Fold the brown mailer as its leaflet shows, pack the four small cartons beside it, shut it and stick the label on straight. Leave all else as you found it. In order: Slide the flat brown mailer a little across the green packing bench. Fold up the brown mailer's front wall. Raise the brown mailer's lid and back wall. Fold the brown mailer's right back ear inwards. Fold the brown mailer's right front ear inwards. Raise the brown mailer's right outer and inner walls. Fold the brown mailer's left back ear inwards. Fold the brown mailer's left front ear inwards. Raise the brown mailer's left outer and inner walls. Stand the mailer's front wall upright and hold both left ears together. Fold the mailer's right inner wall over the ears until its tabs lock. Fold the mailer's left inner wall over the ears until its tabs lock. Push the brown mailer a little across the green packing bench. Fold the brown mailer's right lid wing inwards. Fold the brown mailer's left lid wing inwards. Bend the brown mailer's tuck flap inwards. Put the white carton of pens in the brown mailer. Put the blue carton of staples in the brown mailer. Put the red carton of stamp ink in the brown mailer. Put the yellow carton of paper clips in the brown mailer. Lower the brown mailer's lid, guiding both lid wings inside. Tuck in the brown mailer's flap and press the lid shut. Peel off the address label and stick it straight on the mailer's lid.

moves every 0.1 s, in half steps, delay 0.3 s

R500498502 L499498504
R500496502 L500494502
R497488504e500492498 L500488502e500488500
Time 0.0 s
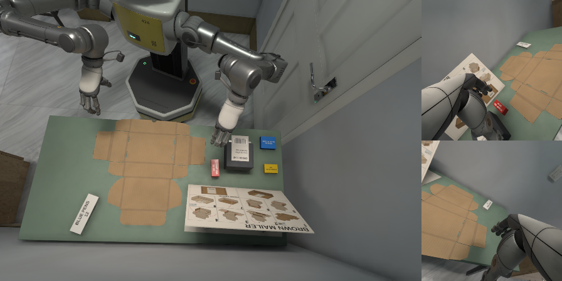C572 R415707356500600500466500406103t509490633i525612635m507613635r489613631e341660405 L528697326500600500534500594104t509510633i525388635m506387635r489387631e586701398

R497478504e500480498 L497476504e500478500
R497466504e500470498 L497466504e500470500
R500458502e502462498 L499458504e500460500
R500450502e502456500 L500450502e500452500
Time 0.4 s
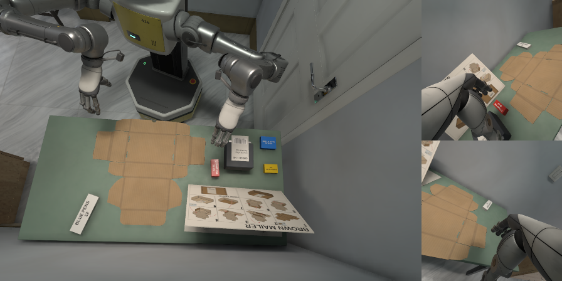C572 R415705356500600500466500406103t509490633i525612635m507613635r489613631e341658405 L528695326500600500534500594104t509510633i525388635m506387635r489387631e586699398

R500448502e502456500 L500446502e498448500
R497452504e502460498 L497452504e500454500
R497454504e500460498 L497452504e500456500
R500454502e502458498 L499454504e500456500
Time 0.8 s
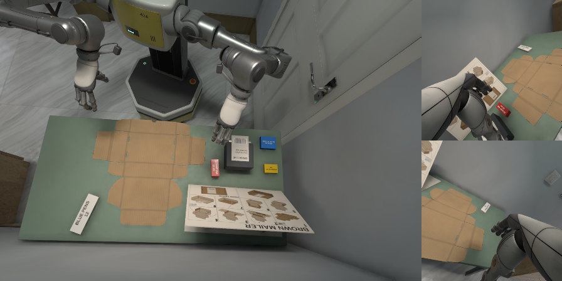C572 R415695356500600500466500406103t509490633i525612635m507613635r489613631e341649406 L528685326500600500534500594104t509510633i525388635m506387635r489387631e586690398

R500456502e502460498 L500456502e500458500
R500460502e500462498 L500460502e500460500
R497458504e500462498 L499456504e500458500
R497458504e500462498 L497456504e500458500
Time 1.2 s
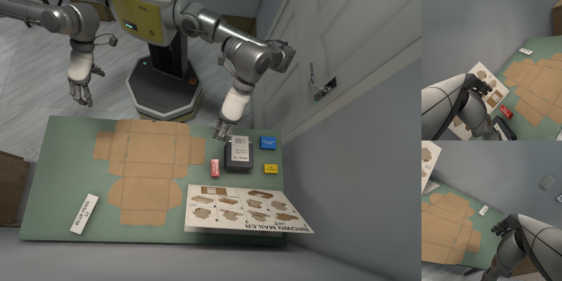C572 R415686356500600500466500406103t509490633i525612635m507613635r489613631e341640406 L528676326500600500534500594104t509510633i525388635m506387635r489387631e586681398

R499460504e500462498 L497458504e500460500
R500462502e503462496 L499460504e500462500
R500458502e502460498 L500456502e500458500
R498458502e500462498 L500458502e500458500
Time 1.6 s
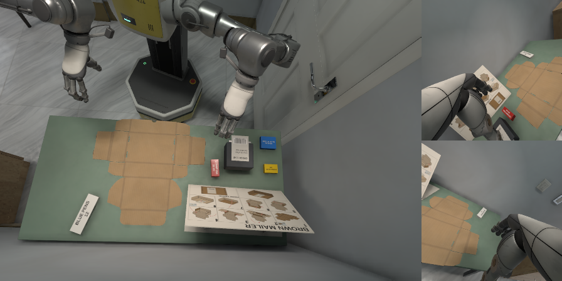C572 R415677356500600500466500406103t509490633i525612635m507613635r489613631e341632406 L528667326500600500534500594104t509510633i525388635m506387635r489387631e586672398

R497456504e500462498 L497456504e500458500
R497456504e500462498 L497456504e500458500
R499456504e502460498 L499456504e500458500
R500458502e502462498 L499458504e500460500
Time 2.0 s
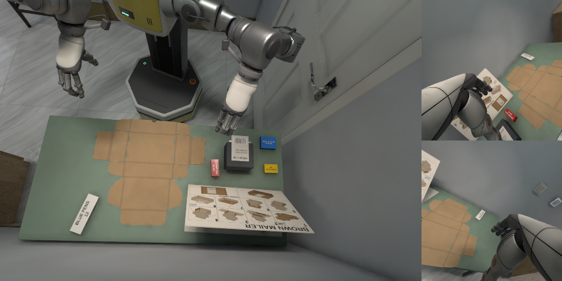C572 R415669356500600500466500406103t509490633i525612635m507613635r489613631e341623406 L528659326500600500534500594104t509510633i525388635m506387635r489387631e586663398

R500462502e503464496 L499460504e500462500
R499460504e501462496 L497458504e500460500
R497456504e500458498 L497454504e500456500
R497456504e500458498 L499456504e500458500
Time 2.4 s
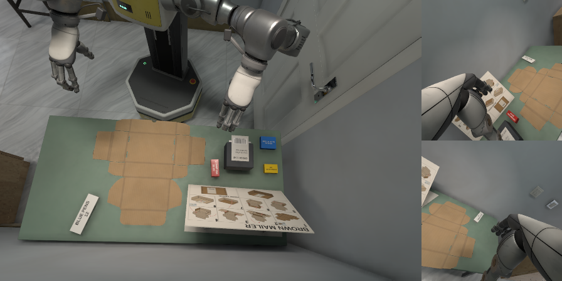C572 R415660355500600500466500406103t509490633i525612635m507613635r489613631e341615406 L528651326500600500534500594104t509510633i525388635m506387635r489387631e586655398

R497464504e501464496 L499464504e500464500
R500474502e501472494 L500474502e500474500
R500486502 L498486502
hold
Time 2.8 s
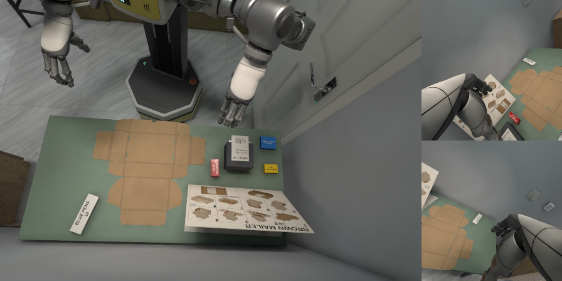C572 R415652356500600500466500406103t509490633i525612635m507613635r489613631e341606406 L528642326500600500534500594104t509510633i525388635m506387635r489387631e586647398

hold
L499494504
hold
hold
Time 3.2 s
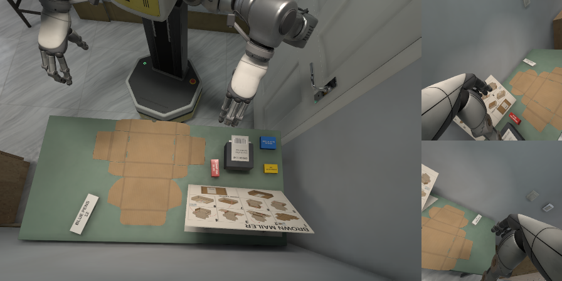C572 R415651355500600500466500406103t509490633i525612635m507613635r489613631e341604405 L528641326500600500534500594104t509510633i525388635m506387635r489387631e586645398

R499494504 L499496504
R499488504e502492498 L499488504e500490500
R497478504e500480498 L499478504e500478500
R497468504e500470498 L497466504e500466500
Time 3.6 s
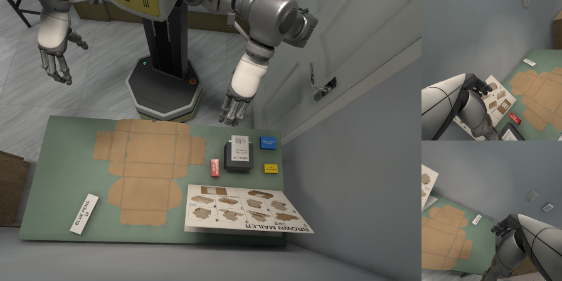C572 R415650356500600500466500406103t509490633i525612635m507613635r489613631e341604405 L528641326500600500534500594104t509510633i525388635m506387635r489387631e586645398

R497458504e502464498 L497458504e500460498
R500450502e502460498 L497448504e498452498
R500446502e502456498 L499446504e500448500
R499450504e502456498 L499448504e500450500
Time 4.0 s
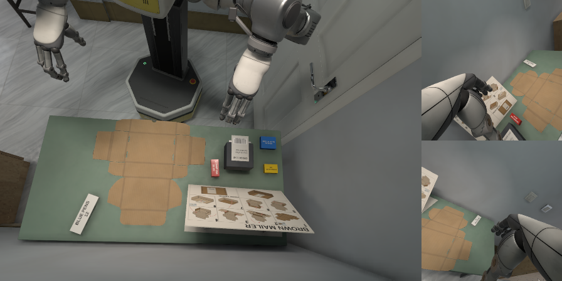C572 R415644356500600500466500406103t509490633i525612635m507613635r489613631e341598406 L528634326500600500534500594104t509510633i525388635m506387635r489387631e586639398

R497454504e502458498 L499454504e500454500
R497456504e500460498 L497456504e500456500
R498456502e502458498 L497454504e500456500
R499458504e502460498 L497456504e500458500
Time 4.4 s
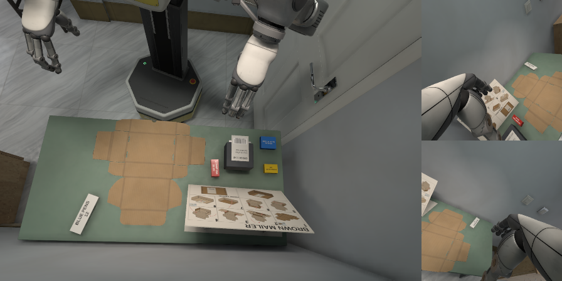C572 R415634356500600500466500406103t509490633i525612635m507613635r489613631e341588406 L528624326500600500534500594104t509510633i525388635m506387635r489387631e586629398

R499460504e502464498 L499458504e500460500
R499460504e500466498 L499460504e500460500
R497460504e501464496 L499458504e500460500
R497456504e501460496 L499456504e500456500
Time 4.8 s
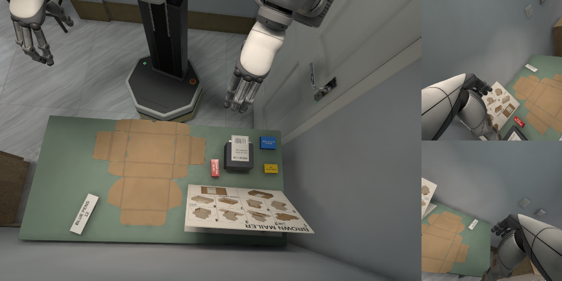C572 R415626356500600500466500406103t509490633i525612635m507613635r489613631e341580406 L528616326500600500534500594104t509510633i525388635m506387635r489387631e586620398

R497454504e502456498 L497454504e500454500
R499456504e502460498 L497456504e500456500
R499460504e503464496 L499460504e500460498
R500458502e503462496 L499456504e500458500
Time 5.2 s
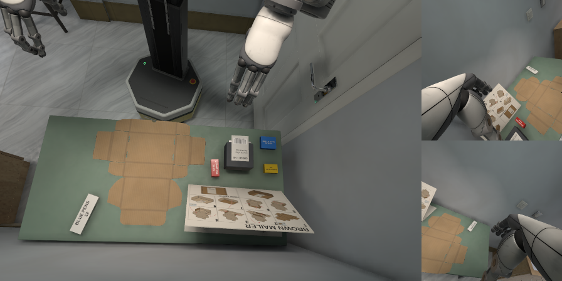C572 R415617356500600500466500406103t509490633i525612635m507613635r489613631e341571406 L528607326500600500534500594104t509510633i525388635m506387635r489387631e586611398

R498456502e502460498 L497454504e500456500
R497460504e500462498 L497458504e500460500
R497458506e500462498 L499458504e500458500
R499458504e503462496 L499458504e500458500
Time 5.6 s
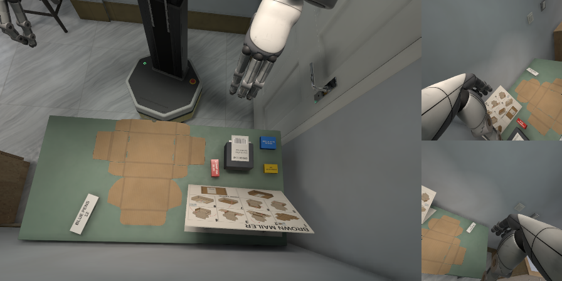C572 R415608355500600500466500406103t509490633i525612635m507613635r489613631e341562406 L528598326500600500534500594104t509510633i525388635m506387635r489387631e586603398

R499456504e503460496 L499456504e500458500
R499458504e501460496 L497458504e500458498
R497464504e501462496 L497462504e500462500
R497474504e501472496 L497474506e500474500
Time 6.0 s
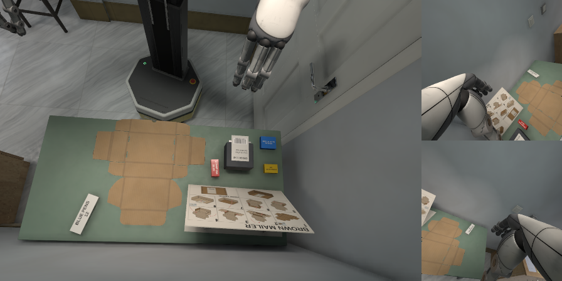C572 R415600356500600500466500406103t509490633i525612635m507613635r489613631e341554406 L528590326500600500534500594104t509510633i525388635m506387635r489387631e586594398

R497484504e501486496 L499484504
hold
hold
hold
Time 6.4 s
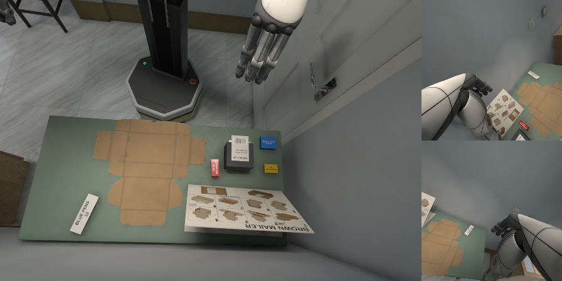C572 R415594356500600500466500406103t509490633i525612635m507613635r489613631e340547405 L528584326500600500534500594104t509510633i525388635m506387635r489387631e586589398

hold
L497496506
L497498504
L498508498500498500500
L500530486500494500500e497516493
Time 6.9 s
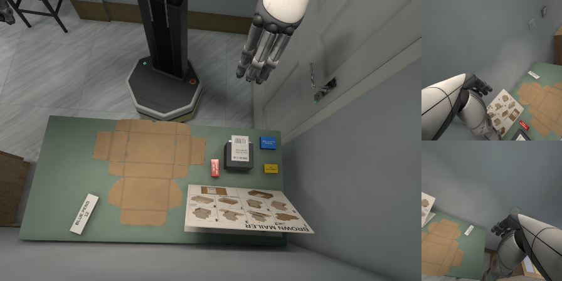C572 R415594355500600500466500406103t509490633i525612635m507613635r489613631e340547405 L528584326500600500534500594104t509510633i525388635m506387635r489387631e586589398

L500556472500490498500e494532487
L498582459502486498500e491548482
L493606452503484496500e487562480
L483628451501484494500e481578477
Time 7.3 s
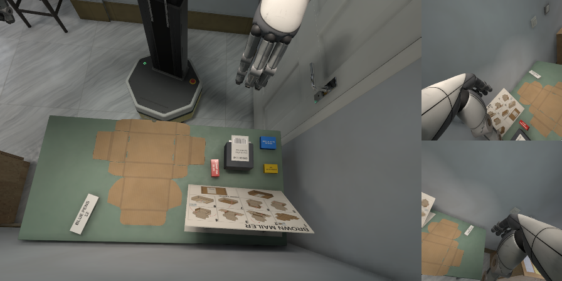C572 R415594356500600500466500406103t509490633i525612635m507613635r489613631e341547405 L528591322500600501530499595104t509510633i525388635m506387635r489387631e585592397

L467648454497486493500e475588476
L447660463493488491500e469598477
L425658474487494492500e463602480
L400652491483500493500e452610482
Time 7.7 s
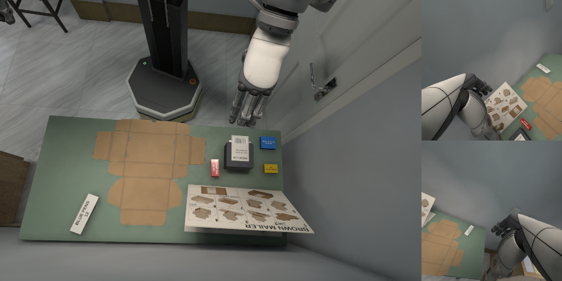C572 R415594355500600500466500406103t509490633i525612635m507613635r489613631e340547405 L525617311503600503519497598104t509510633i525388635m506387635r489387631e582607393

L377640509478508497500e445614487
L358622529475514502500e440612495
L345602549475520506500e437606500
L338580566474522510500e435594502
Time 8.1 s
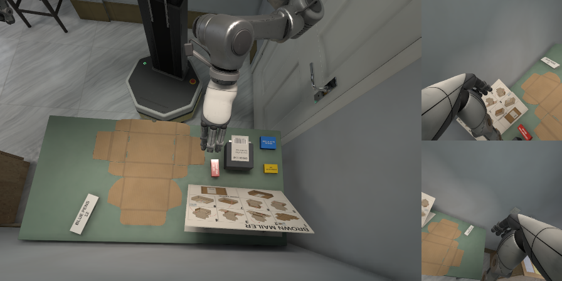C572 R415594355500600500466500406103t509490633i525612635m507613635r489613631e341547405 L507649308508599492518506598104t509510633i525388635m506387635r489387631e573629389

L338558578476524514500e436584506
L349536584477526517500e440574509
L367518585481524519500e446560510
L390508580485520518500e454548509
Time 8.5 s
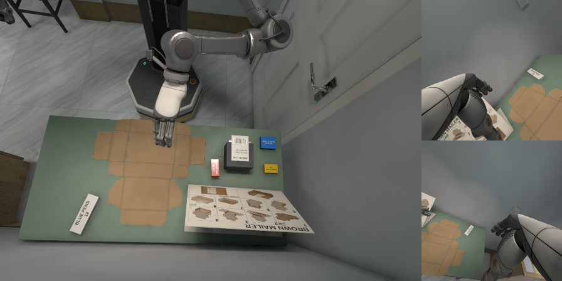C572 R415594356500600500466500406103t509490633i525612635m507613635r489613631e341547405 L474667319500597474531525592104t509510633i525388635m506387635r489387631e560649390

L415500566490516515500e465534507
L442496548492512511500e477522505
L469496528497508508500
L488498512
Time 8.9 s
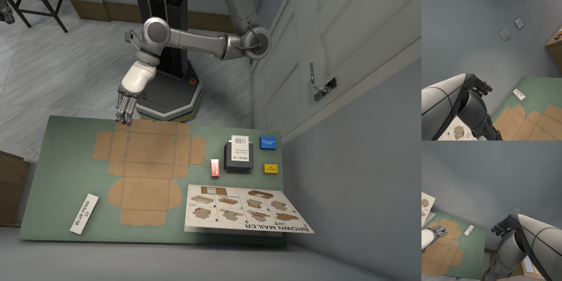C572 R415594356500600500466500406103t509490633i525612635m507613635r489613631e341547405 L449669334485592463540540582104t509510633i525388635m506387635r489387631e550659392

hold
hold
hold
hold
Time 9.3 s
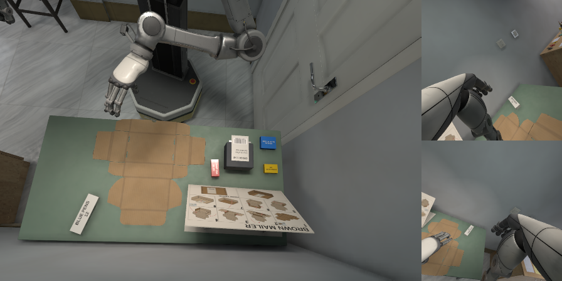C572 R415594356500600500466500406103t509490633i525612635m507613635r489613631e341547405 L445669337481591463542542580104t509510633i525388635m506387635r489387631e548661392

L499496504
L499496506
hold
hold
hold
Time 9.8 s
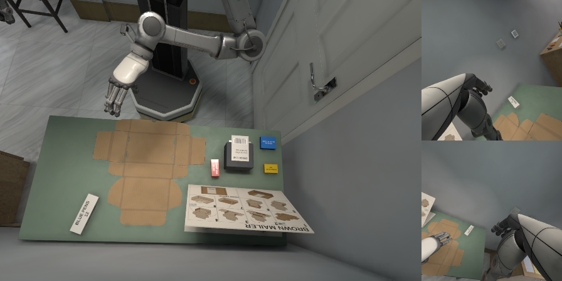C572 R415594356500600500466500406103t509490633i525612635m507613635r489613631e341547405 L445669337480591463542542581104t509510633i525388635m506387635r489387631e548661392

R499500504
R503504505501500496500
R511512508502500488500
R522522512506502477500e488524496
R536532516509504465500e484532496
R549538522513506453500e481544493
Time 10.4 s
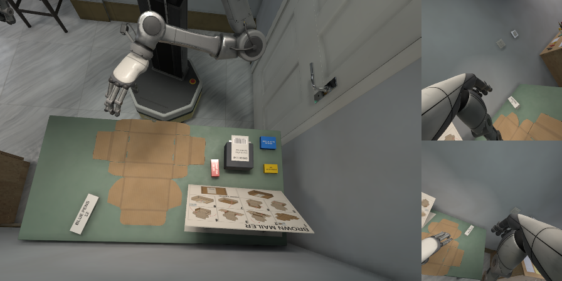C572 R416595356502600501466501406103t509490633i525612635m507613635r489613631e340549405 L445669337480591463542542581104t509510633i525388635m506387635r489387631e548661393

R560540530519510442500e473560492
R569536535525514431500e468570495
R576528542533520420500e466584497
R579512549542528411500e461590502
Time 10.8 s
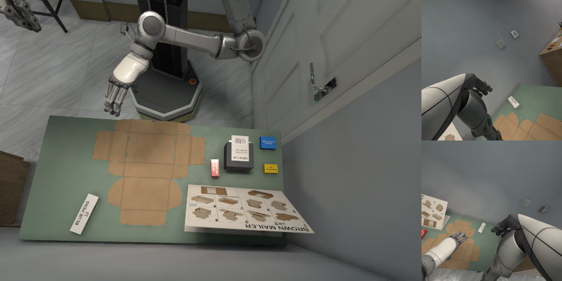C572 R426602359529595508465518408103t509490633i525612635m507613635r489613631e337557404 L445668337480591463542542581104t509510633i525388635m506387635r489387631e548661392

R575494550553534405500e463598506
R564474542566540401500e460614512
R550454532577544395500e460624520
R526438514588548392500e463624529
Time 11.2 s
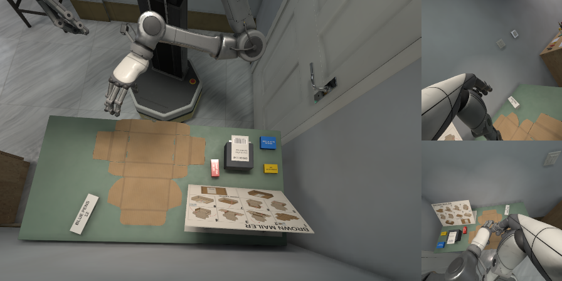C572 R445605368577560519473559424103t509490633i525612635m507613635r489613631e330573404 L445668337480591463542542581104t509510633i525388635m506387635r489387631e548661392

R497430493598550390500e461626541
R464434470608552389500e466630549
R433448451614550388500e471634558
R403472434617548386500
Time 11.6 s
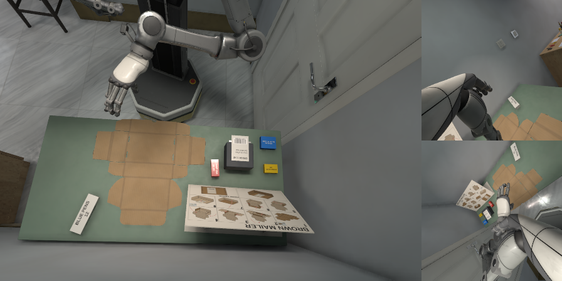C572 R454592372599484500516595474103t509490633i525612635m507613635r489613631e322596409 L445668337480591463542542581104t509510633i525388635m506387635r489387631e548661393

R378504424619546385500
R362540424617546385500
R353576433613546384500e494618588
R350608448605548387500e498606591
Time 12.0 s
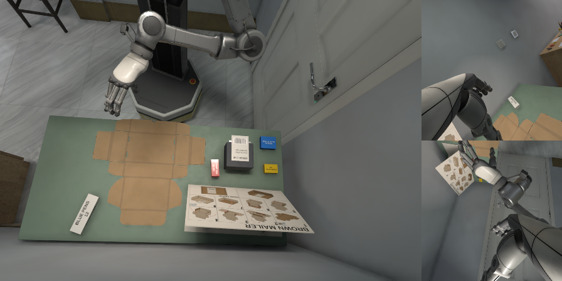C572 R437582357554446436581553524103t509490633i525612635m507613635r489613631e316620422 L445669338480591463542542581104t509510633i525388635m506387635r489387631e548661392

R353632469596550391500e504596592
R362650491589552396500e506586592
R377656513582552403500e509572588 L500496502
R394656534572554414500e510560582
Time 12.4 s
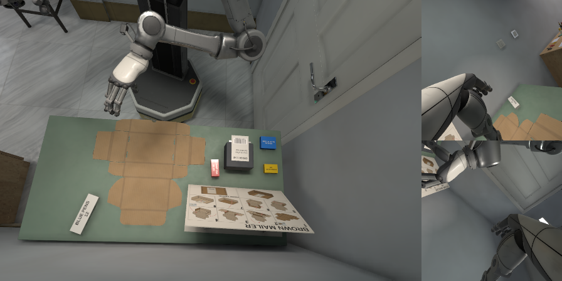C572 R405601342498496400593463499103t509490633i525612635m506613635r489613631e314640440 L445669338480591463542542581104t509510633i525388635m506387635r489387631e548661393

R408650548564554425500e510548576
R424638559556552436500e512540569
R440622564547548447500e511532560
R452602563539542457500e510524550
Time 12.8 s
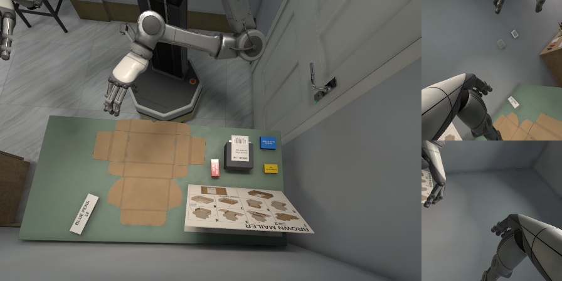C572 R380636346483558420543432441103t509490633i525612635m506613635r489613631e315652458 L445668338480591463542542581104t509510633i525388635m506387635r489387631e548661392

R463580555531536468500e508518538
R475558547526528478500e508512526
R485538534518520487500e506508515
R493520519509510493500e503504507
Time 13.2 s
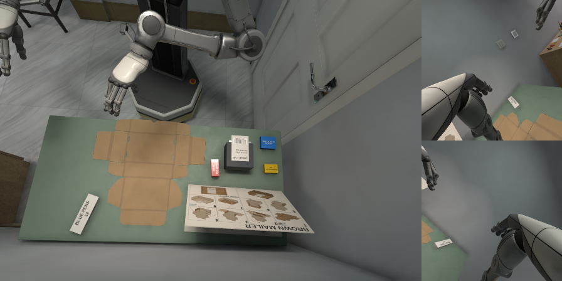C572 R368661360489585448497447415103t509490633i525612635m506613635r489613631e317658470 L445668338480591463542542581104t509510633i525388635m506387635r489387631e548661392

hold
hold
hold
hold
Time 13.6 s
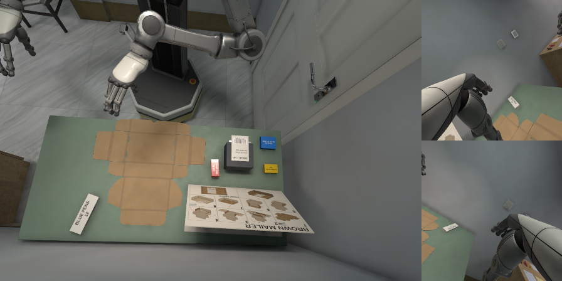C572 R365669366492591458482458411103t509490633i525612635m506613635r489613631e318659473 L445668338481591463542542581104t509510633i525388635m506387635r489387631e548661392

hold
R501498504
hold
R501498504
hold
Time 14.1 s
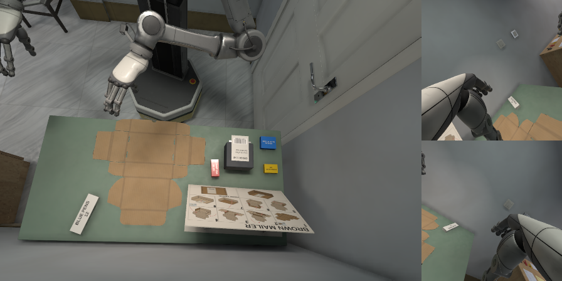C572 R365669366491591458482458411103t509490633i525612635m506613635r489613631e318659473 L445668338481591463542542581104t509510633i525388635m506387635r489387631e548661392

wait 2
B502502507
B505507522
B508513541
B510518555
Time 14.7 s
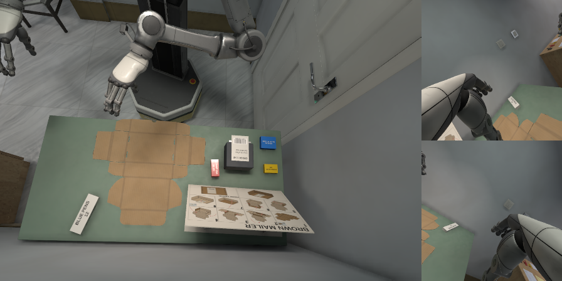C572 R366668365492591458483458411103t509490633i525612635m506613635r489613631e318659472 L446668337481591463541542581104t509510633i525388635m506387635r489387631e549661392

B512520563
B513521565
R501496504 B512519561
B510516551
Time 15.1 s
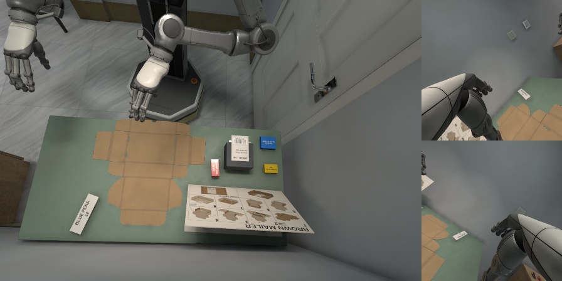C572 R388669348498591458496458410103t509490633i525612635m506613635r489613631e326659447 L472668332487591460529542586104t509510633i525388635m506387635r489387631e566661402

B507511535
B503505517
hold
hold
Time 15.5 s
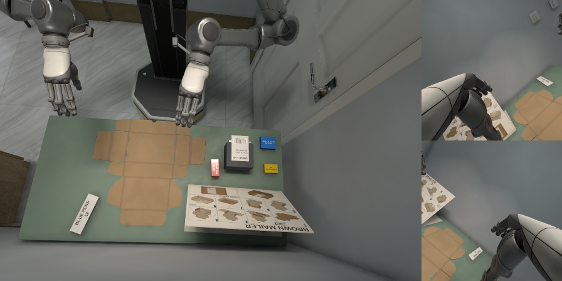C572 R414668334504591458509458410103t509490633i525612635m506613635r489613631e337659423 L499668330492591459516542589104t509510633i525388635m506387635r489387631e581661414

hold
hold
hold
hold
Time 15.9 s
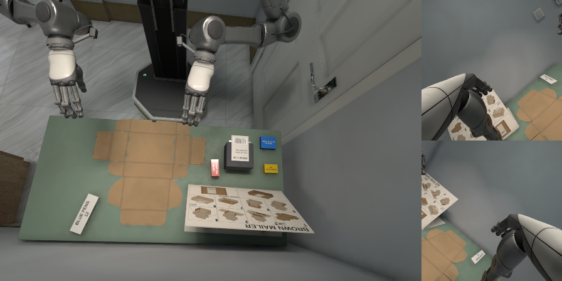C572 R414668334505591458510457410103t509490633i525612635m506613635r489613631e338659422 L499668331493591458516542589104t509510633i525388635m506387635r489387631e581661414

hold
hold
R493536487513502500500t500501500i500499500m500499500r500499500 L504536487514498498500t500499500i500501500m500501500r500501500
R487576471528504503500t501505501i500495501m500495500r500495500 L509574469527496495500t501495501i500505501m500505500r500505500
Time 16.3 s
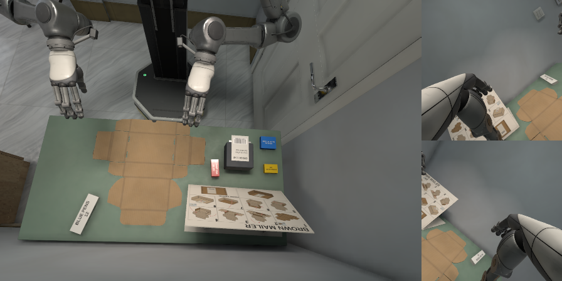C572 R415668334504591458510458410103t509490633i525612635m506613635r489613631e338659422 L500668331493591459515542589104t509510633i525388635m506387635r489387631e581661414

R486594462534504503500t501508501i500492501m500492500r500492500 L512594459534496495500t501492501i500508501m500508500r500508500
R486592460535506502500t502509500i500491500m500490500r500490500e512492462 L511594461534496495500t502490500i500510500m500510500r500510500e486492464
R486592464532508503500t502510500i500490500m500489500r500490500e520496459 L511592465532494494500t502490500i500510500m500511500r500510500e481496462
R489590468529510505500t502510500i500491499m500489500r500489500e531504460 L508590466528490494500t502491500i500509500m500511500r500511500e468504462
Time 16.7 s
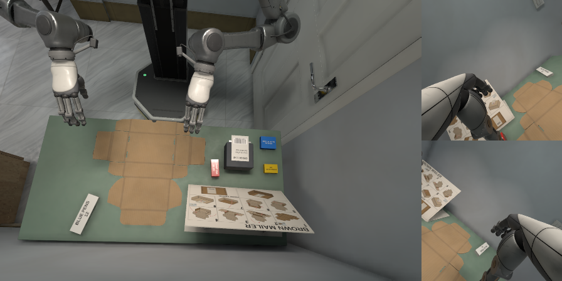C572 R413681329502596473509472404096t509495634i525607636m506608635r489608631e339659418 L501681326496596473515527595096t509505634i525393636m506392635r489392631e579661410

R492592467526516506500t502510500i500490500m500489500r500489500e545514460 L504590464524484492500t502491500i500510500m500511500r500511500e454514462
R495592464525520508500t502510500i500490500m500489500r500489500 L503592463521480490500t502490500i500510500m500511500r500511500
R498592463519524512500t500505500i500497500m500499500r500495500 L498594463518476487500t501496500i500503500m500505500r500505500
R501590462515526514500t501520498i499489499m500495499r500496500 L495590464516474486500t501497500i500503500m500504500r500504500
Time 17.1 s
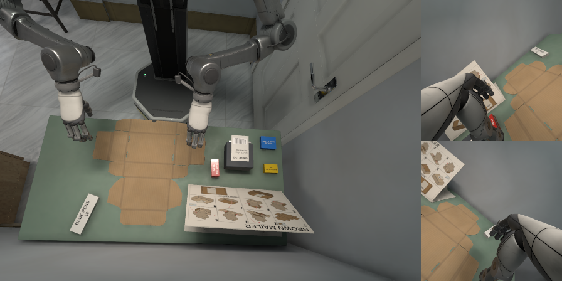C572 R410701322498600495501495400070t512507634i525594635m506594635r489594631e345660410 L503701319501600495508505600071t511493634i525406636m506406635r489406631e573661403

R503588466513530515500t500501500i500498500m500498500 L493586465512470486500t500497500i500503500m500501500
R505584467510530516500t500503500i500497500e587518456 L492584467508470484500t501482498i499511499m500505499e414516462
R507582468508530515500t499493500i501503500e589512455 L492584467507470481500t500499500i500501500m500501500
R505576467506530514500e591508456 L492576467506472483500t500503500
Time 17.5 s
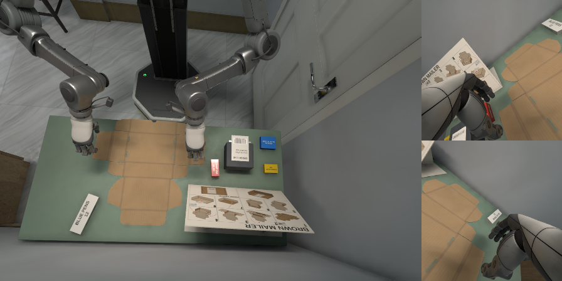C572 R410721315490599510482508402047t514522633i524584635m506587635r489588631e360665402 L503721311510599509489492599058t512487634i525412636m506413635r489412631e558667396

R504548479504520511500 L495546479503482490500
Rt500499500 L498514495m500499500
R501496503 L501498503498498499500
hold
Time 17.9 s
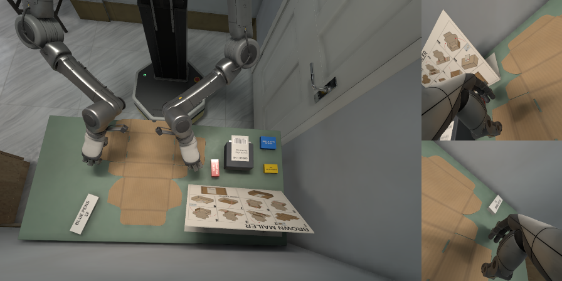C572 R410737308484597519463512408055t513515633i525587635m506587635r489587631e376667394 L502736305518597517470489595055t513484634i525413636m506414635r489413631e541668389

hold
hold
hold
R501498498 L500500500
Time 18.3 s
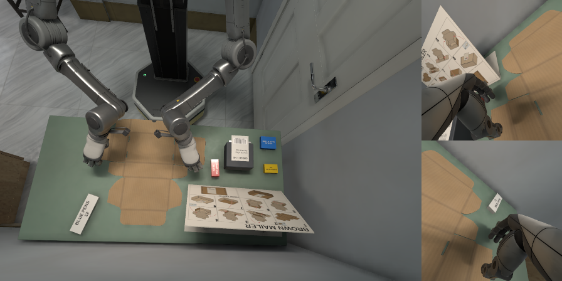C572 R410736309483597518462511408055t513515634i525587635m506587635r489587631e377667394 L502736305518597517469489595056t513485634i525413636m506413635r489413631e541668389

R501498498 L502500501
hold
L502498501
hold
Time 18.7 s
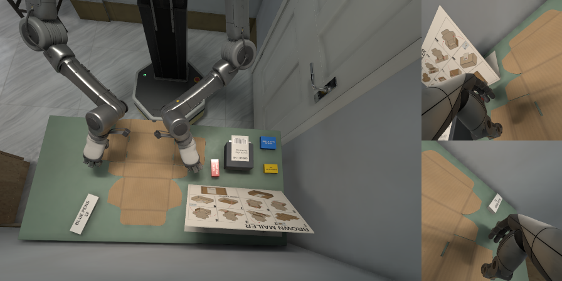C572 R411737308483597518462511408055t513515634i525587635m506587635r489587631e377667394 L502737305518597517469489595056t513485634i525413636m506413635r489413631e541668389

hold
R499532502 L499530502
R501560503 L499560502
R500558504 L499558506
R500534509 L500534509
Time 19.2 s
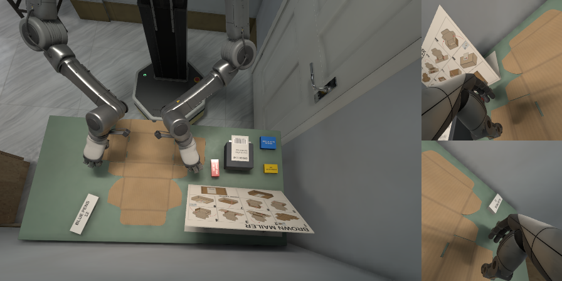C572 R411739308483597518462511408055t513515634i525587635m506587635r489587631e378667394 L502739304518597517469490595056t513485634i525413636m506413635r489413631e540668389

R501514530 L501514530
R504504551 L501504552
R501504565 L503504566e531518536
R500502567i500498501e471514537 L505504567i500502499e531516536
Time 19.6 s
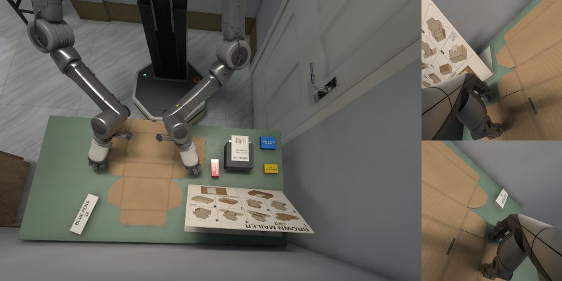C572 R411747310483597518462510408056t513515634i525588635m506587635r489587631e381670396 L502747306518597516469490595057t513485634i524412636m506413635r489413631e537671391

R502502563 L504504564i500503499e526514537
R502502563i500497500 L504504564e523514538
R501504565 L504502564i501503500
R501504561i500497500 L503502562
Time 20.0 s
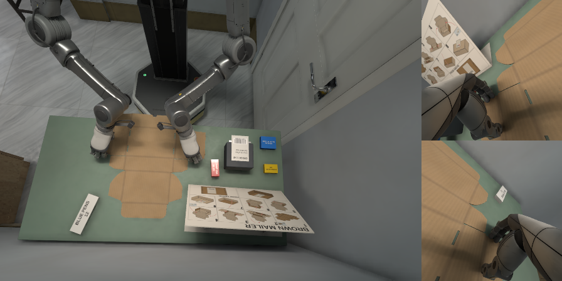C572 R411747322483597517462509408056t513515634i525588636m506587635r489587631e374673404 L502747319518597515470491595056t513485634i525412635m506413635r489413631e544674399

R500502540 L502502541i501503501
R502502519 Li500502501
Ri500498500
hold
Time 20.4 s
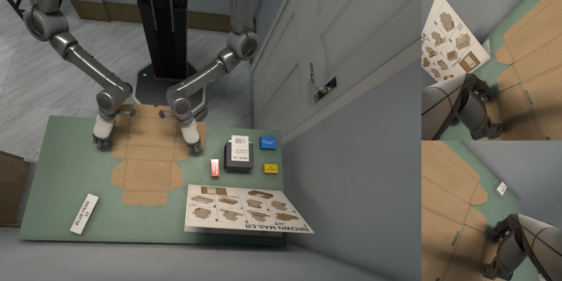C572 R412747333483597517462509408055t513515634i525587635m506587635r489587631e371676412 L503747330518597515469491595056t513485634i525413635m506413635r489413631e548677407

R501496503 L501496503
R507460508499496497500 L495466502502504501500
R516426517494492495500 L485434499501510503500
R531434540486484493500i500501500e464496527 L469440500499520506500i500499500e519486485
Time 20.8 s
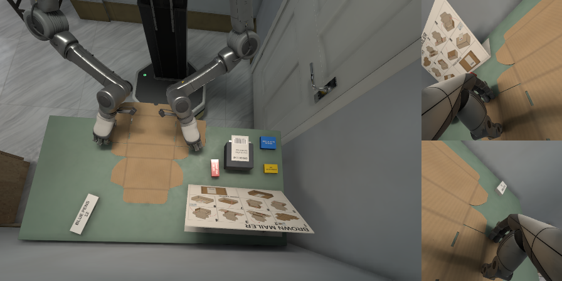C572 R412747334483597517462510408055t513515634i524586635m506587635r489587631e371676412 L503747330518597516469490595055t513485634i525414636m506413635r489413631e549677407

R547468563480476490500e465504548 L457470505498528508500e515488487
R554490576477472488500e468508560 L449492508497532510500e508492493
R556496577476472486500i500501500 L446500509496532512500i500499500e504496496
R556496577476472486500 L447504507496534512500
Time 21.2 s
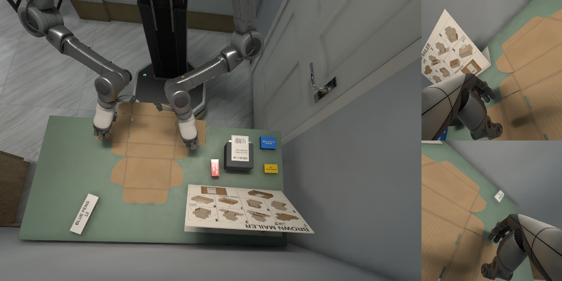C572 R418736340486599507473503404055t513515634i525586635m506587635r489587631e364676418 L497738330517598513482490598055t513485634i525414636m506413635r489413631e552675405

R555496579476472486500 L447506507496534512500
R554498580476472486500e478504563 L448504506496534512500
R557502579474472485500e482502558 L447502507496534512500
R559518574471474486500e497506555 L448502506496534513500
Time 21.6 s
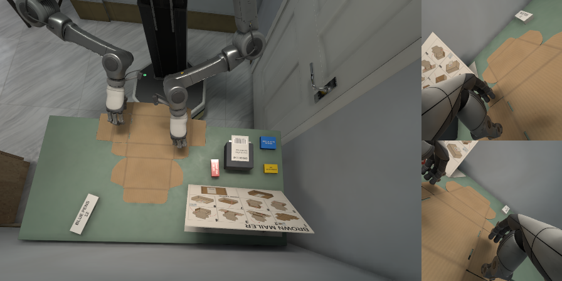C572 R430735355496599487492487401055t513515634i525586635m506587635r489587631e359678432 L486738331512599507507492599056t513485634i525414636m506413635r489413631e553674405

R564538570470478488500e515514550 L449504508496532513500
R565564554474486489500e539522535 L450506506496532512500
R557580537479492492500e554526518 L452504507496532512500
R538556519487496496500 L470502503496520507500
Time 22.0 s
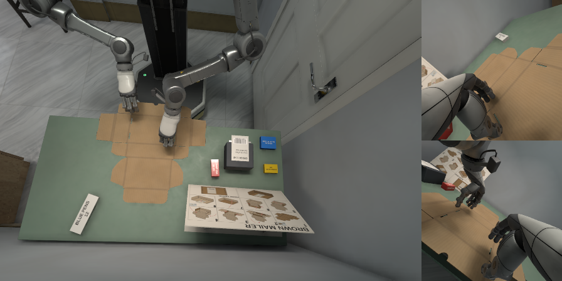C572 R442739369508594468507468406055t513515634i525587635m506587635r489587631e358680444 L474739332505600502531496595056t513485634i525413636m506413635r489413631e553673403

R515522510
hold
R498500504
hold
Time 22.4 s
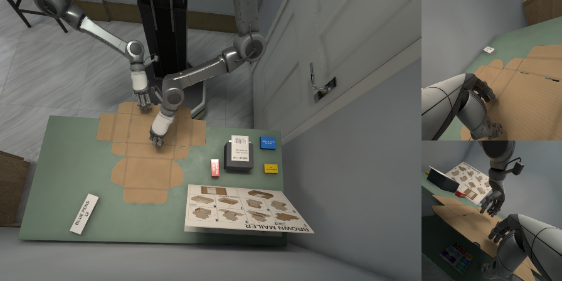C572 R451749373512590459509457410055t513515634i525587635m506587635r489587631e366683446 L468740333501600500545500589056t513485634i525413636m506413635r489413631e553672401

L499498502
L498498504
R499498502
hold
hold
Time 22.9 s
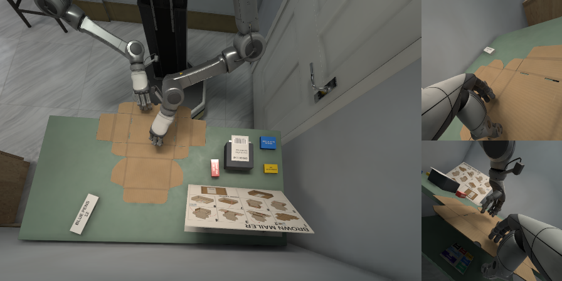C572 R450750374513590459509458410055t513515634i525587635m506587635r489587631e366683446 L467740333500600500545500589056t513485634i525413636m506413635r489413631e553672401

hold
R498502486 L499524497
R496504471 L498548495
R497504465 L499548497
R497500470 L498530499
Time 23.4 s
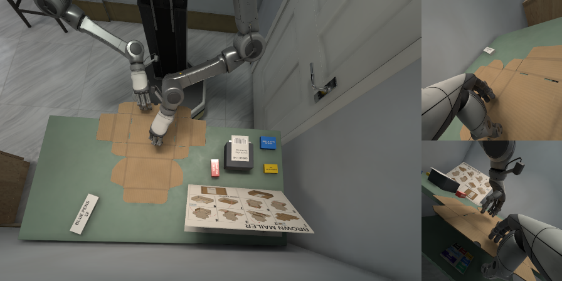C572 R450750373513590459510458410055t513515634i525587635m506587635r489587631e366683446 L467740333500600500545500589056t513485634i525413636m506413635r489413631e552673401

R498498472 L499518502
R499494475 L502522505i500498500
R499474479e493496483
R499452484e484494488 L503524504503500499500i500497500
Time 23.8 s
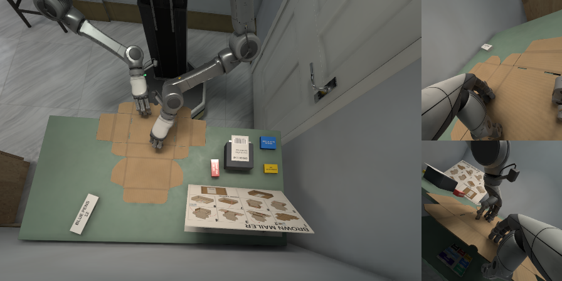C572 R450750366513590459510458410056t513515634i525587635m506587635r489587631e367683442 L467748332500600499545501589055t513486634i525416635m506414635r489413631e548675403

R499442479t501506501e483492489 Lt500500501
R499442470t501508501e487492485
R499448462t502510501e492492476 L504522506i501496501m501499501
R500458451t502510500e495494469 Lt500499501i501495501
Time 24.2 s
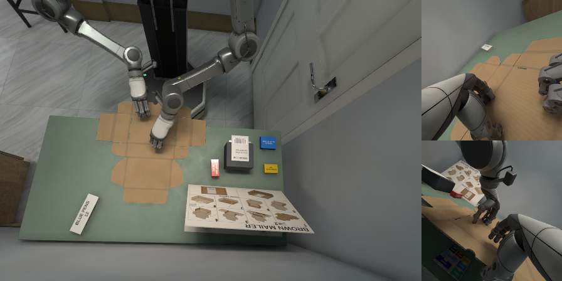C572 R449744363513590459509458410061t512509633i525587635m506587635r489587631e365682440 L466748332500600500545500589055t513486633i524415635m506414635r489413631e548674402

R499472444t502510500e501494462
R499484439t502511500e504494460
R498498437t502512499e509494460 Lt500499500i501494501m500499501
R498508441t502512499e512496463
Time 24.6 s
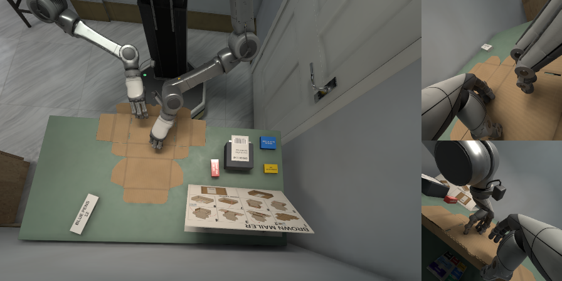C572 R449735355513590459509458410060t512510634i525587635m506587635r489587631e364681434 L466748332500600500545500589055t513485634i524415635m506414635r489413631e548674402

R499508462t502512499 Lm500498501
R500500487t502510499 Li501493500
R497486519
R495472542
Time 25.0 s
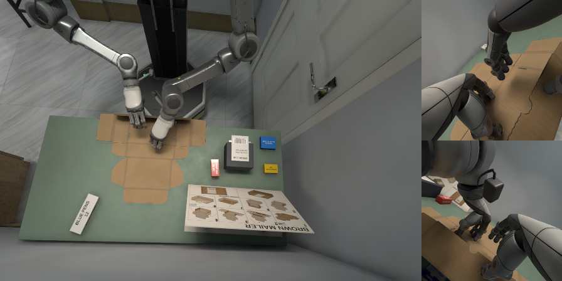C572 R449736344513590459509458410056t513515634i525587635m506587635r489587631e366680427 L467748332500600500545500589055t513485634i525415635m506414635r489413631e548675402

R490454551t500503500 Li501493501
R486444547t500501500e465490525
R488460528t500498500 Lm501498502
R495484511t499494500
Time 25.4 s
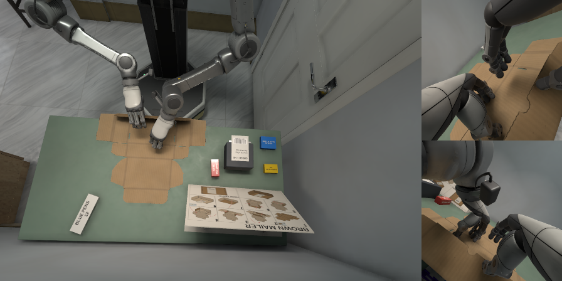C572 R448732348513590459509458410049t514522633i525587635m506587635r489587631e362680432 L466748332500600500545500589056t513485634i525414635m506414635r489413631e548675402

R500498500t499493501
hold
hold
Rt500499500
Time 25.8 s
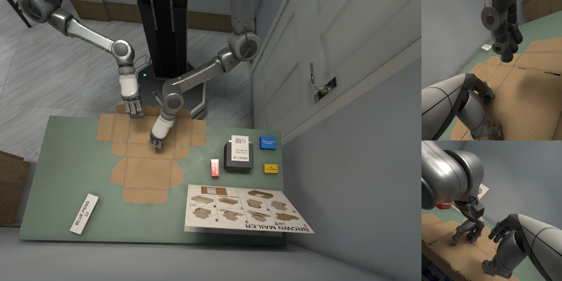C572 R447725353513590459509458410051t513519634i525587635m506587635r489587631e359678434 L467748332500600499545501589055t513485634i525414636m507414635r489413631e548675402

R481498484508500502500t501504500i500496500m500497500r500496500 L502516505m500497501
R446496455522498504500t500506499i500497500m500498500 L502504505e505496494
R420494431530498506500t502521497i499489499m500495499e442444429 L501492507e510492494
R414492422534496508500t500501500i500499500m500498500e440430414 L497482510
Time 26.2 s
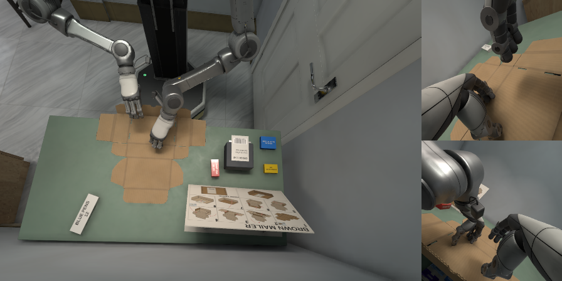C572 R446725353513591459510458410055t513515634i525586635m506587635r489587631e358678433 L467748332500600499545501589056t513485634i525413636m507413635r489413631e548675402

R420492418534496508500e452424407 L494478521t500501500i499503499m500501500
R432494413534496508500e469424400 L490486538i499505499m500502499
R450498404531498509500e493428394 L488496547i499505500
R465502395526496511500e517436390 L485500548i500503500
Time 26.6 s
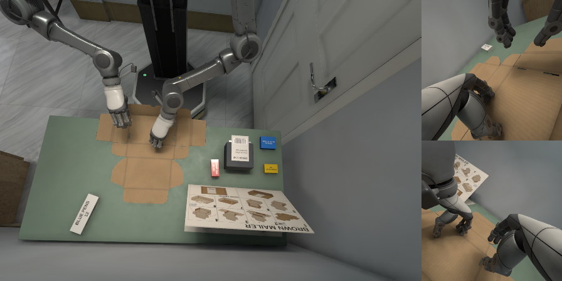C572 R430725339509598480513479403039t515526634i524580635m506583635r489583631e347665416 L466746333500600500545500589059t513484634i526407636m507411636r489413631e550674402

R477504388524496510500t500499500e538442392 L485502544
R484506387522496509500e554446395 L488508538
R489506387521496508500 L492512530
R490510390516498508500 L496516516
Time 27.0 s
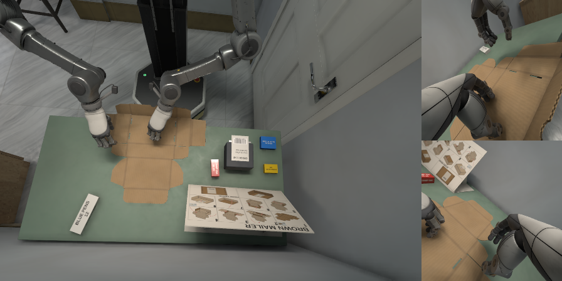C572 R420726319503600502517501401047t513519634i525583635m506583635r489583631e349651395 L463745342500600500545500589056t513485634i525413636m507413635r489413631e550677408

R492514391511498505500 L501518507
R494524394 L501518503
R496532418 L503516504493500501500
R499544462 L503516508478500500500
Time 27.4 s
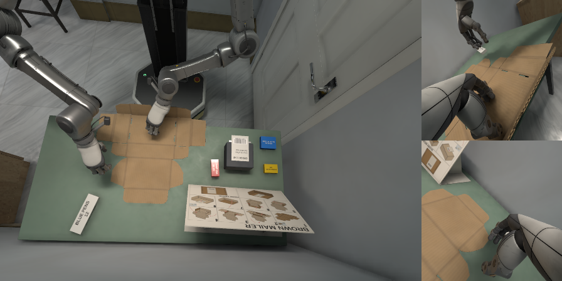C572 R417728295498599516519516403048t513519634i525583635m506583635r489583631e365642376 L462748347500600500545500589056t513485634i525414635m506413635r489413631e549678411

R498552495 L504514511466500501500i500498500
R498556508 L505516513462500501500t500498500
R500544509 L504516511469500500500
R502522505 L503518504482500500500i500498501
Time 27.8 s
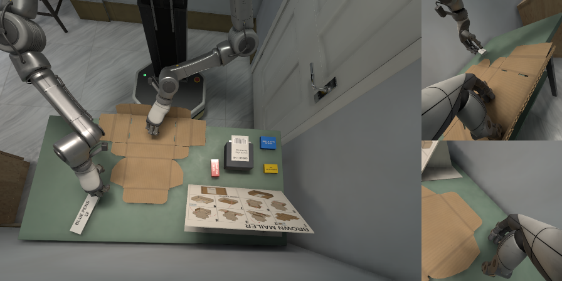C572 R417735281497598518519518404048t513519634i525583635m506583635r489583631e382644371 L462748347500600490545509589056t513486634i525415635m506414635r489413631e548681418

hold
Lm500500501
hold
L503518499i501498500
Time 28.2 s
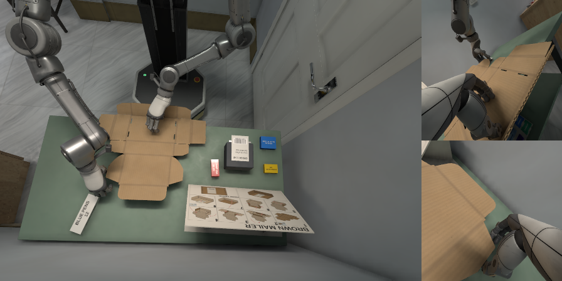C572 R417742282497599517519517403048t513519634i525583635m506583635r489583631e387647372 L462747348500596473546524586056t513485634i525414635m506413635r489413631e547684425

R499500502 Le497500496
R500498513 Li501497500
R502496528e457500510 Lt500499501m500501500
R502496537
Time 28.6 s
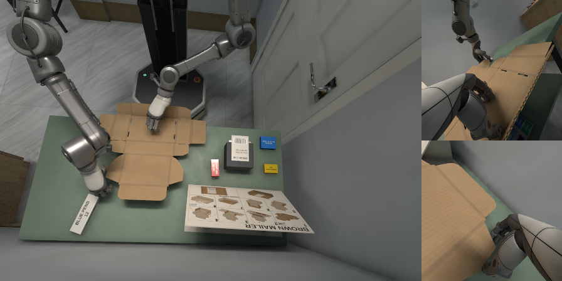C572 R417743282497599517519517403048t513519634i525583635m506583635r489583631e387647372 L462747348500596473546524586056t513485633i525414636m506413636r489413631e548683425

R500498536 L502518496502498501500i500498500
R501494525 L503520490515498501500t500499501m500501500
R501488512 L503524486529500501500
R502484505 L504528484536500500500
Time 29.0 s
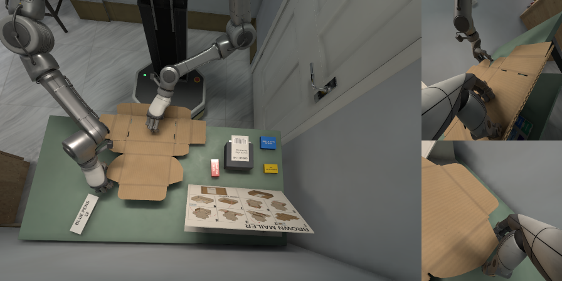C572 R417742288496599516519517403048t513519634i525583635m506583635r489583631e377648375 L462747348500596473546524586056t513485634i525413635m506413635r489413631e548683424

R501480507 L504530487535498497500
R501456516 L505530494523498498500
R503432530i500499500 Lt501495500i500494501m501497501
R505420543i500498500e431466508 Lt500497500i500496501m500497501
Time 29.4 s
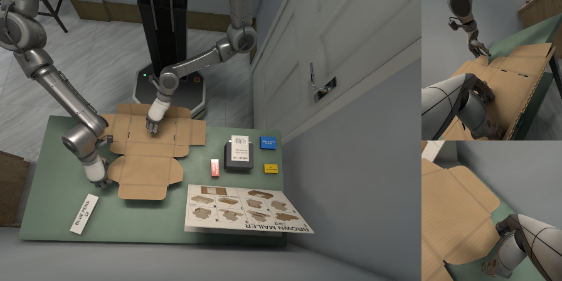C572 R417739290497599517519517403048t513519634i525584635m506583635r489583631e373647376 L461748346499600493546506589056t512488634i525416635m506415634r489413631e548679412

R508422551 Lt500491499i500501500m500500501
R510430556 Lt501484498i500506500m500502500
R510438561i501498500 Lt501485498i500505500
R510446570i501498500 Lt501487499i500503500m500501500
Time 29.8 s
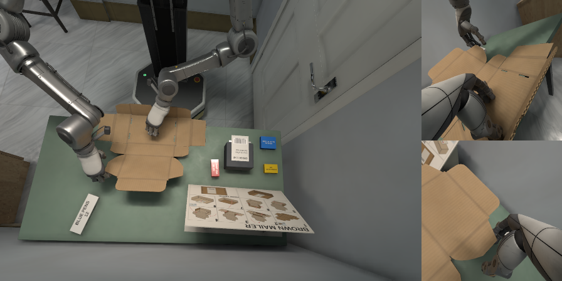C572 R418726297496599516519516403048t513519634i524584636m506583635r489583631e359641378 L461748346499600500545500589056t512488634i525416635m506416634r489413631e548679410

R509454576 Lt500491500i500501501m500499501
R506464581i500497499e458488526 Lt500493500i500500501
R505472585e462492528 Lt500495500i500499501m500498501
R505484589e466500532 Lt500496500
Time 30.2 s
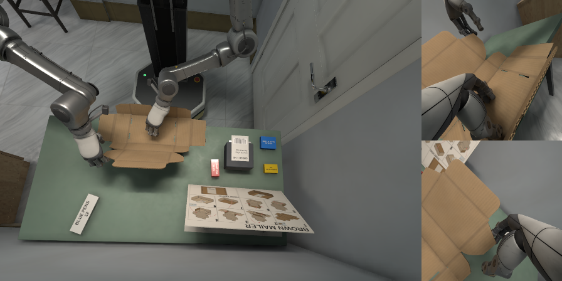C572 R419713311497599516519516403048t513519634i525584636m506583635r489583631e348638384 L461748346499600500545500589055t512487634i525417635m506416634r489413631e548679410

R505494589 Lt500497500i500498500
R505506589
R504512582 Lt500498500
R503508553i500498500 Li500498501
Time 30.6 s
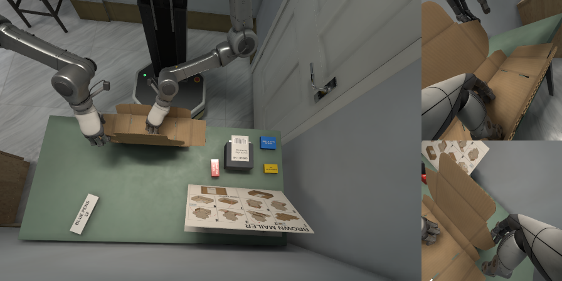C572 R420708329497599516519516403048t513519634i525583635m506583635r489583631e341638391 L461748346499600500545500589055t512487634i525417635m506416635r489413631e548679411

R503502513 Lm500497501
R500496460
R499494417e522476455 L507526504501500498500i500497501
R497498398i500499501e530476448
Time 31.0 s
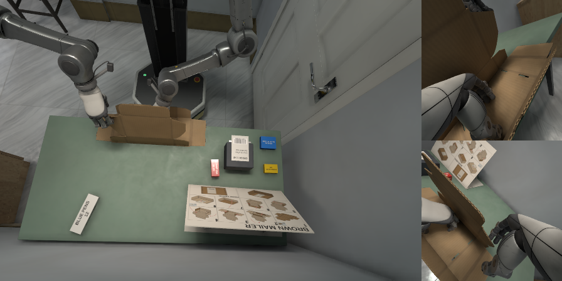C572 R421709342497599516519516403048t513519634i525583635m506583635r489583631e338642397 L461748346500600500545500589055t512488633i525417635m506416634r489413631e548679410

R498508396e536484451
R496520400 Lt500498501
R493530403
R485542410i500500499
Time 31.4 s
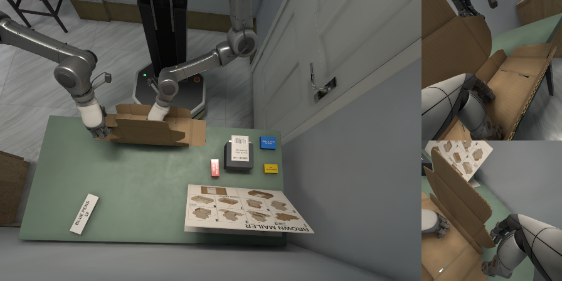C572 R420709326497598517519518403047t513519634i525582636m506583635r489583631e344637387 L461748346499600500546501589055t512488633i525417635m506416635r489413631e548679410

R472548421498502499500
R452544447495506493500i500501500 Lt500499500
R439534474489510486500
R443524498486514479500i500501500
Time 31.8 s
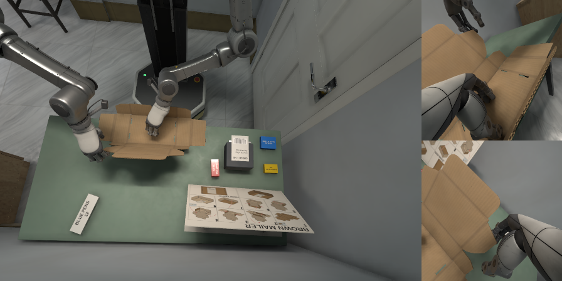C572 R418716307497598518519518404047t513519634i525581635m506583635r489583631e353639381 L461748346499600500546500589055t512487634i525417635m506416635r489413631e548679410

R461516512484518474500
R472512515484520474500
R479512516486518475500e474536561
R486510511490510484500
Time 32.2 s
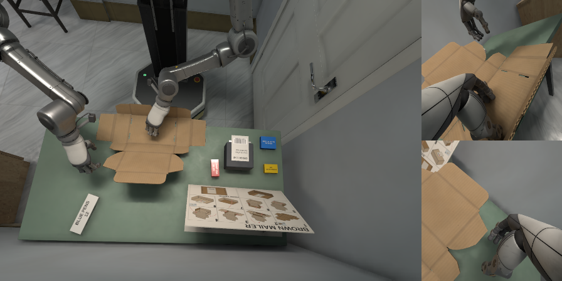C572 R408723302509599511513510401048t513519634i525582635m506583635r489583631e347644390 L461748346499600500546500589055t512488634i525417635m506416635r489413631e548679410

R496504504495504493500
hold
R503500499
hold
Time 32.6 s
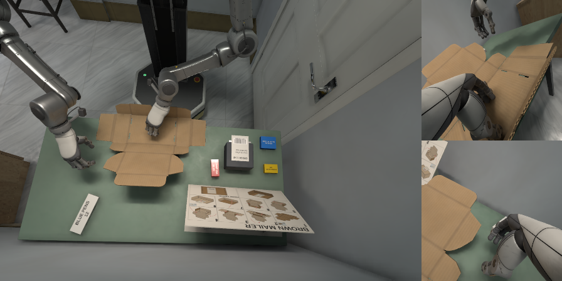C572 R404724304524597501504500400048t513519634i525583635m506583635r489583631e343649398 L461748346499600500546500589055t512488634i525417635m506416635r489413631e548679410

hold
Rt500503500i500504500
Rt503517501i501522499m500513503r500505501
Rt508546494i502545491m500542500r499519501
Rt513568479i503558477m499565487r495552490
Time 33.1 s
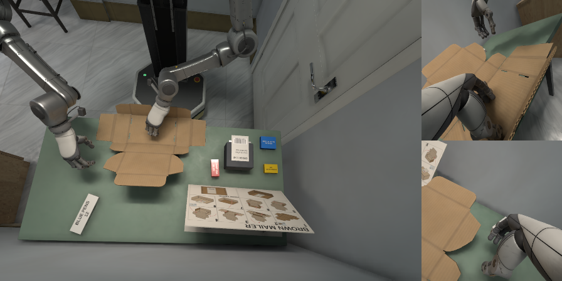C572 R404725304524597501504500400048t513519634i525583635m506583635r489583631e343649399 L461748346499600500546501589055t512488634i525417635m506416635r489413631e548679410

Rt514568466i502544475m498563474r494557482
Rt509541474i501525480m498539476r494543480
Rt504516487i501510490m499516486
Rt500502498i499500500m500503497
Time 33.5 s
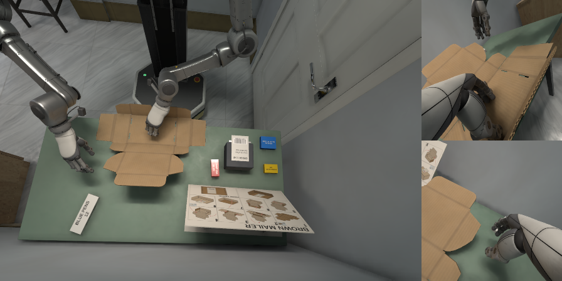C572 R404725304524597501504500400048t523574625i528637621m506638631r486621629e343649399 L461748346499600500546501589055t512488634i525417635m506416635r489413631e548679410

Rt499495502i493476520m499477516r500494504
Rt497481499i489440531m499426522r502451518
Rt495462489i492413523m501394487r506406497
Rt494455483i498426507m503414455r507408457
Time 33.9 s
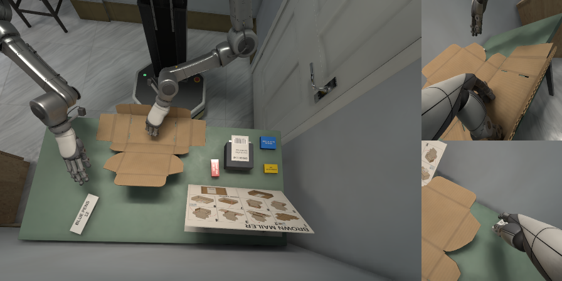C572 R404724304524597501504500400040t529600606i528651609m505663613r482650612e343649399 L461748346499600500546501589055t512488634i525417635m506416635r489413631e548679410

Ri501458498m502459453r505447442
Ri501483497m501491477r502487462
Rt500496493m501498492
Rt500497497i500496499m500500494r500500497
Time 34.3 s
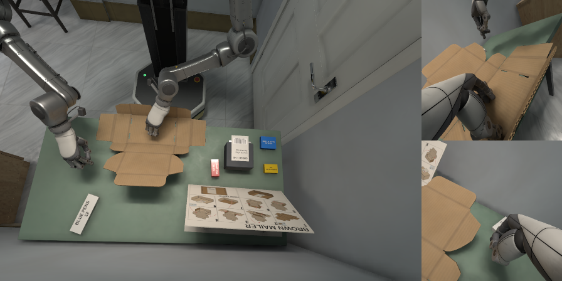C572 R404725304524597501504500400000t523556598i518566638m506551597r488547595e343649399 L461748346499600500546501589055t512488634i525417635m506416635r489413631e548679410

R507512504497502492500i500496499
R519536512492506480500t500499499i500497499
R529558519488508474500
R535570520487508476500
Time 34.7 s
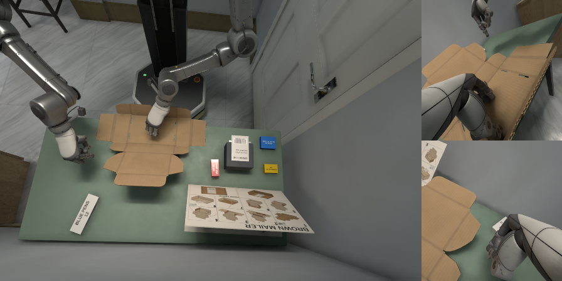C572 R404725304525597500503499400000t523549588i518554635m507547581r489543572e343650399 L461748346499600500546500589055t512488634i525417635m506416635r489413631e548679410

R536572518491506482500
R535570515
R530554520
R528530534
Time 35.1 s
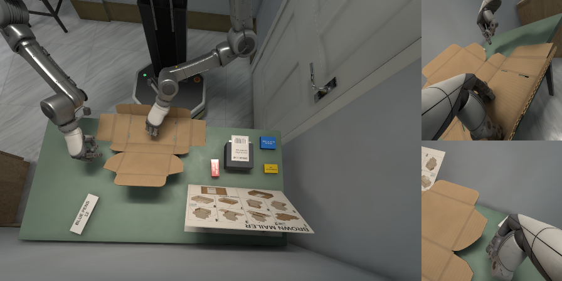C572 R411736307540591492498492400000t523548587i519552634m506547580r489543571e352665410 L461748346499600500546501589055t512488634i525417635m506416635r489413631e548679410

R521504544
R511476541
R509464540i500499500
R515464541e476496530
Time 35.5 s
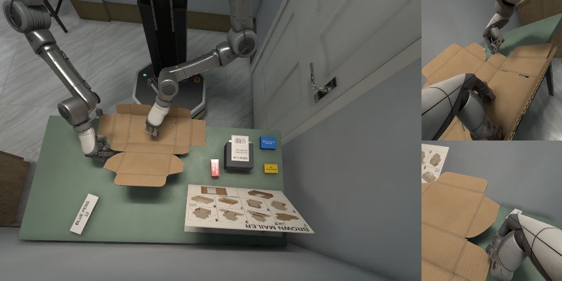C572 R417745313542590491497491400000t523548587i519552634m506547580r489543571e358672416 L461748346499600500546501589055t512488634i525417635m506416635r489413631e548679410

R529470541e487502527
R539476535e501508521
R547484526e513514513
R554490513i500499500e526516502
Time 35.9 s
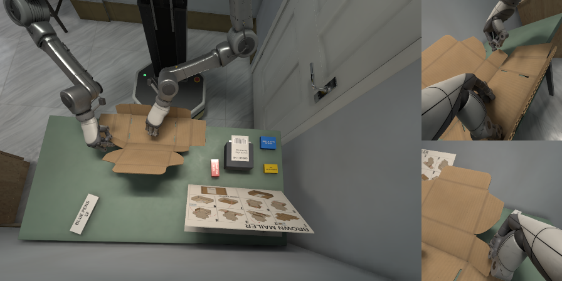C572 R419739321542590490497491400000t523548587i518552635m506547580r489543571e354672423 L461748346499600500546501589055t512488634i525417635m506415635r489413631e548679410

R557498502e535516493
R556506490e542516483
R551516478e548514475
R542524469e550512471
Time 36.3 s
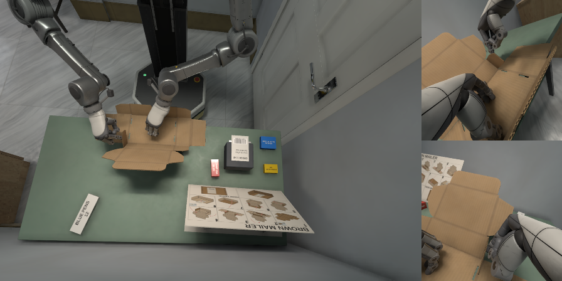C572 R429736326542590491497491400000t522548587i519552634m506547580r489543571e359676424 L461748346499600500546501589055t512488634i525417635m506415635r489413631e548679410

R529522472e538508477
Re520504487
R491492500
R466470514
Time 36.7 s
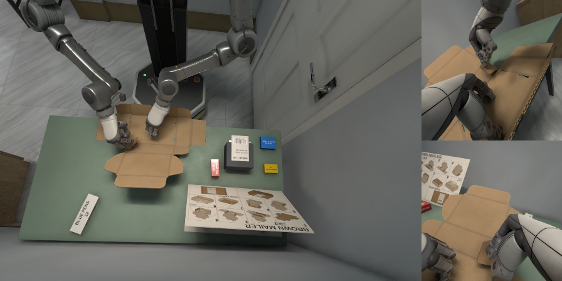C572 R439739321542590491497491400000t522548587i519551634m506547580r489543571e368678419 L461748346499600500546501589055t512488634i525417635m506415635r489413631e548679410

R444450519497500501500
R431434517492496503500
R432440533484490505500i500501500
R445462566479482507500e429478572
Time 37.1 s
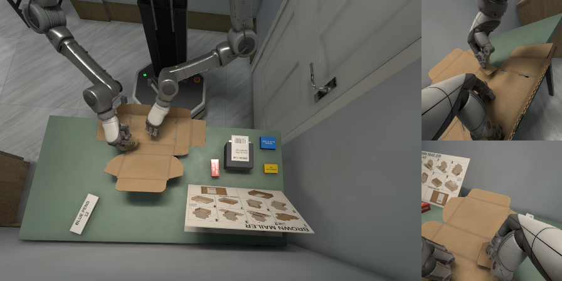C572 R435736322542590490497491400000t522548587i519551634m506547580r489543571e361676422 L461748346499600500546501589055t512488634i525417635m506415635r489413631e548679410

R459484596475478510500e446490600
R469496607472478511500e465498619
R476504611472478511500
R482512612473480509500
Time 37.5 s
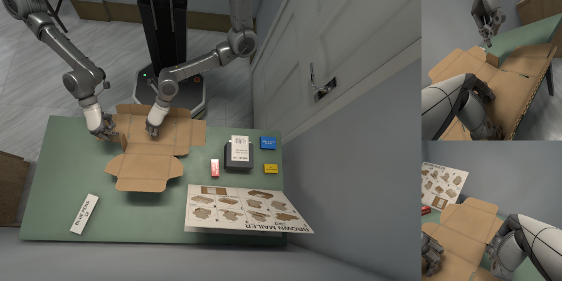C572 R422725331539591483506479402000t522548587i519551634m506547580r489543571e347671436 L461748346499600500546501589055t512488634i525417635m506416635r489413631e548679410

R491522612475482505500
R502530613476486504500
R508540596480488504500
R515556568486492502500
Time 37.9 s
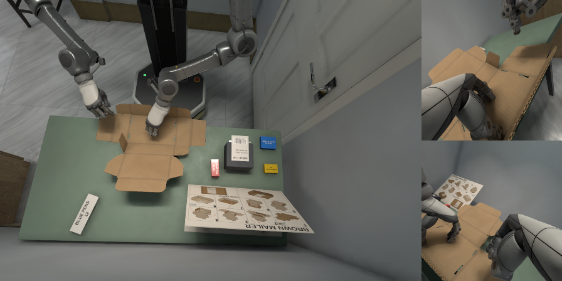C572 R417726354535589470522461410000t522548587i519551634m506547580r489543571e347673464 L461748346499600500546501589055t512488634i525417635m506415635r489413631e548678410

R520568532491496500500
R520572505
R515556492
R506528492
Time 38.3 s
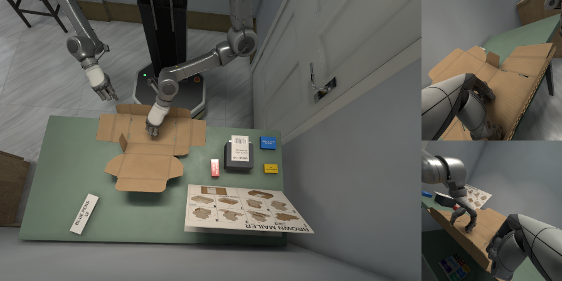C572 R419735371536585462529451418000t522548587i519551634m506547580r489543571e365678485 L461748346499600500546501589055t512487634i525416635m506415635r489413631e548678410

R502508496
hold
R500500500
R496492489
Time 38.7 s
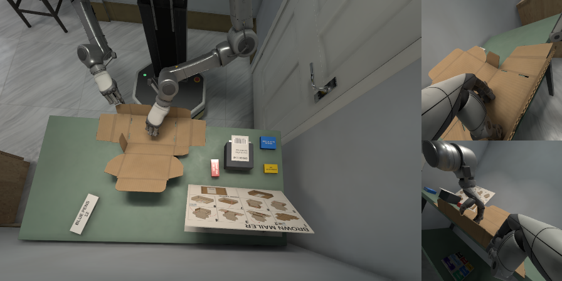C572 R421744370536584461529450419000t522548587i519551634m506547580r489543571e372681484 L461748346499600500546501589055t512487634i525417635m506415635r489413631e548679410

R492482471
R491476455
R494476450i499504501
R503478450i499504502
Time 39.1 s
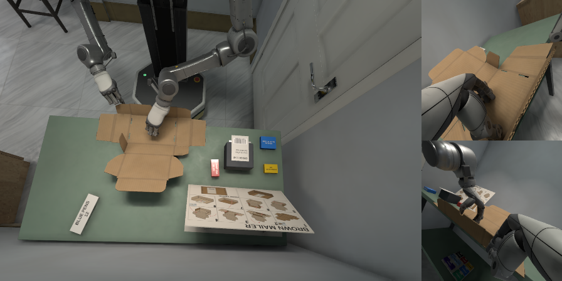C572 R421743369536585461529450418000t522548587i519551634m506547580r489543571e370681482 L461748346499600500546501589055t512487634i525416635m506415635r489413631e548679410

R513482451
R526486453i499504501
R537490458i500501500
R545492469
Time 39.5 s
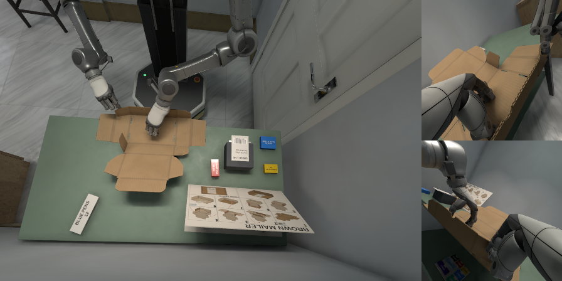C572 R420739359536585461529450418000t522548587i518553635m506547580r489543571e365681472 L461748346499600500546501589055t512487634i525417635m506415635r489413631e548678410

R551496483i500498500
R555500498i499504501
R554506513i500502500
R550510525i500498499
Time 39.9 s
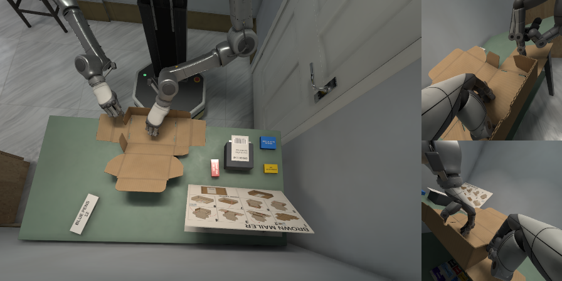C572 R428737351536585461529450418000t522548587i519552634m506547580r489543571e368683465 L461748346499600500546501589055t512488634i525417635m506415635r489413631e548678410

R542514532
R530512529
R514508516
R488498496496498500500
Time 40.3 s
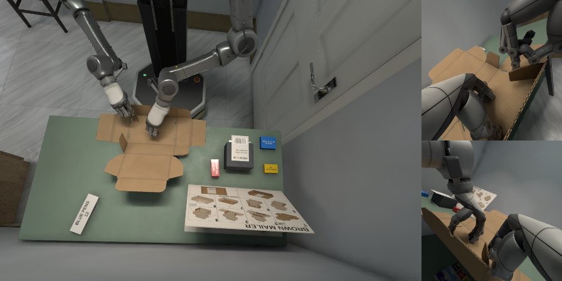C572 R438738354536585461529450418000t522548587i519550634m506547580r489543571e377686469 L461748346499600500546501589055t512488634i525417635m506415635r489413631e548679410

R458486477489494499500
R437484473483494498500
R426490488478496496500
R425502512473498491500e541502543
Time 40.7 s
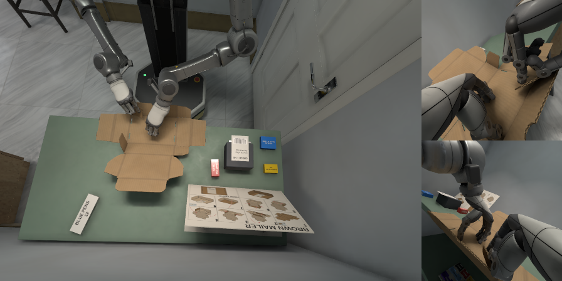C572 R439738356536584459530448420000t522547587i519549634m506547580r489543571e377686470 L461748346499600500546501589055t512487634i525417635m506415635r489413631e548679410

R432514533470500488500e561504548
R444530546468504488500e570506539
R453540546466508492500
R459548542465510494500
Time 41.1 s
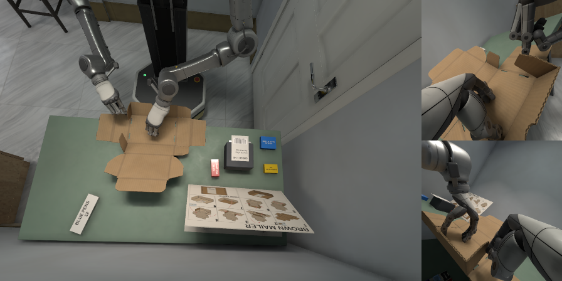C572 R424736355541574447530434431000t522547587i519549634m506547580r489543571e382685477 L461748346499600500546501589055t512488634i525417635m506415635r489413631e548679410

R461550539465512494500
R463554529468514493500
R467558513470516494500
R471556490473516496500
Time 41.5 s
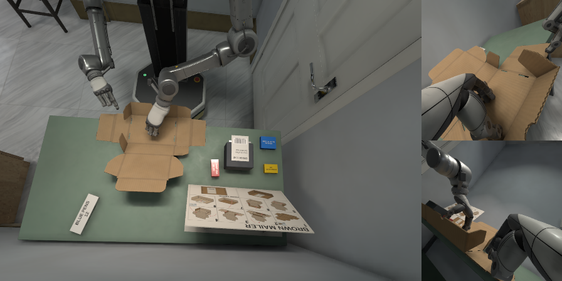C572 R415744364542556429522418448000t522547587i519549634m506547580r489543571e394687477 L461748346499600500546501589055t512487634i525417635m506415635r489413631e548679410

R478548467478512496500
R487532454484508496500
R494516445490504497500
R499504457
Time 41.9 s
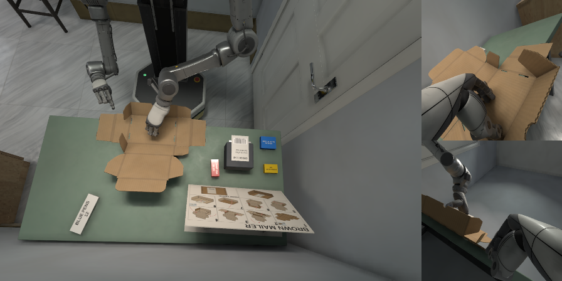C572 R407754365536537414513407465000t522547587i519549634m506547580r489543571e397690456 L461748346499600500546501589055t512487634i525416635m506415635r489413631e548679410

R501500476
hold
hold
hold
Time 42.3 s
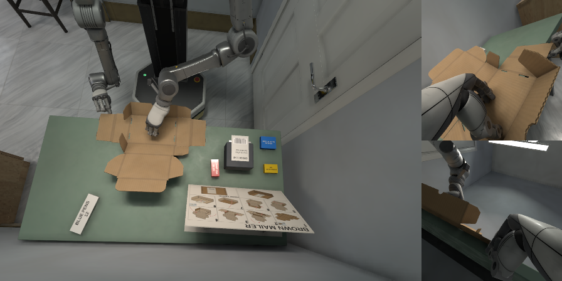C572 R406756356534530411511405471000t522547587i519549633m506547580r489543571e398689436 L461748346499600500546501589055t512488634i525417635m506416635r489413631e548679410

hold
hold
R501502498
hold
hold
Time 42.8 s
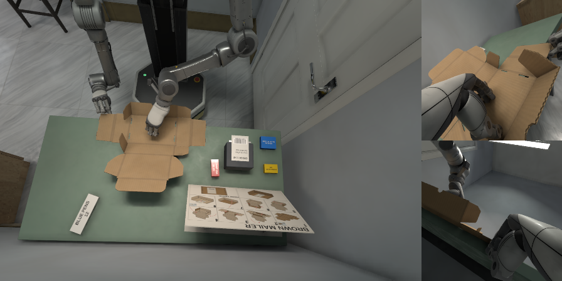C572 R406756356534531411511405471000t522547587i519549633m506547580r489543571e398689436 L461748346499600500546501589055t512488634i525417635m506415635r489413631e548679410

hold
R499466497491498496500
R500434496481496493500
R505416498487488494500
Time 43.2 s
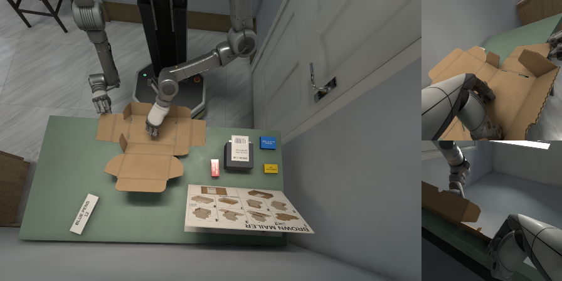C572 R406757356534531411511405471000t522547587i519549633m506547580r489543571e398689435 L461748346499600500546501589055t512488634i525417635m506415635r489413631e548679410

R518414495498478495500i499506502
R534416495510474498500t500501500m501500500
R548424493515476501500i499507502
R564436492521480504500i499504501
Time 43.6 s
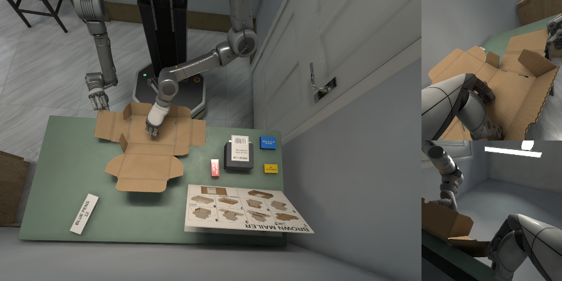C572 R408741355543524413509403478000t522547587i519548633m506547580r489543571e395690454 L461748346499600500545501589055t512487634i524416635m506415635r489413631e548679410

R573450492525484508500i499505501
R580466493530488511500
R584480493535490511500
R589494493537492512500i499506502
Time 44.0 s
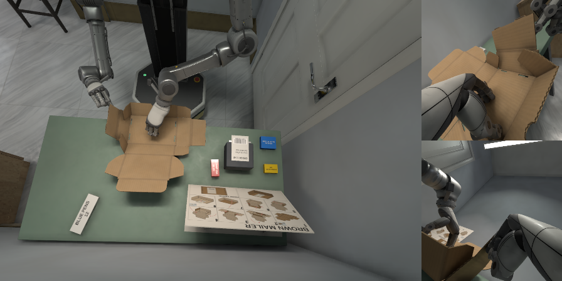C572 R418729354554535423515407468000t522547587i519550634m507547580r489543571e393689466 L461748346499600500545501589055t512487634i524416635m506415635r489413631e548679410

R584504493535492511500
R554506495521494506500
R514502498510498503500
R463494502506498505500
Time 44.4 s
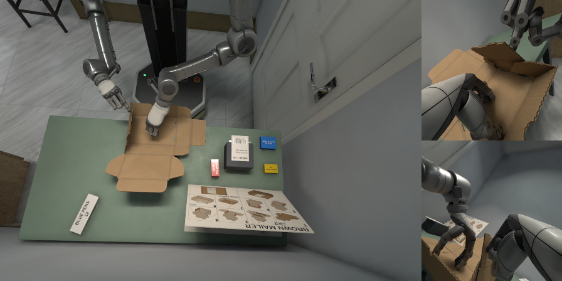C572 R438727353554560441527421445000t522548587i518554635m507547580r489543571e390688473 L461748346499600500545501589055t512487634i524416635m506415635r489413631e548679410

R425488507510496512500i500499500e413482504
R405490511515494519500i500499500
R408498515520492523500i500499499
R429498527523492525500i500498499
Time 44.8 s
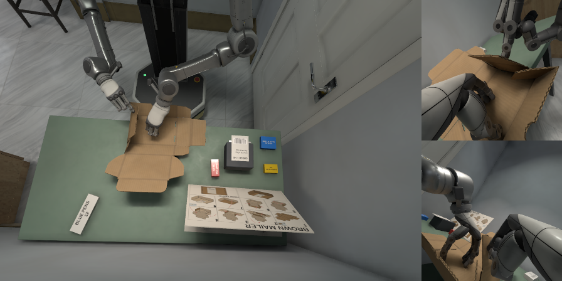C572 R433727354552567447532427440000t523548587i518556636m507547580r489543571e380686473 L461748346499600500545501589055t513487634i524416635m506414635r489413631e548679410

R456494539525492526500i500498499
R488478537527494527500
R514464525527496527500
R530458504528502525500i500502501e374372308
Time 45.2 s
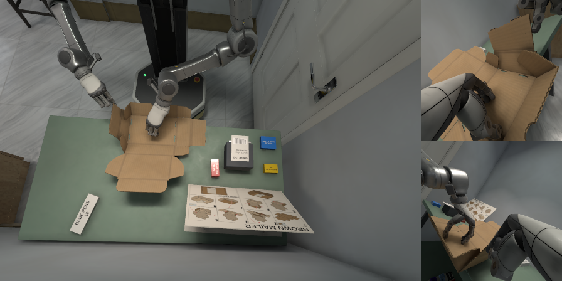C572 R417726360541582461547444431000t522548587i519550634m507547580r489543571e350674470 L461748346499600500545501589055t512487634i524416635m506415635r489413631e548679410

R537464480530508524500e436396296
R551484452531516522500
R565502427530522520500
R572508413527524518500
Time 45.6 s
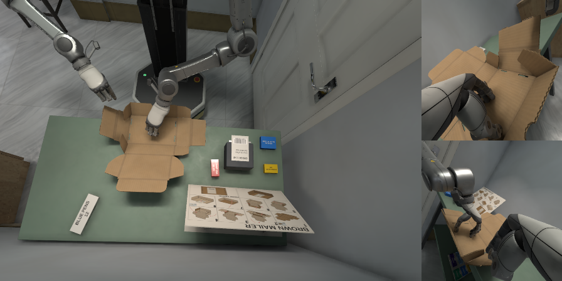C572 R421719362525594478553468422000t522548587i519551634m507547580r489543571e326651436 L461748346500600500545501589055t512487634i524417635m506415635r489413631e548679410

R569508414523524516500
R545506444515516510500e560504420
R519500480e523498467
hold
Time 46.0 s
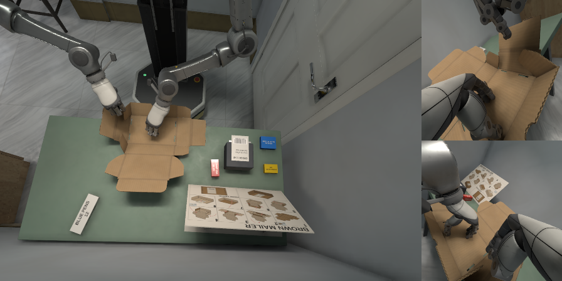C572 R434721347511599494541490409000t523548587i519552635m507547580r489543571e339651405 L461748346499600500545501589055t512487634i524417635m506415635r489413631e548679410

hold
hold
hold
Rt500500502i499503501m499500501
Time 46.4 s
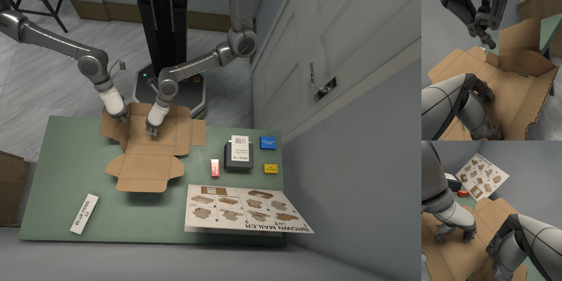C572 R436721344509600497539493408000t523548587i519552635m507547580r489543571e342650401 L461748346499600500545501589055t512487634i524416635m506415635r489413631e548679410

Rt498498519i499518504m499501512r500499505
Rt493481541i501538505m498510534r499501526
Rt489457543i503545501m499540549r498529554
Rt489447526i505539498m500556541r498559553
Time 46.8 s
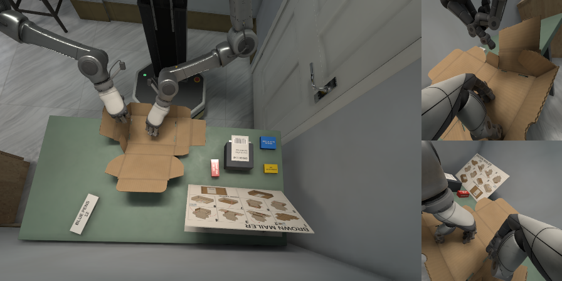C572 R436721344509600497539493408000t522548592i518557636m506547583r489543572e342651401 L461748346499600500545501589055t512487634i524416635m506415635r489413631e548679410

Rt493462507i506528495m501547519r500559531
Rt497482498i504517496m501526502r501538506
Rt499493498m501514499r501518498
Rr501511498
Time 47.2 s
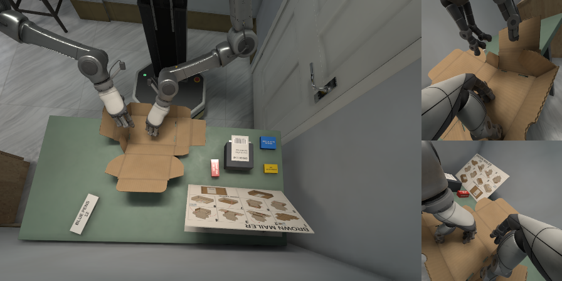C572 R436721344509600497539493408089t510496635i523604637m506599636r487593633e342651401 L461748346499600500545501589055t512487634i524416635m506415635r489413631e548679410

hold
Rr500503500
Rt501506501i500499500m500495501r500495500 L509506504
Rt502510501i500495500m500491501r500490500 L513468502501498498500
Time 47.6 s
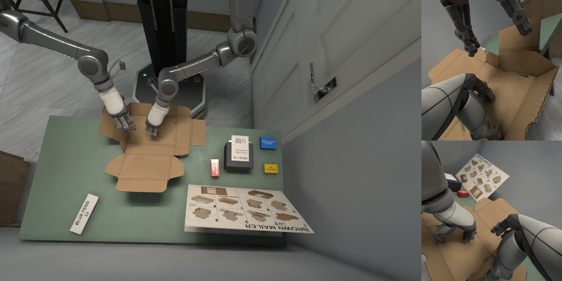C572 R436721344509599497539493408103t509490633i525610635m507612635r489613631e342651401 L461748346499600500545501589055t512487634i524416635m506415635r489413631e548679410

Rt502512501i500493500m500488501r500488500 L526438488500494504500i500499500e535480488
Rt502511500i500495499m500489500r500489500 L546426474499486511500t500499500e551474492
R510510503499500502500t502510500m500489500r500490500 L567438464499480515500
R525532499502500505500t502510500i501496499m500489500r500489500 L575448461498478517500t500499500
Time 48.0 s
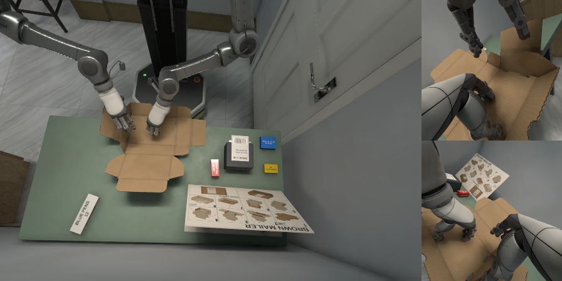C572 R436721344509599497539493408088t510499634i524603637m507604636r489604631e342651401 L463742345499600500544501590057t513487634i525414636m506413635r489413631e552677410

R538546496503500508500t502511500i501493499m500489499r500489500 L578452456498478517500t500499500
R541552494504500511500t502510500i500490499m500490499r500494500 L579458452498478517500
R538552495504498509500t500503500i500490500m500495500r500495500e556526477 L577462449497478514500e545476504
R535552497503498508500t500502500i500494500m500496500r500496500e552524481 L574468445498480513500
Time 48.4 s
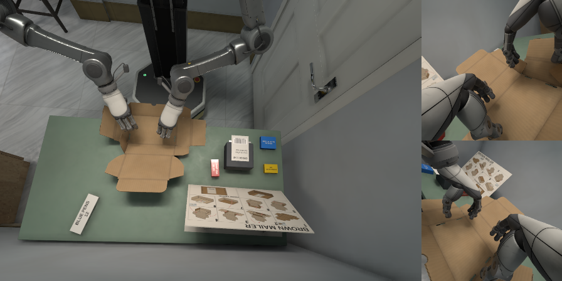C572 R440727343506600498539496408064t512512634i525597636m507590636r489590631e347654400 L478730336487599498529506595056t513486634i525414635m506413635r489413631e564673412

R525550499502500505500t500502500i500495500m500498500e545524491 L569474438497482510500
R513548504i500495500e532524503 L565482432499482506500
R504546506t500509499i500494500m500497500 L562488428500482504500
R499544506t500500501i500499500m500500501 L559492426500484504500
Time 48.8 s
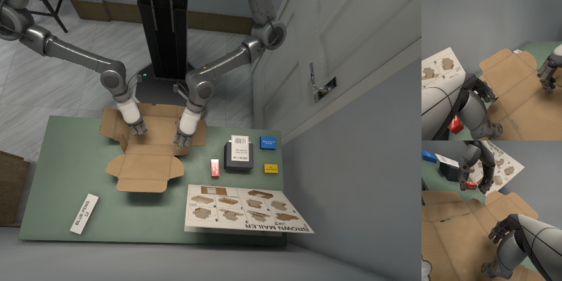C572 R447738342500600501540500408051t513517634i525587635m506583635r489584631e358660396 L493724324478597495515509599056t513485634i525414635m506413635r489413631e572668413

R500536504t500499500i500499500m500501500 L546496443499488502500
R500524504 L523496471
R499514502 L504498496
R498512504
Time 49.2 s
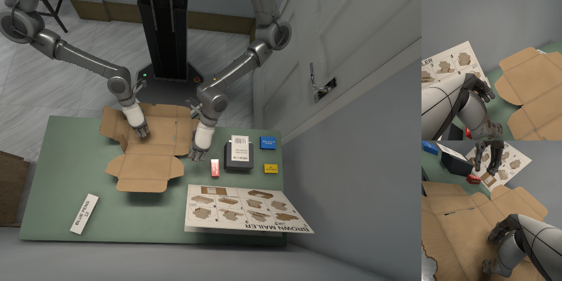C572 R448747343500600501540501408046t514520634i525583635m506582636r489584631e362664399 L505722309475597493503508600056t513485634i525414635m506413635r489413631e573664407

R498518504i500501500
R498522504
R498526504m500501501
Ri500502501
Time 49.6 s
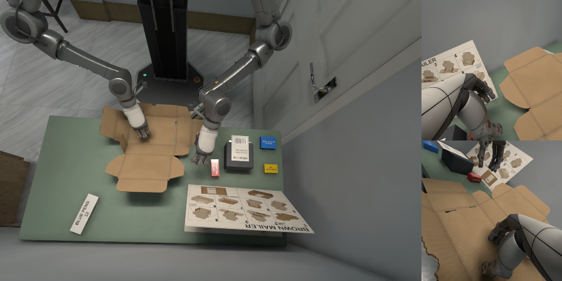C572 R448748343501600500540500408047t513519634i525582635m506582635r489584631e362665400 L506722309476597492503509600056t513485634i525414635m506413635r489413631e573664407

Rt500501501m500502501
R496526507499500502500m500503502
Rt500502501i501504501
R495526506i501504501m501504502
Ri501505501
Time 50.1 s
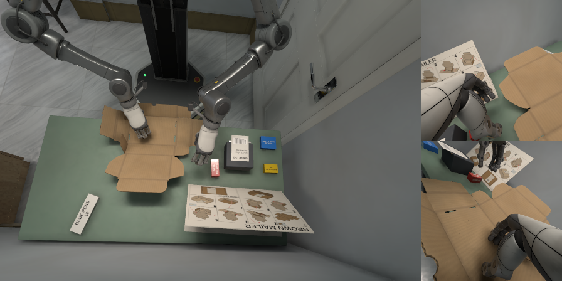C572 R448748342501600500540500408047t513517634i524581635m506581635r489584631e363665399 L506722309476597492503509600056t513485634i525414635m506413635r489413631e573664407

Rt500502500m501504501
Ri501505501m501505501 L499500497
hold
Ri501506501
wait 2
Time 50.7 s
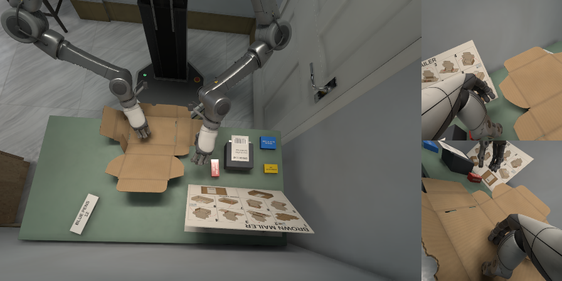C572 R448748343500600500540500408047t513518634i525581635m507582635r489584631e363665400 L506722309476597492503509600056t513485634i525414635m506413635r489413631e573664407

Ri501506501 Lt500497500i500495500m500499500
Rt500502501i501507501m500505502 Lt504477501i501479498m500487502r500495501
Lt509447493i503455488m500459499r499482500
Lt514427477i503448478m499438486r496457494
Ri501507501 Lt514435469i502459477m498440474r493443479
Lt510458471r494454476
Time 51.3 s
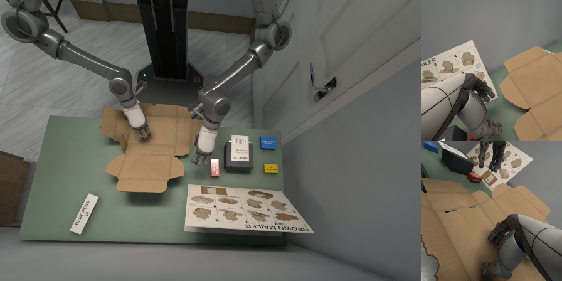C572 R448748343500600500540500408047t513519634i525582635m507583635r489584631e363665400 L506722309476597492503509600054t515473635i525400635m506405637r489410632e573664407

Lt504483485i501490491m499486489r496476482
Ri501508501 Lt501496495i499500500m500499499
Rt500501500 Lt499507502i493523518m499521515r499505504
Lt496522500i489559530m499578520r502553523
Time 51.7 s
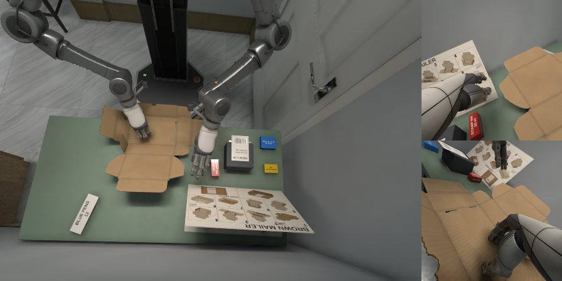C572 R448748343500600500540500408047t513519635i525582636m507583635r489584631e363665399 L506722308476597492503509600039t530399605i528350611m505338613r482349611e573664407

Ri501508500 Lt494541491i492585522m501607483r506598501
Rt500501500m499505501 Lt494544485i497573507m503586452r508597459
Lt497530484i501545497m502538450r506555447
L501500498t499513488m501507477r502514466
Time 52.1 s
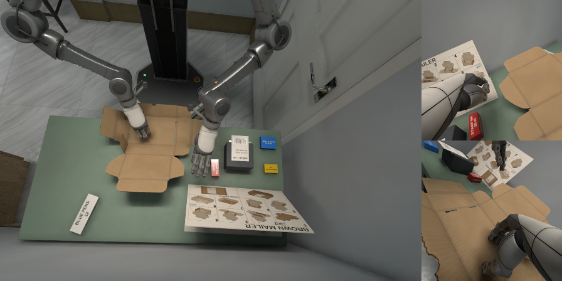C572 R448748343500600500540500408047t513519634i525582636m507583635r489584631e363665400 L506722309476597492503509600005t528410604i519387634m503391636r482379628e573664407

Rt500501500 Lt500505495
Lt500503497i501503499m500500498r500500494
Rm500505502 L496518494500500509500r500499495
Ri501505501 L491552482500502522500i500502500
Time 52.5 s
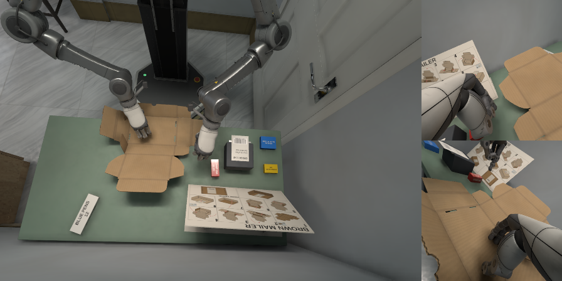C572 R448748343500600500540500409048t513519634i525584635m506583635r489584631e363665399 L506722308476597492503509600000t523449589i518446635m506453582r489457577e573664407

L485576477501502530500i500502500
L478580482501502525500i500501500
Ri501504501 L474576494500500513500
L470570505499500506500
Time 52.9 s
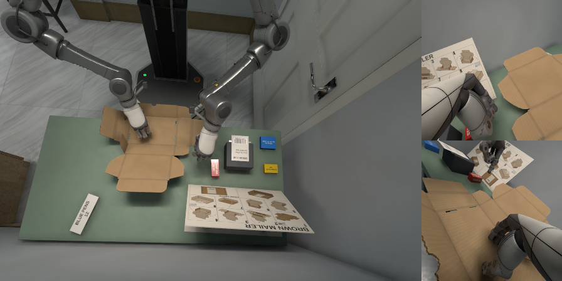C572 R448748343500600500540500409048t513519634i525584635m506583635r489584631e363665400 L504729306466594492503509600000t523452587i519448635m506453581r489456572e569667407

L472554520
L477532533
L485504539
Ri501504501 L490476538
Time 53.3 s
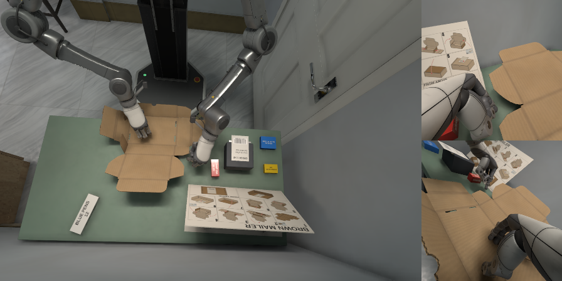C572 R448748343500600500540499408048t513518634i525584636m506583635r489584631e363665400 L498744306457590493503509600000t523452587i519449634m506453581r489456572e559673408

Rt500502501 L493462537e529498528
L486462538e524498528
Ri501504500 L476466535e510502525
Rm501505501 L463472533e496508521
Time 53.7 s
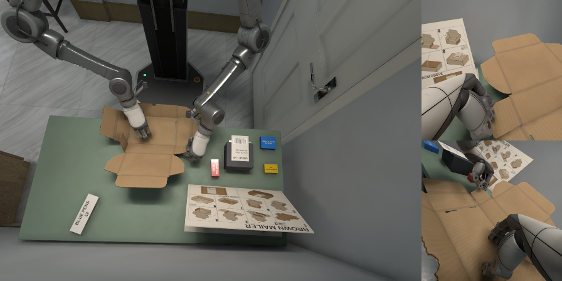C572 R448748343501600499540499408048t513518634i525583636m506583635r489584631e363665400 L495743313458590493502509600000t523452587i519448635m506453581r489456572e561675415

Rt500502500i501503500 L452480525500500500500e483514512
L447490516
L445500504
Ri500502501 L446508491
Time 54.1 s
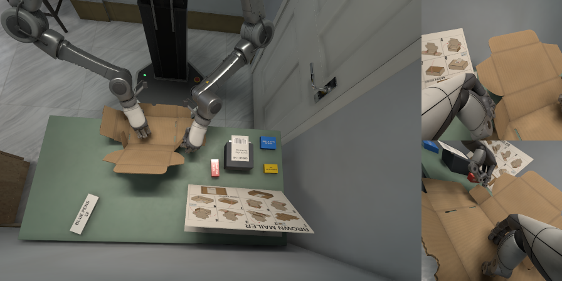C572 R448748343500600500540500408048t513519634i525584635m506583635r489584631e363665399 L490736321458590493502509600000t523452587i519448635m506453581r489456572e561677420

L450518480
L457528474
Ri500502500 L469526478i499499500
hold
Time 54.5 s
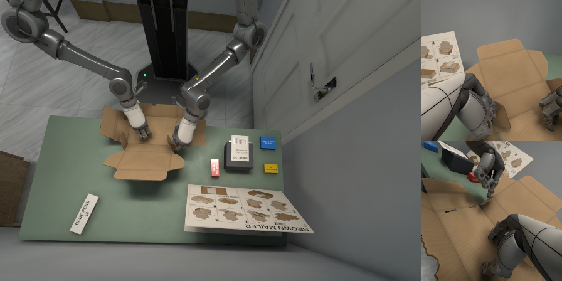C572 R448748343500600500540500408048t513519634i525584636m507583635r489584631e363665400 L479736321458590493502509600000t523452587i519449634m506453581r489456572e552680418

Rm500503502 L509492500
L534470508
Rm500503502 L555452510498502499500i499497501
Rt500503500i500501501 L567438509494504499500
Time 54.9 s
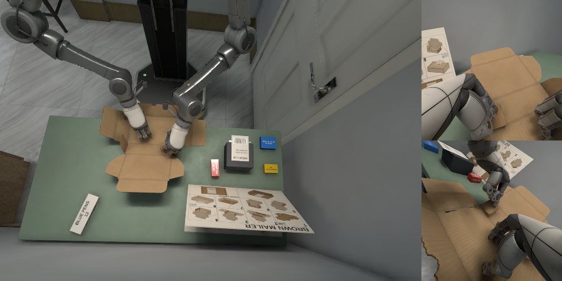C572 R448748343500600500540500408049t513518634i525584635m507584635r489584631e363665400 L473740317458590493502509600000t523452587i519450634m506453581r489456572e547681416

L565442521487510496500e584468524
Ri500501500 L556460553481516493500i500499500
Rm500503501 L546480583477518493500
L537492596475520492500
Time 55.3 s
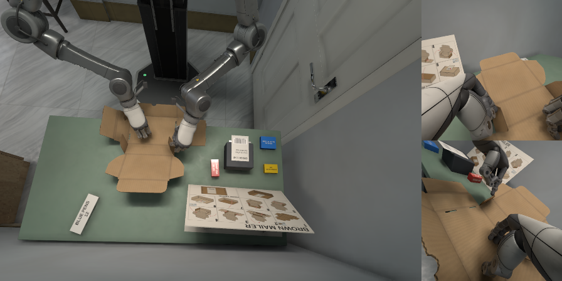C572 R448748342500600500540500408049t513518634i525583636m507583635r489584631e363665400 L485729319458590490504513599000t523452587i519448634m506453581r489456572e562676419

L530500602475520492500
Rt501504500 L526506605474520494500i500498501
L518514607476518495500
Rm500502502 L512520606478516496500
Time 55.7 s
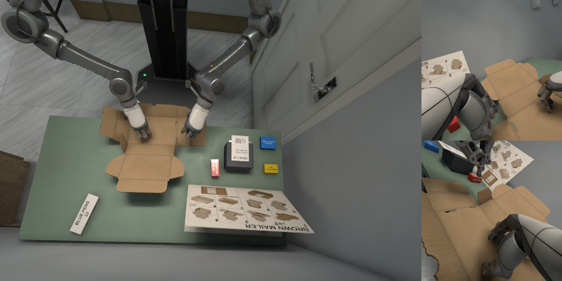C572 R448748343500600500540500408049t513518634i525584635m507584635r489584631e363665399 L495725335462590480518528594000t523452587i519450634m506453581r489456572e573675440

Ri500500501 L503528602479514498500
L497538597480512499500
L492552574485508499500
L488562538491504500500
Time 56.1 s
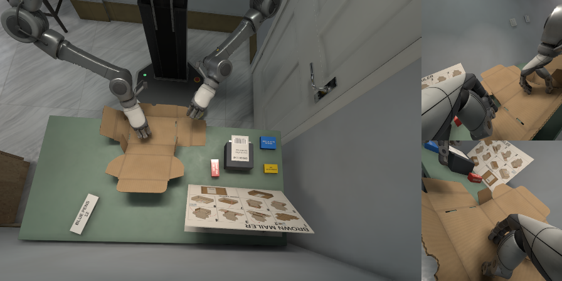C572 R448748343500600500540500408049t513518634i525584635m506584635r489584631e363665399 L499727357463588469530543585000t523452587i519449634m506453581r489456572e570675467

Rt501505500 L484570510
Rm500501501 L484570496
L488554496
Ri500500499 L495526497
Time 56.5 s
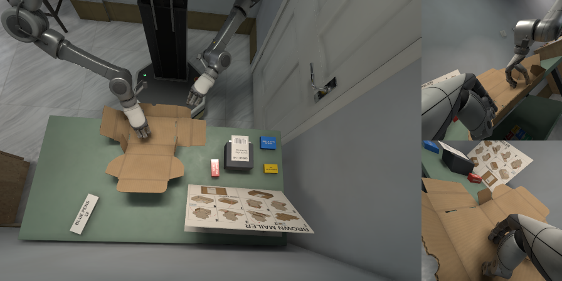C572 R448748343500600499540499408049t513518634i525583636m507584636r489584631e363665400 L497738369461584463535551579000t523452587i519448635m506453581r489456572e556678479

hold
Rm500501501
hold
L503492490
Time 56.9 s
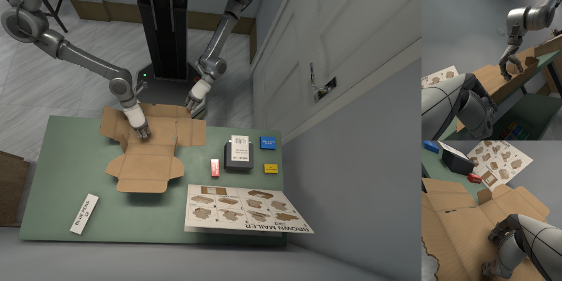C572 R448748343500600500540499408049t513518634i525583635m507584635r489584631e363665399 L495747369461584463534551579000t523452587i519448635m506453581r489456572e551681478

Ri500499501 L506478474
Rm500500502 L507466463
R496526504t501505500 L503464457
Rm500500501 L495466457
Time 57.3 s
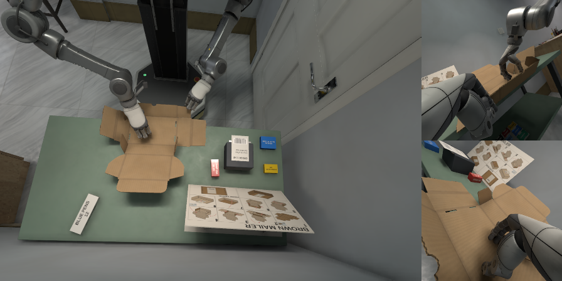C572 R448748343500600500540500409049t513518634i525583635m506584635r489584631e363665399 L495746368461584463534550579000t523452587i519448635m506453581r489456572e553681476

L484470456i499499500
Rt501506499 L473476460
L461482463
Rt501507500 L453486474i499497501
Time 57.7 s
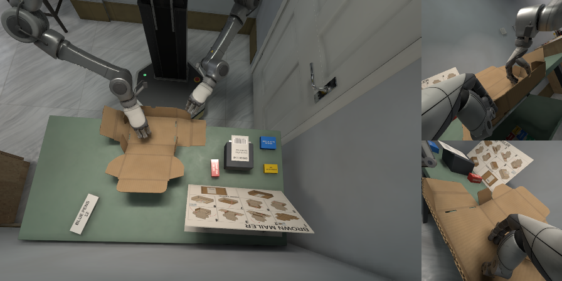C572 R448748342500600499540499408048t513518634i525582636m506583636r489584631e363665400 L496739359461585463535550579000t523452587i519450634m506453581r489456572e558680469

Rt501507500 L445492489
Rt501508500i500501500 L445500502
L446508514i499496501
L453516523i499496501
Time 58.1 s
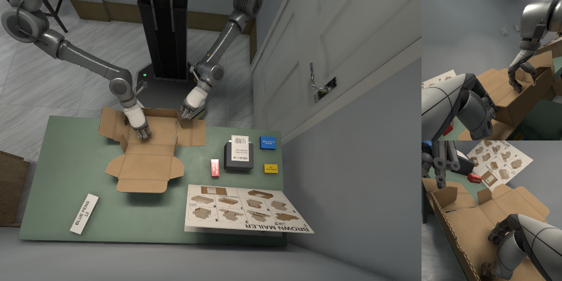C572 R448748342500600499540499408048t513517634i525582636m506583635r489584631e363665400 L487735353461585463535550579000t522452587i519451634m506453581r489456572e555683463

L460522531
Rt501508500 L473520527i499496501
L488512516i499495501
L512496495497502501500
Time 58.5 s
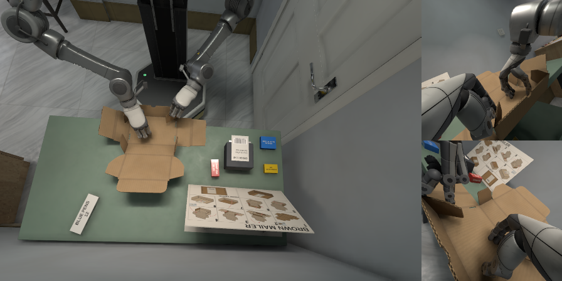C572 R448748342500600500540500408048t513518634i525583635m506583635r489584631e363665399 L477737356461585463535550579000t523452587i519449634m506453581r489456572e545686467

Rm500499501 L540480478491504500500
L563476476483506503500i499495501
L575486488477504506500i499496501
Rm500499501 L576504509472502511500i500498501e475498541
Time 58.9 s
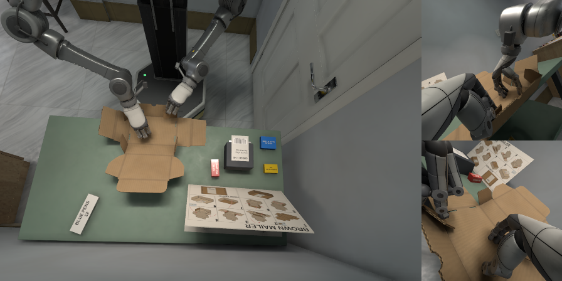C572 R448748343500600500540500409048t513519634i525583635m506584635r489584631e363665399 L476738358461584462535552578000t523452587i519448634m506453581r489456572e546685468

L571522528471500514500i500499500
Rt501509499 L558536536469496514500i500501500
L549544531467492513500
L543548526466490510500
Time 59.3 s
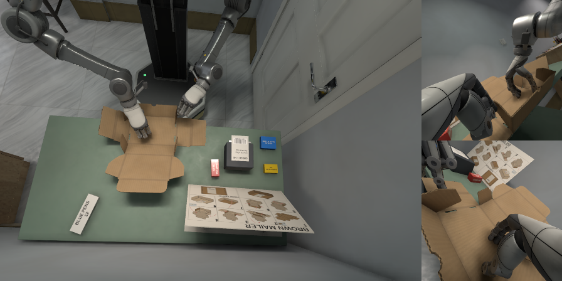C572 R448748342500600500540500408048t513518634i525583635m506583635r489584631e363665399 L491736356456574449534566567000t523452587i518447635m506453581r489456572e544684474

Rm500498501 L542550523467488508500
L539554515468486506500
L535560502470484507500
L527556482472484506500
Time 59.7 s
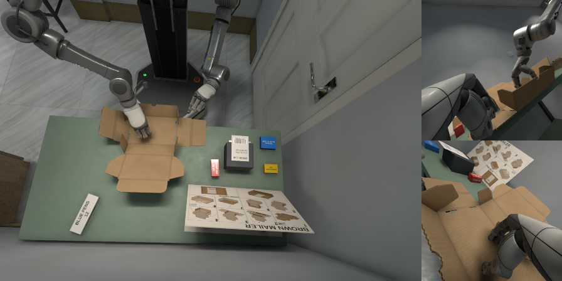C572 R448748343500600500540500409048t513519634i525583635m506584635r489584631e363665399 L502744362453556431525583550000t523452587i519448634m506453581r489456572e533686473

L520546465479486507500
Ri500499500m500497501 L510530453487492505500
L502514447492496503500
L499504457
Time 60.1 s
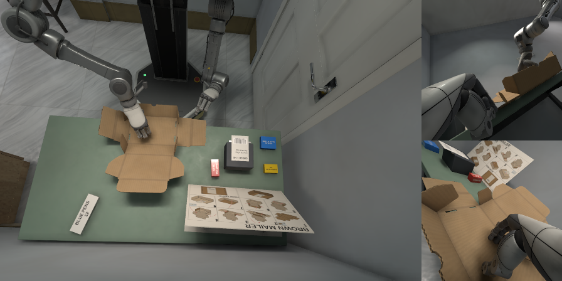C572 R448748343500600500540500409048t513519634i525583635m506584635r489584631e363665399 L509754361459536416516593533000t523452587i519449634m506453581r489456572e527690451

L498502477500500500500
hold
Rt502510499
hold
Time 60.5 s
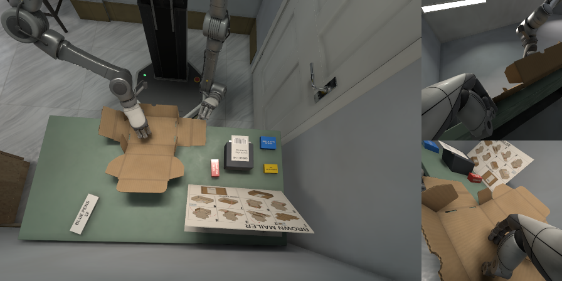C572 R448748342500600500540500408048t513518634i525582635m506583635r489584631e363665399 L510756352461531413512595528000t523452587i519449634m506453581r489456572e524689433

Lm501500500
L499494497499500502500
Rm501497500 L499466497491502504500
L499436497483504507500i500498501
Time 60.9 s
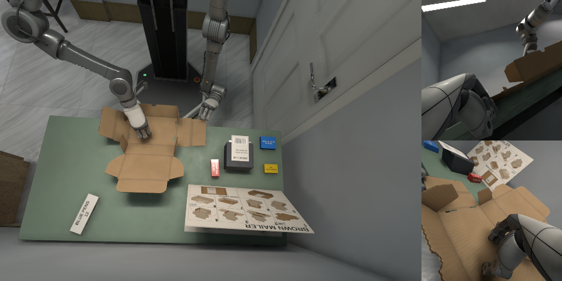C572 R448748342500600499540500408048t513518634i525583635m506583635r489584631e363665399 L510756352461531413513595528000t523452587i519449634m506453580r489456572e524689433

Rt502511499 L493420496487514507500
L481416497500522504500i499496501
L466418497511526501500i499496501
R495526506502500501500t501505500m500500501 L450424497514524498500i499496501m499500500
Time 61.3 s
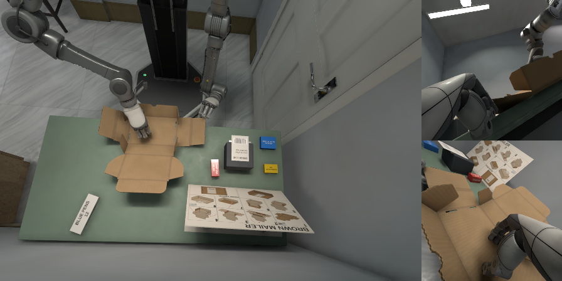C572 R448748342500600500540500408046t514520634i525583635m507582635r489584631e363665400 L509745352456522413510597520000t523452587i519450634m507453580r489456572e527690445

Rt501504500m499501501 L436438497521520495500
Rt500503500 L427450499527516491500i499495502
Rt500502501m499502501 L420466498532512489500
Rt500501501i500499501 L414480498533510487500i499495502
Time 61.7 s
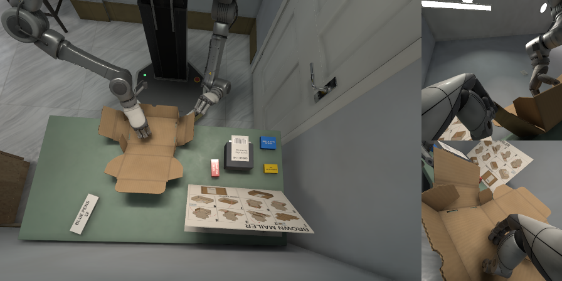C572 R448748342501600500540500408042t514523633i525583635m507580635r489584631e363665400 L499730351443533425516594529000t523452587i519450634m506453580r489456572e534689462

Rt500500501m500503501 L410494498536510486500
Rt500499501m500503501 L417504497533508487500
Rt500498500 L447506498522506491500i500499500
Rt500497500m500504501 L487502500509504496500
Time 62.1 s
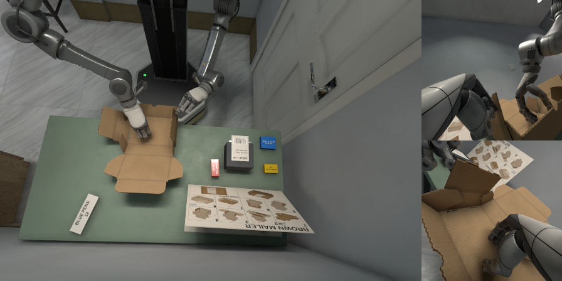C572 R448748342501600500540500409042t514524634i525583636m506581635r489584631e363665399 L482727352442555440527583549000t523452587i518446635m506453580r489456572e536687468

Rt499497501i501499500 L533494501505512494500
Rt499496501 L569488501508522488500
Rt499495501m500504501 L583488499510528485500e640460447
Rt499494501m500504501 L577494498508530484500e626452440
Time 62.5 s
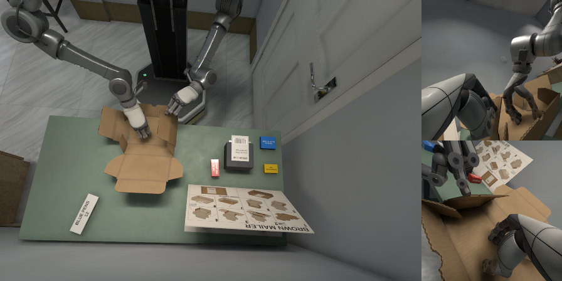C572 R448748342501600499540499408042t514523634i525583636m506582635r489584631e363665400 L478727352442564449534575556000t523452587i519448635m506453580r489456572e543686465

Rt499493501 L562500502508530484500i499496501
Rt499493501 L548504506509530482500i499497501
Rt499492501m500505501 L538502514510530480500i500498501
L526496524511530479500i500499500
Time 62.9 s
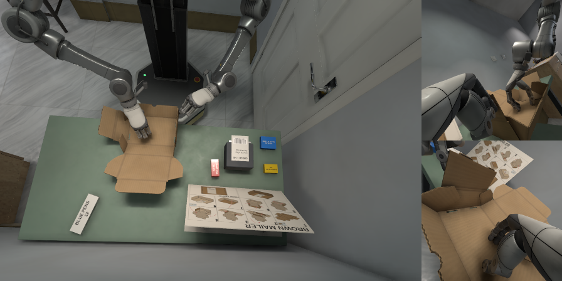C572 R448748342501600500540500408043t514522634i525582635m506582635r489584631e363665400 L493726353442573465554567551000t523452587i519449634m506453580r489456572e569677454

Rt498491501i501500500 L514490531512526477500i500501500
Ri501501500 L502482532511522474500
Rt498490501 L488470525512514470500i500501500
Rm500505502 L476460513512504468500
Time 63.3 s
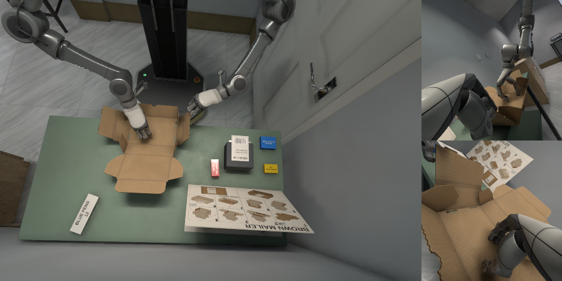C572 R448748342500600500540500408044t514522634i525582635m506583635r489584631e363665400 L500726358449584482573553543000t523452587i519448635m506453580r489456572e586664441

Rt498489501 L474464498508498470500
Rt498488501i500501501 L474472489505498476500
Ri500502501m501505502 L477478484504496478500
Rt498487501 L480484477505494476500
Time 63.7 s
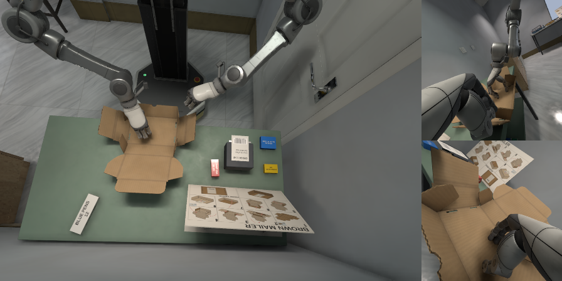C572 R448748342500600500540500408044t514522634i525582635m506583635r489584631e363665399 L497720362468594491584533543000t523452587i519448635m506453580r489456572e598644419

Rt498487501 L484490470504494473500
Rt498486501 L485494463503494470500
Ri500503501 L486498457503492466500
Rt498485501i500504501 L489498463502494470500
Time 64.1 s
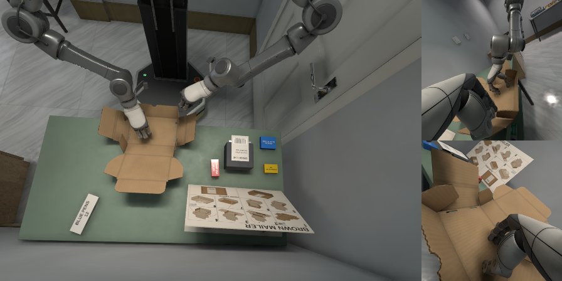C572 R448748342500600500540500408044t514521634i525581635m506582635r489584631e363665399 L494717357484598493586518547000t523452587i519448635m506453580r489456572e591621387

Rm501506502 L495498479501498480500
hold
Rt497484500i501505500
hold
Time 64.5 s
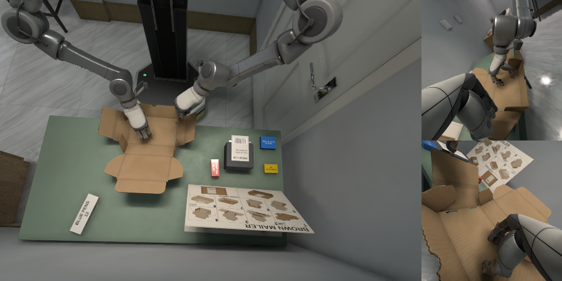C572 R449748342501600500540500408044t514521634i525581636m507583635r489584631e363665399 L493717349503600494586501551000t523452587i519448635m506453580r489456572e576606367

Rt497483500i501506500
Rt497483500
Ri500504500m500506501 L496500500
hold
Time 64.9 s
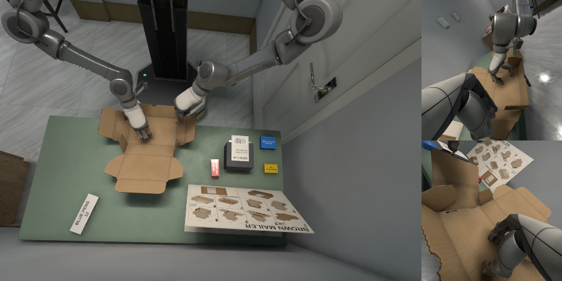C572 R449748342500600500540500408047t514520634i525583635m507583635r489584631e363665399 L493717350503600494586500551000t523452587i519448635m506453580r489456572e575606366

Rt499498500i499499500m500501500 L497500501
Rt500509499i499494500m500497500 L497500501
Rt501518497i499489499m500494499
Rt502524496i499485498m500492499
Rt502523496 Lt499500507i499492502m500500503
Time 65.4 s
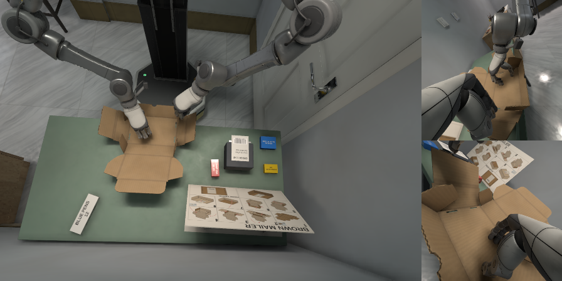C572 R449748342500600500540500408049t513518634i525585635m507583635r489584631e363665399 L493717350503600494586500551000t523452587i519448635m506453580r489456572e575606366

Rt500513497 Lt496507529i500473505m499496521r500502512
Rt498504499 Lt491530545i500456503m499474545r499494536
Rt498501500 Lt488549538i505450499m500448548r498457556
Rt498500500 Lt490550517i506466496m501441531r498438546
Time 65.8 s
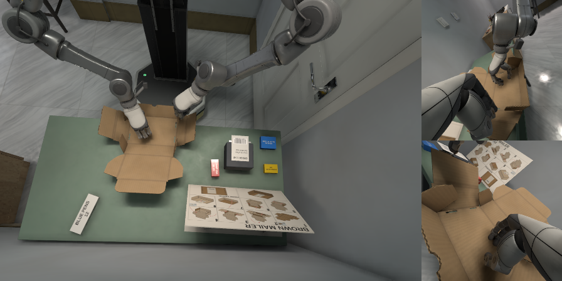C572 R449749342502600498540498408022t517540630i525582634m507576634r489584631e363666401 L493717350503600494586500551000t522452591i518445635m506453583r489457572e575606366

Rt498500500 Lt495530502i504479496m501466511r501444521
Rt498500500 Lt498513498i503491498m501481501r502468502
Rt498500500 Lr501485498
Rt498500500m500501500 L498500499t500498500i501499500m500500499r500499499
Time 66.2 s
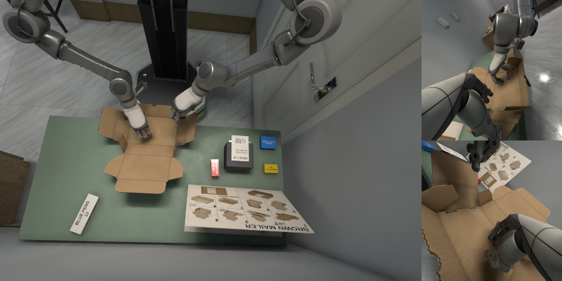C572 R449749342502600498540497408021t517542630i525583635m507575634r489584631e363666401 L493717350503600494586500551090t510503635i523395637m506398636r487409633e575606366

R492514512t496490504i499495502m500508502r500506501 L495502493498506499500t501494500i500504500m500508499r500506499
R492506512t493468506i499509503m500519503r500518502 L492506485496512498500t501491500i500508500m500511499r500511500
R491498509t492454503i499523501m500528503r500525500e498486481 L488506479495516497500t502490500i500509500m500511500r500511500
R493492505t493457500i500528498m500525500 L490506475494516499500t502490500m500510500r500511500
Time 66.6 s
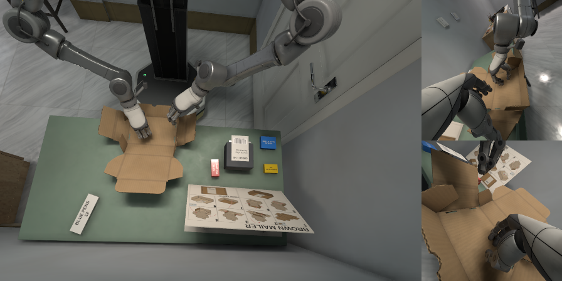C572 R449749342502600497540497408021t517541630i525583635m507576634r489584631e363666401 L493717349503600494586500551102t509507634i525388635m507391636r488391632e575606366

R495486506t494460493m500520498r500512498 L489506477496516500500t502490500i500506499m500511500r500510500
R500476504502502501500t498486496m500512498 L490508479496516500500t502489500i500508499m500511500r500510500
R501472507502504501500t500498499m500505499r500503500 L490506479494516499500t502489500i500510500m500511500r500511500
R500470509500504500500 L491506478494514499500t502489500i500510500m500511500r500511500
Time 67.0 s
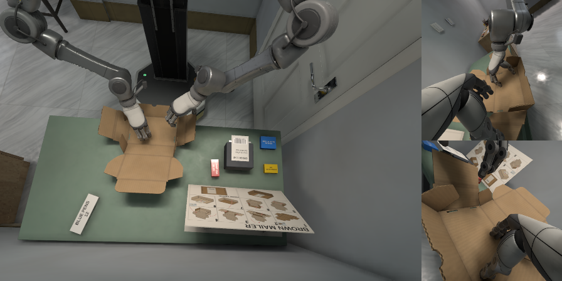C572 R447747343500600500540500408095t510496635i525609636m507606637r489609632e361664399 L491719344503599490591501541077t511495634i525399636m506405635r489405631e573608365

R500470509500506500500t500503501m500499500 L491506478494514499500t502490500i500511500m500511500r500511500
R501472512502508501500 L491508478494516499500t501491500i500511500m500505500r500505500
R503472513502508501500 L491508478494516499500t501493500i500511500m500505500r500505500
R503472513500508500500 L491508478495516497500t500499500i500505500r500503500
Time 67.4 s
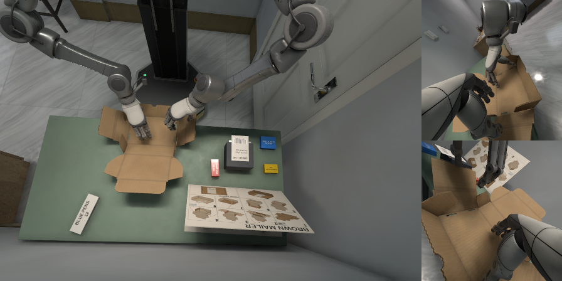C572 R448741344500600500538500407103t509489632i525613635m507613635r489613631e360663399 L489720339503599486595502530050t513482634i524412635m506419635r489418631e572610365

R502472514500510500500e500498496 L491506478495516497500t500498500i500505500
R502472519502510501500 L492506476494516499500i500502500
R502478523 L493506479496516500500t501484497i500509498m500504499
R502486528499504502500 L493506479496516500500t500500501i500501500m500501500
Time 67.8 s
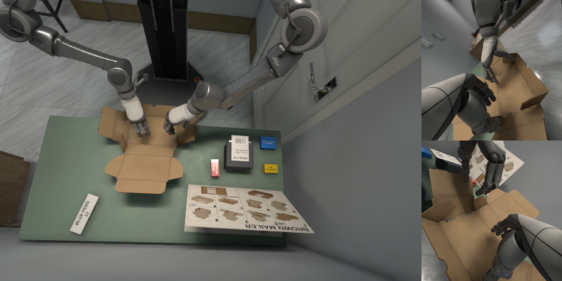C572 R448736346500600501532501405103t509490633i525613635m507613635r489613631e359663399 L487722334502598482598501518035t514475634i524423635m506425635r489425631e570614365

R501496530499504502500 L491506478494516499500t500496500i500503500m500502500
R502502532 L491508478495514497500t499506501i500497501m500498500
R502506532 L492506476495514497500m500498500
R500512531 L494510477494514499500
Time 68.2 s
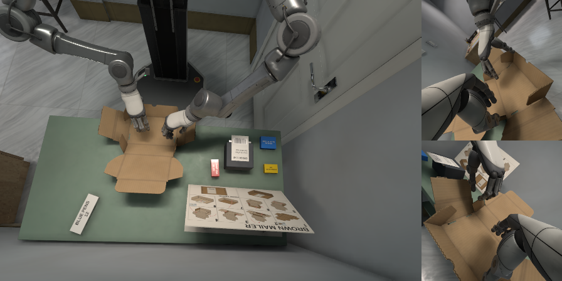C572 R449732351500600501527501404103t509490633i525613635m507613635r489613631e358664401 L486724328500598478600501507025t515469634i525428635m506428635r489425631e570619366

R500536522e505512513 L495524482496510500500
R501562512e514516512 L498540486
R501570503e520518514 L497550487
R500562500e520518514 L497554487
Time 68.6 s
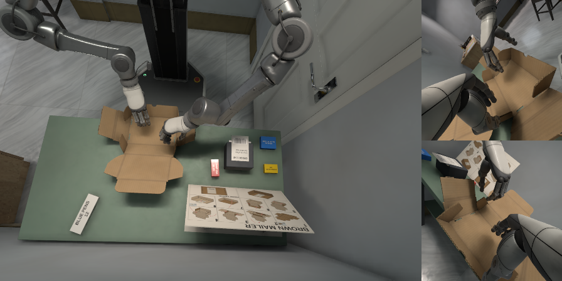C572 R449734357499600502526502404103t509490633i525613635m507613635r489613631e359667405 L484726323499597474600500496030t515472634i525426635m506426635r489425631e567625367

R497548501e515514510 L496552489
R498534504 L496548489
R496522504 L497532492
hold
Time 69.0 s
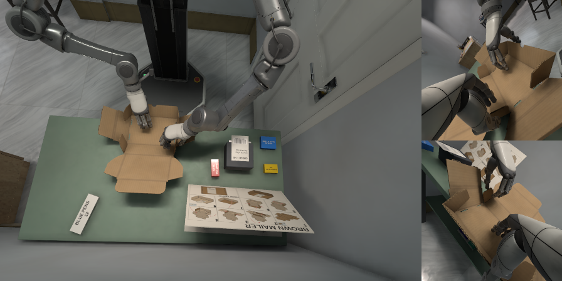C572 R449748357499600502527502404103t509490633i525613635m507613635r489613631e362670408 L484737320498597474600500495030t515472634i525426635m506426635r489425631e563637370

Rm500500502
Rm500500503
hold
R496516503
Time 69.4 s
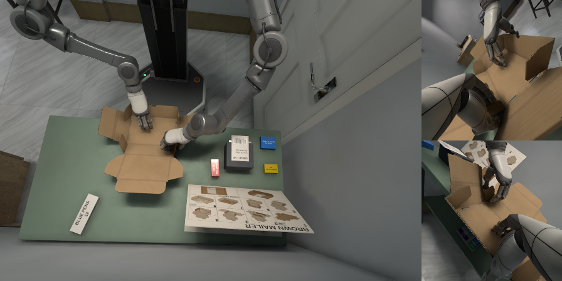C572 R449749357500600498527498404103t509490633i525613635m506613633r489613631e363671409 L483743319498597474600500496030t515472634i525426635m506426635r489425631e560641372

hold
Rm501501503 L502496501
hold
Rm501502503
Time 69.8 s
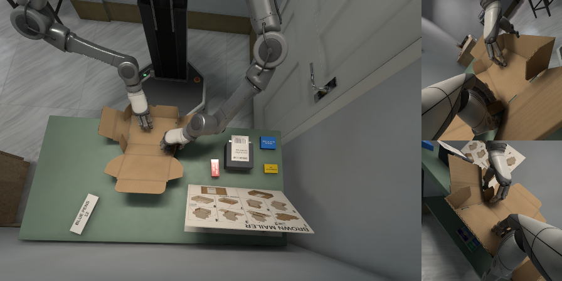C572 R449749357500600497527497404103t509490633i525613635m506612634r489613631e363671410 L483743319499597474600500496030t515472634i525426635m506426635r489425631e560641372

hold
hold
R496518498513500502500t501505501i500495501m500498501r500497500 Lt500498500i500502500m500502500r500503500
R498518495t501509501i500492501m500494500r500494500 Lt501496500i500504500m500504500r500505500
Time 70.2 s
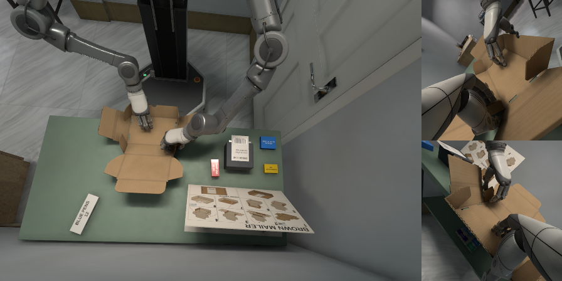C572 R449749357500600497526497404103t509490633i525613635m506612636r489613631e363671410 L484742319499597474600500496030t515472634i525426635m506426635r489425631e560641372

R499518493514500503500t502511501i500489501m500491500r500491500 L498500499i500504500r500505500
R498516495t500499500i500490500m500489501r500490500 Lt501497500i500504500m500504500r500505500
R497516496514500503500i500489500m500488502r500489500 Lt500497500i500504500m500504500r500505500
R496516498i500488500m500486502r500489500 Li500504500m500504500r500505500
R496516498i500487500m500486501r500489500 L499498502t500497500i500505500m500504500r500505500
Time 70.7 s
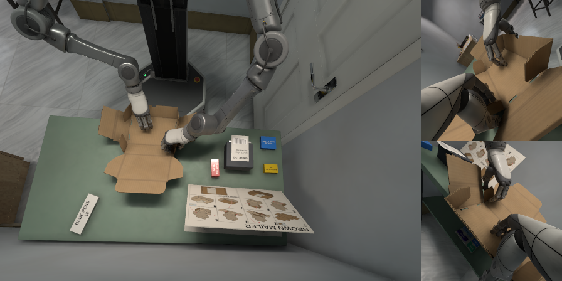C572 R450749356500600498526498404089t510499634i525604636m506606634r489605631e363671408 L484742318499597474600500496023t515469634i525430635m506429635r489430631e560641372

R496518500512500504500t500506501i500497500m500498501r500499500 Lt500497500i500505500m500504500r500505500
R496518500513500504500t500518503i499493501m500497501r500502500 L497498501t500497500i500505500m500504500r500505500
R495518502t501528502i499488501m500495501 L496498503498500499500t500497500i500505500m500504500r500505500
R496518498512500504500t500528501i499486501m500493501 L497500514487500500500t500497500i500505500m500504500r500505500
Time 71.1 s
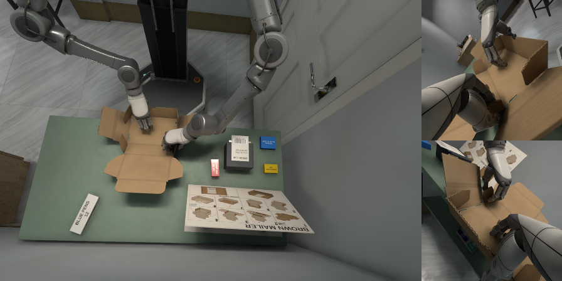C572 R450748353500600500527500404088t509493634i525596635m506598634r489591631e364670406 L484742318499597474600500496015t516466634i525435635m506434635r489436631e560641372

R495520497512500504500t500521498i499485500m500492500 L499500524472500502500t500497500i500505500m500504500r500504500
R494520499t499514497i499485499m500492500r500496500 L500502531465500503500t501496500i500505500m500504500
R496520500511502505500t500516495i499481498m500488499r500493500 L500504531463500502500m500505500
R495520497513502506500t501518494i499475497m500482499r500490500 L500510531463500502500t500496499i500503499m500501500r500503500
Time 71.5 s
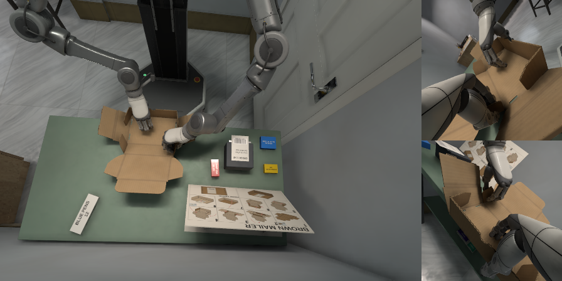C572 R451748352500600502527502404056t513520636i525592636m506593635r489595631e365669404 L483742320499595468600500496006t516462634i525441636m506439635r489443632e564642375

R495518497t501513497i499480499m500487500r500490500 L499514529463502502500t501486495i498508496m500502498r500504500
R495518497t500509498i499483499m500495500r500490500 L497516528463502502500t503476490i497513494m500504497r500504498
R495518497513498506500t500507499i499488500m500501501r500489500 L496518525463500502500t503473488i497514493m500505497r500506497
R493518496t500506499i500493500 L496518518463500502500t503474489i497515494m499505498
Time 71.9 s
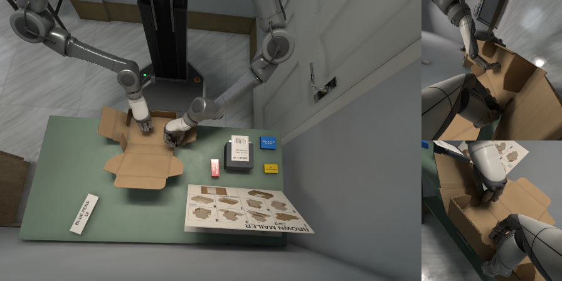C572 R451748351500600504526504404048t513518634i525587635m506577634r489586631e365669403 L483743325497583444600500495001t517461634i525445636m506443635r489445632e570654389

R493518496t500506500i500498501m500502501r500495500 L501518512466500501500t502475489i496515493r500505498
R492518498t501506500i500500501m500503501 L505522507466498501500t502475489
Rt501506500 L506524505469498500500t502475489
Rt501506499i500501501 L508522506480496499500t502475490i502516493r501506497
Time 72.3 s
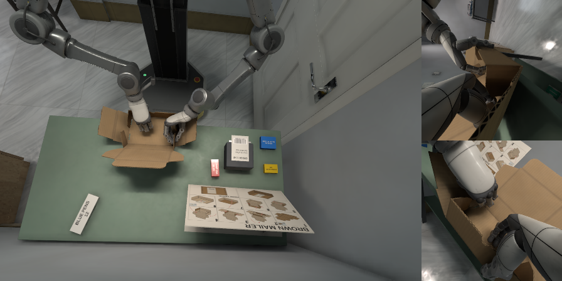C572 R451748350500600507526507404046t512513634i524576634m506575634r489574631e366668401 L482745328495566425600501494000t517459633i525445635m506444634r488445632e562677420

Rt501505499i500501501 Lt502475490
R494518499506500505500i500501501m500503501 Lt503474489i503515493r500505498
Lt503474488
Rt501505500i500502501 Lt503474488
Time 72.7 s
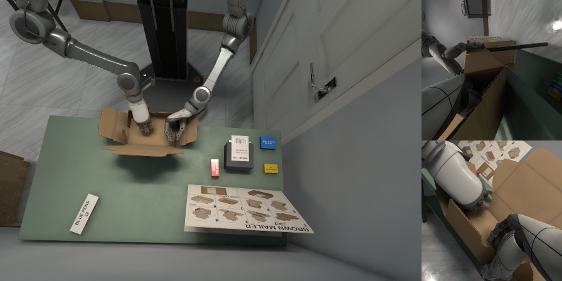C572 R451748349500600507527507404047t512512634i525576634m506575634r489573631e367668401 L483746329496553415600500495000t517459634i518445635m505445634r489445632e547686437

Lt503474488
L502510496496502503500t502480492i500513495m500504498r501504498
L499502493508502502500t501493498i500504499m500501500r500501499e519490476
L496492491522502500500t500501500i499500500m500499500r500499500
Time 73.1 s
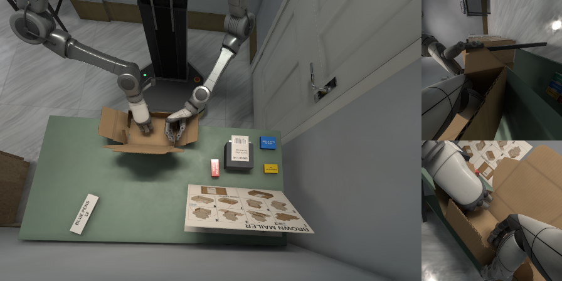C572 R451748349499600508526507404048t512511634i525575634m506575634r489573631e367668401 L483746329497554416600499496000t517459633i522445635m505445634r488445632e548686437

L495484487529500501500i499499500
L495484487532500503500m500499500r500499500
L499486488536500500500t500500499i499499500m500499500r500499500
Rt501506500 L504486488538500499500t500502499i499497499m500497500r500497500
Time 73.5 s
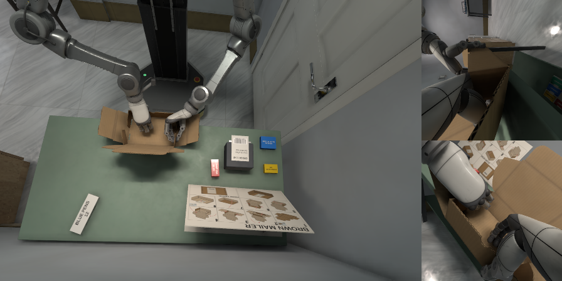C572 R452748349499600508526508404048t512511634i525575634m506575634r489573631e367668401 L483746328497562422600499496001t517461634i522445635m506444634r488444632e563676418

L506488483539500497500t499506500i500491500m500492501r500492500
L502488483541502498500t499507501i502489500m500490501r500488500
L502488479539500497500t499505501i503491501m501492501
L501492480538500499500t500501500
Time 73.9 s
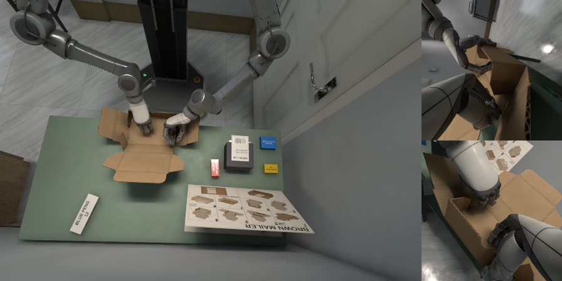C572 R452748349499600508526508404048t512509634i524573634m506574634r489573631e367668401 L483744326498579439600501497004t517462633i521443635m506442634r488442632e569653388

L498494481538500499500t500499500
L499494479538500499500e463486466
L497494479537500498500
L499496479537500498500
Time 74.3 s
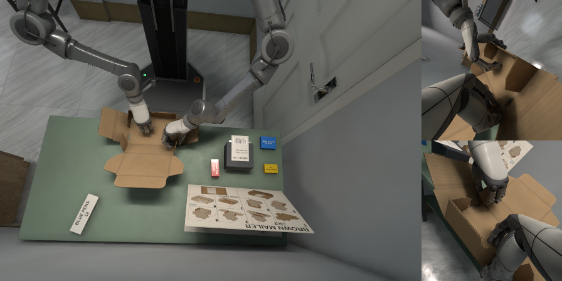C572 R452748349499600508526508404048t512510634i524574634m506575634r489573631e367668401 L483743323498593463600501496019t516468634i524432636m506432635r488431632e564644376

L498498486528500498500
hold
hold
hold
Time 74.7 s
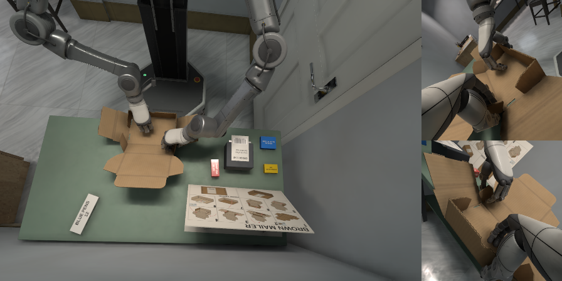C572 R452748349499600508526508404048t512510634i524574634m506575634r489573631e367668401 L483742320499599489600501496019t516467634i524432636m507432635r488431632e556642370

Li501502500r501502500
L499498502t501497500i501505500m500504500r501505500
Lt501496500i500506499m500505500r500506500
L499500502i500506499m500505500r500506500
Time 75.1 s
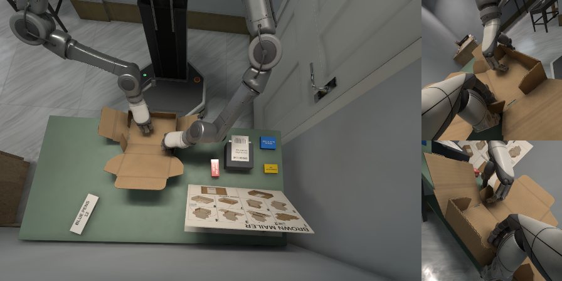C572 R452748349499600508526508404048t512510634i524574634m506575634r489573631e367668401 L483742320499600491600500496019t516467634i524432636m507432635r488431632e556642370

L498500504t501497500i500506500m500505500r500506500
Lt500497500m500505500r500506500
Lt500497500i500505500m500505500r500506499
L498500504498498499500t501496501i500504500m500505500
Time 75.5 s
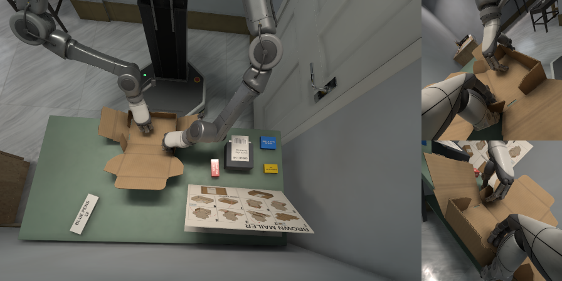C572 R452748349499600508526508404048t512510634i524574634m506575634r489573631e367668401 L483742320499600491600500496009t516463634i525439635m506437635r489438632e556642370

L497500510484498501500t500494498i499504498m500501499r500502499
L497502519469500500500t502479492i497511495m500505497r500504498
L499504524462500501500t504466482i496518490m499509494r500506497
L501504525459500502500t505463480i496520489m499510494
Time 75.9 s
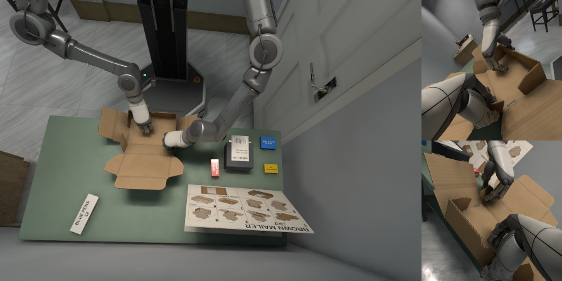C572 R452748349499600508526508404048t512510634i524574634m506575634r489573631e367668401 L483742320500599489600500497002t517461635i525444636m507443636r489443632e558642371

L501504525459500502500t504464480i496522488m499511494
L500506522460500500500t504465481
L500508522462500501500t504465481
L500510522461500503500t504465481i495522489
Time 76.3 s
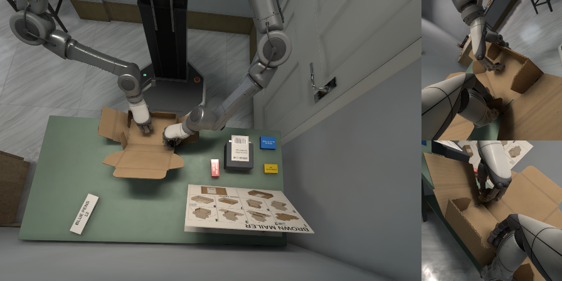C572 R452748349499600508526508404048t512510634i525574634m506575634r489573631e367668401 L483743323499593463600500497000t517457633i523444635m506443634r489443631e566645378

L498512521462500501500t504465481
L496512521463500502500t503465481
L494512517468500502500t503465481m499510495
L501514516470500501500t503465481e424632694
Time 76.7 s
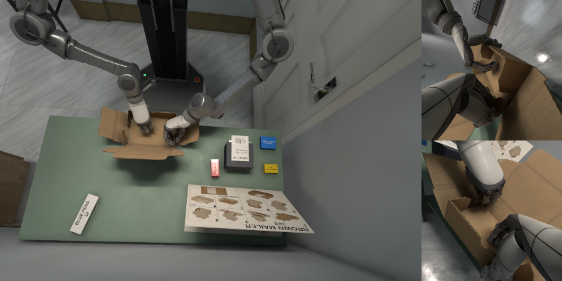C572 R452748349499600508526508404048t512510634i525574634m506575634r489573631e367668401 L483744326498579438600501497000t517457633i525445635m506444634r489444631e570657393

L504514515471500499500t503465481e390610680
L504518511474498498500t503465481e380580643
L503522508477498497500t503465481i494523488e382554602
L505522507485498499500t503465481e416530561
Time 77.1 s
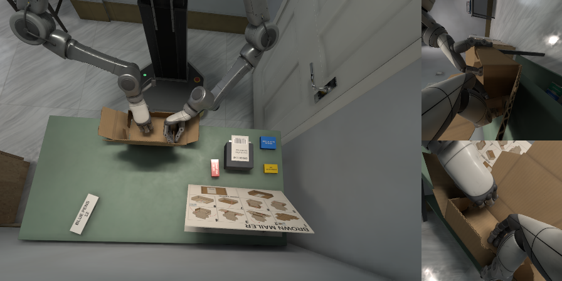C572 R452748349499600508526508404048t512509634i525574634m506575634r489573631e367668401 L482745328496563422600501496000t517457633i525445635m505445634r489445630e557681428

Lt503465481e457512528
Lt505464480i495522488
Lt505464480
Lt505464480
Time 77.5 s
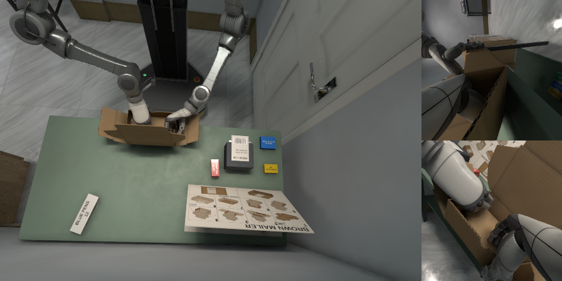C572 R451748349499600508527508404048t512510634i525575634m506576634r489573631e367668400 L482746329496552415600501496000t517457633i525445635m505445634r489445630e542687441

R492516503 Lt505464480
R492500507499498502500i500504501m500504501r500502500e491496500 L504514500t505464480
R492476512489496499500i500507501m500507501r500507500e476494508 Lt505464480
R493440510486498497500i500508501m500508501r500512500e467488508 Lt505464480
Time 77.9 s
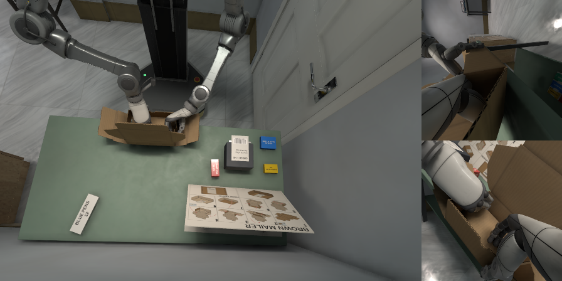C572 R451748349499600508527508404048t512510634i525575634m506576634r489573631e367668401 L482746329497553415600500497000t517457633i524444635m505444634r489445630e543687440

R496410507487500496500t500502500i500507500r500511500e462480501 Lt505464480
R472414502491502496500i500504500 Lt505464480
R441434497493504492500 Lt505464480
R414454493496506489500 Lt505464480
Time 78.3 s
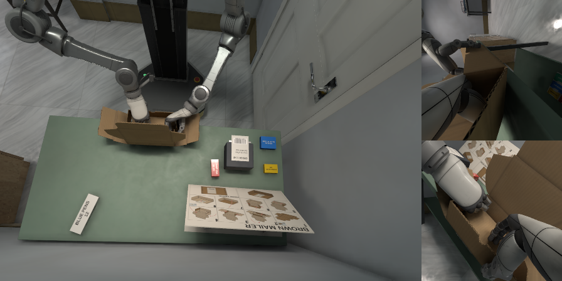C572 R450740351501600500528500404052t513515634i525583635m506584635r489582632e361666402 L482746329497553415600500496000t517457633i524444635m505445634r489445630e544687440

R402468491498508486500e410454542 Lt505464480
R396476489498508486500e411448545 Lt505464480
R395478490497508487500e417448550 Lt505464480
R398478490497508487500e426450555 Lt505464480
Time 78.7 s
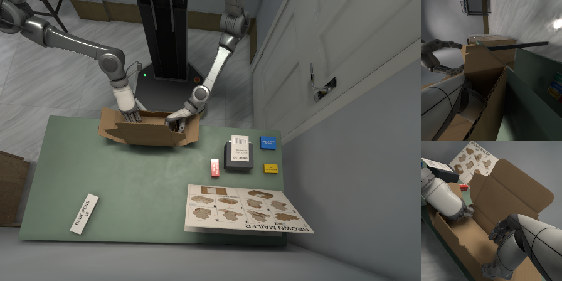C572 R437727350507600495524494403053t513516634i525585635m506585636r489586632e344658408 L482746329497553415600500496000t517457633i524444635m505445634r489445630e544687440

R400478490498508486500e432450556 Lt505464480
R400478490496508485500e438450557 Lt505464480
R400480490496508485500 Lt505464480
R419512491498504481500 Lt505464480
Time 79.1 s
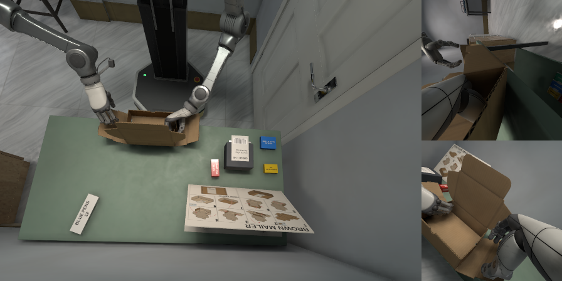C572 R418723348515599493519490402053t513516634i525585635m506585636r489586632e332650416 L482746329497553415600500496000t517457633i524444635m505445634r489445630e543687440

R448554492500500478500 Lt505464480
R480578495503494477500 Lt505464480
R506578496503488477500 Lt505464480
R514554498502488483500 Lt505464480
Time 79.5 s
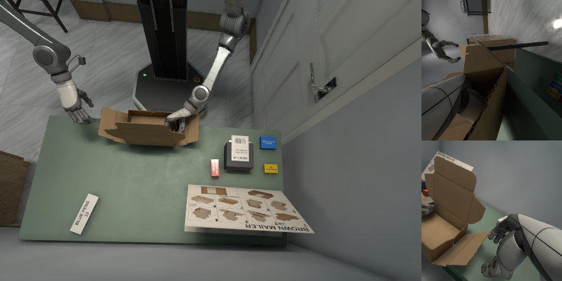C572 R397722346529595491513486402053t513516634i525585635m506585636r489586632e322644431 L482746329497553415600500497000t517457633i524444635m505445634r489445630e544687440

Lt505464480
R504502500 Lt505464480
Lt505464480
Lt505464480
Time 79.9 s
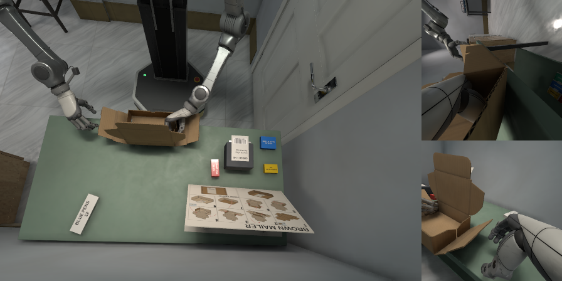C572 R398736345543590495518486403053t513516634i525585635m506585636r489586632e328653434 L482746329497553415600500497000t517457633i524444635m505445634r489445630e544687440

Lt505464480
Lt505464480
R504498500 Lt505464480
Lt505464480
R503498499 Lt505464480
Lt505464480
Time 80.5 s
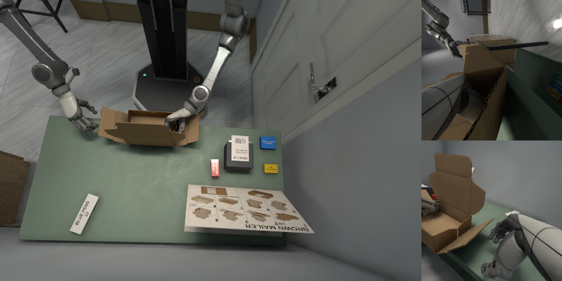C572 R398736345542590495518486403053t513516634i525585635m506585636r489586632e328653434 L482746329497553415600500497000t517457633i524444635m505445634r489445630e544687440

Lt505464480
R509496500500498500500 Lt505464480
R526482497499496502500 Lt505464480
R542470496496492504500 Lt505464480
R546466498490486511500 Lt505464480
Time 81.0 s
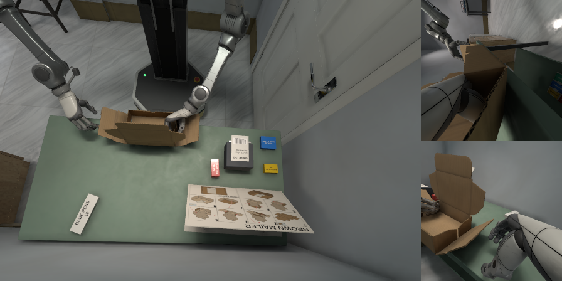C572 R399735345543590495518486403053t513516634i525585635m506585636r489586632e328653434 L482746329497553415600500497000t517457633i524444635m505445634r489445630e544687440

R539468497486480515500 Lt505464480
R534472495481478520500 Lt505464480
R529478496479476521500 Lt505464480
R529482496477476520500 Lt505464480
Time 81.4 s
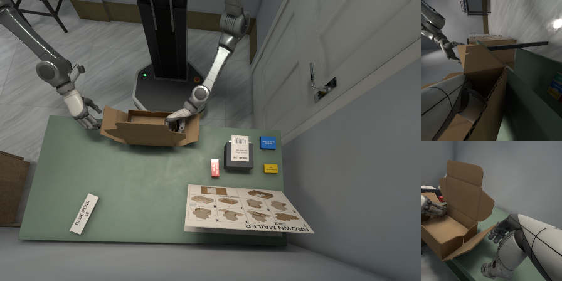C572 R406730345538592493526482405053t513516634i525585635m506585636r489586632e327651430 L482746329497553415600500497000t517457633i524444635m505445634r489445630e544687440

R526486497475478519500e506502492 Lt505464480
R526488497475478519500e508506493 Lt505464480
R529490496473476518500e510512498 Lt505464480
R536492495471476517500e518524504 Lt505464480
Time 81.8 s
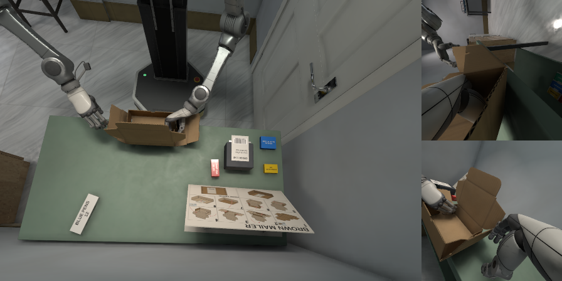C572 R411725343525595482546472416053t513516634i524585635m506585636r489586632e328650425 L483746329497553415600500497000t517457633i524444635m505445634r489445630e544687440

R544494497472478515500i502502501e524534510 Lt505464480m501508496
R548496497472478515500e529540514 Lt505463480
R547498496471476513500e535546520 Lt505463480
R545502495468476511500e547560539 Lt505462480
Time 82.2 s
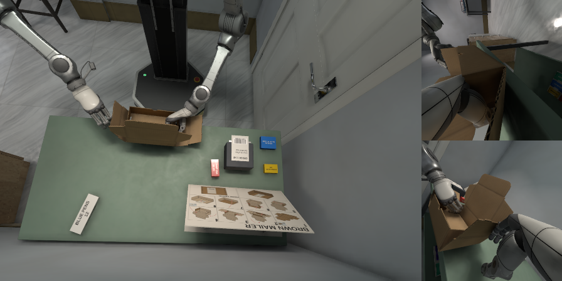C572 R417723341518592466562463431053t513516634i524585635m506585636r489586632e331654426 L483746329497552415600500497000t517458633i524444635m505447633r489448629e542688442

R542508496469476509500 Lt505462480
R538514496468476506500i501502499 Lt505462479
R531522495469476505500e624600593 Lt505461479
R530536497470478505500 Lt505461479
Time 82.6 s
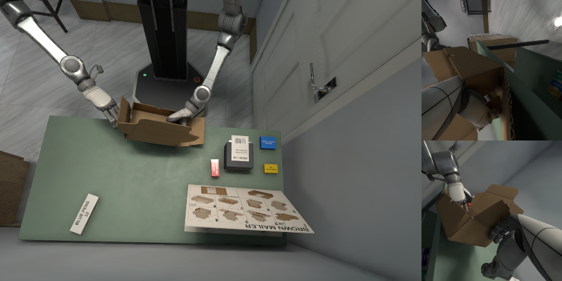C572 R426723339518584449575455452053t513516634i525584636m506585636r489586632e341666434 L484746329497551414600501497000t517460634i523444635m506449632r489448629e541688442

R536544495473476509500i503509501m502502500 Lt505460479
R538550495478474518500i504513502m502503500 Lt505460479
R540552491482476527500i505518502 Lt505460479
R539550493489480535500i505523503m502507500 Lt505460479
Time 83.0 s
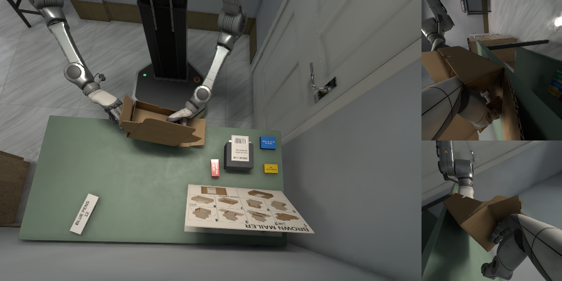C572 R429726338526572435582448475046t513516634i522574633m505583636r489586632e364683450 L484746329497551414600501497000t517461634i523445635m506450631r489448629e542688442

R540546495496484540500i506527502m502511500 Lt505459479
R541542498501488543500i507529502m503514501 Lt506458479
R543540499505494545500i508530501m503517502 Lt506458478
R543538499506498543500i509530499m504520502r500504500e433442384 Lt506457478
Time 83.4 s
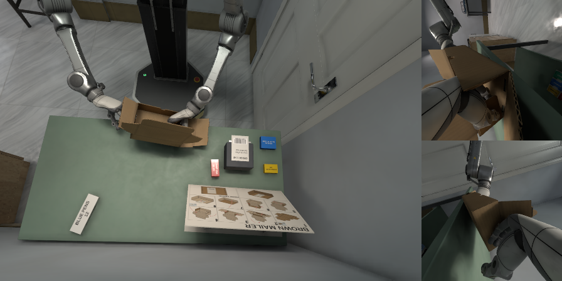C572 R431733336523569431592462492042t513516634i522573634m505575633r489584632e365683445 L486746328496552414600500496000t516463634i523445635m506451631r489448629e543687441

R504502497500500500500t501504500i508524499m504515501r500501499e503502504 L502502496500500500500t506455478
R504500496493496496500i508523499m504515501r499500499 Lt506454478i497519490
R508502493497500505500m503510501r500497500 Lt506456478
Ri504516499m502505501 Lt506458478
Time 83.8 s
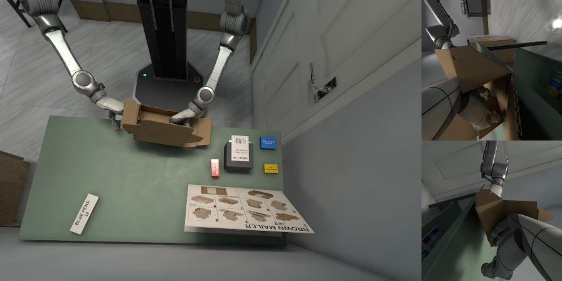C572 R430735336517572432595471494050t513516634i527583636m507583635r489585631e360680441 L488746328494552415600501494000t516465634i523446634m506452630r489448629e545687441

Rt500501500i503516499m501505501 Lt506458479
Ri502514499m501504501 L486504506t506458479
Ri501513499m500503500 Lt506458478
R510500503i500512499m500502500 Lt506458478
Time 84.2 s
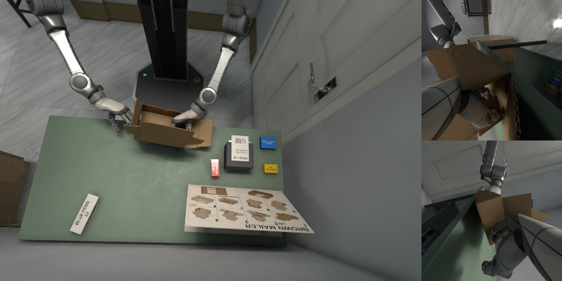C572 R430736335516571431596472494050t514520634i530586636m509586636r489582631e360680440 L489746327496552415600501495000t516463634i524445635m506451631r489448629e545687441

R502506505504504500500i499511499 Lt506458478
R492514507510510498500i498510499m499501500 Lt506458479
R484516510512514499500i498509500m499501501 Lt506458479
R478516509513514497500i497507500m499499501 Lt506458479
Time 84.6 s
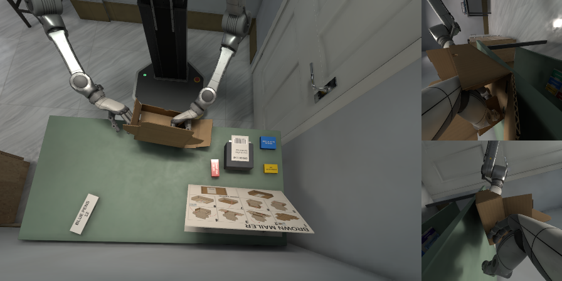C572 R430736335515571432596473493049t514520634i528586636m508585635r489582631e359680440 L489746327496552415600501495000t516463634i524445635m506451631r489448629e545687441

R471510510518520495500i497504500m499496500 Lt505460479i496522488
R463504511523526494500i498501500 Lt505461479m500507496
R457500510525528495500i500493500m499497499 Lt505462480
R457500510528528494500i501490500m500498499 Lt505462480i496521489m499509495r500501500
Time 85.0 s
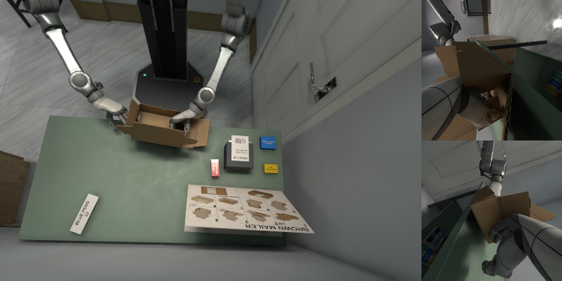C572 R425739337510578438594472481052t514520634i525593636m507584636r489582631e355678441 L487746328496552415600500496000t517460634i524445635m506448632r489448629e545687441

R462496510527528491500i501491499 Lt505462480r500502499
R464494509527526487500i500495500 Lt505462480i496520490
R469494509528526485500 Lt505462480i496519490m498510494r500503499
R473490509526526484500m500501500 Lt505462480
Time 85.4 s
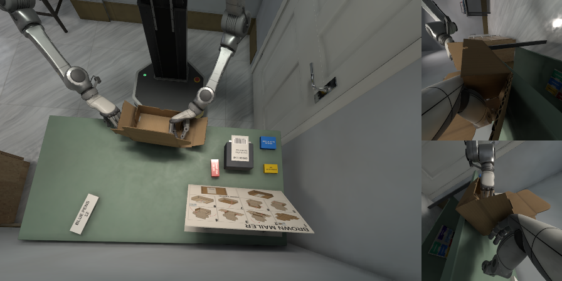C572 R416740340503588452586473457045t514520634i525583635m506581635r489582631e339663427 L487746328496552415600500496000t517460634i524447634m507447633r489447630e545687441

R474490507524524483500 Lt505462480
R477490506524524483500 Lt505462480r500504498
R477488506526524484500 Lt505462480
R477488506524526483500 Lt504462480
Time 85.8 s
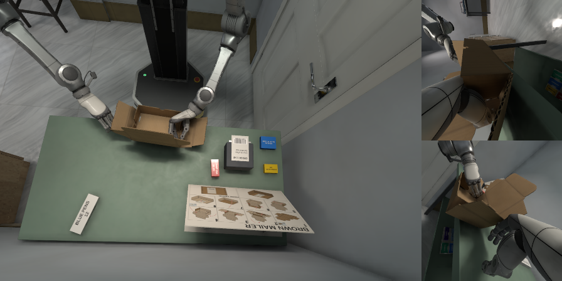C572 R410738342507595468573474437044t514520634i525581636m507581635r489582631e332653421 L487746328496552415600500496000t517460634i524447635m504447633r488447630e545687441

R479488507522526482500 Lt504462480m502510494
R483488507521528481500 Lt504462481
R486488506517528479500 Lt504462481m502511494
R489488508514530480500 Lt504462480m502511493
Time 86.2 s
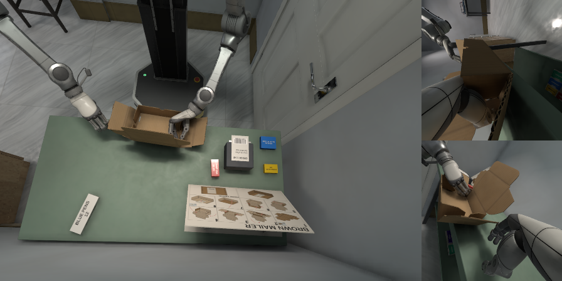C572 R405736344515598484557478420045t514520634i525581636m507581635r489582631e328647420 L487746328496552415600500496000t517460634i524447634m503447632r488447630e545687441

R489486508514530480500 Lt504462480
R490486506514530480500e492496516 Lt504462480
R490488506514530480500e492498516 Lt504462480
R492486507513528482500e494500517 Lt504462480
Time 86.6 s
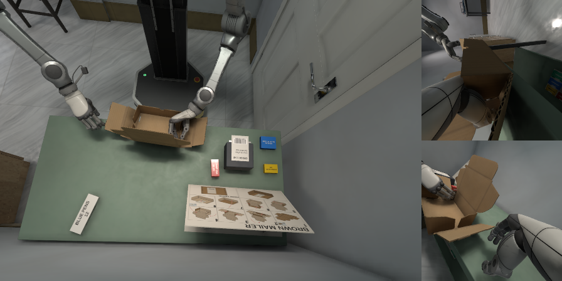C572 R403734345526596491535482408045t514520634i525581636m507581635r489582631e326646424 L487746328496552415600500496000t517460634i524447634m506447632r488447630e545687441

R495490506508520488500e496500512 Lt504462480
R498496504503508495500e500500504 Lt504462480
Lt504462481
Lt504462481
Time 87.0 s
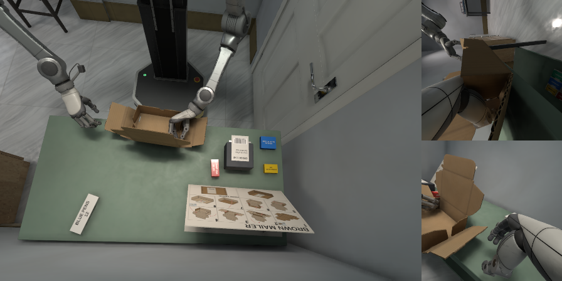C572 R401731346537593494515487402045t514520634i525581636m507581635r489582631e324646427 L487746328496552415600500496000t517460634i524447634m506447632r488448629e545687441

Lt504462481
Lt503462481
R501496503 Lt503462481
Lt503462481m499512493
R501498503 Lt503462481i496518491
Lt503462481r501504498
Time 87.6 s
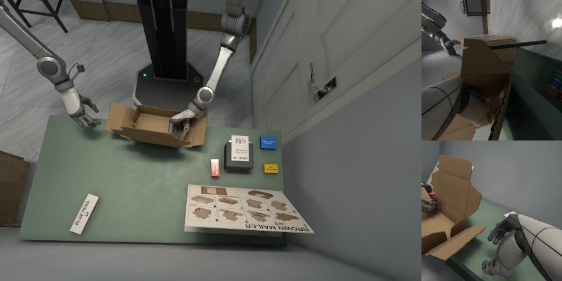C572 R401731346537593494514487402045t514520634i525581636m507581635r489582631e324646427 L487746328496552415600500496000t517460634i524447634m506447632r488448629e545687441

Lt503462481
Lt503462481
Lt503462480m498512492
R503500508500502500500 L501504503t503462481
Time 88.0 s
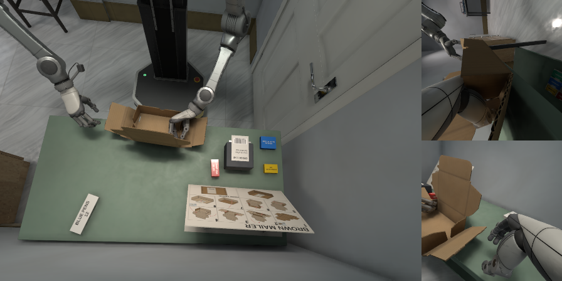C572 R401731347537593494514487402045t514520634i525581636m507581635r489582631e324645427 L487746328496552415600500496000t517460634i524447635m507447632r489448629e545687441

R506504519500508500500 L504508502t503462481
R509506527497512501500 L505510503t503463481
R510508529497514501500 L508510502499502502500t503463481
R513512524498512499500 L510510498499506502500t503463481
R514518516500506496500 L514512498499508502500t503463481i496517491
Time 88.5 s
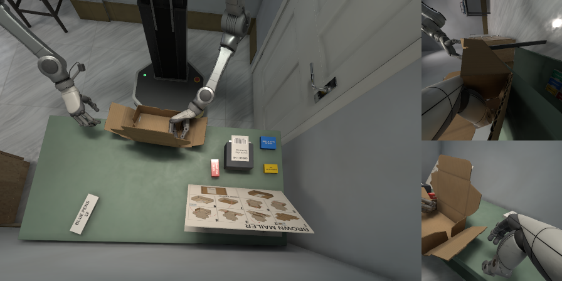C572 R401732349537593492511487401045t514520634i525581636m507581635r489582631e325648431 L487746328496552415600500496000t517460634i524447635m506448632r489448629e544687441

R514520507501498494500 L515512496497510501500t503463481r500503499
R513520502501494494500 L515512496498510499500t505460479i495519489m499506497r500501500
R510516498500494496500 L513512497497508501500t505460479
Lt505460479m500505498
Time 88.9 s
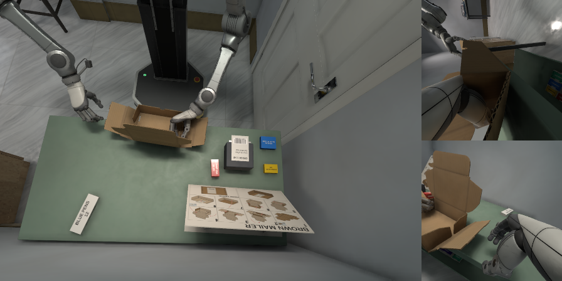C572 R403735353538592489504486401045t514520634i525581636m507581635r489582631e327653436 L488746328493552415600500492000t517460634i524447634m506448632r489449629e546686439

Lt505460479i495519490r500501500
R502498501 L504510497496502500500t505460479
Lt505460479
Lt505461479
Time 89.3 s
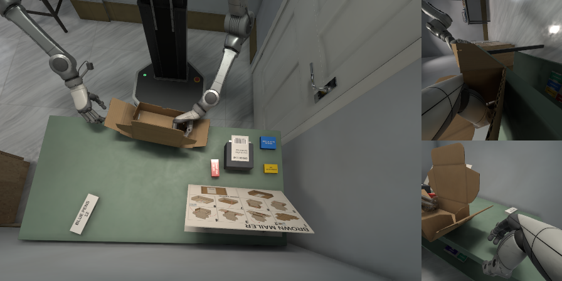C572 R405738353541591490507486401045t514520634i525581636m507581635r489582631e329655437 L490747328490553416599500488000t517460634i525447634m506448632r489449629e548686438

Lt505461479r500502499
Lt505461479
L501510498496496500500t505461479
L498510499496494500500t505461479
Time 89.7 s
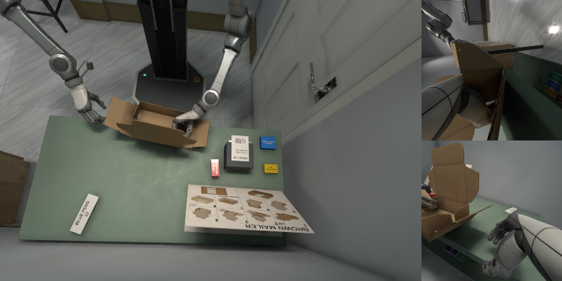C572 R405738353541591490507486401045t514520634i525581636m507581635r489582631e329655437 L490747328490553416599500488000t517460634i524447634m507447632r489449629e548686438

L496510498496494500500t505461479
L498510499495494502500t505461479r500502499
L498510499495492502500t505461479
L498510499t505461479
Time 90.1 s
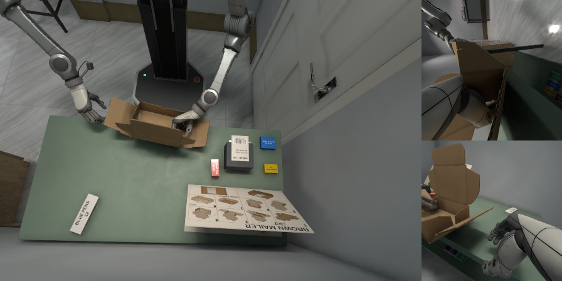C572 R405738353541591490507486401045t514520634i525581636m507581635r489582631e329655437 L489747328492553416600499490000t517460634i524447634m507447632r489448629e548686439

Lt505461479m499507497
L503510499496498503500t505461479r500503499
Lt505461479
Lt505461479
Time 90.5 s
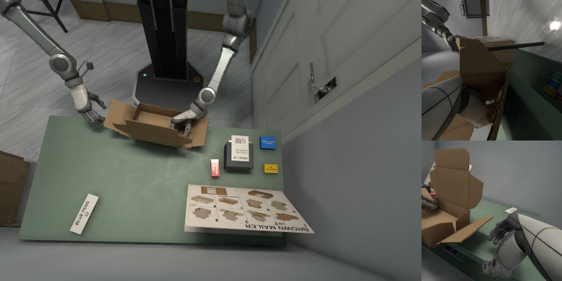C572 R405738353541591490507486401045t514520634i525581636m507581635r489582631e329655437 L488747328496553415600499494000t517460634i524447634m507447633r489447630e546686440

Lt505461479
Lt505461479
R511492501 L504510497t505461479
R528480503497498501500 Lt505461479
R540468504496496504500 L502510496496498500500t505461479
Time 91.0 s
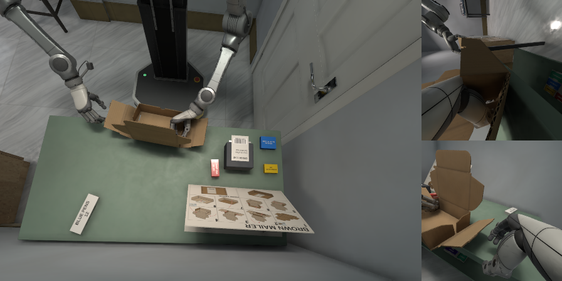C572 R405738353541591490507486401045t514520634i525581636m507581635r489582631e329655437 L488747328496553415600499495000t517460634i524447634m506447633r489447630e546687440

R544464502493490510500e493480461 L503510495497496501500t505461479
R542462496489484517500e494476450 Lt505461479
R537466494486480520500e496478449 L504510496496498503500t505461479
R533472492483478521500e502482456 Lt505461479
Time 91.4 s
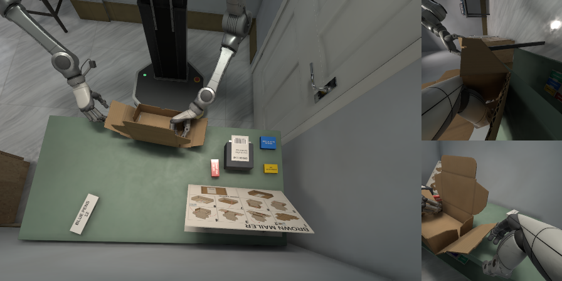C572 R410733354539591489509484402045t514520634i525581636m507581635r489582631e328653433 L488747328497553415600499495000t517460634i524447634m506446633r489446630e546687440

R530478493480478522500 Lt505461479
R529484492479478523500 Lt505461479
R526486493479478523500 Lt505461479
R530486495479478521500 Lt505461479
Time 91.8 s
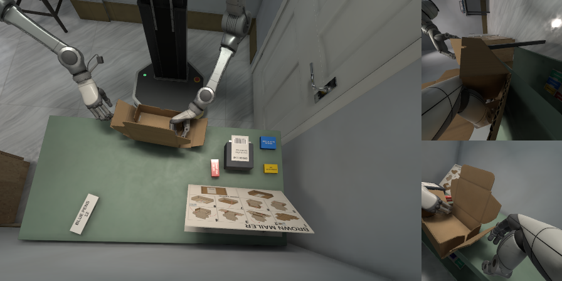C572 R417727352528595483526476407045t514520634i525581636m507581635r489582631e328650424 L488747328497552415600499496000t517460634i524447634m506446633r489446630e545687440

R533488492478478518500 Lt505461479
R538492492476480517500i500500499 Lt505461479
R538494490474480516500 Lt505461479
R540494491474480516500e521514481 Lt505461479
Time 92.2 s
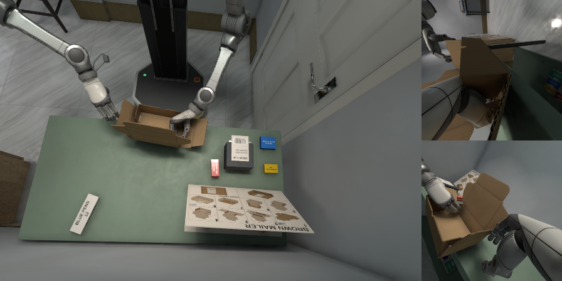C572 R422724350516595472545467417044t514520634i525581636m507581635r489582631e331650419 L488747328497552415600499497000t517460634i524447634m506446633r489446630e545687440

R540494491474478516500e521512477 Lt505461479
R535496493480482513500 Lt505461479
R518498495490490506500 Lt505461479
Ri501501501 Lt505461479
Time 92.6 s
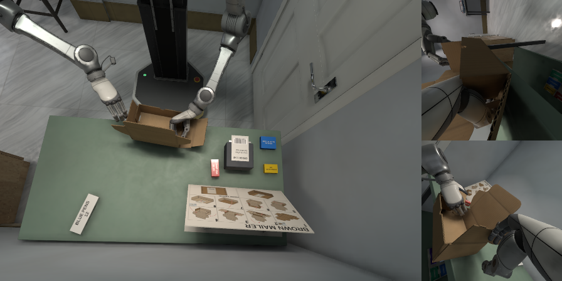C572 R430723348510589456560459431044t514520634i525581635m507581635r489582631e335654415 L488747328497552415600499497000t517460634i524447634m506447633r489447630e545687440

Lt505461479
R502498501i501501501 Lt505461479
R507502499495496502500 Lt505461479
R519508494483488503500 Lt505461479
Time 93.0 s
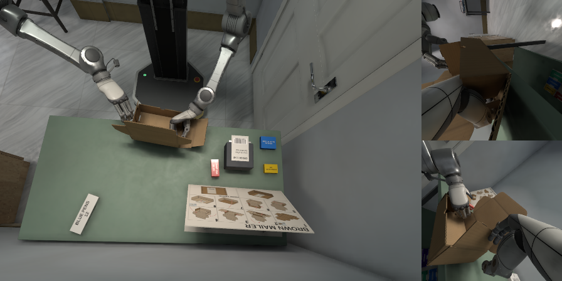C572 R433722347510587451566458438044t514520634i525581635m507581635r489582631e336654414 L488747328497553415600499496000t517460634i524447634m506447633r489447630e545687440

R527514491473482505500 Lt505461479
R527518491472480506500i500502500e521520497 Lt505461479
R527524491472478506500i500503500e522510482 Lt505461479
R528532489473476509500i500504500 Lt505461479
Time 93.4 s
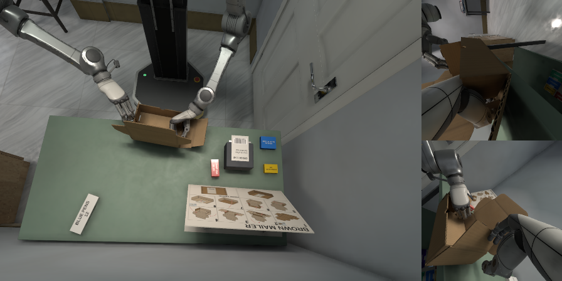C572 R435723345511583445570454445044t514520634i525580636m507581635r489582631e339657416 L488747328497553415600499497000t517460634i524447634m506447633r489447630e545687440

R525540490479476514500 Lt505461479
R518538491487478522500i500504500 Lt505461479
R513534491493480528500 Lt505461479
R510530494497484532500 Lt505461479
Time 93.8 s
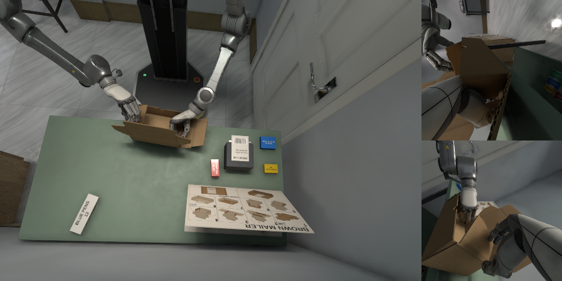C572 R440728343517571431580449467044t514520634i525580635m507581635r489582631e344659410 L488747328497552415600499497000t517460634i524447634m506446633r489446631e545687440

R509528496501490534500 Lt505461479
R508524497505496534500 Lt505461479
R508522497507500535500i501500500 Lt505461479
R508526497507500535500 Lt505461479
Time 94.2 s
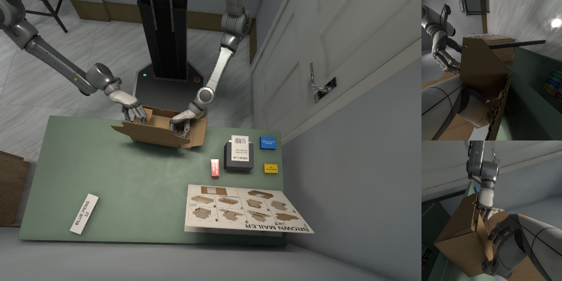C572 R442735341512570429592466481045t514520634i524583635m507581635r489582631e348660408 L488747327498552415600499497000t517460634i524447634m506446633r489446631e545687440

R502528496506500532500t500501500i501501500r500499500 Lt505461479
R499518497t501508499i500497500m500499500r500496500 Lt505461479
R498506499501502507500t500508499i500496500 Lt505461479
Rt500506499i500495500m500498500 Lt505461479
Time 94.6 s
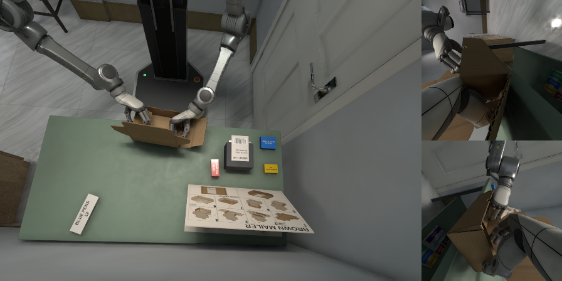C572 R443740341495574433598489481046t514520634i525584635m507581635r489582631e352661403 L488747327498552415600499497000t517460634i524447634m506446633r489446631e545687440

Rt500506499i500494500m500498500r500498500 Lt505461479
Rt500507499m500498500 Lt505461479
Rt500506499r500498500 Lt505461479
Rt500504499i500496499 Lt505461479
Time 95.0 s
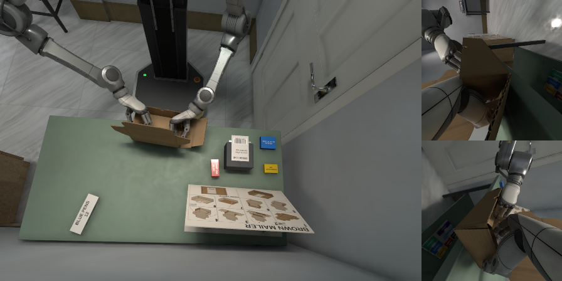C572 R442742340491574433598495481042t514524634i525584635m507580635r489578631e353660402 L488747327498552415600499497000t517460634i524447634m506446633r489446631e545687440

R503500499t500503500i500498500 Lt505461479
Rt499502500 Lt505461479
Rt499501500i500499500m500501500 Lt505461479
Rt500501500 Lt505461479
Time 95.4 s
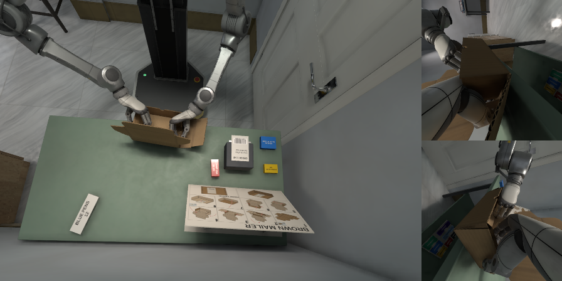C572 R443742340491574434598495480040t514523634i525582635m507578635r489576631e353660402 L488747327498552415600499497000t517460634i524447634m506446633r489446631e545687440

Lt505461479
Rt500504499i500498499 Lt505460478i496520489
R501502498502498510500t501518496i499490498m500496499 Lt506458476i496521488m499509495
R500504496504498520500t501521495i499488498m500494499 Lt506458476r500505498
R501504494504496524500t501521495i499488498 Lt506458476
R504504497504496524500t501520494i499489498m500495499r500498500 Lt506458476
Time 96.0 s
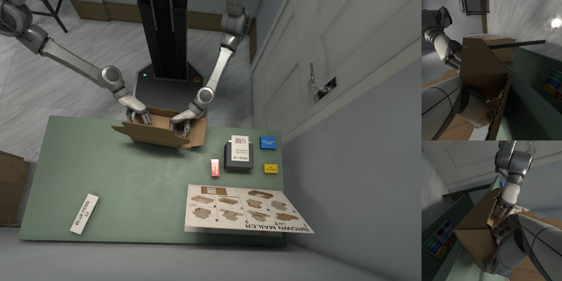C572 R442742340490574434598495480041t514523634i525582635m507579635r489576631e353660400 L488747327498552415600499497000t517460634i524447634m506446633r489446631e545687440

R505502498505498525500t500520494i500490498m500496499r500497500 Lt506458476
R505504498505498525500t500520494i500490498m500496499r500497500 Lt506458476
R504504496505496527500t500521494i500490498m500497500r500497500e537472447 Lt506458476
R504504496505496527500t500522493i499489498m500497500 Lt506458476
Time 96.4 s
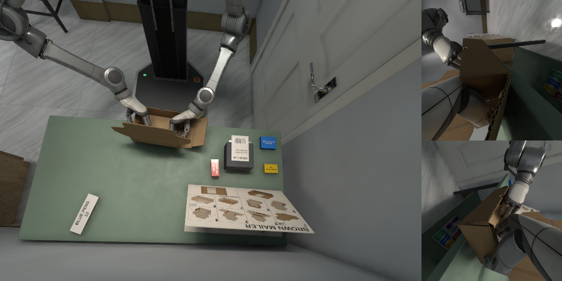C572 R441743339480573435598512483025t516531633i524574634m506572634r489575631e357654390 L488747327498552415600499497000t517459634i524447634m504447633r489447630e545687440

R504504496505498525500t500523493i499489498m500497500r500498500 Lt506458476
R501504498505498521500t500524492i499487497m500496499r500497500 Lt506458477
R498504499504498515500t500526491i499486496m500496499 Lt506458477
R496502500t500527490i499485496m500496499r500497500 Lt506458477
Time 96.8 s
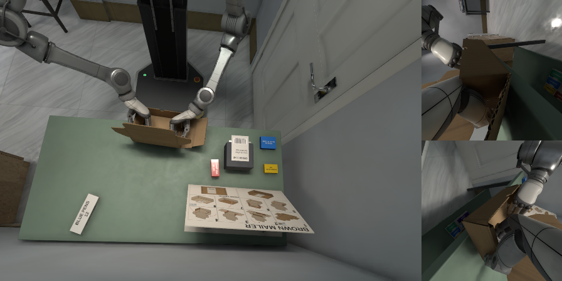C572 R441743339468571437594529485019t516534633i524571634m506568633r489572631e364649381 L488747327498552415600499497000t517459634i524446634m504447633r489447630e545687440

R494500499t500527489i499483495m500495499 Lt506458477
R491500500500500500500t500528488i499482494m500494498r500498500 Lt506458477
R491502500495500493500t500528488i499480493m499492497 Lt506458477i496522488
R491502500487500485500t499528488 Lt506458476
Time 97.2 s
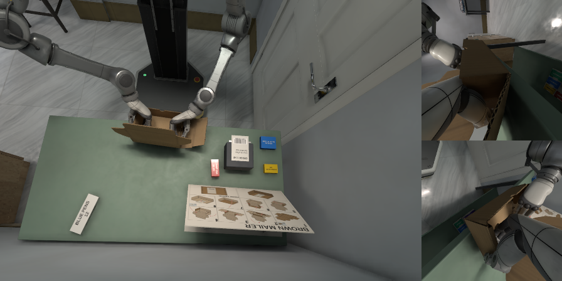C572 R440743339464569438592537487017t516536633i524572635m507567633r489568631e365647379 L488747327498552415600499497000t517459634i524446634m504447633r489447630e545687440

R493502501483498480500t499528488i498479493m499491497 Lt506458476
R493504501484496479500t499529487i497478492m500490496r500499500e470530547 Lt506459477
R493504501484496479500t499529487i497477493m500489496 Lt506459477
R495504502484498479500t499530486i497478492r500498500 Lt506458477
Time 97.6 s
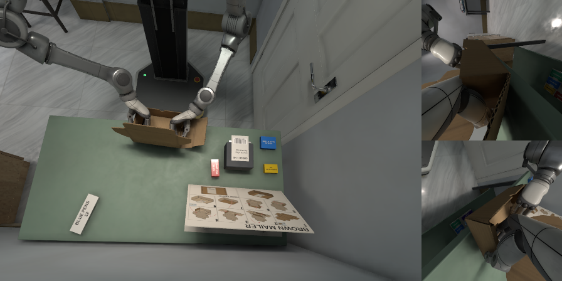C572 R440743339470568434595528486014t517539632i525572635m506567634r489567631e360651386 L488747327498553415600499497000t517459634i524446634m504447633r489447630e545687440

R495504497489496486500t499531485i498478492m500488495 L502510501497498501500t506458477
R493504492496494496500t499532484i497477491r499498500 L502510501497496501500t506459477
R494504486498492499500t499532484m500487494 L502508501497494501500t506459477
R495504484500492500500t498532484i497477491r500499500 L502508501496494503500t506459477
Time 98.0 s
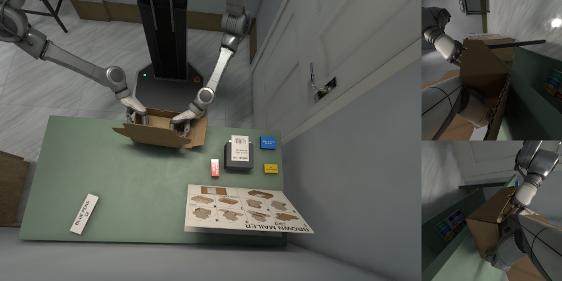C572 R439743339481565426598511485010t517540632i524569635m506566634r489565631e355657395 L488747327498553415600499497000t517459634i524446634m504447633r489447630e545687440

R494504486500494500500t498533483i498476490m499486493 L500508500496494503500t506459477
R493504483499494502500t498533483 L500508500497492501500t506459477
R493504483499494502500t498533484i496477491 L499508502496492500500t506459477
R495504484500494500500t498533484m500487494e500492491 L499508502496494500500t506459477
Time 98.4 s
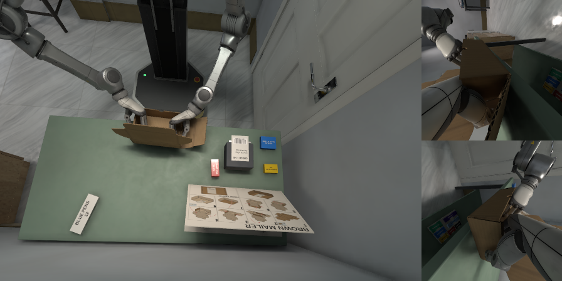C572 R439743337487564425599510491009t517541632i525568635m507565634r489564631e354656395 L488747327502553415600500501000t517459634i524446634m504447633r489447630e543687441

R495504488500496500500t497533484e501494494 L501508503497496501500t506459477
Rt497532484 Lt506459477
Rt497532483m499486493 Lt506459477
Rt496532483 Lt506459477
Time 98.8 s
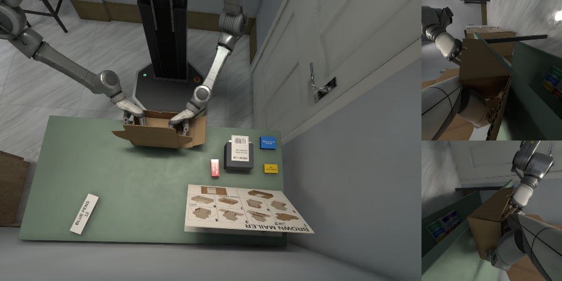C572 R438743334490564424599509495008t517542632i526568635m506565634r489564631e354654394 L488747327506553415600499507000t517459634i524446635m504447633r489447630e543688442

Rt496532484 Lt506459477
Rt496532484 Lt506459477
Rt496531484 Lt506459477
R497504496499500502500t495531484 Lt506459477
Rt495531484 Lt506459477
Rt495531484 Lt506459477
Rt494531484 Lt506459477
Rt494531484 Lt506459477
Rt494531484m499485492 Lt506459477
Rt497525489i497481493m500488494 Lt506459477
R500506496496500498500t497510496i499493498m500495498 Lt506459477
R498508495492500494500t500499500i500501500m501500500 Lt506459477
R498510495488500492500m500501500r500501500 Lt506459477
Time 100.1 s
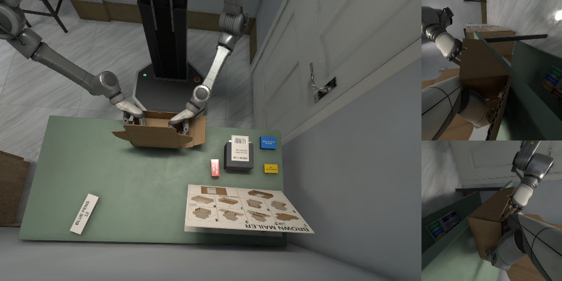C572 R438743334491564424599510496008t517542632i525568635m506565634r489564631e354654394 L488747327507553415600499507000t517459634i524446635m504447633r489447630e542688442

R498512495488500492500i500501500m500501500r500502500 Lt506459477
R500510496488498492500t500501500m500501500r500502500 Lt506459477
R499508497488498492500t500500499i500501500m500501500r500503500e506516514 Lt506459477
R501506498492500494500m500501500r500502500 Lt506459477
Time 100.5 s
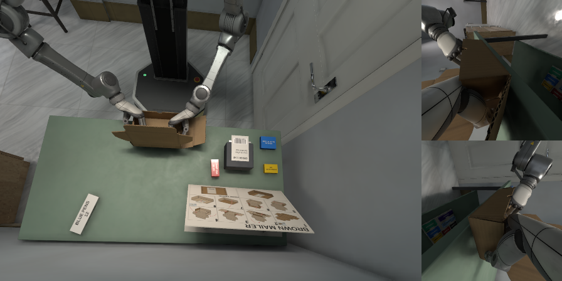C572 R438744333494560420600505496013t517539632i526570635m507567634r489564631e354659398 L488747327507553415600499508000t517459634i524446635m504447633r489447630e543688442

Lt506459477
Lt506459477
Ri500499499m499500499 Lt506459477
Rt499499501i499497499m499501500r500499500 Lt506459477
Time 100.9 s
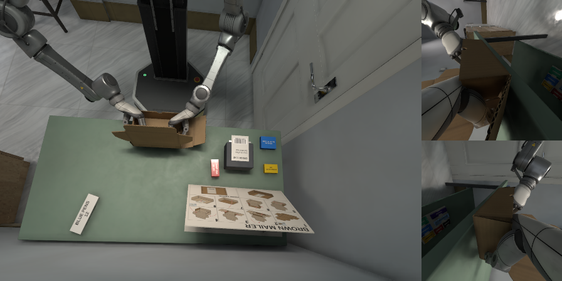C572 R439745332497555417600500496017t517537632i526572635m507568634r489567631e355661400 L488747327507553415600499508000t517459634i524446635m504447633r489447630e542688442

R500500500500500504500t501516495i498488497m500496499 Lt506459477
R500498500504500506500t503531486i497479493m500491497 Lt506459477
R500496500505500507500t504536481i497477491m500489496 Lt506459477
R504492500505498507500t503533482i498483493 Lt506459477
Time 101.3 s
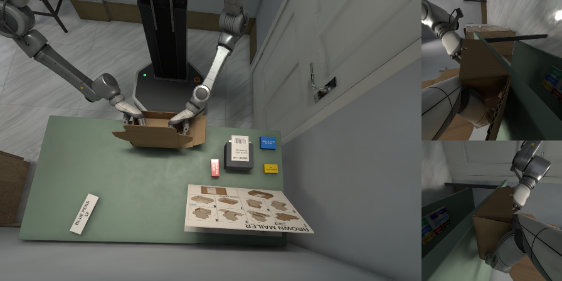C572 R439745332496556417600500496015t517538632i525570635m506568634r489566631e355661401 L488747327507553415600499508000t517459634i524446635m504447633r489447630e543688442

R508490502506498505500t503532483i498483494m500492498r500498500 Lt506459477
R508490502508500506500t503532483i498482493m500491497r500497500 Lt506459477
R508492502508500506500t503533482m500490497r500497500 Lt506459477
R506494501508500506500t503534481i499480491m499490496r500497500 Lt506459477
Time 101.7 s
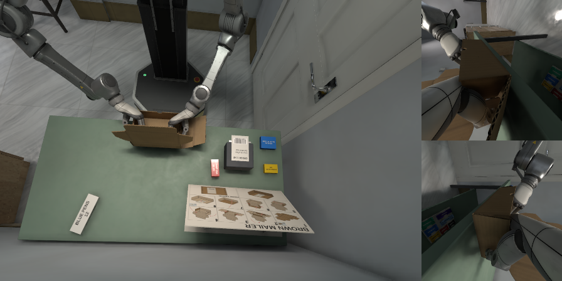C572 R438744332494560420600505496003t518544631i524563633m506563633r489566631e354660400 L488747327507553415600499507000t517459633i524446635m504447633r489448630e542688442

R506496501506500505500t503535481i499481492 Lt506459477
Rt503535481 Lt506459477
Rt503535480r500494497 Lt506459477
Rt503535481 Lt506459477
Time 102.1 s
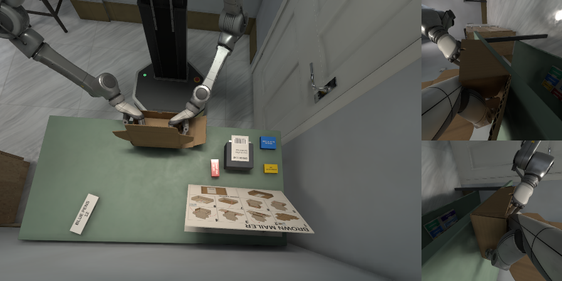C572 R438743332491564423599510497003t518543631i525563634m506562633r489563632e354657396 L488747327507553415600499507000t517459633i524446635m504447633r489448630e542688442

R504498500498500499500t502533483i499482493m500491497r500495498 Lt506459477
R506502501489500490500t501526488i499486495m500494498r500497499 Lt506459477
R504510502479500483500t499521491i499490496m500495499r500498499 Lt506459477
R499520506480500486500t499518493i499494498m500497499r500498499 Lt506459476
R500520504488498492500t498516494i500495498r500498499 Lt506459476
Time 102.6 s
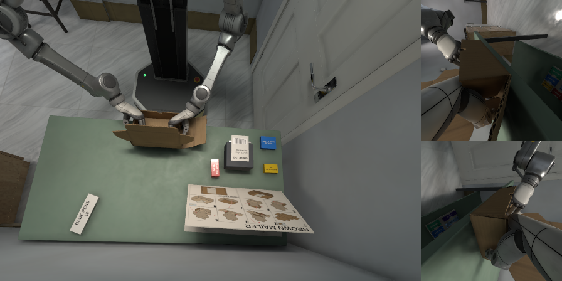C572 R438743332491563423600509497003t517543632i524562634m506562633r489562631e354659399 L488747327507553415600499507000t517459634i524446635m504447633r489448630e542688442

R503518504496498496500t498512496i500497499m500498499r500499500 Lt506459477r500504498
R501524503t501515495i499494498r500498499 Lt506459477
R501524503t501515494i499495498 Lt506459477
Rt501515495i499496499 Lt506459477
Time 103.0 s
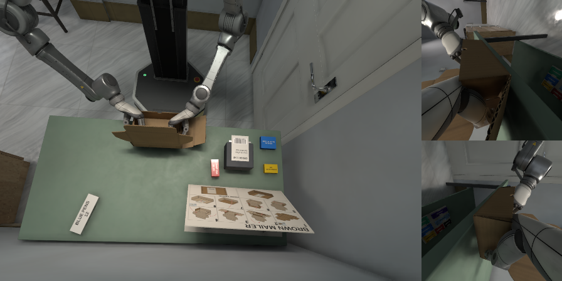C572 R438745332497556417600500496005t517541633i524562634m506562634r489562631e355663404 L488747327507553415600499508000t517459633i524446635m504447633r489448630e542688442

Rt501514495i500497499r500499500 Lt506459477
Rt501514495 Lt506459477
Rt501514495 Lt506459477
R499524502t501514495 Lt506459477
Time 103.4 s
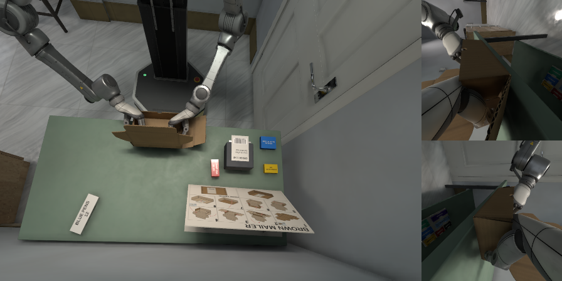C572 R439746332497558419600499496005t517539633i524560634m506562633r489561630e355663403 L488747327507553415600499508000t517459633i524446635m504447633r489448630e542688442

R499528502t501514495 Lt506459477
R497530501t501514495 Lt506459477
R497528501t501515495 Lt506459477
Rt501515495r500499500 Lt506459477
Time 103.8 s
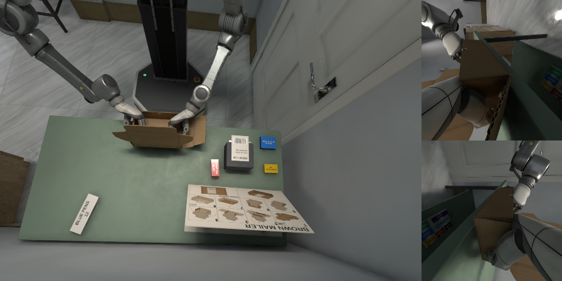C572 R439746332498559420600499496005t517539633i524560633m506561633r489561631e355663403 L488747327507553415600499508000t517459633i524446635m504447633r489448630e542688442

Rt501515495 Lt506459477
Rt501516494 Lt505460478i496522488m502508496
R495518497483500507500t501517494i499497499r500498500 L500506500499502502500t504466483i497518491m502506497r500503499
R494508495483500512500t502518494 L500506500505502503500t503470487i497516493m501504498r500502499
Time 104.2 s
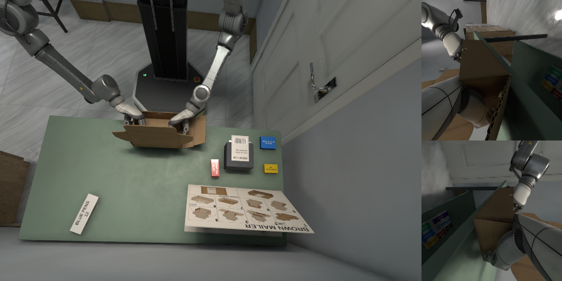C572 R439747332498561420600499496006t517538634i524560633m506561633r489561631e355663403 L488747327507553415600499508000t517459633i524446635m504447633r489448630e542688442

R496498491482500513500t502518494i499495499m500498500r500498499 L498504499508502502500t503474489i498514494
R497490487484500514500t502518494r500497499 L500504500510500503500t503476490i497513494m499504498r500501499
R496494489486498511500t501517494i500493497m500497499 L502506501508500502500t503476491i496511495m500503499r500501500
R498500495t501515494m500496498r500497499 Lt503477491i496510495m500502499
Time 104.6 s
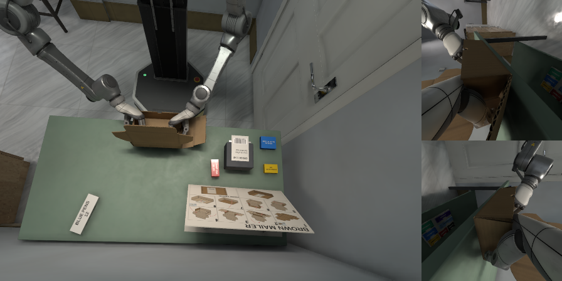C572 R439746332494560420600504496005t517540633i524561634m506562634r489561631e355665406 L488747327506555417600499507000t517460634i526446635m506447633r489448630e548686438

R499508502t501515494 Lt503479492r500501500
R500512504t501515494 Lt503479492r500502499
R498518504t501516494 Lt503480492
R498522504t501516494i499493498m500497499 Lt503480493
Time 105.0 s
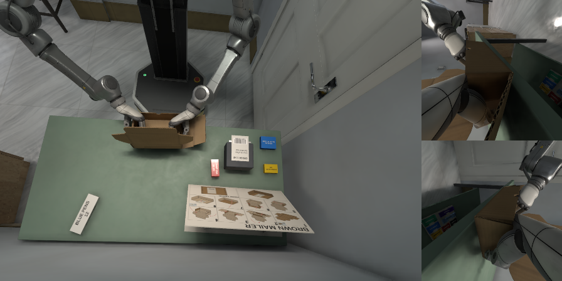C572 R438746330492557418600509497004t517541633i525562634m506562634r489561631e356665406 L489747327506558419600500507000t517459634i524445635m506446634r489447631e552684435

R497522505t501517494 L496506503t503481493i498510496
R496522504t501517494 Lt503481493
Rt501517494 Lt503481493i499510496
Rt502518494
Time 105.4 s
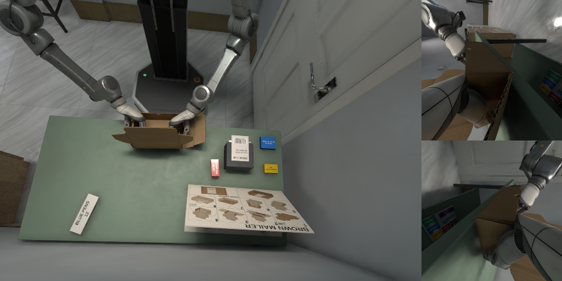C572 R439747330493558419600508497005t517540633i525561634m506561634r489560631e357666406 L489747327506558419600500507000t517460634i524445635m506446634r488447631e551684435

R494520504t502518493
Rt502518493i499495498
Rt502518493 Lt503484494i498509496r500501500
R494514504t502517494 L502504501502502501500t501493498i499504499m500501500
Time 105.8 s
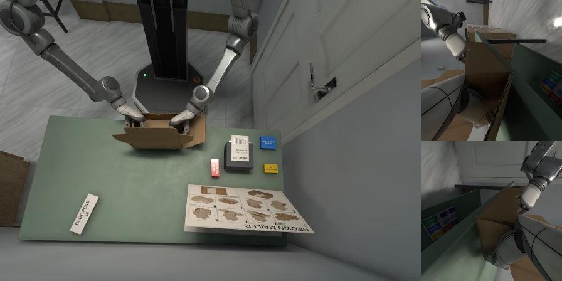C572 R439747330493558419600510498005t517539634i524560634m506560633r489559631e357666406 L488747327506558419600500507000t517460634i525445635m506446633r488447631e551684435

R494510504t501517494i499496498 L504502500500504500500t500501500i500499500m500499500r500499500
R494506504t501517494 L507500499500506500500
R494502504t501516495m500499500 L510496498500506500500i500499500m500499500
R494498504t501516495 L511494496498506499500t500501500i500499500m500499500r500499500
R496494504t501515495 L510492498498504499500t500502500i500497500m500497500r500498500
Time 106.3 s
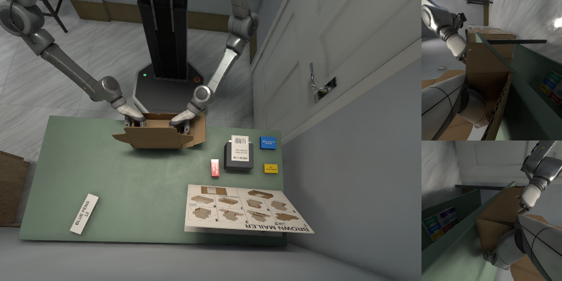C572 R439747330493558419599510499005t517539634i524561634m506560634r489559631e357666406 L489747327504558418600500505001t517461634i525444636m506445634r488446631e552685436

R498492504t501514495 L504484500504500500500t499506500i500493500m500492500r500495499
Rt501514495i500493498m500496499 L495472502508496502500t498510500i500489500m500488500r500488499
Rt501514495 L492468503513494502500t498510500m500491501r501487499e609410371
Rt501514495 L498470508514494503500t499504500r500491500e600392353
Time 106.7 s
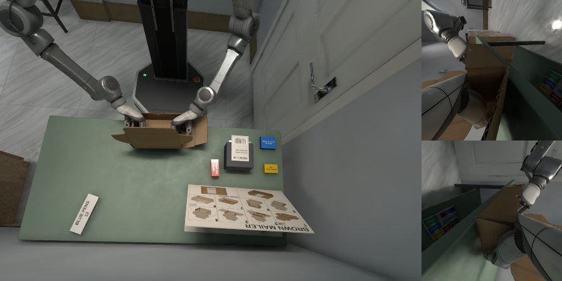C572 R438747330492557419600509496005t517541633i524562634m506562634r489560631e356666406 L491746327502558418600500502004t517462634i525442635m506442634r488443631e556683434

Rt501515495 L511470510517490502500t500498500r500497501
Rt501515495 L503454513523486503500t501496500r500501501
Rt501515495 L502444514530482503500
Rt501515495 L505448516530478506500
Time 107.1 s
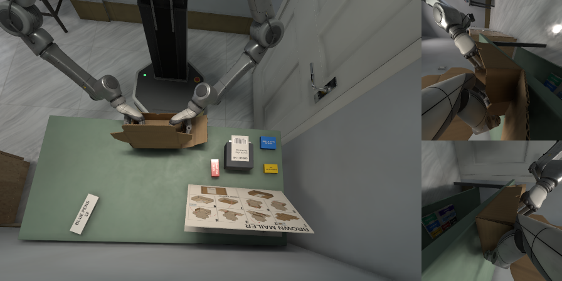C572 R438746330492555417600509497005t517540634i525562634m507561635r489560631e356666407 L490740327505564424600501507023t515471634i525432635m506432635r489430630e575664408

Rt501515495 L507458517528476512500
Rt501515495 L511466514524474514500
Rt501515495 L510472512521474517500
Rt502515494 L513476511518472518500
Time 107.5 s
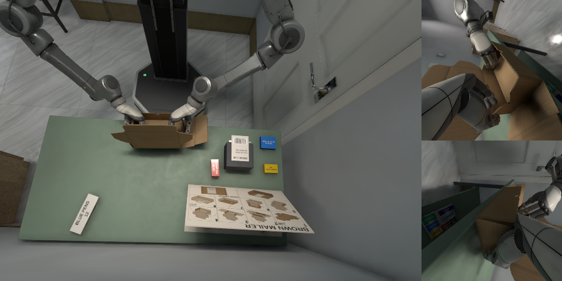C572 R438746330492555417600509497005t517540634i525562634m507561635r489560631e356666407 L491730331511578439598502521019t516467634i525432635m506432635r489431631e581648395

Rt502515494 L513478509516470517500
Rt502515495 L513480509516470517500
Rt502515495 L513480509515472519500
L515480510515472519500e515494514
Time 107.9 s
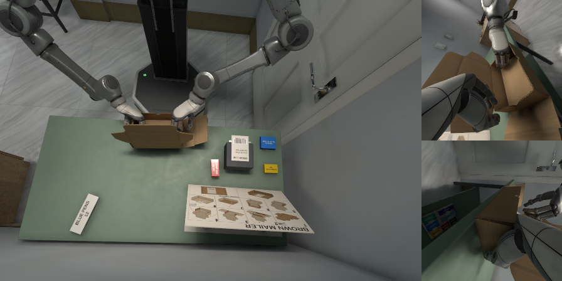C572 R438746330492555417600509497005t517540634i525562634m507561635r489560631e356666407 L494725334512588454591509541019t516467634i525432635m506432635r489431631e585645396

L515478510516472517500
L515480510518472518500
L513480511518472518500
L514480512516472517500
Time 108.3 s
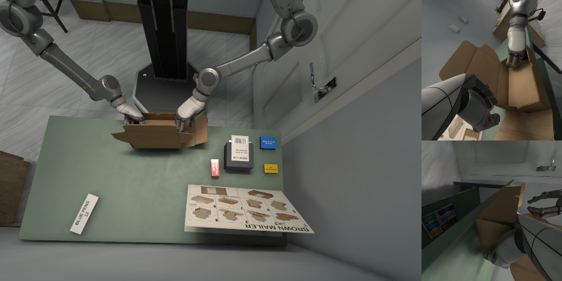C572 R438746330492555417600509497005t517540634i525562634m507561635r489560631e356666407 L497721336508594467579515560019t516467634i525432635m506432635r489431631e588644400

L515480510516472517500
L515482510516470517500
L513482509514474516500
L508488506508484511500
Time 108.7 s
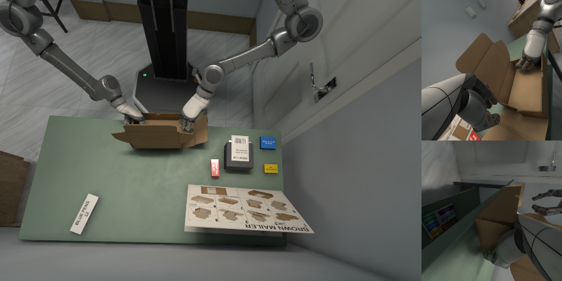C572 R438746330492555417600509497005t517540634i525562634m507561635r489560631e356666407 L500717338501598480563515577019t516467634i525432635m506432635r489431631e592643404

hold
hold
hold
hold
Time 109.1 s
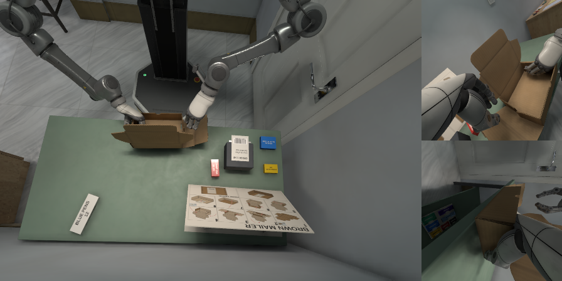C572 R438746330492555417600509497005t517540634i525562634m507561635r489560631e356666407 L503715340493599489549513586019t516467634i525432635m506432635r489431631e593643407

L498498504
hold
hold
L503500504500498500500t500501500i500499500m500499500r500499500
R498500504 L527508509502490505500t499505500i500495500m500495500r500495500
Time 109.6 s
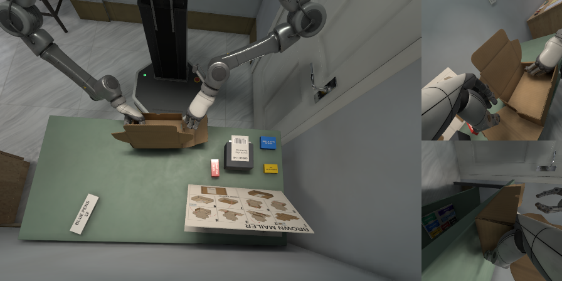C572 R438746330492555417600509497005t517540634i525562634m507561635r489560631e356666407 L502715340493599488549513586019t516467634i525432635m506432635r489431631e593643407

R500502504 L555518514505480513500t499508500i500492500m500492500r500492500
R500504504 L572524518505476516500t498510500i500490500m500490500r500490500e530500566
R500504504i498493498m500496498 L576524518505474516500t498511500i500489500m500489501r500489500e525500566
L572524516505474516500t498510500i500490500m500490501r500490500e521502566
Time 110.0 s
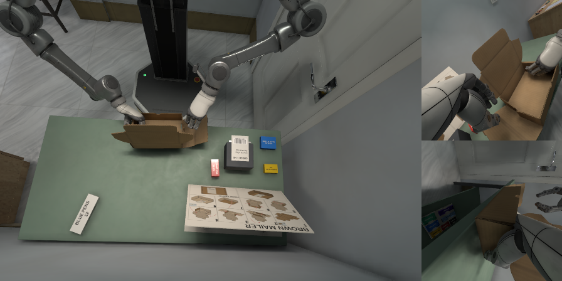C572 R438746330492555417600509497005t517540634i525562634m507561635r489560631e356666407 L506716341491599489544514589025t515470634i525429635m506429635r489428631e596643413

L571526515505474516500t499506500i500494500m500494500r500494500e515506568
L564532514505476518500e507514566
L556544512504480520500
L534564508504490520500
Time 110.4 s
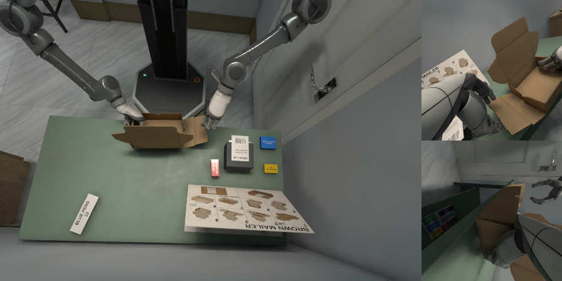C572 R438747330492556417600509497005t517540634i524561634m507561634r489560631e356666407 L521721344481598491525514596051t513483634i525416635m506416636r489415631e601643427

L510578503503500521500
L491572500504510520500
L483558498503514517500
L486530497
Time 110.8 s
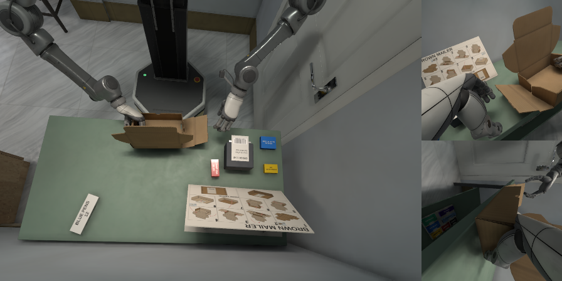C572 R438747330492556418600509497005t517540634i524561635m507561634r489560631e356666406 L530730346470595491513513598053t513484634i525415635m506414635r489414631e599648436

L493510501
L497498501500500500500
R500502504494500499500
hold
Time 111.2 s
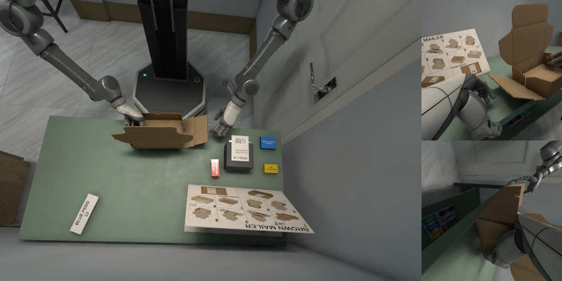C572 R438747330492556418600509497005t517540634i524561635m507561634r489560631e356666407 L528742346458591496519513597053t513484634i525415635m506414635r489414631e593657436

hold
L482480500498502499500
L466462501495506497500
L459454497492510494500
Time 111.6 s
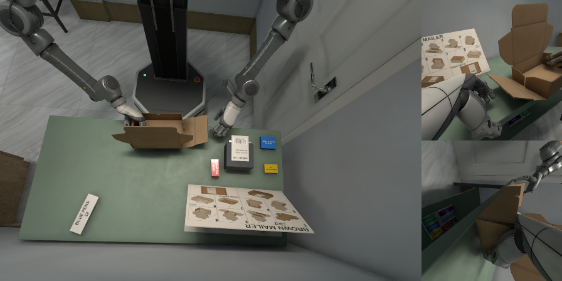C572 R438747330492556418600509497005t517540634i524561634m507561634r489560631e356666407 L528742346458591496519513597053t513484634i525415635m506414635r489414631e593657436

L458456495490514488500
L458456490487518485500
L462458488484522483500
L464466487480522481500
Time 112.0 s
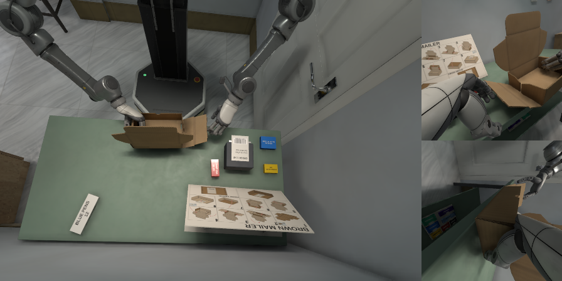C572 R438747330492556418600509497005t517540634i524561634m507561634r489560631e356666407 L522735345461592494524516596053t513484634i525415635m506414635r489414631e595654433

L464474487478522482500e495496469
L465480489476522481500
L465482489476522481500
L464484491473522482500
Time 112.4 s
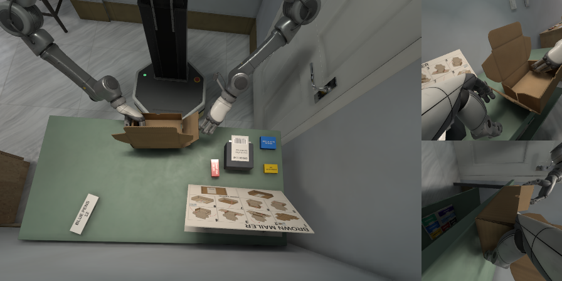C572 R438747330492556418600509497005t517540634i524561634m507561634r489560631e356666407 L514728342472595487540524588053t513484634i525415635m506414635r489414631e595651426

L462486492472522484500
L462490497473522487500
L460492496472522488500
L457494497470522488500
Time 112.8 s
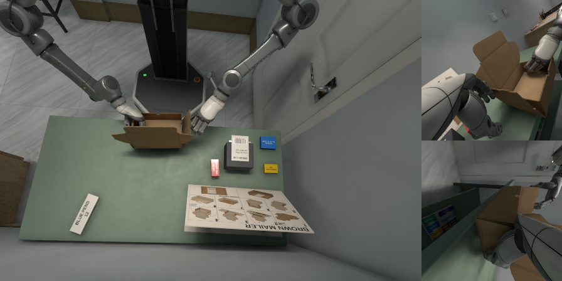C572 R438747330492556418600509497005t517540634i524561634m507561634r489560631e356666407 L508724339481594473557533575053t513484634i525415635m506414635r489414631e593654423

L459494497472520488500
L473496500484512492500
Li500499500
R500504504
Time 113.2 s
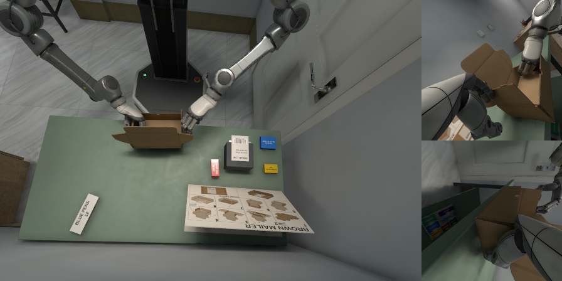C572 R438747330492556418600509497005t517540634i524561634m507561634r489560631e356666407 L499723337484589457571540557053t513484634i525415635m506414635r489414631e587661426

L499500502499500502500i500498500
hold
hold
L486504497487510498500i501498500
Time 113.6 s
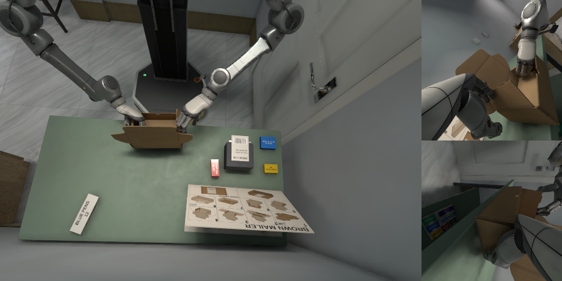C572 R438747330493556418600508497005t517540634i524561635m507561634r489560631e356666407 L497722337485587453574541553053t513484634i524416635m506414635r489414631e586662427

L474510494476518499500i501498500
L470516497470522498500
L472520497470522497500
L473530496471522495500i501496501
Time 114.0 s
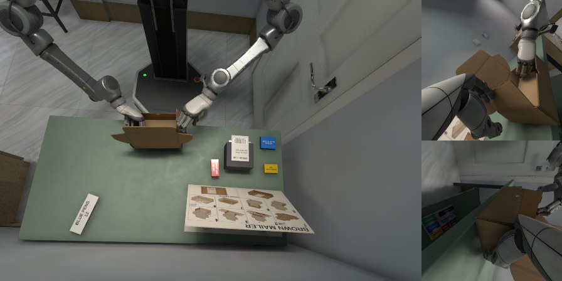C572 R438747330493556418600508497005t517540634i524561634m507561634r489560631e356666407 L495723336483584449576544547053t513484634i524415635m506414635r489414631e579669433

L474538494475522492500
L479540494478522485500
L483534494485520477500i501497500e481506475
L487530494490516471500
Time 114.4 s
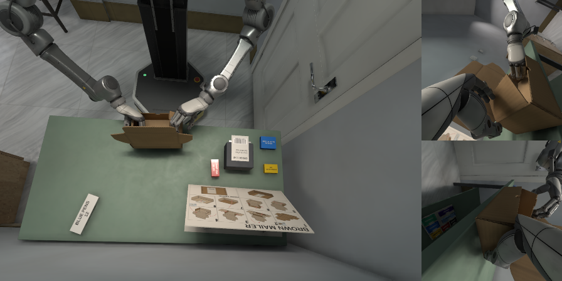C572 R438747330492556418600508497005t517540634i524561634m507561634r489560631e356666407 L490728335475573436583550524053t513484634i525415635m506414635r489414631e559682445

L490528497496512467500i501499500
L492526498500506464500
L491522500502502465500i501501500
L489518499503502472500i501502500
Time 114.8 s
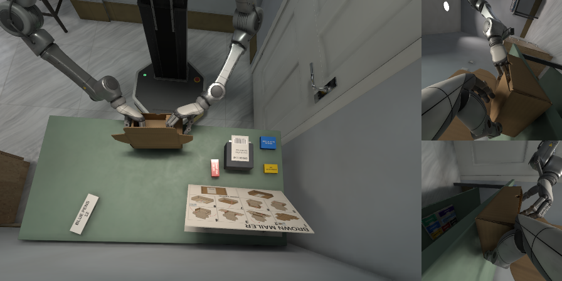C572 R438747330492557418600509496005t517540634i524561634m507561634r489560631e356666407 L487735333478570432593536508055t513484634i525412636m506414635r489414631e559682438

L492514498502502479500
L492516498503502481500i500502499
L508516497503500481500i500502499e518406360
L513512500e503448426
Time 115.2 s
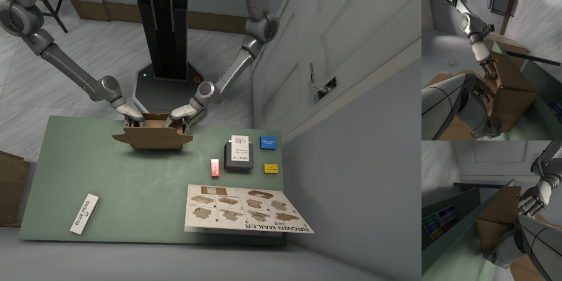C572 R438747330492557418600509496005t517540634i524561634m507561634r489560631e356666407 L485740333493573432599515506055t513484634i526412636m506414635r489414631e572669415

Li499503500
hold
L499500502i499505500
L498500499500500496500t500497500i500501500m500503500r500503500
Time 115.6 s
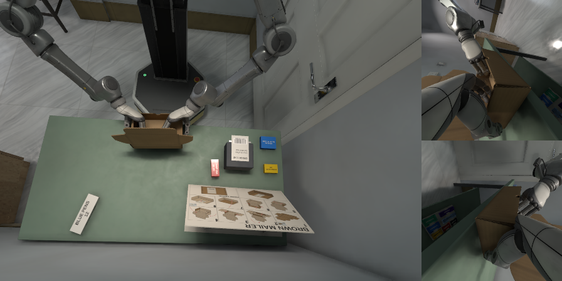C572 R438747330492557418600508496005t517540634i524561635m507561634r489560631e356666407 L486742332501574433600505506055t513484634i526412635m506414635r489414631e575656397

L496500498501502485500t501495500m500505500r500505500
L499502497500502478500i500499500r500505500
L502504496502502474500t501496500m500504500r500505500
L501506498502502474500t501496500m500504500r500505500
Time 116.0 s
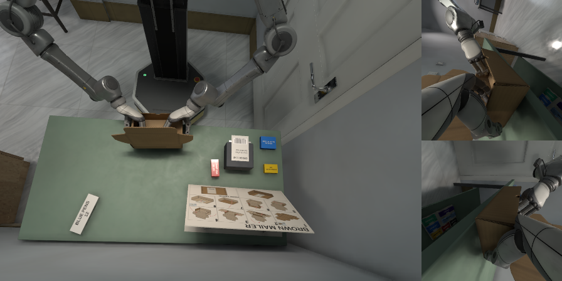C572 R438747330492557418600509497005t517540634i524561635m507561634r489560631e356666407 L486742332502574433600503506053t513483634i525412635m506416635r489415631e574653392

Rt504515494i499493497m499496498r500499500 L501504498502502474500m500504500r500505500
L501504498503502472500t501497500m500504500r500505500
L501504498503500472500t500497500m500499500r500505500
L501504498502500474500t500497500r500505500
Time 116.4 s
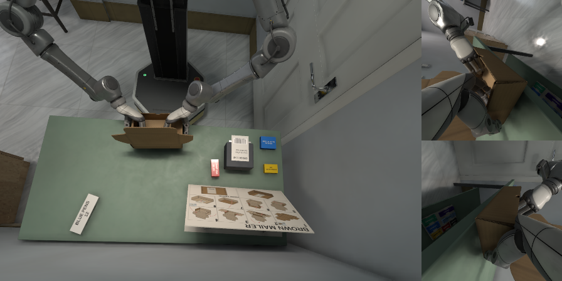C572 R438747330492557418600509497005t517540634i524561634m507561634r489560631e356666407 L487743331514573433599485504045t514477634i525411635m506421635r489422631e568645380

L501504498500500478500t500497500r500505500e457474461
L503500499500502482500t501497500r500505500
L507500499t501497500r500505500
L511498501t501497500r500505500
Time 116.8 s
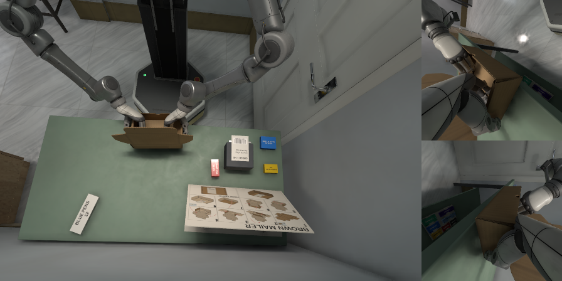C572 R438747330492557418600509496005t517540634i524561634m506561634r489561632e356666407 L488744331526570433595467503042t515474634i525411635m506421635r489428631e560639370

Rt504515495r500497499 L513498500t501497500i501501501r500505500
L509498500499498502500t500497500r500505500
L504498500496500509500t500497500i501501500r500505500
L504500500493502514500t500497500i501500500r500501500
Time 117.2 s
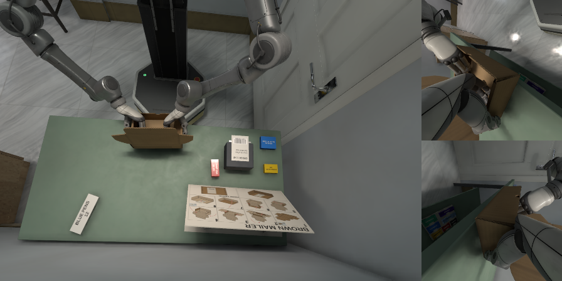C572 R438747330492557418600509496005t517540634i524561634m506561634r489561632e356666407 L489743331529568433593462502040t515471634i524409635m506420635r489435631e559637368

L504500500492502516500
L504500500492500516500t500498500m500499500
L503500499492502516500t500497500
L504500500490502515500r500502499
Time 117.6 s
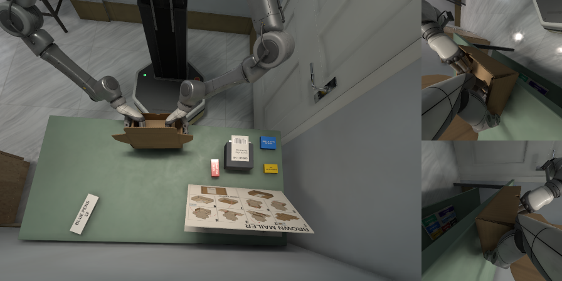C572 R438747330492557418600509497005t517540634i524561634m506561634r489560632e356666407 L490743331524568431595468502036t516467634i525409635m506420635r489436632e564640373

L504500500490502515500t500497500
L504500502492502516500
L504500502492502516500t500497499i499503500m500501500r500493499
L504500502494502513500t502480492i499513499m500507498r500484499
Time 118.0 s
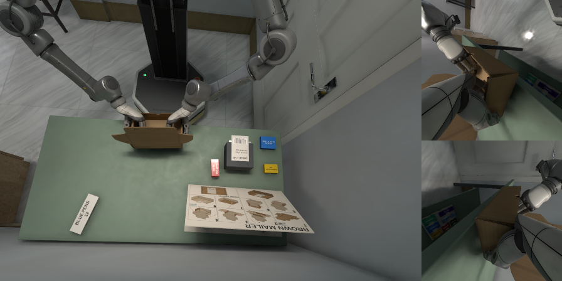C572 R438747330492557418600508497005t517540634i524561634m506561634r489560632e356666407 L490743330517566427598479503035t516465634i525408635m506420635r489435632e569646381

L504500502496500507500t504465483i498523497m500511497
Lt504463480i499524496m500512496r500491500
L495498502t503469483i499515497
Lt503469482i499515497m500509497r500505499
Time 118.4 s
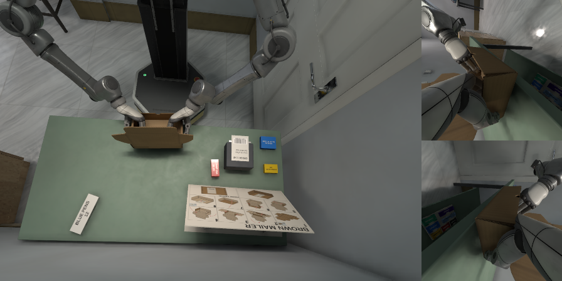C572 R438747330492557418600509497005t517540634i524561634m506561634r489560631e356666407 L491743330510564424599489503025t517460633i525414635m506423634r489424631e572650387

Lt503466482i499518496m500512497r500507499
Lt503466482m500513497
Lt503466481r500505499
Lt503466481r500505499
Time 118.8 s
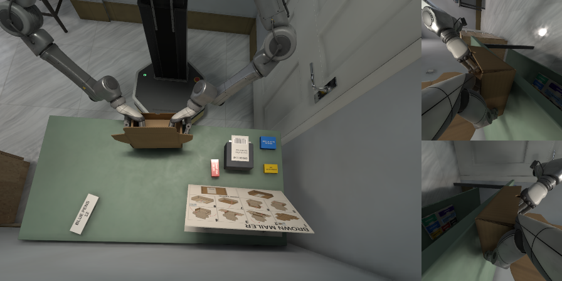C572 R438747330492556418600509497005t517540634i524561634m506561634r489560631e356666407 L491743330509564423599489503016t518455631i524420635m506425634r489422631e573650388

Rt504516495i500494498m500498499 Lt503466480i499513496m500512496
Lt502467481i499510497m499511496r500503500
Rt504516494 Lt502467481m499511496r500503500
Rt504516494 Lt502467481
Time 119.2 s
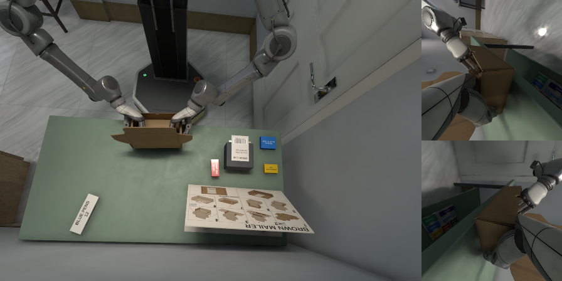C572 R438747330492557418600509497005t517539634i524561634m506561634r489560631e356666407 L492743330510564423599489503005t519451631i524429633m506431633r489428630e573650388

Rt504516494 Lt502467481
Rt504516494 Lt501467481r500499501
Rt504516495 Lt501467481
Rt504516495 Lt501467480
Rt504516495 Lt500467480r500498500
Rt504516494 Lt500467480m500512495r500497500
Rt504516494 Lt500467480r500499500
Rt504516494 Lt500467480r500504499
Rt504516495 Lt499467480r500505499
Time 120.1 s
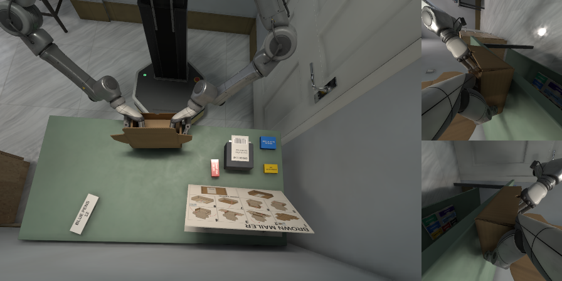C572 R438747330493557418600509497005t517539634i524560634m506561634r489560631e356665407 L492743330510564423599489503004t519450632i524430633m506431634r489430631e573650388

Rt504516495 Lt499468480r500502499
Rt504516495 Lt499468480r500497501
Rt504517494 Lt499468480
Rt504517494 Lt498468481i500509498r500500501
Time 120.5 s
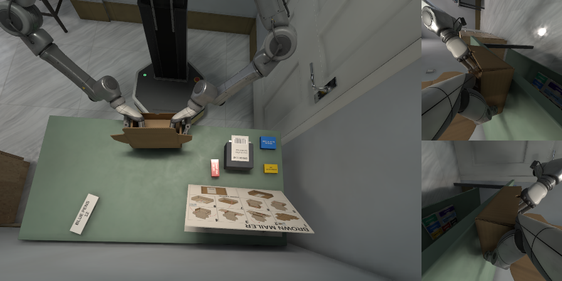C572 R438747330492557418600509497005t517539634i524560634m506561634r489560631e356666407 L492743330510564423599489503004t519450632i524430633m507431634r489432630e573650388

Rt504517494 Lt498468481r500502499
Rt504517494 Lt498468481r500501500
Rt504517494 Lt498468481r500498500
Rt504517494 Lt498468481r500499500
Rt504517494m500499500 Lt497468481r500499500
Rt505517494 Lt497468481r500503499
Rt505517494 Lt497468481
Rt505517494 Lt497468481r500502500
Rt505517494m500498499 Lt496468481r500499501
Rt505517494 Lt496468481i500508497r500498501
Rt505517494 Lt496468481r500496501
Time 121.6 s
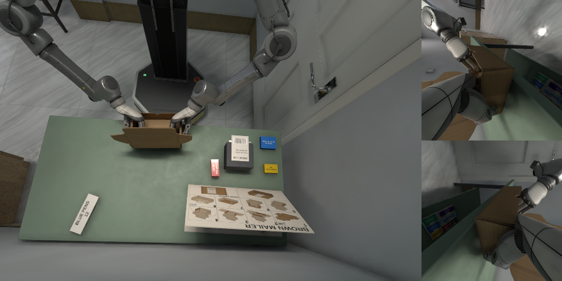C572 R438747330492557418600509497005t517539634i524560634m506561634r489560631e356666407 L492743330510564423599489503004t519450632i525430634m507431634r489430631e573650388

Rt505517494 Lt496468481
Rt505517494 Lt496468481r500499500
Rt505517494 Lt495469481i499508498r500504499
Rt505517494 Lt495469481
Rt505517494 Lt495469481r500502499
Rt505517494 Lt495469482r500497501
Rt505517494 Lt495469482
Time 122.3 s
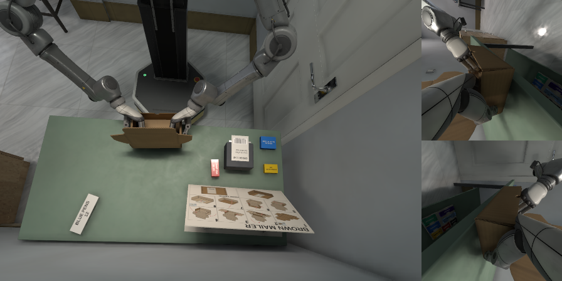C572 R438747330492557418600509497005t517539634i524560634m506561634r489560631e356666407 L492743330510564423599489503004t519450632i525430633m507431634r489430631e573650388

Rt505517494 L488502505495502502500t493474486i500505499m499511496r500499500
Rt505517494 L487510505483502503500t491479489i500501499m499509496e487526513
Rt505517494m500499500 L488516505479500503500t491483491i501499500m500508497
Rt505517494 L488518505486500502500t491484493i501496501m500506498r500501500
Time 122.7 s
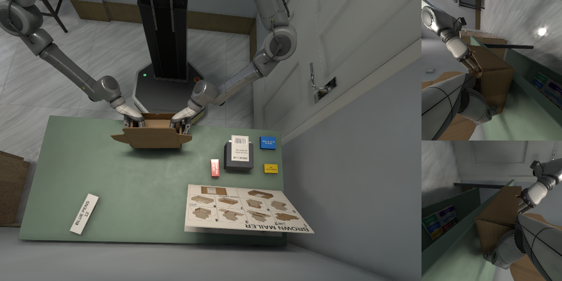C572 R438747330492557418600509497005t517539634i524560634m506561634r489560631e356665407 L492743330510563423599489503004t519450632i525430634m507431634r489428632e573650388

Rt505517494 L491518504t492485493i501495501m500504498
Rt505517494 L493522505t501482493i498502500m500502500
Rt505517494 L494524504497502501500t502482493i498503499m500501500r500499500
Rt505517494 L494526504t502482493
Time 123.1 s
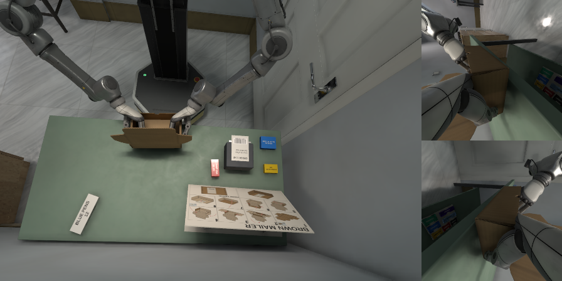C572 R437747330492557418600509497005t517539634i524560634m506561634r489560631e356666407 L491744330509555417599491504007t518454632i526427634m506433633r489430631e571654391

Rt505517494 L496528504t502482493i499500500
Rt505517494 Lt502482492
Rt505517494 Lt502481492i500499500m500499500r500501500
Rt505517494 Lt502481492
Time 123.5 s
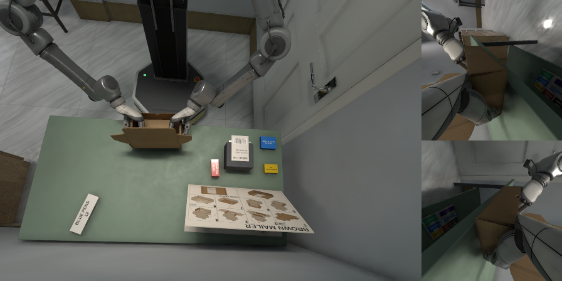C572 R437747330492557418600509496005t517539634i524560634m506561634r489560631e356666407 L490746330508558419600492504008t517456634i524430633m506434633r489429631e570654390

Rt505517494 Lt502481492
Rt505517494 Lt502481492r500499500
Rt505517494 Lt502481492
R500500500500500500500t506517494 L500500500500500500500t502481492
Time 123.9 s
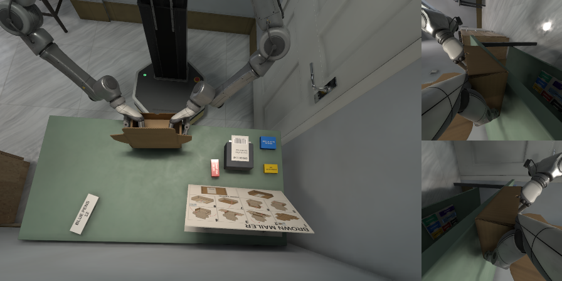C572 R437747330492557418600509496005t517539634i524560634m506561634r489560631e356666407 L490747330509559420600492504010t517457634i524429633m506433633r489430631e570655390

Rt506517494 Lt502481492r500501500
Rt506517494m500498499 Lt502481493i500501500m500502500r500502500
Rt506517494i499494498 Lt501484494m500504499
Rt506517494 Lt501485494r500502500
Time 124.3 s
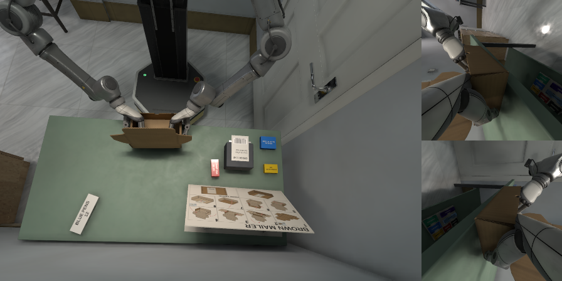C572 R437747330492558419600509496005t517539634i524560634m506561634r489560631e355665406 L491747329510563423599491505007t518453633i524429633m506432634r489429631e571654390

R504500502t506517494 L494504504t501485494r500501500
Rt506517494 L493512505484506501500t501485494r500499500
Rt506517494 L492520507475508501500t501485494
Rt506517494 L494522508478508500500t502483493m500502500
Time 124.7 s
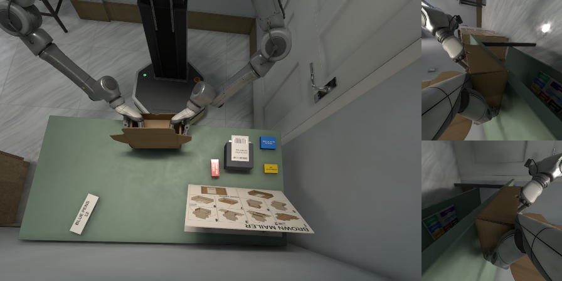C572 R437747330492558419600509496005t517540634i524561634m506561634r489560631e356665406 L491747330510561422599491505006t518453633i524429633m506432634r489431631e570654390

Rt506517494 L497524505t502481492r500501500
Rt506517494 Lt502480492
Rt506517494 Lt502479492
Rt506517494 Lt502479492r500499500
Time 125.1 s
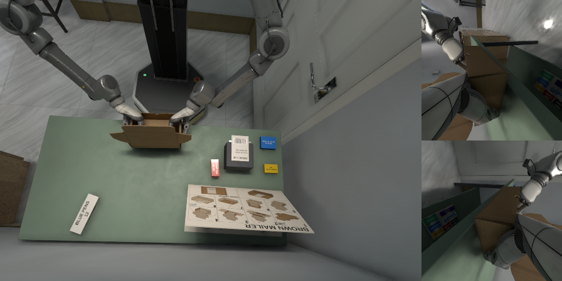C572 R437747330492557418600509496005t517539634i524560634m506561634r489560631e356666407 L489747330508558419600492504009t517457634i524429633m506435633r489430631e570656391

Rt506517494 Lt502479492
Rt506517494 Lt502479492
Rt506517494 Lt502479492r500501500
Rt506517494 Lt502479492
Rt506517494 Lt502479492
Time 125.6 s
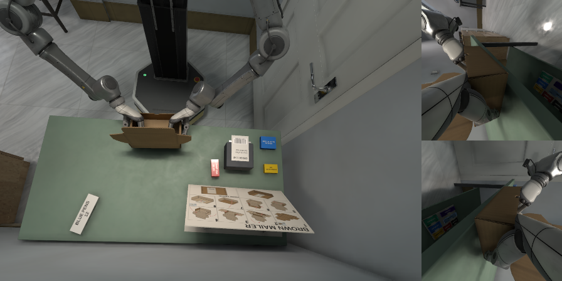C572 R437747330492558419600509496005t517539634i524560634m506561634r489560631e356665406 L489747330508559420600492504009t517458634i524429633m506435634r489431631e570656391

Rt506517494 Lt502479492r500499500
Rt506517494 Lt502479492
Rt506517494 Lt502479492
Rt506517494 Lt502479492r500501500
Rt506517494 Lt502479492
Rt506517494 Lt502479492
Rt506517494 Lt502479492r500499500
Rt506517494 Lt502479492
Rt506517494 Lt502479492
Rt506517494 Lt502479492r500501500
Rt506517494 Lt502479492
Rt506517494 Lt502479492
Rt506517494 Lt502479492r500499500
Rt506517494 Lt502479492
Rt506517494 Lt502479492
Rt506517494 Lt502479492r500501500
Rt506517494 Lt502479492
Rt506517494 Lt502479492
Rt506517494 Lt502479492r500499500
Rt506517494 Lt502479492
Rt506517494 Lt502479492
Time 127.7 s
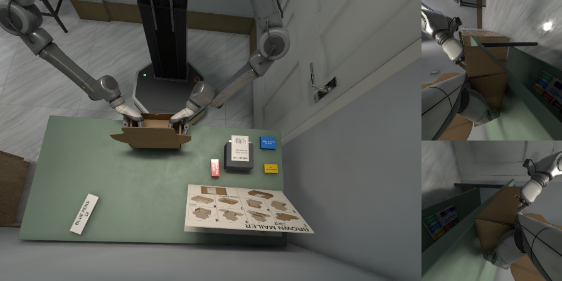C572 R437747330492558419600509496005t517539634i524560634m506561634r489560631e356665406 L489747330508559420600492504009t517458634i524429633m506435634r489431631e570656391

Rt507517494 Lt502479492r500501500
Rt507517494 Lt502479492
Rt507517494 Lt502479492
Rt507517494 Lt502479492r500499500
Rt507517494 Lt502479492
Rt507517494 Lt502479492
Rt507517494 Lt502479492r500501500
Rt507517494 Lt502479492
Rt507517494 Lt502479492
Rt507517494 Lt502479492r500499500
Rt507517494 Lt502479492
Rt507517494 Lt502479492
Rt507517494 Lt502479492r500501500
Rt507517494 Lt502479492
Rt507517494 Lt502479492
Rt507517494 Lt502479492r500499500
Rt507517494 Lt502479492
Rt507517494 Lt502479492
Rt507517494 Lt502479492r500501500
Rt507517494 Lt502479492
Rt507517494 Lt502479492
Rt507517494 Lt502479492r500499500
Rt507517494 Lt502479492
Rt507517494 Lt502479492
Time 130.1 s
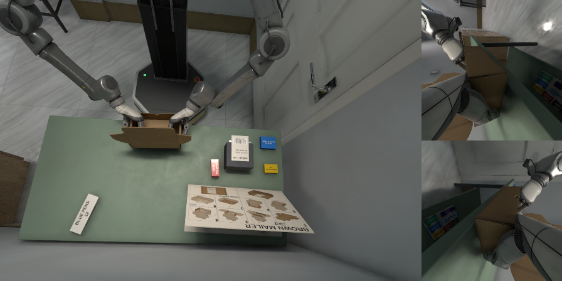C572 R437747330492558419600509496005t517539634i524560634m506561634r489560631e356665406 L489747330508559420600492504009t517458634i524429633m506435634r489431631e570656391

Rt507517494 Lt502479492r500501500
Rt507517494 Lt502479492
Rt507517494 Lt502479492
Rt507517494 Lt502479492r500499500
Rt507517494 Lt502479492
Rt507517494 Lt502479492
Rt507517494 Lt502479492r500501500
Rt507517494 Lt502479492
Rt507517494 Lt502479492
Rt507517494 Lt502479492r500499500
Rt507517494 Lt502479492
R504498496t507517494 L501516503t502479492
R503492490t507517494 L501504503t502479492r500501500
R503490490t507517494 L500502500t502479492
Rt507517494 Lt502479492
Rt507517494 Lt502479492r500499500
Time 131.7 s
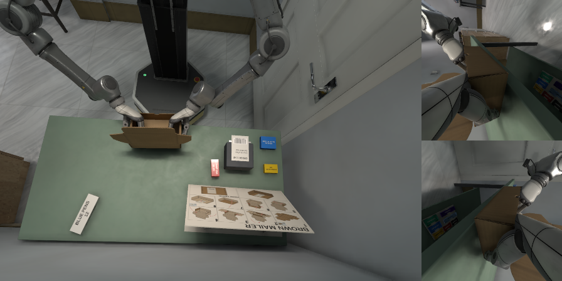C572 R437747330492558419600509496005t517540634i524561634m506561634r489560631e356665406 L490747330508558419600492504009t517458634i524429633m506435634r489430631e570656392

Rt507517494 L498506504t502479492
R500500500t507517494 L500500500500500500500t502480492
R500500500t507517494r500497499 L500500500t502480492r500501500
Rt507517494i499493497 Lt502480492i500501500m500502499r500502500
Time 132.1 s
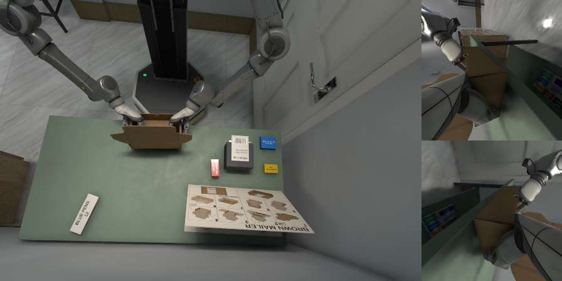C572 R437746329492557418600509496005t517540634i524561634m506561634r489560631e355665406 L490746330509556418600491505009t517457634i524429633m506435634r489430631e570656392

Rt507516494 Lt501483493m500505498
Rt508517494 Lt501483493i500501500r500502500
R504498502t508517494 Lt501483494
R506496501496500500500t508517494 L495500506490508502500t501483494
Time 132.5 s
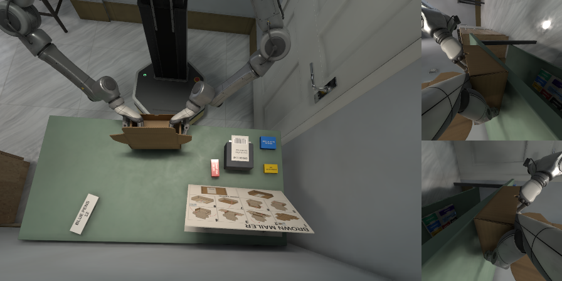C572 R437746329492557418600509496005t517540634i524561634m507561634r489560631e355665406 L490746329510558420599491506006t518454633i524430633m507433634r489432631e571656392

R510494498493500501500t508517494 L494500504486512502500t501483493r500499500
R508496484496502500500t508517494 L495498487487512503500t502481492m500503499r500498500
R505498467498504499500t508517494 L495498466492510503500t502479492m500501500
R503500457500506500500t508517494 L493500452493510501500t502479492r500501500
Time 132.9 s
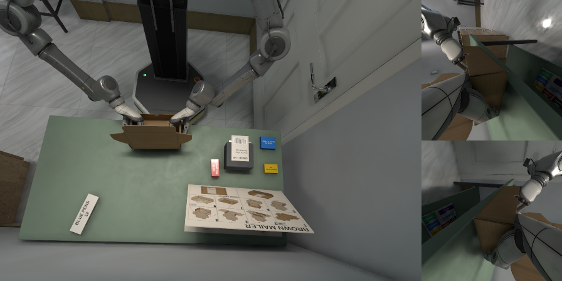C572 R437745329492555417599509496005t517540634i524560634m506561634r489560631e355665407 L490746329508555417600491504007t517456634i524431633m507435633r489433631e571656392

R503500457t508517494 L493500447493510501500t502479492
R503498457501504498500t508517494 L492500449495510502500t502479491
R505496462t508517494 L492500454t502479491r500499500
R504496478t508517494i499494498 L494500472t502479491
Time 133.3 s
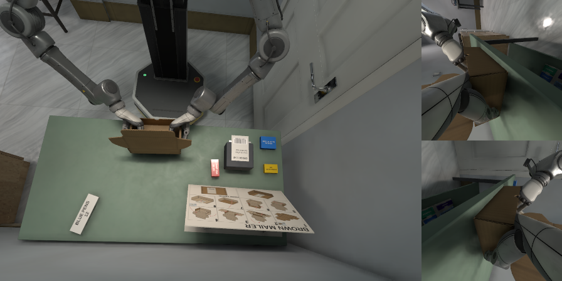C572 R437745322489554417599509493005t517540634i524561634m506561634r489559631e359666404 L490745320505555416600491501007t517456635i524431633m507435634r489432631e568654387

R505498494500500500500t508517494 Lt502480492
Rt508517494 Lt502480492r500501500
Rt508517494 Lt502480492
Rt506512496i499496498r500498499 Lt501486495
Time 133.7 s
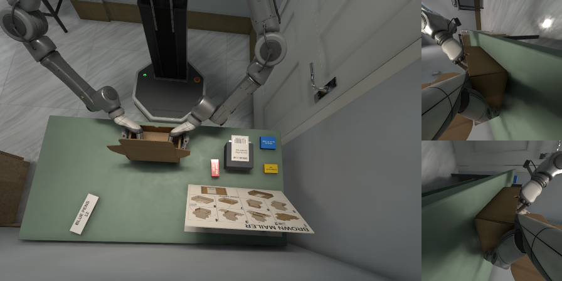C572 R437745316488554417599509492005t517539634i524561634m506561634r489559631e361666402 L490745313504555417600491499007t518455634i524431633m507435634r489432631e564651382

R506496501t502504499i500499500m500499500r500499500 L493500505t500496499m500501500r500499500
R504494500t500499500i500501500m500501500r500501500 L492498507t500501500m500499500
R503494499e501494489 L494498508i500499500r500498500
R503494499i500501500m500502500r500502500 L494498508495504502500t500499499i500498500m500498500r500498500
R501494498t500500499i500502500m500502500r500502500 L496496509m500498500r500498500
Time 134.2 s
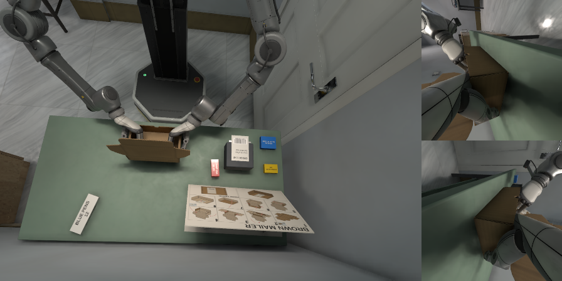C572 R437745316488554417599509492006t516538634i524561634m506561634r489559631e361666401 L489745313504555416600491499008t517457635i524431633m507435634r489432631e564651382

R500486500502502496500t500498499i500504500m500504500r500504500 L496488509499500502500t500499499i500496500m500496500r500496500
R501452507512506490500t499493500i500508501m500508501r500509500e474476489 L496462512507494508500t499505498i500491501m500492500r500493500
R501422512522510482500t498489500i501512501m500511501r500514500e453446470 L498434513517486515500t498514498i501487502m500489501r500490500e540476509
R496418513526516479500t498485500i501513501m500512501r500514500e452432458 L496424512522482518500t497520498i501486502m500489501r500490500e540468504
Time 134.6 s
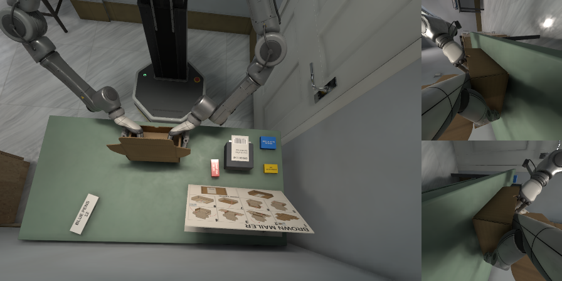C572 R437744315488554417599509492010t516536634i524563634m506563634r489561631e360665400 L489744314502553415600492497015t516461635i524429633m507433634r489430631e565651383

R490434511526520479500t499491500i501510500m500509500r500510500e461436463 L494434513522480515500t498513500r500494500e528466494
R483454507525522481500t499497500i500505500e471450472 L488454510521478512500t499505501i500496500m500498501r500498500
R479470503526524484500r500502500e479460479 L486474511521474511500i499500500r500501500
R477480502525524486500m500501500 L482486509520472510500i500502500m500502500r500502500
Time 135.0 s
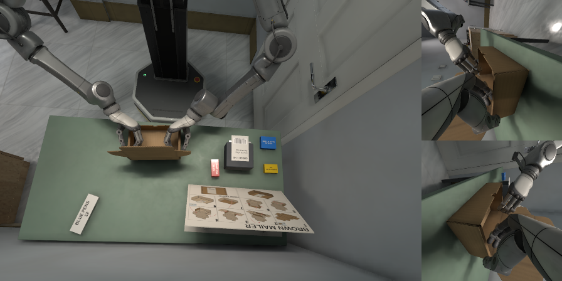C572 R437731318489568427599498484037t514523634i525577635m507576635r489576631e351652394 L488733317504564424600502507043t514477633i525414635m507420635r489418631e573645383

R477484502524526487500 L481492511518472509500r500502500
R475484501522526487500 L481496511518472509500i500503500
R475484501523526485500 L482496509521472508500i500503500
R473484500523526485500 L482496509521472508500i500503500
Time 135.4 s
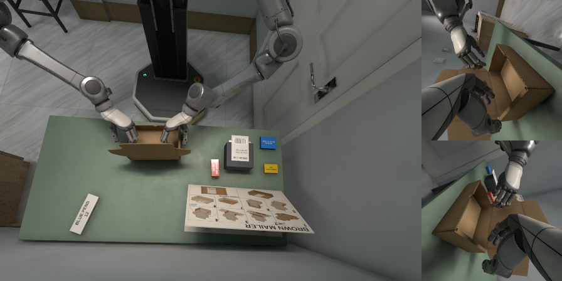C572 R432726319487581443594491466041t514522634i525580635m507579635r488580631e346644390 L485728319512576436596507526046t514478634i525413636m507420635r489419631e571642379

R476484499524526487500 L482498509519472507500i500503500
R475486501524526487500 L482498509519472507500i500503500e473498482
R476486499523526485500 L483498507519474507500i500503500e473498482
R477488497523526485500 L482498509518474509500i500503500e474500485
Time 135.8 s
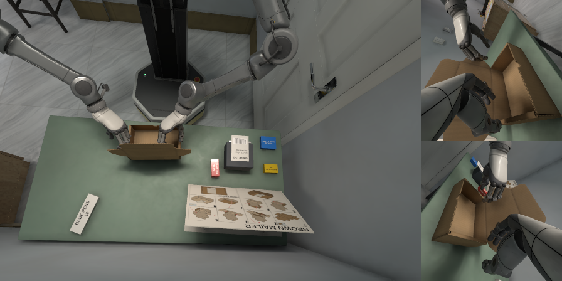C572 R427723319487591461584489447041t514522634i525580635m507579635r488580631e343639389 L482728321519585451588507546044t514478634i525416636m507421635r489420631e567642376

R475488496523526485500 L482498509519472507500e477504488
R478488496521526484500 L483498507519472507500e475504488
R480490495521526484500 L483500507519472507500e477504488
R482492491521528484500 L486500506518472509500
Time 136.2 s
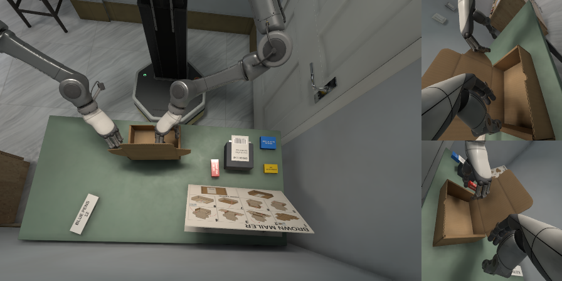C572 R422721319491597479572492431041t514522634i525580635m507579635r488580631e340633388 L479729323522592467577504563042t514478634i525420636m507421635r489420631e562641373

R486492488520528483500 L487500505518472509500
R487492487518528482500 L489502504519470507500
R487492487516528481500 L487504503519470507500
R487496485516528481500 L488504501517472506500
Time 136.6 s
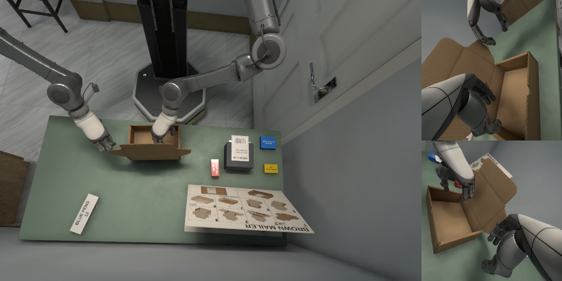C572 R418720318501600496556496417041t514522634i525580635m507579635r489580631e339630387 L475729325521597485562498578042t514478634i525421636m507421635r489420631e558643372

R490498484514528480500e504498496 L491506500517472506500e477506493
R495498482514528480500e507504495 L492508498517470506500e477506493
R496500480512528479500e507510499 L496510496517470506500e476508495
R497500479512530479500e509516500 L496512496515470505500e475510496
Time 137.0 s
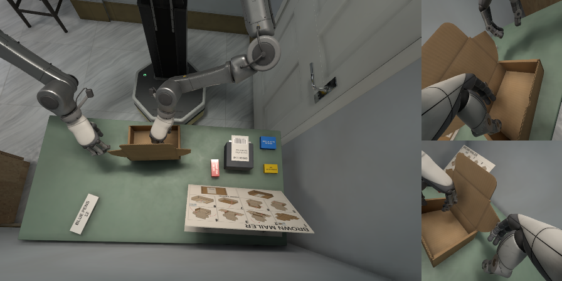C572 R416719315516599507537500407041t514522634i525580635m507579635r489580631e338630388 L472730325517598503545490589042t514478634i525421636m507421635r489420631e554645371

R498498477512530479500 L495516497518472504500
R500500478512528479500 L496528496521476502500
R504502479511528479500 L496540494522484500500
R512506486510526476500 L498546495521492497500
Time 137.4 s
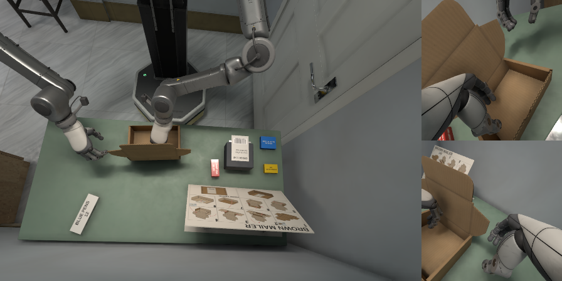C572 R415719311532594511518506402041t514522634i525580635m507579635r489580631e339632388 L471733325511598518525480595042t514478634i525421636m507421635r489420631e549646370

R521512493507522472500 L498548499519498498500
R538520503504514469500 L499540502512500499500
R547526510499508470500 L504530502
R533516510498502481500 L504514502
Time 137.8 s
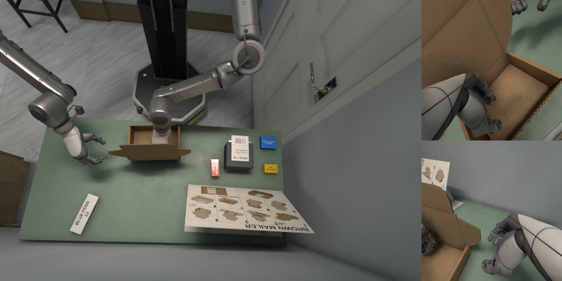C572 R417720306550586511500513401041t514522634i525580635m507579635r489580631e341638390 L470742324509593535515464592042t514478634i525421636m507421635r489420631e541649369

Li501497501
Li501496501m500499501
Li501495501m500498501
R503500499 Li501494501r500498501
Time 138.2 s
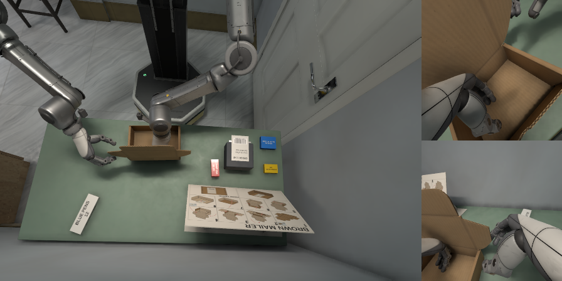C572 R425723308564576509498514401041t514522634i525580635m507579635r489580631e345645393 L469746324508592538515462591039t514478634i524424635m507422635r489421631e539650370

R505500494500494500500 L504512506i501493502r500497501
R504500493498488499500 L504514506i501492502m499497501
R500498513494492499500 Li501491502m499496501
R498502539488496501500 L505514507i501490502
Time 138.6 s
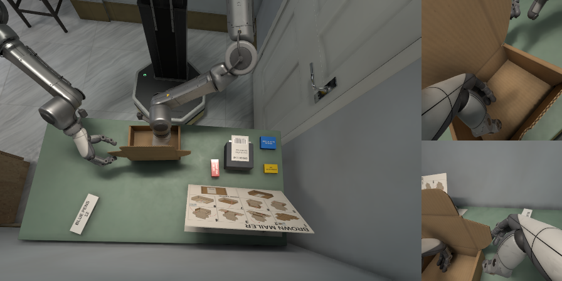C572 R425724307564576510498514401041t514522634i525580635m507579635r489580631e345645392 L469746324508593537515462591039t514478634i524425634m507422635r489421632e539650370

R506504556482500500500 Li502488502
R512504557474500498500 Li502487502m500494502r499497499
R523498554470500498500i500496500 Li502486502
R533490546470500498500i500494500 Li502485502m500494502
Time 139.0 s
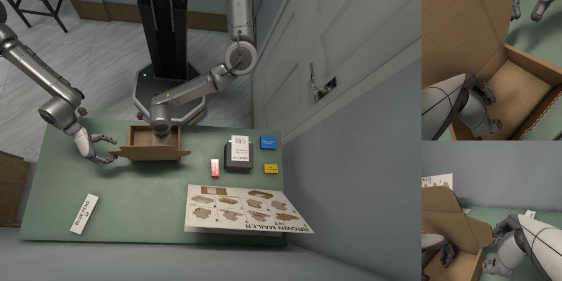C572 R425724311564577508504508400042t514522634i525582635m507579635r489580631e343650399 L469746324508593537515463591038t514478634i524426634m506423635r489421632e539651370

R545482531470500498500i500493500 Li502485502m500494502
R550480516470500498500i501493499 Li502484502r500496500
R551482501470500498500 Lm501494502
R549486486470500498500 Li503483502m501493502r500495500
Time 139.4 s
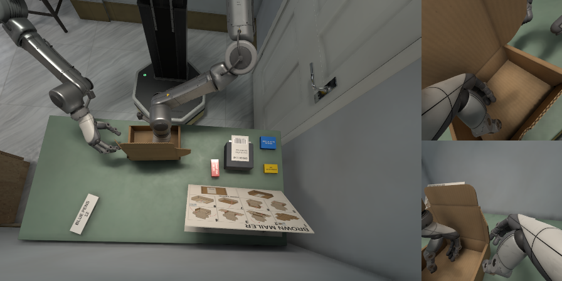C572 R429723320564576493503488401042t514522634i524582636m507579635r489580631e348667419 L469746324508593537515463591039t514478634i524425635m506422635r489421631e539651370

R545490473470500497500 Li503482502
R536494469475500496500i500502501
R521498479485500499500i500503501 Li502481502
R504498496497500501500i500505501 Li502480502m500493502r499498501
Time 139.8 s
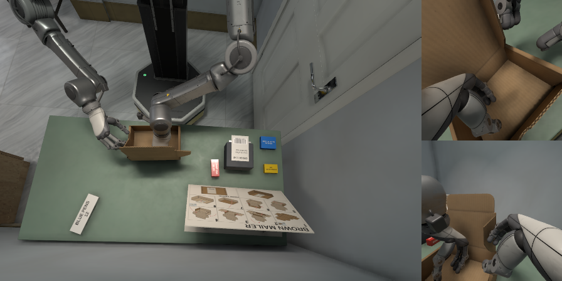C572 R439719319565573477503467406038t514522634i525575635m507579635r489580631e362679427 L469746324508593537515462591039t514478634i525424635m507422635r489420631e539651370

R484496514513500500500i501505501 Li502479502
R465492525527500500500i501505501 Lm500492502r500499501
R452492521533500501500i501504500 Li503478501r500501500
R447492516532500503500i500503500
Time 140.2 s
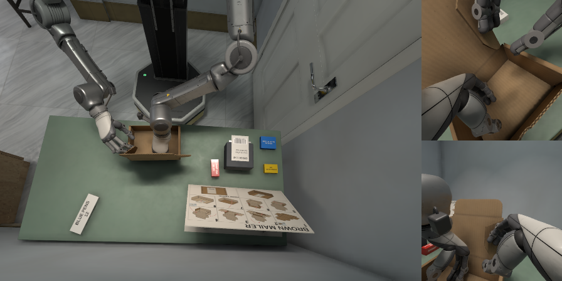C572 R442719316565570472503460408039t514522634i525576635m507579635r489580631e364679427 L469746324508593537516462591039t514478634i525424635m507421635r488417631e539650370

R451490527529498510500e410418457 Li503477501r500502499
R457488546522494518500 Li503476501r500502499
R465484565514490525500i500499500
R473486572507490526500 Li503475501
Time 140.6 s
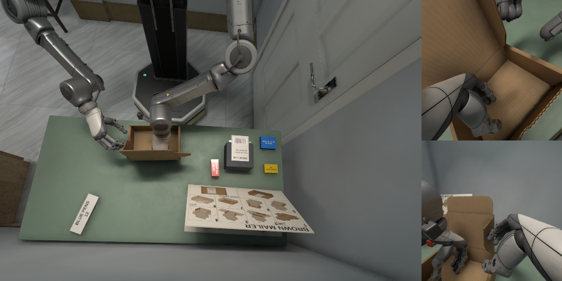C572 R432717321564576487503481402041t514522634i525581636m507579635r488580631e346666420 L469746324508593537516462591040t514478634i525424635m506421635r488418632e539650370

R488490547505492518500i500498500 Li503474501
R497498519
Li503474500
R501500498 Li503473500m500493502
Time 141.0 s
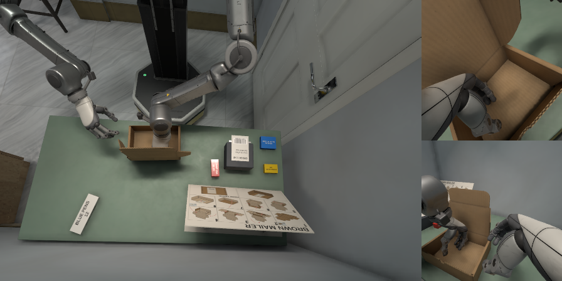C572 R425715334551586497511490401041t514522634i525580636m507579635r489580631e334655421 L469746324508593537516462591040t514478634i525424635m506421635r488420631e539650370

hold
Li503472500r500500501
L502500510498498499500
L501472516491494500500i503471500e524494501
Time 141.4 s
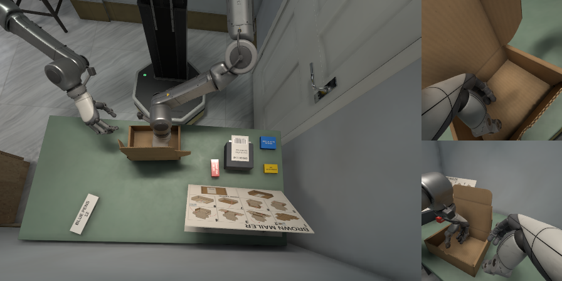C572 R424715335550586499512491401041t514522634i525579636m507579635r489580631e334655420 L469746324508593537516462591040t514478634i525423635m506420635r488420631e539650370

L504450520485490504500e543490503
L506436519481488511500i500501500m500505499
R528504507500498509500 L516436517479488519500i498520501m500506498
R567514509504496524500 L525444512477488524500i498523500m500506498
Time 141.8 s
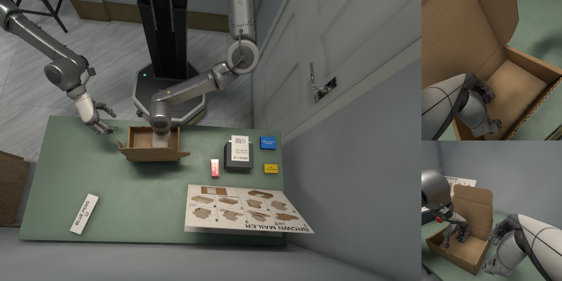C572 R424715335550586499512492401041t514522634i525579636m507579635r489580631e334655420 L469742326507594533513467593056t514478634i527398636m507414637r488420632e544649371

R596524505507494535500e571518415 L539454506479490530500i498516499
R601528499509494540500e585514401 L557460502482490531500
R591530487510494538500e595510400 L579466499488488534500
R579530477513496538500e603502401 L599470498494488535500
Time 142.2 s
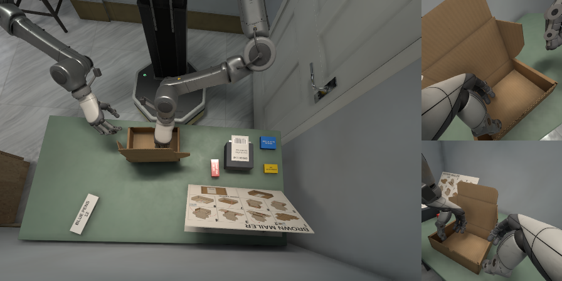C572 R432717336541591501515495401041t514522634i525579636m507579635r489580631e342658411 L472730328491598518508483598044t514478634i525417636m507420635r488420632e560650379

R563532467515496537500 L612472495498488535500
R554536464518496536500 L614474492501490534500
R537548467523496529500 L599478471502490528500e563456536
R516558472528498520500 L579480441503490517500
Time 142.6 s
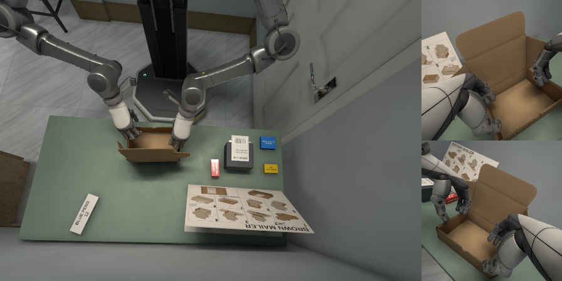C572 R449725332515598510518508402041t514522634i525579636m507579635r489580631e362658391 L488724326468594509503491600042t514478634i525420635m507420635r488420632e581647393

R502564479530498512500 L544490421505492509500
R496566489530500508500 L510502422505494509500
R497556496520500505500 L477512446504494515500
R499540502 L459524480499494524500
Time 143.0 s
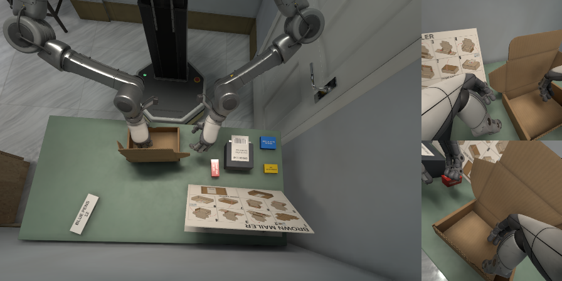C572 R455736326495596529517529406041t514522634i525579636m507579635r489580631e380656380 L507720318452587508498490599042t514478634i525420635m507420635r488420632e588639395

R500522504500500500500 L461522503497494523500
R498512508 L480512508
Ri500504500 L494502504
Ri500505501 L497502501500500500500
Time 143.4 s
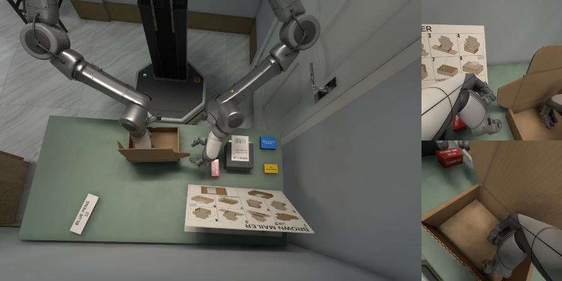C572 R455746325492591540516541410039t514522634i525576635m506579635r489580631e388657379 L501723308440579508496487599042t514478634i525420635m507420635r488420632e582645393

Ri500507501m500503501 L497500501
Ri501508502m500503502
R495510506i501510502m500504502 L497498501
R495514506m500505502 L496498496
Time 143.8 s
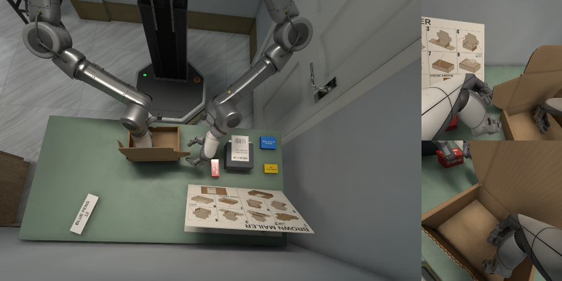C572 R455746325493592539516540410037t514522634i524574634m506577634r489580631e388657379 L500724308437578507495487599042t514478634i525420635m507420635r488420632e581646393

R495516506i501512502m500505502 L494498508496500500500
Ri501513502m501506503 L495498533491500500500
Ri501515502m501508503 L492502552485500499500
Ri501517502 L488504556478500500500
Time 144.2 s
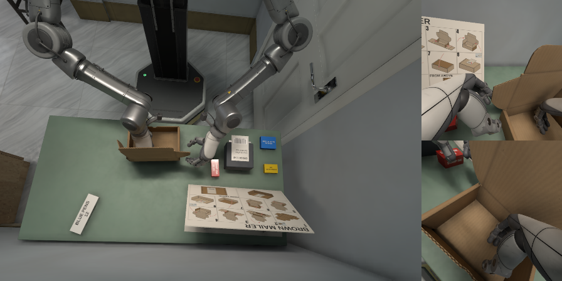C572 R455746325493592539517540410036t514522634i524574634m506576634r489580631e389657379 L500724308437578507495488599042t514478634i525420635m507420635r488420632e581647394

Ri501518502m501509503 L479500552471500499500i500502500
Ri501519502m501510503 L468494547469500500500
Ri502520502 L458486535469500500500i501506500
Ri502521502m501511504 L451482523469502500500i501507500
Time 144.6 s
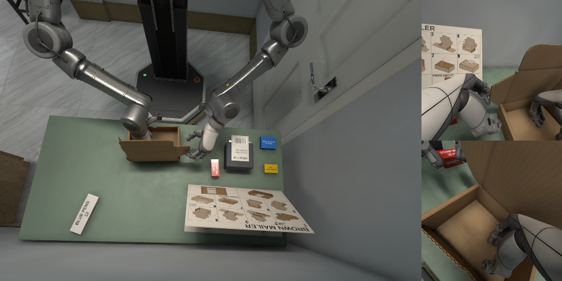C572 R455746325493592539516539410036t514522634i524573634m506576634r489580631e388657379 L498724317438578497495500600044t514478634i524417635m507420635r488420632e581660411

Ri502522502m501511504 L448480506469502500500i501507500e434560552
Ri502522502m501512504 L447484489469500500500i501506499
Ri502523502 L453490474471500499500
Ri502524501 L460494464473500500500i501500500
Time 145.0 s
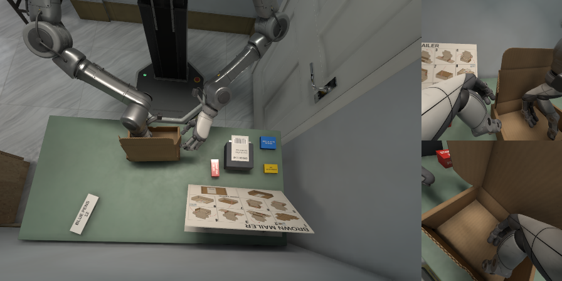C572 R455746325493592539516539410037t514522634i525574634m506577634r489580631e388657379 L491721322439576480496522597042t514478634i524420636m507420635r488420632e570674427

Ri502525501m501512503 L473496469480500499500i501497500
Ri502525501m501513503 L487500487491500500500i501496501
Ri502524501 L505498507506500501500i500496501
Ri502525501 L527494527523500503500i500496501
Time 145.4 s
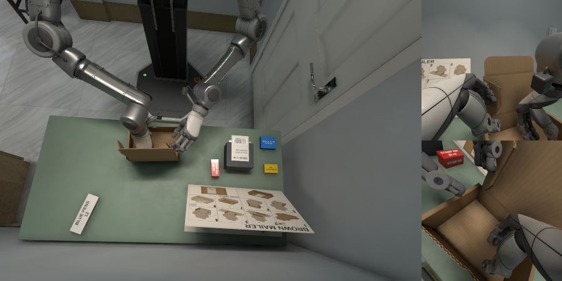C572 R455746325493592538517539409038t514522634i525576635m507578635r489580631e389657379 L482719316439571465496541591039t514478634i525426635m506421635r488420632e553683431

R495510506494500499500i502525501 L548490528535500502500i500496501
R494496508479500496500i502526501m500513503 L560490519539502502500i500496500
R494492504469500496500e457516528 L565472503531506491500i500497500
R495494497465502494500i502515499m500504501 L566442493518514478500i500500499
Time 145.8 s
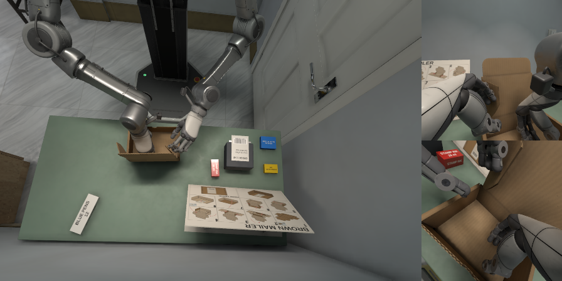C572 R455746325493592538517539409039t514522634i525577635m507579635r489580631e387658380 L485718319438573471495533594040t514478634i525422636m506421635r488420632e566677427

R497494496463500493500t500507499i499511497m500497498r500508500 L554424482508520470500i500501500
R501494498462500492500t502525494i498488500m500487496 L537420474504522469500
R501496498460500491500t500499501i498499500m500494498r500499500 L515426461505522467500e528354380
R500498496460500491500t498491501i499496500m500495499r500495500 L497432447508522466500
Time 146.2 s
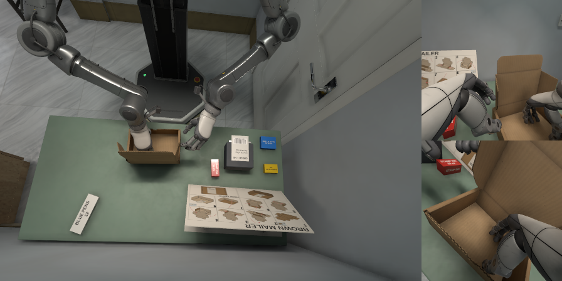C572 R455745324496599517517517403057t514522634i527602636m507591638r488580631e380662386 L499711319444582488503516599042t514478634i525420635m506421635r488420632e589652411

R498498495460500491500i500498499m500498500 L481440439510522467500
R498500495460500491500i500492500r500498500e501532543 L466444443509520469500
R499500497460500491500i500490500 L451456460507514477500
R501500498460500491500i500490500 L433474482504508487500
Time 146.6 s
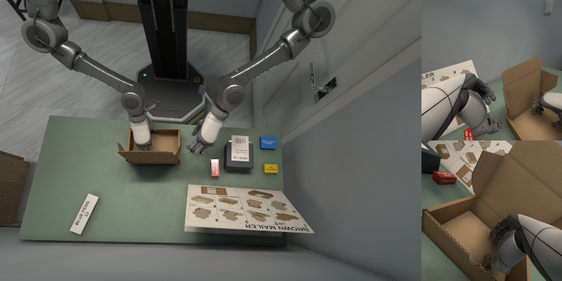C572 R456744321501599489518489402049t514525634i525599635m507582635r489582631e378669396 L502697311463593499521509597042t514478634i525420636m506421635r488420632e590624387

R502504501466500492500i500489500 L423488498
R503514504476498495500t500508499i500496500m500497499 L419494502
R501516503t502526494i499489499m499492498 L438498503498500499500e458514472
Rt504538487i499481496m499488497 L468498502e477504484
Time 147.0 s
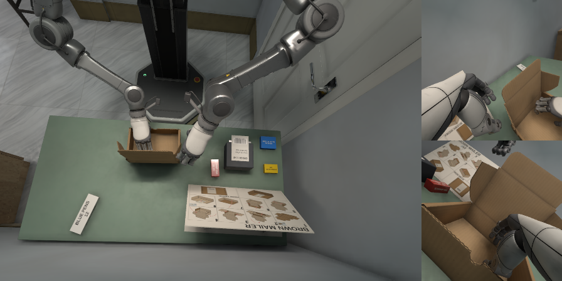C572 R456744318506593463516462409045t514522634i525587635m507580635r489580631e380675404 L491691304477597506530501595042t514478634i525420636m506421635r488420632e580616373

R499502502498500499500t498490502i500498500m500503501 L493498501
R501496503
R501496503498500499500
Rt498487502
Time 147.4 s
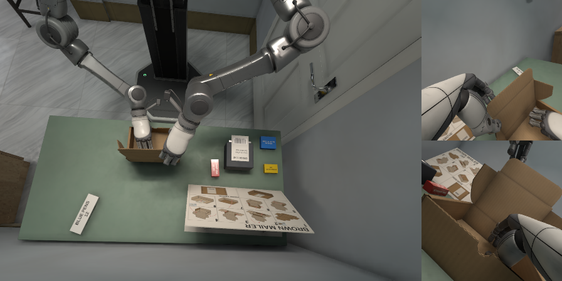C572 R456747318508590456516455412003t519551626i524570633m506570633r489580631e381676405 L481690303477597506530502595042t514478634i525420636m506421635r488420632e575618369

Rt498489501
Rt498487501 L499500502
Rt498486501
Rt498486501
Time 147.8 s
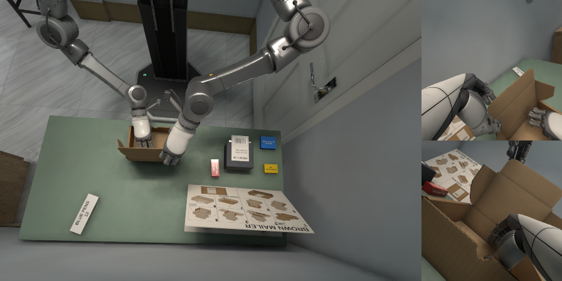C572 R456746318508589455516454412033t515530633i524579635m507579635r489580631e381676405 L481690304477597505530502595042t514478634i525420636m506421635r488420632e575618369

Rt497485502
Rt497484502
Rt497483502 L496498507
Rt497483502 L494496526500504500500
Rt497482502 L488496546497506501500
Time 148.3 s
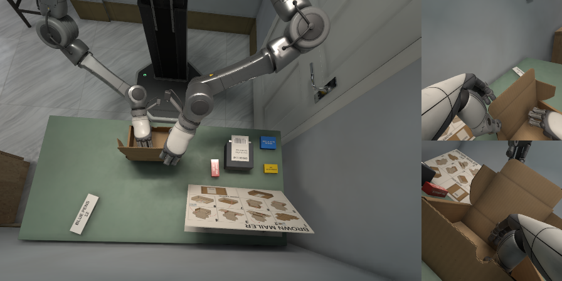C572 R456746318508589455516454412035t515527633i524579635m507579635r489580631e381676405 L482690304477597506530502595042t514478634i525420636m506421635r488420632e575618369

R497508505t497481501 L486498555497506501500
Rt497480501 L487500558497506501500
Rt497479501 L491504558
R496510504t496479501 L496510558497502501500
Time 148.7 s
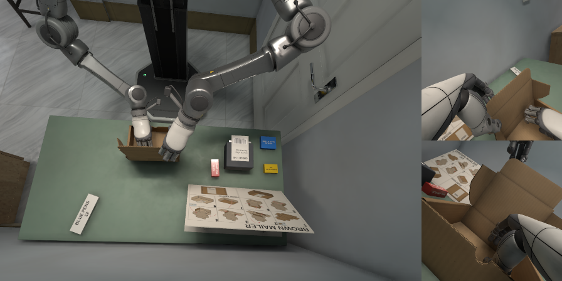C572 R456745318508589455516454412036t515527634i524579635m507579635r489580631e381676405 L480690310477597505533503594042t514478634i525420636m506421635r488420632e577620372

Rt496478501 L497514556496500503500i499501500e514526525
Rt496477501 L499518555495500502500
R497512505t496476501 L500524554492500503500i500503499
Rt496475501 L499530551488500505500i500503499
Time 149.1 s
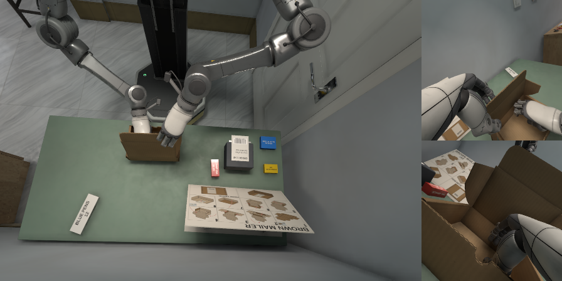C572 R456745318508589455516454412036t515526633i524579635m507579635r489580631e381676405 L479691321476597503535505594042t514478634i525419636m506421635r488420632e581625377

Rt496474501 L498540544486502506500i500504499
R496514504t496473500m500502500 L499550533484502505500
Rt495472500m500503500 L498558517483500507500i500505500
Rt495471500m500504500 L497562501482500509500m500503501e491570554
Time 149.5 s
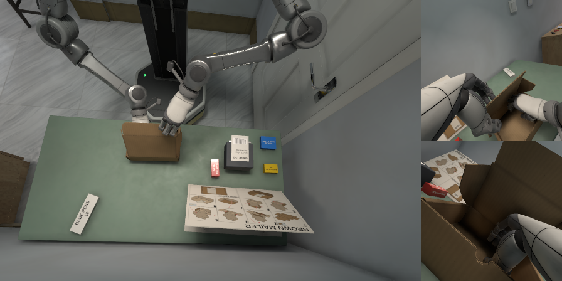C572 R457745318508589455516454413035t515526634i524579635m507577635r489580631e381676405 L479696331474596496534513593043t514478634i525418635m506419635r488420632e584636387

R496514503t495470500 L499556479480500508500i500499501
Rt495469500 L499546462480500508500i500498500
R496516503m499504501 L500534451486500506500i500498500m500499500r500496501
Rt495469499m499500500 L501522449491500504500m500499500
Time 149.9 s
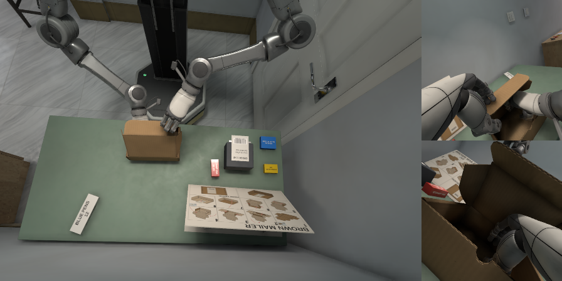C572 R456746318508589455516454413035t515527633i524579635m507578635r489580631e381676405 L479705333468593482533529590040t514478634i525423635m507421635r489422630e583649398

Rt495469499m500499500 L499510466r500496501
Rt495468499m500498500 L499498488502500501500
Rt495469500 L500472504510500498500r499497501
Rt495470500 L504448509519500494500e525424441
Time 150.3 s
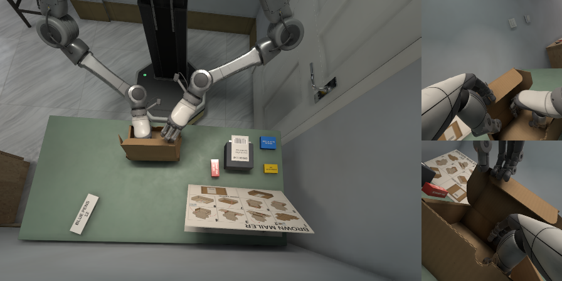C572 R457745318508589455516455412038t514525633i524579635m506581635r489580631e381676405 L479710324465590473532539586041t514478634i525421635m507421636r489421631e579656401

Rt495471500 L513434502522500491500e528398427
R496514504502502501500t495471499 L526434493522500491500
R495500502512506504500 L553448497520500492500
R496480500522508504500t496472499e495490487 L575466506514500494500r500502500
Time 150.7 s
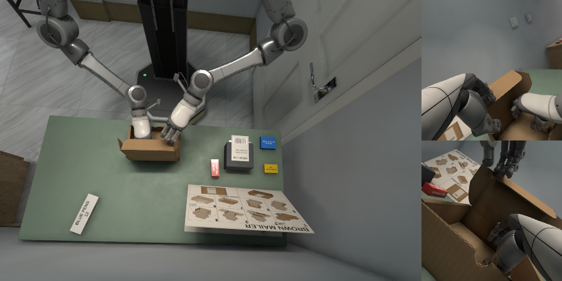C572 R457745318508589455516455412038t514524633i524579635m506580635r489580631e381676405 L480704325467592480533531589041t514478634i525421635m507421636r488419632e583644392

R492454507531506504500t496478499e478478473 L587488510511498496500
R489432517533502505500t499495499e463468466 L581512507509496500500
R481422538532498503500t503517501e447464472 L556546499508492502500
R472424553526496497500t503521502e433464487 L532574489507488504500
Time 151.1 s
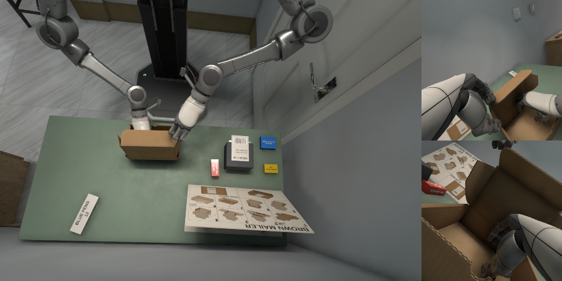C572 R456743318505594466513465407060t511502633i524579635m506579635r489580631e379674403 L492695325472595491534519592041t514478634i525421635m507421636r488419632e593627392

R453436564518492491500t503517501 L519590485506486505500
R431450566511490483500 L518592487506486505500
R411462558512488477500 L517592488504486504500
R408470546510490476500e387448547 L516584490504488504500e471560514
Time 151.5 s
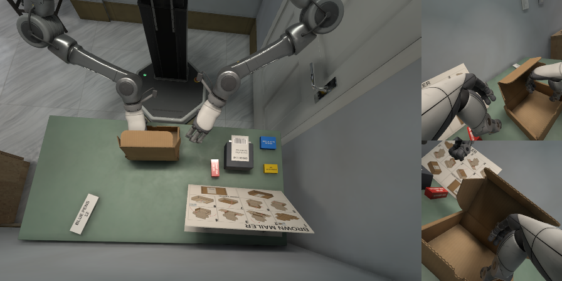C572 R452728326506599485514485402047t513516634i524579635m506579635r489580631e365667401 L503706324470595495527513595041t514478634i525421635m507421636r488420632e594633397

R440482526508494484500t500501500e429462527 L510552494
R478492509e474484507 L504518497500496500500
R497498501e496496498
Re501498498
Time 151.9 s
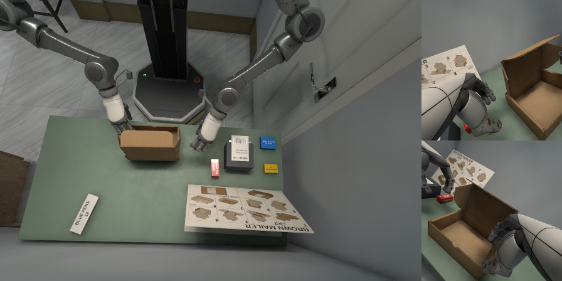C572 R436721337521598493519489403041t514521634i524579635m506579635r489580631e344659410 L507724321467594497519510598041t514478634i525421635m507421636r488420632e589644401

hold
hold
hold
R500500504 L498498504
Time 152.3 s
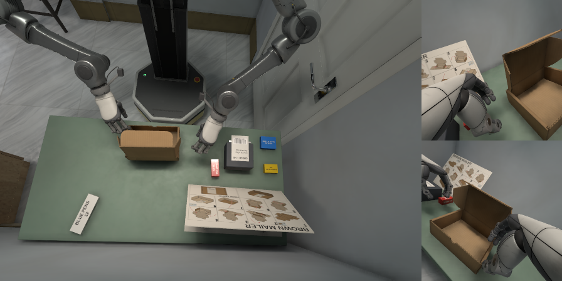C572 R435721338522597494520490402041t514522634i524579635m506579635r489580631e344659411 L507725321467594496518510598041t514478634i525421635m507421636r488420632e589644401

R502500505 L502498505 B502499500
R503498508 L504498509 B504498500
R504498509 L504500511 B505497500
R505500512 L503500513 B505497500
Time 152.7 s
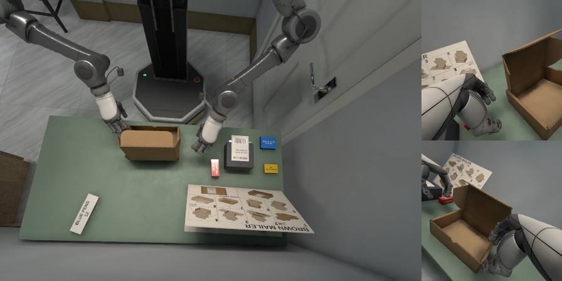C572 R435721338522597494520490402041t514522634i524579635m506579635r489580631e344659411 L507725321467594496518510598041t514478634i525421635m507421636r488420632e589644401

R507500517 L505498516 B507497500
R508498520 L509498518 B508496500
R510498521 L513500520 B509495500
R510500521 L512500521 B510495500
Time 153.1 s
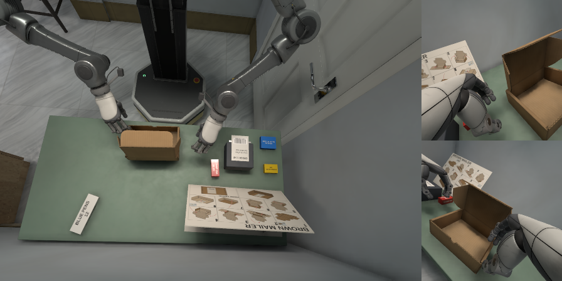C572 R435721338522597494520490402041t514522634i524579635m506579635r489580631e343660410 L507725321467594496518510598041t514478634i525421635m507421636r488420632e589645401

R511500523 L510498525 B511495500
R513500524 L511498523 B512494500
R513498527e504508504 L513498527 B513493500
R513498529e504508504 L514498529 B514493501
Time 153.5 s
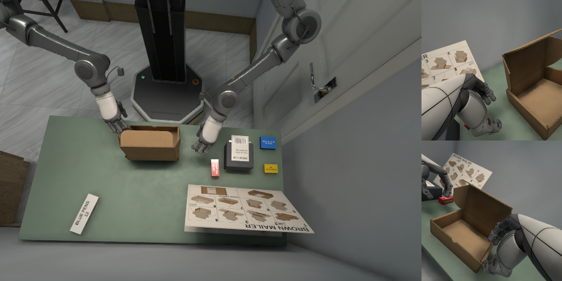C572 R435721338522597494520490402041t514522634i524579635m506579635r489580631e341662408 L507725321467594496518510598041t514478634i525421635m507421636r488420632e589644401

R514500529e507510508 L514500529 B514493501
R516500530e508510511 L514500529 B514492500
R516498530 L516498530 B515492500
R515498532 L515498532 B516492500
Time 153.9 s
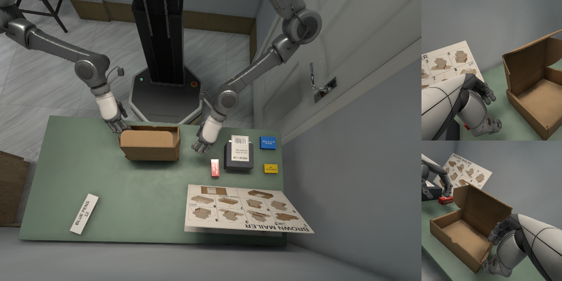C572 R435721338522597494520490402041t514522634i524579635m506579635r489580631e339664404 L507725321467594496517510598041t514478634i525421635m507421636r488420632e589644400

R515500532 L515500532 B516492500
R518500531 L516498530 B515492500
R516500530 L515498532 B515492500
R515498532 L515498532 B515492500
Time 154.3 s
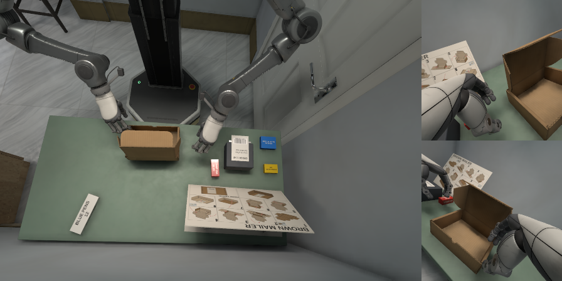C572 R435721338522597494520490403041t514522634i524579635m506579635r489580631e338667401 L507725321467594496517510598041t514478634i525421635m507421636r488420632e588643400

R515498532 L515498532 B515492500
R514498529e509510509 L514500529 B515493500
R514500529e508508506 L514500529 B515493500
R513500529 L513498527 B514493500
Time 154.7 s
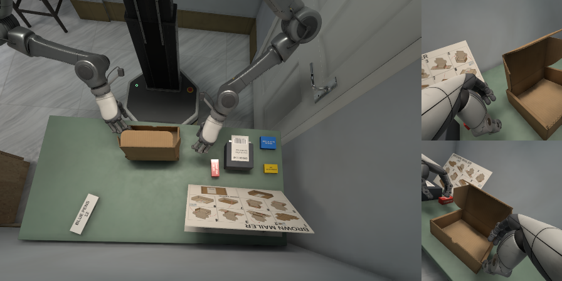C572 R435721338522597494520490403041t514522634i524579635m506579635r489580631e336670398 L507725321467594496517510598041t514478634i525421635m507421636r488420632e587642400

R513500527 L513498529 B513493500
R513498527 L512498526e510490516 B512494500
R512498526 L512498526 B512494500
R511500523 L512500521 B511494500
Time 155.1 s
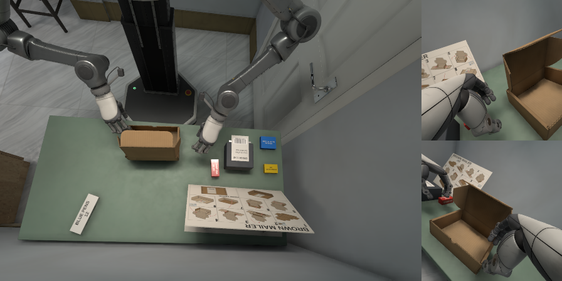C572 R435721337522597494520490402041t514522634i524579635m506579635r489580631e335672395 L507725321467594496517510598041t514478634i525421635m507421636r488420632e586641400

R508500520 L510500521 B510495501
R507498517 L507498517 B508496501
R507498517 L507498517 B507496500
R506498514 L506498514 B506497500
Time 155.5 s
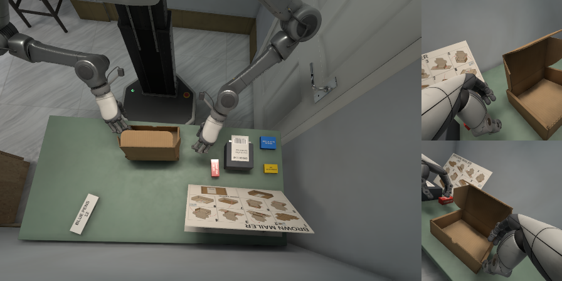C572 R435721338522597494520490403041t514522634i524579635m506579635r489580631e335674393 L507725321467594496517510598041t514478634i525421635m507421636r488420632e585640400

R503500513 L503498513 B505497500
R503500508 L503498508 B504498500
R502500505 L502498505 B503499500
R500498504
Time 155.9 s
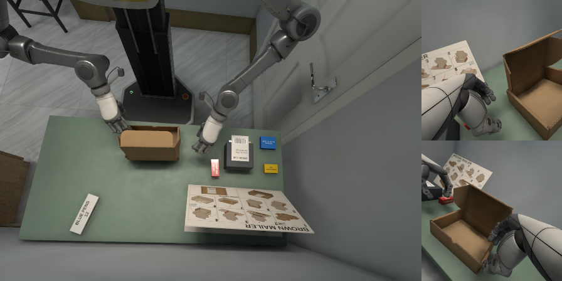C572 R435720337522597494520490403041t514522634i524579635m506579635r489580631e334675391 L508725321467594496517510598041t514478634i525421635m507421636r488420632e584639400

L498498504
hold
hold
hold
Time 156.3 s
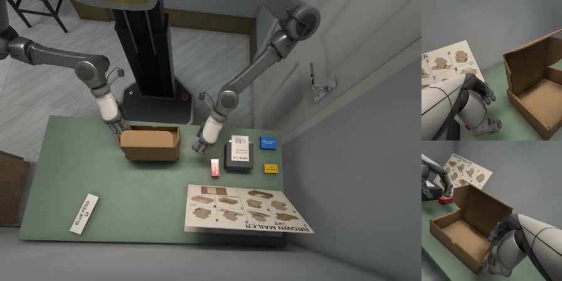C572 R435721337522597495520490403041t514522634i524579635m506579635r489580631e334676391 L508725320467594496517510598041t514478634i525421635m507421636r488420632e584639400

hold
hold
hold
R458502495498490504500t500499500m500501500 L540498504500498496500i500499500
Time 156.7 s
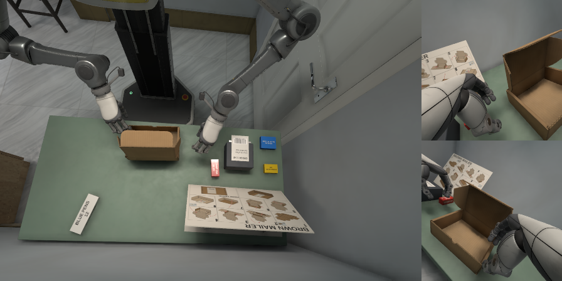C572 R435721337522597495520490403041t514522634i524579635m506579635r489580631e334676391 L507725321467594496517510598041t514478634i525421635m507421636r488420632e584639400

R417508483496478507500t499496500i500504501m500504500r500504500 L583498508501496489500t499504500i500496500m500496500r500496500
R403510461496472509500t499493500i500508501m500508500r500507500e408420465 L602498511502494487500t499507500i500492500m500493500r500493500
R419510439496470509500t499491500i500510500m500510500r500510500e428420442 L602500511502494487500t498510500i500490500m500490500r500490500
R439508416496470509500e453424425 L603500509502494487500t498511500i500489500m500489500r500489500
R454508403495468511500 L606500508502494487500t498510500i500490500m500490500r500490499
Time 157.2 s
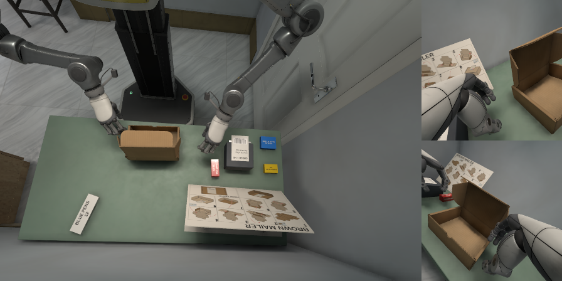C572 R425722335519598495530489405045t513520634i524581636m506582636r488582631e322666388 L519725321471596496516509598045t514480634i525418635m507418636r488418632e588633404

R468508399495468511500 L603500509500494487500
R477510399495468511500 L602500511501494485500
R479508398495468511500 L602500511503494486500
R479510398495468511500e526436403 L600500510502494487500
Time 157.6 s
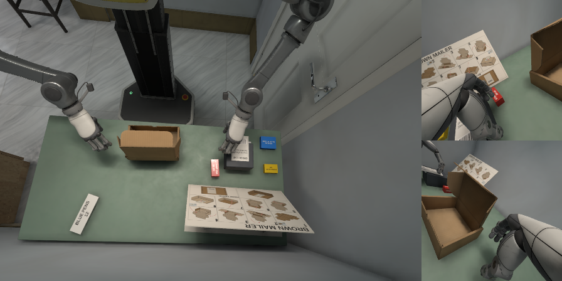C572 R413724317513599495552489415061t512512634i524590635m506590635r488591631e315651372 L541725323480598496512506599071t511493634i525405635m507405636r488405631e591625411

R478512397495470511500e534436405 L600504510502494487500
R477512399495470511500 L603506509500494487500
R476510401495470511500 L603510509501494485500
R474506400495468511500 L597518511501494485500
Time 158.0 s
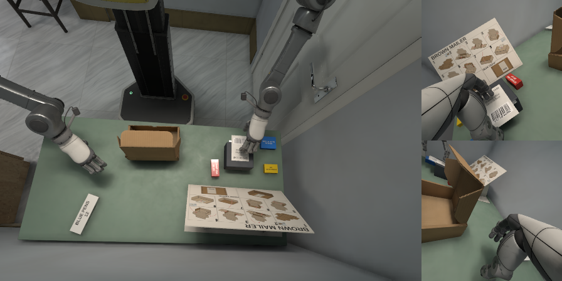C572 R408727295506600494571491430062t512512634i524590635m506590635r488591631e320639352 L563726325489599497509504600075t511495634i525404635m507404636r488403631e592621415

R475506398495468511500 L583538508502494487500
R475508398495468511500 L565556508501496489500
R479526409495472511500 L536540504
R482540424496476509500 L510514503
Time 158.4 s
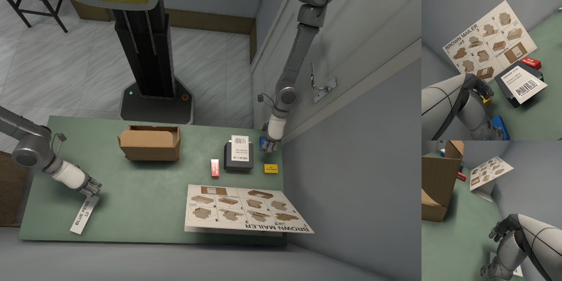C572 R403730273500600491585495448062t512512634i524590635m506590635r488591631e333625334 L584730326499600498505503600075t511495634i525404635m507404636r488403631e591624417

R490532457497486505500 L498498504
hold
R496500503499500502500
hold
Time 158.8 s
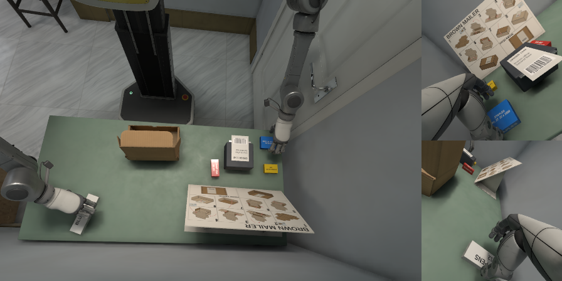C572 R399736255496599488594499466062t512512634i524590635m506591635r488591631e353626325 L591737327502600498504502600075t511495634i525404635m507404636r488403631e589630418

hold
hold
hold
R496498504 L497496501
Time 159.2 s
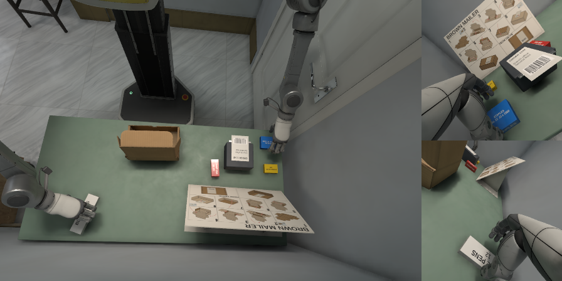C572 R399737254495599487594500467062t512512634i524590635m506591635r488591631e354626325 L591737327502600498504502600075t511495634i525404635m507404636r488403631e589630418

L498496499
hold
R498498504
R498498504
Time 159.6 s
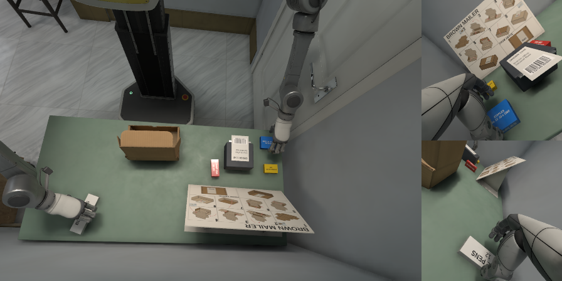C572 R399737254495599487594500467062t512512634i524590635m506591635r488591631e353626325 L591737327502600498504502600075t511495634i525404635m507404636r488403631e589630418

hold
R498508504
R498528504
R498542504
R496544503
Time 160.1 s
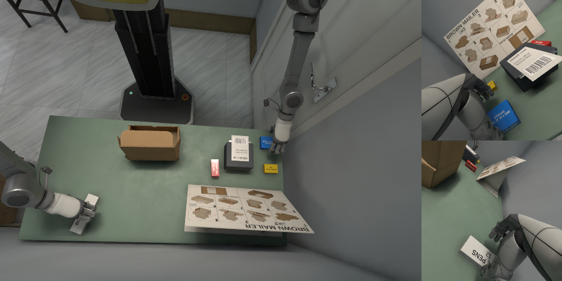C572 R399737254495599487594500467062t512512634i524590635m506591635r488591631e354627325 L591737327502600498504502600075t511495634i525404635m507404636r488403631e589630418

R499536502
R501524503
R500510504e513530513
Re504518509
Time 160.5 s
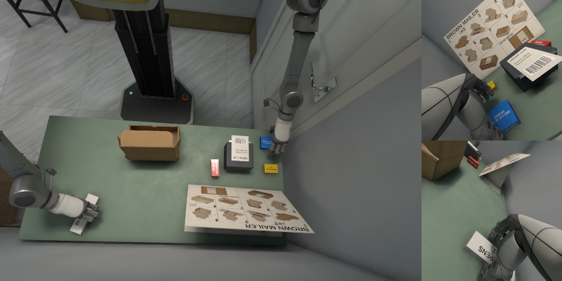C572 R399746254496599488594500467062t512512634i524590635m506591635r488591631e360637328 L591737327502600498504502600075t511495634i525404635m507404636r488403631e589630418

R496500504498500499500
hold
hold
hold
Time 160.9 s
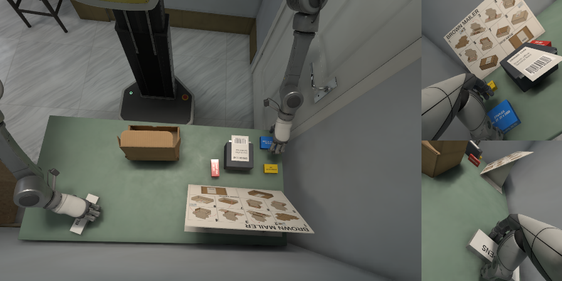C572 R399748254495599487594500467062t512512634i524590635m506591635r488591631e361640330 L591737327502600498504502600075t511495634i525404635m507404636r488403631e589630418

hold
hold
R498496504
hold
R498496504
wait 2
Rt501505500i500497500m500496500r500496500
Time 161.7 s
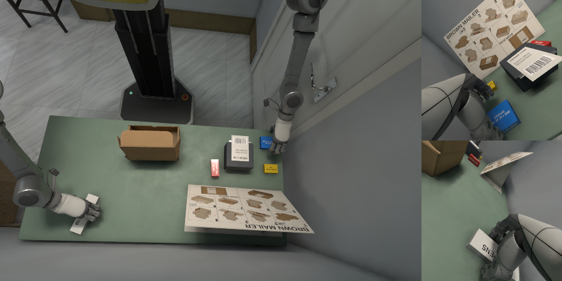C572 R399748254496599487594500467062t512512634i524590635m506591635r488591631e361640330 L591737327502600498504502600075t511495634i525404635m507404636r488403631e589630418

Rt501507500i500495500m500495500r500495500
Rm500495500r500495500
Rt501504500i500495500m500495500r500495500
Rt501504500i500495500m500495500r500495500
Ri500495500m500495500r500495500
Rt501504500i500495500m500495500r500495500
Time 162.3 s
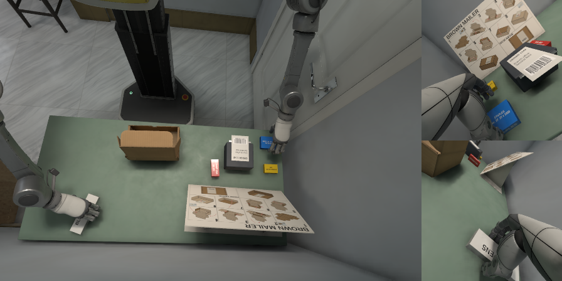C572 R399748254496599487594500467051t513518634i524585635m506585636r489586631e361640330 L591737327502600498504502600075t511495634i525404635m507404636r488403631e589630418

Rt501504500i500495500m500495500r500495500
Rt500500499i501500500m500499500r500495500
Rt500505499i500499499m500499499r500499500
Rt501511498i500497499m500499499r500499500
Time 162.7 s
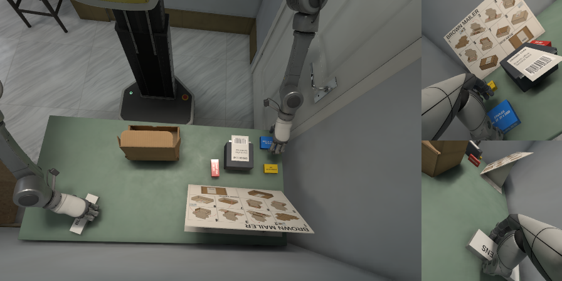C572 R399748254496599487594500467042t514521634i524580635m506580636r489580631e361640330 L591737327502600498504502600075t511495634i525404635m507404636r488403631e589630418

Rt501514498i499494499m500497499
R498488517500504500500t501512498
R502470537502510501500t501511498i499493499m500496499r500498499
R505452552500516500500t500511498
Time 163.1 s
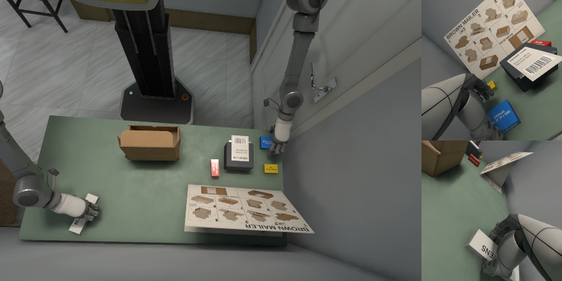C572 R399748254496599487594500467041t514521634i525579635m506579635r489579632e361640330 L591737327502600498504502600075t511495634i525404635m507404636r488403631e589630418

R513452573500522500500t500511498i500494499
R516462593501528498500t500511498
R520472604501532498500t500511498r500499500 L498496504
R519476606500532500500t500511498
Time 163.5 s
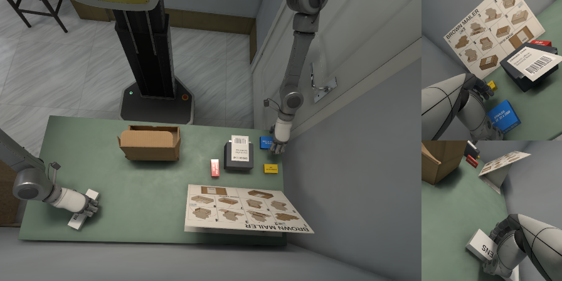C572 R400742262494599487591500459040t514522634i524579635m506579635r488579631e343630331 L591737327502600498504502600075t511495634i525404635m507404636r488403631e589630418

R521478606500532500500t500511498e446544567
R522480607501532498500t500511498e460544563
R522480607501532498500t500511498e472544560
R525480606500532500500t500511498e484544555
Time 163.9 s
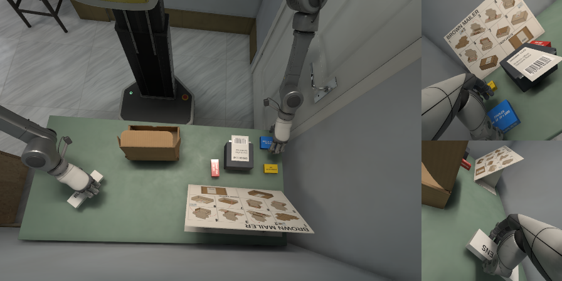C572 R403735282491599489579500439040t514522634i525579635m506579635r488579631e326637346 L591736327502600498504502600075t511495634i525404635m507404636r488403631e589630418

R525482606500532500500t500511498e495548551
R528482606500530500500t500511498e504552547
R532486606500530500500t500511498e515556546
R538488604502530501500t500511498e530562544
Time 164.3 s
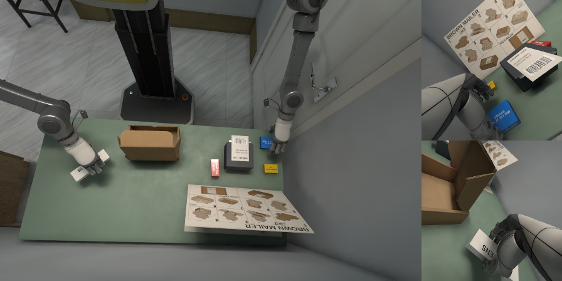C572 R408730304489599491563500422040t514522634i525579635m506579635r488579631e321647358 L591736327502600498504502600075t511495634i525404635m507404636r488403631e589630418

R547490602502530501500t500511498e547570541
R557492596502530501500t500511498e563578538
R573494581502530501500t500511498e587582532
R589496563502530501500t500511498e609578523
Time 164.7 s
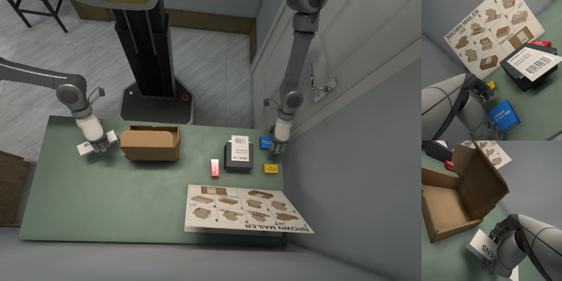C572 R415727325488599493544499410040t514522634i525579635m506579635r488579631e326659368 L591736327502600498504502600075t511495634i525404635m507404636r488403631e589630417

R602500538500526500500t500511498e626568512
R608502516500522500500t500511498e631554501
R608502498500520500500t500511498e632540495
R607500487500518500500t500511498e631526492
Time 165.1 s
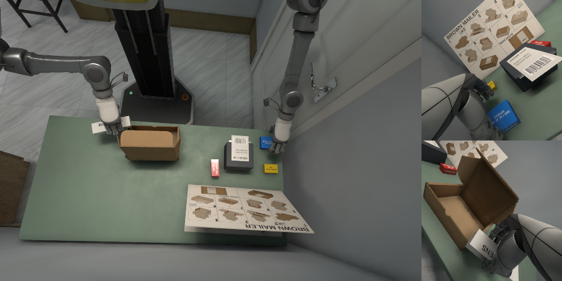C572 R430725339487599497522500403040t514522634i525579635m506579635r488579631e346675373 L591736327502600498504502600075t511495634i525404635m507404636r488403631e589629417

R606500481500518500500t500511498e630514491
R602498479500518500500t500511498r500498499e624504493
R572498485500512500500t499511498
R531498496t499511498
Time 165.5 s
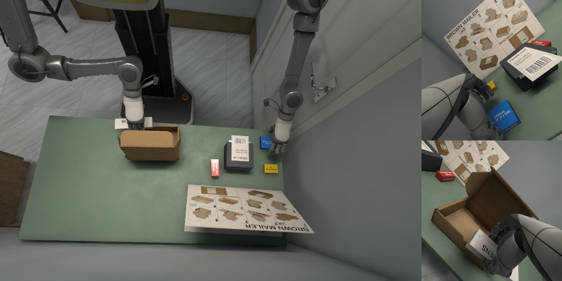C572 R453726338486599499508500400040t514522634i525579635m506579635r488579631e373681372 L591737327502600498504502600075t511495634i525404635m507404636r488403631e589629417

Rt499511498r500499500
Rt499511498
Rt499511498
Rt499511498
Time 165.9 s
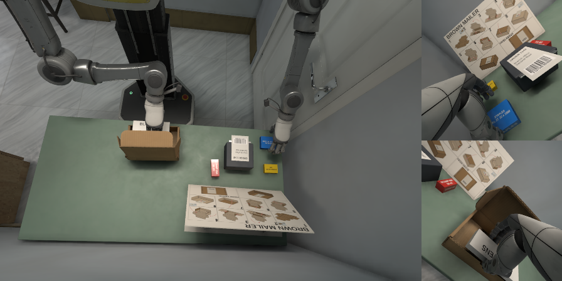C572 R466726335485599500501500400040t514522634i525579635m506579635r488579631e384681372 L592737327502600498504502600075t511495634i525404635m507404636r488403631e589629417

R502498501t499511498
R503500499t499511498
Rt499511498
R497498501t499511498
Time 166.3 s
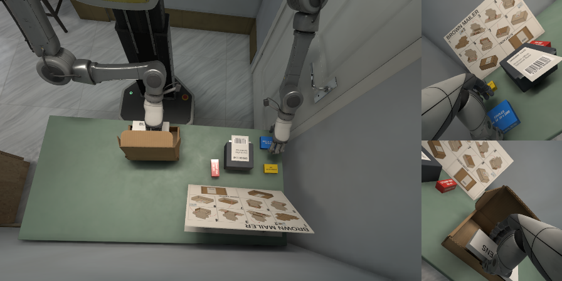C572 R465726335486599500501500400040t514522634i525579635m506579635r488579631e384681372 L591736327502600498504502600075t511495634i525404635m507404636r488403631e589629417

Rt499511498
Rt499511498
R498502495t499511498 L499504502
R498514468t499511498 L498522504500498500500
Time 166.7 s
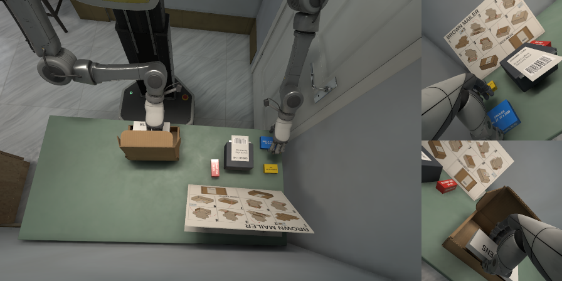C572 R466726335486599500501500400040t514522634i525579635m506579635r488579631e384681372 L591737327502600498504502600075t511495634i525404635m507404636r488403631e589629417

R498526445t499511498 L498538504
R498538441t499511498 L498544504
R498548454t499511498e509490482 L499538502
R498560477t499511498e508496493 L499526502
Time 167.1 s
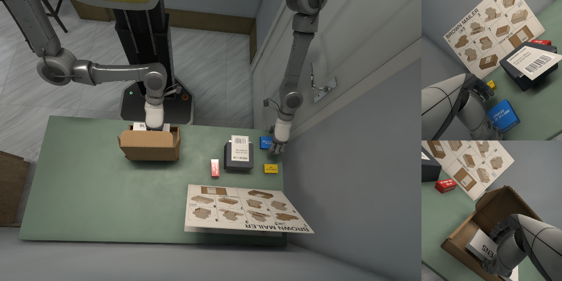C572 R466728330486599500501500400040t514522634i525579635m506579635r488579631e385680370 L591740327502600498503502600075t511495634i525404635m507404636r488403631e587634417

R497564496t499511498e511502505 L498514504
R498556504t499511498e510506512
R498538504t499511498e510504507
R499518502t499511498
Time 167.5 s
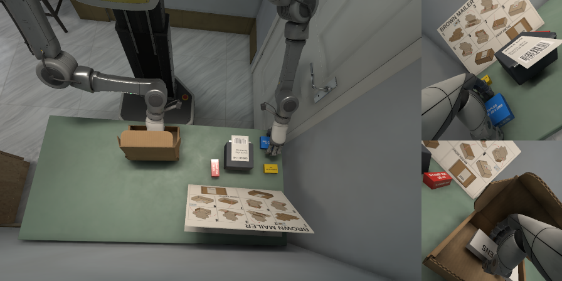C572 R466740322485599500501500400040t514522634i525579635m506579635r488579631e387679368 L592747327502600498503502600075t511495634i525404635m507404636r488403631e584640417

Rt499511498
Rt499511498
Rt499511498 L497498501
Rt499511498
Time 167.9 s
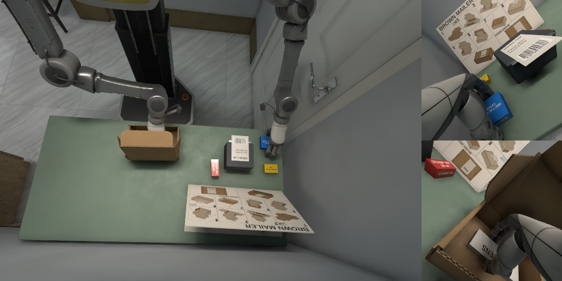C572 R466747322486599500501500400040t514522634i525579635m506579635r488579631e388679369 L591748327502600498503502600075t511495634i525404635m507404636r488403631e584641417

Rt498511498
R496496503t498511498
Rt498511498
Rt498511498
Rt498511498
Rt498511498
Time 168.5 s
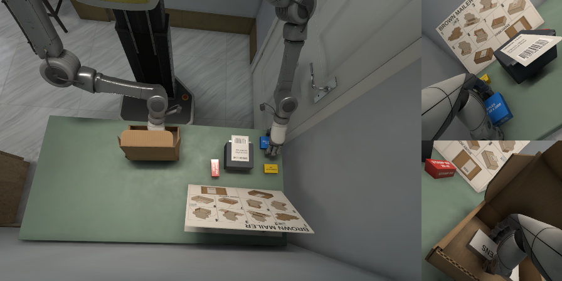C572 R465747322486599500501500400040t514522634i525579635m506579635r488579631e387680369 L591748327502600498503502600075t511495634i525404635m507404636r488403631e584641417

Rt498510498m500497499 Lt500502500i500501500m500501500r500502500
Rt499504500i500498500m500499500r500499500 Lt500498500i500504500m500504500r500505500
R499500502t500499500i500501500m500501500r500501500 Li500505500m500505500r500506500
Li500505500m500505500r500506500
Ri500501500m500501500 Lt500498500i500505500m500505500r500505500
Rt500499500i500501500m500501500r500501500 Lt500498500i500505500m500505500r500505500
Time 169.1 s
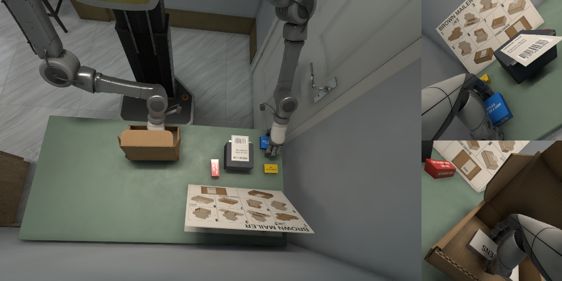C572 R465747322486599500501500400042t514521634i525579635m506580635r488579631e387680369 L591748327502600498503502600071t511494634i525407635m507407636r488408631e584641417

Ri500502500m500502500r500503500 Lt500498500i500505500m500505500r500505500
Rt499496500i500504500m500504500r500505500 Lt500497500i500505500m500505500r500505500
Rm500504500 Li500505500m500506500r500505500
Lt501497500i500505500m500506500r500499500
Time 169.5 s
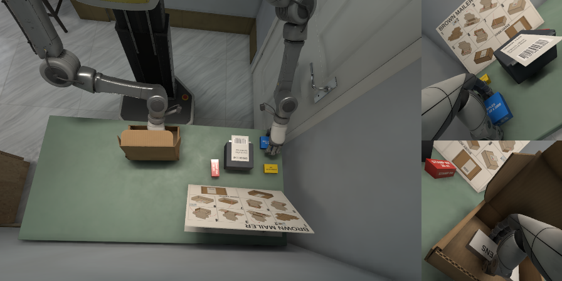C572 R466747322486599500501500400045t514520634i525581635m506581635r488581631e387680369 L591748327502600498503502600062t512492634i525413635m507413636r488414631e584641417

Rr500501500 Lt501497500i500505500m500506500
Lt500500499i500501500m500501500r501500500
Lt500495500i500502500m500501499r501500500
Ri500501500 Lt501490499i500503499m500502498r500501500
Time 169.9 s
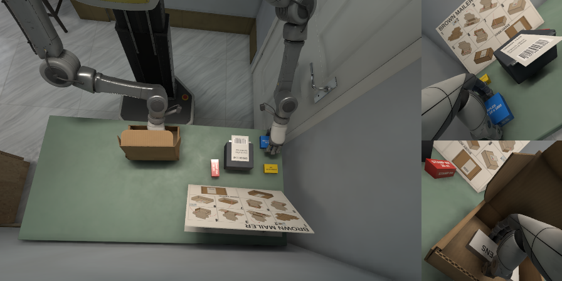C572 R465747322486599500501500400052t513517634i525584635m506585635r488585631e387680369 L591748327502600498503502600055t512490634i525418636m507419636r488415631e584641417

L499496502t501487500i500505499m500503499r500501500
L487472513t500489499m500504499
L469440531t501488499i499508499m500507499
R496472503 L449426548t500488499r500501500
R496436504 L435434559t500488499
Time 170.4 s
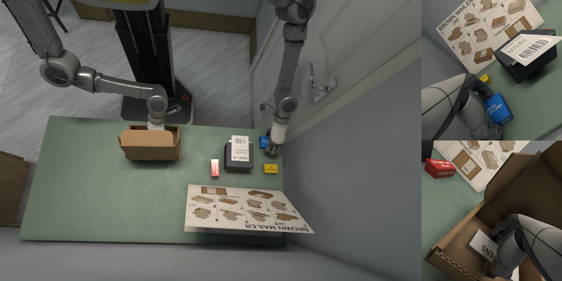C572 R466747322486599500501500400052t513516634i525585635m506585635r488585631e387680369 L591746328502600498503502600054t512488634i525418635m507418635r489416631e585639418

R497418514e490494488 L423450560t501487499r500501500e515444532
R499418529e492496494 L415462554t501487499r500501500e513454520
R490434551499500497500e484506510 L407470543t501487499e507468508
R478454572500500496500e468514529 L403474534t501487499r500501500
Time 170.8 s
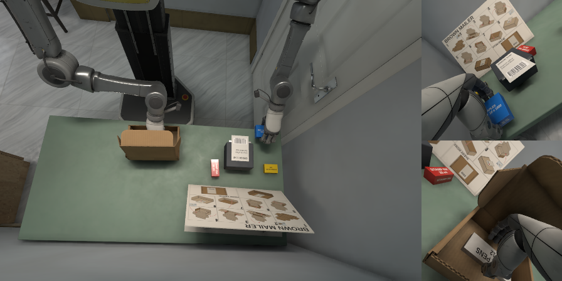C572 R465737324486599500501500400052t513516634i525585635m506585635r488585631e385679368 L578733339503600498503502600053t512489634i525419635m507419636r489417631e590624427

R447474570499496488500e429514534 L396478524t501487499
R413488553498492481500e383506533 L393482513t501487499
R390498532498490477500e352494533 L391488504t501487499r500501500
R384500522499490475500e342478535 L392490497t501487499
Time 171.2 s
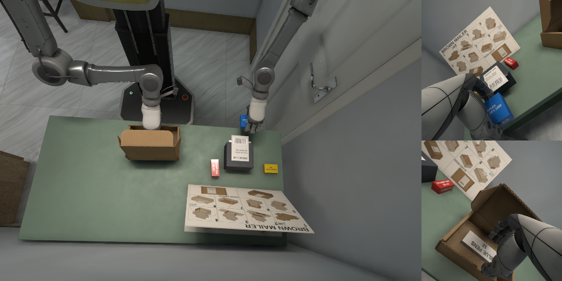C572 R461726335491600499502499400052t513516634i525585635m506585635r488585631e377681373 L558728346503600498503502600053t512489634i525419635m507419636r489418631e591620428

R386500510500490473500e343460533 L394494492t500487499
R388498496500490473500e348442531 L394496489t500487499m499505499
R397498473499490475500e362430521 L394496489t500487499
R408498447497490474500e384424509 L393496491t500487499
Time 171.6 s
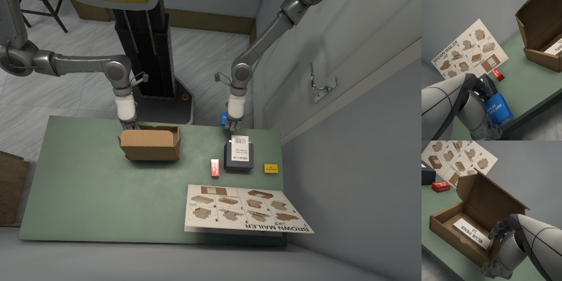C572 R439725340509600497509497400052t513516634i525585635m506585635r488585631e344677380 L536727346503600498503502600053t512489634i525419635m507419636r489418631e589629422

R421498425497490474500e409428499 L393498495t500487499i500507499
R431498414497490474500e432436493 L394498498502498501500t500487499
R454498436498494481500 L393496500t500487499
R479498471 L392496502500498500500t500487499
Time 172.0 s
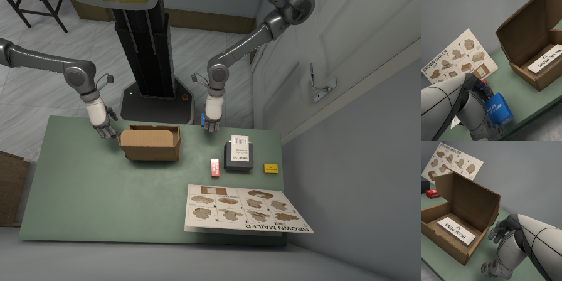C572 R421725330527596498516493401052t513516634i525585635m506585635r488585631e320662382 L514727344502600498503502600053t512489634i525419635m506419636r489418631e581645417

L393494500t500487499
L394494496500498500500t500487499e417580470
L397496482500498500500t500487499e414572457
L403498467500498500500t500487499r500501500e411564449
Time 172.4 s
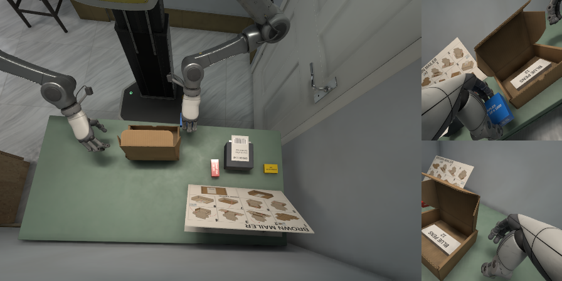C572 R415725321535594498518491402052t513516634i525585635m506585635r488585631e315657381 L491726343502600498501502600053t512489634i525419635m506419636r489418631e566664413

L432496470t500487499e435540461
L470496487t500487499e471516481
Lt500487499e496502496
Lt500487499
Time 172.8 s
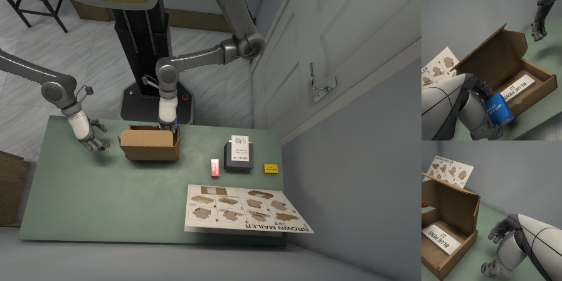C572 R415725321535594498518491402052t513516634i525585635m506585635r488585631e315657381 L472726338503600499500501600053t512489634i525419635m506419636r489418631e550676405

R501498503 Lt500487499
Lt500487499
L500498500500498500500t500487499
R502500501 L502500501t500487499m500506499
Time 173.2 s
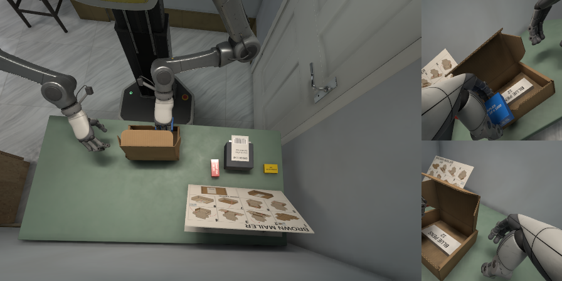C572 R415725321535594498518491402052t513516634i525585635m506585635r488585631e315657381 L472726338502600498500502600053t512489634i525419635m506419636r489418631e549677405

R502500501 Lt500487499
Lt500487499
Lt500487499
Lt500487499
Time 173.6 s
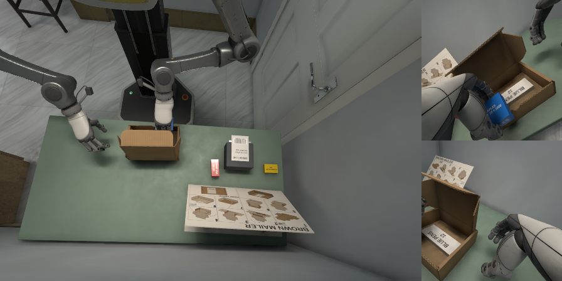C572 R415725321535594498518491402052t513516634i525585635m506585635r488585631e315657381 L472726337502600499499501600053t512489634i525419635m506419636r489418631e549677405

L501500494t500487499
L501510471t500487499i499507499
L501518449500498500500t500487499e492500462
L502522438t500487499e489500454
L501528445t500487499e487502462
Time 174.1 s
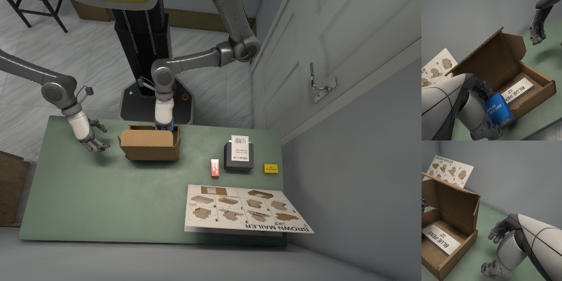C572 R415725321535594498518491402052t513516634i525585635m506585635r488585631e315657381 L472727336502600499499501600053t512489634i525419635m506419636r489418631e548677403

L500542464t500487499e487506480
L501550485t500487499e487506494
L501544498t499487499e490506502
L501530503t499487499e494504504
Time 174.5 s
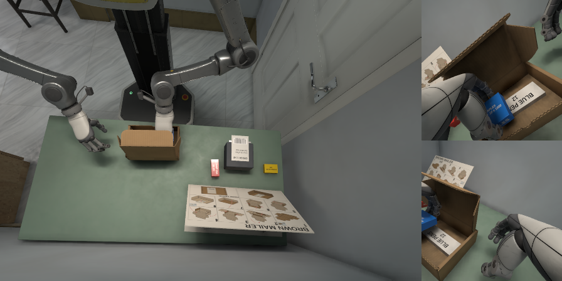C572 R415725321535594498518491402052t513516634i525585635m506585635r488585631e315657381 L472733324503600499498501600053t512489634i525419635m506419636r489418631e546677396

Lt499487499e497502501
Lt499487499
Lt499487499
Lt499487499
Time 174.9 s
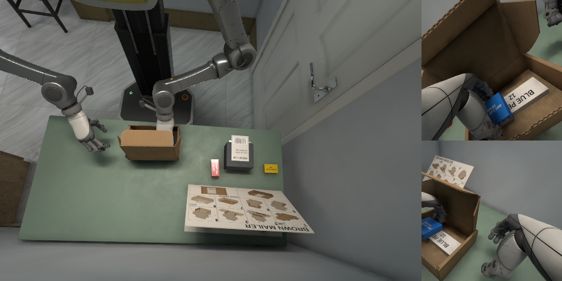C572 R415725321535594498518491402052t513516634i525585635m506585635r488585631e315657381 L472742323503600499498501600053t512489634i525419635m506419636r489418631e545678397

Lt499487499
Lt499487499
Lt499487499
Lt499487499
Lt499487499
Lt499487499
Lt499487499
L499498502t499489499i500506499m500505498r500501500
Lt500495500i500503500m500502500
Lt500501500i500499500m500499500r500499500
L501498503
Li500499500m500499500
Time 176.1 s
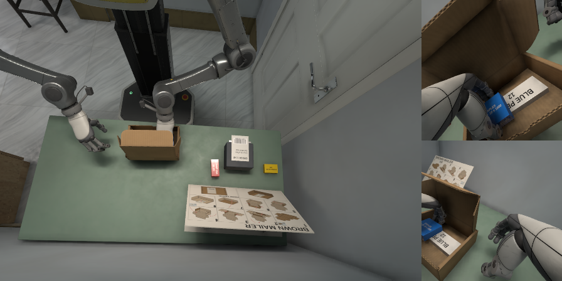C572 R415725321535594498518491402052t513516634i525585635m506585635r488585631e315657381 L472742323503600499498501600054t512489634i525419635m507419636r489419631e544678397

Lt500501500i500499500m500499500r500498500
Lt500502500i500498500m500498500r500497500
Lt499505500i500494500m500494500r500493500
Lt499503500i500492500m500491500r500492500
Lt500501500i500493500m500493499
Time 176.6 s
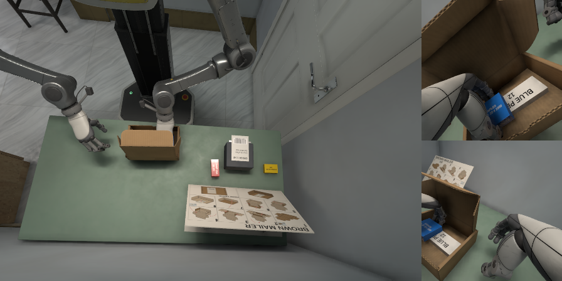C572 R415725321535594498518491402052t513516634i525585635m506585635r488585631e315657381 L472742323503600499498501600058t512491634i525417636m507417636r489417631e544678397

Lt500498500
Lt501497500
Lt501496500
L499474502
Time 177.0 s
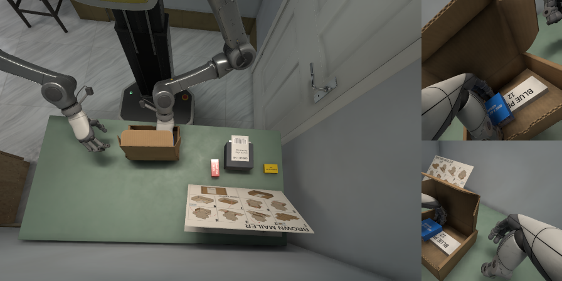C572 R415725321535594498518491402052t513516634i525585635m506585635r488585631e315657381 L472742323503600499498501600069t511494634i525409636m507409636r489409631e544678397

L501440503
L500430527e515492505
L500442558e517494529
L510460583e523492552
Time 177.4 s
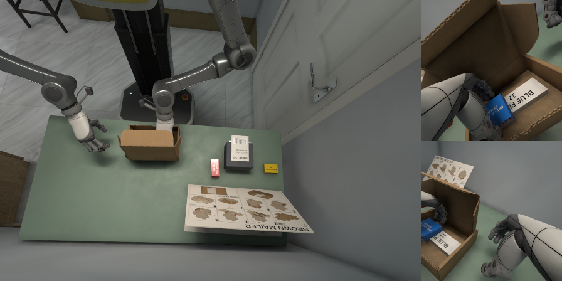C572 R415725321535594498518491402052t513516634i525585635m506585635r488585631e315657381 L472736324502600499498501600066t512490634i525409636m507408635r489408631e545678397

L526476591500498500500e532486565
L555490570500496500500e549472558
L582500537500496500500e566454542
L597504499501496498500e572444521
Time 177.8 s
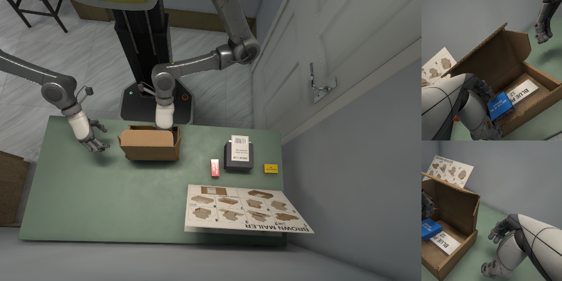C572 R415725321535594498518491402052t513516634i525585635m506585635r488585631e315657381 L474727338502600498498502600066t512490634i525409636m507408635r489408631e551676406

L598502473e567442500
L589502451500498500500e558446482
L580502435
L570502423
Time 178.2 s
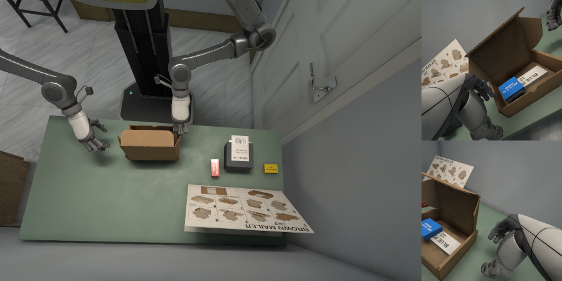C572 R415725321535594498518491402052t513516634i525585635m506585635r488585631e315657381 L493727340503600498495502600066t512490634i525409636m507408635r489408631e565665411

L563504420
L560502416e521472450
L560502416e517472448
L558500415e513474448
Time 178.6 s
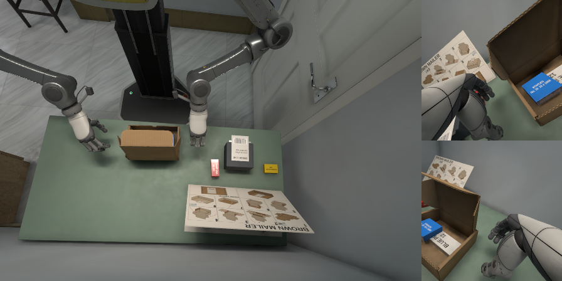C572 R415725321535594498518491402052t513516634i525585635m506585635r488585631e315657381 L508728324502600499495501600066t512490634i525409636m507408635r489408631e572657404

L557498417e509476451
L554512424
L547534434
L530534457
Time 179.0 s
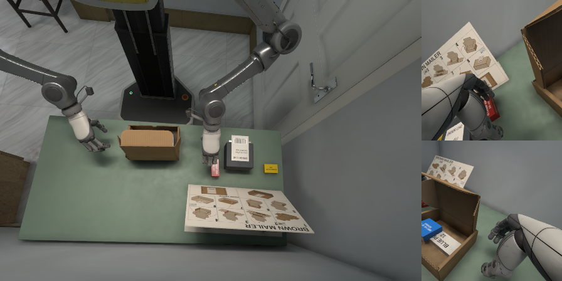C572 R415725321535594498518491402052t513516634i525585635m506585635r488585631e315657381 L520729306502600499495501600066t512490634i525409636m507408635r489408631e576651393

hold
hold
L497498505
hold
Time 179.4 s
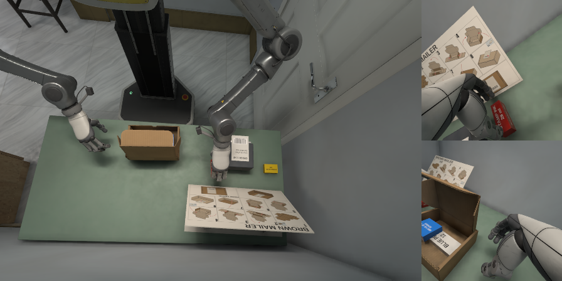C572 R415725321535594498518491402052t513516634i525585635m506585635r488585631e315657381 L527734296502600499495501600066t512490634i525409636m507408635r489408631e574652389

hold
hold
L497500501
hold
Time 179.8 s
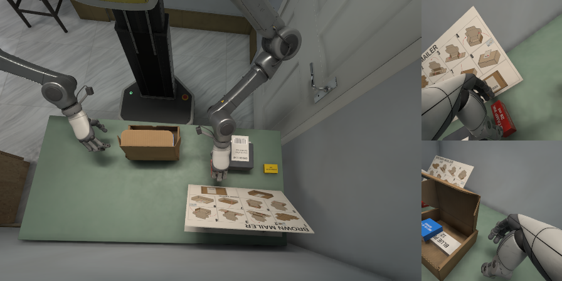C572 R415725321535594498518491402052t513516634i525585635m506585635r488585631e315657381 L527734296502600498495502600066t512490634i525409636m507408635r489408631e574652389

hold
hold
L499502502t500502500i500497500m500497500r500497500
R499500502 L499506502t499506500i500494500m500494500r500493500
L501508503t499509500i500491500m500491500r500490500
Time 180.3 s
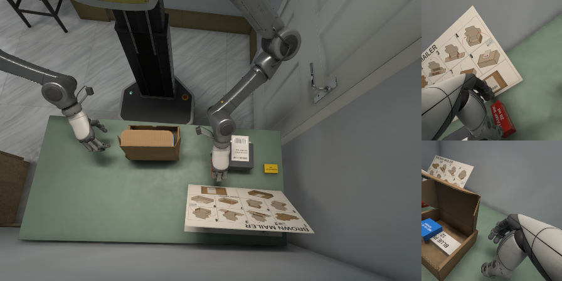C572 R415725321535594498518491402052t513516634i525585635m506585635r488585631e315657381 L527735296502600498495502600066t512490634i525409636m507408635r489408631e574652389

L501508503t498510500i500490500m500490500r500490500
L499508502
L499508502
L499508502
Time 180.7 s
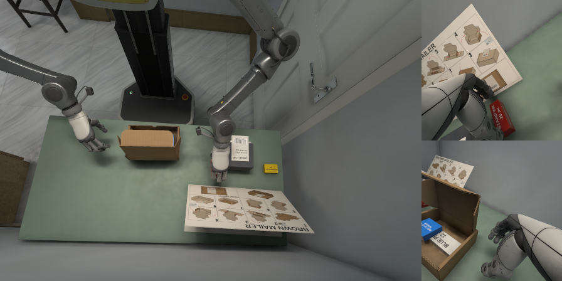C572 R415725321535594498518491402052t513516634i525585635m506585635r488585631e315657381 L527737296502600498495502600083t511499634i525399636m507399635r489398631e573653389

L499508502
L499508502
L501510503
L501522503
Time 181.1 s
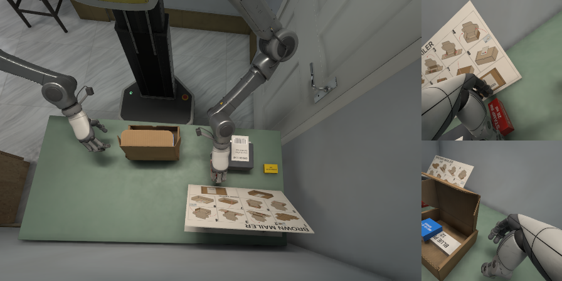C572 R415725321535594498518491402052t513516634i525585635m506585635r488585631e315657381 L527739296502600498495502600090t510502634i525396636m507396635r489395631e572655389

L499532502
L499528502
L499516502
L500506500
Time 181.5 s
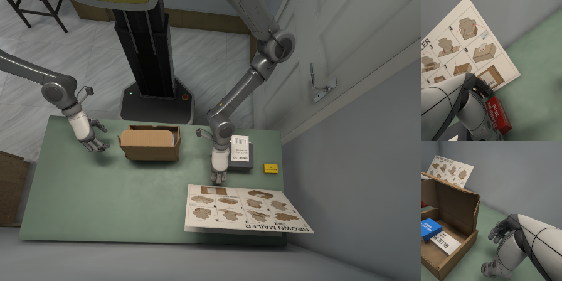C572 R415725321535594498518491402052t513516634i525585635m506585635r488585631e315657381 L527743296503600498495502600090t510502634i525396636m507396635r489395631e570657390

hold
L499498502
hold
hold
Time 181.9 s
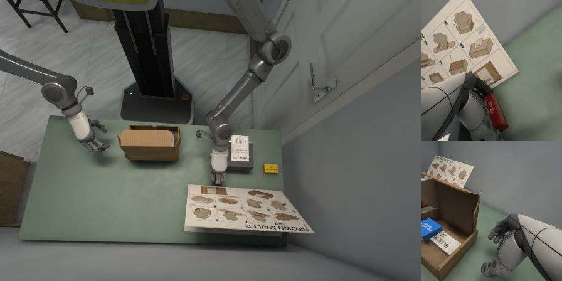C572 R415725321535594498518491402052t513516634i525585635m506585635r488585631e315657381 L527746296503600498495502600090t510502634i525396636m507396635r489395631e568659390

hold
hold
L500496500
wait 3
Lt500498500i500503500m500504500r500504500
Lt501496500i500504500m500505500r500505500
Li500504500m500505500r500505500
Lt501497500i500504500m500505500r500505500
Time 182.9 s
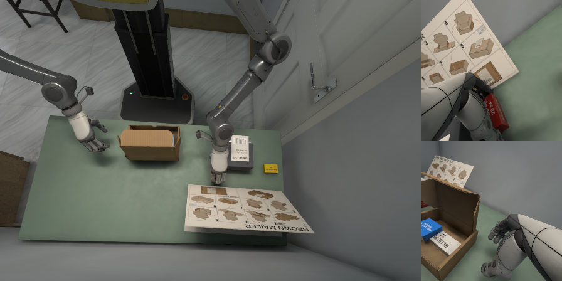C572 R415725321535594498518491402052t513516634i525585635m506585635r488585631e315657381 L527746296502600498495502600090t510502634i525396636m507396635r489395631e568659390

Lt501496500i500504500m500505500r500505500
Li500504500m500505500r500505500
Lt501496500i500504500m500505500r500505500
Lt501496500i500504500m500505500r500505500
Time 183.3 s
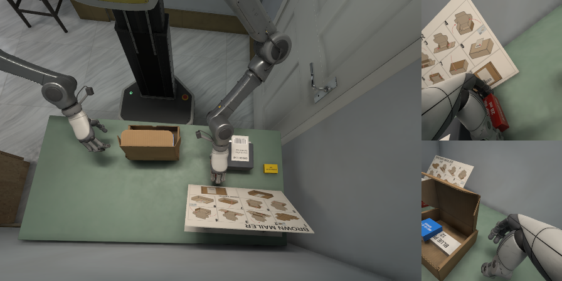C572 R415725321535594498518491402052t513516634i525585635m506585635r488585631e315657381 L527746296503600498495502600079t511498634i525401636m507402635r489402631e568659390

Lt500501500i500504500m500499500r500505500
Li500504500m500499500r500505500
Lt500496500i500501500m500501500r500502500
Lt501490500i500501500m500503500
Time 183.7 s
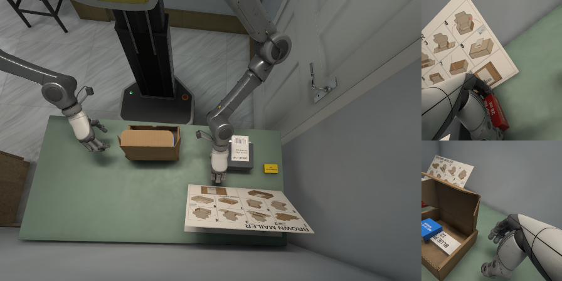C572 R415725321535594498518491402052t513516634i525585635m506585635r488585631e315657381 L527746296503600498495502600072t511495634i525406636m507406635r489409631e568659390

Lt501485500i500504500m500504500
Lt501487500
L490482515t500488500i499507500m500506499r500501500e509490500
L473454536500498500500t500489500i499508500
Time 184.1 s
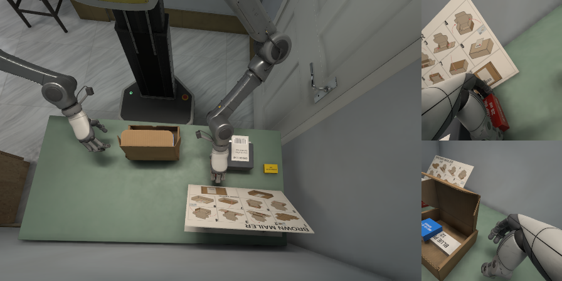C572 R415725321535594498518491402052t513516634i525585635m506585635r488585631e315657381 L527746296503600498495502600071t511494634i525406635m507406635r489411631e568659390

L457442559500496500500t500489500
L446452576500496500500t500488500
L442464585500496500500t500488500i499507500
L441470587500494500500t500488500e495512542
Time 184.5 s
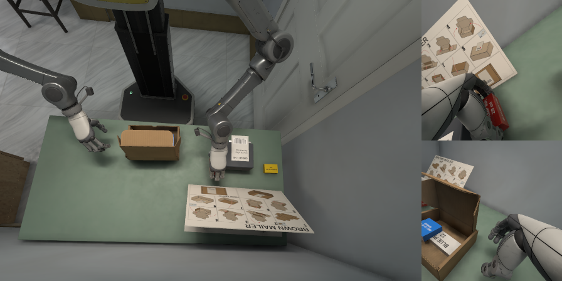C572 R415725321535594498518491402052t513516634i525585635m506585635r488585631e315657381 L524740300503600498494502600070t511493634i525407636m507406635r489412631e571656393

L443472588502494501500t500488500
L443470588502494501500t500488500
L442468585t500488500
L436468582501496498500t500488500
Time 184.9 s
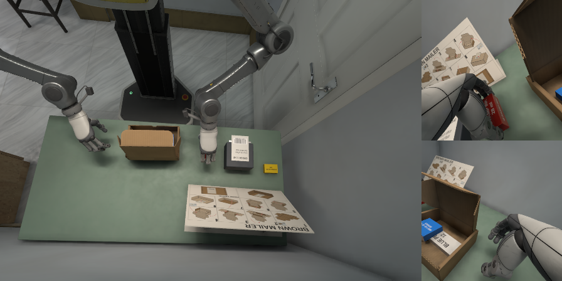C572 R415725321535594498518491402052t513516634i525585635m506585635r488585631e315657381 L512732318503600498490503599070t511493634i525407636m507407635r489412631e571659403

L426474572t500488500e460538527
L412482559500498500500t500488500e446548513
L403490543t500488500e433556500
L399496528502502501500t500488500e422560490
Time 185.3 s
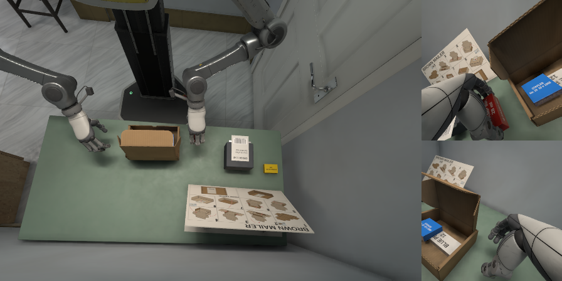C572 R415725321535594498518491402052t513516634i525585635m506585635r488585631e315657381 L500726335503600498486502599070t511493634i525407636m507407635r489412631e565665412

L396498511502506501500t500488500m500505500e417556479
L395498499500508500500t500488500e414550466
L395498490500508500500t500488500i500506500e414544457
L396498484502510501500t500488500e414536453
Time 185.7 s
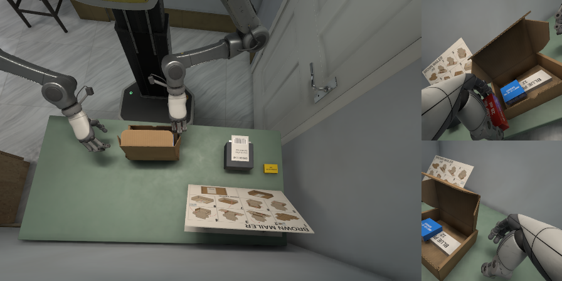C572 R415725321535594498518491402052t513516634i525585635m506585635r488585631e315657381 L480724342503600498487502599070t511493634i525407636m507407635r489412631e550677411

L396496479502512501500t500488500e415530451
L397496478500512500500t500488500e415524451
L420498485499508502500t500488500e434516462
L461498494t500488500
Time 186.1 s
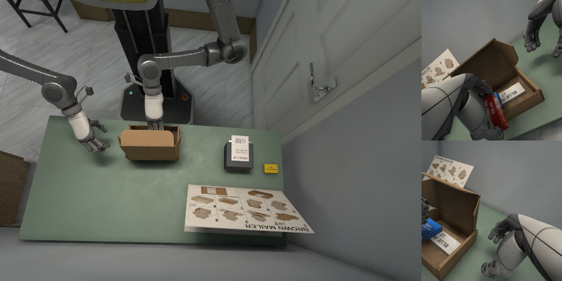C572 R415725321535594498518491402052t513516634i525585635m506585635r488585631e315657381 L458724340503600499493501600070t511493634i525407636m507407635r489412631e531685402

Lt500488500
Lt500488500
Lt500488500
Lt500488500
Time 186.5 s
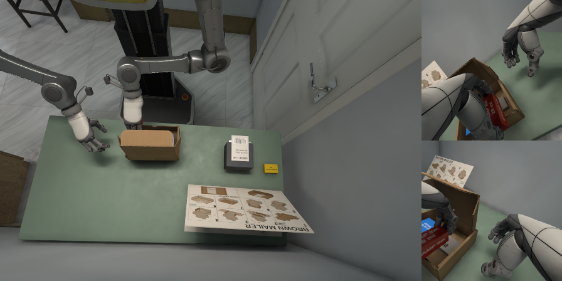C572 R415725321535594498518491402052t513516634i525585635m506585635r488585631e315657381 L444724337503600498498502600070t511493634i525407636m507407635r489412631e523687397

Lt500488500
L502500501t500488500
L504500502t500488500
Lt500488500
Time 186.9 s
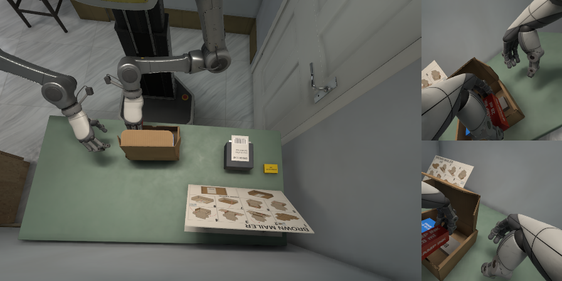C572 R415725321535594498518491402052t513516634i525585635m506585635r488585631e315657381 L444724337502600498498502600070t511493634i525407636m507407635r489412631e523687397

Lt500488500
Lt500488500
L501500498t500488500
L503508477t500488500
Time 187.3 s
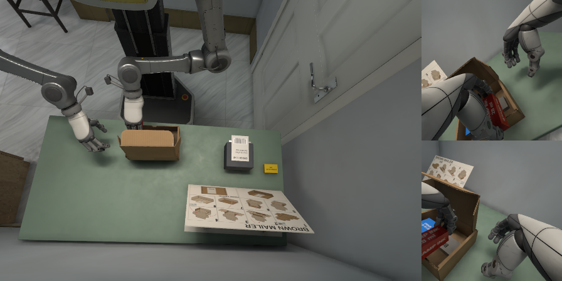C572 R415725321535594498518491402052t513516634i525585635m506585635r488585631e315657381 L445724337502600498498502600070t511493634i525407636m507407635r489412631e523687397

L503518454t500488500
L504526444t500488500
L502532447t500488500
L501542462t500488500e497496474
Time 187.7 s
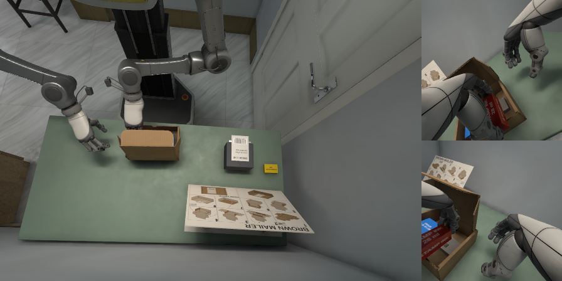C572 R415725321535594498518491402052t513516634i525585635m506585635r488585631e315657381 L445727332502600498498502600070t511493634i525407636m507407635r489412631e523686395

L501550480t500488500e499496484
L503544495t500488500
L502532501t500488500
L501516503t500488500
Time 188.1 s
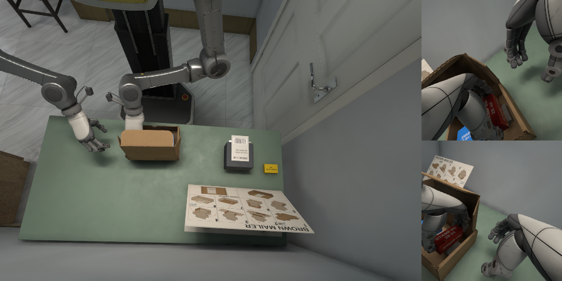C572 R415725321535594498518491402052t513516634i525585635m506585635r488585631e315657381 L445735323503600499498501600070t511493634i525407636m507407636r489412631e522686390

Lt500488500
Lt500488500
Lt500488500
Lt500491500i499505500m500504500
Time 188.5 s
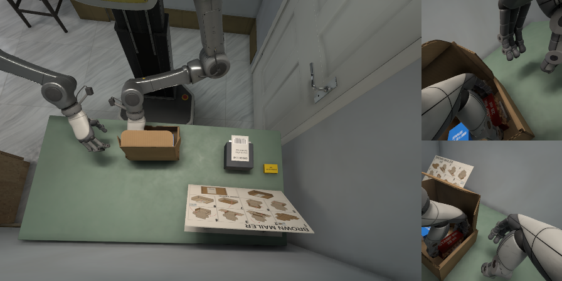C572 R415725321535594498518491402052t513516634i525585635m506585635r488585631e315657381 L445740323502600498498502600071t511494634i525407636m507406636r489412631e522686390

Lt500497500i500502500m500501500
L502500501t500501500i500499500m500499500
Lr500499500
Li500499500m500499500r500498500
Lt500501500i500499500m500499500
Lt500503500i500497500m500497500r500496500
Lt499503500i500497500m500497500
Lm500497500
Lt500499500m500497500
hold
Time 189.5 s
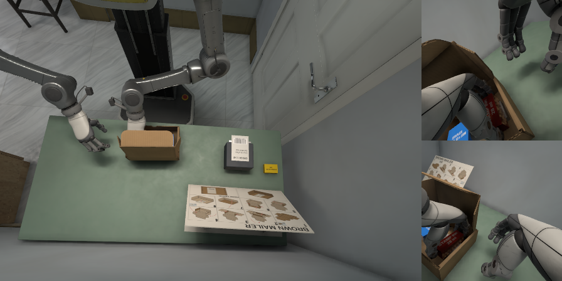C572 R415725321535594498518491402052t513516634i525585635m506585635r488585631e315657381 L445740323502600498498502600079t511498634i525403636m507403636r489408631e522686390

hold
L501492503
L501462507
L502432519
L504432551i500498500m500499500r500497500e510502521
L514452579501496498500t500501500r500494500e516504544
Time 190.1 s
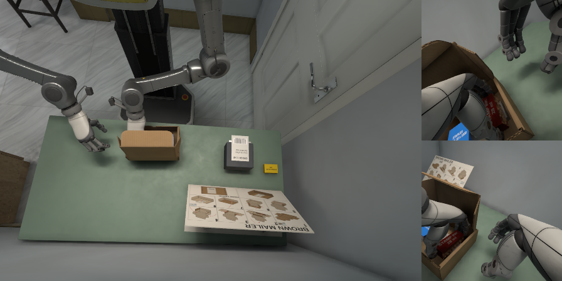C572 R415725321535594498518491402052t513516634i525585635m506585635r488585631e315657381 L445737323502600498498502600079t511497634i525403636m507401636r489407631e522686391

L551474572501486498500r500493500e531500558
L585488549500474500500e547494562
L606494530500470500500e555486559
L613496521501468498500e555482555
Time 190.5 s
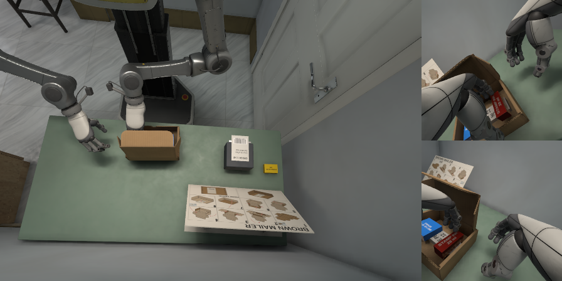C572 R415725321535594498518491402052t513516634i525585635m506585635r488585631e315657381 L449726336502600498494502600081t511497634i525401636m507400636r489402631e526686399

L614496514501468498500e554478549
L612498509501468498500e552478544
L610496499501468498500e547476535
L609496487498468499500e543478526
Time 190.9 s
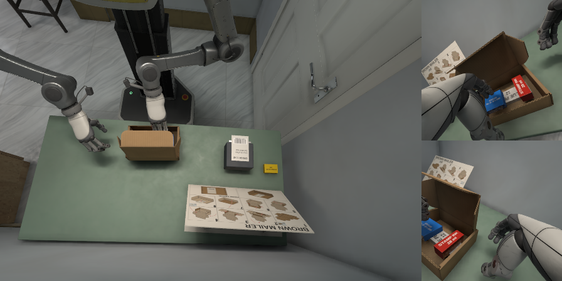C572 R415725321535594498518491402052t513516634i525585635m506585635r488585631e315657381 L471725340502600499472501596081t511497634i525401636m507400636r489400631e538683411

L608498476498468499500e538478514
L607498469501468498500e533480505
L605496461499470497500e530482495
L602496457499472497500e527484491
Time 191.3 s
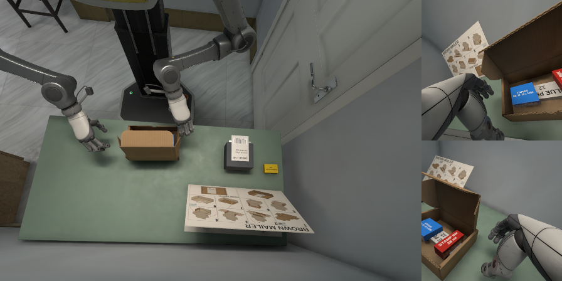C572 R415725321535594498518491402052t513516634i525585635m506585635r488585631e315657381 L494725338502600500451501587081t511497634i525401636m507400636r489400631e548678417

L600496456499472497500e523486485
L598494455498472499500e521486481
L598494455498472499500e520488479
L600492456501472498500e517488475
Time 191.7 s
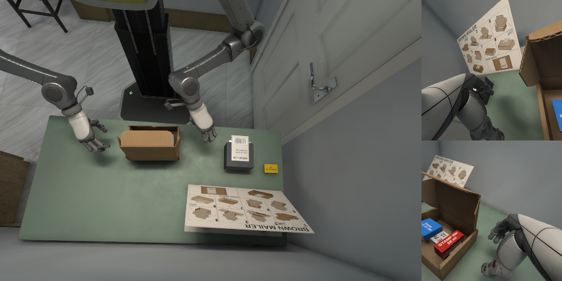C572 R415725321535594498518491402052t513516634i525585635m506585635r488585631e315657381 L515725329503600501433501575081t511497634i525401636m507400636r489400631e554674416

L602490457501472498500e516488472
L601490459499470497500e516488472
L600492461498470499500e514490471
L602494462498472499500e512490468
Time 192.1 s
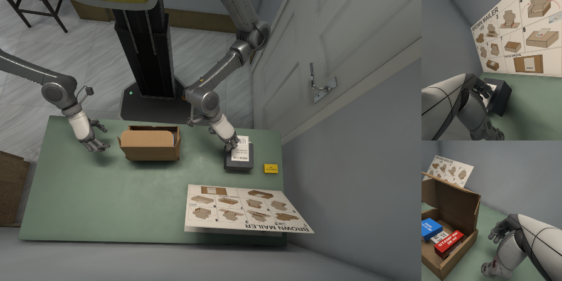C572 R415725321535594498518491402052t513516634i525585635m506585635r488585631e315657381 L534724321502600502421501561081t511497634i525401636m507400636r489400631e557672413

L602498462499472497500e509490464
L600502461499470497500e506492456
L600510461499468497500e502494452
L598516460499470497500e498494445
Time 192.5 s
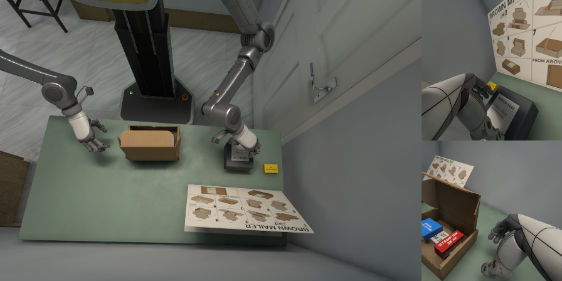C572 R415725321535594498518491402052t513516634i525585635m506585635r488585631e315657381 L558723311502600502409501541081t511497634i525401636m507400636r489400631e561668405

L597524459499470497500e493494438
L592532459498470499500e487494433
L581550464498474499500e479498429
L566560470499478497500
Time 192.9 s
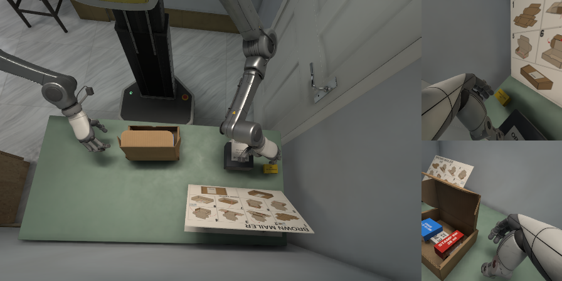C572 R415725321535594498518491402052t513516634i525585635m506585635r488585631e315657381 L579726302502600502402501520081t511497634i525401636m507400636r489400631e561667395

L539544484
L513514496499496497500
hold
hold
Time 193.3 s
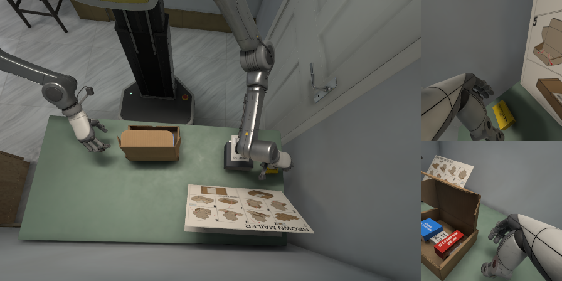C572 R415725321535594498518491402052t513516634i525585635m506585635r488585631e315657381 L593737295501600503400501504081t511497634i525401636m507400636r489400631e557666382

hold
hold
L496500500
L496498500
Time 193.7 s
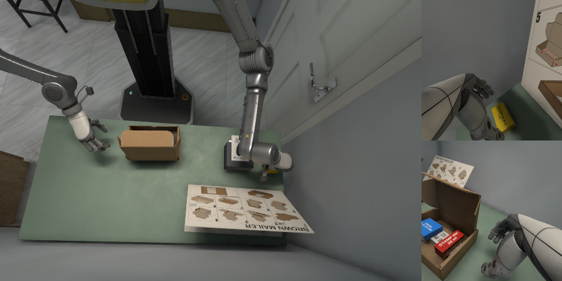C572 R415725321535594498518491402052t513516634i525585635m506585635r488585631e315657382 L594737296502600502400502504081t511497634i525401636m507400636r489400631e557667382

hold
L497496501
hold
hold
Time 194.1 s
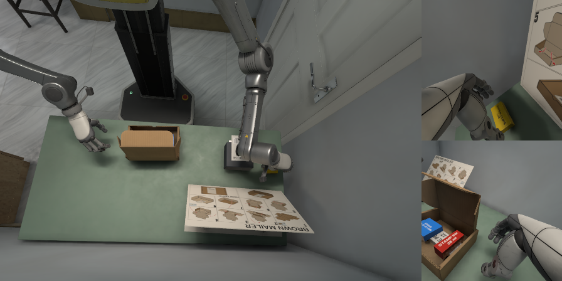C572 R415725321535594498518491402052t513516634i525585635m506585635r488585631e315657381 L593737295502600502400502504081t511497634i525401636m507400636r489400631e556667382

L502518505500498500500r500501500
L503538508500496500500t500496500i499502500m500501499
L501546507500496500500t500500499i499501500m500501500
L499538502t500499500
L497528501t500501500
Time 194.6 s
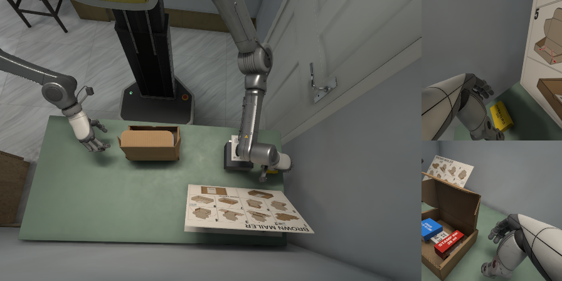C572 R415725321535594498518491402052t513516634i525585635m506585635r488585631e315657381 L593741296502600503400502503080t511497634i525401636m507400635r489400631e555668381

L499516502
L498506504
hold
L499498502
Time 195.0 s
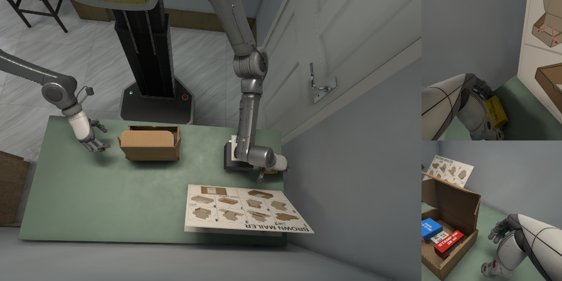C572 R415725321535594498518491402052t513516634i525585635m506585635r488585631e315657381 L593748296502600503400502502079t511496634i524402636m507401636r489401631e552669379

hold
Lt500499500i500501500m500501500r500502500
Lt501496500i500504500m500505500r500505500
Lr500505500
Lt501496500i500504500m500505500r500505500
Lt501496500i500504500m500505500r500505500
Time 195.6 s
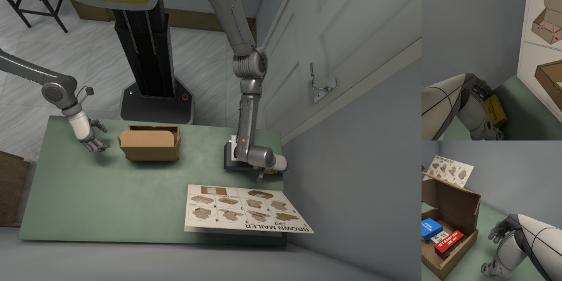C572 R415725321535594498518491402052t513516634i525585635m506585635r488585631e315657381 L593748296502600503400502502078t511496634i524402636m507401636r489402631e552669379

Lt501496500i500504500m500505500r500505500
Lt501496500i500504500m500505500r500505500
Lt501495500i500505500m500505500r500505500
Lt501495500m500505500r500505500
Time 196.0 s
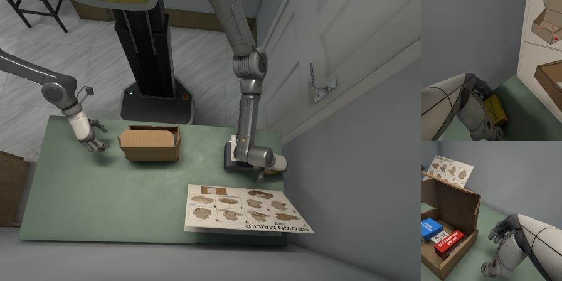C572 R415725321535594498518491402052t513516634i525585635m506585635r488585631e315657381 L593748296502600503400502502067t512491634i524408636m507408636r489409631e552669379

Lt500501500i500505500m500501500r500505500
Lt500497500i500501500m500501499
Lt500492500i500502500m500502499r500502500
Lt501486499i500504499m500503499
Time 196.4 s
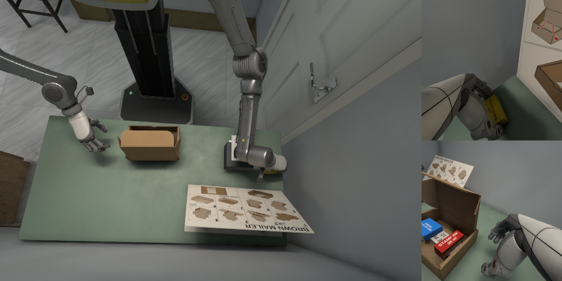C572 R415725321535594498518491402052t513516634i525585635m506585635r488585631e315657381 L593748296502600503400502502059t512488634i524412636m507413636r489415631e552669379

Lt501487499m500504499
L496490503t501487499i500506499m499505499
L487456513500508500500t501488499i500507500m499506499
L474422525500518500500t501488499e546490565
L458410539500528500500t501488499e554484585
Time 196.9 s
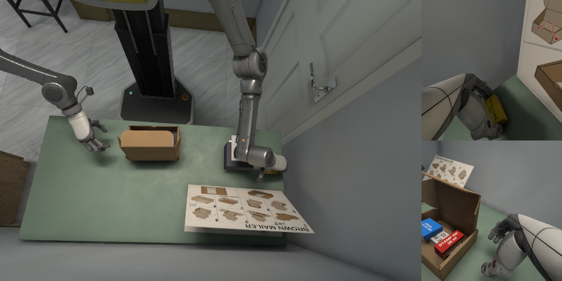C572 R415725321535594498518491402052t513516634i525585635m506585635r488585631e315657381 L593748296502600503400502502058t513487634i525413635m507412635r489416631e552669379

L441416546500536500500t501488499e546484586
L428430549500538500500t501488499i499506499e538484581
L419444551502538501500t500488499
L411460549502536501500t500488499
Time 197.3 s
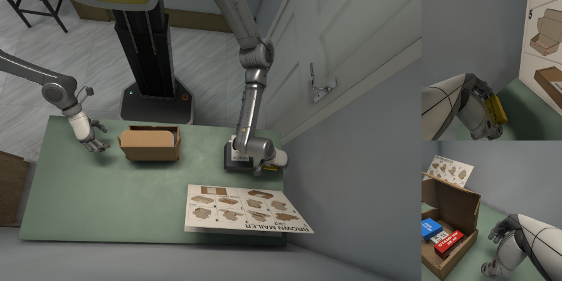C572 R415725321535594498518491402052t513516634i525585635m506585635r488585631e315657381 L587734301503600502401502517058t512487634i525413636m506413635r489416631e561667395

L404474548501534503500t500488499r500501500
L399484546501532503500t500488499e503498544
L397492545502530501500t500488499e498502535
L396498542502528501500t500488499e490508529
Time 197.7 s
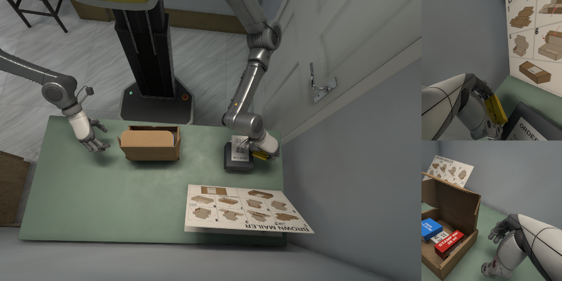C572 R415725321535594498518491402052t513516634i525585635m506585635r488585631e315657381 L570723311504600501409503542058t512487634i525413635m506413635r489416631e565665409

L394502541501528503500t500488499m500505500e485512526
L394502541501528503500t500488499e485512521
L396502542500528500500t500488499e484514519
L396500542500528500500t500488499m500505499e481514515
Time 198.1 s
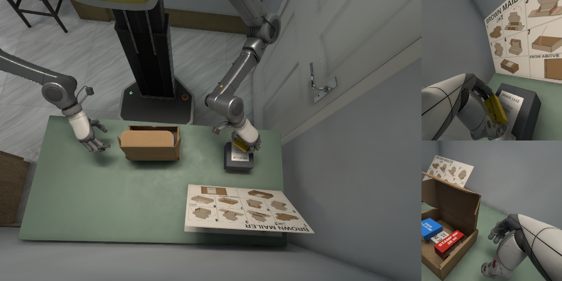C572 R415725321535594498518491402052t513516634i525585635m506585635r488585631e315657381 L549722320504600501420502560058t512487634i525413635m506413635r488416631e563666416

L396500542501528503500t500488499e479514512
L397500540501530503500t500488499e478516509
L396502538501530503500t500488499e475520505
L395502535500530500500t500487499e471522499
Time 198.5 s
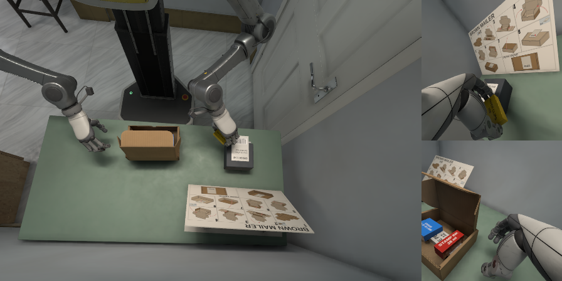C572 R415725321535594498518491402052t513516634i525585635m506585635r488585631e315657381 L527722328504600500434503575058t512487634i525413635m507413636r488416631e559669420

L394502532500528500500t500488499e468522493
L394502529501528503500t500488499e466524487
L394504525501530503500t500488499e462526483
L393508518501530503500t500487499e457528474
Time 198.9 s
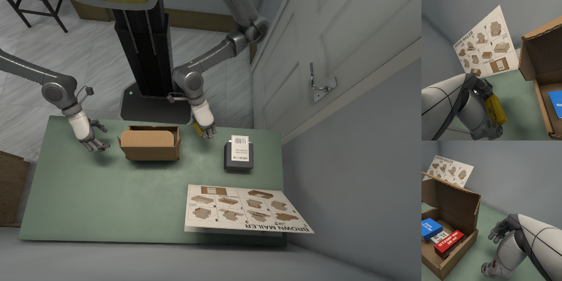C572 R415725321535594498518491402052t513516634i525585635m506585635r488585631e315657381 L506723335504600499451503587058t512487634i525413635m507413635r488416631e553674420

L393508509502530501500t500487499e453528468
L393508500502530501500t500488499e449528459
L393508491499530502500t500488499e448526452
L396510479499530502500t499488499e449522441
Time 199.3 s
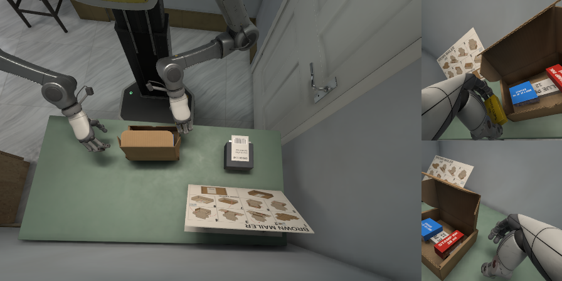C572 R415725321535594498518491402052t513516634i525585635m506585635r488585631e315657381 L483724340503600499471502596058t512487634i525413635m507413635r488416631e544680415

L404506472501528503500t499487499e451516437
L440502481501518503500t499487499r501502500
L479500494t499487499
Lt499487499
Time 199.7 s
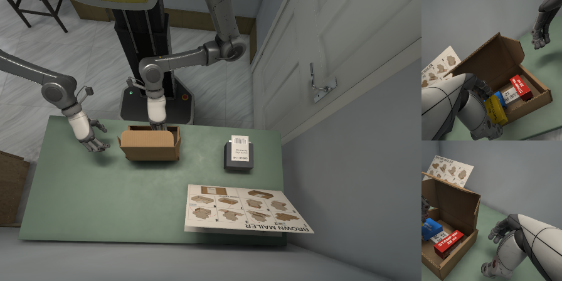C572 R415725321535594498518491402052t513516634i525585635m506585635r488585631e315657381 L461726337503600498492502600058t512487634i525413635m507413635r488416631e533684404

Lt499487499
Lt499487499
Lt499487499
Lt499487499
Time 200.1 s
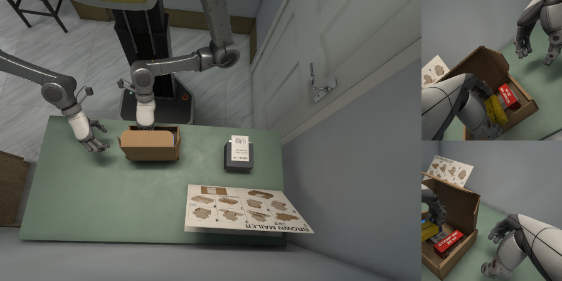C572 R415725321535594498518491402052t513516634i525585635m506585635r488585631e315657381 L455727335503600498497502600058t512487634i525413635m507413635r489417632e532685402

L504498502t499487499
Lt499487499
Lt499487499
Lt499487499
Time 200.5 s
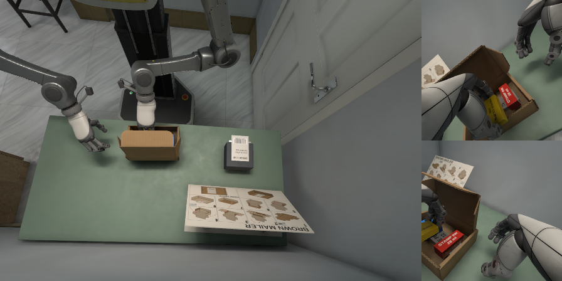C572 R415725321535594498518491402052t513516634i525585635m506585635r488585631e315657381 L456727335502600498497502600058t512487634i525413635m507413635r489417632e532685402

Lt499487499
L501506489t499487499
L504516466t499487499
L503524450t499487499
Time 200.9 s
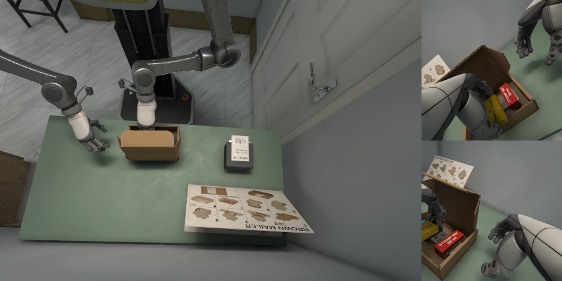C572 R415725321535594498518491402052t513516634i525585635m506585635r488585631e315657381 L456727335502600498497502600058t512487634i525413635m507413635r489417632e532684402

L502528443t499487499r500502499
L502536456t499487499e495498466
L503546477t499487499i499506500
L503548495t499487499r500501500
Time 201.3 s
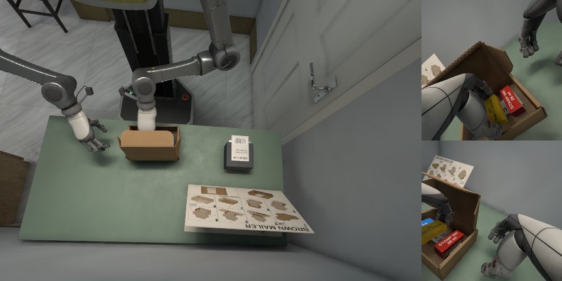C572 R415725321535594498518491402052t513516634i525585635m506585635r488585631e315657381 L456732326502600499497501600058t512487634i525413635m507413635r489417632e530684397

L501538503t499487499
L501522503t499487498
Lt499487498
L502502501t499487498
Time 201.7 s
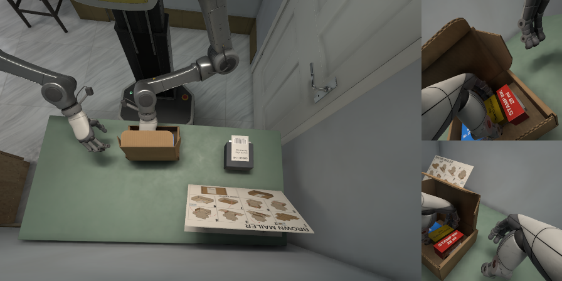C572 R415725321535594498518491402052t513516634i525585635m506585635r488585631e315657381 L456741322502600499497501600058t512487634i524413636m507413635r489418631e529685395

Lt499488499
L501498503t499488499
Lt499487499
Lt499487499
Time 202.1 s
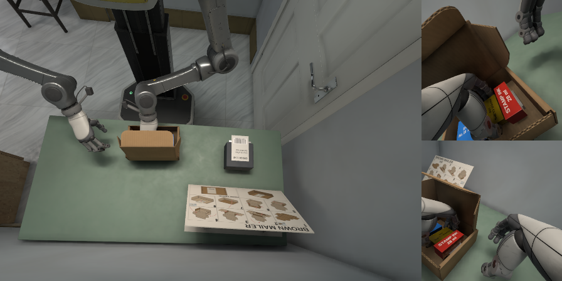C572 R415725321535594498518491402052t513516634i525585635m506585635r488585631e315657381 L456742322502600498497502600058t512487634i524413636m507413635r488418631e529685396

L501496503t499487499
Lt499487499
L501498503t499487498
Lt499487498
Lt499487498
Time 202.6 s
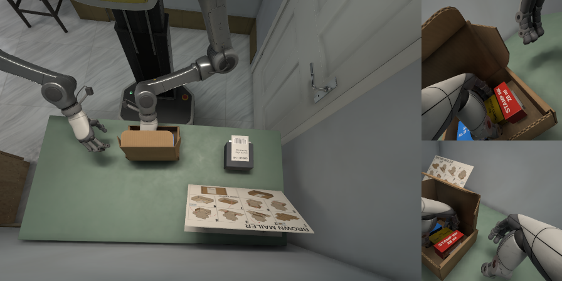C572 R415725321535594498518491402052t513516634i525585635m506585635r488585631e315657381 L456742323502600498497502600058t512487634i524413636m507413635r488418631e529685396

Lt499491500i500505500m500504500
Lt500497500i500502500m500501500r501500500
Lt500501500i500499500m500499500r500499500
hold
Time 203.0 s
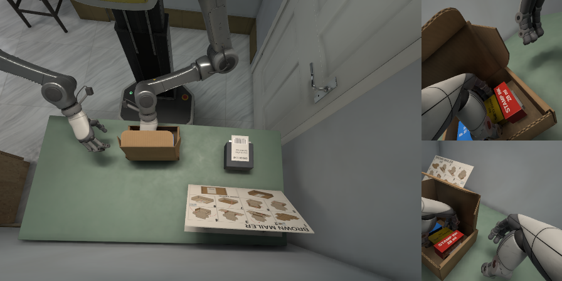C572 R415725321535594498518491402052t513516634i525585635m506585635r488585631e315657381 L456742323502600498497502600058t512487634i524413636m507413636r488418631e529685396

Li500499500m500499500r500499500
Lt500501500i500499500m500499500r500498500
Lt500503500i500497500m500497500r500496500
Lt499505500i500495500m500495500r500493500
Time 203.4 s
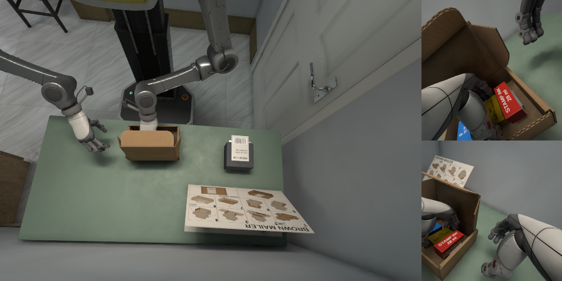C572 R415725321535594498518491402052t513516634i525585635m506585635r488585631e315657381 L456742323502600498497502600061t512489634i525412636m507411636r489417631e529685396

Lt500503500r500491500
Lt500501500
L499500502
hold
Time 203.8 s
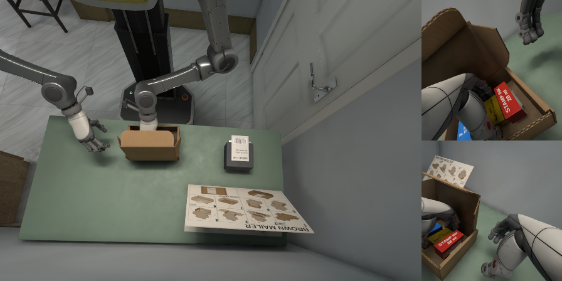C572 R415725321535594498518491402052t513516634i525585635m506585635r488585631e315657381 L456742323502600498497502600069t512492634i525407636m507407636r489410631e529685396

L502494501
L502462501
L501430507e509494491
L501424538e513496511
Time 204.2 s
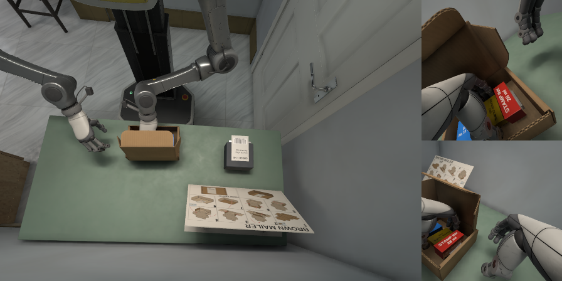C572 R415725321535594498518491402052t513516634i525585635m506585635r488585631e315657381 L456742323502600498497502600070t512492634i525407636m507406636r489406631e529685396

L505440570500502500500e520498537
L537458574501508507500e558484554
L573468559502512514500e606458555
L602476542501516521500e638430551
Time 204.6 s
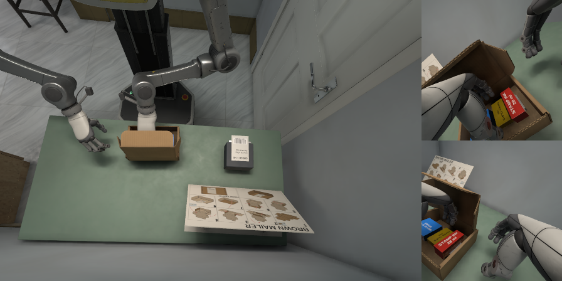C572 R415725321535594498518491402052t513516634i525585635m506585635r488585631e315657381 L456729330502600498498502600070t512492634i525407636m507406636r489406631e532684399

L612480527501518525500e648406545
L616480513502514528500e641388539
L615480506504510529500
L614478501504508531500
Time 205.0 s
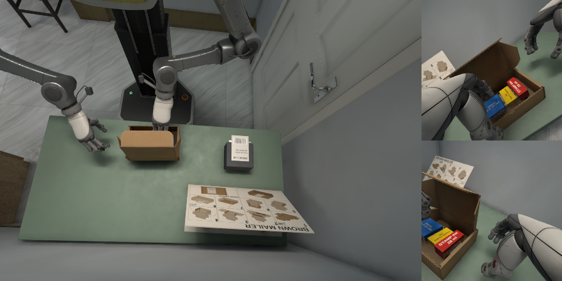C572 R415725321535594498518491402052t513516634i525585635m506585635r488585631e315657381 L474723339489599499508502600070t512492634i525407636m507406636r489406631e558671410

L605478496504506529500
L567484496502502519500
L525494499
hold
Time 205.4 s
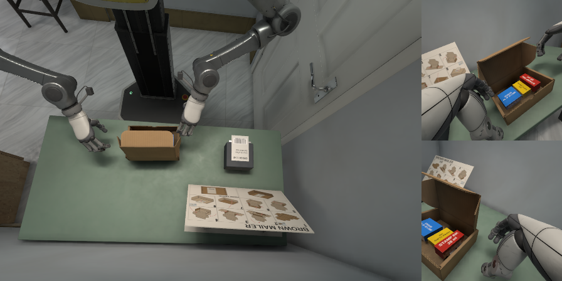C572 R415725321535594498518491402052t513516634i525585635m506585635r488585631e315657381 L497719339468595503514501599070t512492634i525407636m507406636r489406631e581646417

hold
hold
hold
hold
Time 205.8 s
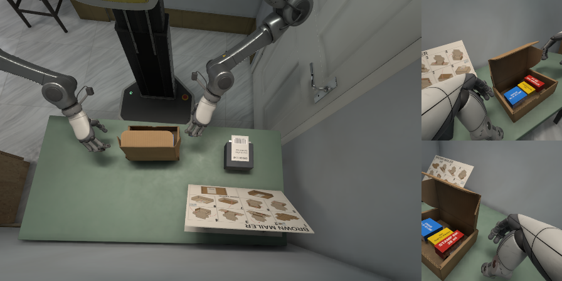C572 R415725321535594498518491402052t513516634i525585635m506585635r488585631e315657381 L500718339465594504514502599070t512492634i525407636m507406636r489406631e582643418

L498500504
hold
hold
hold
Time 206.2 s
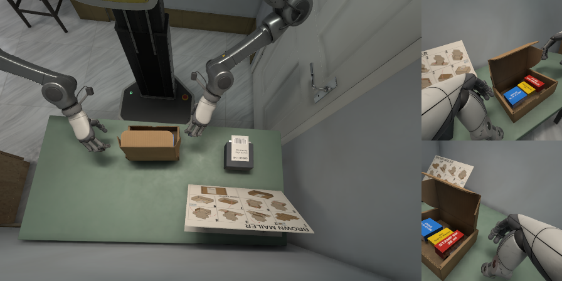C572 R415725321535594498518491402052t513516634i525585635m506585635r488585631e315657381 L500718339465594503514502599070t512492634i525407636m507406636r489406631e582643418

R506474496505498494500t501504500i500497500m500496500r500497500 L504488470502500505500t501495501i500502500m500504500r500504500
R513448488512496486500t501505500i500493500m500495500r500495500 L510476440504502511500t501492501i500506500m500507500r500507500
R515438479513496482500t501505500m500495500 L514470422504502515500t502489501i500509500m500510500r500510500
R517444475512498481500t501504500i500495500m500495500r500495500 L512472423504502515500t502490500i500511500m500511500r500511500
R520452470508498479500t501504500i500495500m500495500r500495500 L504472426500502518500t502491500i500511500m500511500r500511500
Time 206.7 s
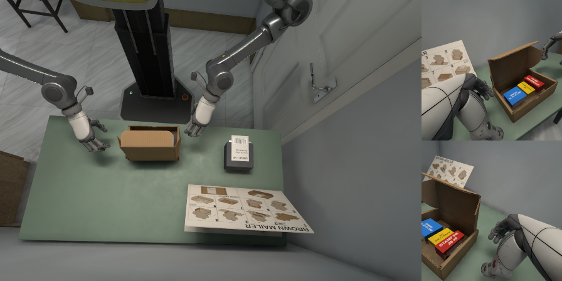C572 R416722321538593500518493402049t513518634i525584635m506583635r488584631e314654378 L500717335463593504514501599066t512490634i525408636m507408636r489408631e584641412

R518464464504498478500t501504500m500496500e502484474 L496474431498500521500t501492500i500506500m500506500r500505500
R516476459500498478500t500501500i499500500m500499500 L489478436496500525500t501497500i500505500m500505500r500504500
R516484459497500479500t501510498i499495499m500497499r500499500 L483482445496500525500m500502499
R511492474498500486500t500501500i500499500m500499500 L486488466498500517500t500493498i500507499m500504499
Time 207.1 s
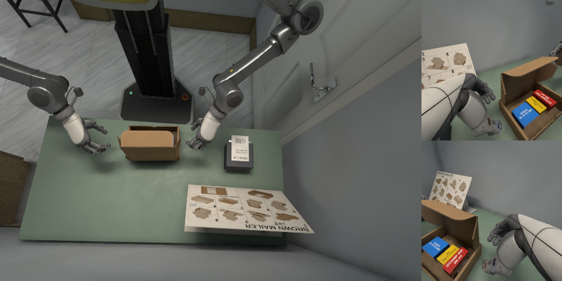C572 R421711315550586508520498402036t514523634i525576635m506577635r488577631e313649372 L501711319451587507516501599040t514478635i525421636m507422636r489422631e586636399

R504498491t500504500i500498500m500498500 L493494487t500498500i500501500m500501500
R499498502t499497501i500502501m500501501
Rm500501500
Lt500501500
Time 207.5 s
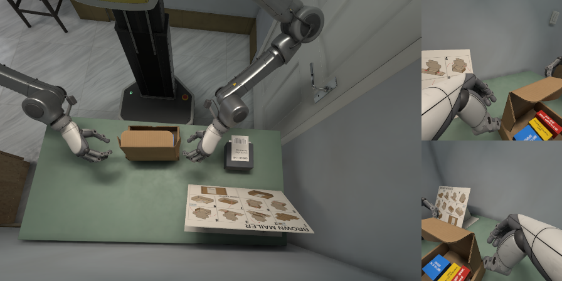C572 R424708307560579508520495402029t515529634i525573635m506574635r488576631e314650371 L498708309439579506516505599030t515472634i525427635m507426635r489424631e585636394

L499498502
R498500499
R496500498 L496498498 B499501500
R495500497 L493498496 B497502500
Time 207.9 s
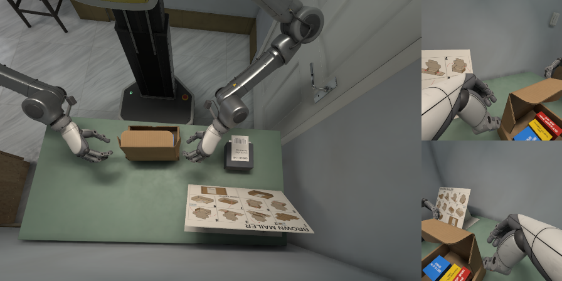C572 R424708308560579508520495402032t515527634i524575636m506575635r488576631e314651372 L498708309439579506515505599032t515473634i525425636m507425636r489424631e584637394

R492498494 L490498493 B495504500
R489496490 L490498493 B494505500
R488498487 L487498489 B492506500
R486498484 L486500484 B491507500
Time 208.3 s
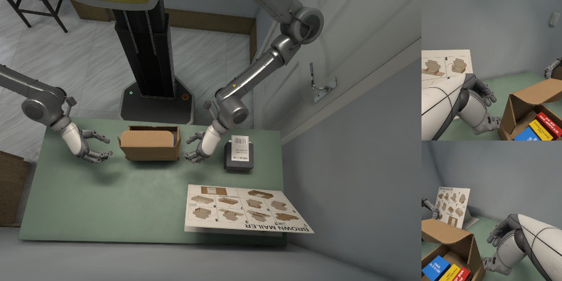C572 R424708307560579508520495402032t515527634i524575636m506575635r488576631e315650372 L498708309439579506515505599032t515474634i525425636m507425636r489424631e585637394

R482498482 L483498480 B490508500
R480498481 L483498480 B489509500
R481500479 L481498479 B488509500
R479498479 L479498480e487508471 B487509500
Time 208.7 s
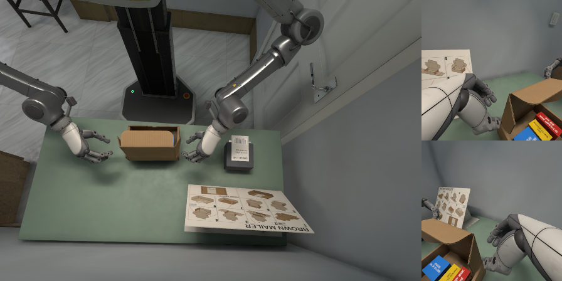C572 R424708307560579508520495402032t515527634i524575636m506575635r488576631e317648374 L498708309439579506516505599032t515474634i525425636m507425636r489424631e586639394

R478498478 L478496478e487508469 B487510500
R478498478 L479498476e485508468 B487511500
R479498476 L479498476e484510470 B487510500
R479498476 L479498476e483510471 B487510501
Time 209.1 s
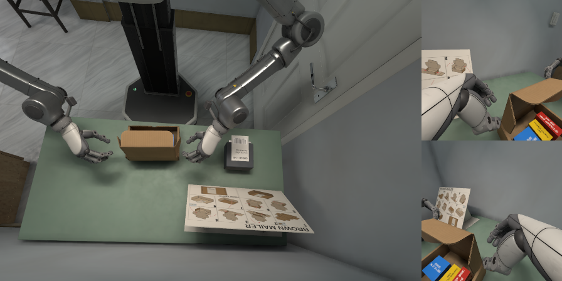C572 R424708307560579508520495402032t515527634i524575636m506575635r488576631e320645378 L498708309439579506515505599032t515474634i525425636m507425636r489424631e588641393

R478498478 L478498478e485508472 B487510501
R479498480 L479498479e484508474 B488510500
R481498479 L482498482e485508477 B489509500
R482498482 L482498482e487506478 B490508500
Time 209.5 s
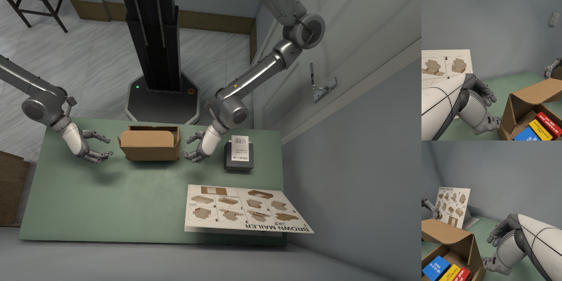C572 R424708307560579508520495402032t515527634i524575636m506575635r488576631e324642380 L498708309439579506515505599032t515474634i525425636m507425636r489424631e589643393

R484500483 L486498484e488506479 B490507500
R487498487 L487498487e489504481 B492506500
R489498490 L487496489e490504484 B493505500
R490498493 L490498493e491502487 B495504500
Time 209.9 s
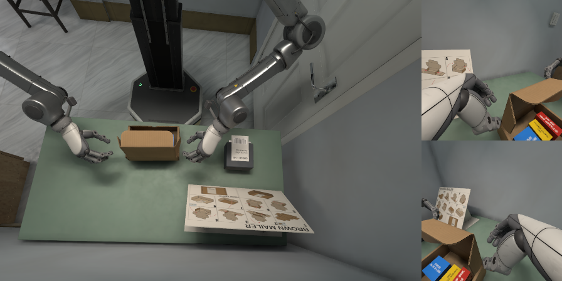C572 R424708307560579508520495402032t515527634i524575636m506575635r488576631e327639383 L498708309439579506515505599032t515474634i525425636m507425636r489424631e590644393

R494500495 L494500495e494502490 B496503500
R496498498 L496498498e496500494
Le497500496
hold
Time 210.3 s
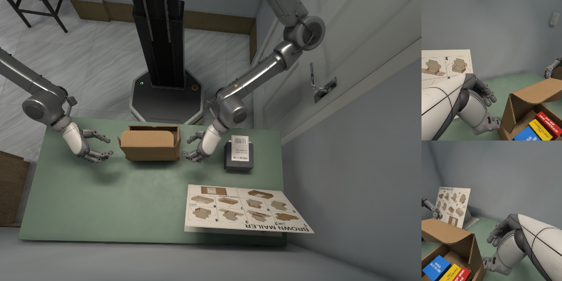C572 R424708308560579508520495402032t515527634i524575636m506575635r488576631e329638384 L498708309439579506515505599032t515474634i525425636m507425636r489424631e591645393

hold
hold
hold
R513498504500500496500 L487498503500500504500
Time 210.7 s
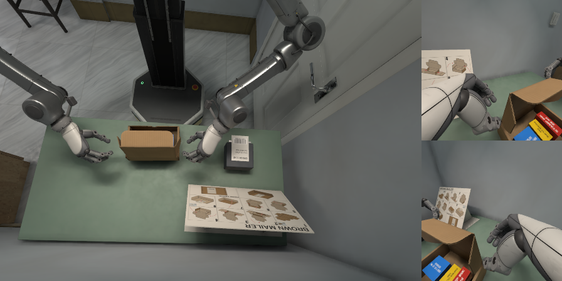C572 R424708307560579508520495402032t515527634i524575636m506575635r488576631e329638384 L498708309439579506515505599032t515474634i525425636m507425636r489424631e590645394

R527500505502500492500 L471500504500500509500
R533500505503500490500 L465502503501500512500
R531500505502500487500 L463500502501502512500
R533500505502500487500 L465500503502502510500
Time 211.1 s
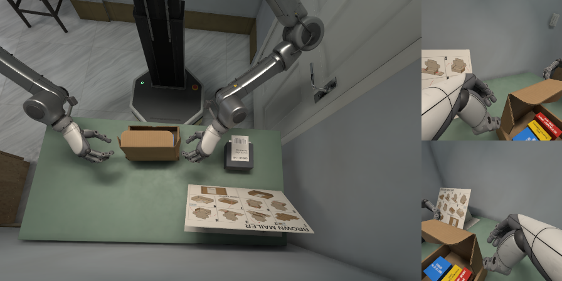C572 R427708308563577509520495402032t515527634i524575636m506575635r488576631e330640384 L496708309437577506515505599032t515474634i525425636m507425636r489424631e589647394

R531500509499500488500 L467502508500500509500
R521506524490500493500 L477508524490500506500
R510514543479500498500 L487514543479500503500
R502518555471500499500 L495516554472500502500
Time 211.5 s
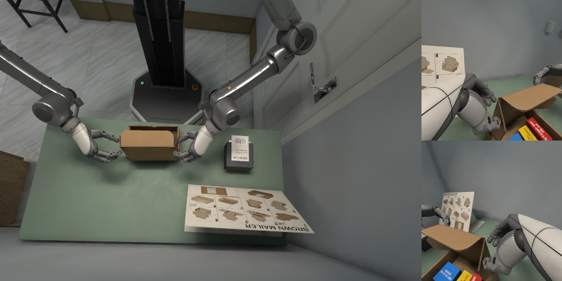C572 R434708309569572510520494402032t515526634i524575636m506575635r488576631e334645385 L488709309432573507516505599033t515474634i525425636m507425636r489424631e585651393

R502520555471500499500 L497518555470500501500
R502526550471500499500 L497526550471500499500
R501532543471500499500i501499499 L496532543471500499500
R500540536470500498500 L497540537470500501500
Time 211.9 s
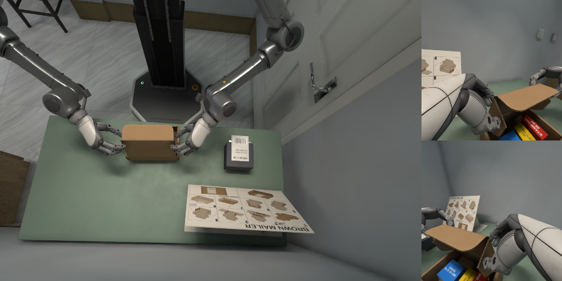C572 R435712317569572497520477405033t515526634i524576636m506575635r488576631e336660403 L487712318431572495516522596033t515474634i525424636m507425636r489424631e581663411

R500544531470500498500 L497544532470500501500
R499548529470500498500 L499550529470498501500i500501499
R499548524471502499500 L499548524471498499500m499501499
R499532515482502500500i499499500 L499532515482500500500
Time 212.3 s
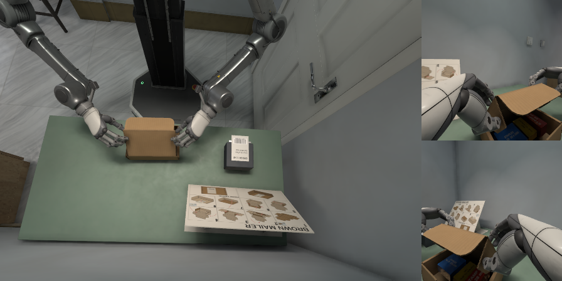C572 R435719324570569483520458412033t515526634i525575635m506576635r488576631e347675423 L486719325431569480516542589034t515474634i525424636m507424636r489424631e571674428

Ri499500500m501499500 L499514506
Lm500502500
Rt500501499m501498500
R499494502t500499499i500502500m500501500r500502500 Lt500499500
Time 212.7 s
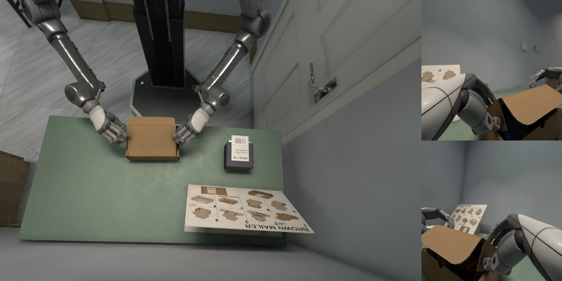C572 R435725327570566473519446418033t514526634i525575635m506576635r488576631e358681433 L486725328431566471516554583034t514474634i525425635m506424635r489424631e562679435

R484468505496506504500t499495499i500506500m500505500r500505500 Lm500503500
R471438508493512510500t498490500i500509501m499509500r500509500
R482430513489520517500t498488500i500510500m499511500r500510500
R502440514487524522500t498489500i500511500m500511500r500511500
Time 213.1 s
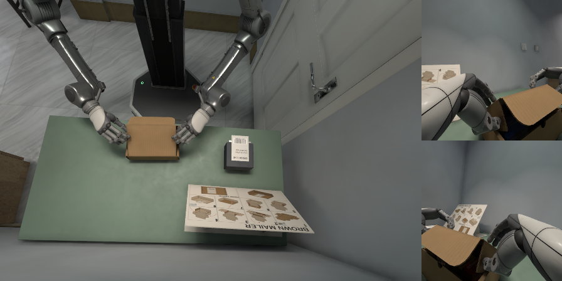C572 R434723327569567471519446418036t514524633i525577635m507577635r488578631e357681435 L486726327431566471516553583033t515474634i525425635m506424635r489424631e562679436

R521454513494526526500t498491500i500510500m500510500r500510500
R530462511504524527500e517508502 Lt500499499
R538476510517520524500 Lm500504499
R541490507525516522500
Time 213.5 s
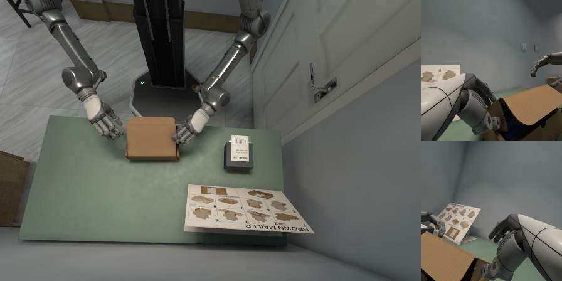C572 R432711328552574457514443419063t512511634i525591635m507591635r488591631e360682445 L486725328431566471516553583033t515474634i525425635m506424636r489424631e562679435

R542500505530512520500
R542504505533510519500 Lt500496500i500501500r500503500
R545504505535510520500 Lt500494499i500502500m500503499r500505500
R545504505535512520500 Lt500494499
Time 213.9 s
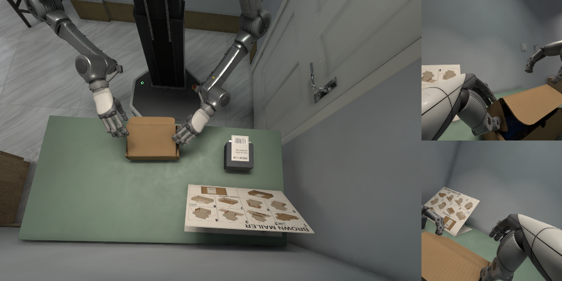C572 R440709330534587465512459410069t512508634i525594636m506594635r488594631e360682434 L486725327431566471516553583033t515474634i525425635m507424635r489424631e562679435

R546502503533512519500 Lt500496499
R544506502533510519500 Lt500497500
R541514498531510518500 Lt500498500
R536524500527508518500 Lt500498500
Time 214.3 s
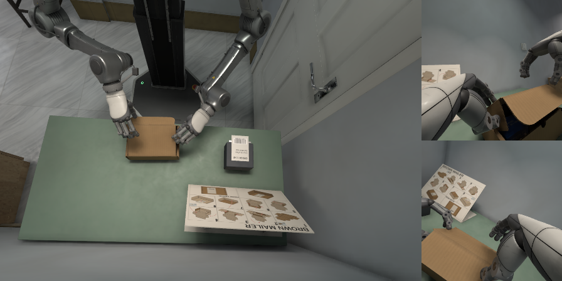C572 R449711331520597485508484402069t512508634i525594636m506594635r488594631e371685419 L486726327431566471516553583028t515469633i525427635m507424635r489429631e562679435

R521536502517506511500e537500471 Lt499500500m500503500
R508544502 L497498501499500497500t499502500i500499500m500502500
R497532501500500500500 L497494487500508487500t499503500
L500488473502516474500
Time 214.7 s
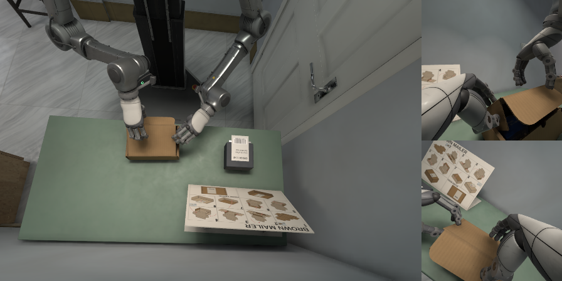C572 R456716332509600503503503400069t512508634i525594636m506594635r488594631e384686410 L487726327431566471516553583027t515469633i525426635m507424635r489429631e562679435

R497500501 L504482462503518468500r500498500
L504482462501518467500t500503501m500499500r500495500
L500484464501520467500t500502501
L495488466500522469500
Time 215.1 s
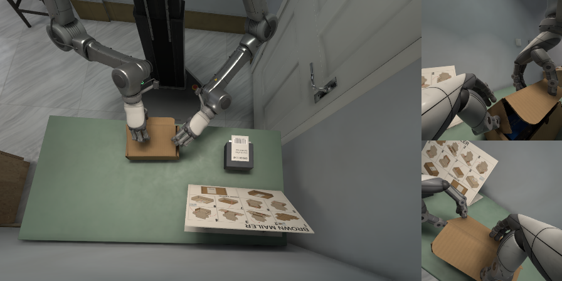C572 R456720332508600503503503400069t512508634i525594636m506594635r488594631e383686410 L487724323439576477531549581030t515472633i525426635m507426635r489429631e571674424

L490492466502524470500
L485498468501526471500
L480502468500528473500
L476504468502528474500
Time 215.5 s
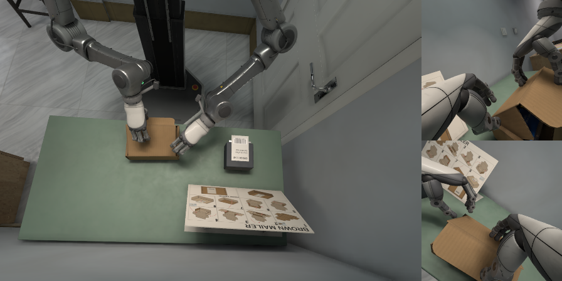C572 R456720332508600503503503400070t512508634i525594636m506594635r488594631e383686410 L487723315455588485553540575032t515474634i525426635m507425635r489424631e580661401

Rt500501501 L474504467502528474500
L473504469500528473500
L473506469500528473500
Rt500501500 L472506470502528474500
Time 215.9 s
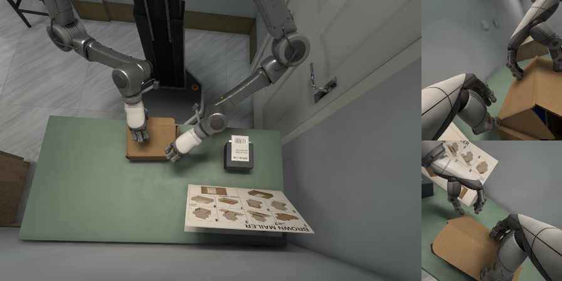C572 R456720332508600503503503400070t512508634i525594636m506594635r488594631e383686410 L483725308471595493573527563032t515474634i525426635m507425635r489424631e578645375

Rt500505500i500497500m500498500r500497500 L470506471502528474500
Rt500506500i500496500r500495500 L469510473501530476500
Rt500506500m500497500r500495500 L470520480499534484500
Rt500505500i500498500m500496500r500496500 L470530489500536491500
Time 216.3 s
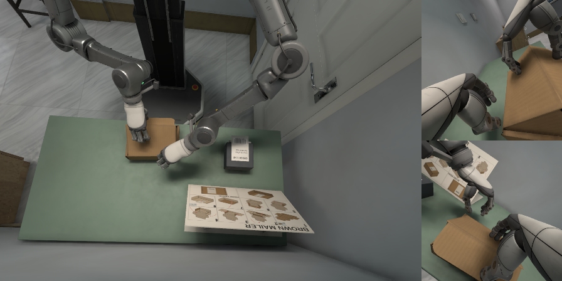C572 R456720332508600503503503400069t512508634i525593636m506594635r488594631e383686410 L479727302488599497588512546032t515474634i525426635m507425635r489424631e565629353

Rt500504500i500497500r500497500 L468540502500536496500
Rt500505500m500496500 L470540507499532497500e433528486
Rr500498500 L482526509500520500500e461528498
Rt500503500i500499500 L495508506e484514501
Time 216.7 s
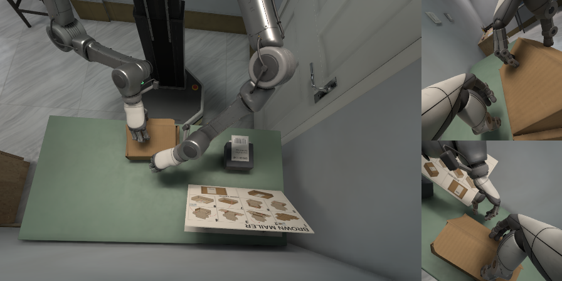C572 R456720332508600503503503400063t512512635i525590636m507593636r488588631e383686410 L473733299495600499597505523032t515474634i525426635m507425635r489424631e548624343

Rt500501500i500501500 Le494504499
Rt499499500m500498500r500499500
hold
Rt499498500i500501500
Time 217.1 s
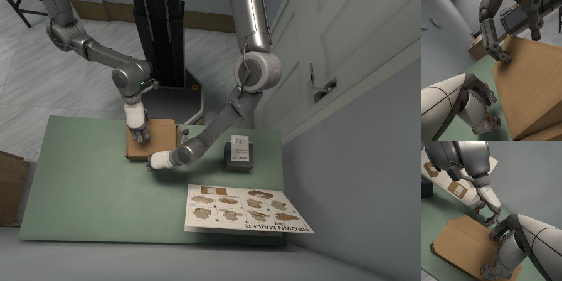C572 R456720332508600503503503400061t512513635i525589636m507593636r488587631e383686411 L470737300495600499599505514032t515474634i525426635m507425635r489424631e544627342

hold
Ri500501500
hold
Rt500499499i500501500
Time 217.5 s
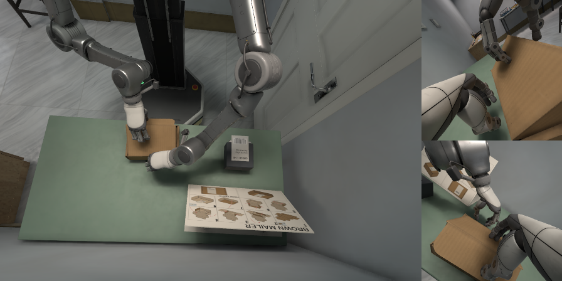C572 R456720332508600503503503400064t512511635i525590636m507593636r488587631e383686410 L470737300495600499599505514032t515474634i525426635m507425635r489424631e544627342

R498502504494500499500t500504499i500498500m500497499
R498508504482500500500t500506500i500497500
R499510502473500500500t500506500r500499500
R499510502471500499500t500507500i500496500m500496500
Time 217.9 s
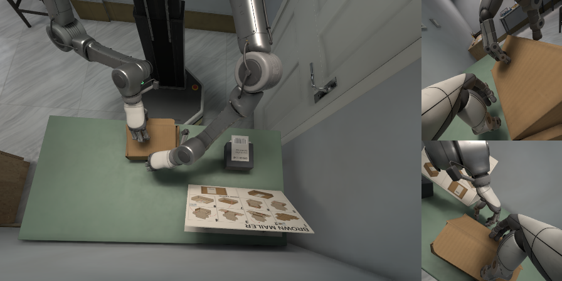C572 R456720332509600502503501400064t512511634i525591636m507592635r488587631e383686411 L470737300495600499599505514032t515474634i525426635m507425635r489424631e544627342

R500510500471500499500t500506499i500496499m500496500
R499510497470500498500t500506499i500496499m500496500r500499500 L499500502
R500510496470500498500t500506499i500496499m500496500e489502521
R500508496470500498500t500505500i500497500m500496500
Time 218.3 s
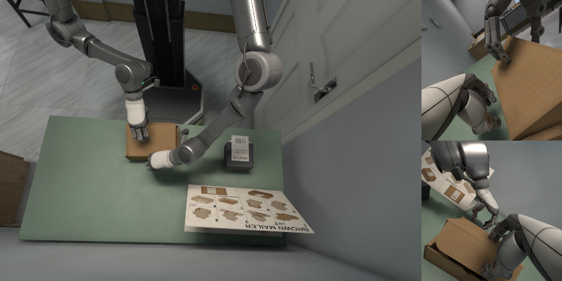C572 R456722331508598483503483402054t513516634i525586635m507587635r489586631e381687418 L470737300495600499599505514032t515474634i525426635m507425635r489424631e544627342

R499506497479500498500t500505500i500497500m500496500r500499500
R500502500489500499500t500505500i500497500
Rt500506500i500497500m500497500
Rt500506499i500497500r500499500
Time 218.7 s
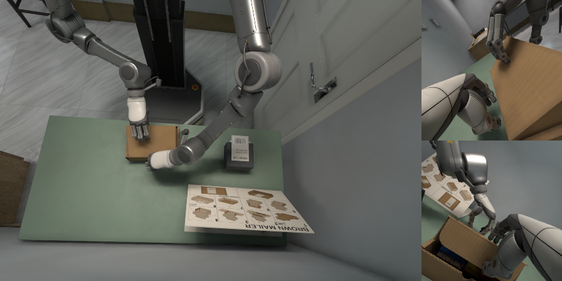C572 R456724329509593465502465407046t514520634i525582635m507583635r489585631e379688423 L470737300495600499599505514032t515474634i525426635m507425635r489424631e544627342

Rt500506499i500497500m500497500
R500500500t500506499i500497500
Rt500505500i500497500m500497500r500499500
R499504502494500499500t500505500
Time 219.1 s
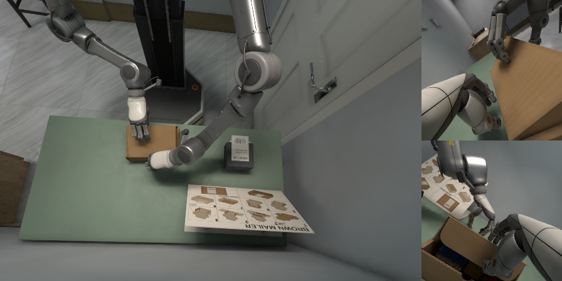C572 R456724329509593464502463407043t514521634i525580635m507582635r489584631e379688423 L470737300495600499599505514032t515474634i525426635m507425635r489424631e544627342

R499512506487500500500t500505500
R499520511482500500500t500506499i500497500m500497500r500499500
R500524513480500499500t499505499 L499498502
R499518511485500499500t499503500i500498500
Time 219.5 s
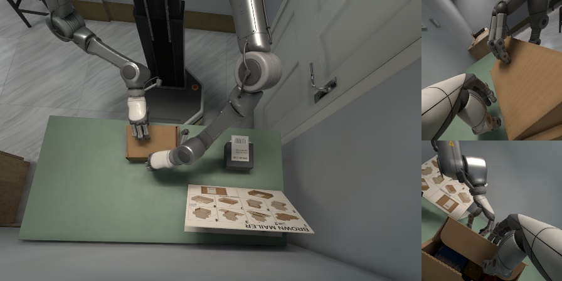C572 R456724329509591459502459409041t514522634i525579635m507581635r489584631e379688424 L470737300495600499599505514032t515474634i525426635m507425635r489424631e544627342

Rt499502500i500499500
Rt499501500
R500502500t499501500i500499500m500498500
Rt499501500
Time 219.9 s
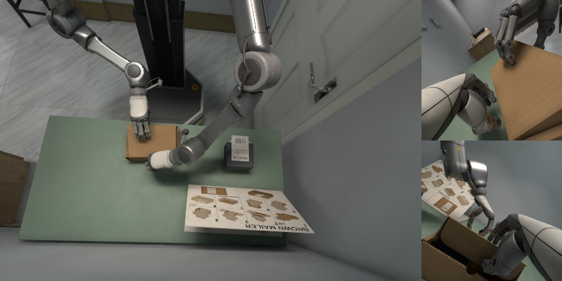C572 R456727331509586450502450414042t514522634i525579635m507581636r489583631e379688427 L470737300495600499599505514032t515474634i525426635m507425635r489424631e544627342

Rt499501500
hold
Rt500502499i499500500
Rt500502499
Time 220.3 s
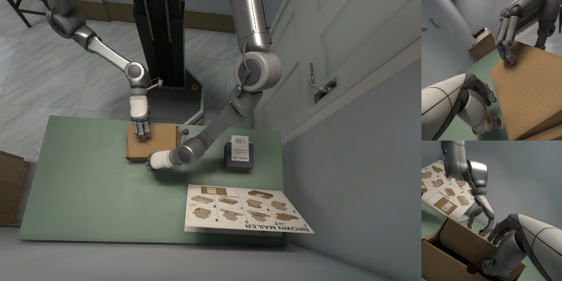C572 R456727331510586450502450413043t513520634i525579635m507580636r489583631e379688427 L470737300495600499599505514032t515474634i525426635m507425635r489424631e544627342

R499500502504500500500t500502500 L507490499500498500500t500501500i500499501m500499500r500499500
R498500504518500500500t500502500i501500500 L530466493500490500500
R499502506529500501500t500503500 L553446493500480500500i500499500
R500502509535500502500 L565444504500470500500
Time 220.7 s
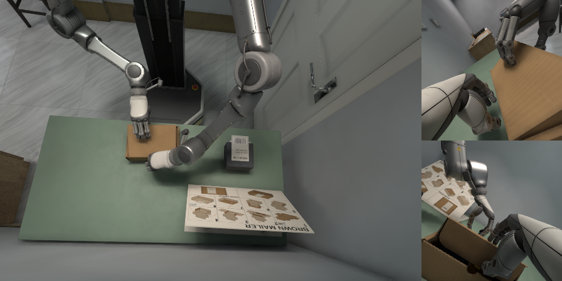C572 R456728331510587451502451413045t513519634i524579635m507581636r489583631e379688427 L471736300495600499599505515033t515474634i525425635m507425635r489424631e544627342

R500504509538500501500e508498470 L563452516500464500500
R499504506538500501500 L561456522500460500500
R499506502538500501500 L555460523499460502500
R500508500538500501500i500501500m499498499 L550464530495462506500
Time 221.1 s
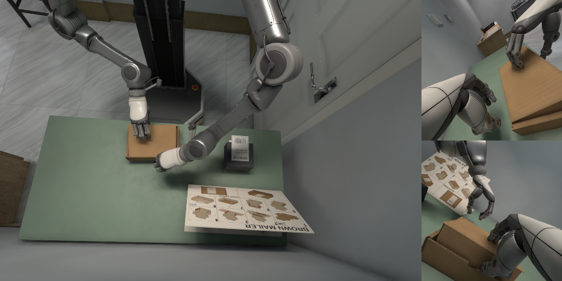C572 R456729333509596472502472404046t513519634i525579635m507584636r489583631e380688425 L483726300495600498594505534034t514474634i525424635m507424635r489423631e561619346

R500508500536500500500t500499500i500502500r500499500 L545470536490464511500
R500508500536500500500 L538476539487466513500
R499504497527500500500 L525486530489476513500
Rm500498500 L508496515
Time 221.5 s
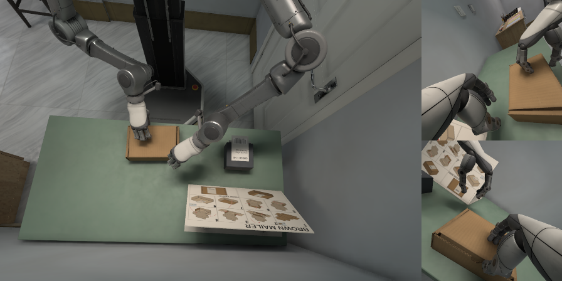C572 R456731334509600498502498400043t514521634i525580635m506582635r489583631e383687417 L494718305492600494581510558034t514474634i525424635m507424635r489423631e579622362

R496500500504500502500
hold
hold
hold
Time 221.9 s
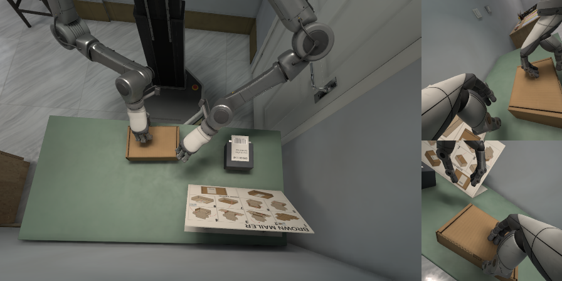C572 R456731334508599510503510401044t514520634i525581635m506581635r489582631e385687413 L497717308488599488573517566034t514474634i525424635m507424635r489423631e586630373

R499498502
R499498502m500501500
hold
hold
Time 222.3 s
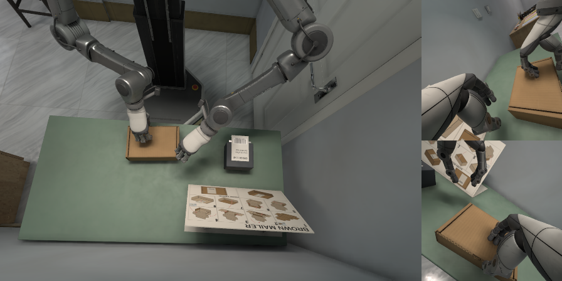C572 R456731334508599511503510401044t514520634i525581635m506580635r489582631e385687413 L497717308488599488573517566034t514474634i525424635m507424635r489423631e586630373

hold
R499500502503500499500e495496488 L502494505497496501500
R500504500505500498500e492494480 L505492512496492504500
Rm500501501e495494484 L510492525490484511500
L514490538482478518500
L521490547478474521500
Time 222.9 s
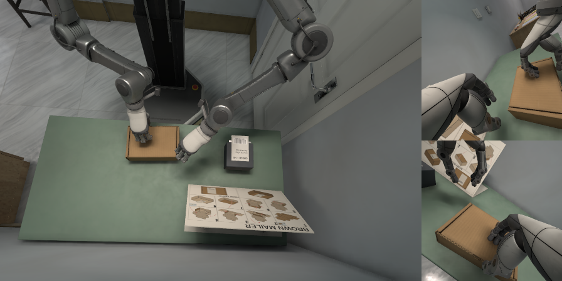C572 R456731333508599512502512401044t514520634i525581635m506581635r489582631e385686411 L497716309488598487572518567034t514474634i525424635m507424635r489423631e587632375

L521490547479472521500
Rm501502501 L518492545479472521500
L516492544479472521500
L517494547479472521500
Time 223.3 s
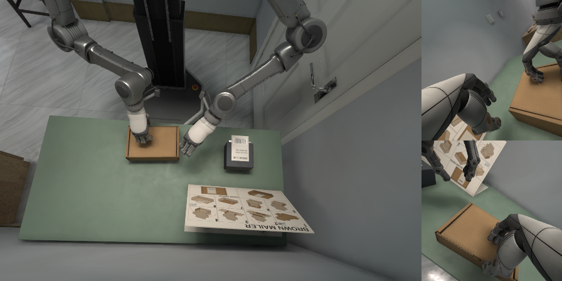C572 R456731333508599513502513401044t514520634i525581635m506580635r489582631e384686410 L500714315479594473558534574034t514474634i525424635m507424635r489423631e590650402

Rm500503501 L517492547478472522500
L520492546476472521500
L519494543479472519500
L512500529487480512500
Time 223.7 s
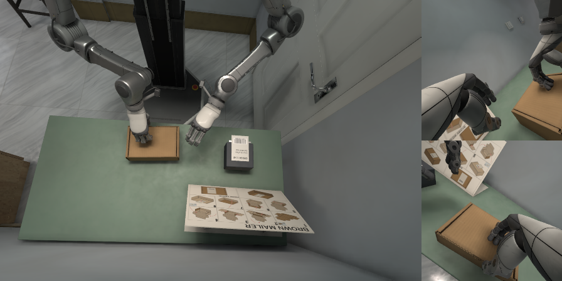C572 R456731333508599513502513401044t514520634i525581635m507580635r489582631e384686410 L504712324472585456536552577034t514474634i525424635m507424635r489423631e577669436

L504502511
hold
hold
Rm500503501
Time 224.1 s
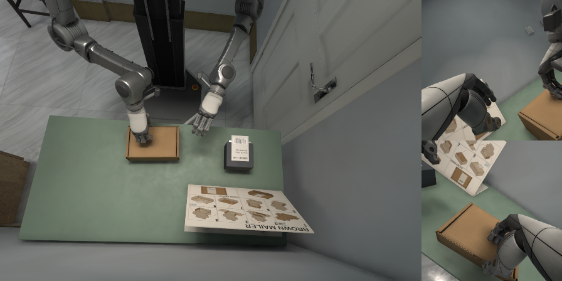C572 R456731334509599513503513401044t514520634i525581635m507581635r489582631e384686410 L507710330471576442518564575034t514474634i525424635m507424635r489423631e554680458

Rm500504501
L497496505
Rm500504501 L496496503
hold
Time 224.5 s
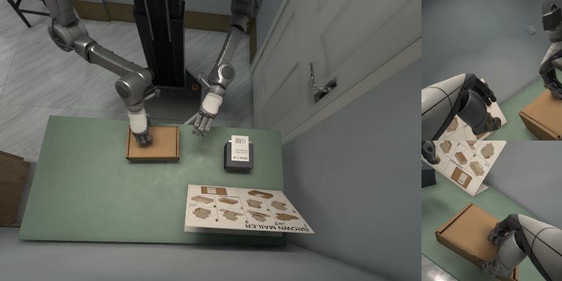C572 R456731333508599513502513401044t514520634i525581635m506580635r489582631e384686410 L507711330471576442518564575034t514474634i525424635m507424635r489423631e553680459

R497500501
L499498502
hold
R497488501t500501500m500501501r500497500 L519506507494496499500
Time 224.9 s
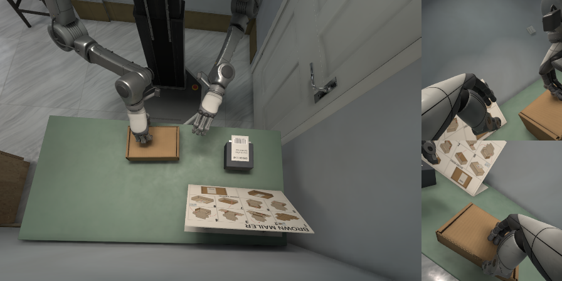C572 R456731333509599513503513401044t514520634i525581635m506581635r489582631e384686410 L507711330471576442518564575034t514474634i525424635m507424635r489423631e553680459

R496464500t500505500i499497500m500499500 L558524518480490499500
R487450489503492499500t501509499i499495499m500496499 L589540529471484499500
R470450471505482498500t501512498i499493499m500495499 L599548534470480498500
R454460453506474496500t500499500i500501500m500499500 L600550532470478498500
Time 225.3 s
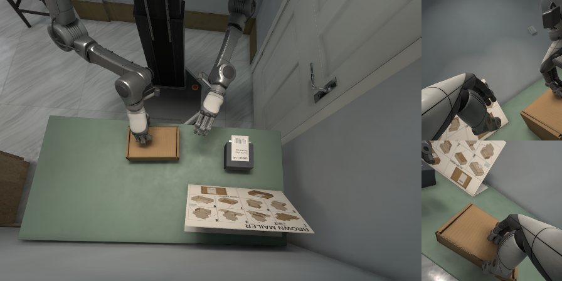C572 R456729333509599513502513401043t514522634i525581635m506582636r489580631e384686410 L513712331473572436516568571034t514474634i525424635m507424635r489423631e541682464

R448468443508470497500i501502501m500499500 L601550531470478498500e445510477
R446470442508468497500t499493501 L602548529470478498500e491510473
R448468443509468496500 L605546528470480498500
R459474457506476496500 L594546518474482498500
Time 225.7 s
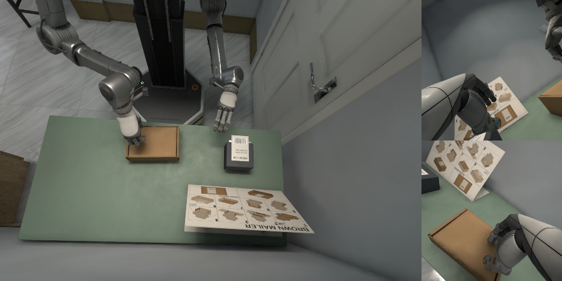C572 R448720325507598519519517403036t515526634i525578635m506579635r489579631e375680400 L533722337483556419507583556034t514474634i525424635m507424635r489423631e517685464

R479484479 L572544496480484499500
R493496496 L544532484487490500500
R499498502500500500500 L521514490
L507502499
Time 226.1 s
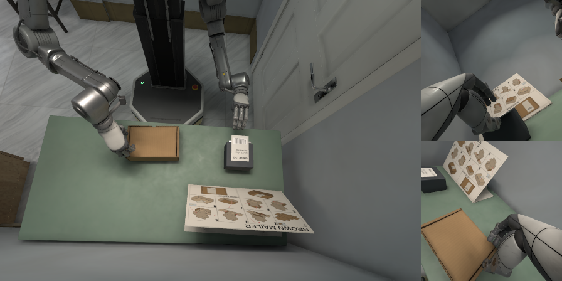C572 R440715316506597524535521409038t514523634i525578636m506578635r489579631e367673390 L552731339495540408502592540034t514474634i525424635m507424635r489423631e520688454

R500498504
hold
hold
hold
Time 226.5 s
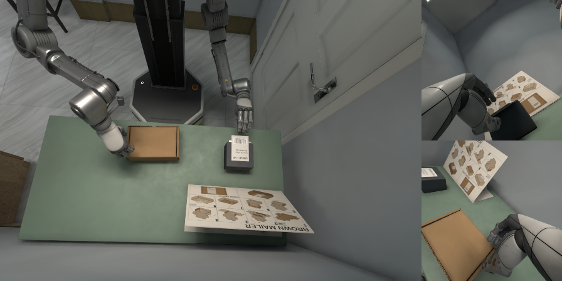C572 R440715316506597524535521409038t514523634i525578636m506578635r489579631e367673390 L555733338496537407501593537034t514474634i525424635m507424635r489423631e522689450

L501500498
R499498502 L501502498
hold
hold
L498498490t500498500m500501500r500501500
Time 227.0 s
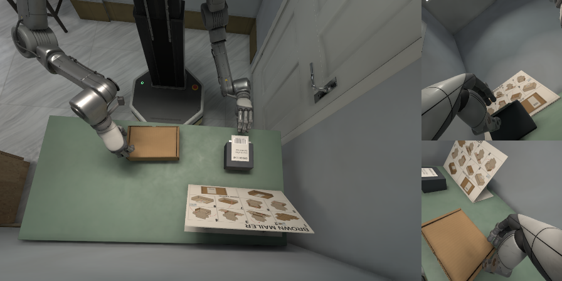C572 R440716316506597524535521409038t514523634i525578636m506578635r489579631e367673390 L555733337496537407501593537034t514474634i525424635m507424635r489423631e522689449

L499498479t501495500i500504500m500505500r500504500
L498498472t501494500r500505500
L498498472t501495500i500504500m500505500r500505500
L498498472t501496500i500505500m500505500r500505500
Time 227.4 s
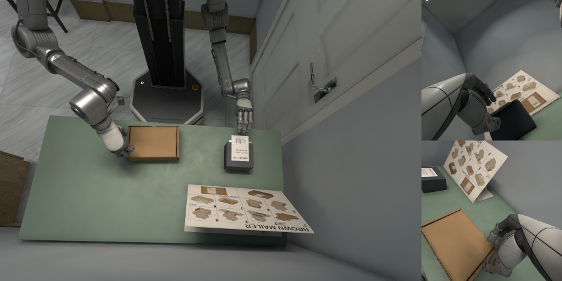C572 R440715316506597524535521409038t514523634i525578636m506578635r489579631e367673390 L555733336496537407501593537033t515474634i525424635m507424635r489424631e522689448

L499498475t501496500m500505500r500505500
L499498484t501496500i500505500m500505500r500505500
Lt501496500i500505500m500505500r500505500
Lt501496500i500505500m500505500r500505500
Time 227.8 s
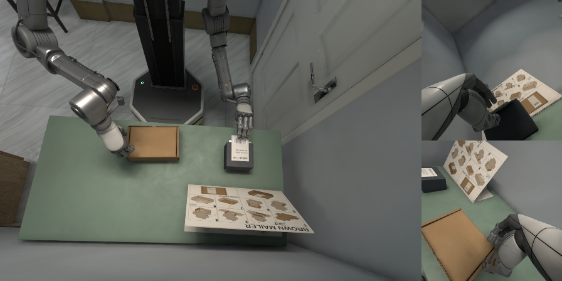C572 R440715316506597524535521409038t514523634i525578636m506578635r489579631e367673390 L555733330496537407501593537020t516467634i525430635m507431635r489430631e523690443

Lt501496500i500505500m500506500r500505500
Lt501496500i500505500m500506500r500505500
Lt501496500i500505500m500506500r500505500
Lt501496500i500505500m500505500r500505500
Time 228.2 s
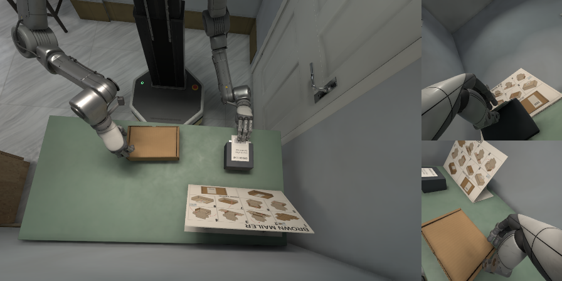C572 R440715316506597524535521409038t514523634i525578636m506578635r489579631e367673390 L555733328496537407501593537009t516462634i525436635m507437636r489437631e523690442

Lt501496500i500505500m500501499r500504500
Lt500497498i500501499m499502498r500506500
Lt501492497i499503498m499504498r500504500
Lt501489496i499505497m499505498r500502499
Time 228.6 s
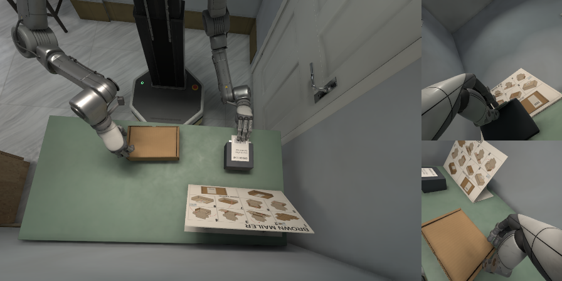C572 R440715316506597524535521409038t514523634i525578636m506578635r489579631e367673390 L555733328496537407501593537000t517459635i525442636m507442636r489443631e523690442

Lt501489496r500503499
Lt501489496
Lt501490496r500503499e519498512
Lt500490497r500504498e542494523
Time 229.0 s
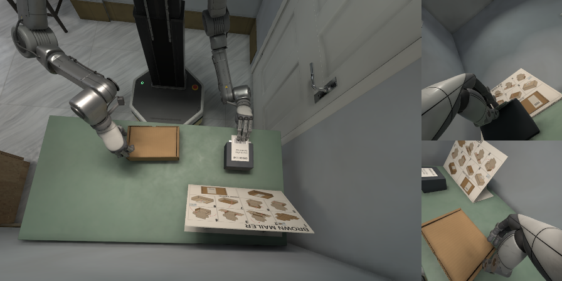C572 R440715316506597524535521409038t514523634i525578636m506578635r489579631e367673390 L555733328496537407501593537000t517458634i525443635m506443636r489445632e523690442

Lt500490497i499503499e555490528
Lt500490497e560488523
Lt500490497r500503499e562486520
Lt500490497e564484514
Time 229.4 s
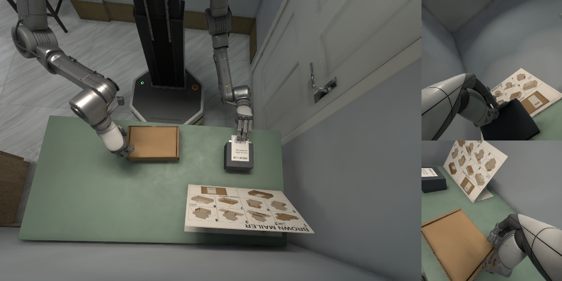C572 R440715316506597524535521409038t514523634i525578636m506578635r489579631e367673390 L555733328497537407501593537000t517458634i525444635m506443635r488445632e530689446

Lt500490497e566480511
Lt500490497e567478505
Lt500490496r501504498e568476498
L499498502t500490496e571474493
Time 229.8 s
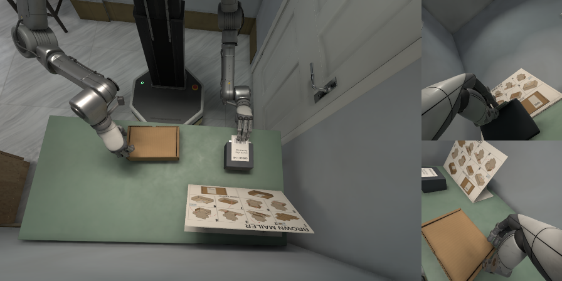C572 R440715316506597524535521409038t514523634i525578636m506578635r489579631e367673390 L555733328497537407501593537000t517457634i525443635m506443635r488445632e543686449

Lt500490496e572472487
Lt499490497e572470478
Lt499490497e569468470
Lt499490497e569466461
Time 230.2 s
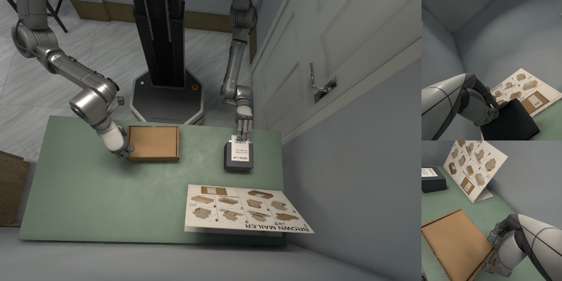C572 R440716316506597524535521409038t514523634i525578636m506578635r489579631e367673390 L555733328497537407501593537000t517457634i525443635m506443635r489445632e557680448

Lt499490497e564464452
Lt499490497e559464445
Lt499491496m500504498e554464437
L497500501t499491496e548464430
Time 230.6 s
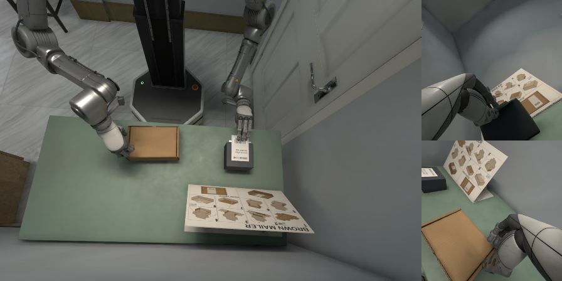C572 R440716316506597524535521409038t514523634i525578636m506578635r489579631e367673390 L555733328497537407501593537000t517457634i525443635m506443636r489445632e571674440

L498498504t499491496e539466432
L500494513t499490497e527474464
L501486525t499490497e521480499
L499464533t499491497e531472522
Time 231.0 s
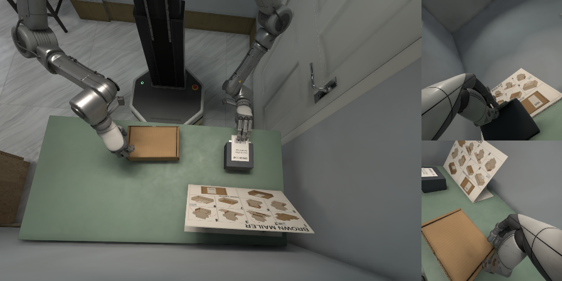C572 R440716316506597524535521409038t514523634i525578636m506578635r489579631e367673390 L555733328497537407501593537000t517457634i525443635m506443635r489445632e581666427

Re496494494 L495438538t499491497e542458532
L479426521500500500500t498491497i499505499r499500500e539458524
L456430507t498492497e524472514
L427452499498498499500t498492497i499505498r500499500e499500506
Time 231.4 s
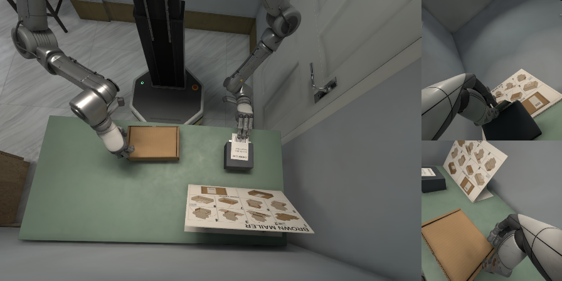C572 R440716316506597524535521409038t514523634i525578636m506578635r489579631e367673390 L555728332497538407501593538000t518456634i525443635m506444635r489448630e588660430

L404470494t498491497e477526497
L390482492498498499500t498491497e462542495
L389482494500498500500t498491497e457544492
L391484494500498500500t498491497e454546490
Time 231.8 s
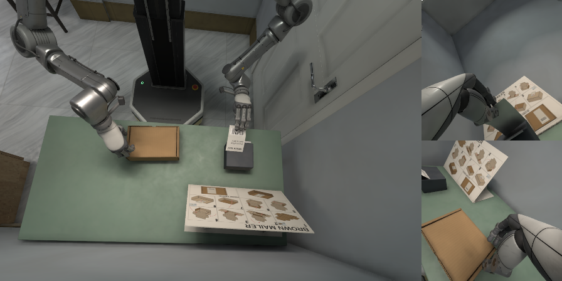C572 R440716316506597524535521409038t514523634i525578636m506578635r489579631e366673390 L545717334498538407501593538000t517456634i524443635m506444635r489447631e589658432

L391486494500498500500t497491497m500503499e448548487
L392490493498498499500t497492497e440548486
L390490492t497492497e434546485
L392492493500498500500t497492497e430546483
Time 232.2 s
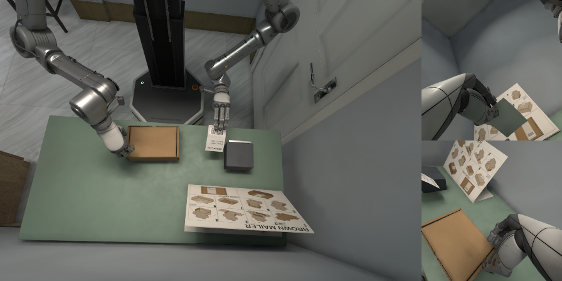C572 R440715316506597524535521409038t514523634i525578636m506578635r489579631e366673390 L522714332501538407501593538000t518456634i524443635m506444635r489447630e579668431

L391492494t497491497e428546482
L391492494501498498500t497491497e424542482
L391492494t497491497e418538481
L391490494500498500500t497491497e416534480
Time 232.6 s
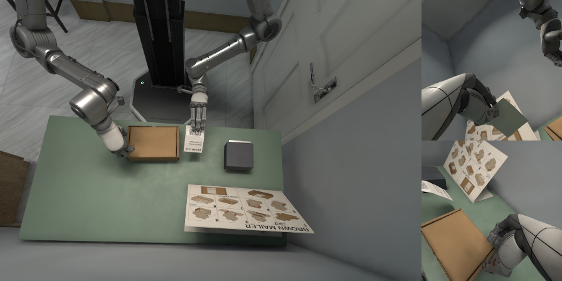C572 R440716316506597524535521409038t514523634i525578636m506578635r489579631e366673390 L500712330503538407500593538000t517456634i524443635m506444635r489447630e565678428

L391490494500498500500t497491497e412530478
L392490493t496491497e411526477
L398496494500498500500t496491497e410520479
L419518497t496491497e422514472
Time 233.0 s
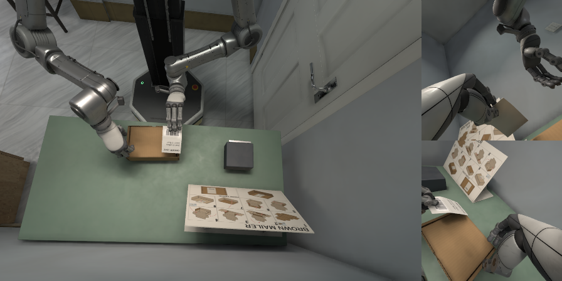C572 R440716316506597524535521409038t514523634i525578636m506578635r489579631e366673390 L477711329505538407500593538000t517456634i524443635m506444635r489447630e547686424

L444540501t496491497e439506469
L471552508501500498500t496491497m500504499e460504482
L492550516t496491497
L502546523t496491497
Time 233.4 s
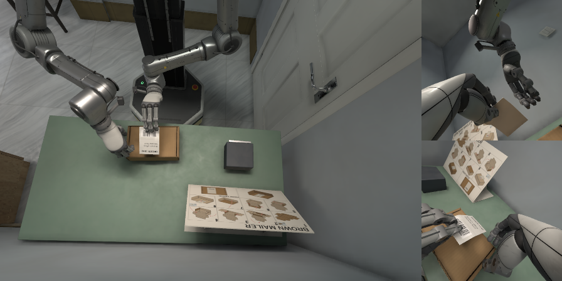C572 R439716316506597524535521409038t514523634i525578636m506578635r489579631e366673390 L457713327506537407500593537000t517456634i524443635m506444635r489447630e530689419

L501542525t496491496
L501540521t496491496
L502534514t496491497
L501520507t496491497
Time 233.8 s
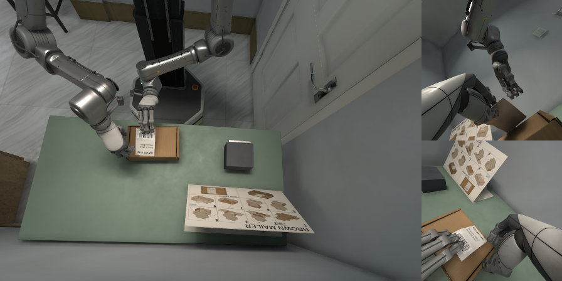C572 R440715316506597524535521409038t514523634i525578636m506578635r489579631e366673390 L455723330507537407500593537000t517456634i524443635m507444636r489447630e526689420

Lt496491497
Lt495491497
Lt495491497
Lt495491497
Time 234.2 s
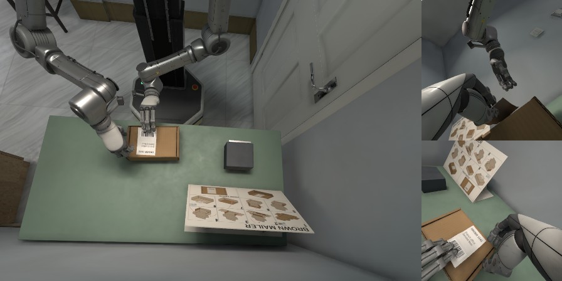C572 R439716316506597524535521409038t514523634i525578636m506578635r489579631e366673390 L455729333507537408500593538000t517456634i524443635m507444636r489447630e523690420

Lt495491497
L503498504t495491497m500504498
Lt495491497
Lt495491497
Lt495490496
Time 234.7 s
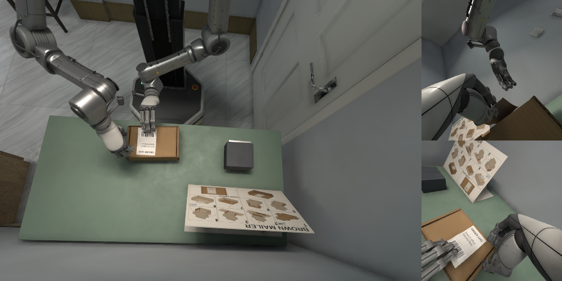C572 R439715316506597524535521409038t514523634i525578636m506578635r489579631e366673390 L455729333507538408500593538000t517456634i524443635m507444636r489447630e523690420

Lt495490496i500504499
Lt495491496
R513506502500492500500 Lt495491497
R532520498501476498500 L502498501499498502500t496491497
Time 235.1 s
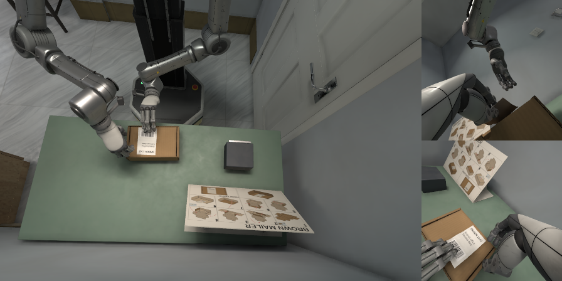C572 R439715316506597524535521409038t514523634i525578636m506578635r489579631e366673390 L455729333507538408500593538000t517456634i524443635m507444636r489447630e524690421

R548532497502466496500 L504498502499496502500t496490497
R553534497502462496500 L504500502500494500500t496490497
R549538500500470496500 Lt496490496
R541542503499484497500 Lt496491496
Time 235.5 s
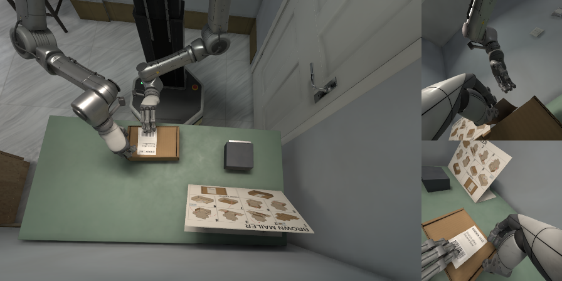C572 R443719316504597525545521413038t514523634i525578636m506578635r489579631e369672386 L456729333507537408499593537000t517456634i525443635m507445636r489447630e523690421

R530542508 Lt495491496
R513534504 Lt496491497
R504524509 Lt496490497
R500514518m500501500 Lt496490497
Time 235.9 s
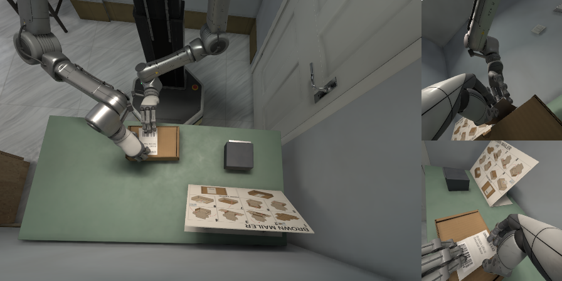C572 R453727316501596527560521423038t514523634i525578636m506578635r489579631e375672383 L456729333509538408499593538000t517456634i525443635m507445636r489447630e522690421

R498514526m500502501 Lt496490497i499503499
R497518532 Lt496490497
R498518530 Lt496491497
R500518522m500503502 Lt496491497m499506497
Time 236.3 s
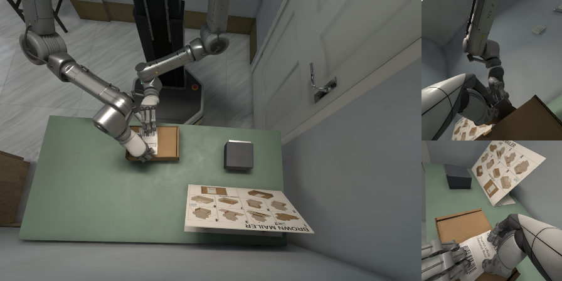C572 R454731317501597525560519422038t514523634i525578636m506577634r488580631e375673386 L456729333509538408499593538000t517456634i525444635m507444636r489447630e522690421

Lt496491497
Rr501499502 Lt496491497
Rm501504503 Lt496491497
Rm501505503 L502498496t498495498i500502499m500503498r500501500
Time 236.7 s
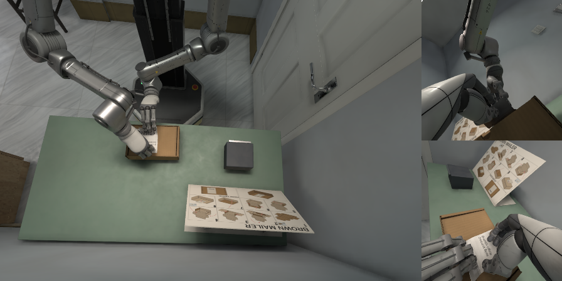C572 R454731320501597523560518422038t514523634i525578636m506577634r488578630e374674388 L456729333509538408499593538000t517456634i525443636m507443636r489446631e522690421

Rr500502502 L500494496t500499500i500501500m501500500r500501500
Rm501506503 L501492494t500501500i500499500m500499500r500499500
L500492496
Rm501507503r500503502 L500492496t500501500i500499500m499499500r500498500
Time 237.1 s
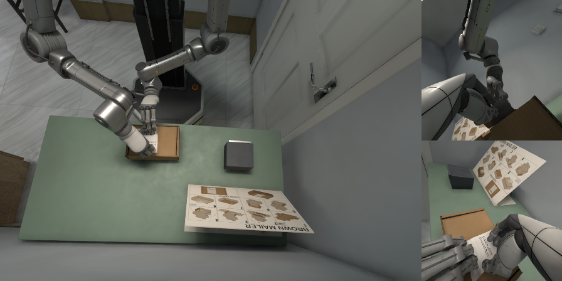C572 R454731320501597523560518422038t514523634i525578636m506576634r489577631e374674388 L456729333509538408499593538000t517457634i525443635m507443636r489446631e522690421

Lt500501500r500498500
Rm500508503r500504502 L501492498t499505499i499495499m500495499r500494500
L499492497t498510500i500492499m500490499r500491500e504498491
Rm500509503r500504502 L499492497t498514499i499489499m500489499r500487500
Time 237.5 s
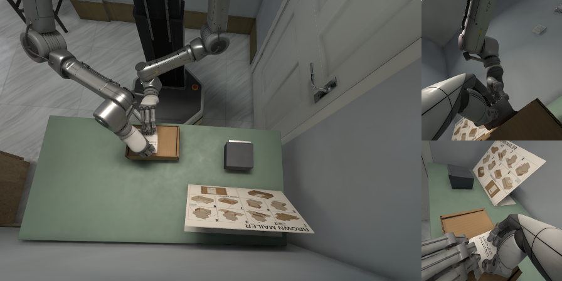C572 R454731320501597523560518422038t514523634i525578636m507576635r489577631e374674388 L456727332509538408499593538002t517458634i526440636m507441637r489445631e523690421

Rr500505502 L501492498t497517499i500489500m500489499r500486500
Rm500509503 L501494498t498515499m500493500r500489500
Rm500510504 L501494498t498512500
L503494504
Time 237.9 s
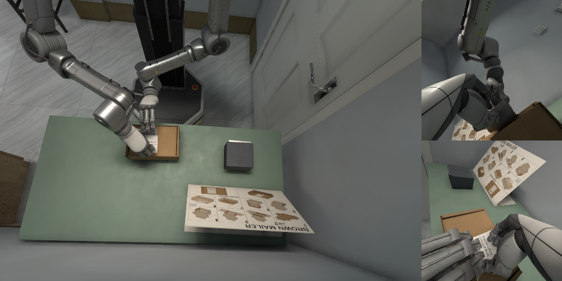C572 R454731320501597523560518422038t514523634i525578636m506577635r489577631e374674388 L455726332509538408499593538023t515470634i525431635m507431636r489433631e523690420

Rr500505501 L504498511
Rm501510503 L503500517t500501500
Rr500506501 L504498520t500497500
Rm500511504 L502498523t501494500
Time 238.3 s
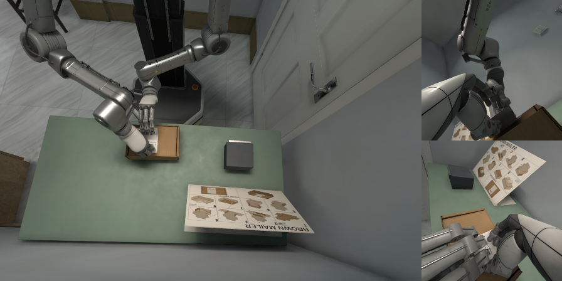C572 R454731320501597523560518422038t514523634i525578636m506577635r489578631e374674388 L455725332509538408499593538041t513483633i525426635m507425636r489425631e524690421

Rm500513504r499507502 L500496527t501492500
Rr499509502 L499496524t501491500
Rm500515505r499510503 Lt502490500
R495516502m499516505 Lt502489499
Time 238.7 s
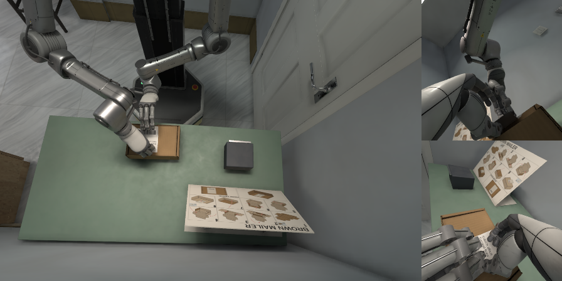C572 R454731320502597524560518422037t514523634i525578636m507575634r489576630e374675388 L456725335509537408499593537042t513484634i525426635m507425636r489425631e524690423

Ri499501500m499517505r499511503 Lt502489498
Rm499518505r498512503 Lt502490498
Rm499519505r498512503 Lt502490498
Rr498513503 L497496510t502490498
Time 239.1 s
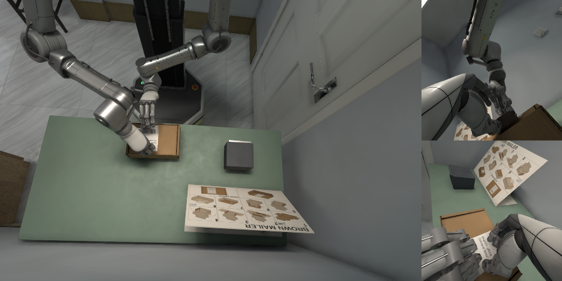C572 R454731321502597524560519422037t514523634i525578636m507575634r489576631e374675388 L456725336509537407499593537038t514480635i525426635m507425636r489425631e524690423

Rm499520504r499514502
Rm500521504 L497496510t502490498
Rr499514502
Rm500521504r499515502 L497498510
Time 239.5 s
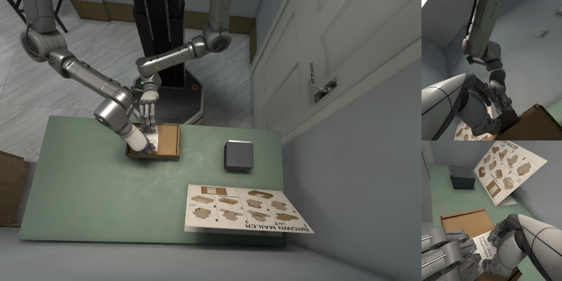C572 R454731321502597524560519422037t514523634i524579636m506575635r489576631e374675388 L456725337509537408499593537035t514477635i525426635m507425636r489425631e524690424

Rm499522504
hold
Rm499522504r498515503
Rm499522504 L497496505
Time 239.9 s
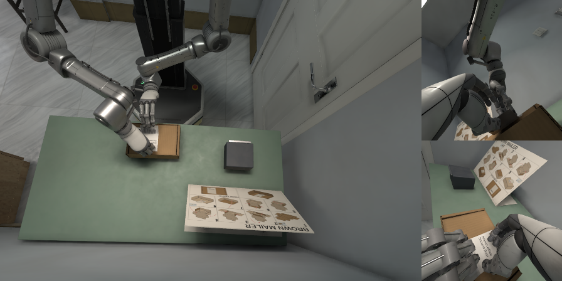C572 R454731321502597524560519422038t514523634i524579636m507576635r489578631e374675388 L456725337509537408499593537034t514475634i525426635m507425636r489425631e524690424

Rm499523504
Lt501494499
Rm500522504r499515502 L499498506
L500500504t500503501
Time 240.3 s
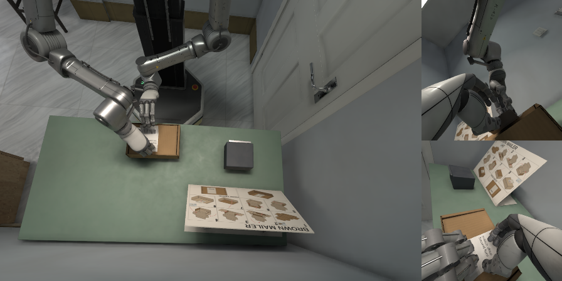C572 R454731321502597524560518422039t514523634i524579636m506578635r488578631e374675388 L456725338510537408499593537033t514474634i525426635m507425636r489425631e524690424

L501500503
Lt499504501
Rm500521505 L502500501
Lt500501500
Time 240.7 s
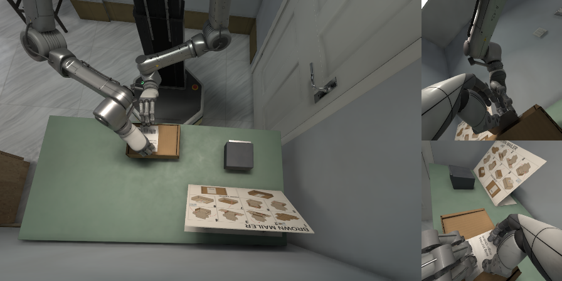C572 R454730321502597524560518422039t514523634i524579636m506579635r489579631e374675388 L455725339509537408499593537029t515470634i525426635m507425636r489425631e524690425

L500502500
Rm500521504r499513502
Rr499512502
hold
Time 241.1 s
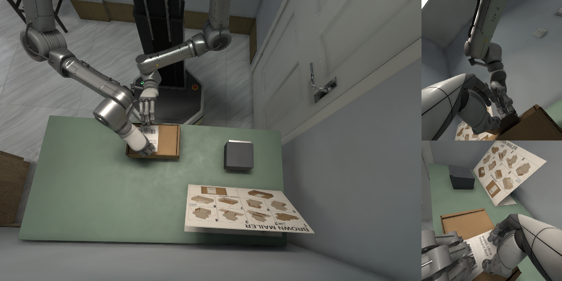C572 R454730321502597524560518422039t514523634i524579636m506579635r489580631e374675388 L455724339509537408499593537032t515473634i525426635m507425636r489425631e525690425

hold
Rr499511502
L503502495
hold
Rr499510502
Rm500520504 Lt500501500
Rr499509502
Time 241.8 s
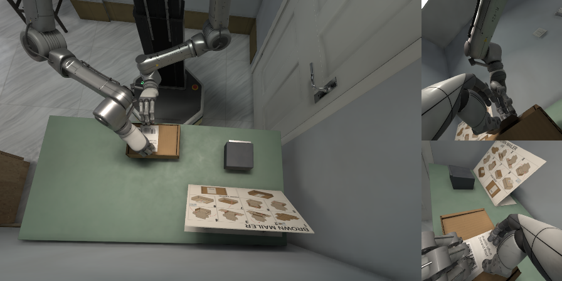C572 R454730321502597524560518422039t514523634i524579636m507579635r488581632e374675388 L455725339509537408499593537031t515473634i525426635m507425636r489425631e524690425

hold
Rr499508502 L501502498
L502500501
L501500503
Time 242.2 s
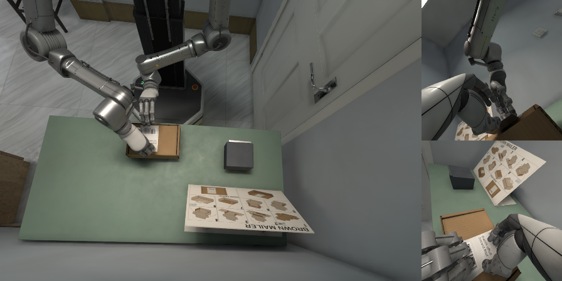C572 R454730321502597524560518422039t514523634i524579636m507579635r488581632e374675388 L455725339509538408499593538032t515473634i525426635m507425636r489425631e524690425

Rm500520504r500508502 L500500504
Rr500507502 L500500504
L501500503
hold
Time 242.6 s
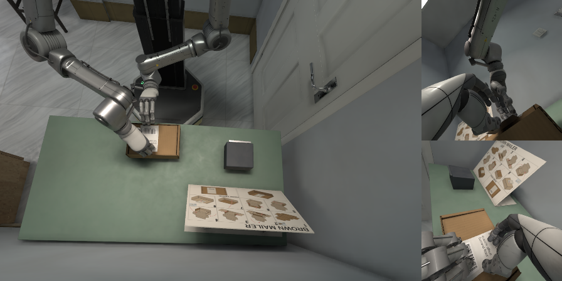C572 R454730321502597524560518422039t514523634i524579636m507579635r489580632e374675388 L455725340509537408499593538032t515474634i525426635m507425636r489425631e524690426

Rr499507501
Rm500519504r499506501
hold
L509500500
L545502500e540496500
L583504495e572490500
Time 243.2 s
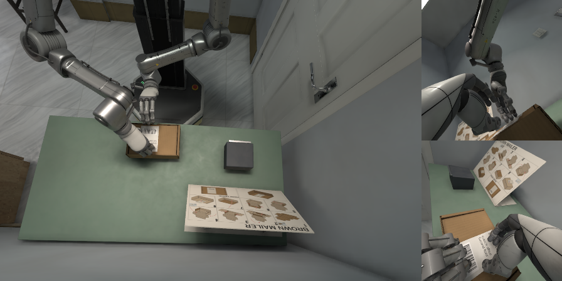C572 R454730321502597524560518422039t514523634i524579636m507579635r489580631e374675388 L455725340509537408499593538032t515474634i525426635m507425636r489425631e525690426

Rm499519504r499505501 L602504480e581486494
L594506464
L558514469
R497520505506502501500 L521522484
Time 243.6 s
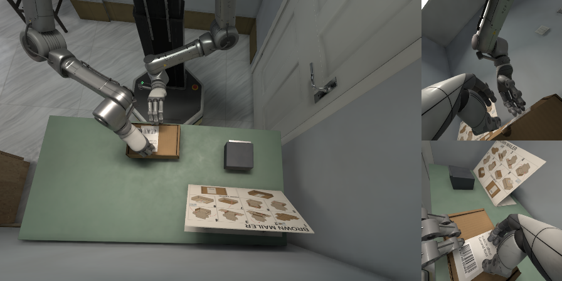C572 R454730321502597524560518422039t514523634i524579636m507579635r489580631e374674388 L469725339509538408499593538032t515474634i525426635m507425636r489425631e537688426

R497514519506508501500r500505502 L502518496
R500508536505514503500
R504508549505518503500m501517504 Lt499506501
R506510555505518503500m501511503r500497499 Lt499508501
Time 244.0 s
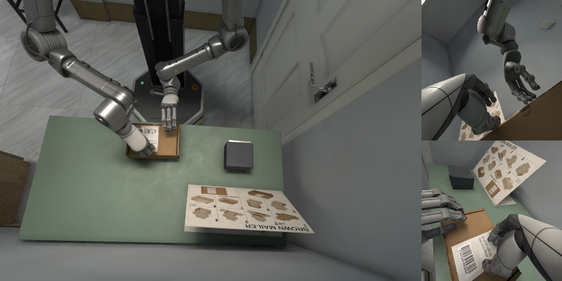C572 R454730321502597524558518421040t514523634i524579636m506581636r488583632e374675389 L477728335509538408499593538027t515469633i525426635m507425636r489425631e541687424

R506514555505520503500m502508502r500495498 Lt498509501
R504514554506520501500m502503502 Lt498510501
R502516555508518502500m502498502r500497499 Lt498511501
R503516555507518504500m502492502 Lt498512501
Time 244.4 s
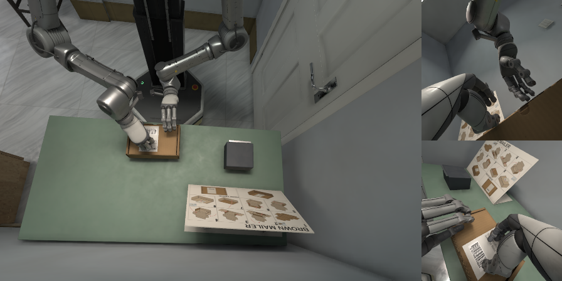C572 R455729330505597522546517413049t514523634i524579636m505597638r488582632e375680399 L477728335509538408499592538027t516468633i525426635m507425636r489425631e541687425

R505518556509516504500m503483501
R504518554509516504500m502480501 Lt498513501
R500516536510510503500m500481500
Rm499485499 Lt498514501
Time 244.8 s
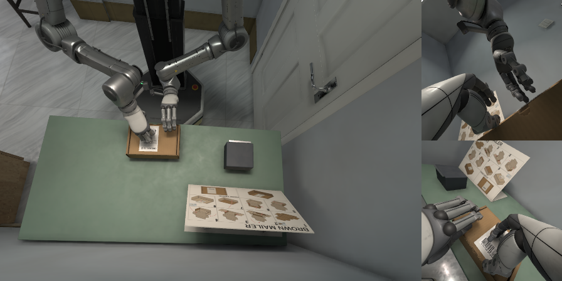C572 R456729339507598520534516407051t514523634i524579636m508602639r488579631e377684409 L477728335509538408499592538028t515470633i525426635m507425636r489425631e541687425

Rm498486498
Rm498489498 Lt497515501
R498500504t500498500i501501500m499494497r500502500 L500506500t497516501i500499500m499499499r500499500
R501484503t499495500i501505500m499502498r500505500 L500498500t497520501i500495501m499495500r500495500
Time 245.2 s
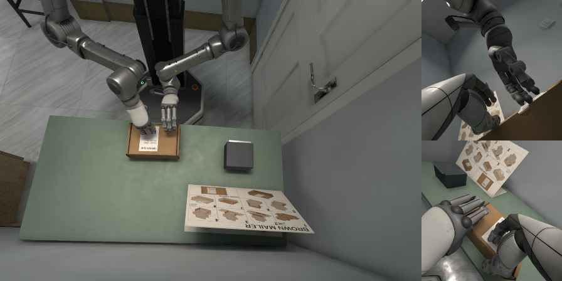C572 R456731343507597522530519407039t514523634i524579636m508579637r488579631e378685413 L477728335509538408499592538029t515471634i525426635m507425636r489425631e541687425

R500466500t499492500i500508500m500512499r500509500e496496487 L499490502t496525500i500492500m500492500r500492500
R498458499t498490500i500510500m500516501r500510500e493494483 L503484504t496528498i500490500m500490500r500490500
R492458498t498489500i500511500m500516501r500511500 L507480508t496528497i500489500m500489500r500490500
R481458497t498489500i500511500m500514500r500511500 L516476513t496527495i500489500m500489500r500489500
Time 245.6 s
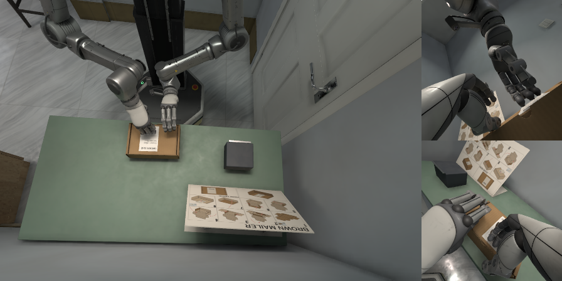C572 R456728343507597524530520407046t513519634i525583636m506578635r488584631e378685412 L477726334509538408499592538042t514479635i525421636m506421635r489420631e542687425

R470458494t499492500i500508500 L524474519t496525495i500489500m500489500r500489500
R462458487m500505500 L530472520t497520495i500491500m500491500r500491500e539488511
R460460487 L532472521t498512497
R458460486 L532470521t499505498
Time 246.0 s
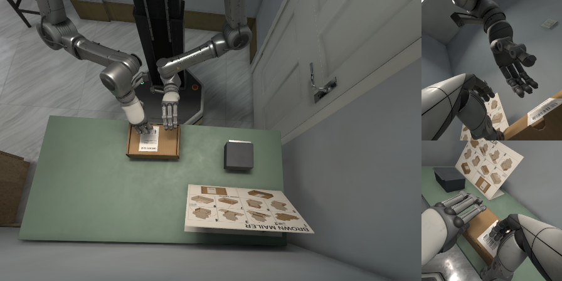C572 R452719342507597523530520407075t511506634i525597636m506597635r488597631e375684409 L480721336509538408499592538081t510504632i525407636m506407635r489406631e546686427

R459460488 L532470521t501490503
R459462488 L532470521t502485504
R463466488 L529472519t502484504
R477478493 L519482512t502490502
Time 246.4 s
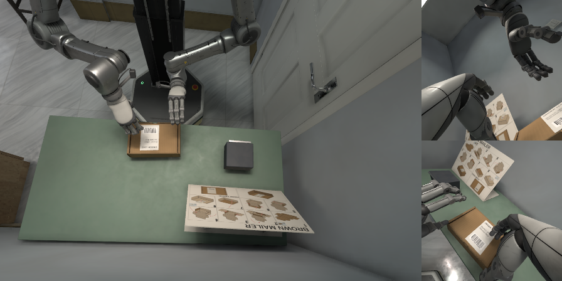C572 R444711339507597524530520407078t511504634i525598636m506598635r488598631e369681407 L486715340509538408499592538096t508513630i525402636m506402635r489401631e555683431

R490490497
hold
Lt500499500
L499498502
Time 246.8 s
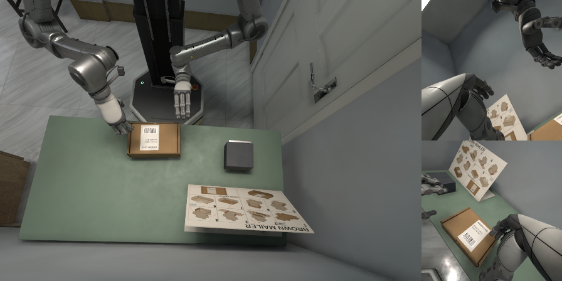C572 R439706337507597524530521407078t511504634i525598636m506598635r488598631e365679405 L491711342509538408499593538080t511498634i525402636m506402635r489401631e560681433

hold
hold
R500500504
hold
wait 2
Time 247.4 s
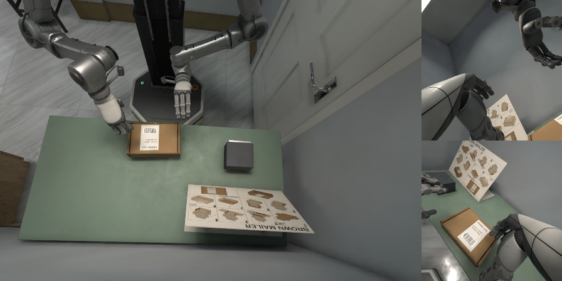C572 R439706337507597524530521407078t511504634i525598636m506598635r488598631e365679405 L490711342509538408499593538079t511497634i525402636m506402635r489401631e560681433

hold
hold
hold
hold
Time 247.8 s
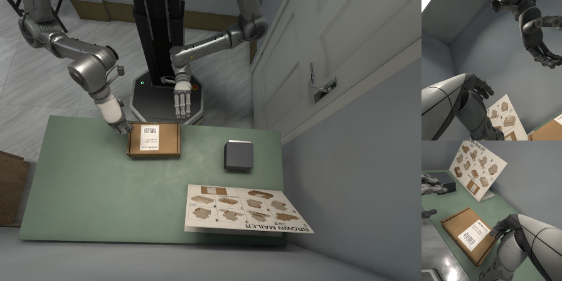C572 R439706337507597524530521407078t511504634i525598636m506598635r488598631e365679405 L490711342509538408499593538079t511497634i525402636m506402635r489401631e560681433

hold
hold
hold
hold
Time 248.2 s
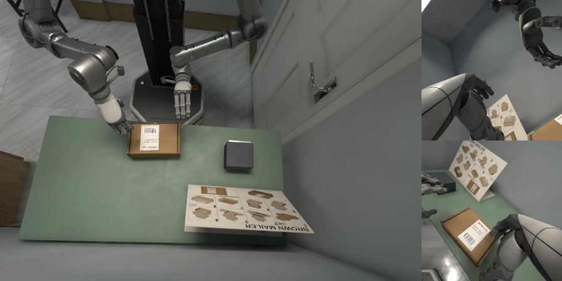C572 R439706337507597524530521407078t511504634i525598636m506598635r488598631e365679405 L490711342509538408499593538079t511497634i525402636m506402635r489401631e560681433

done
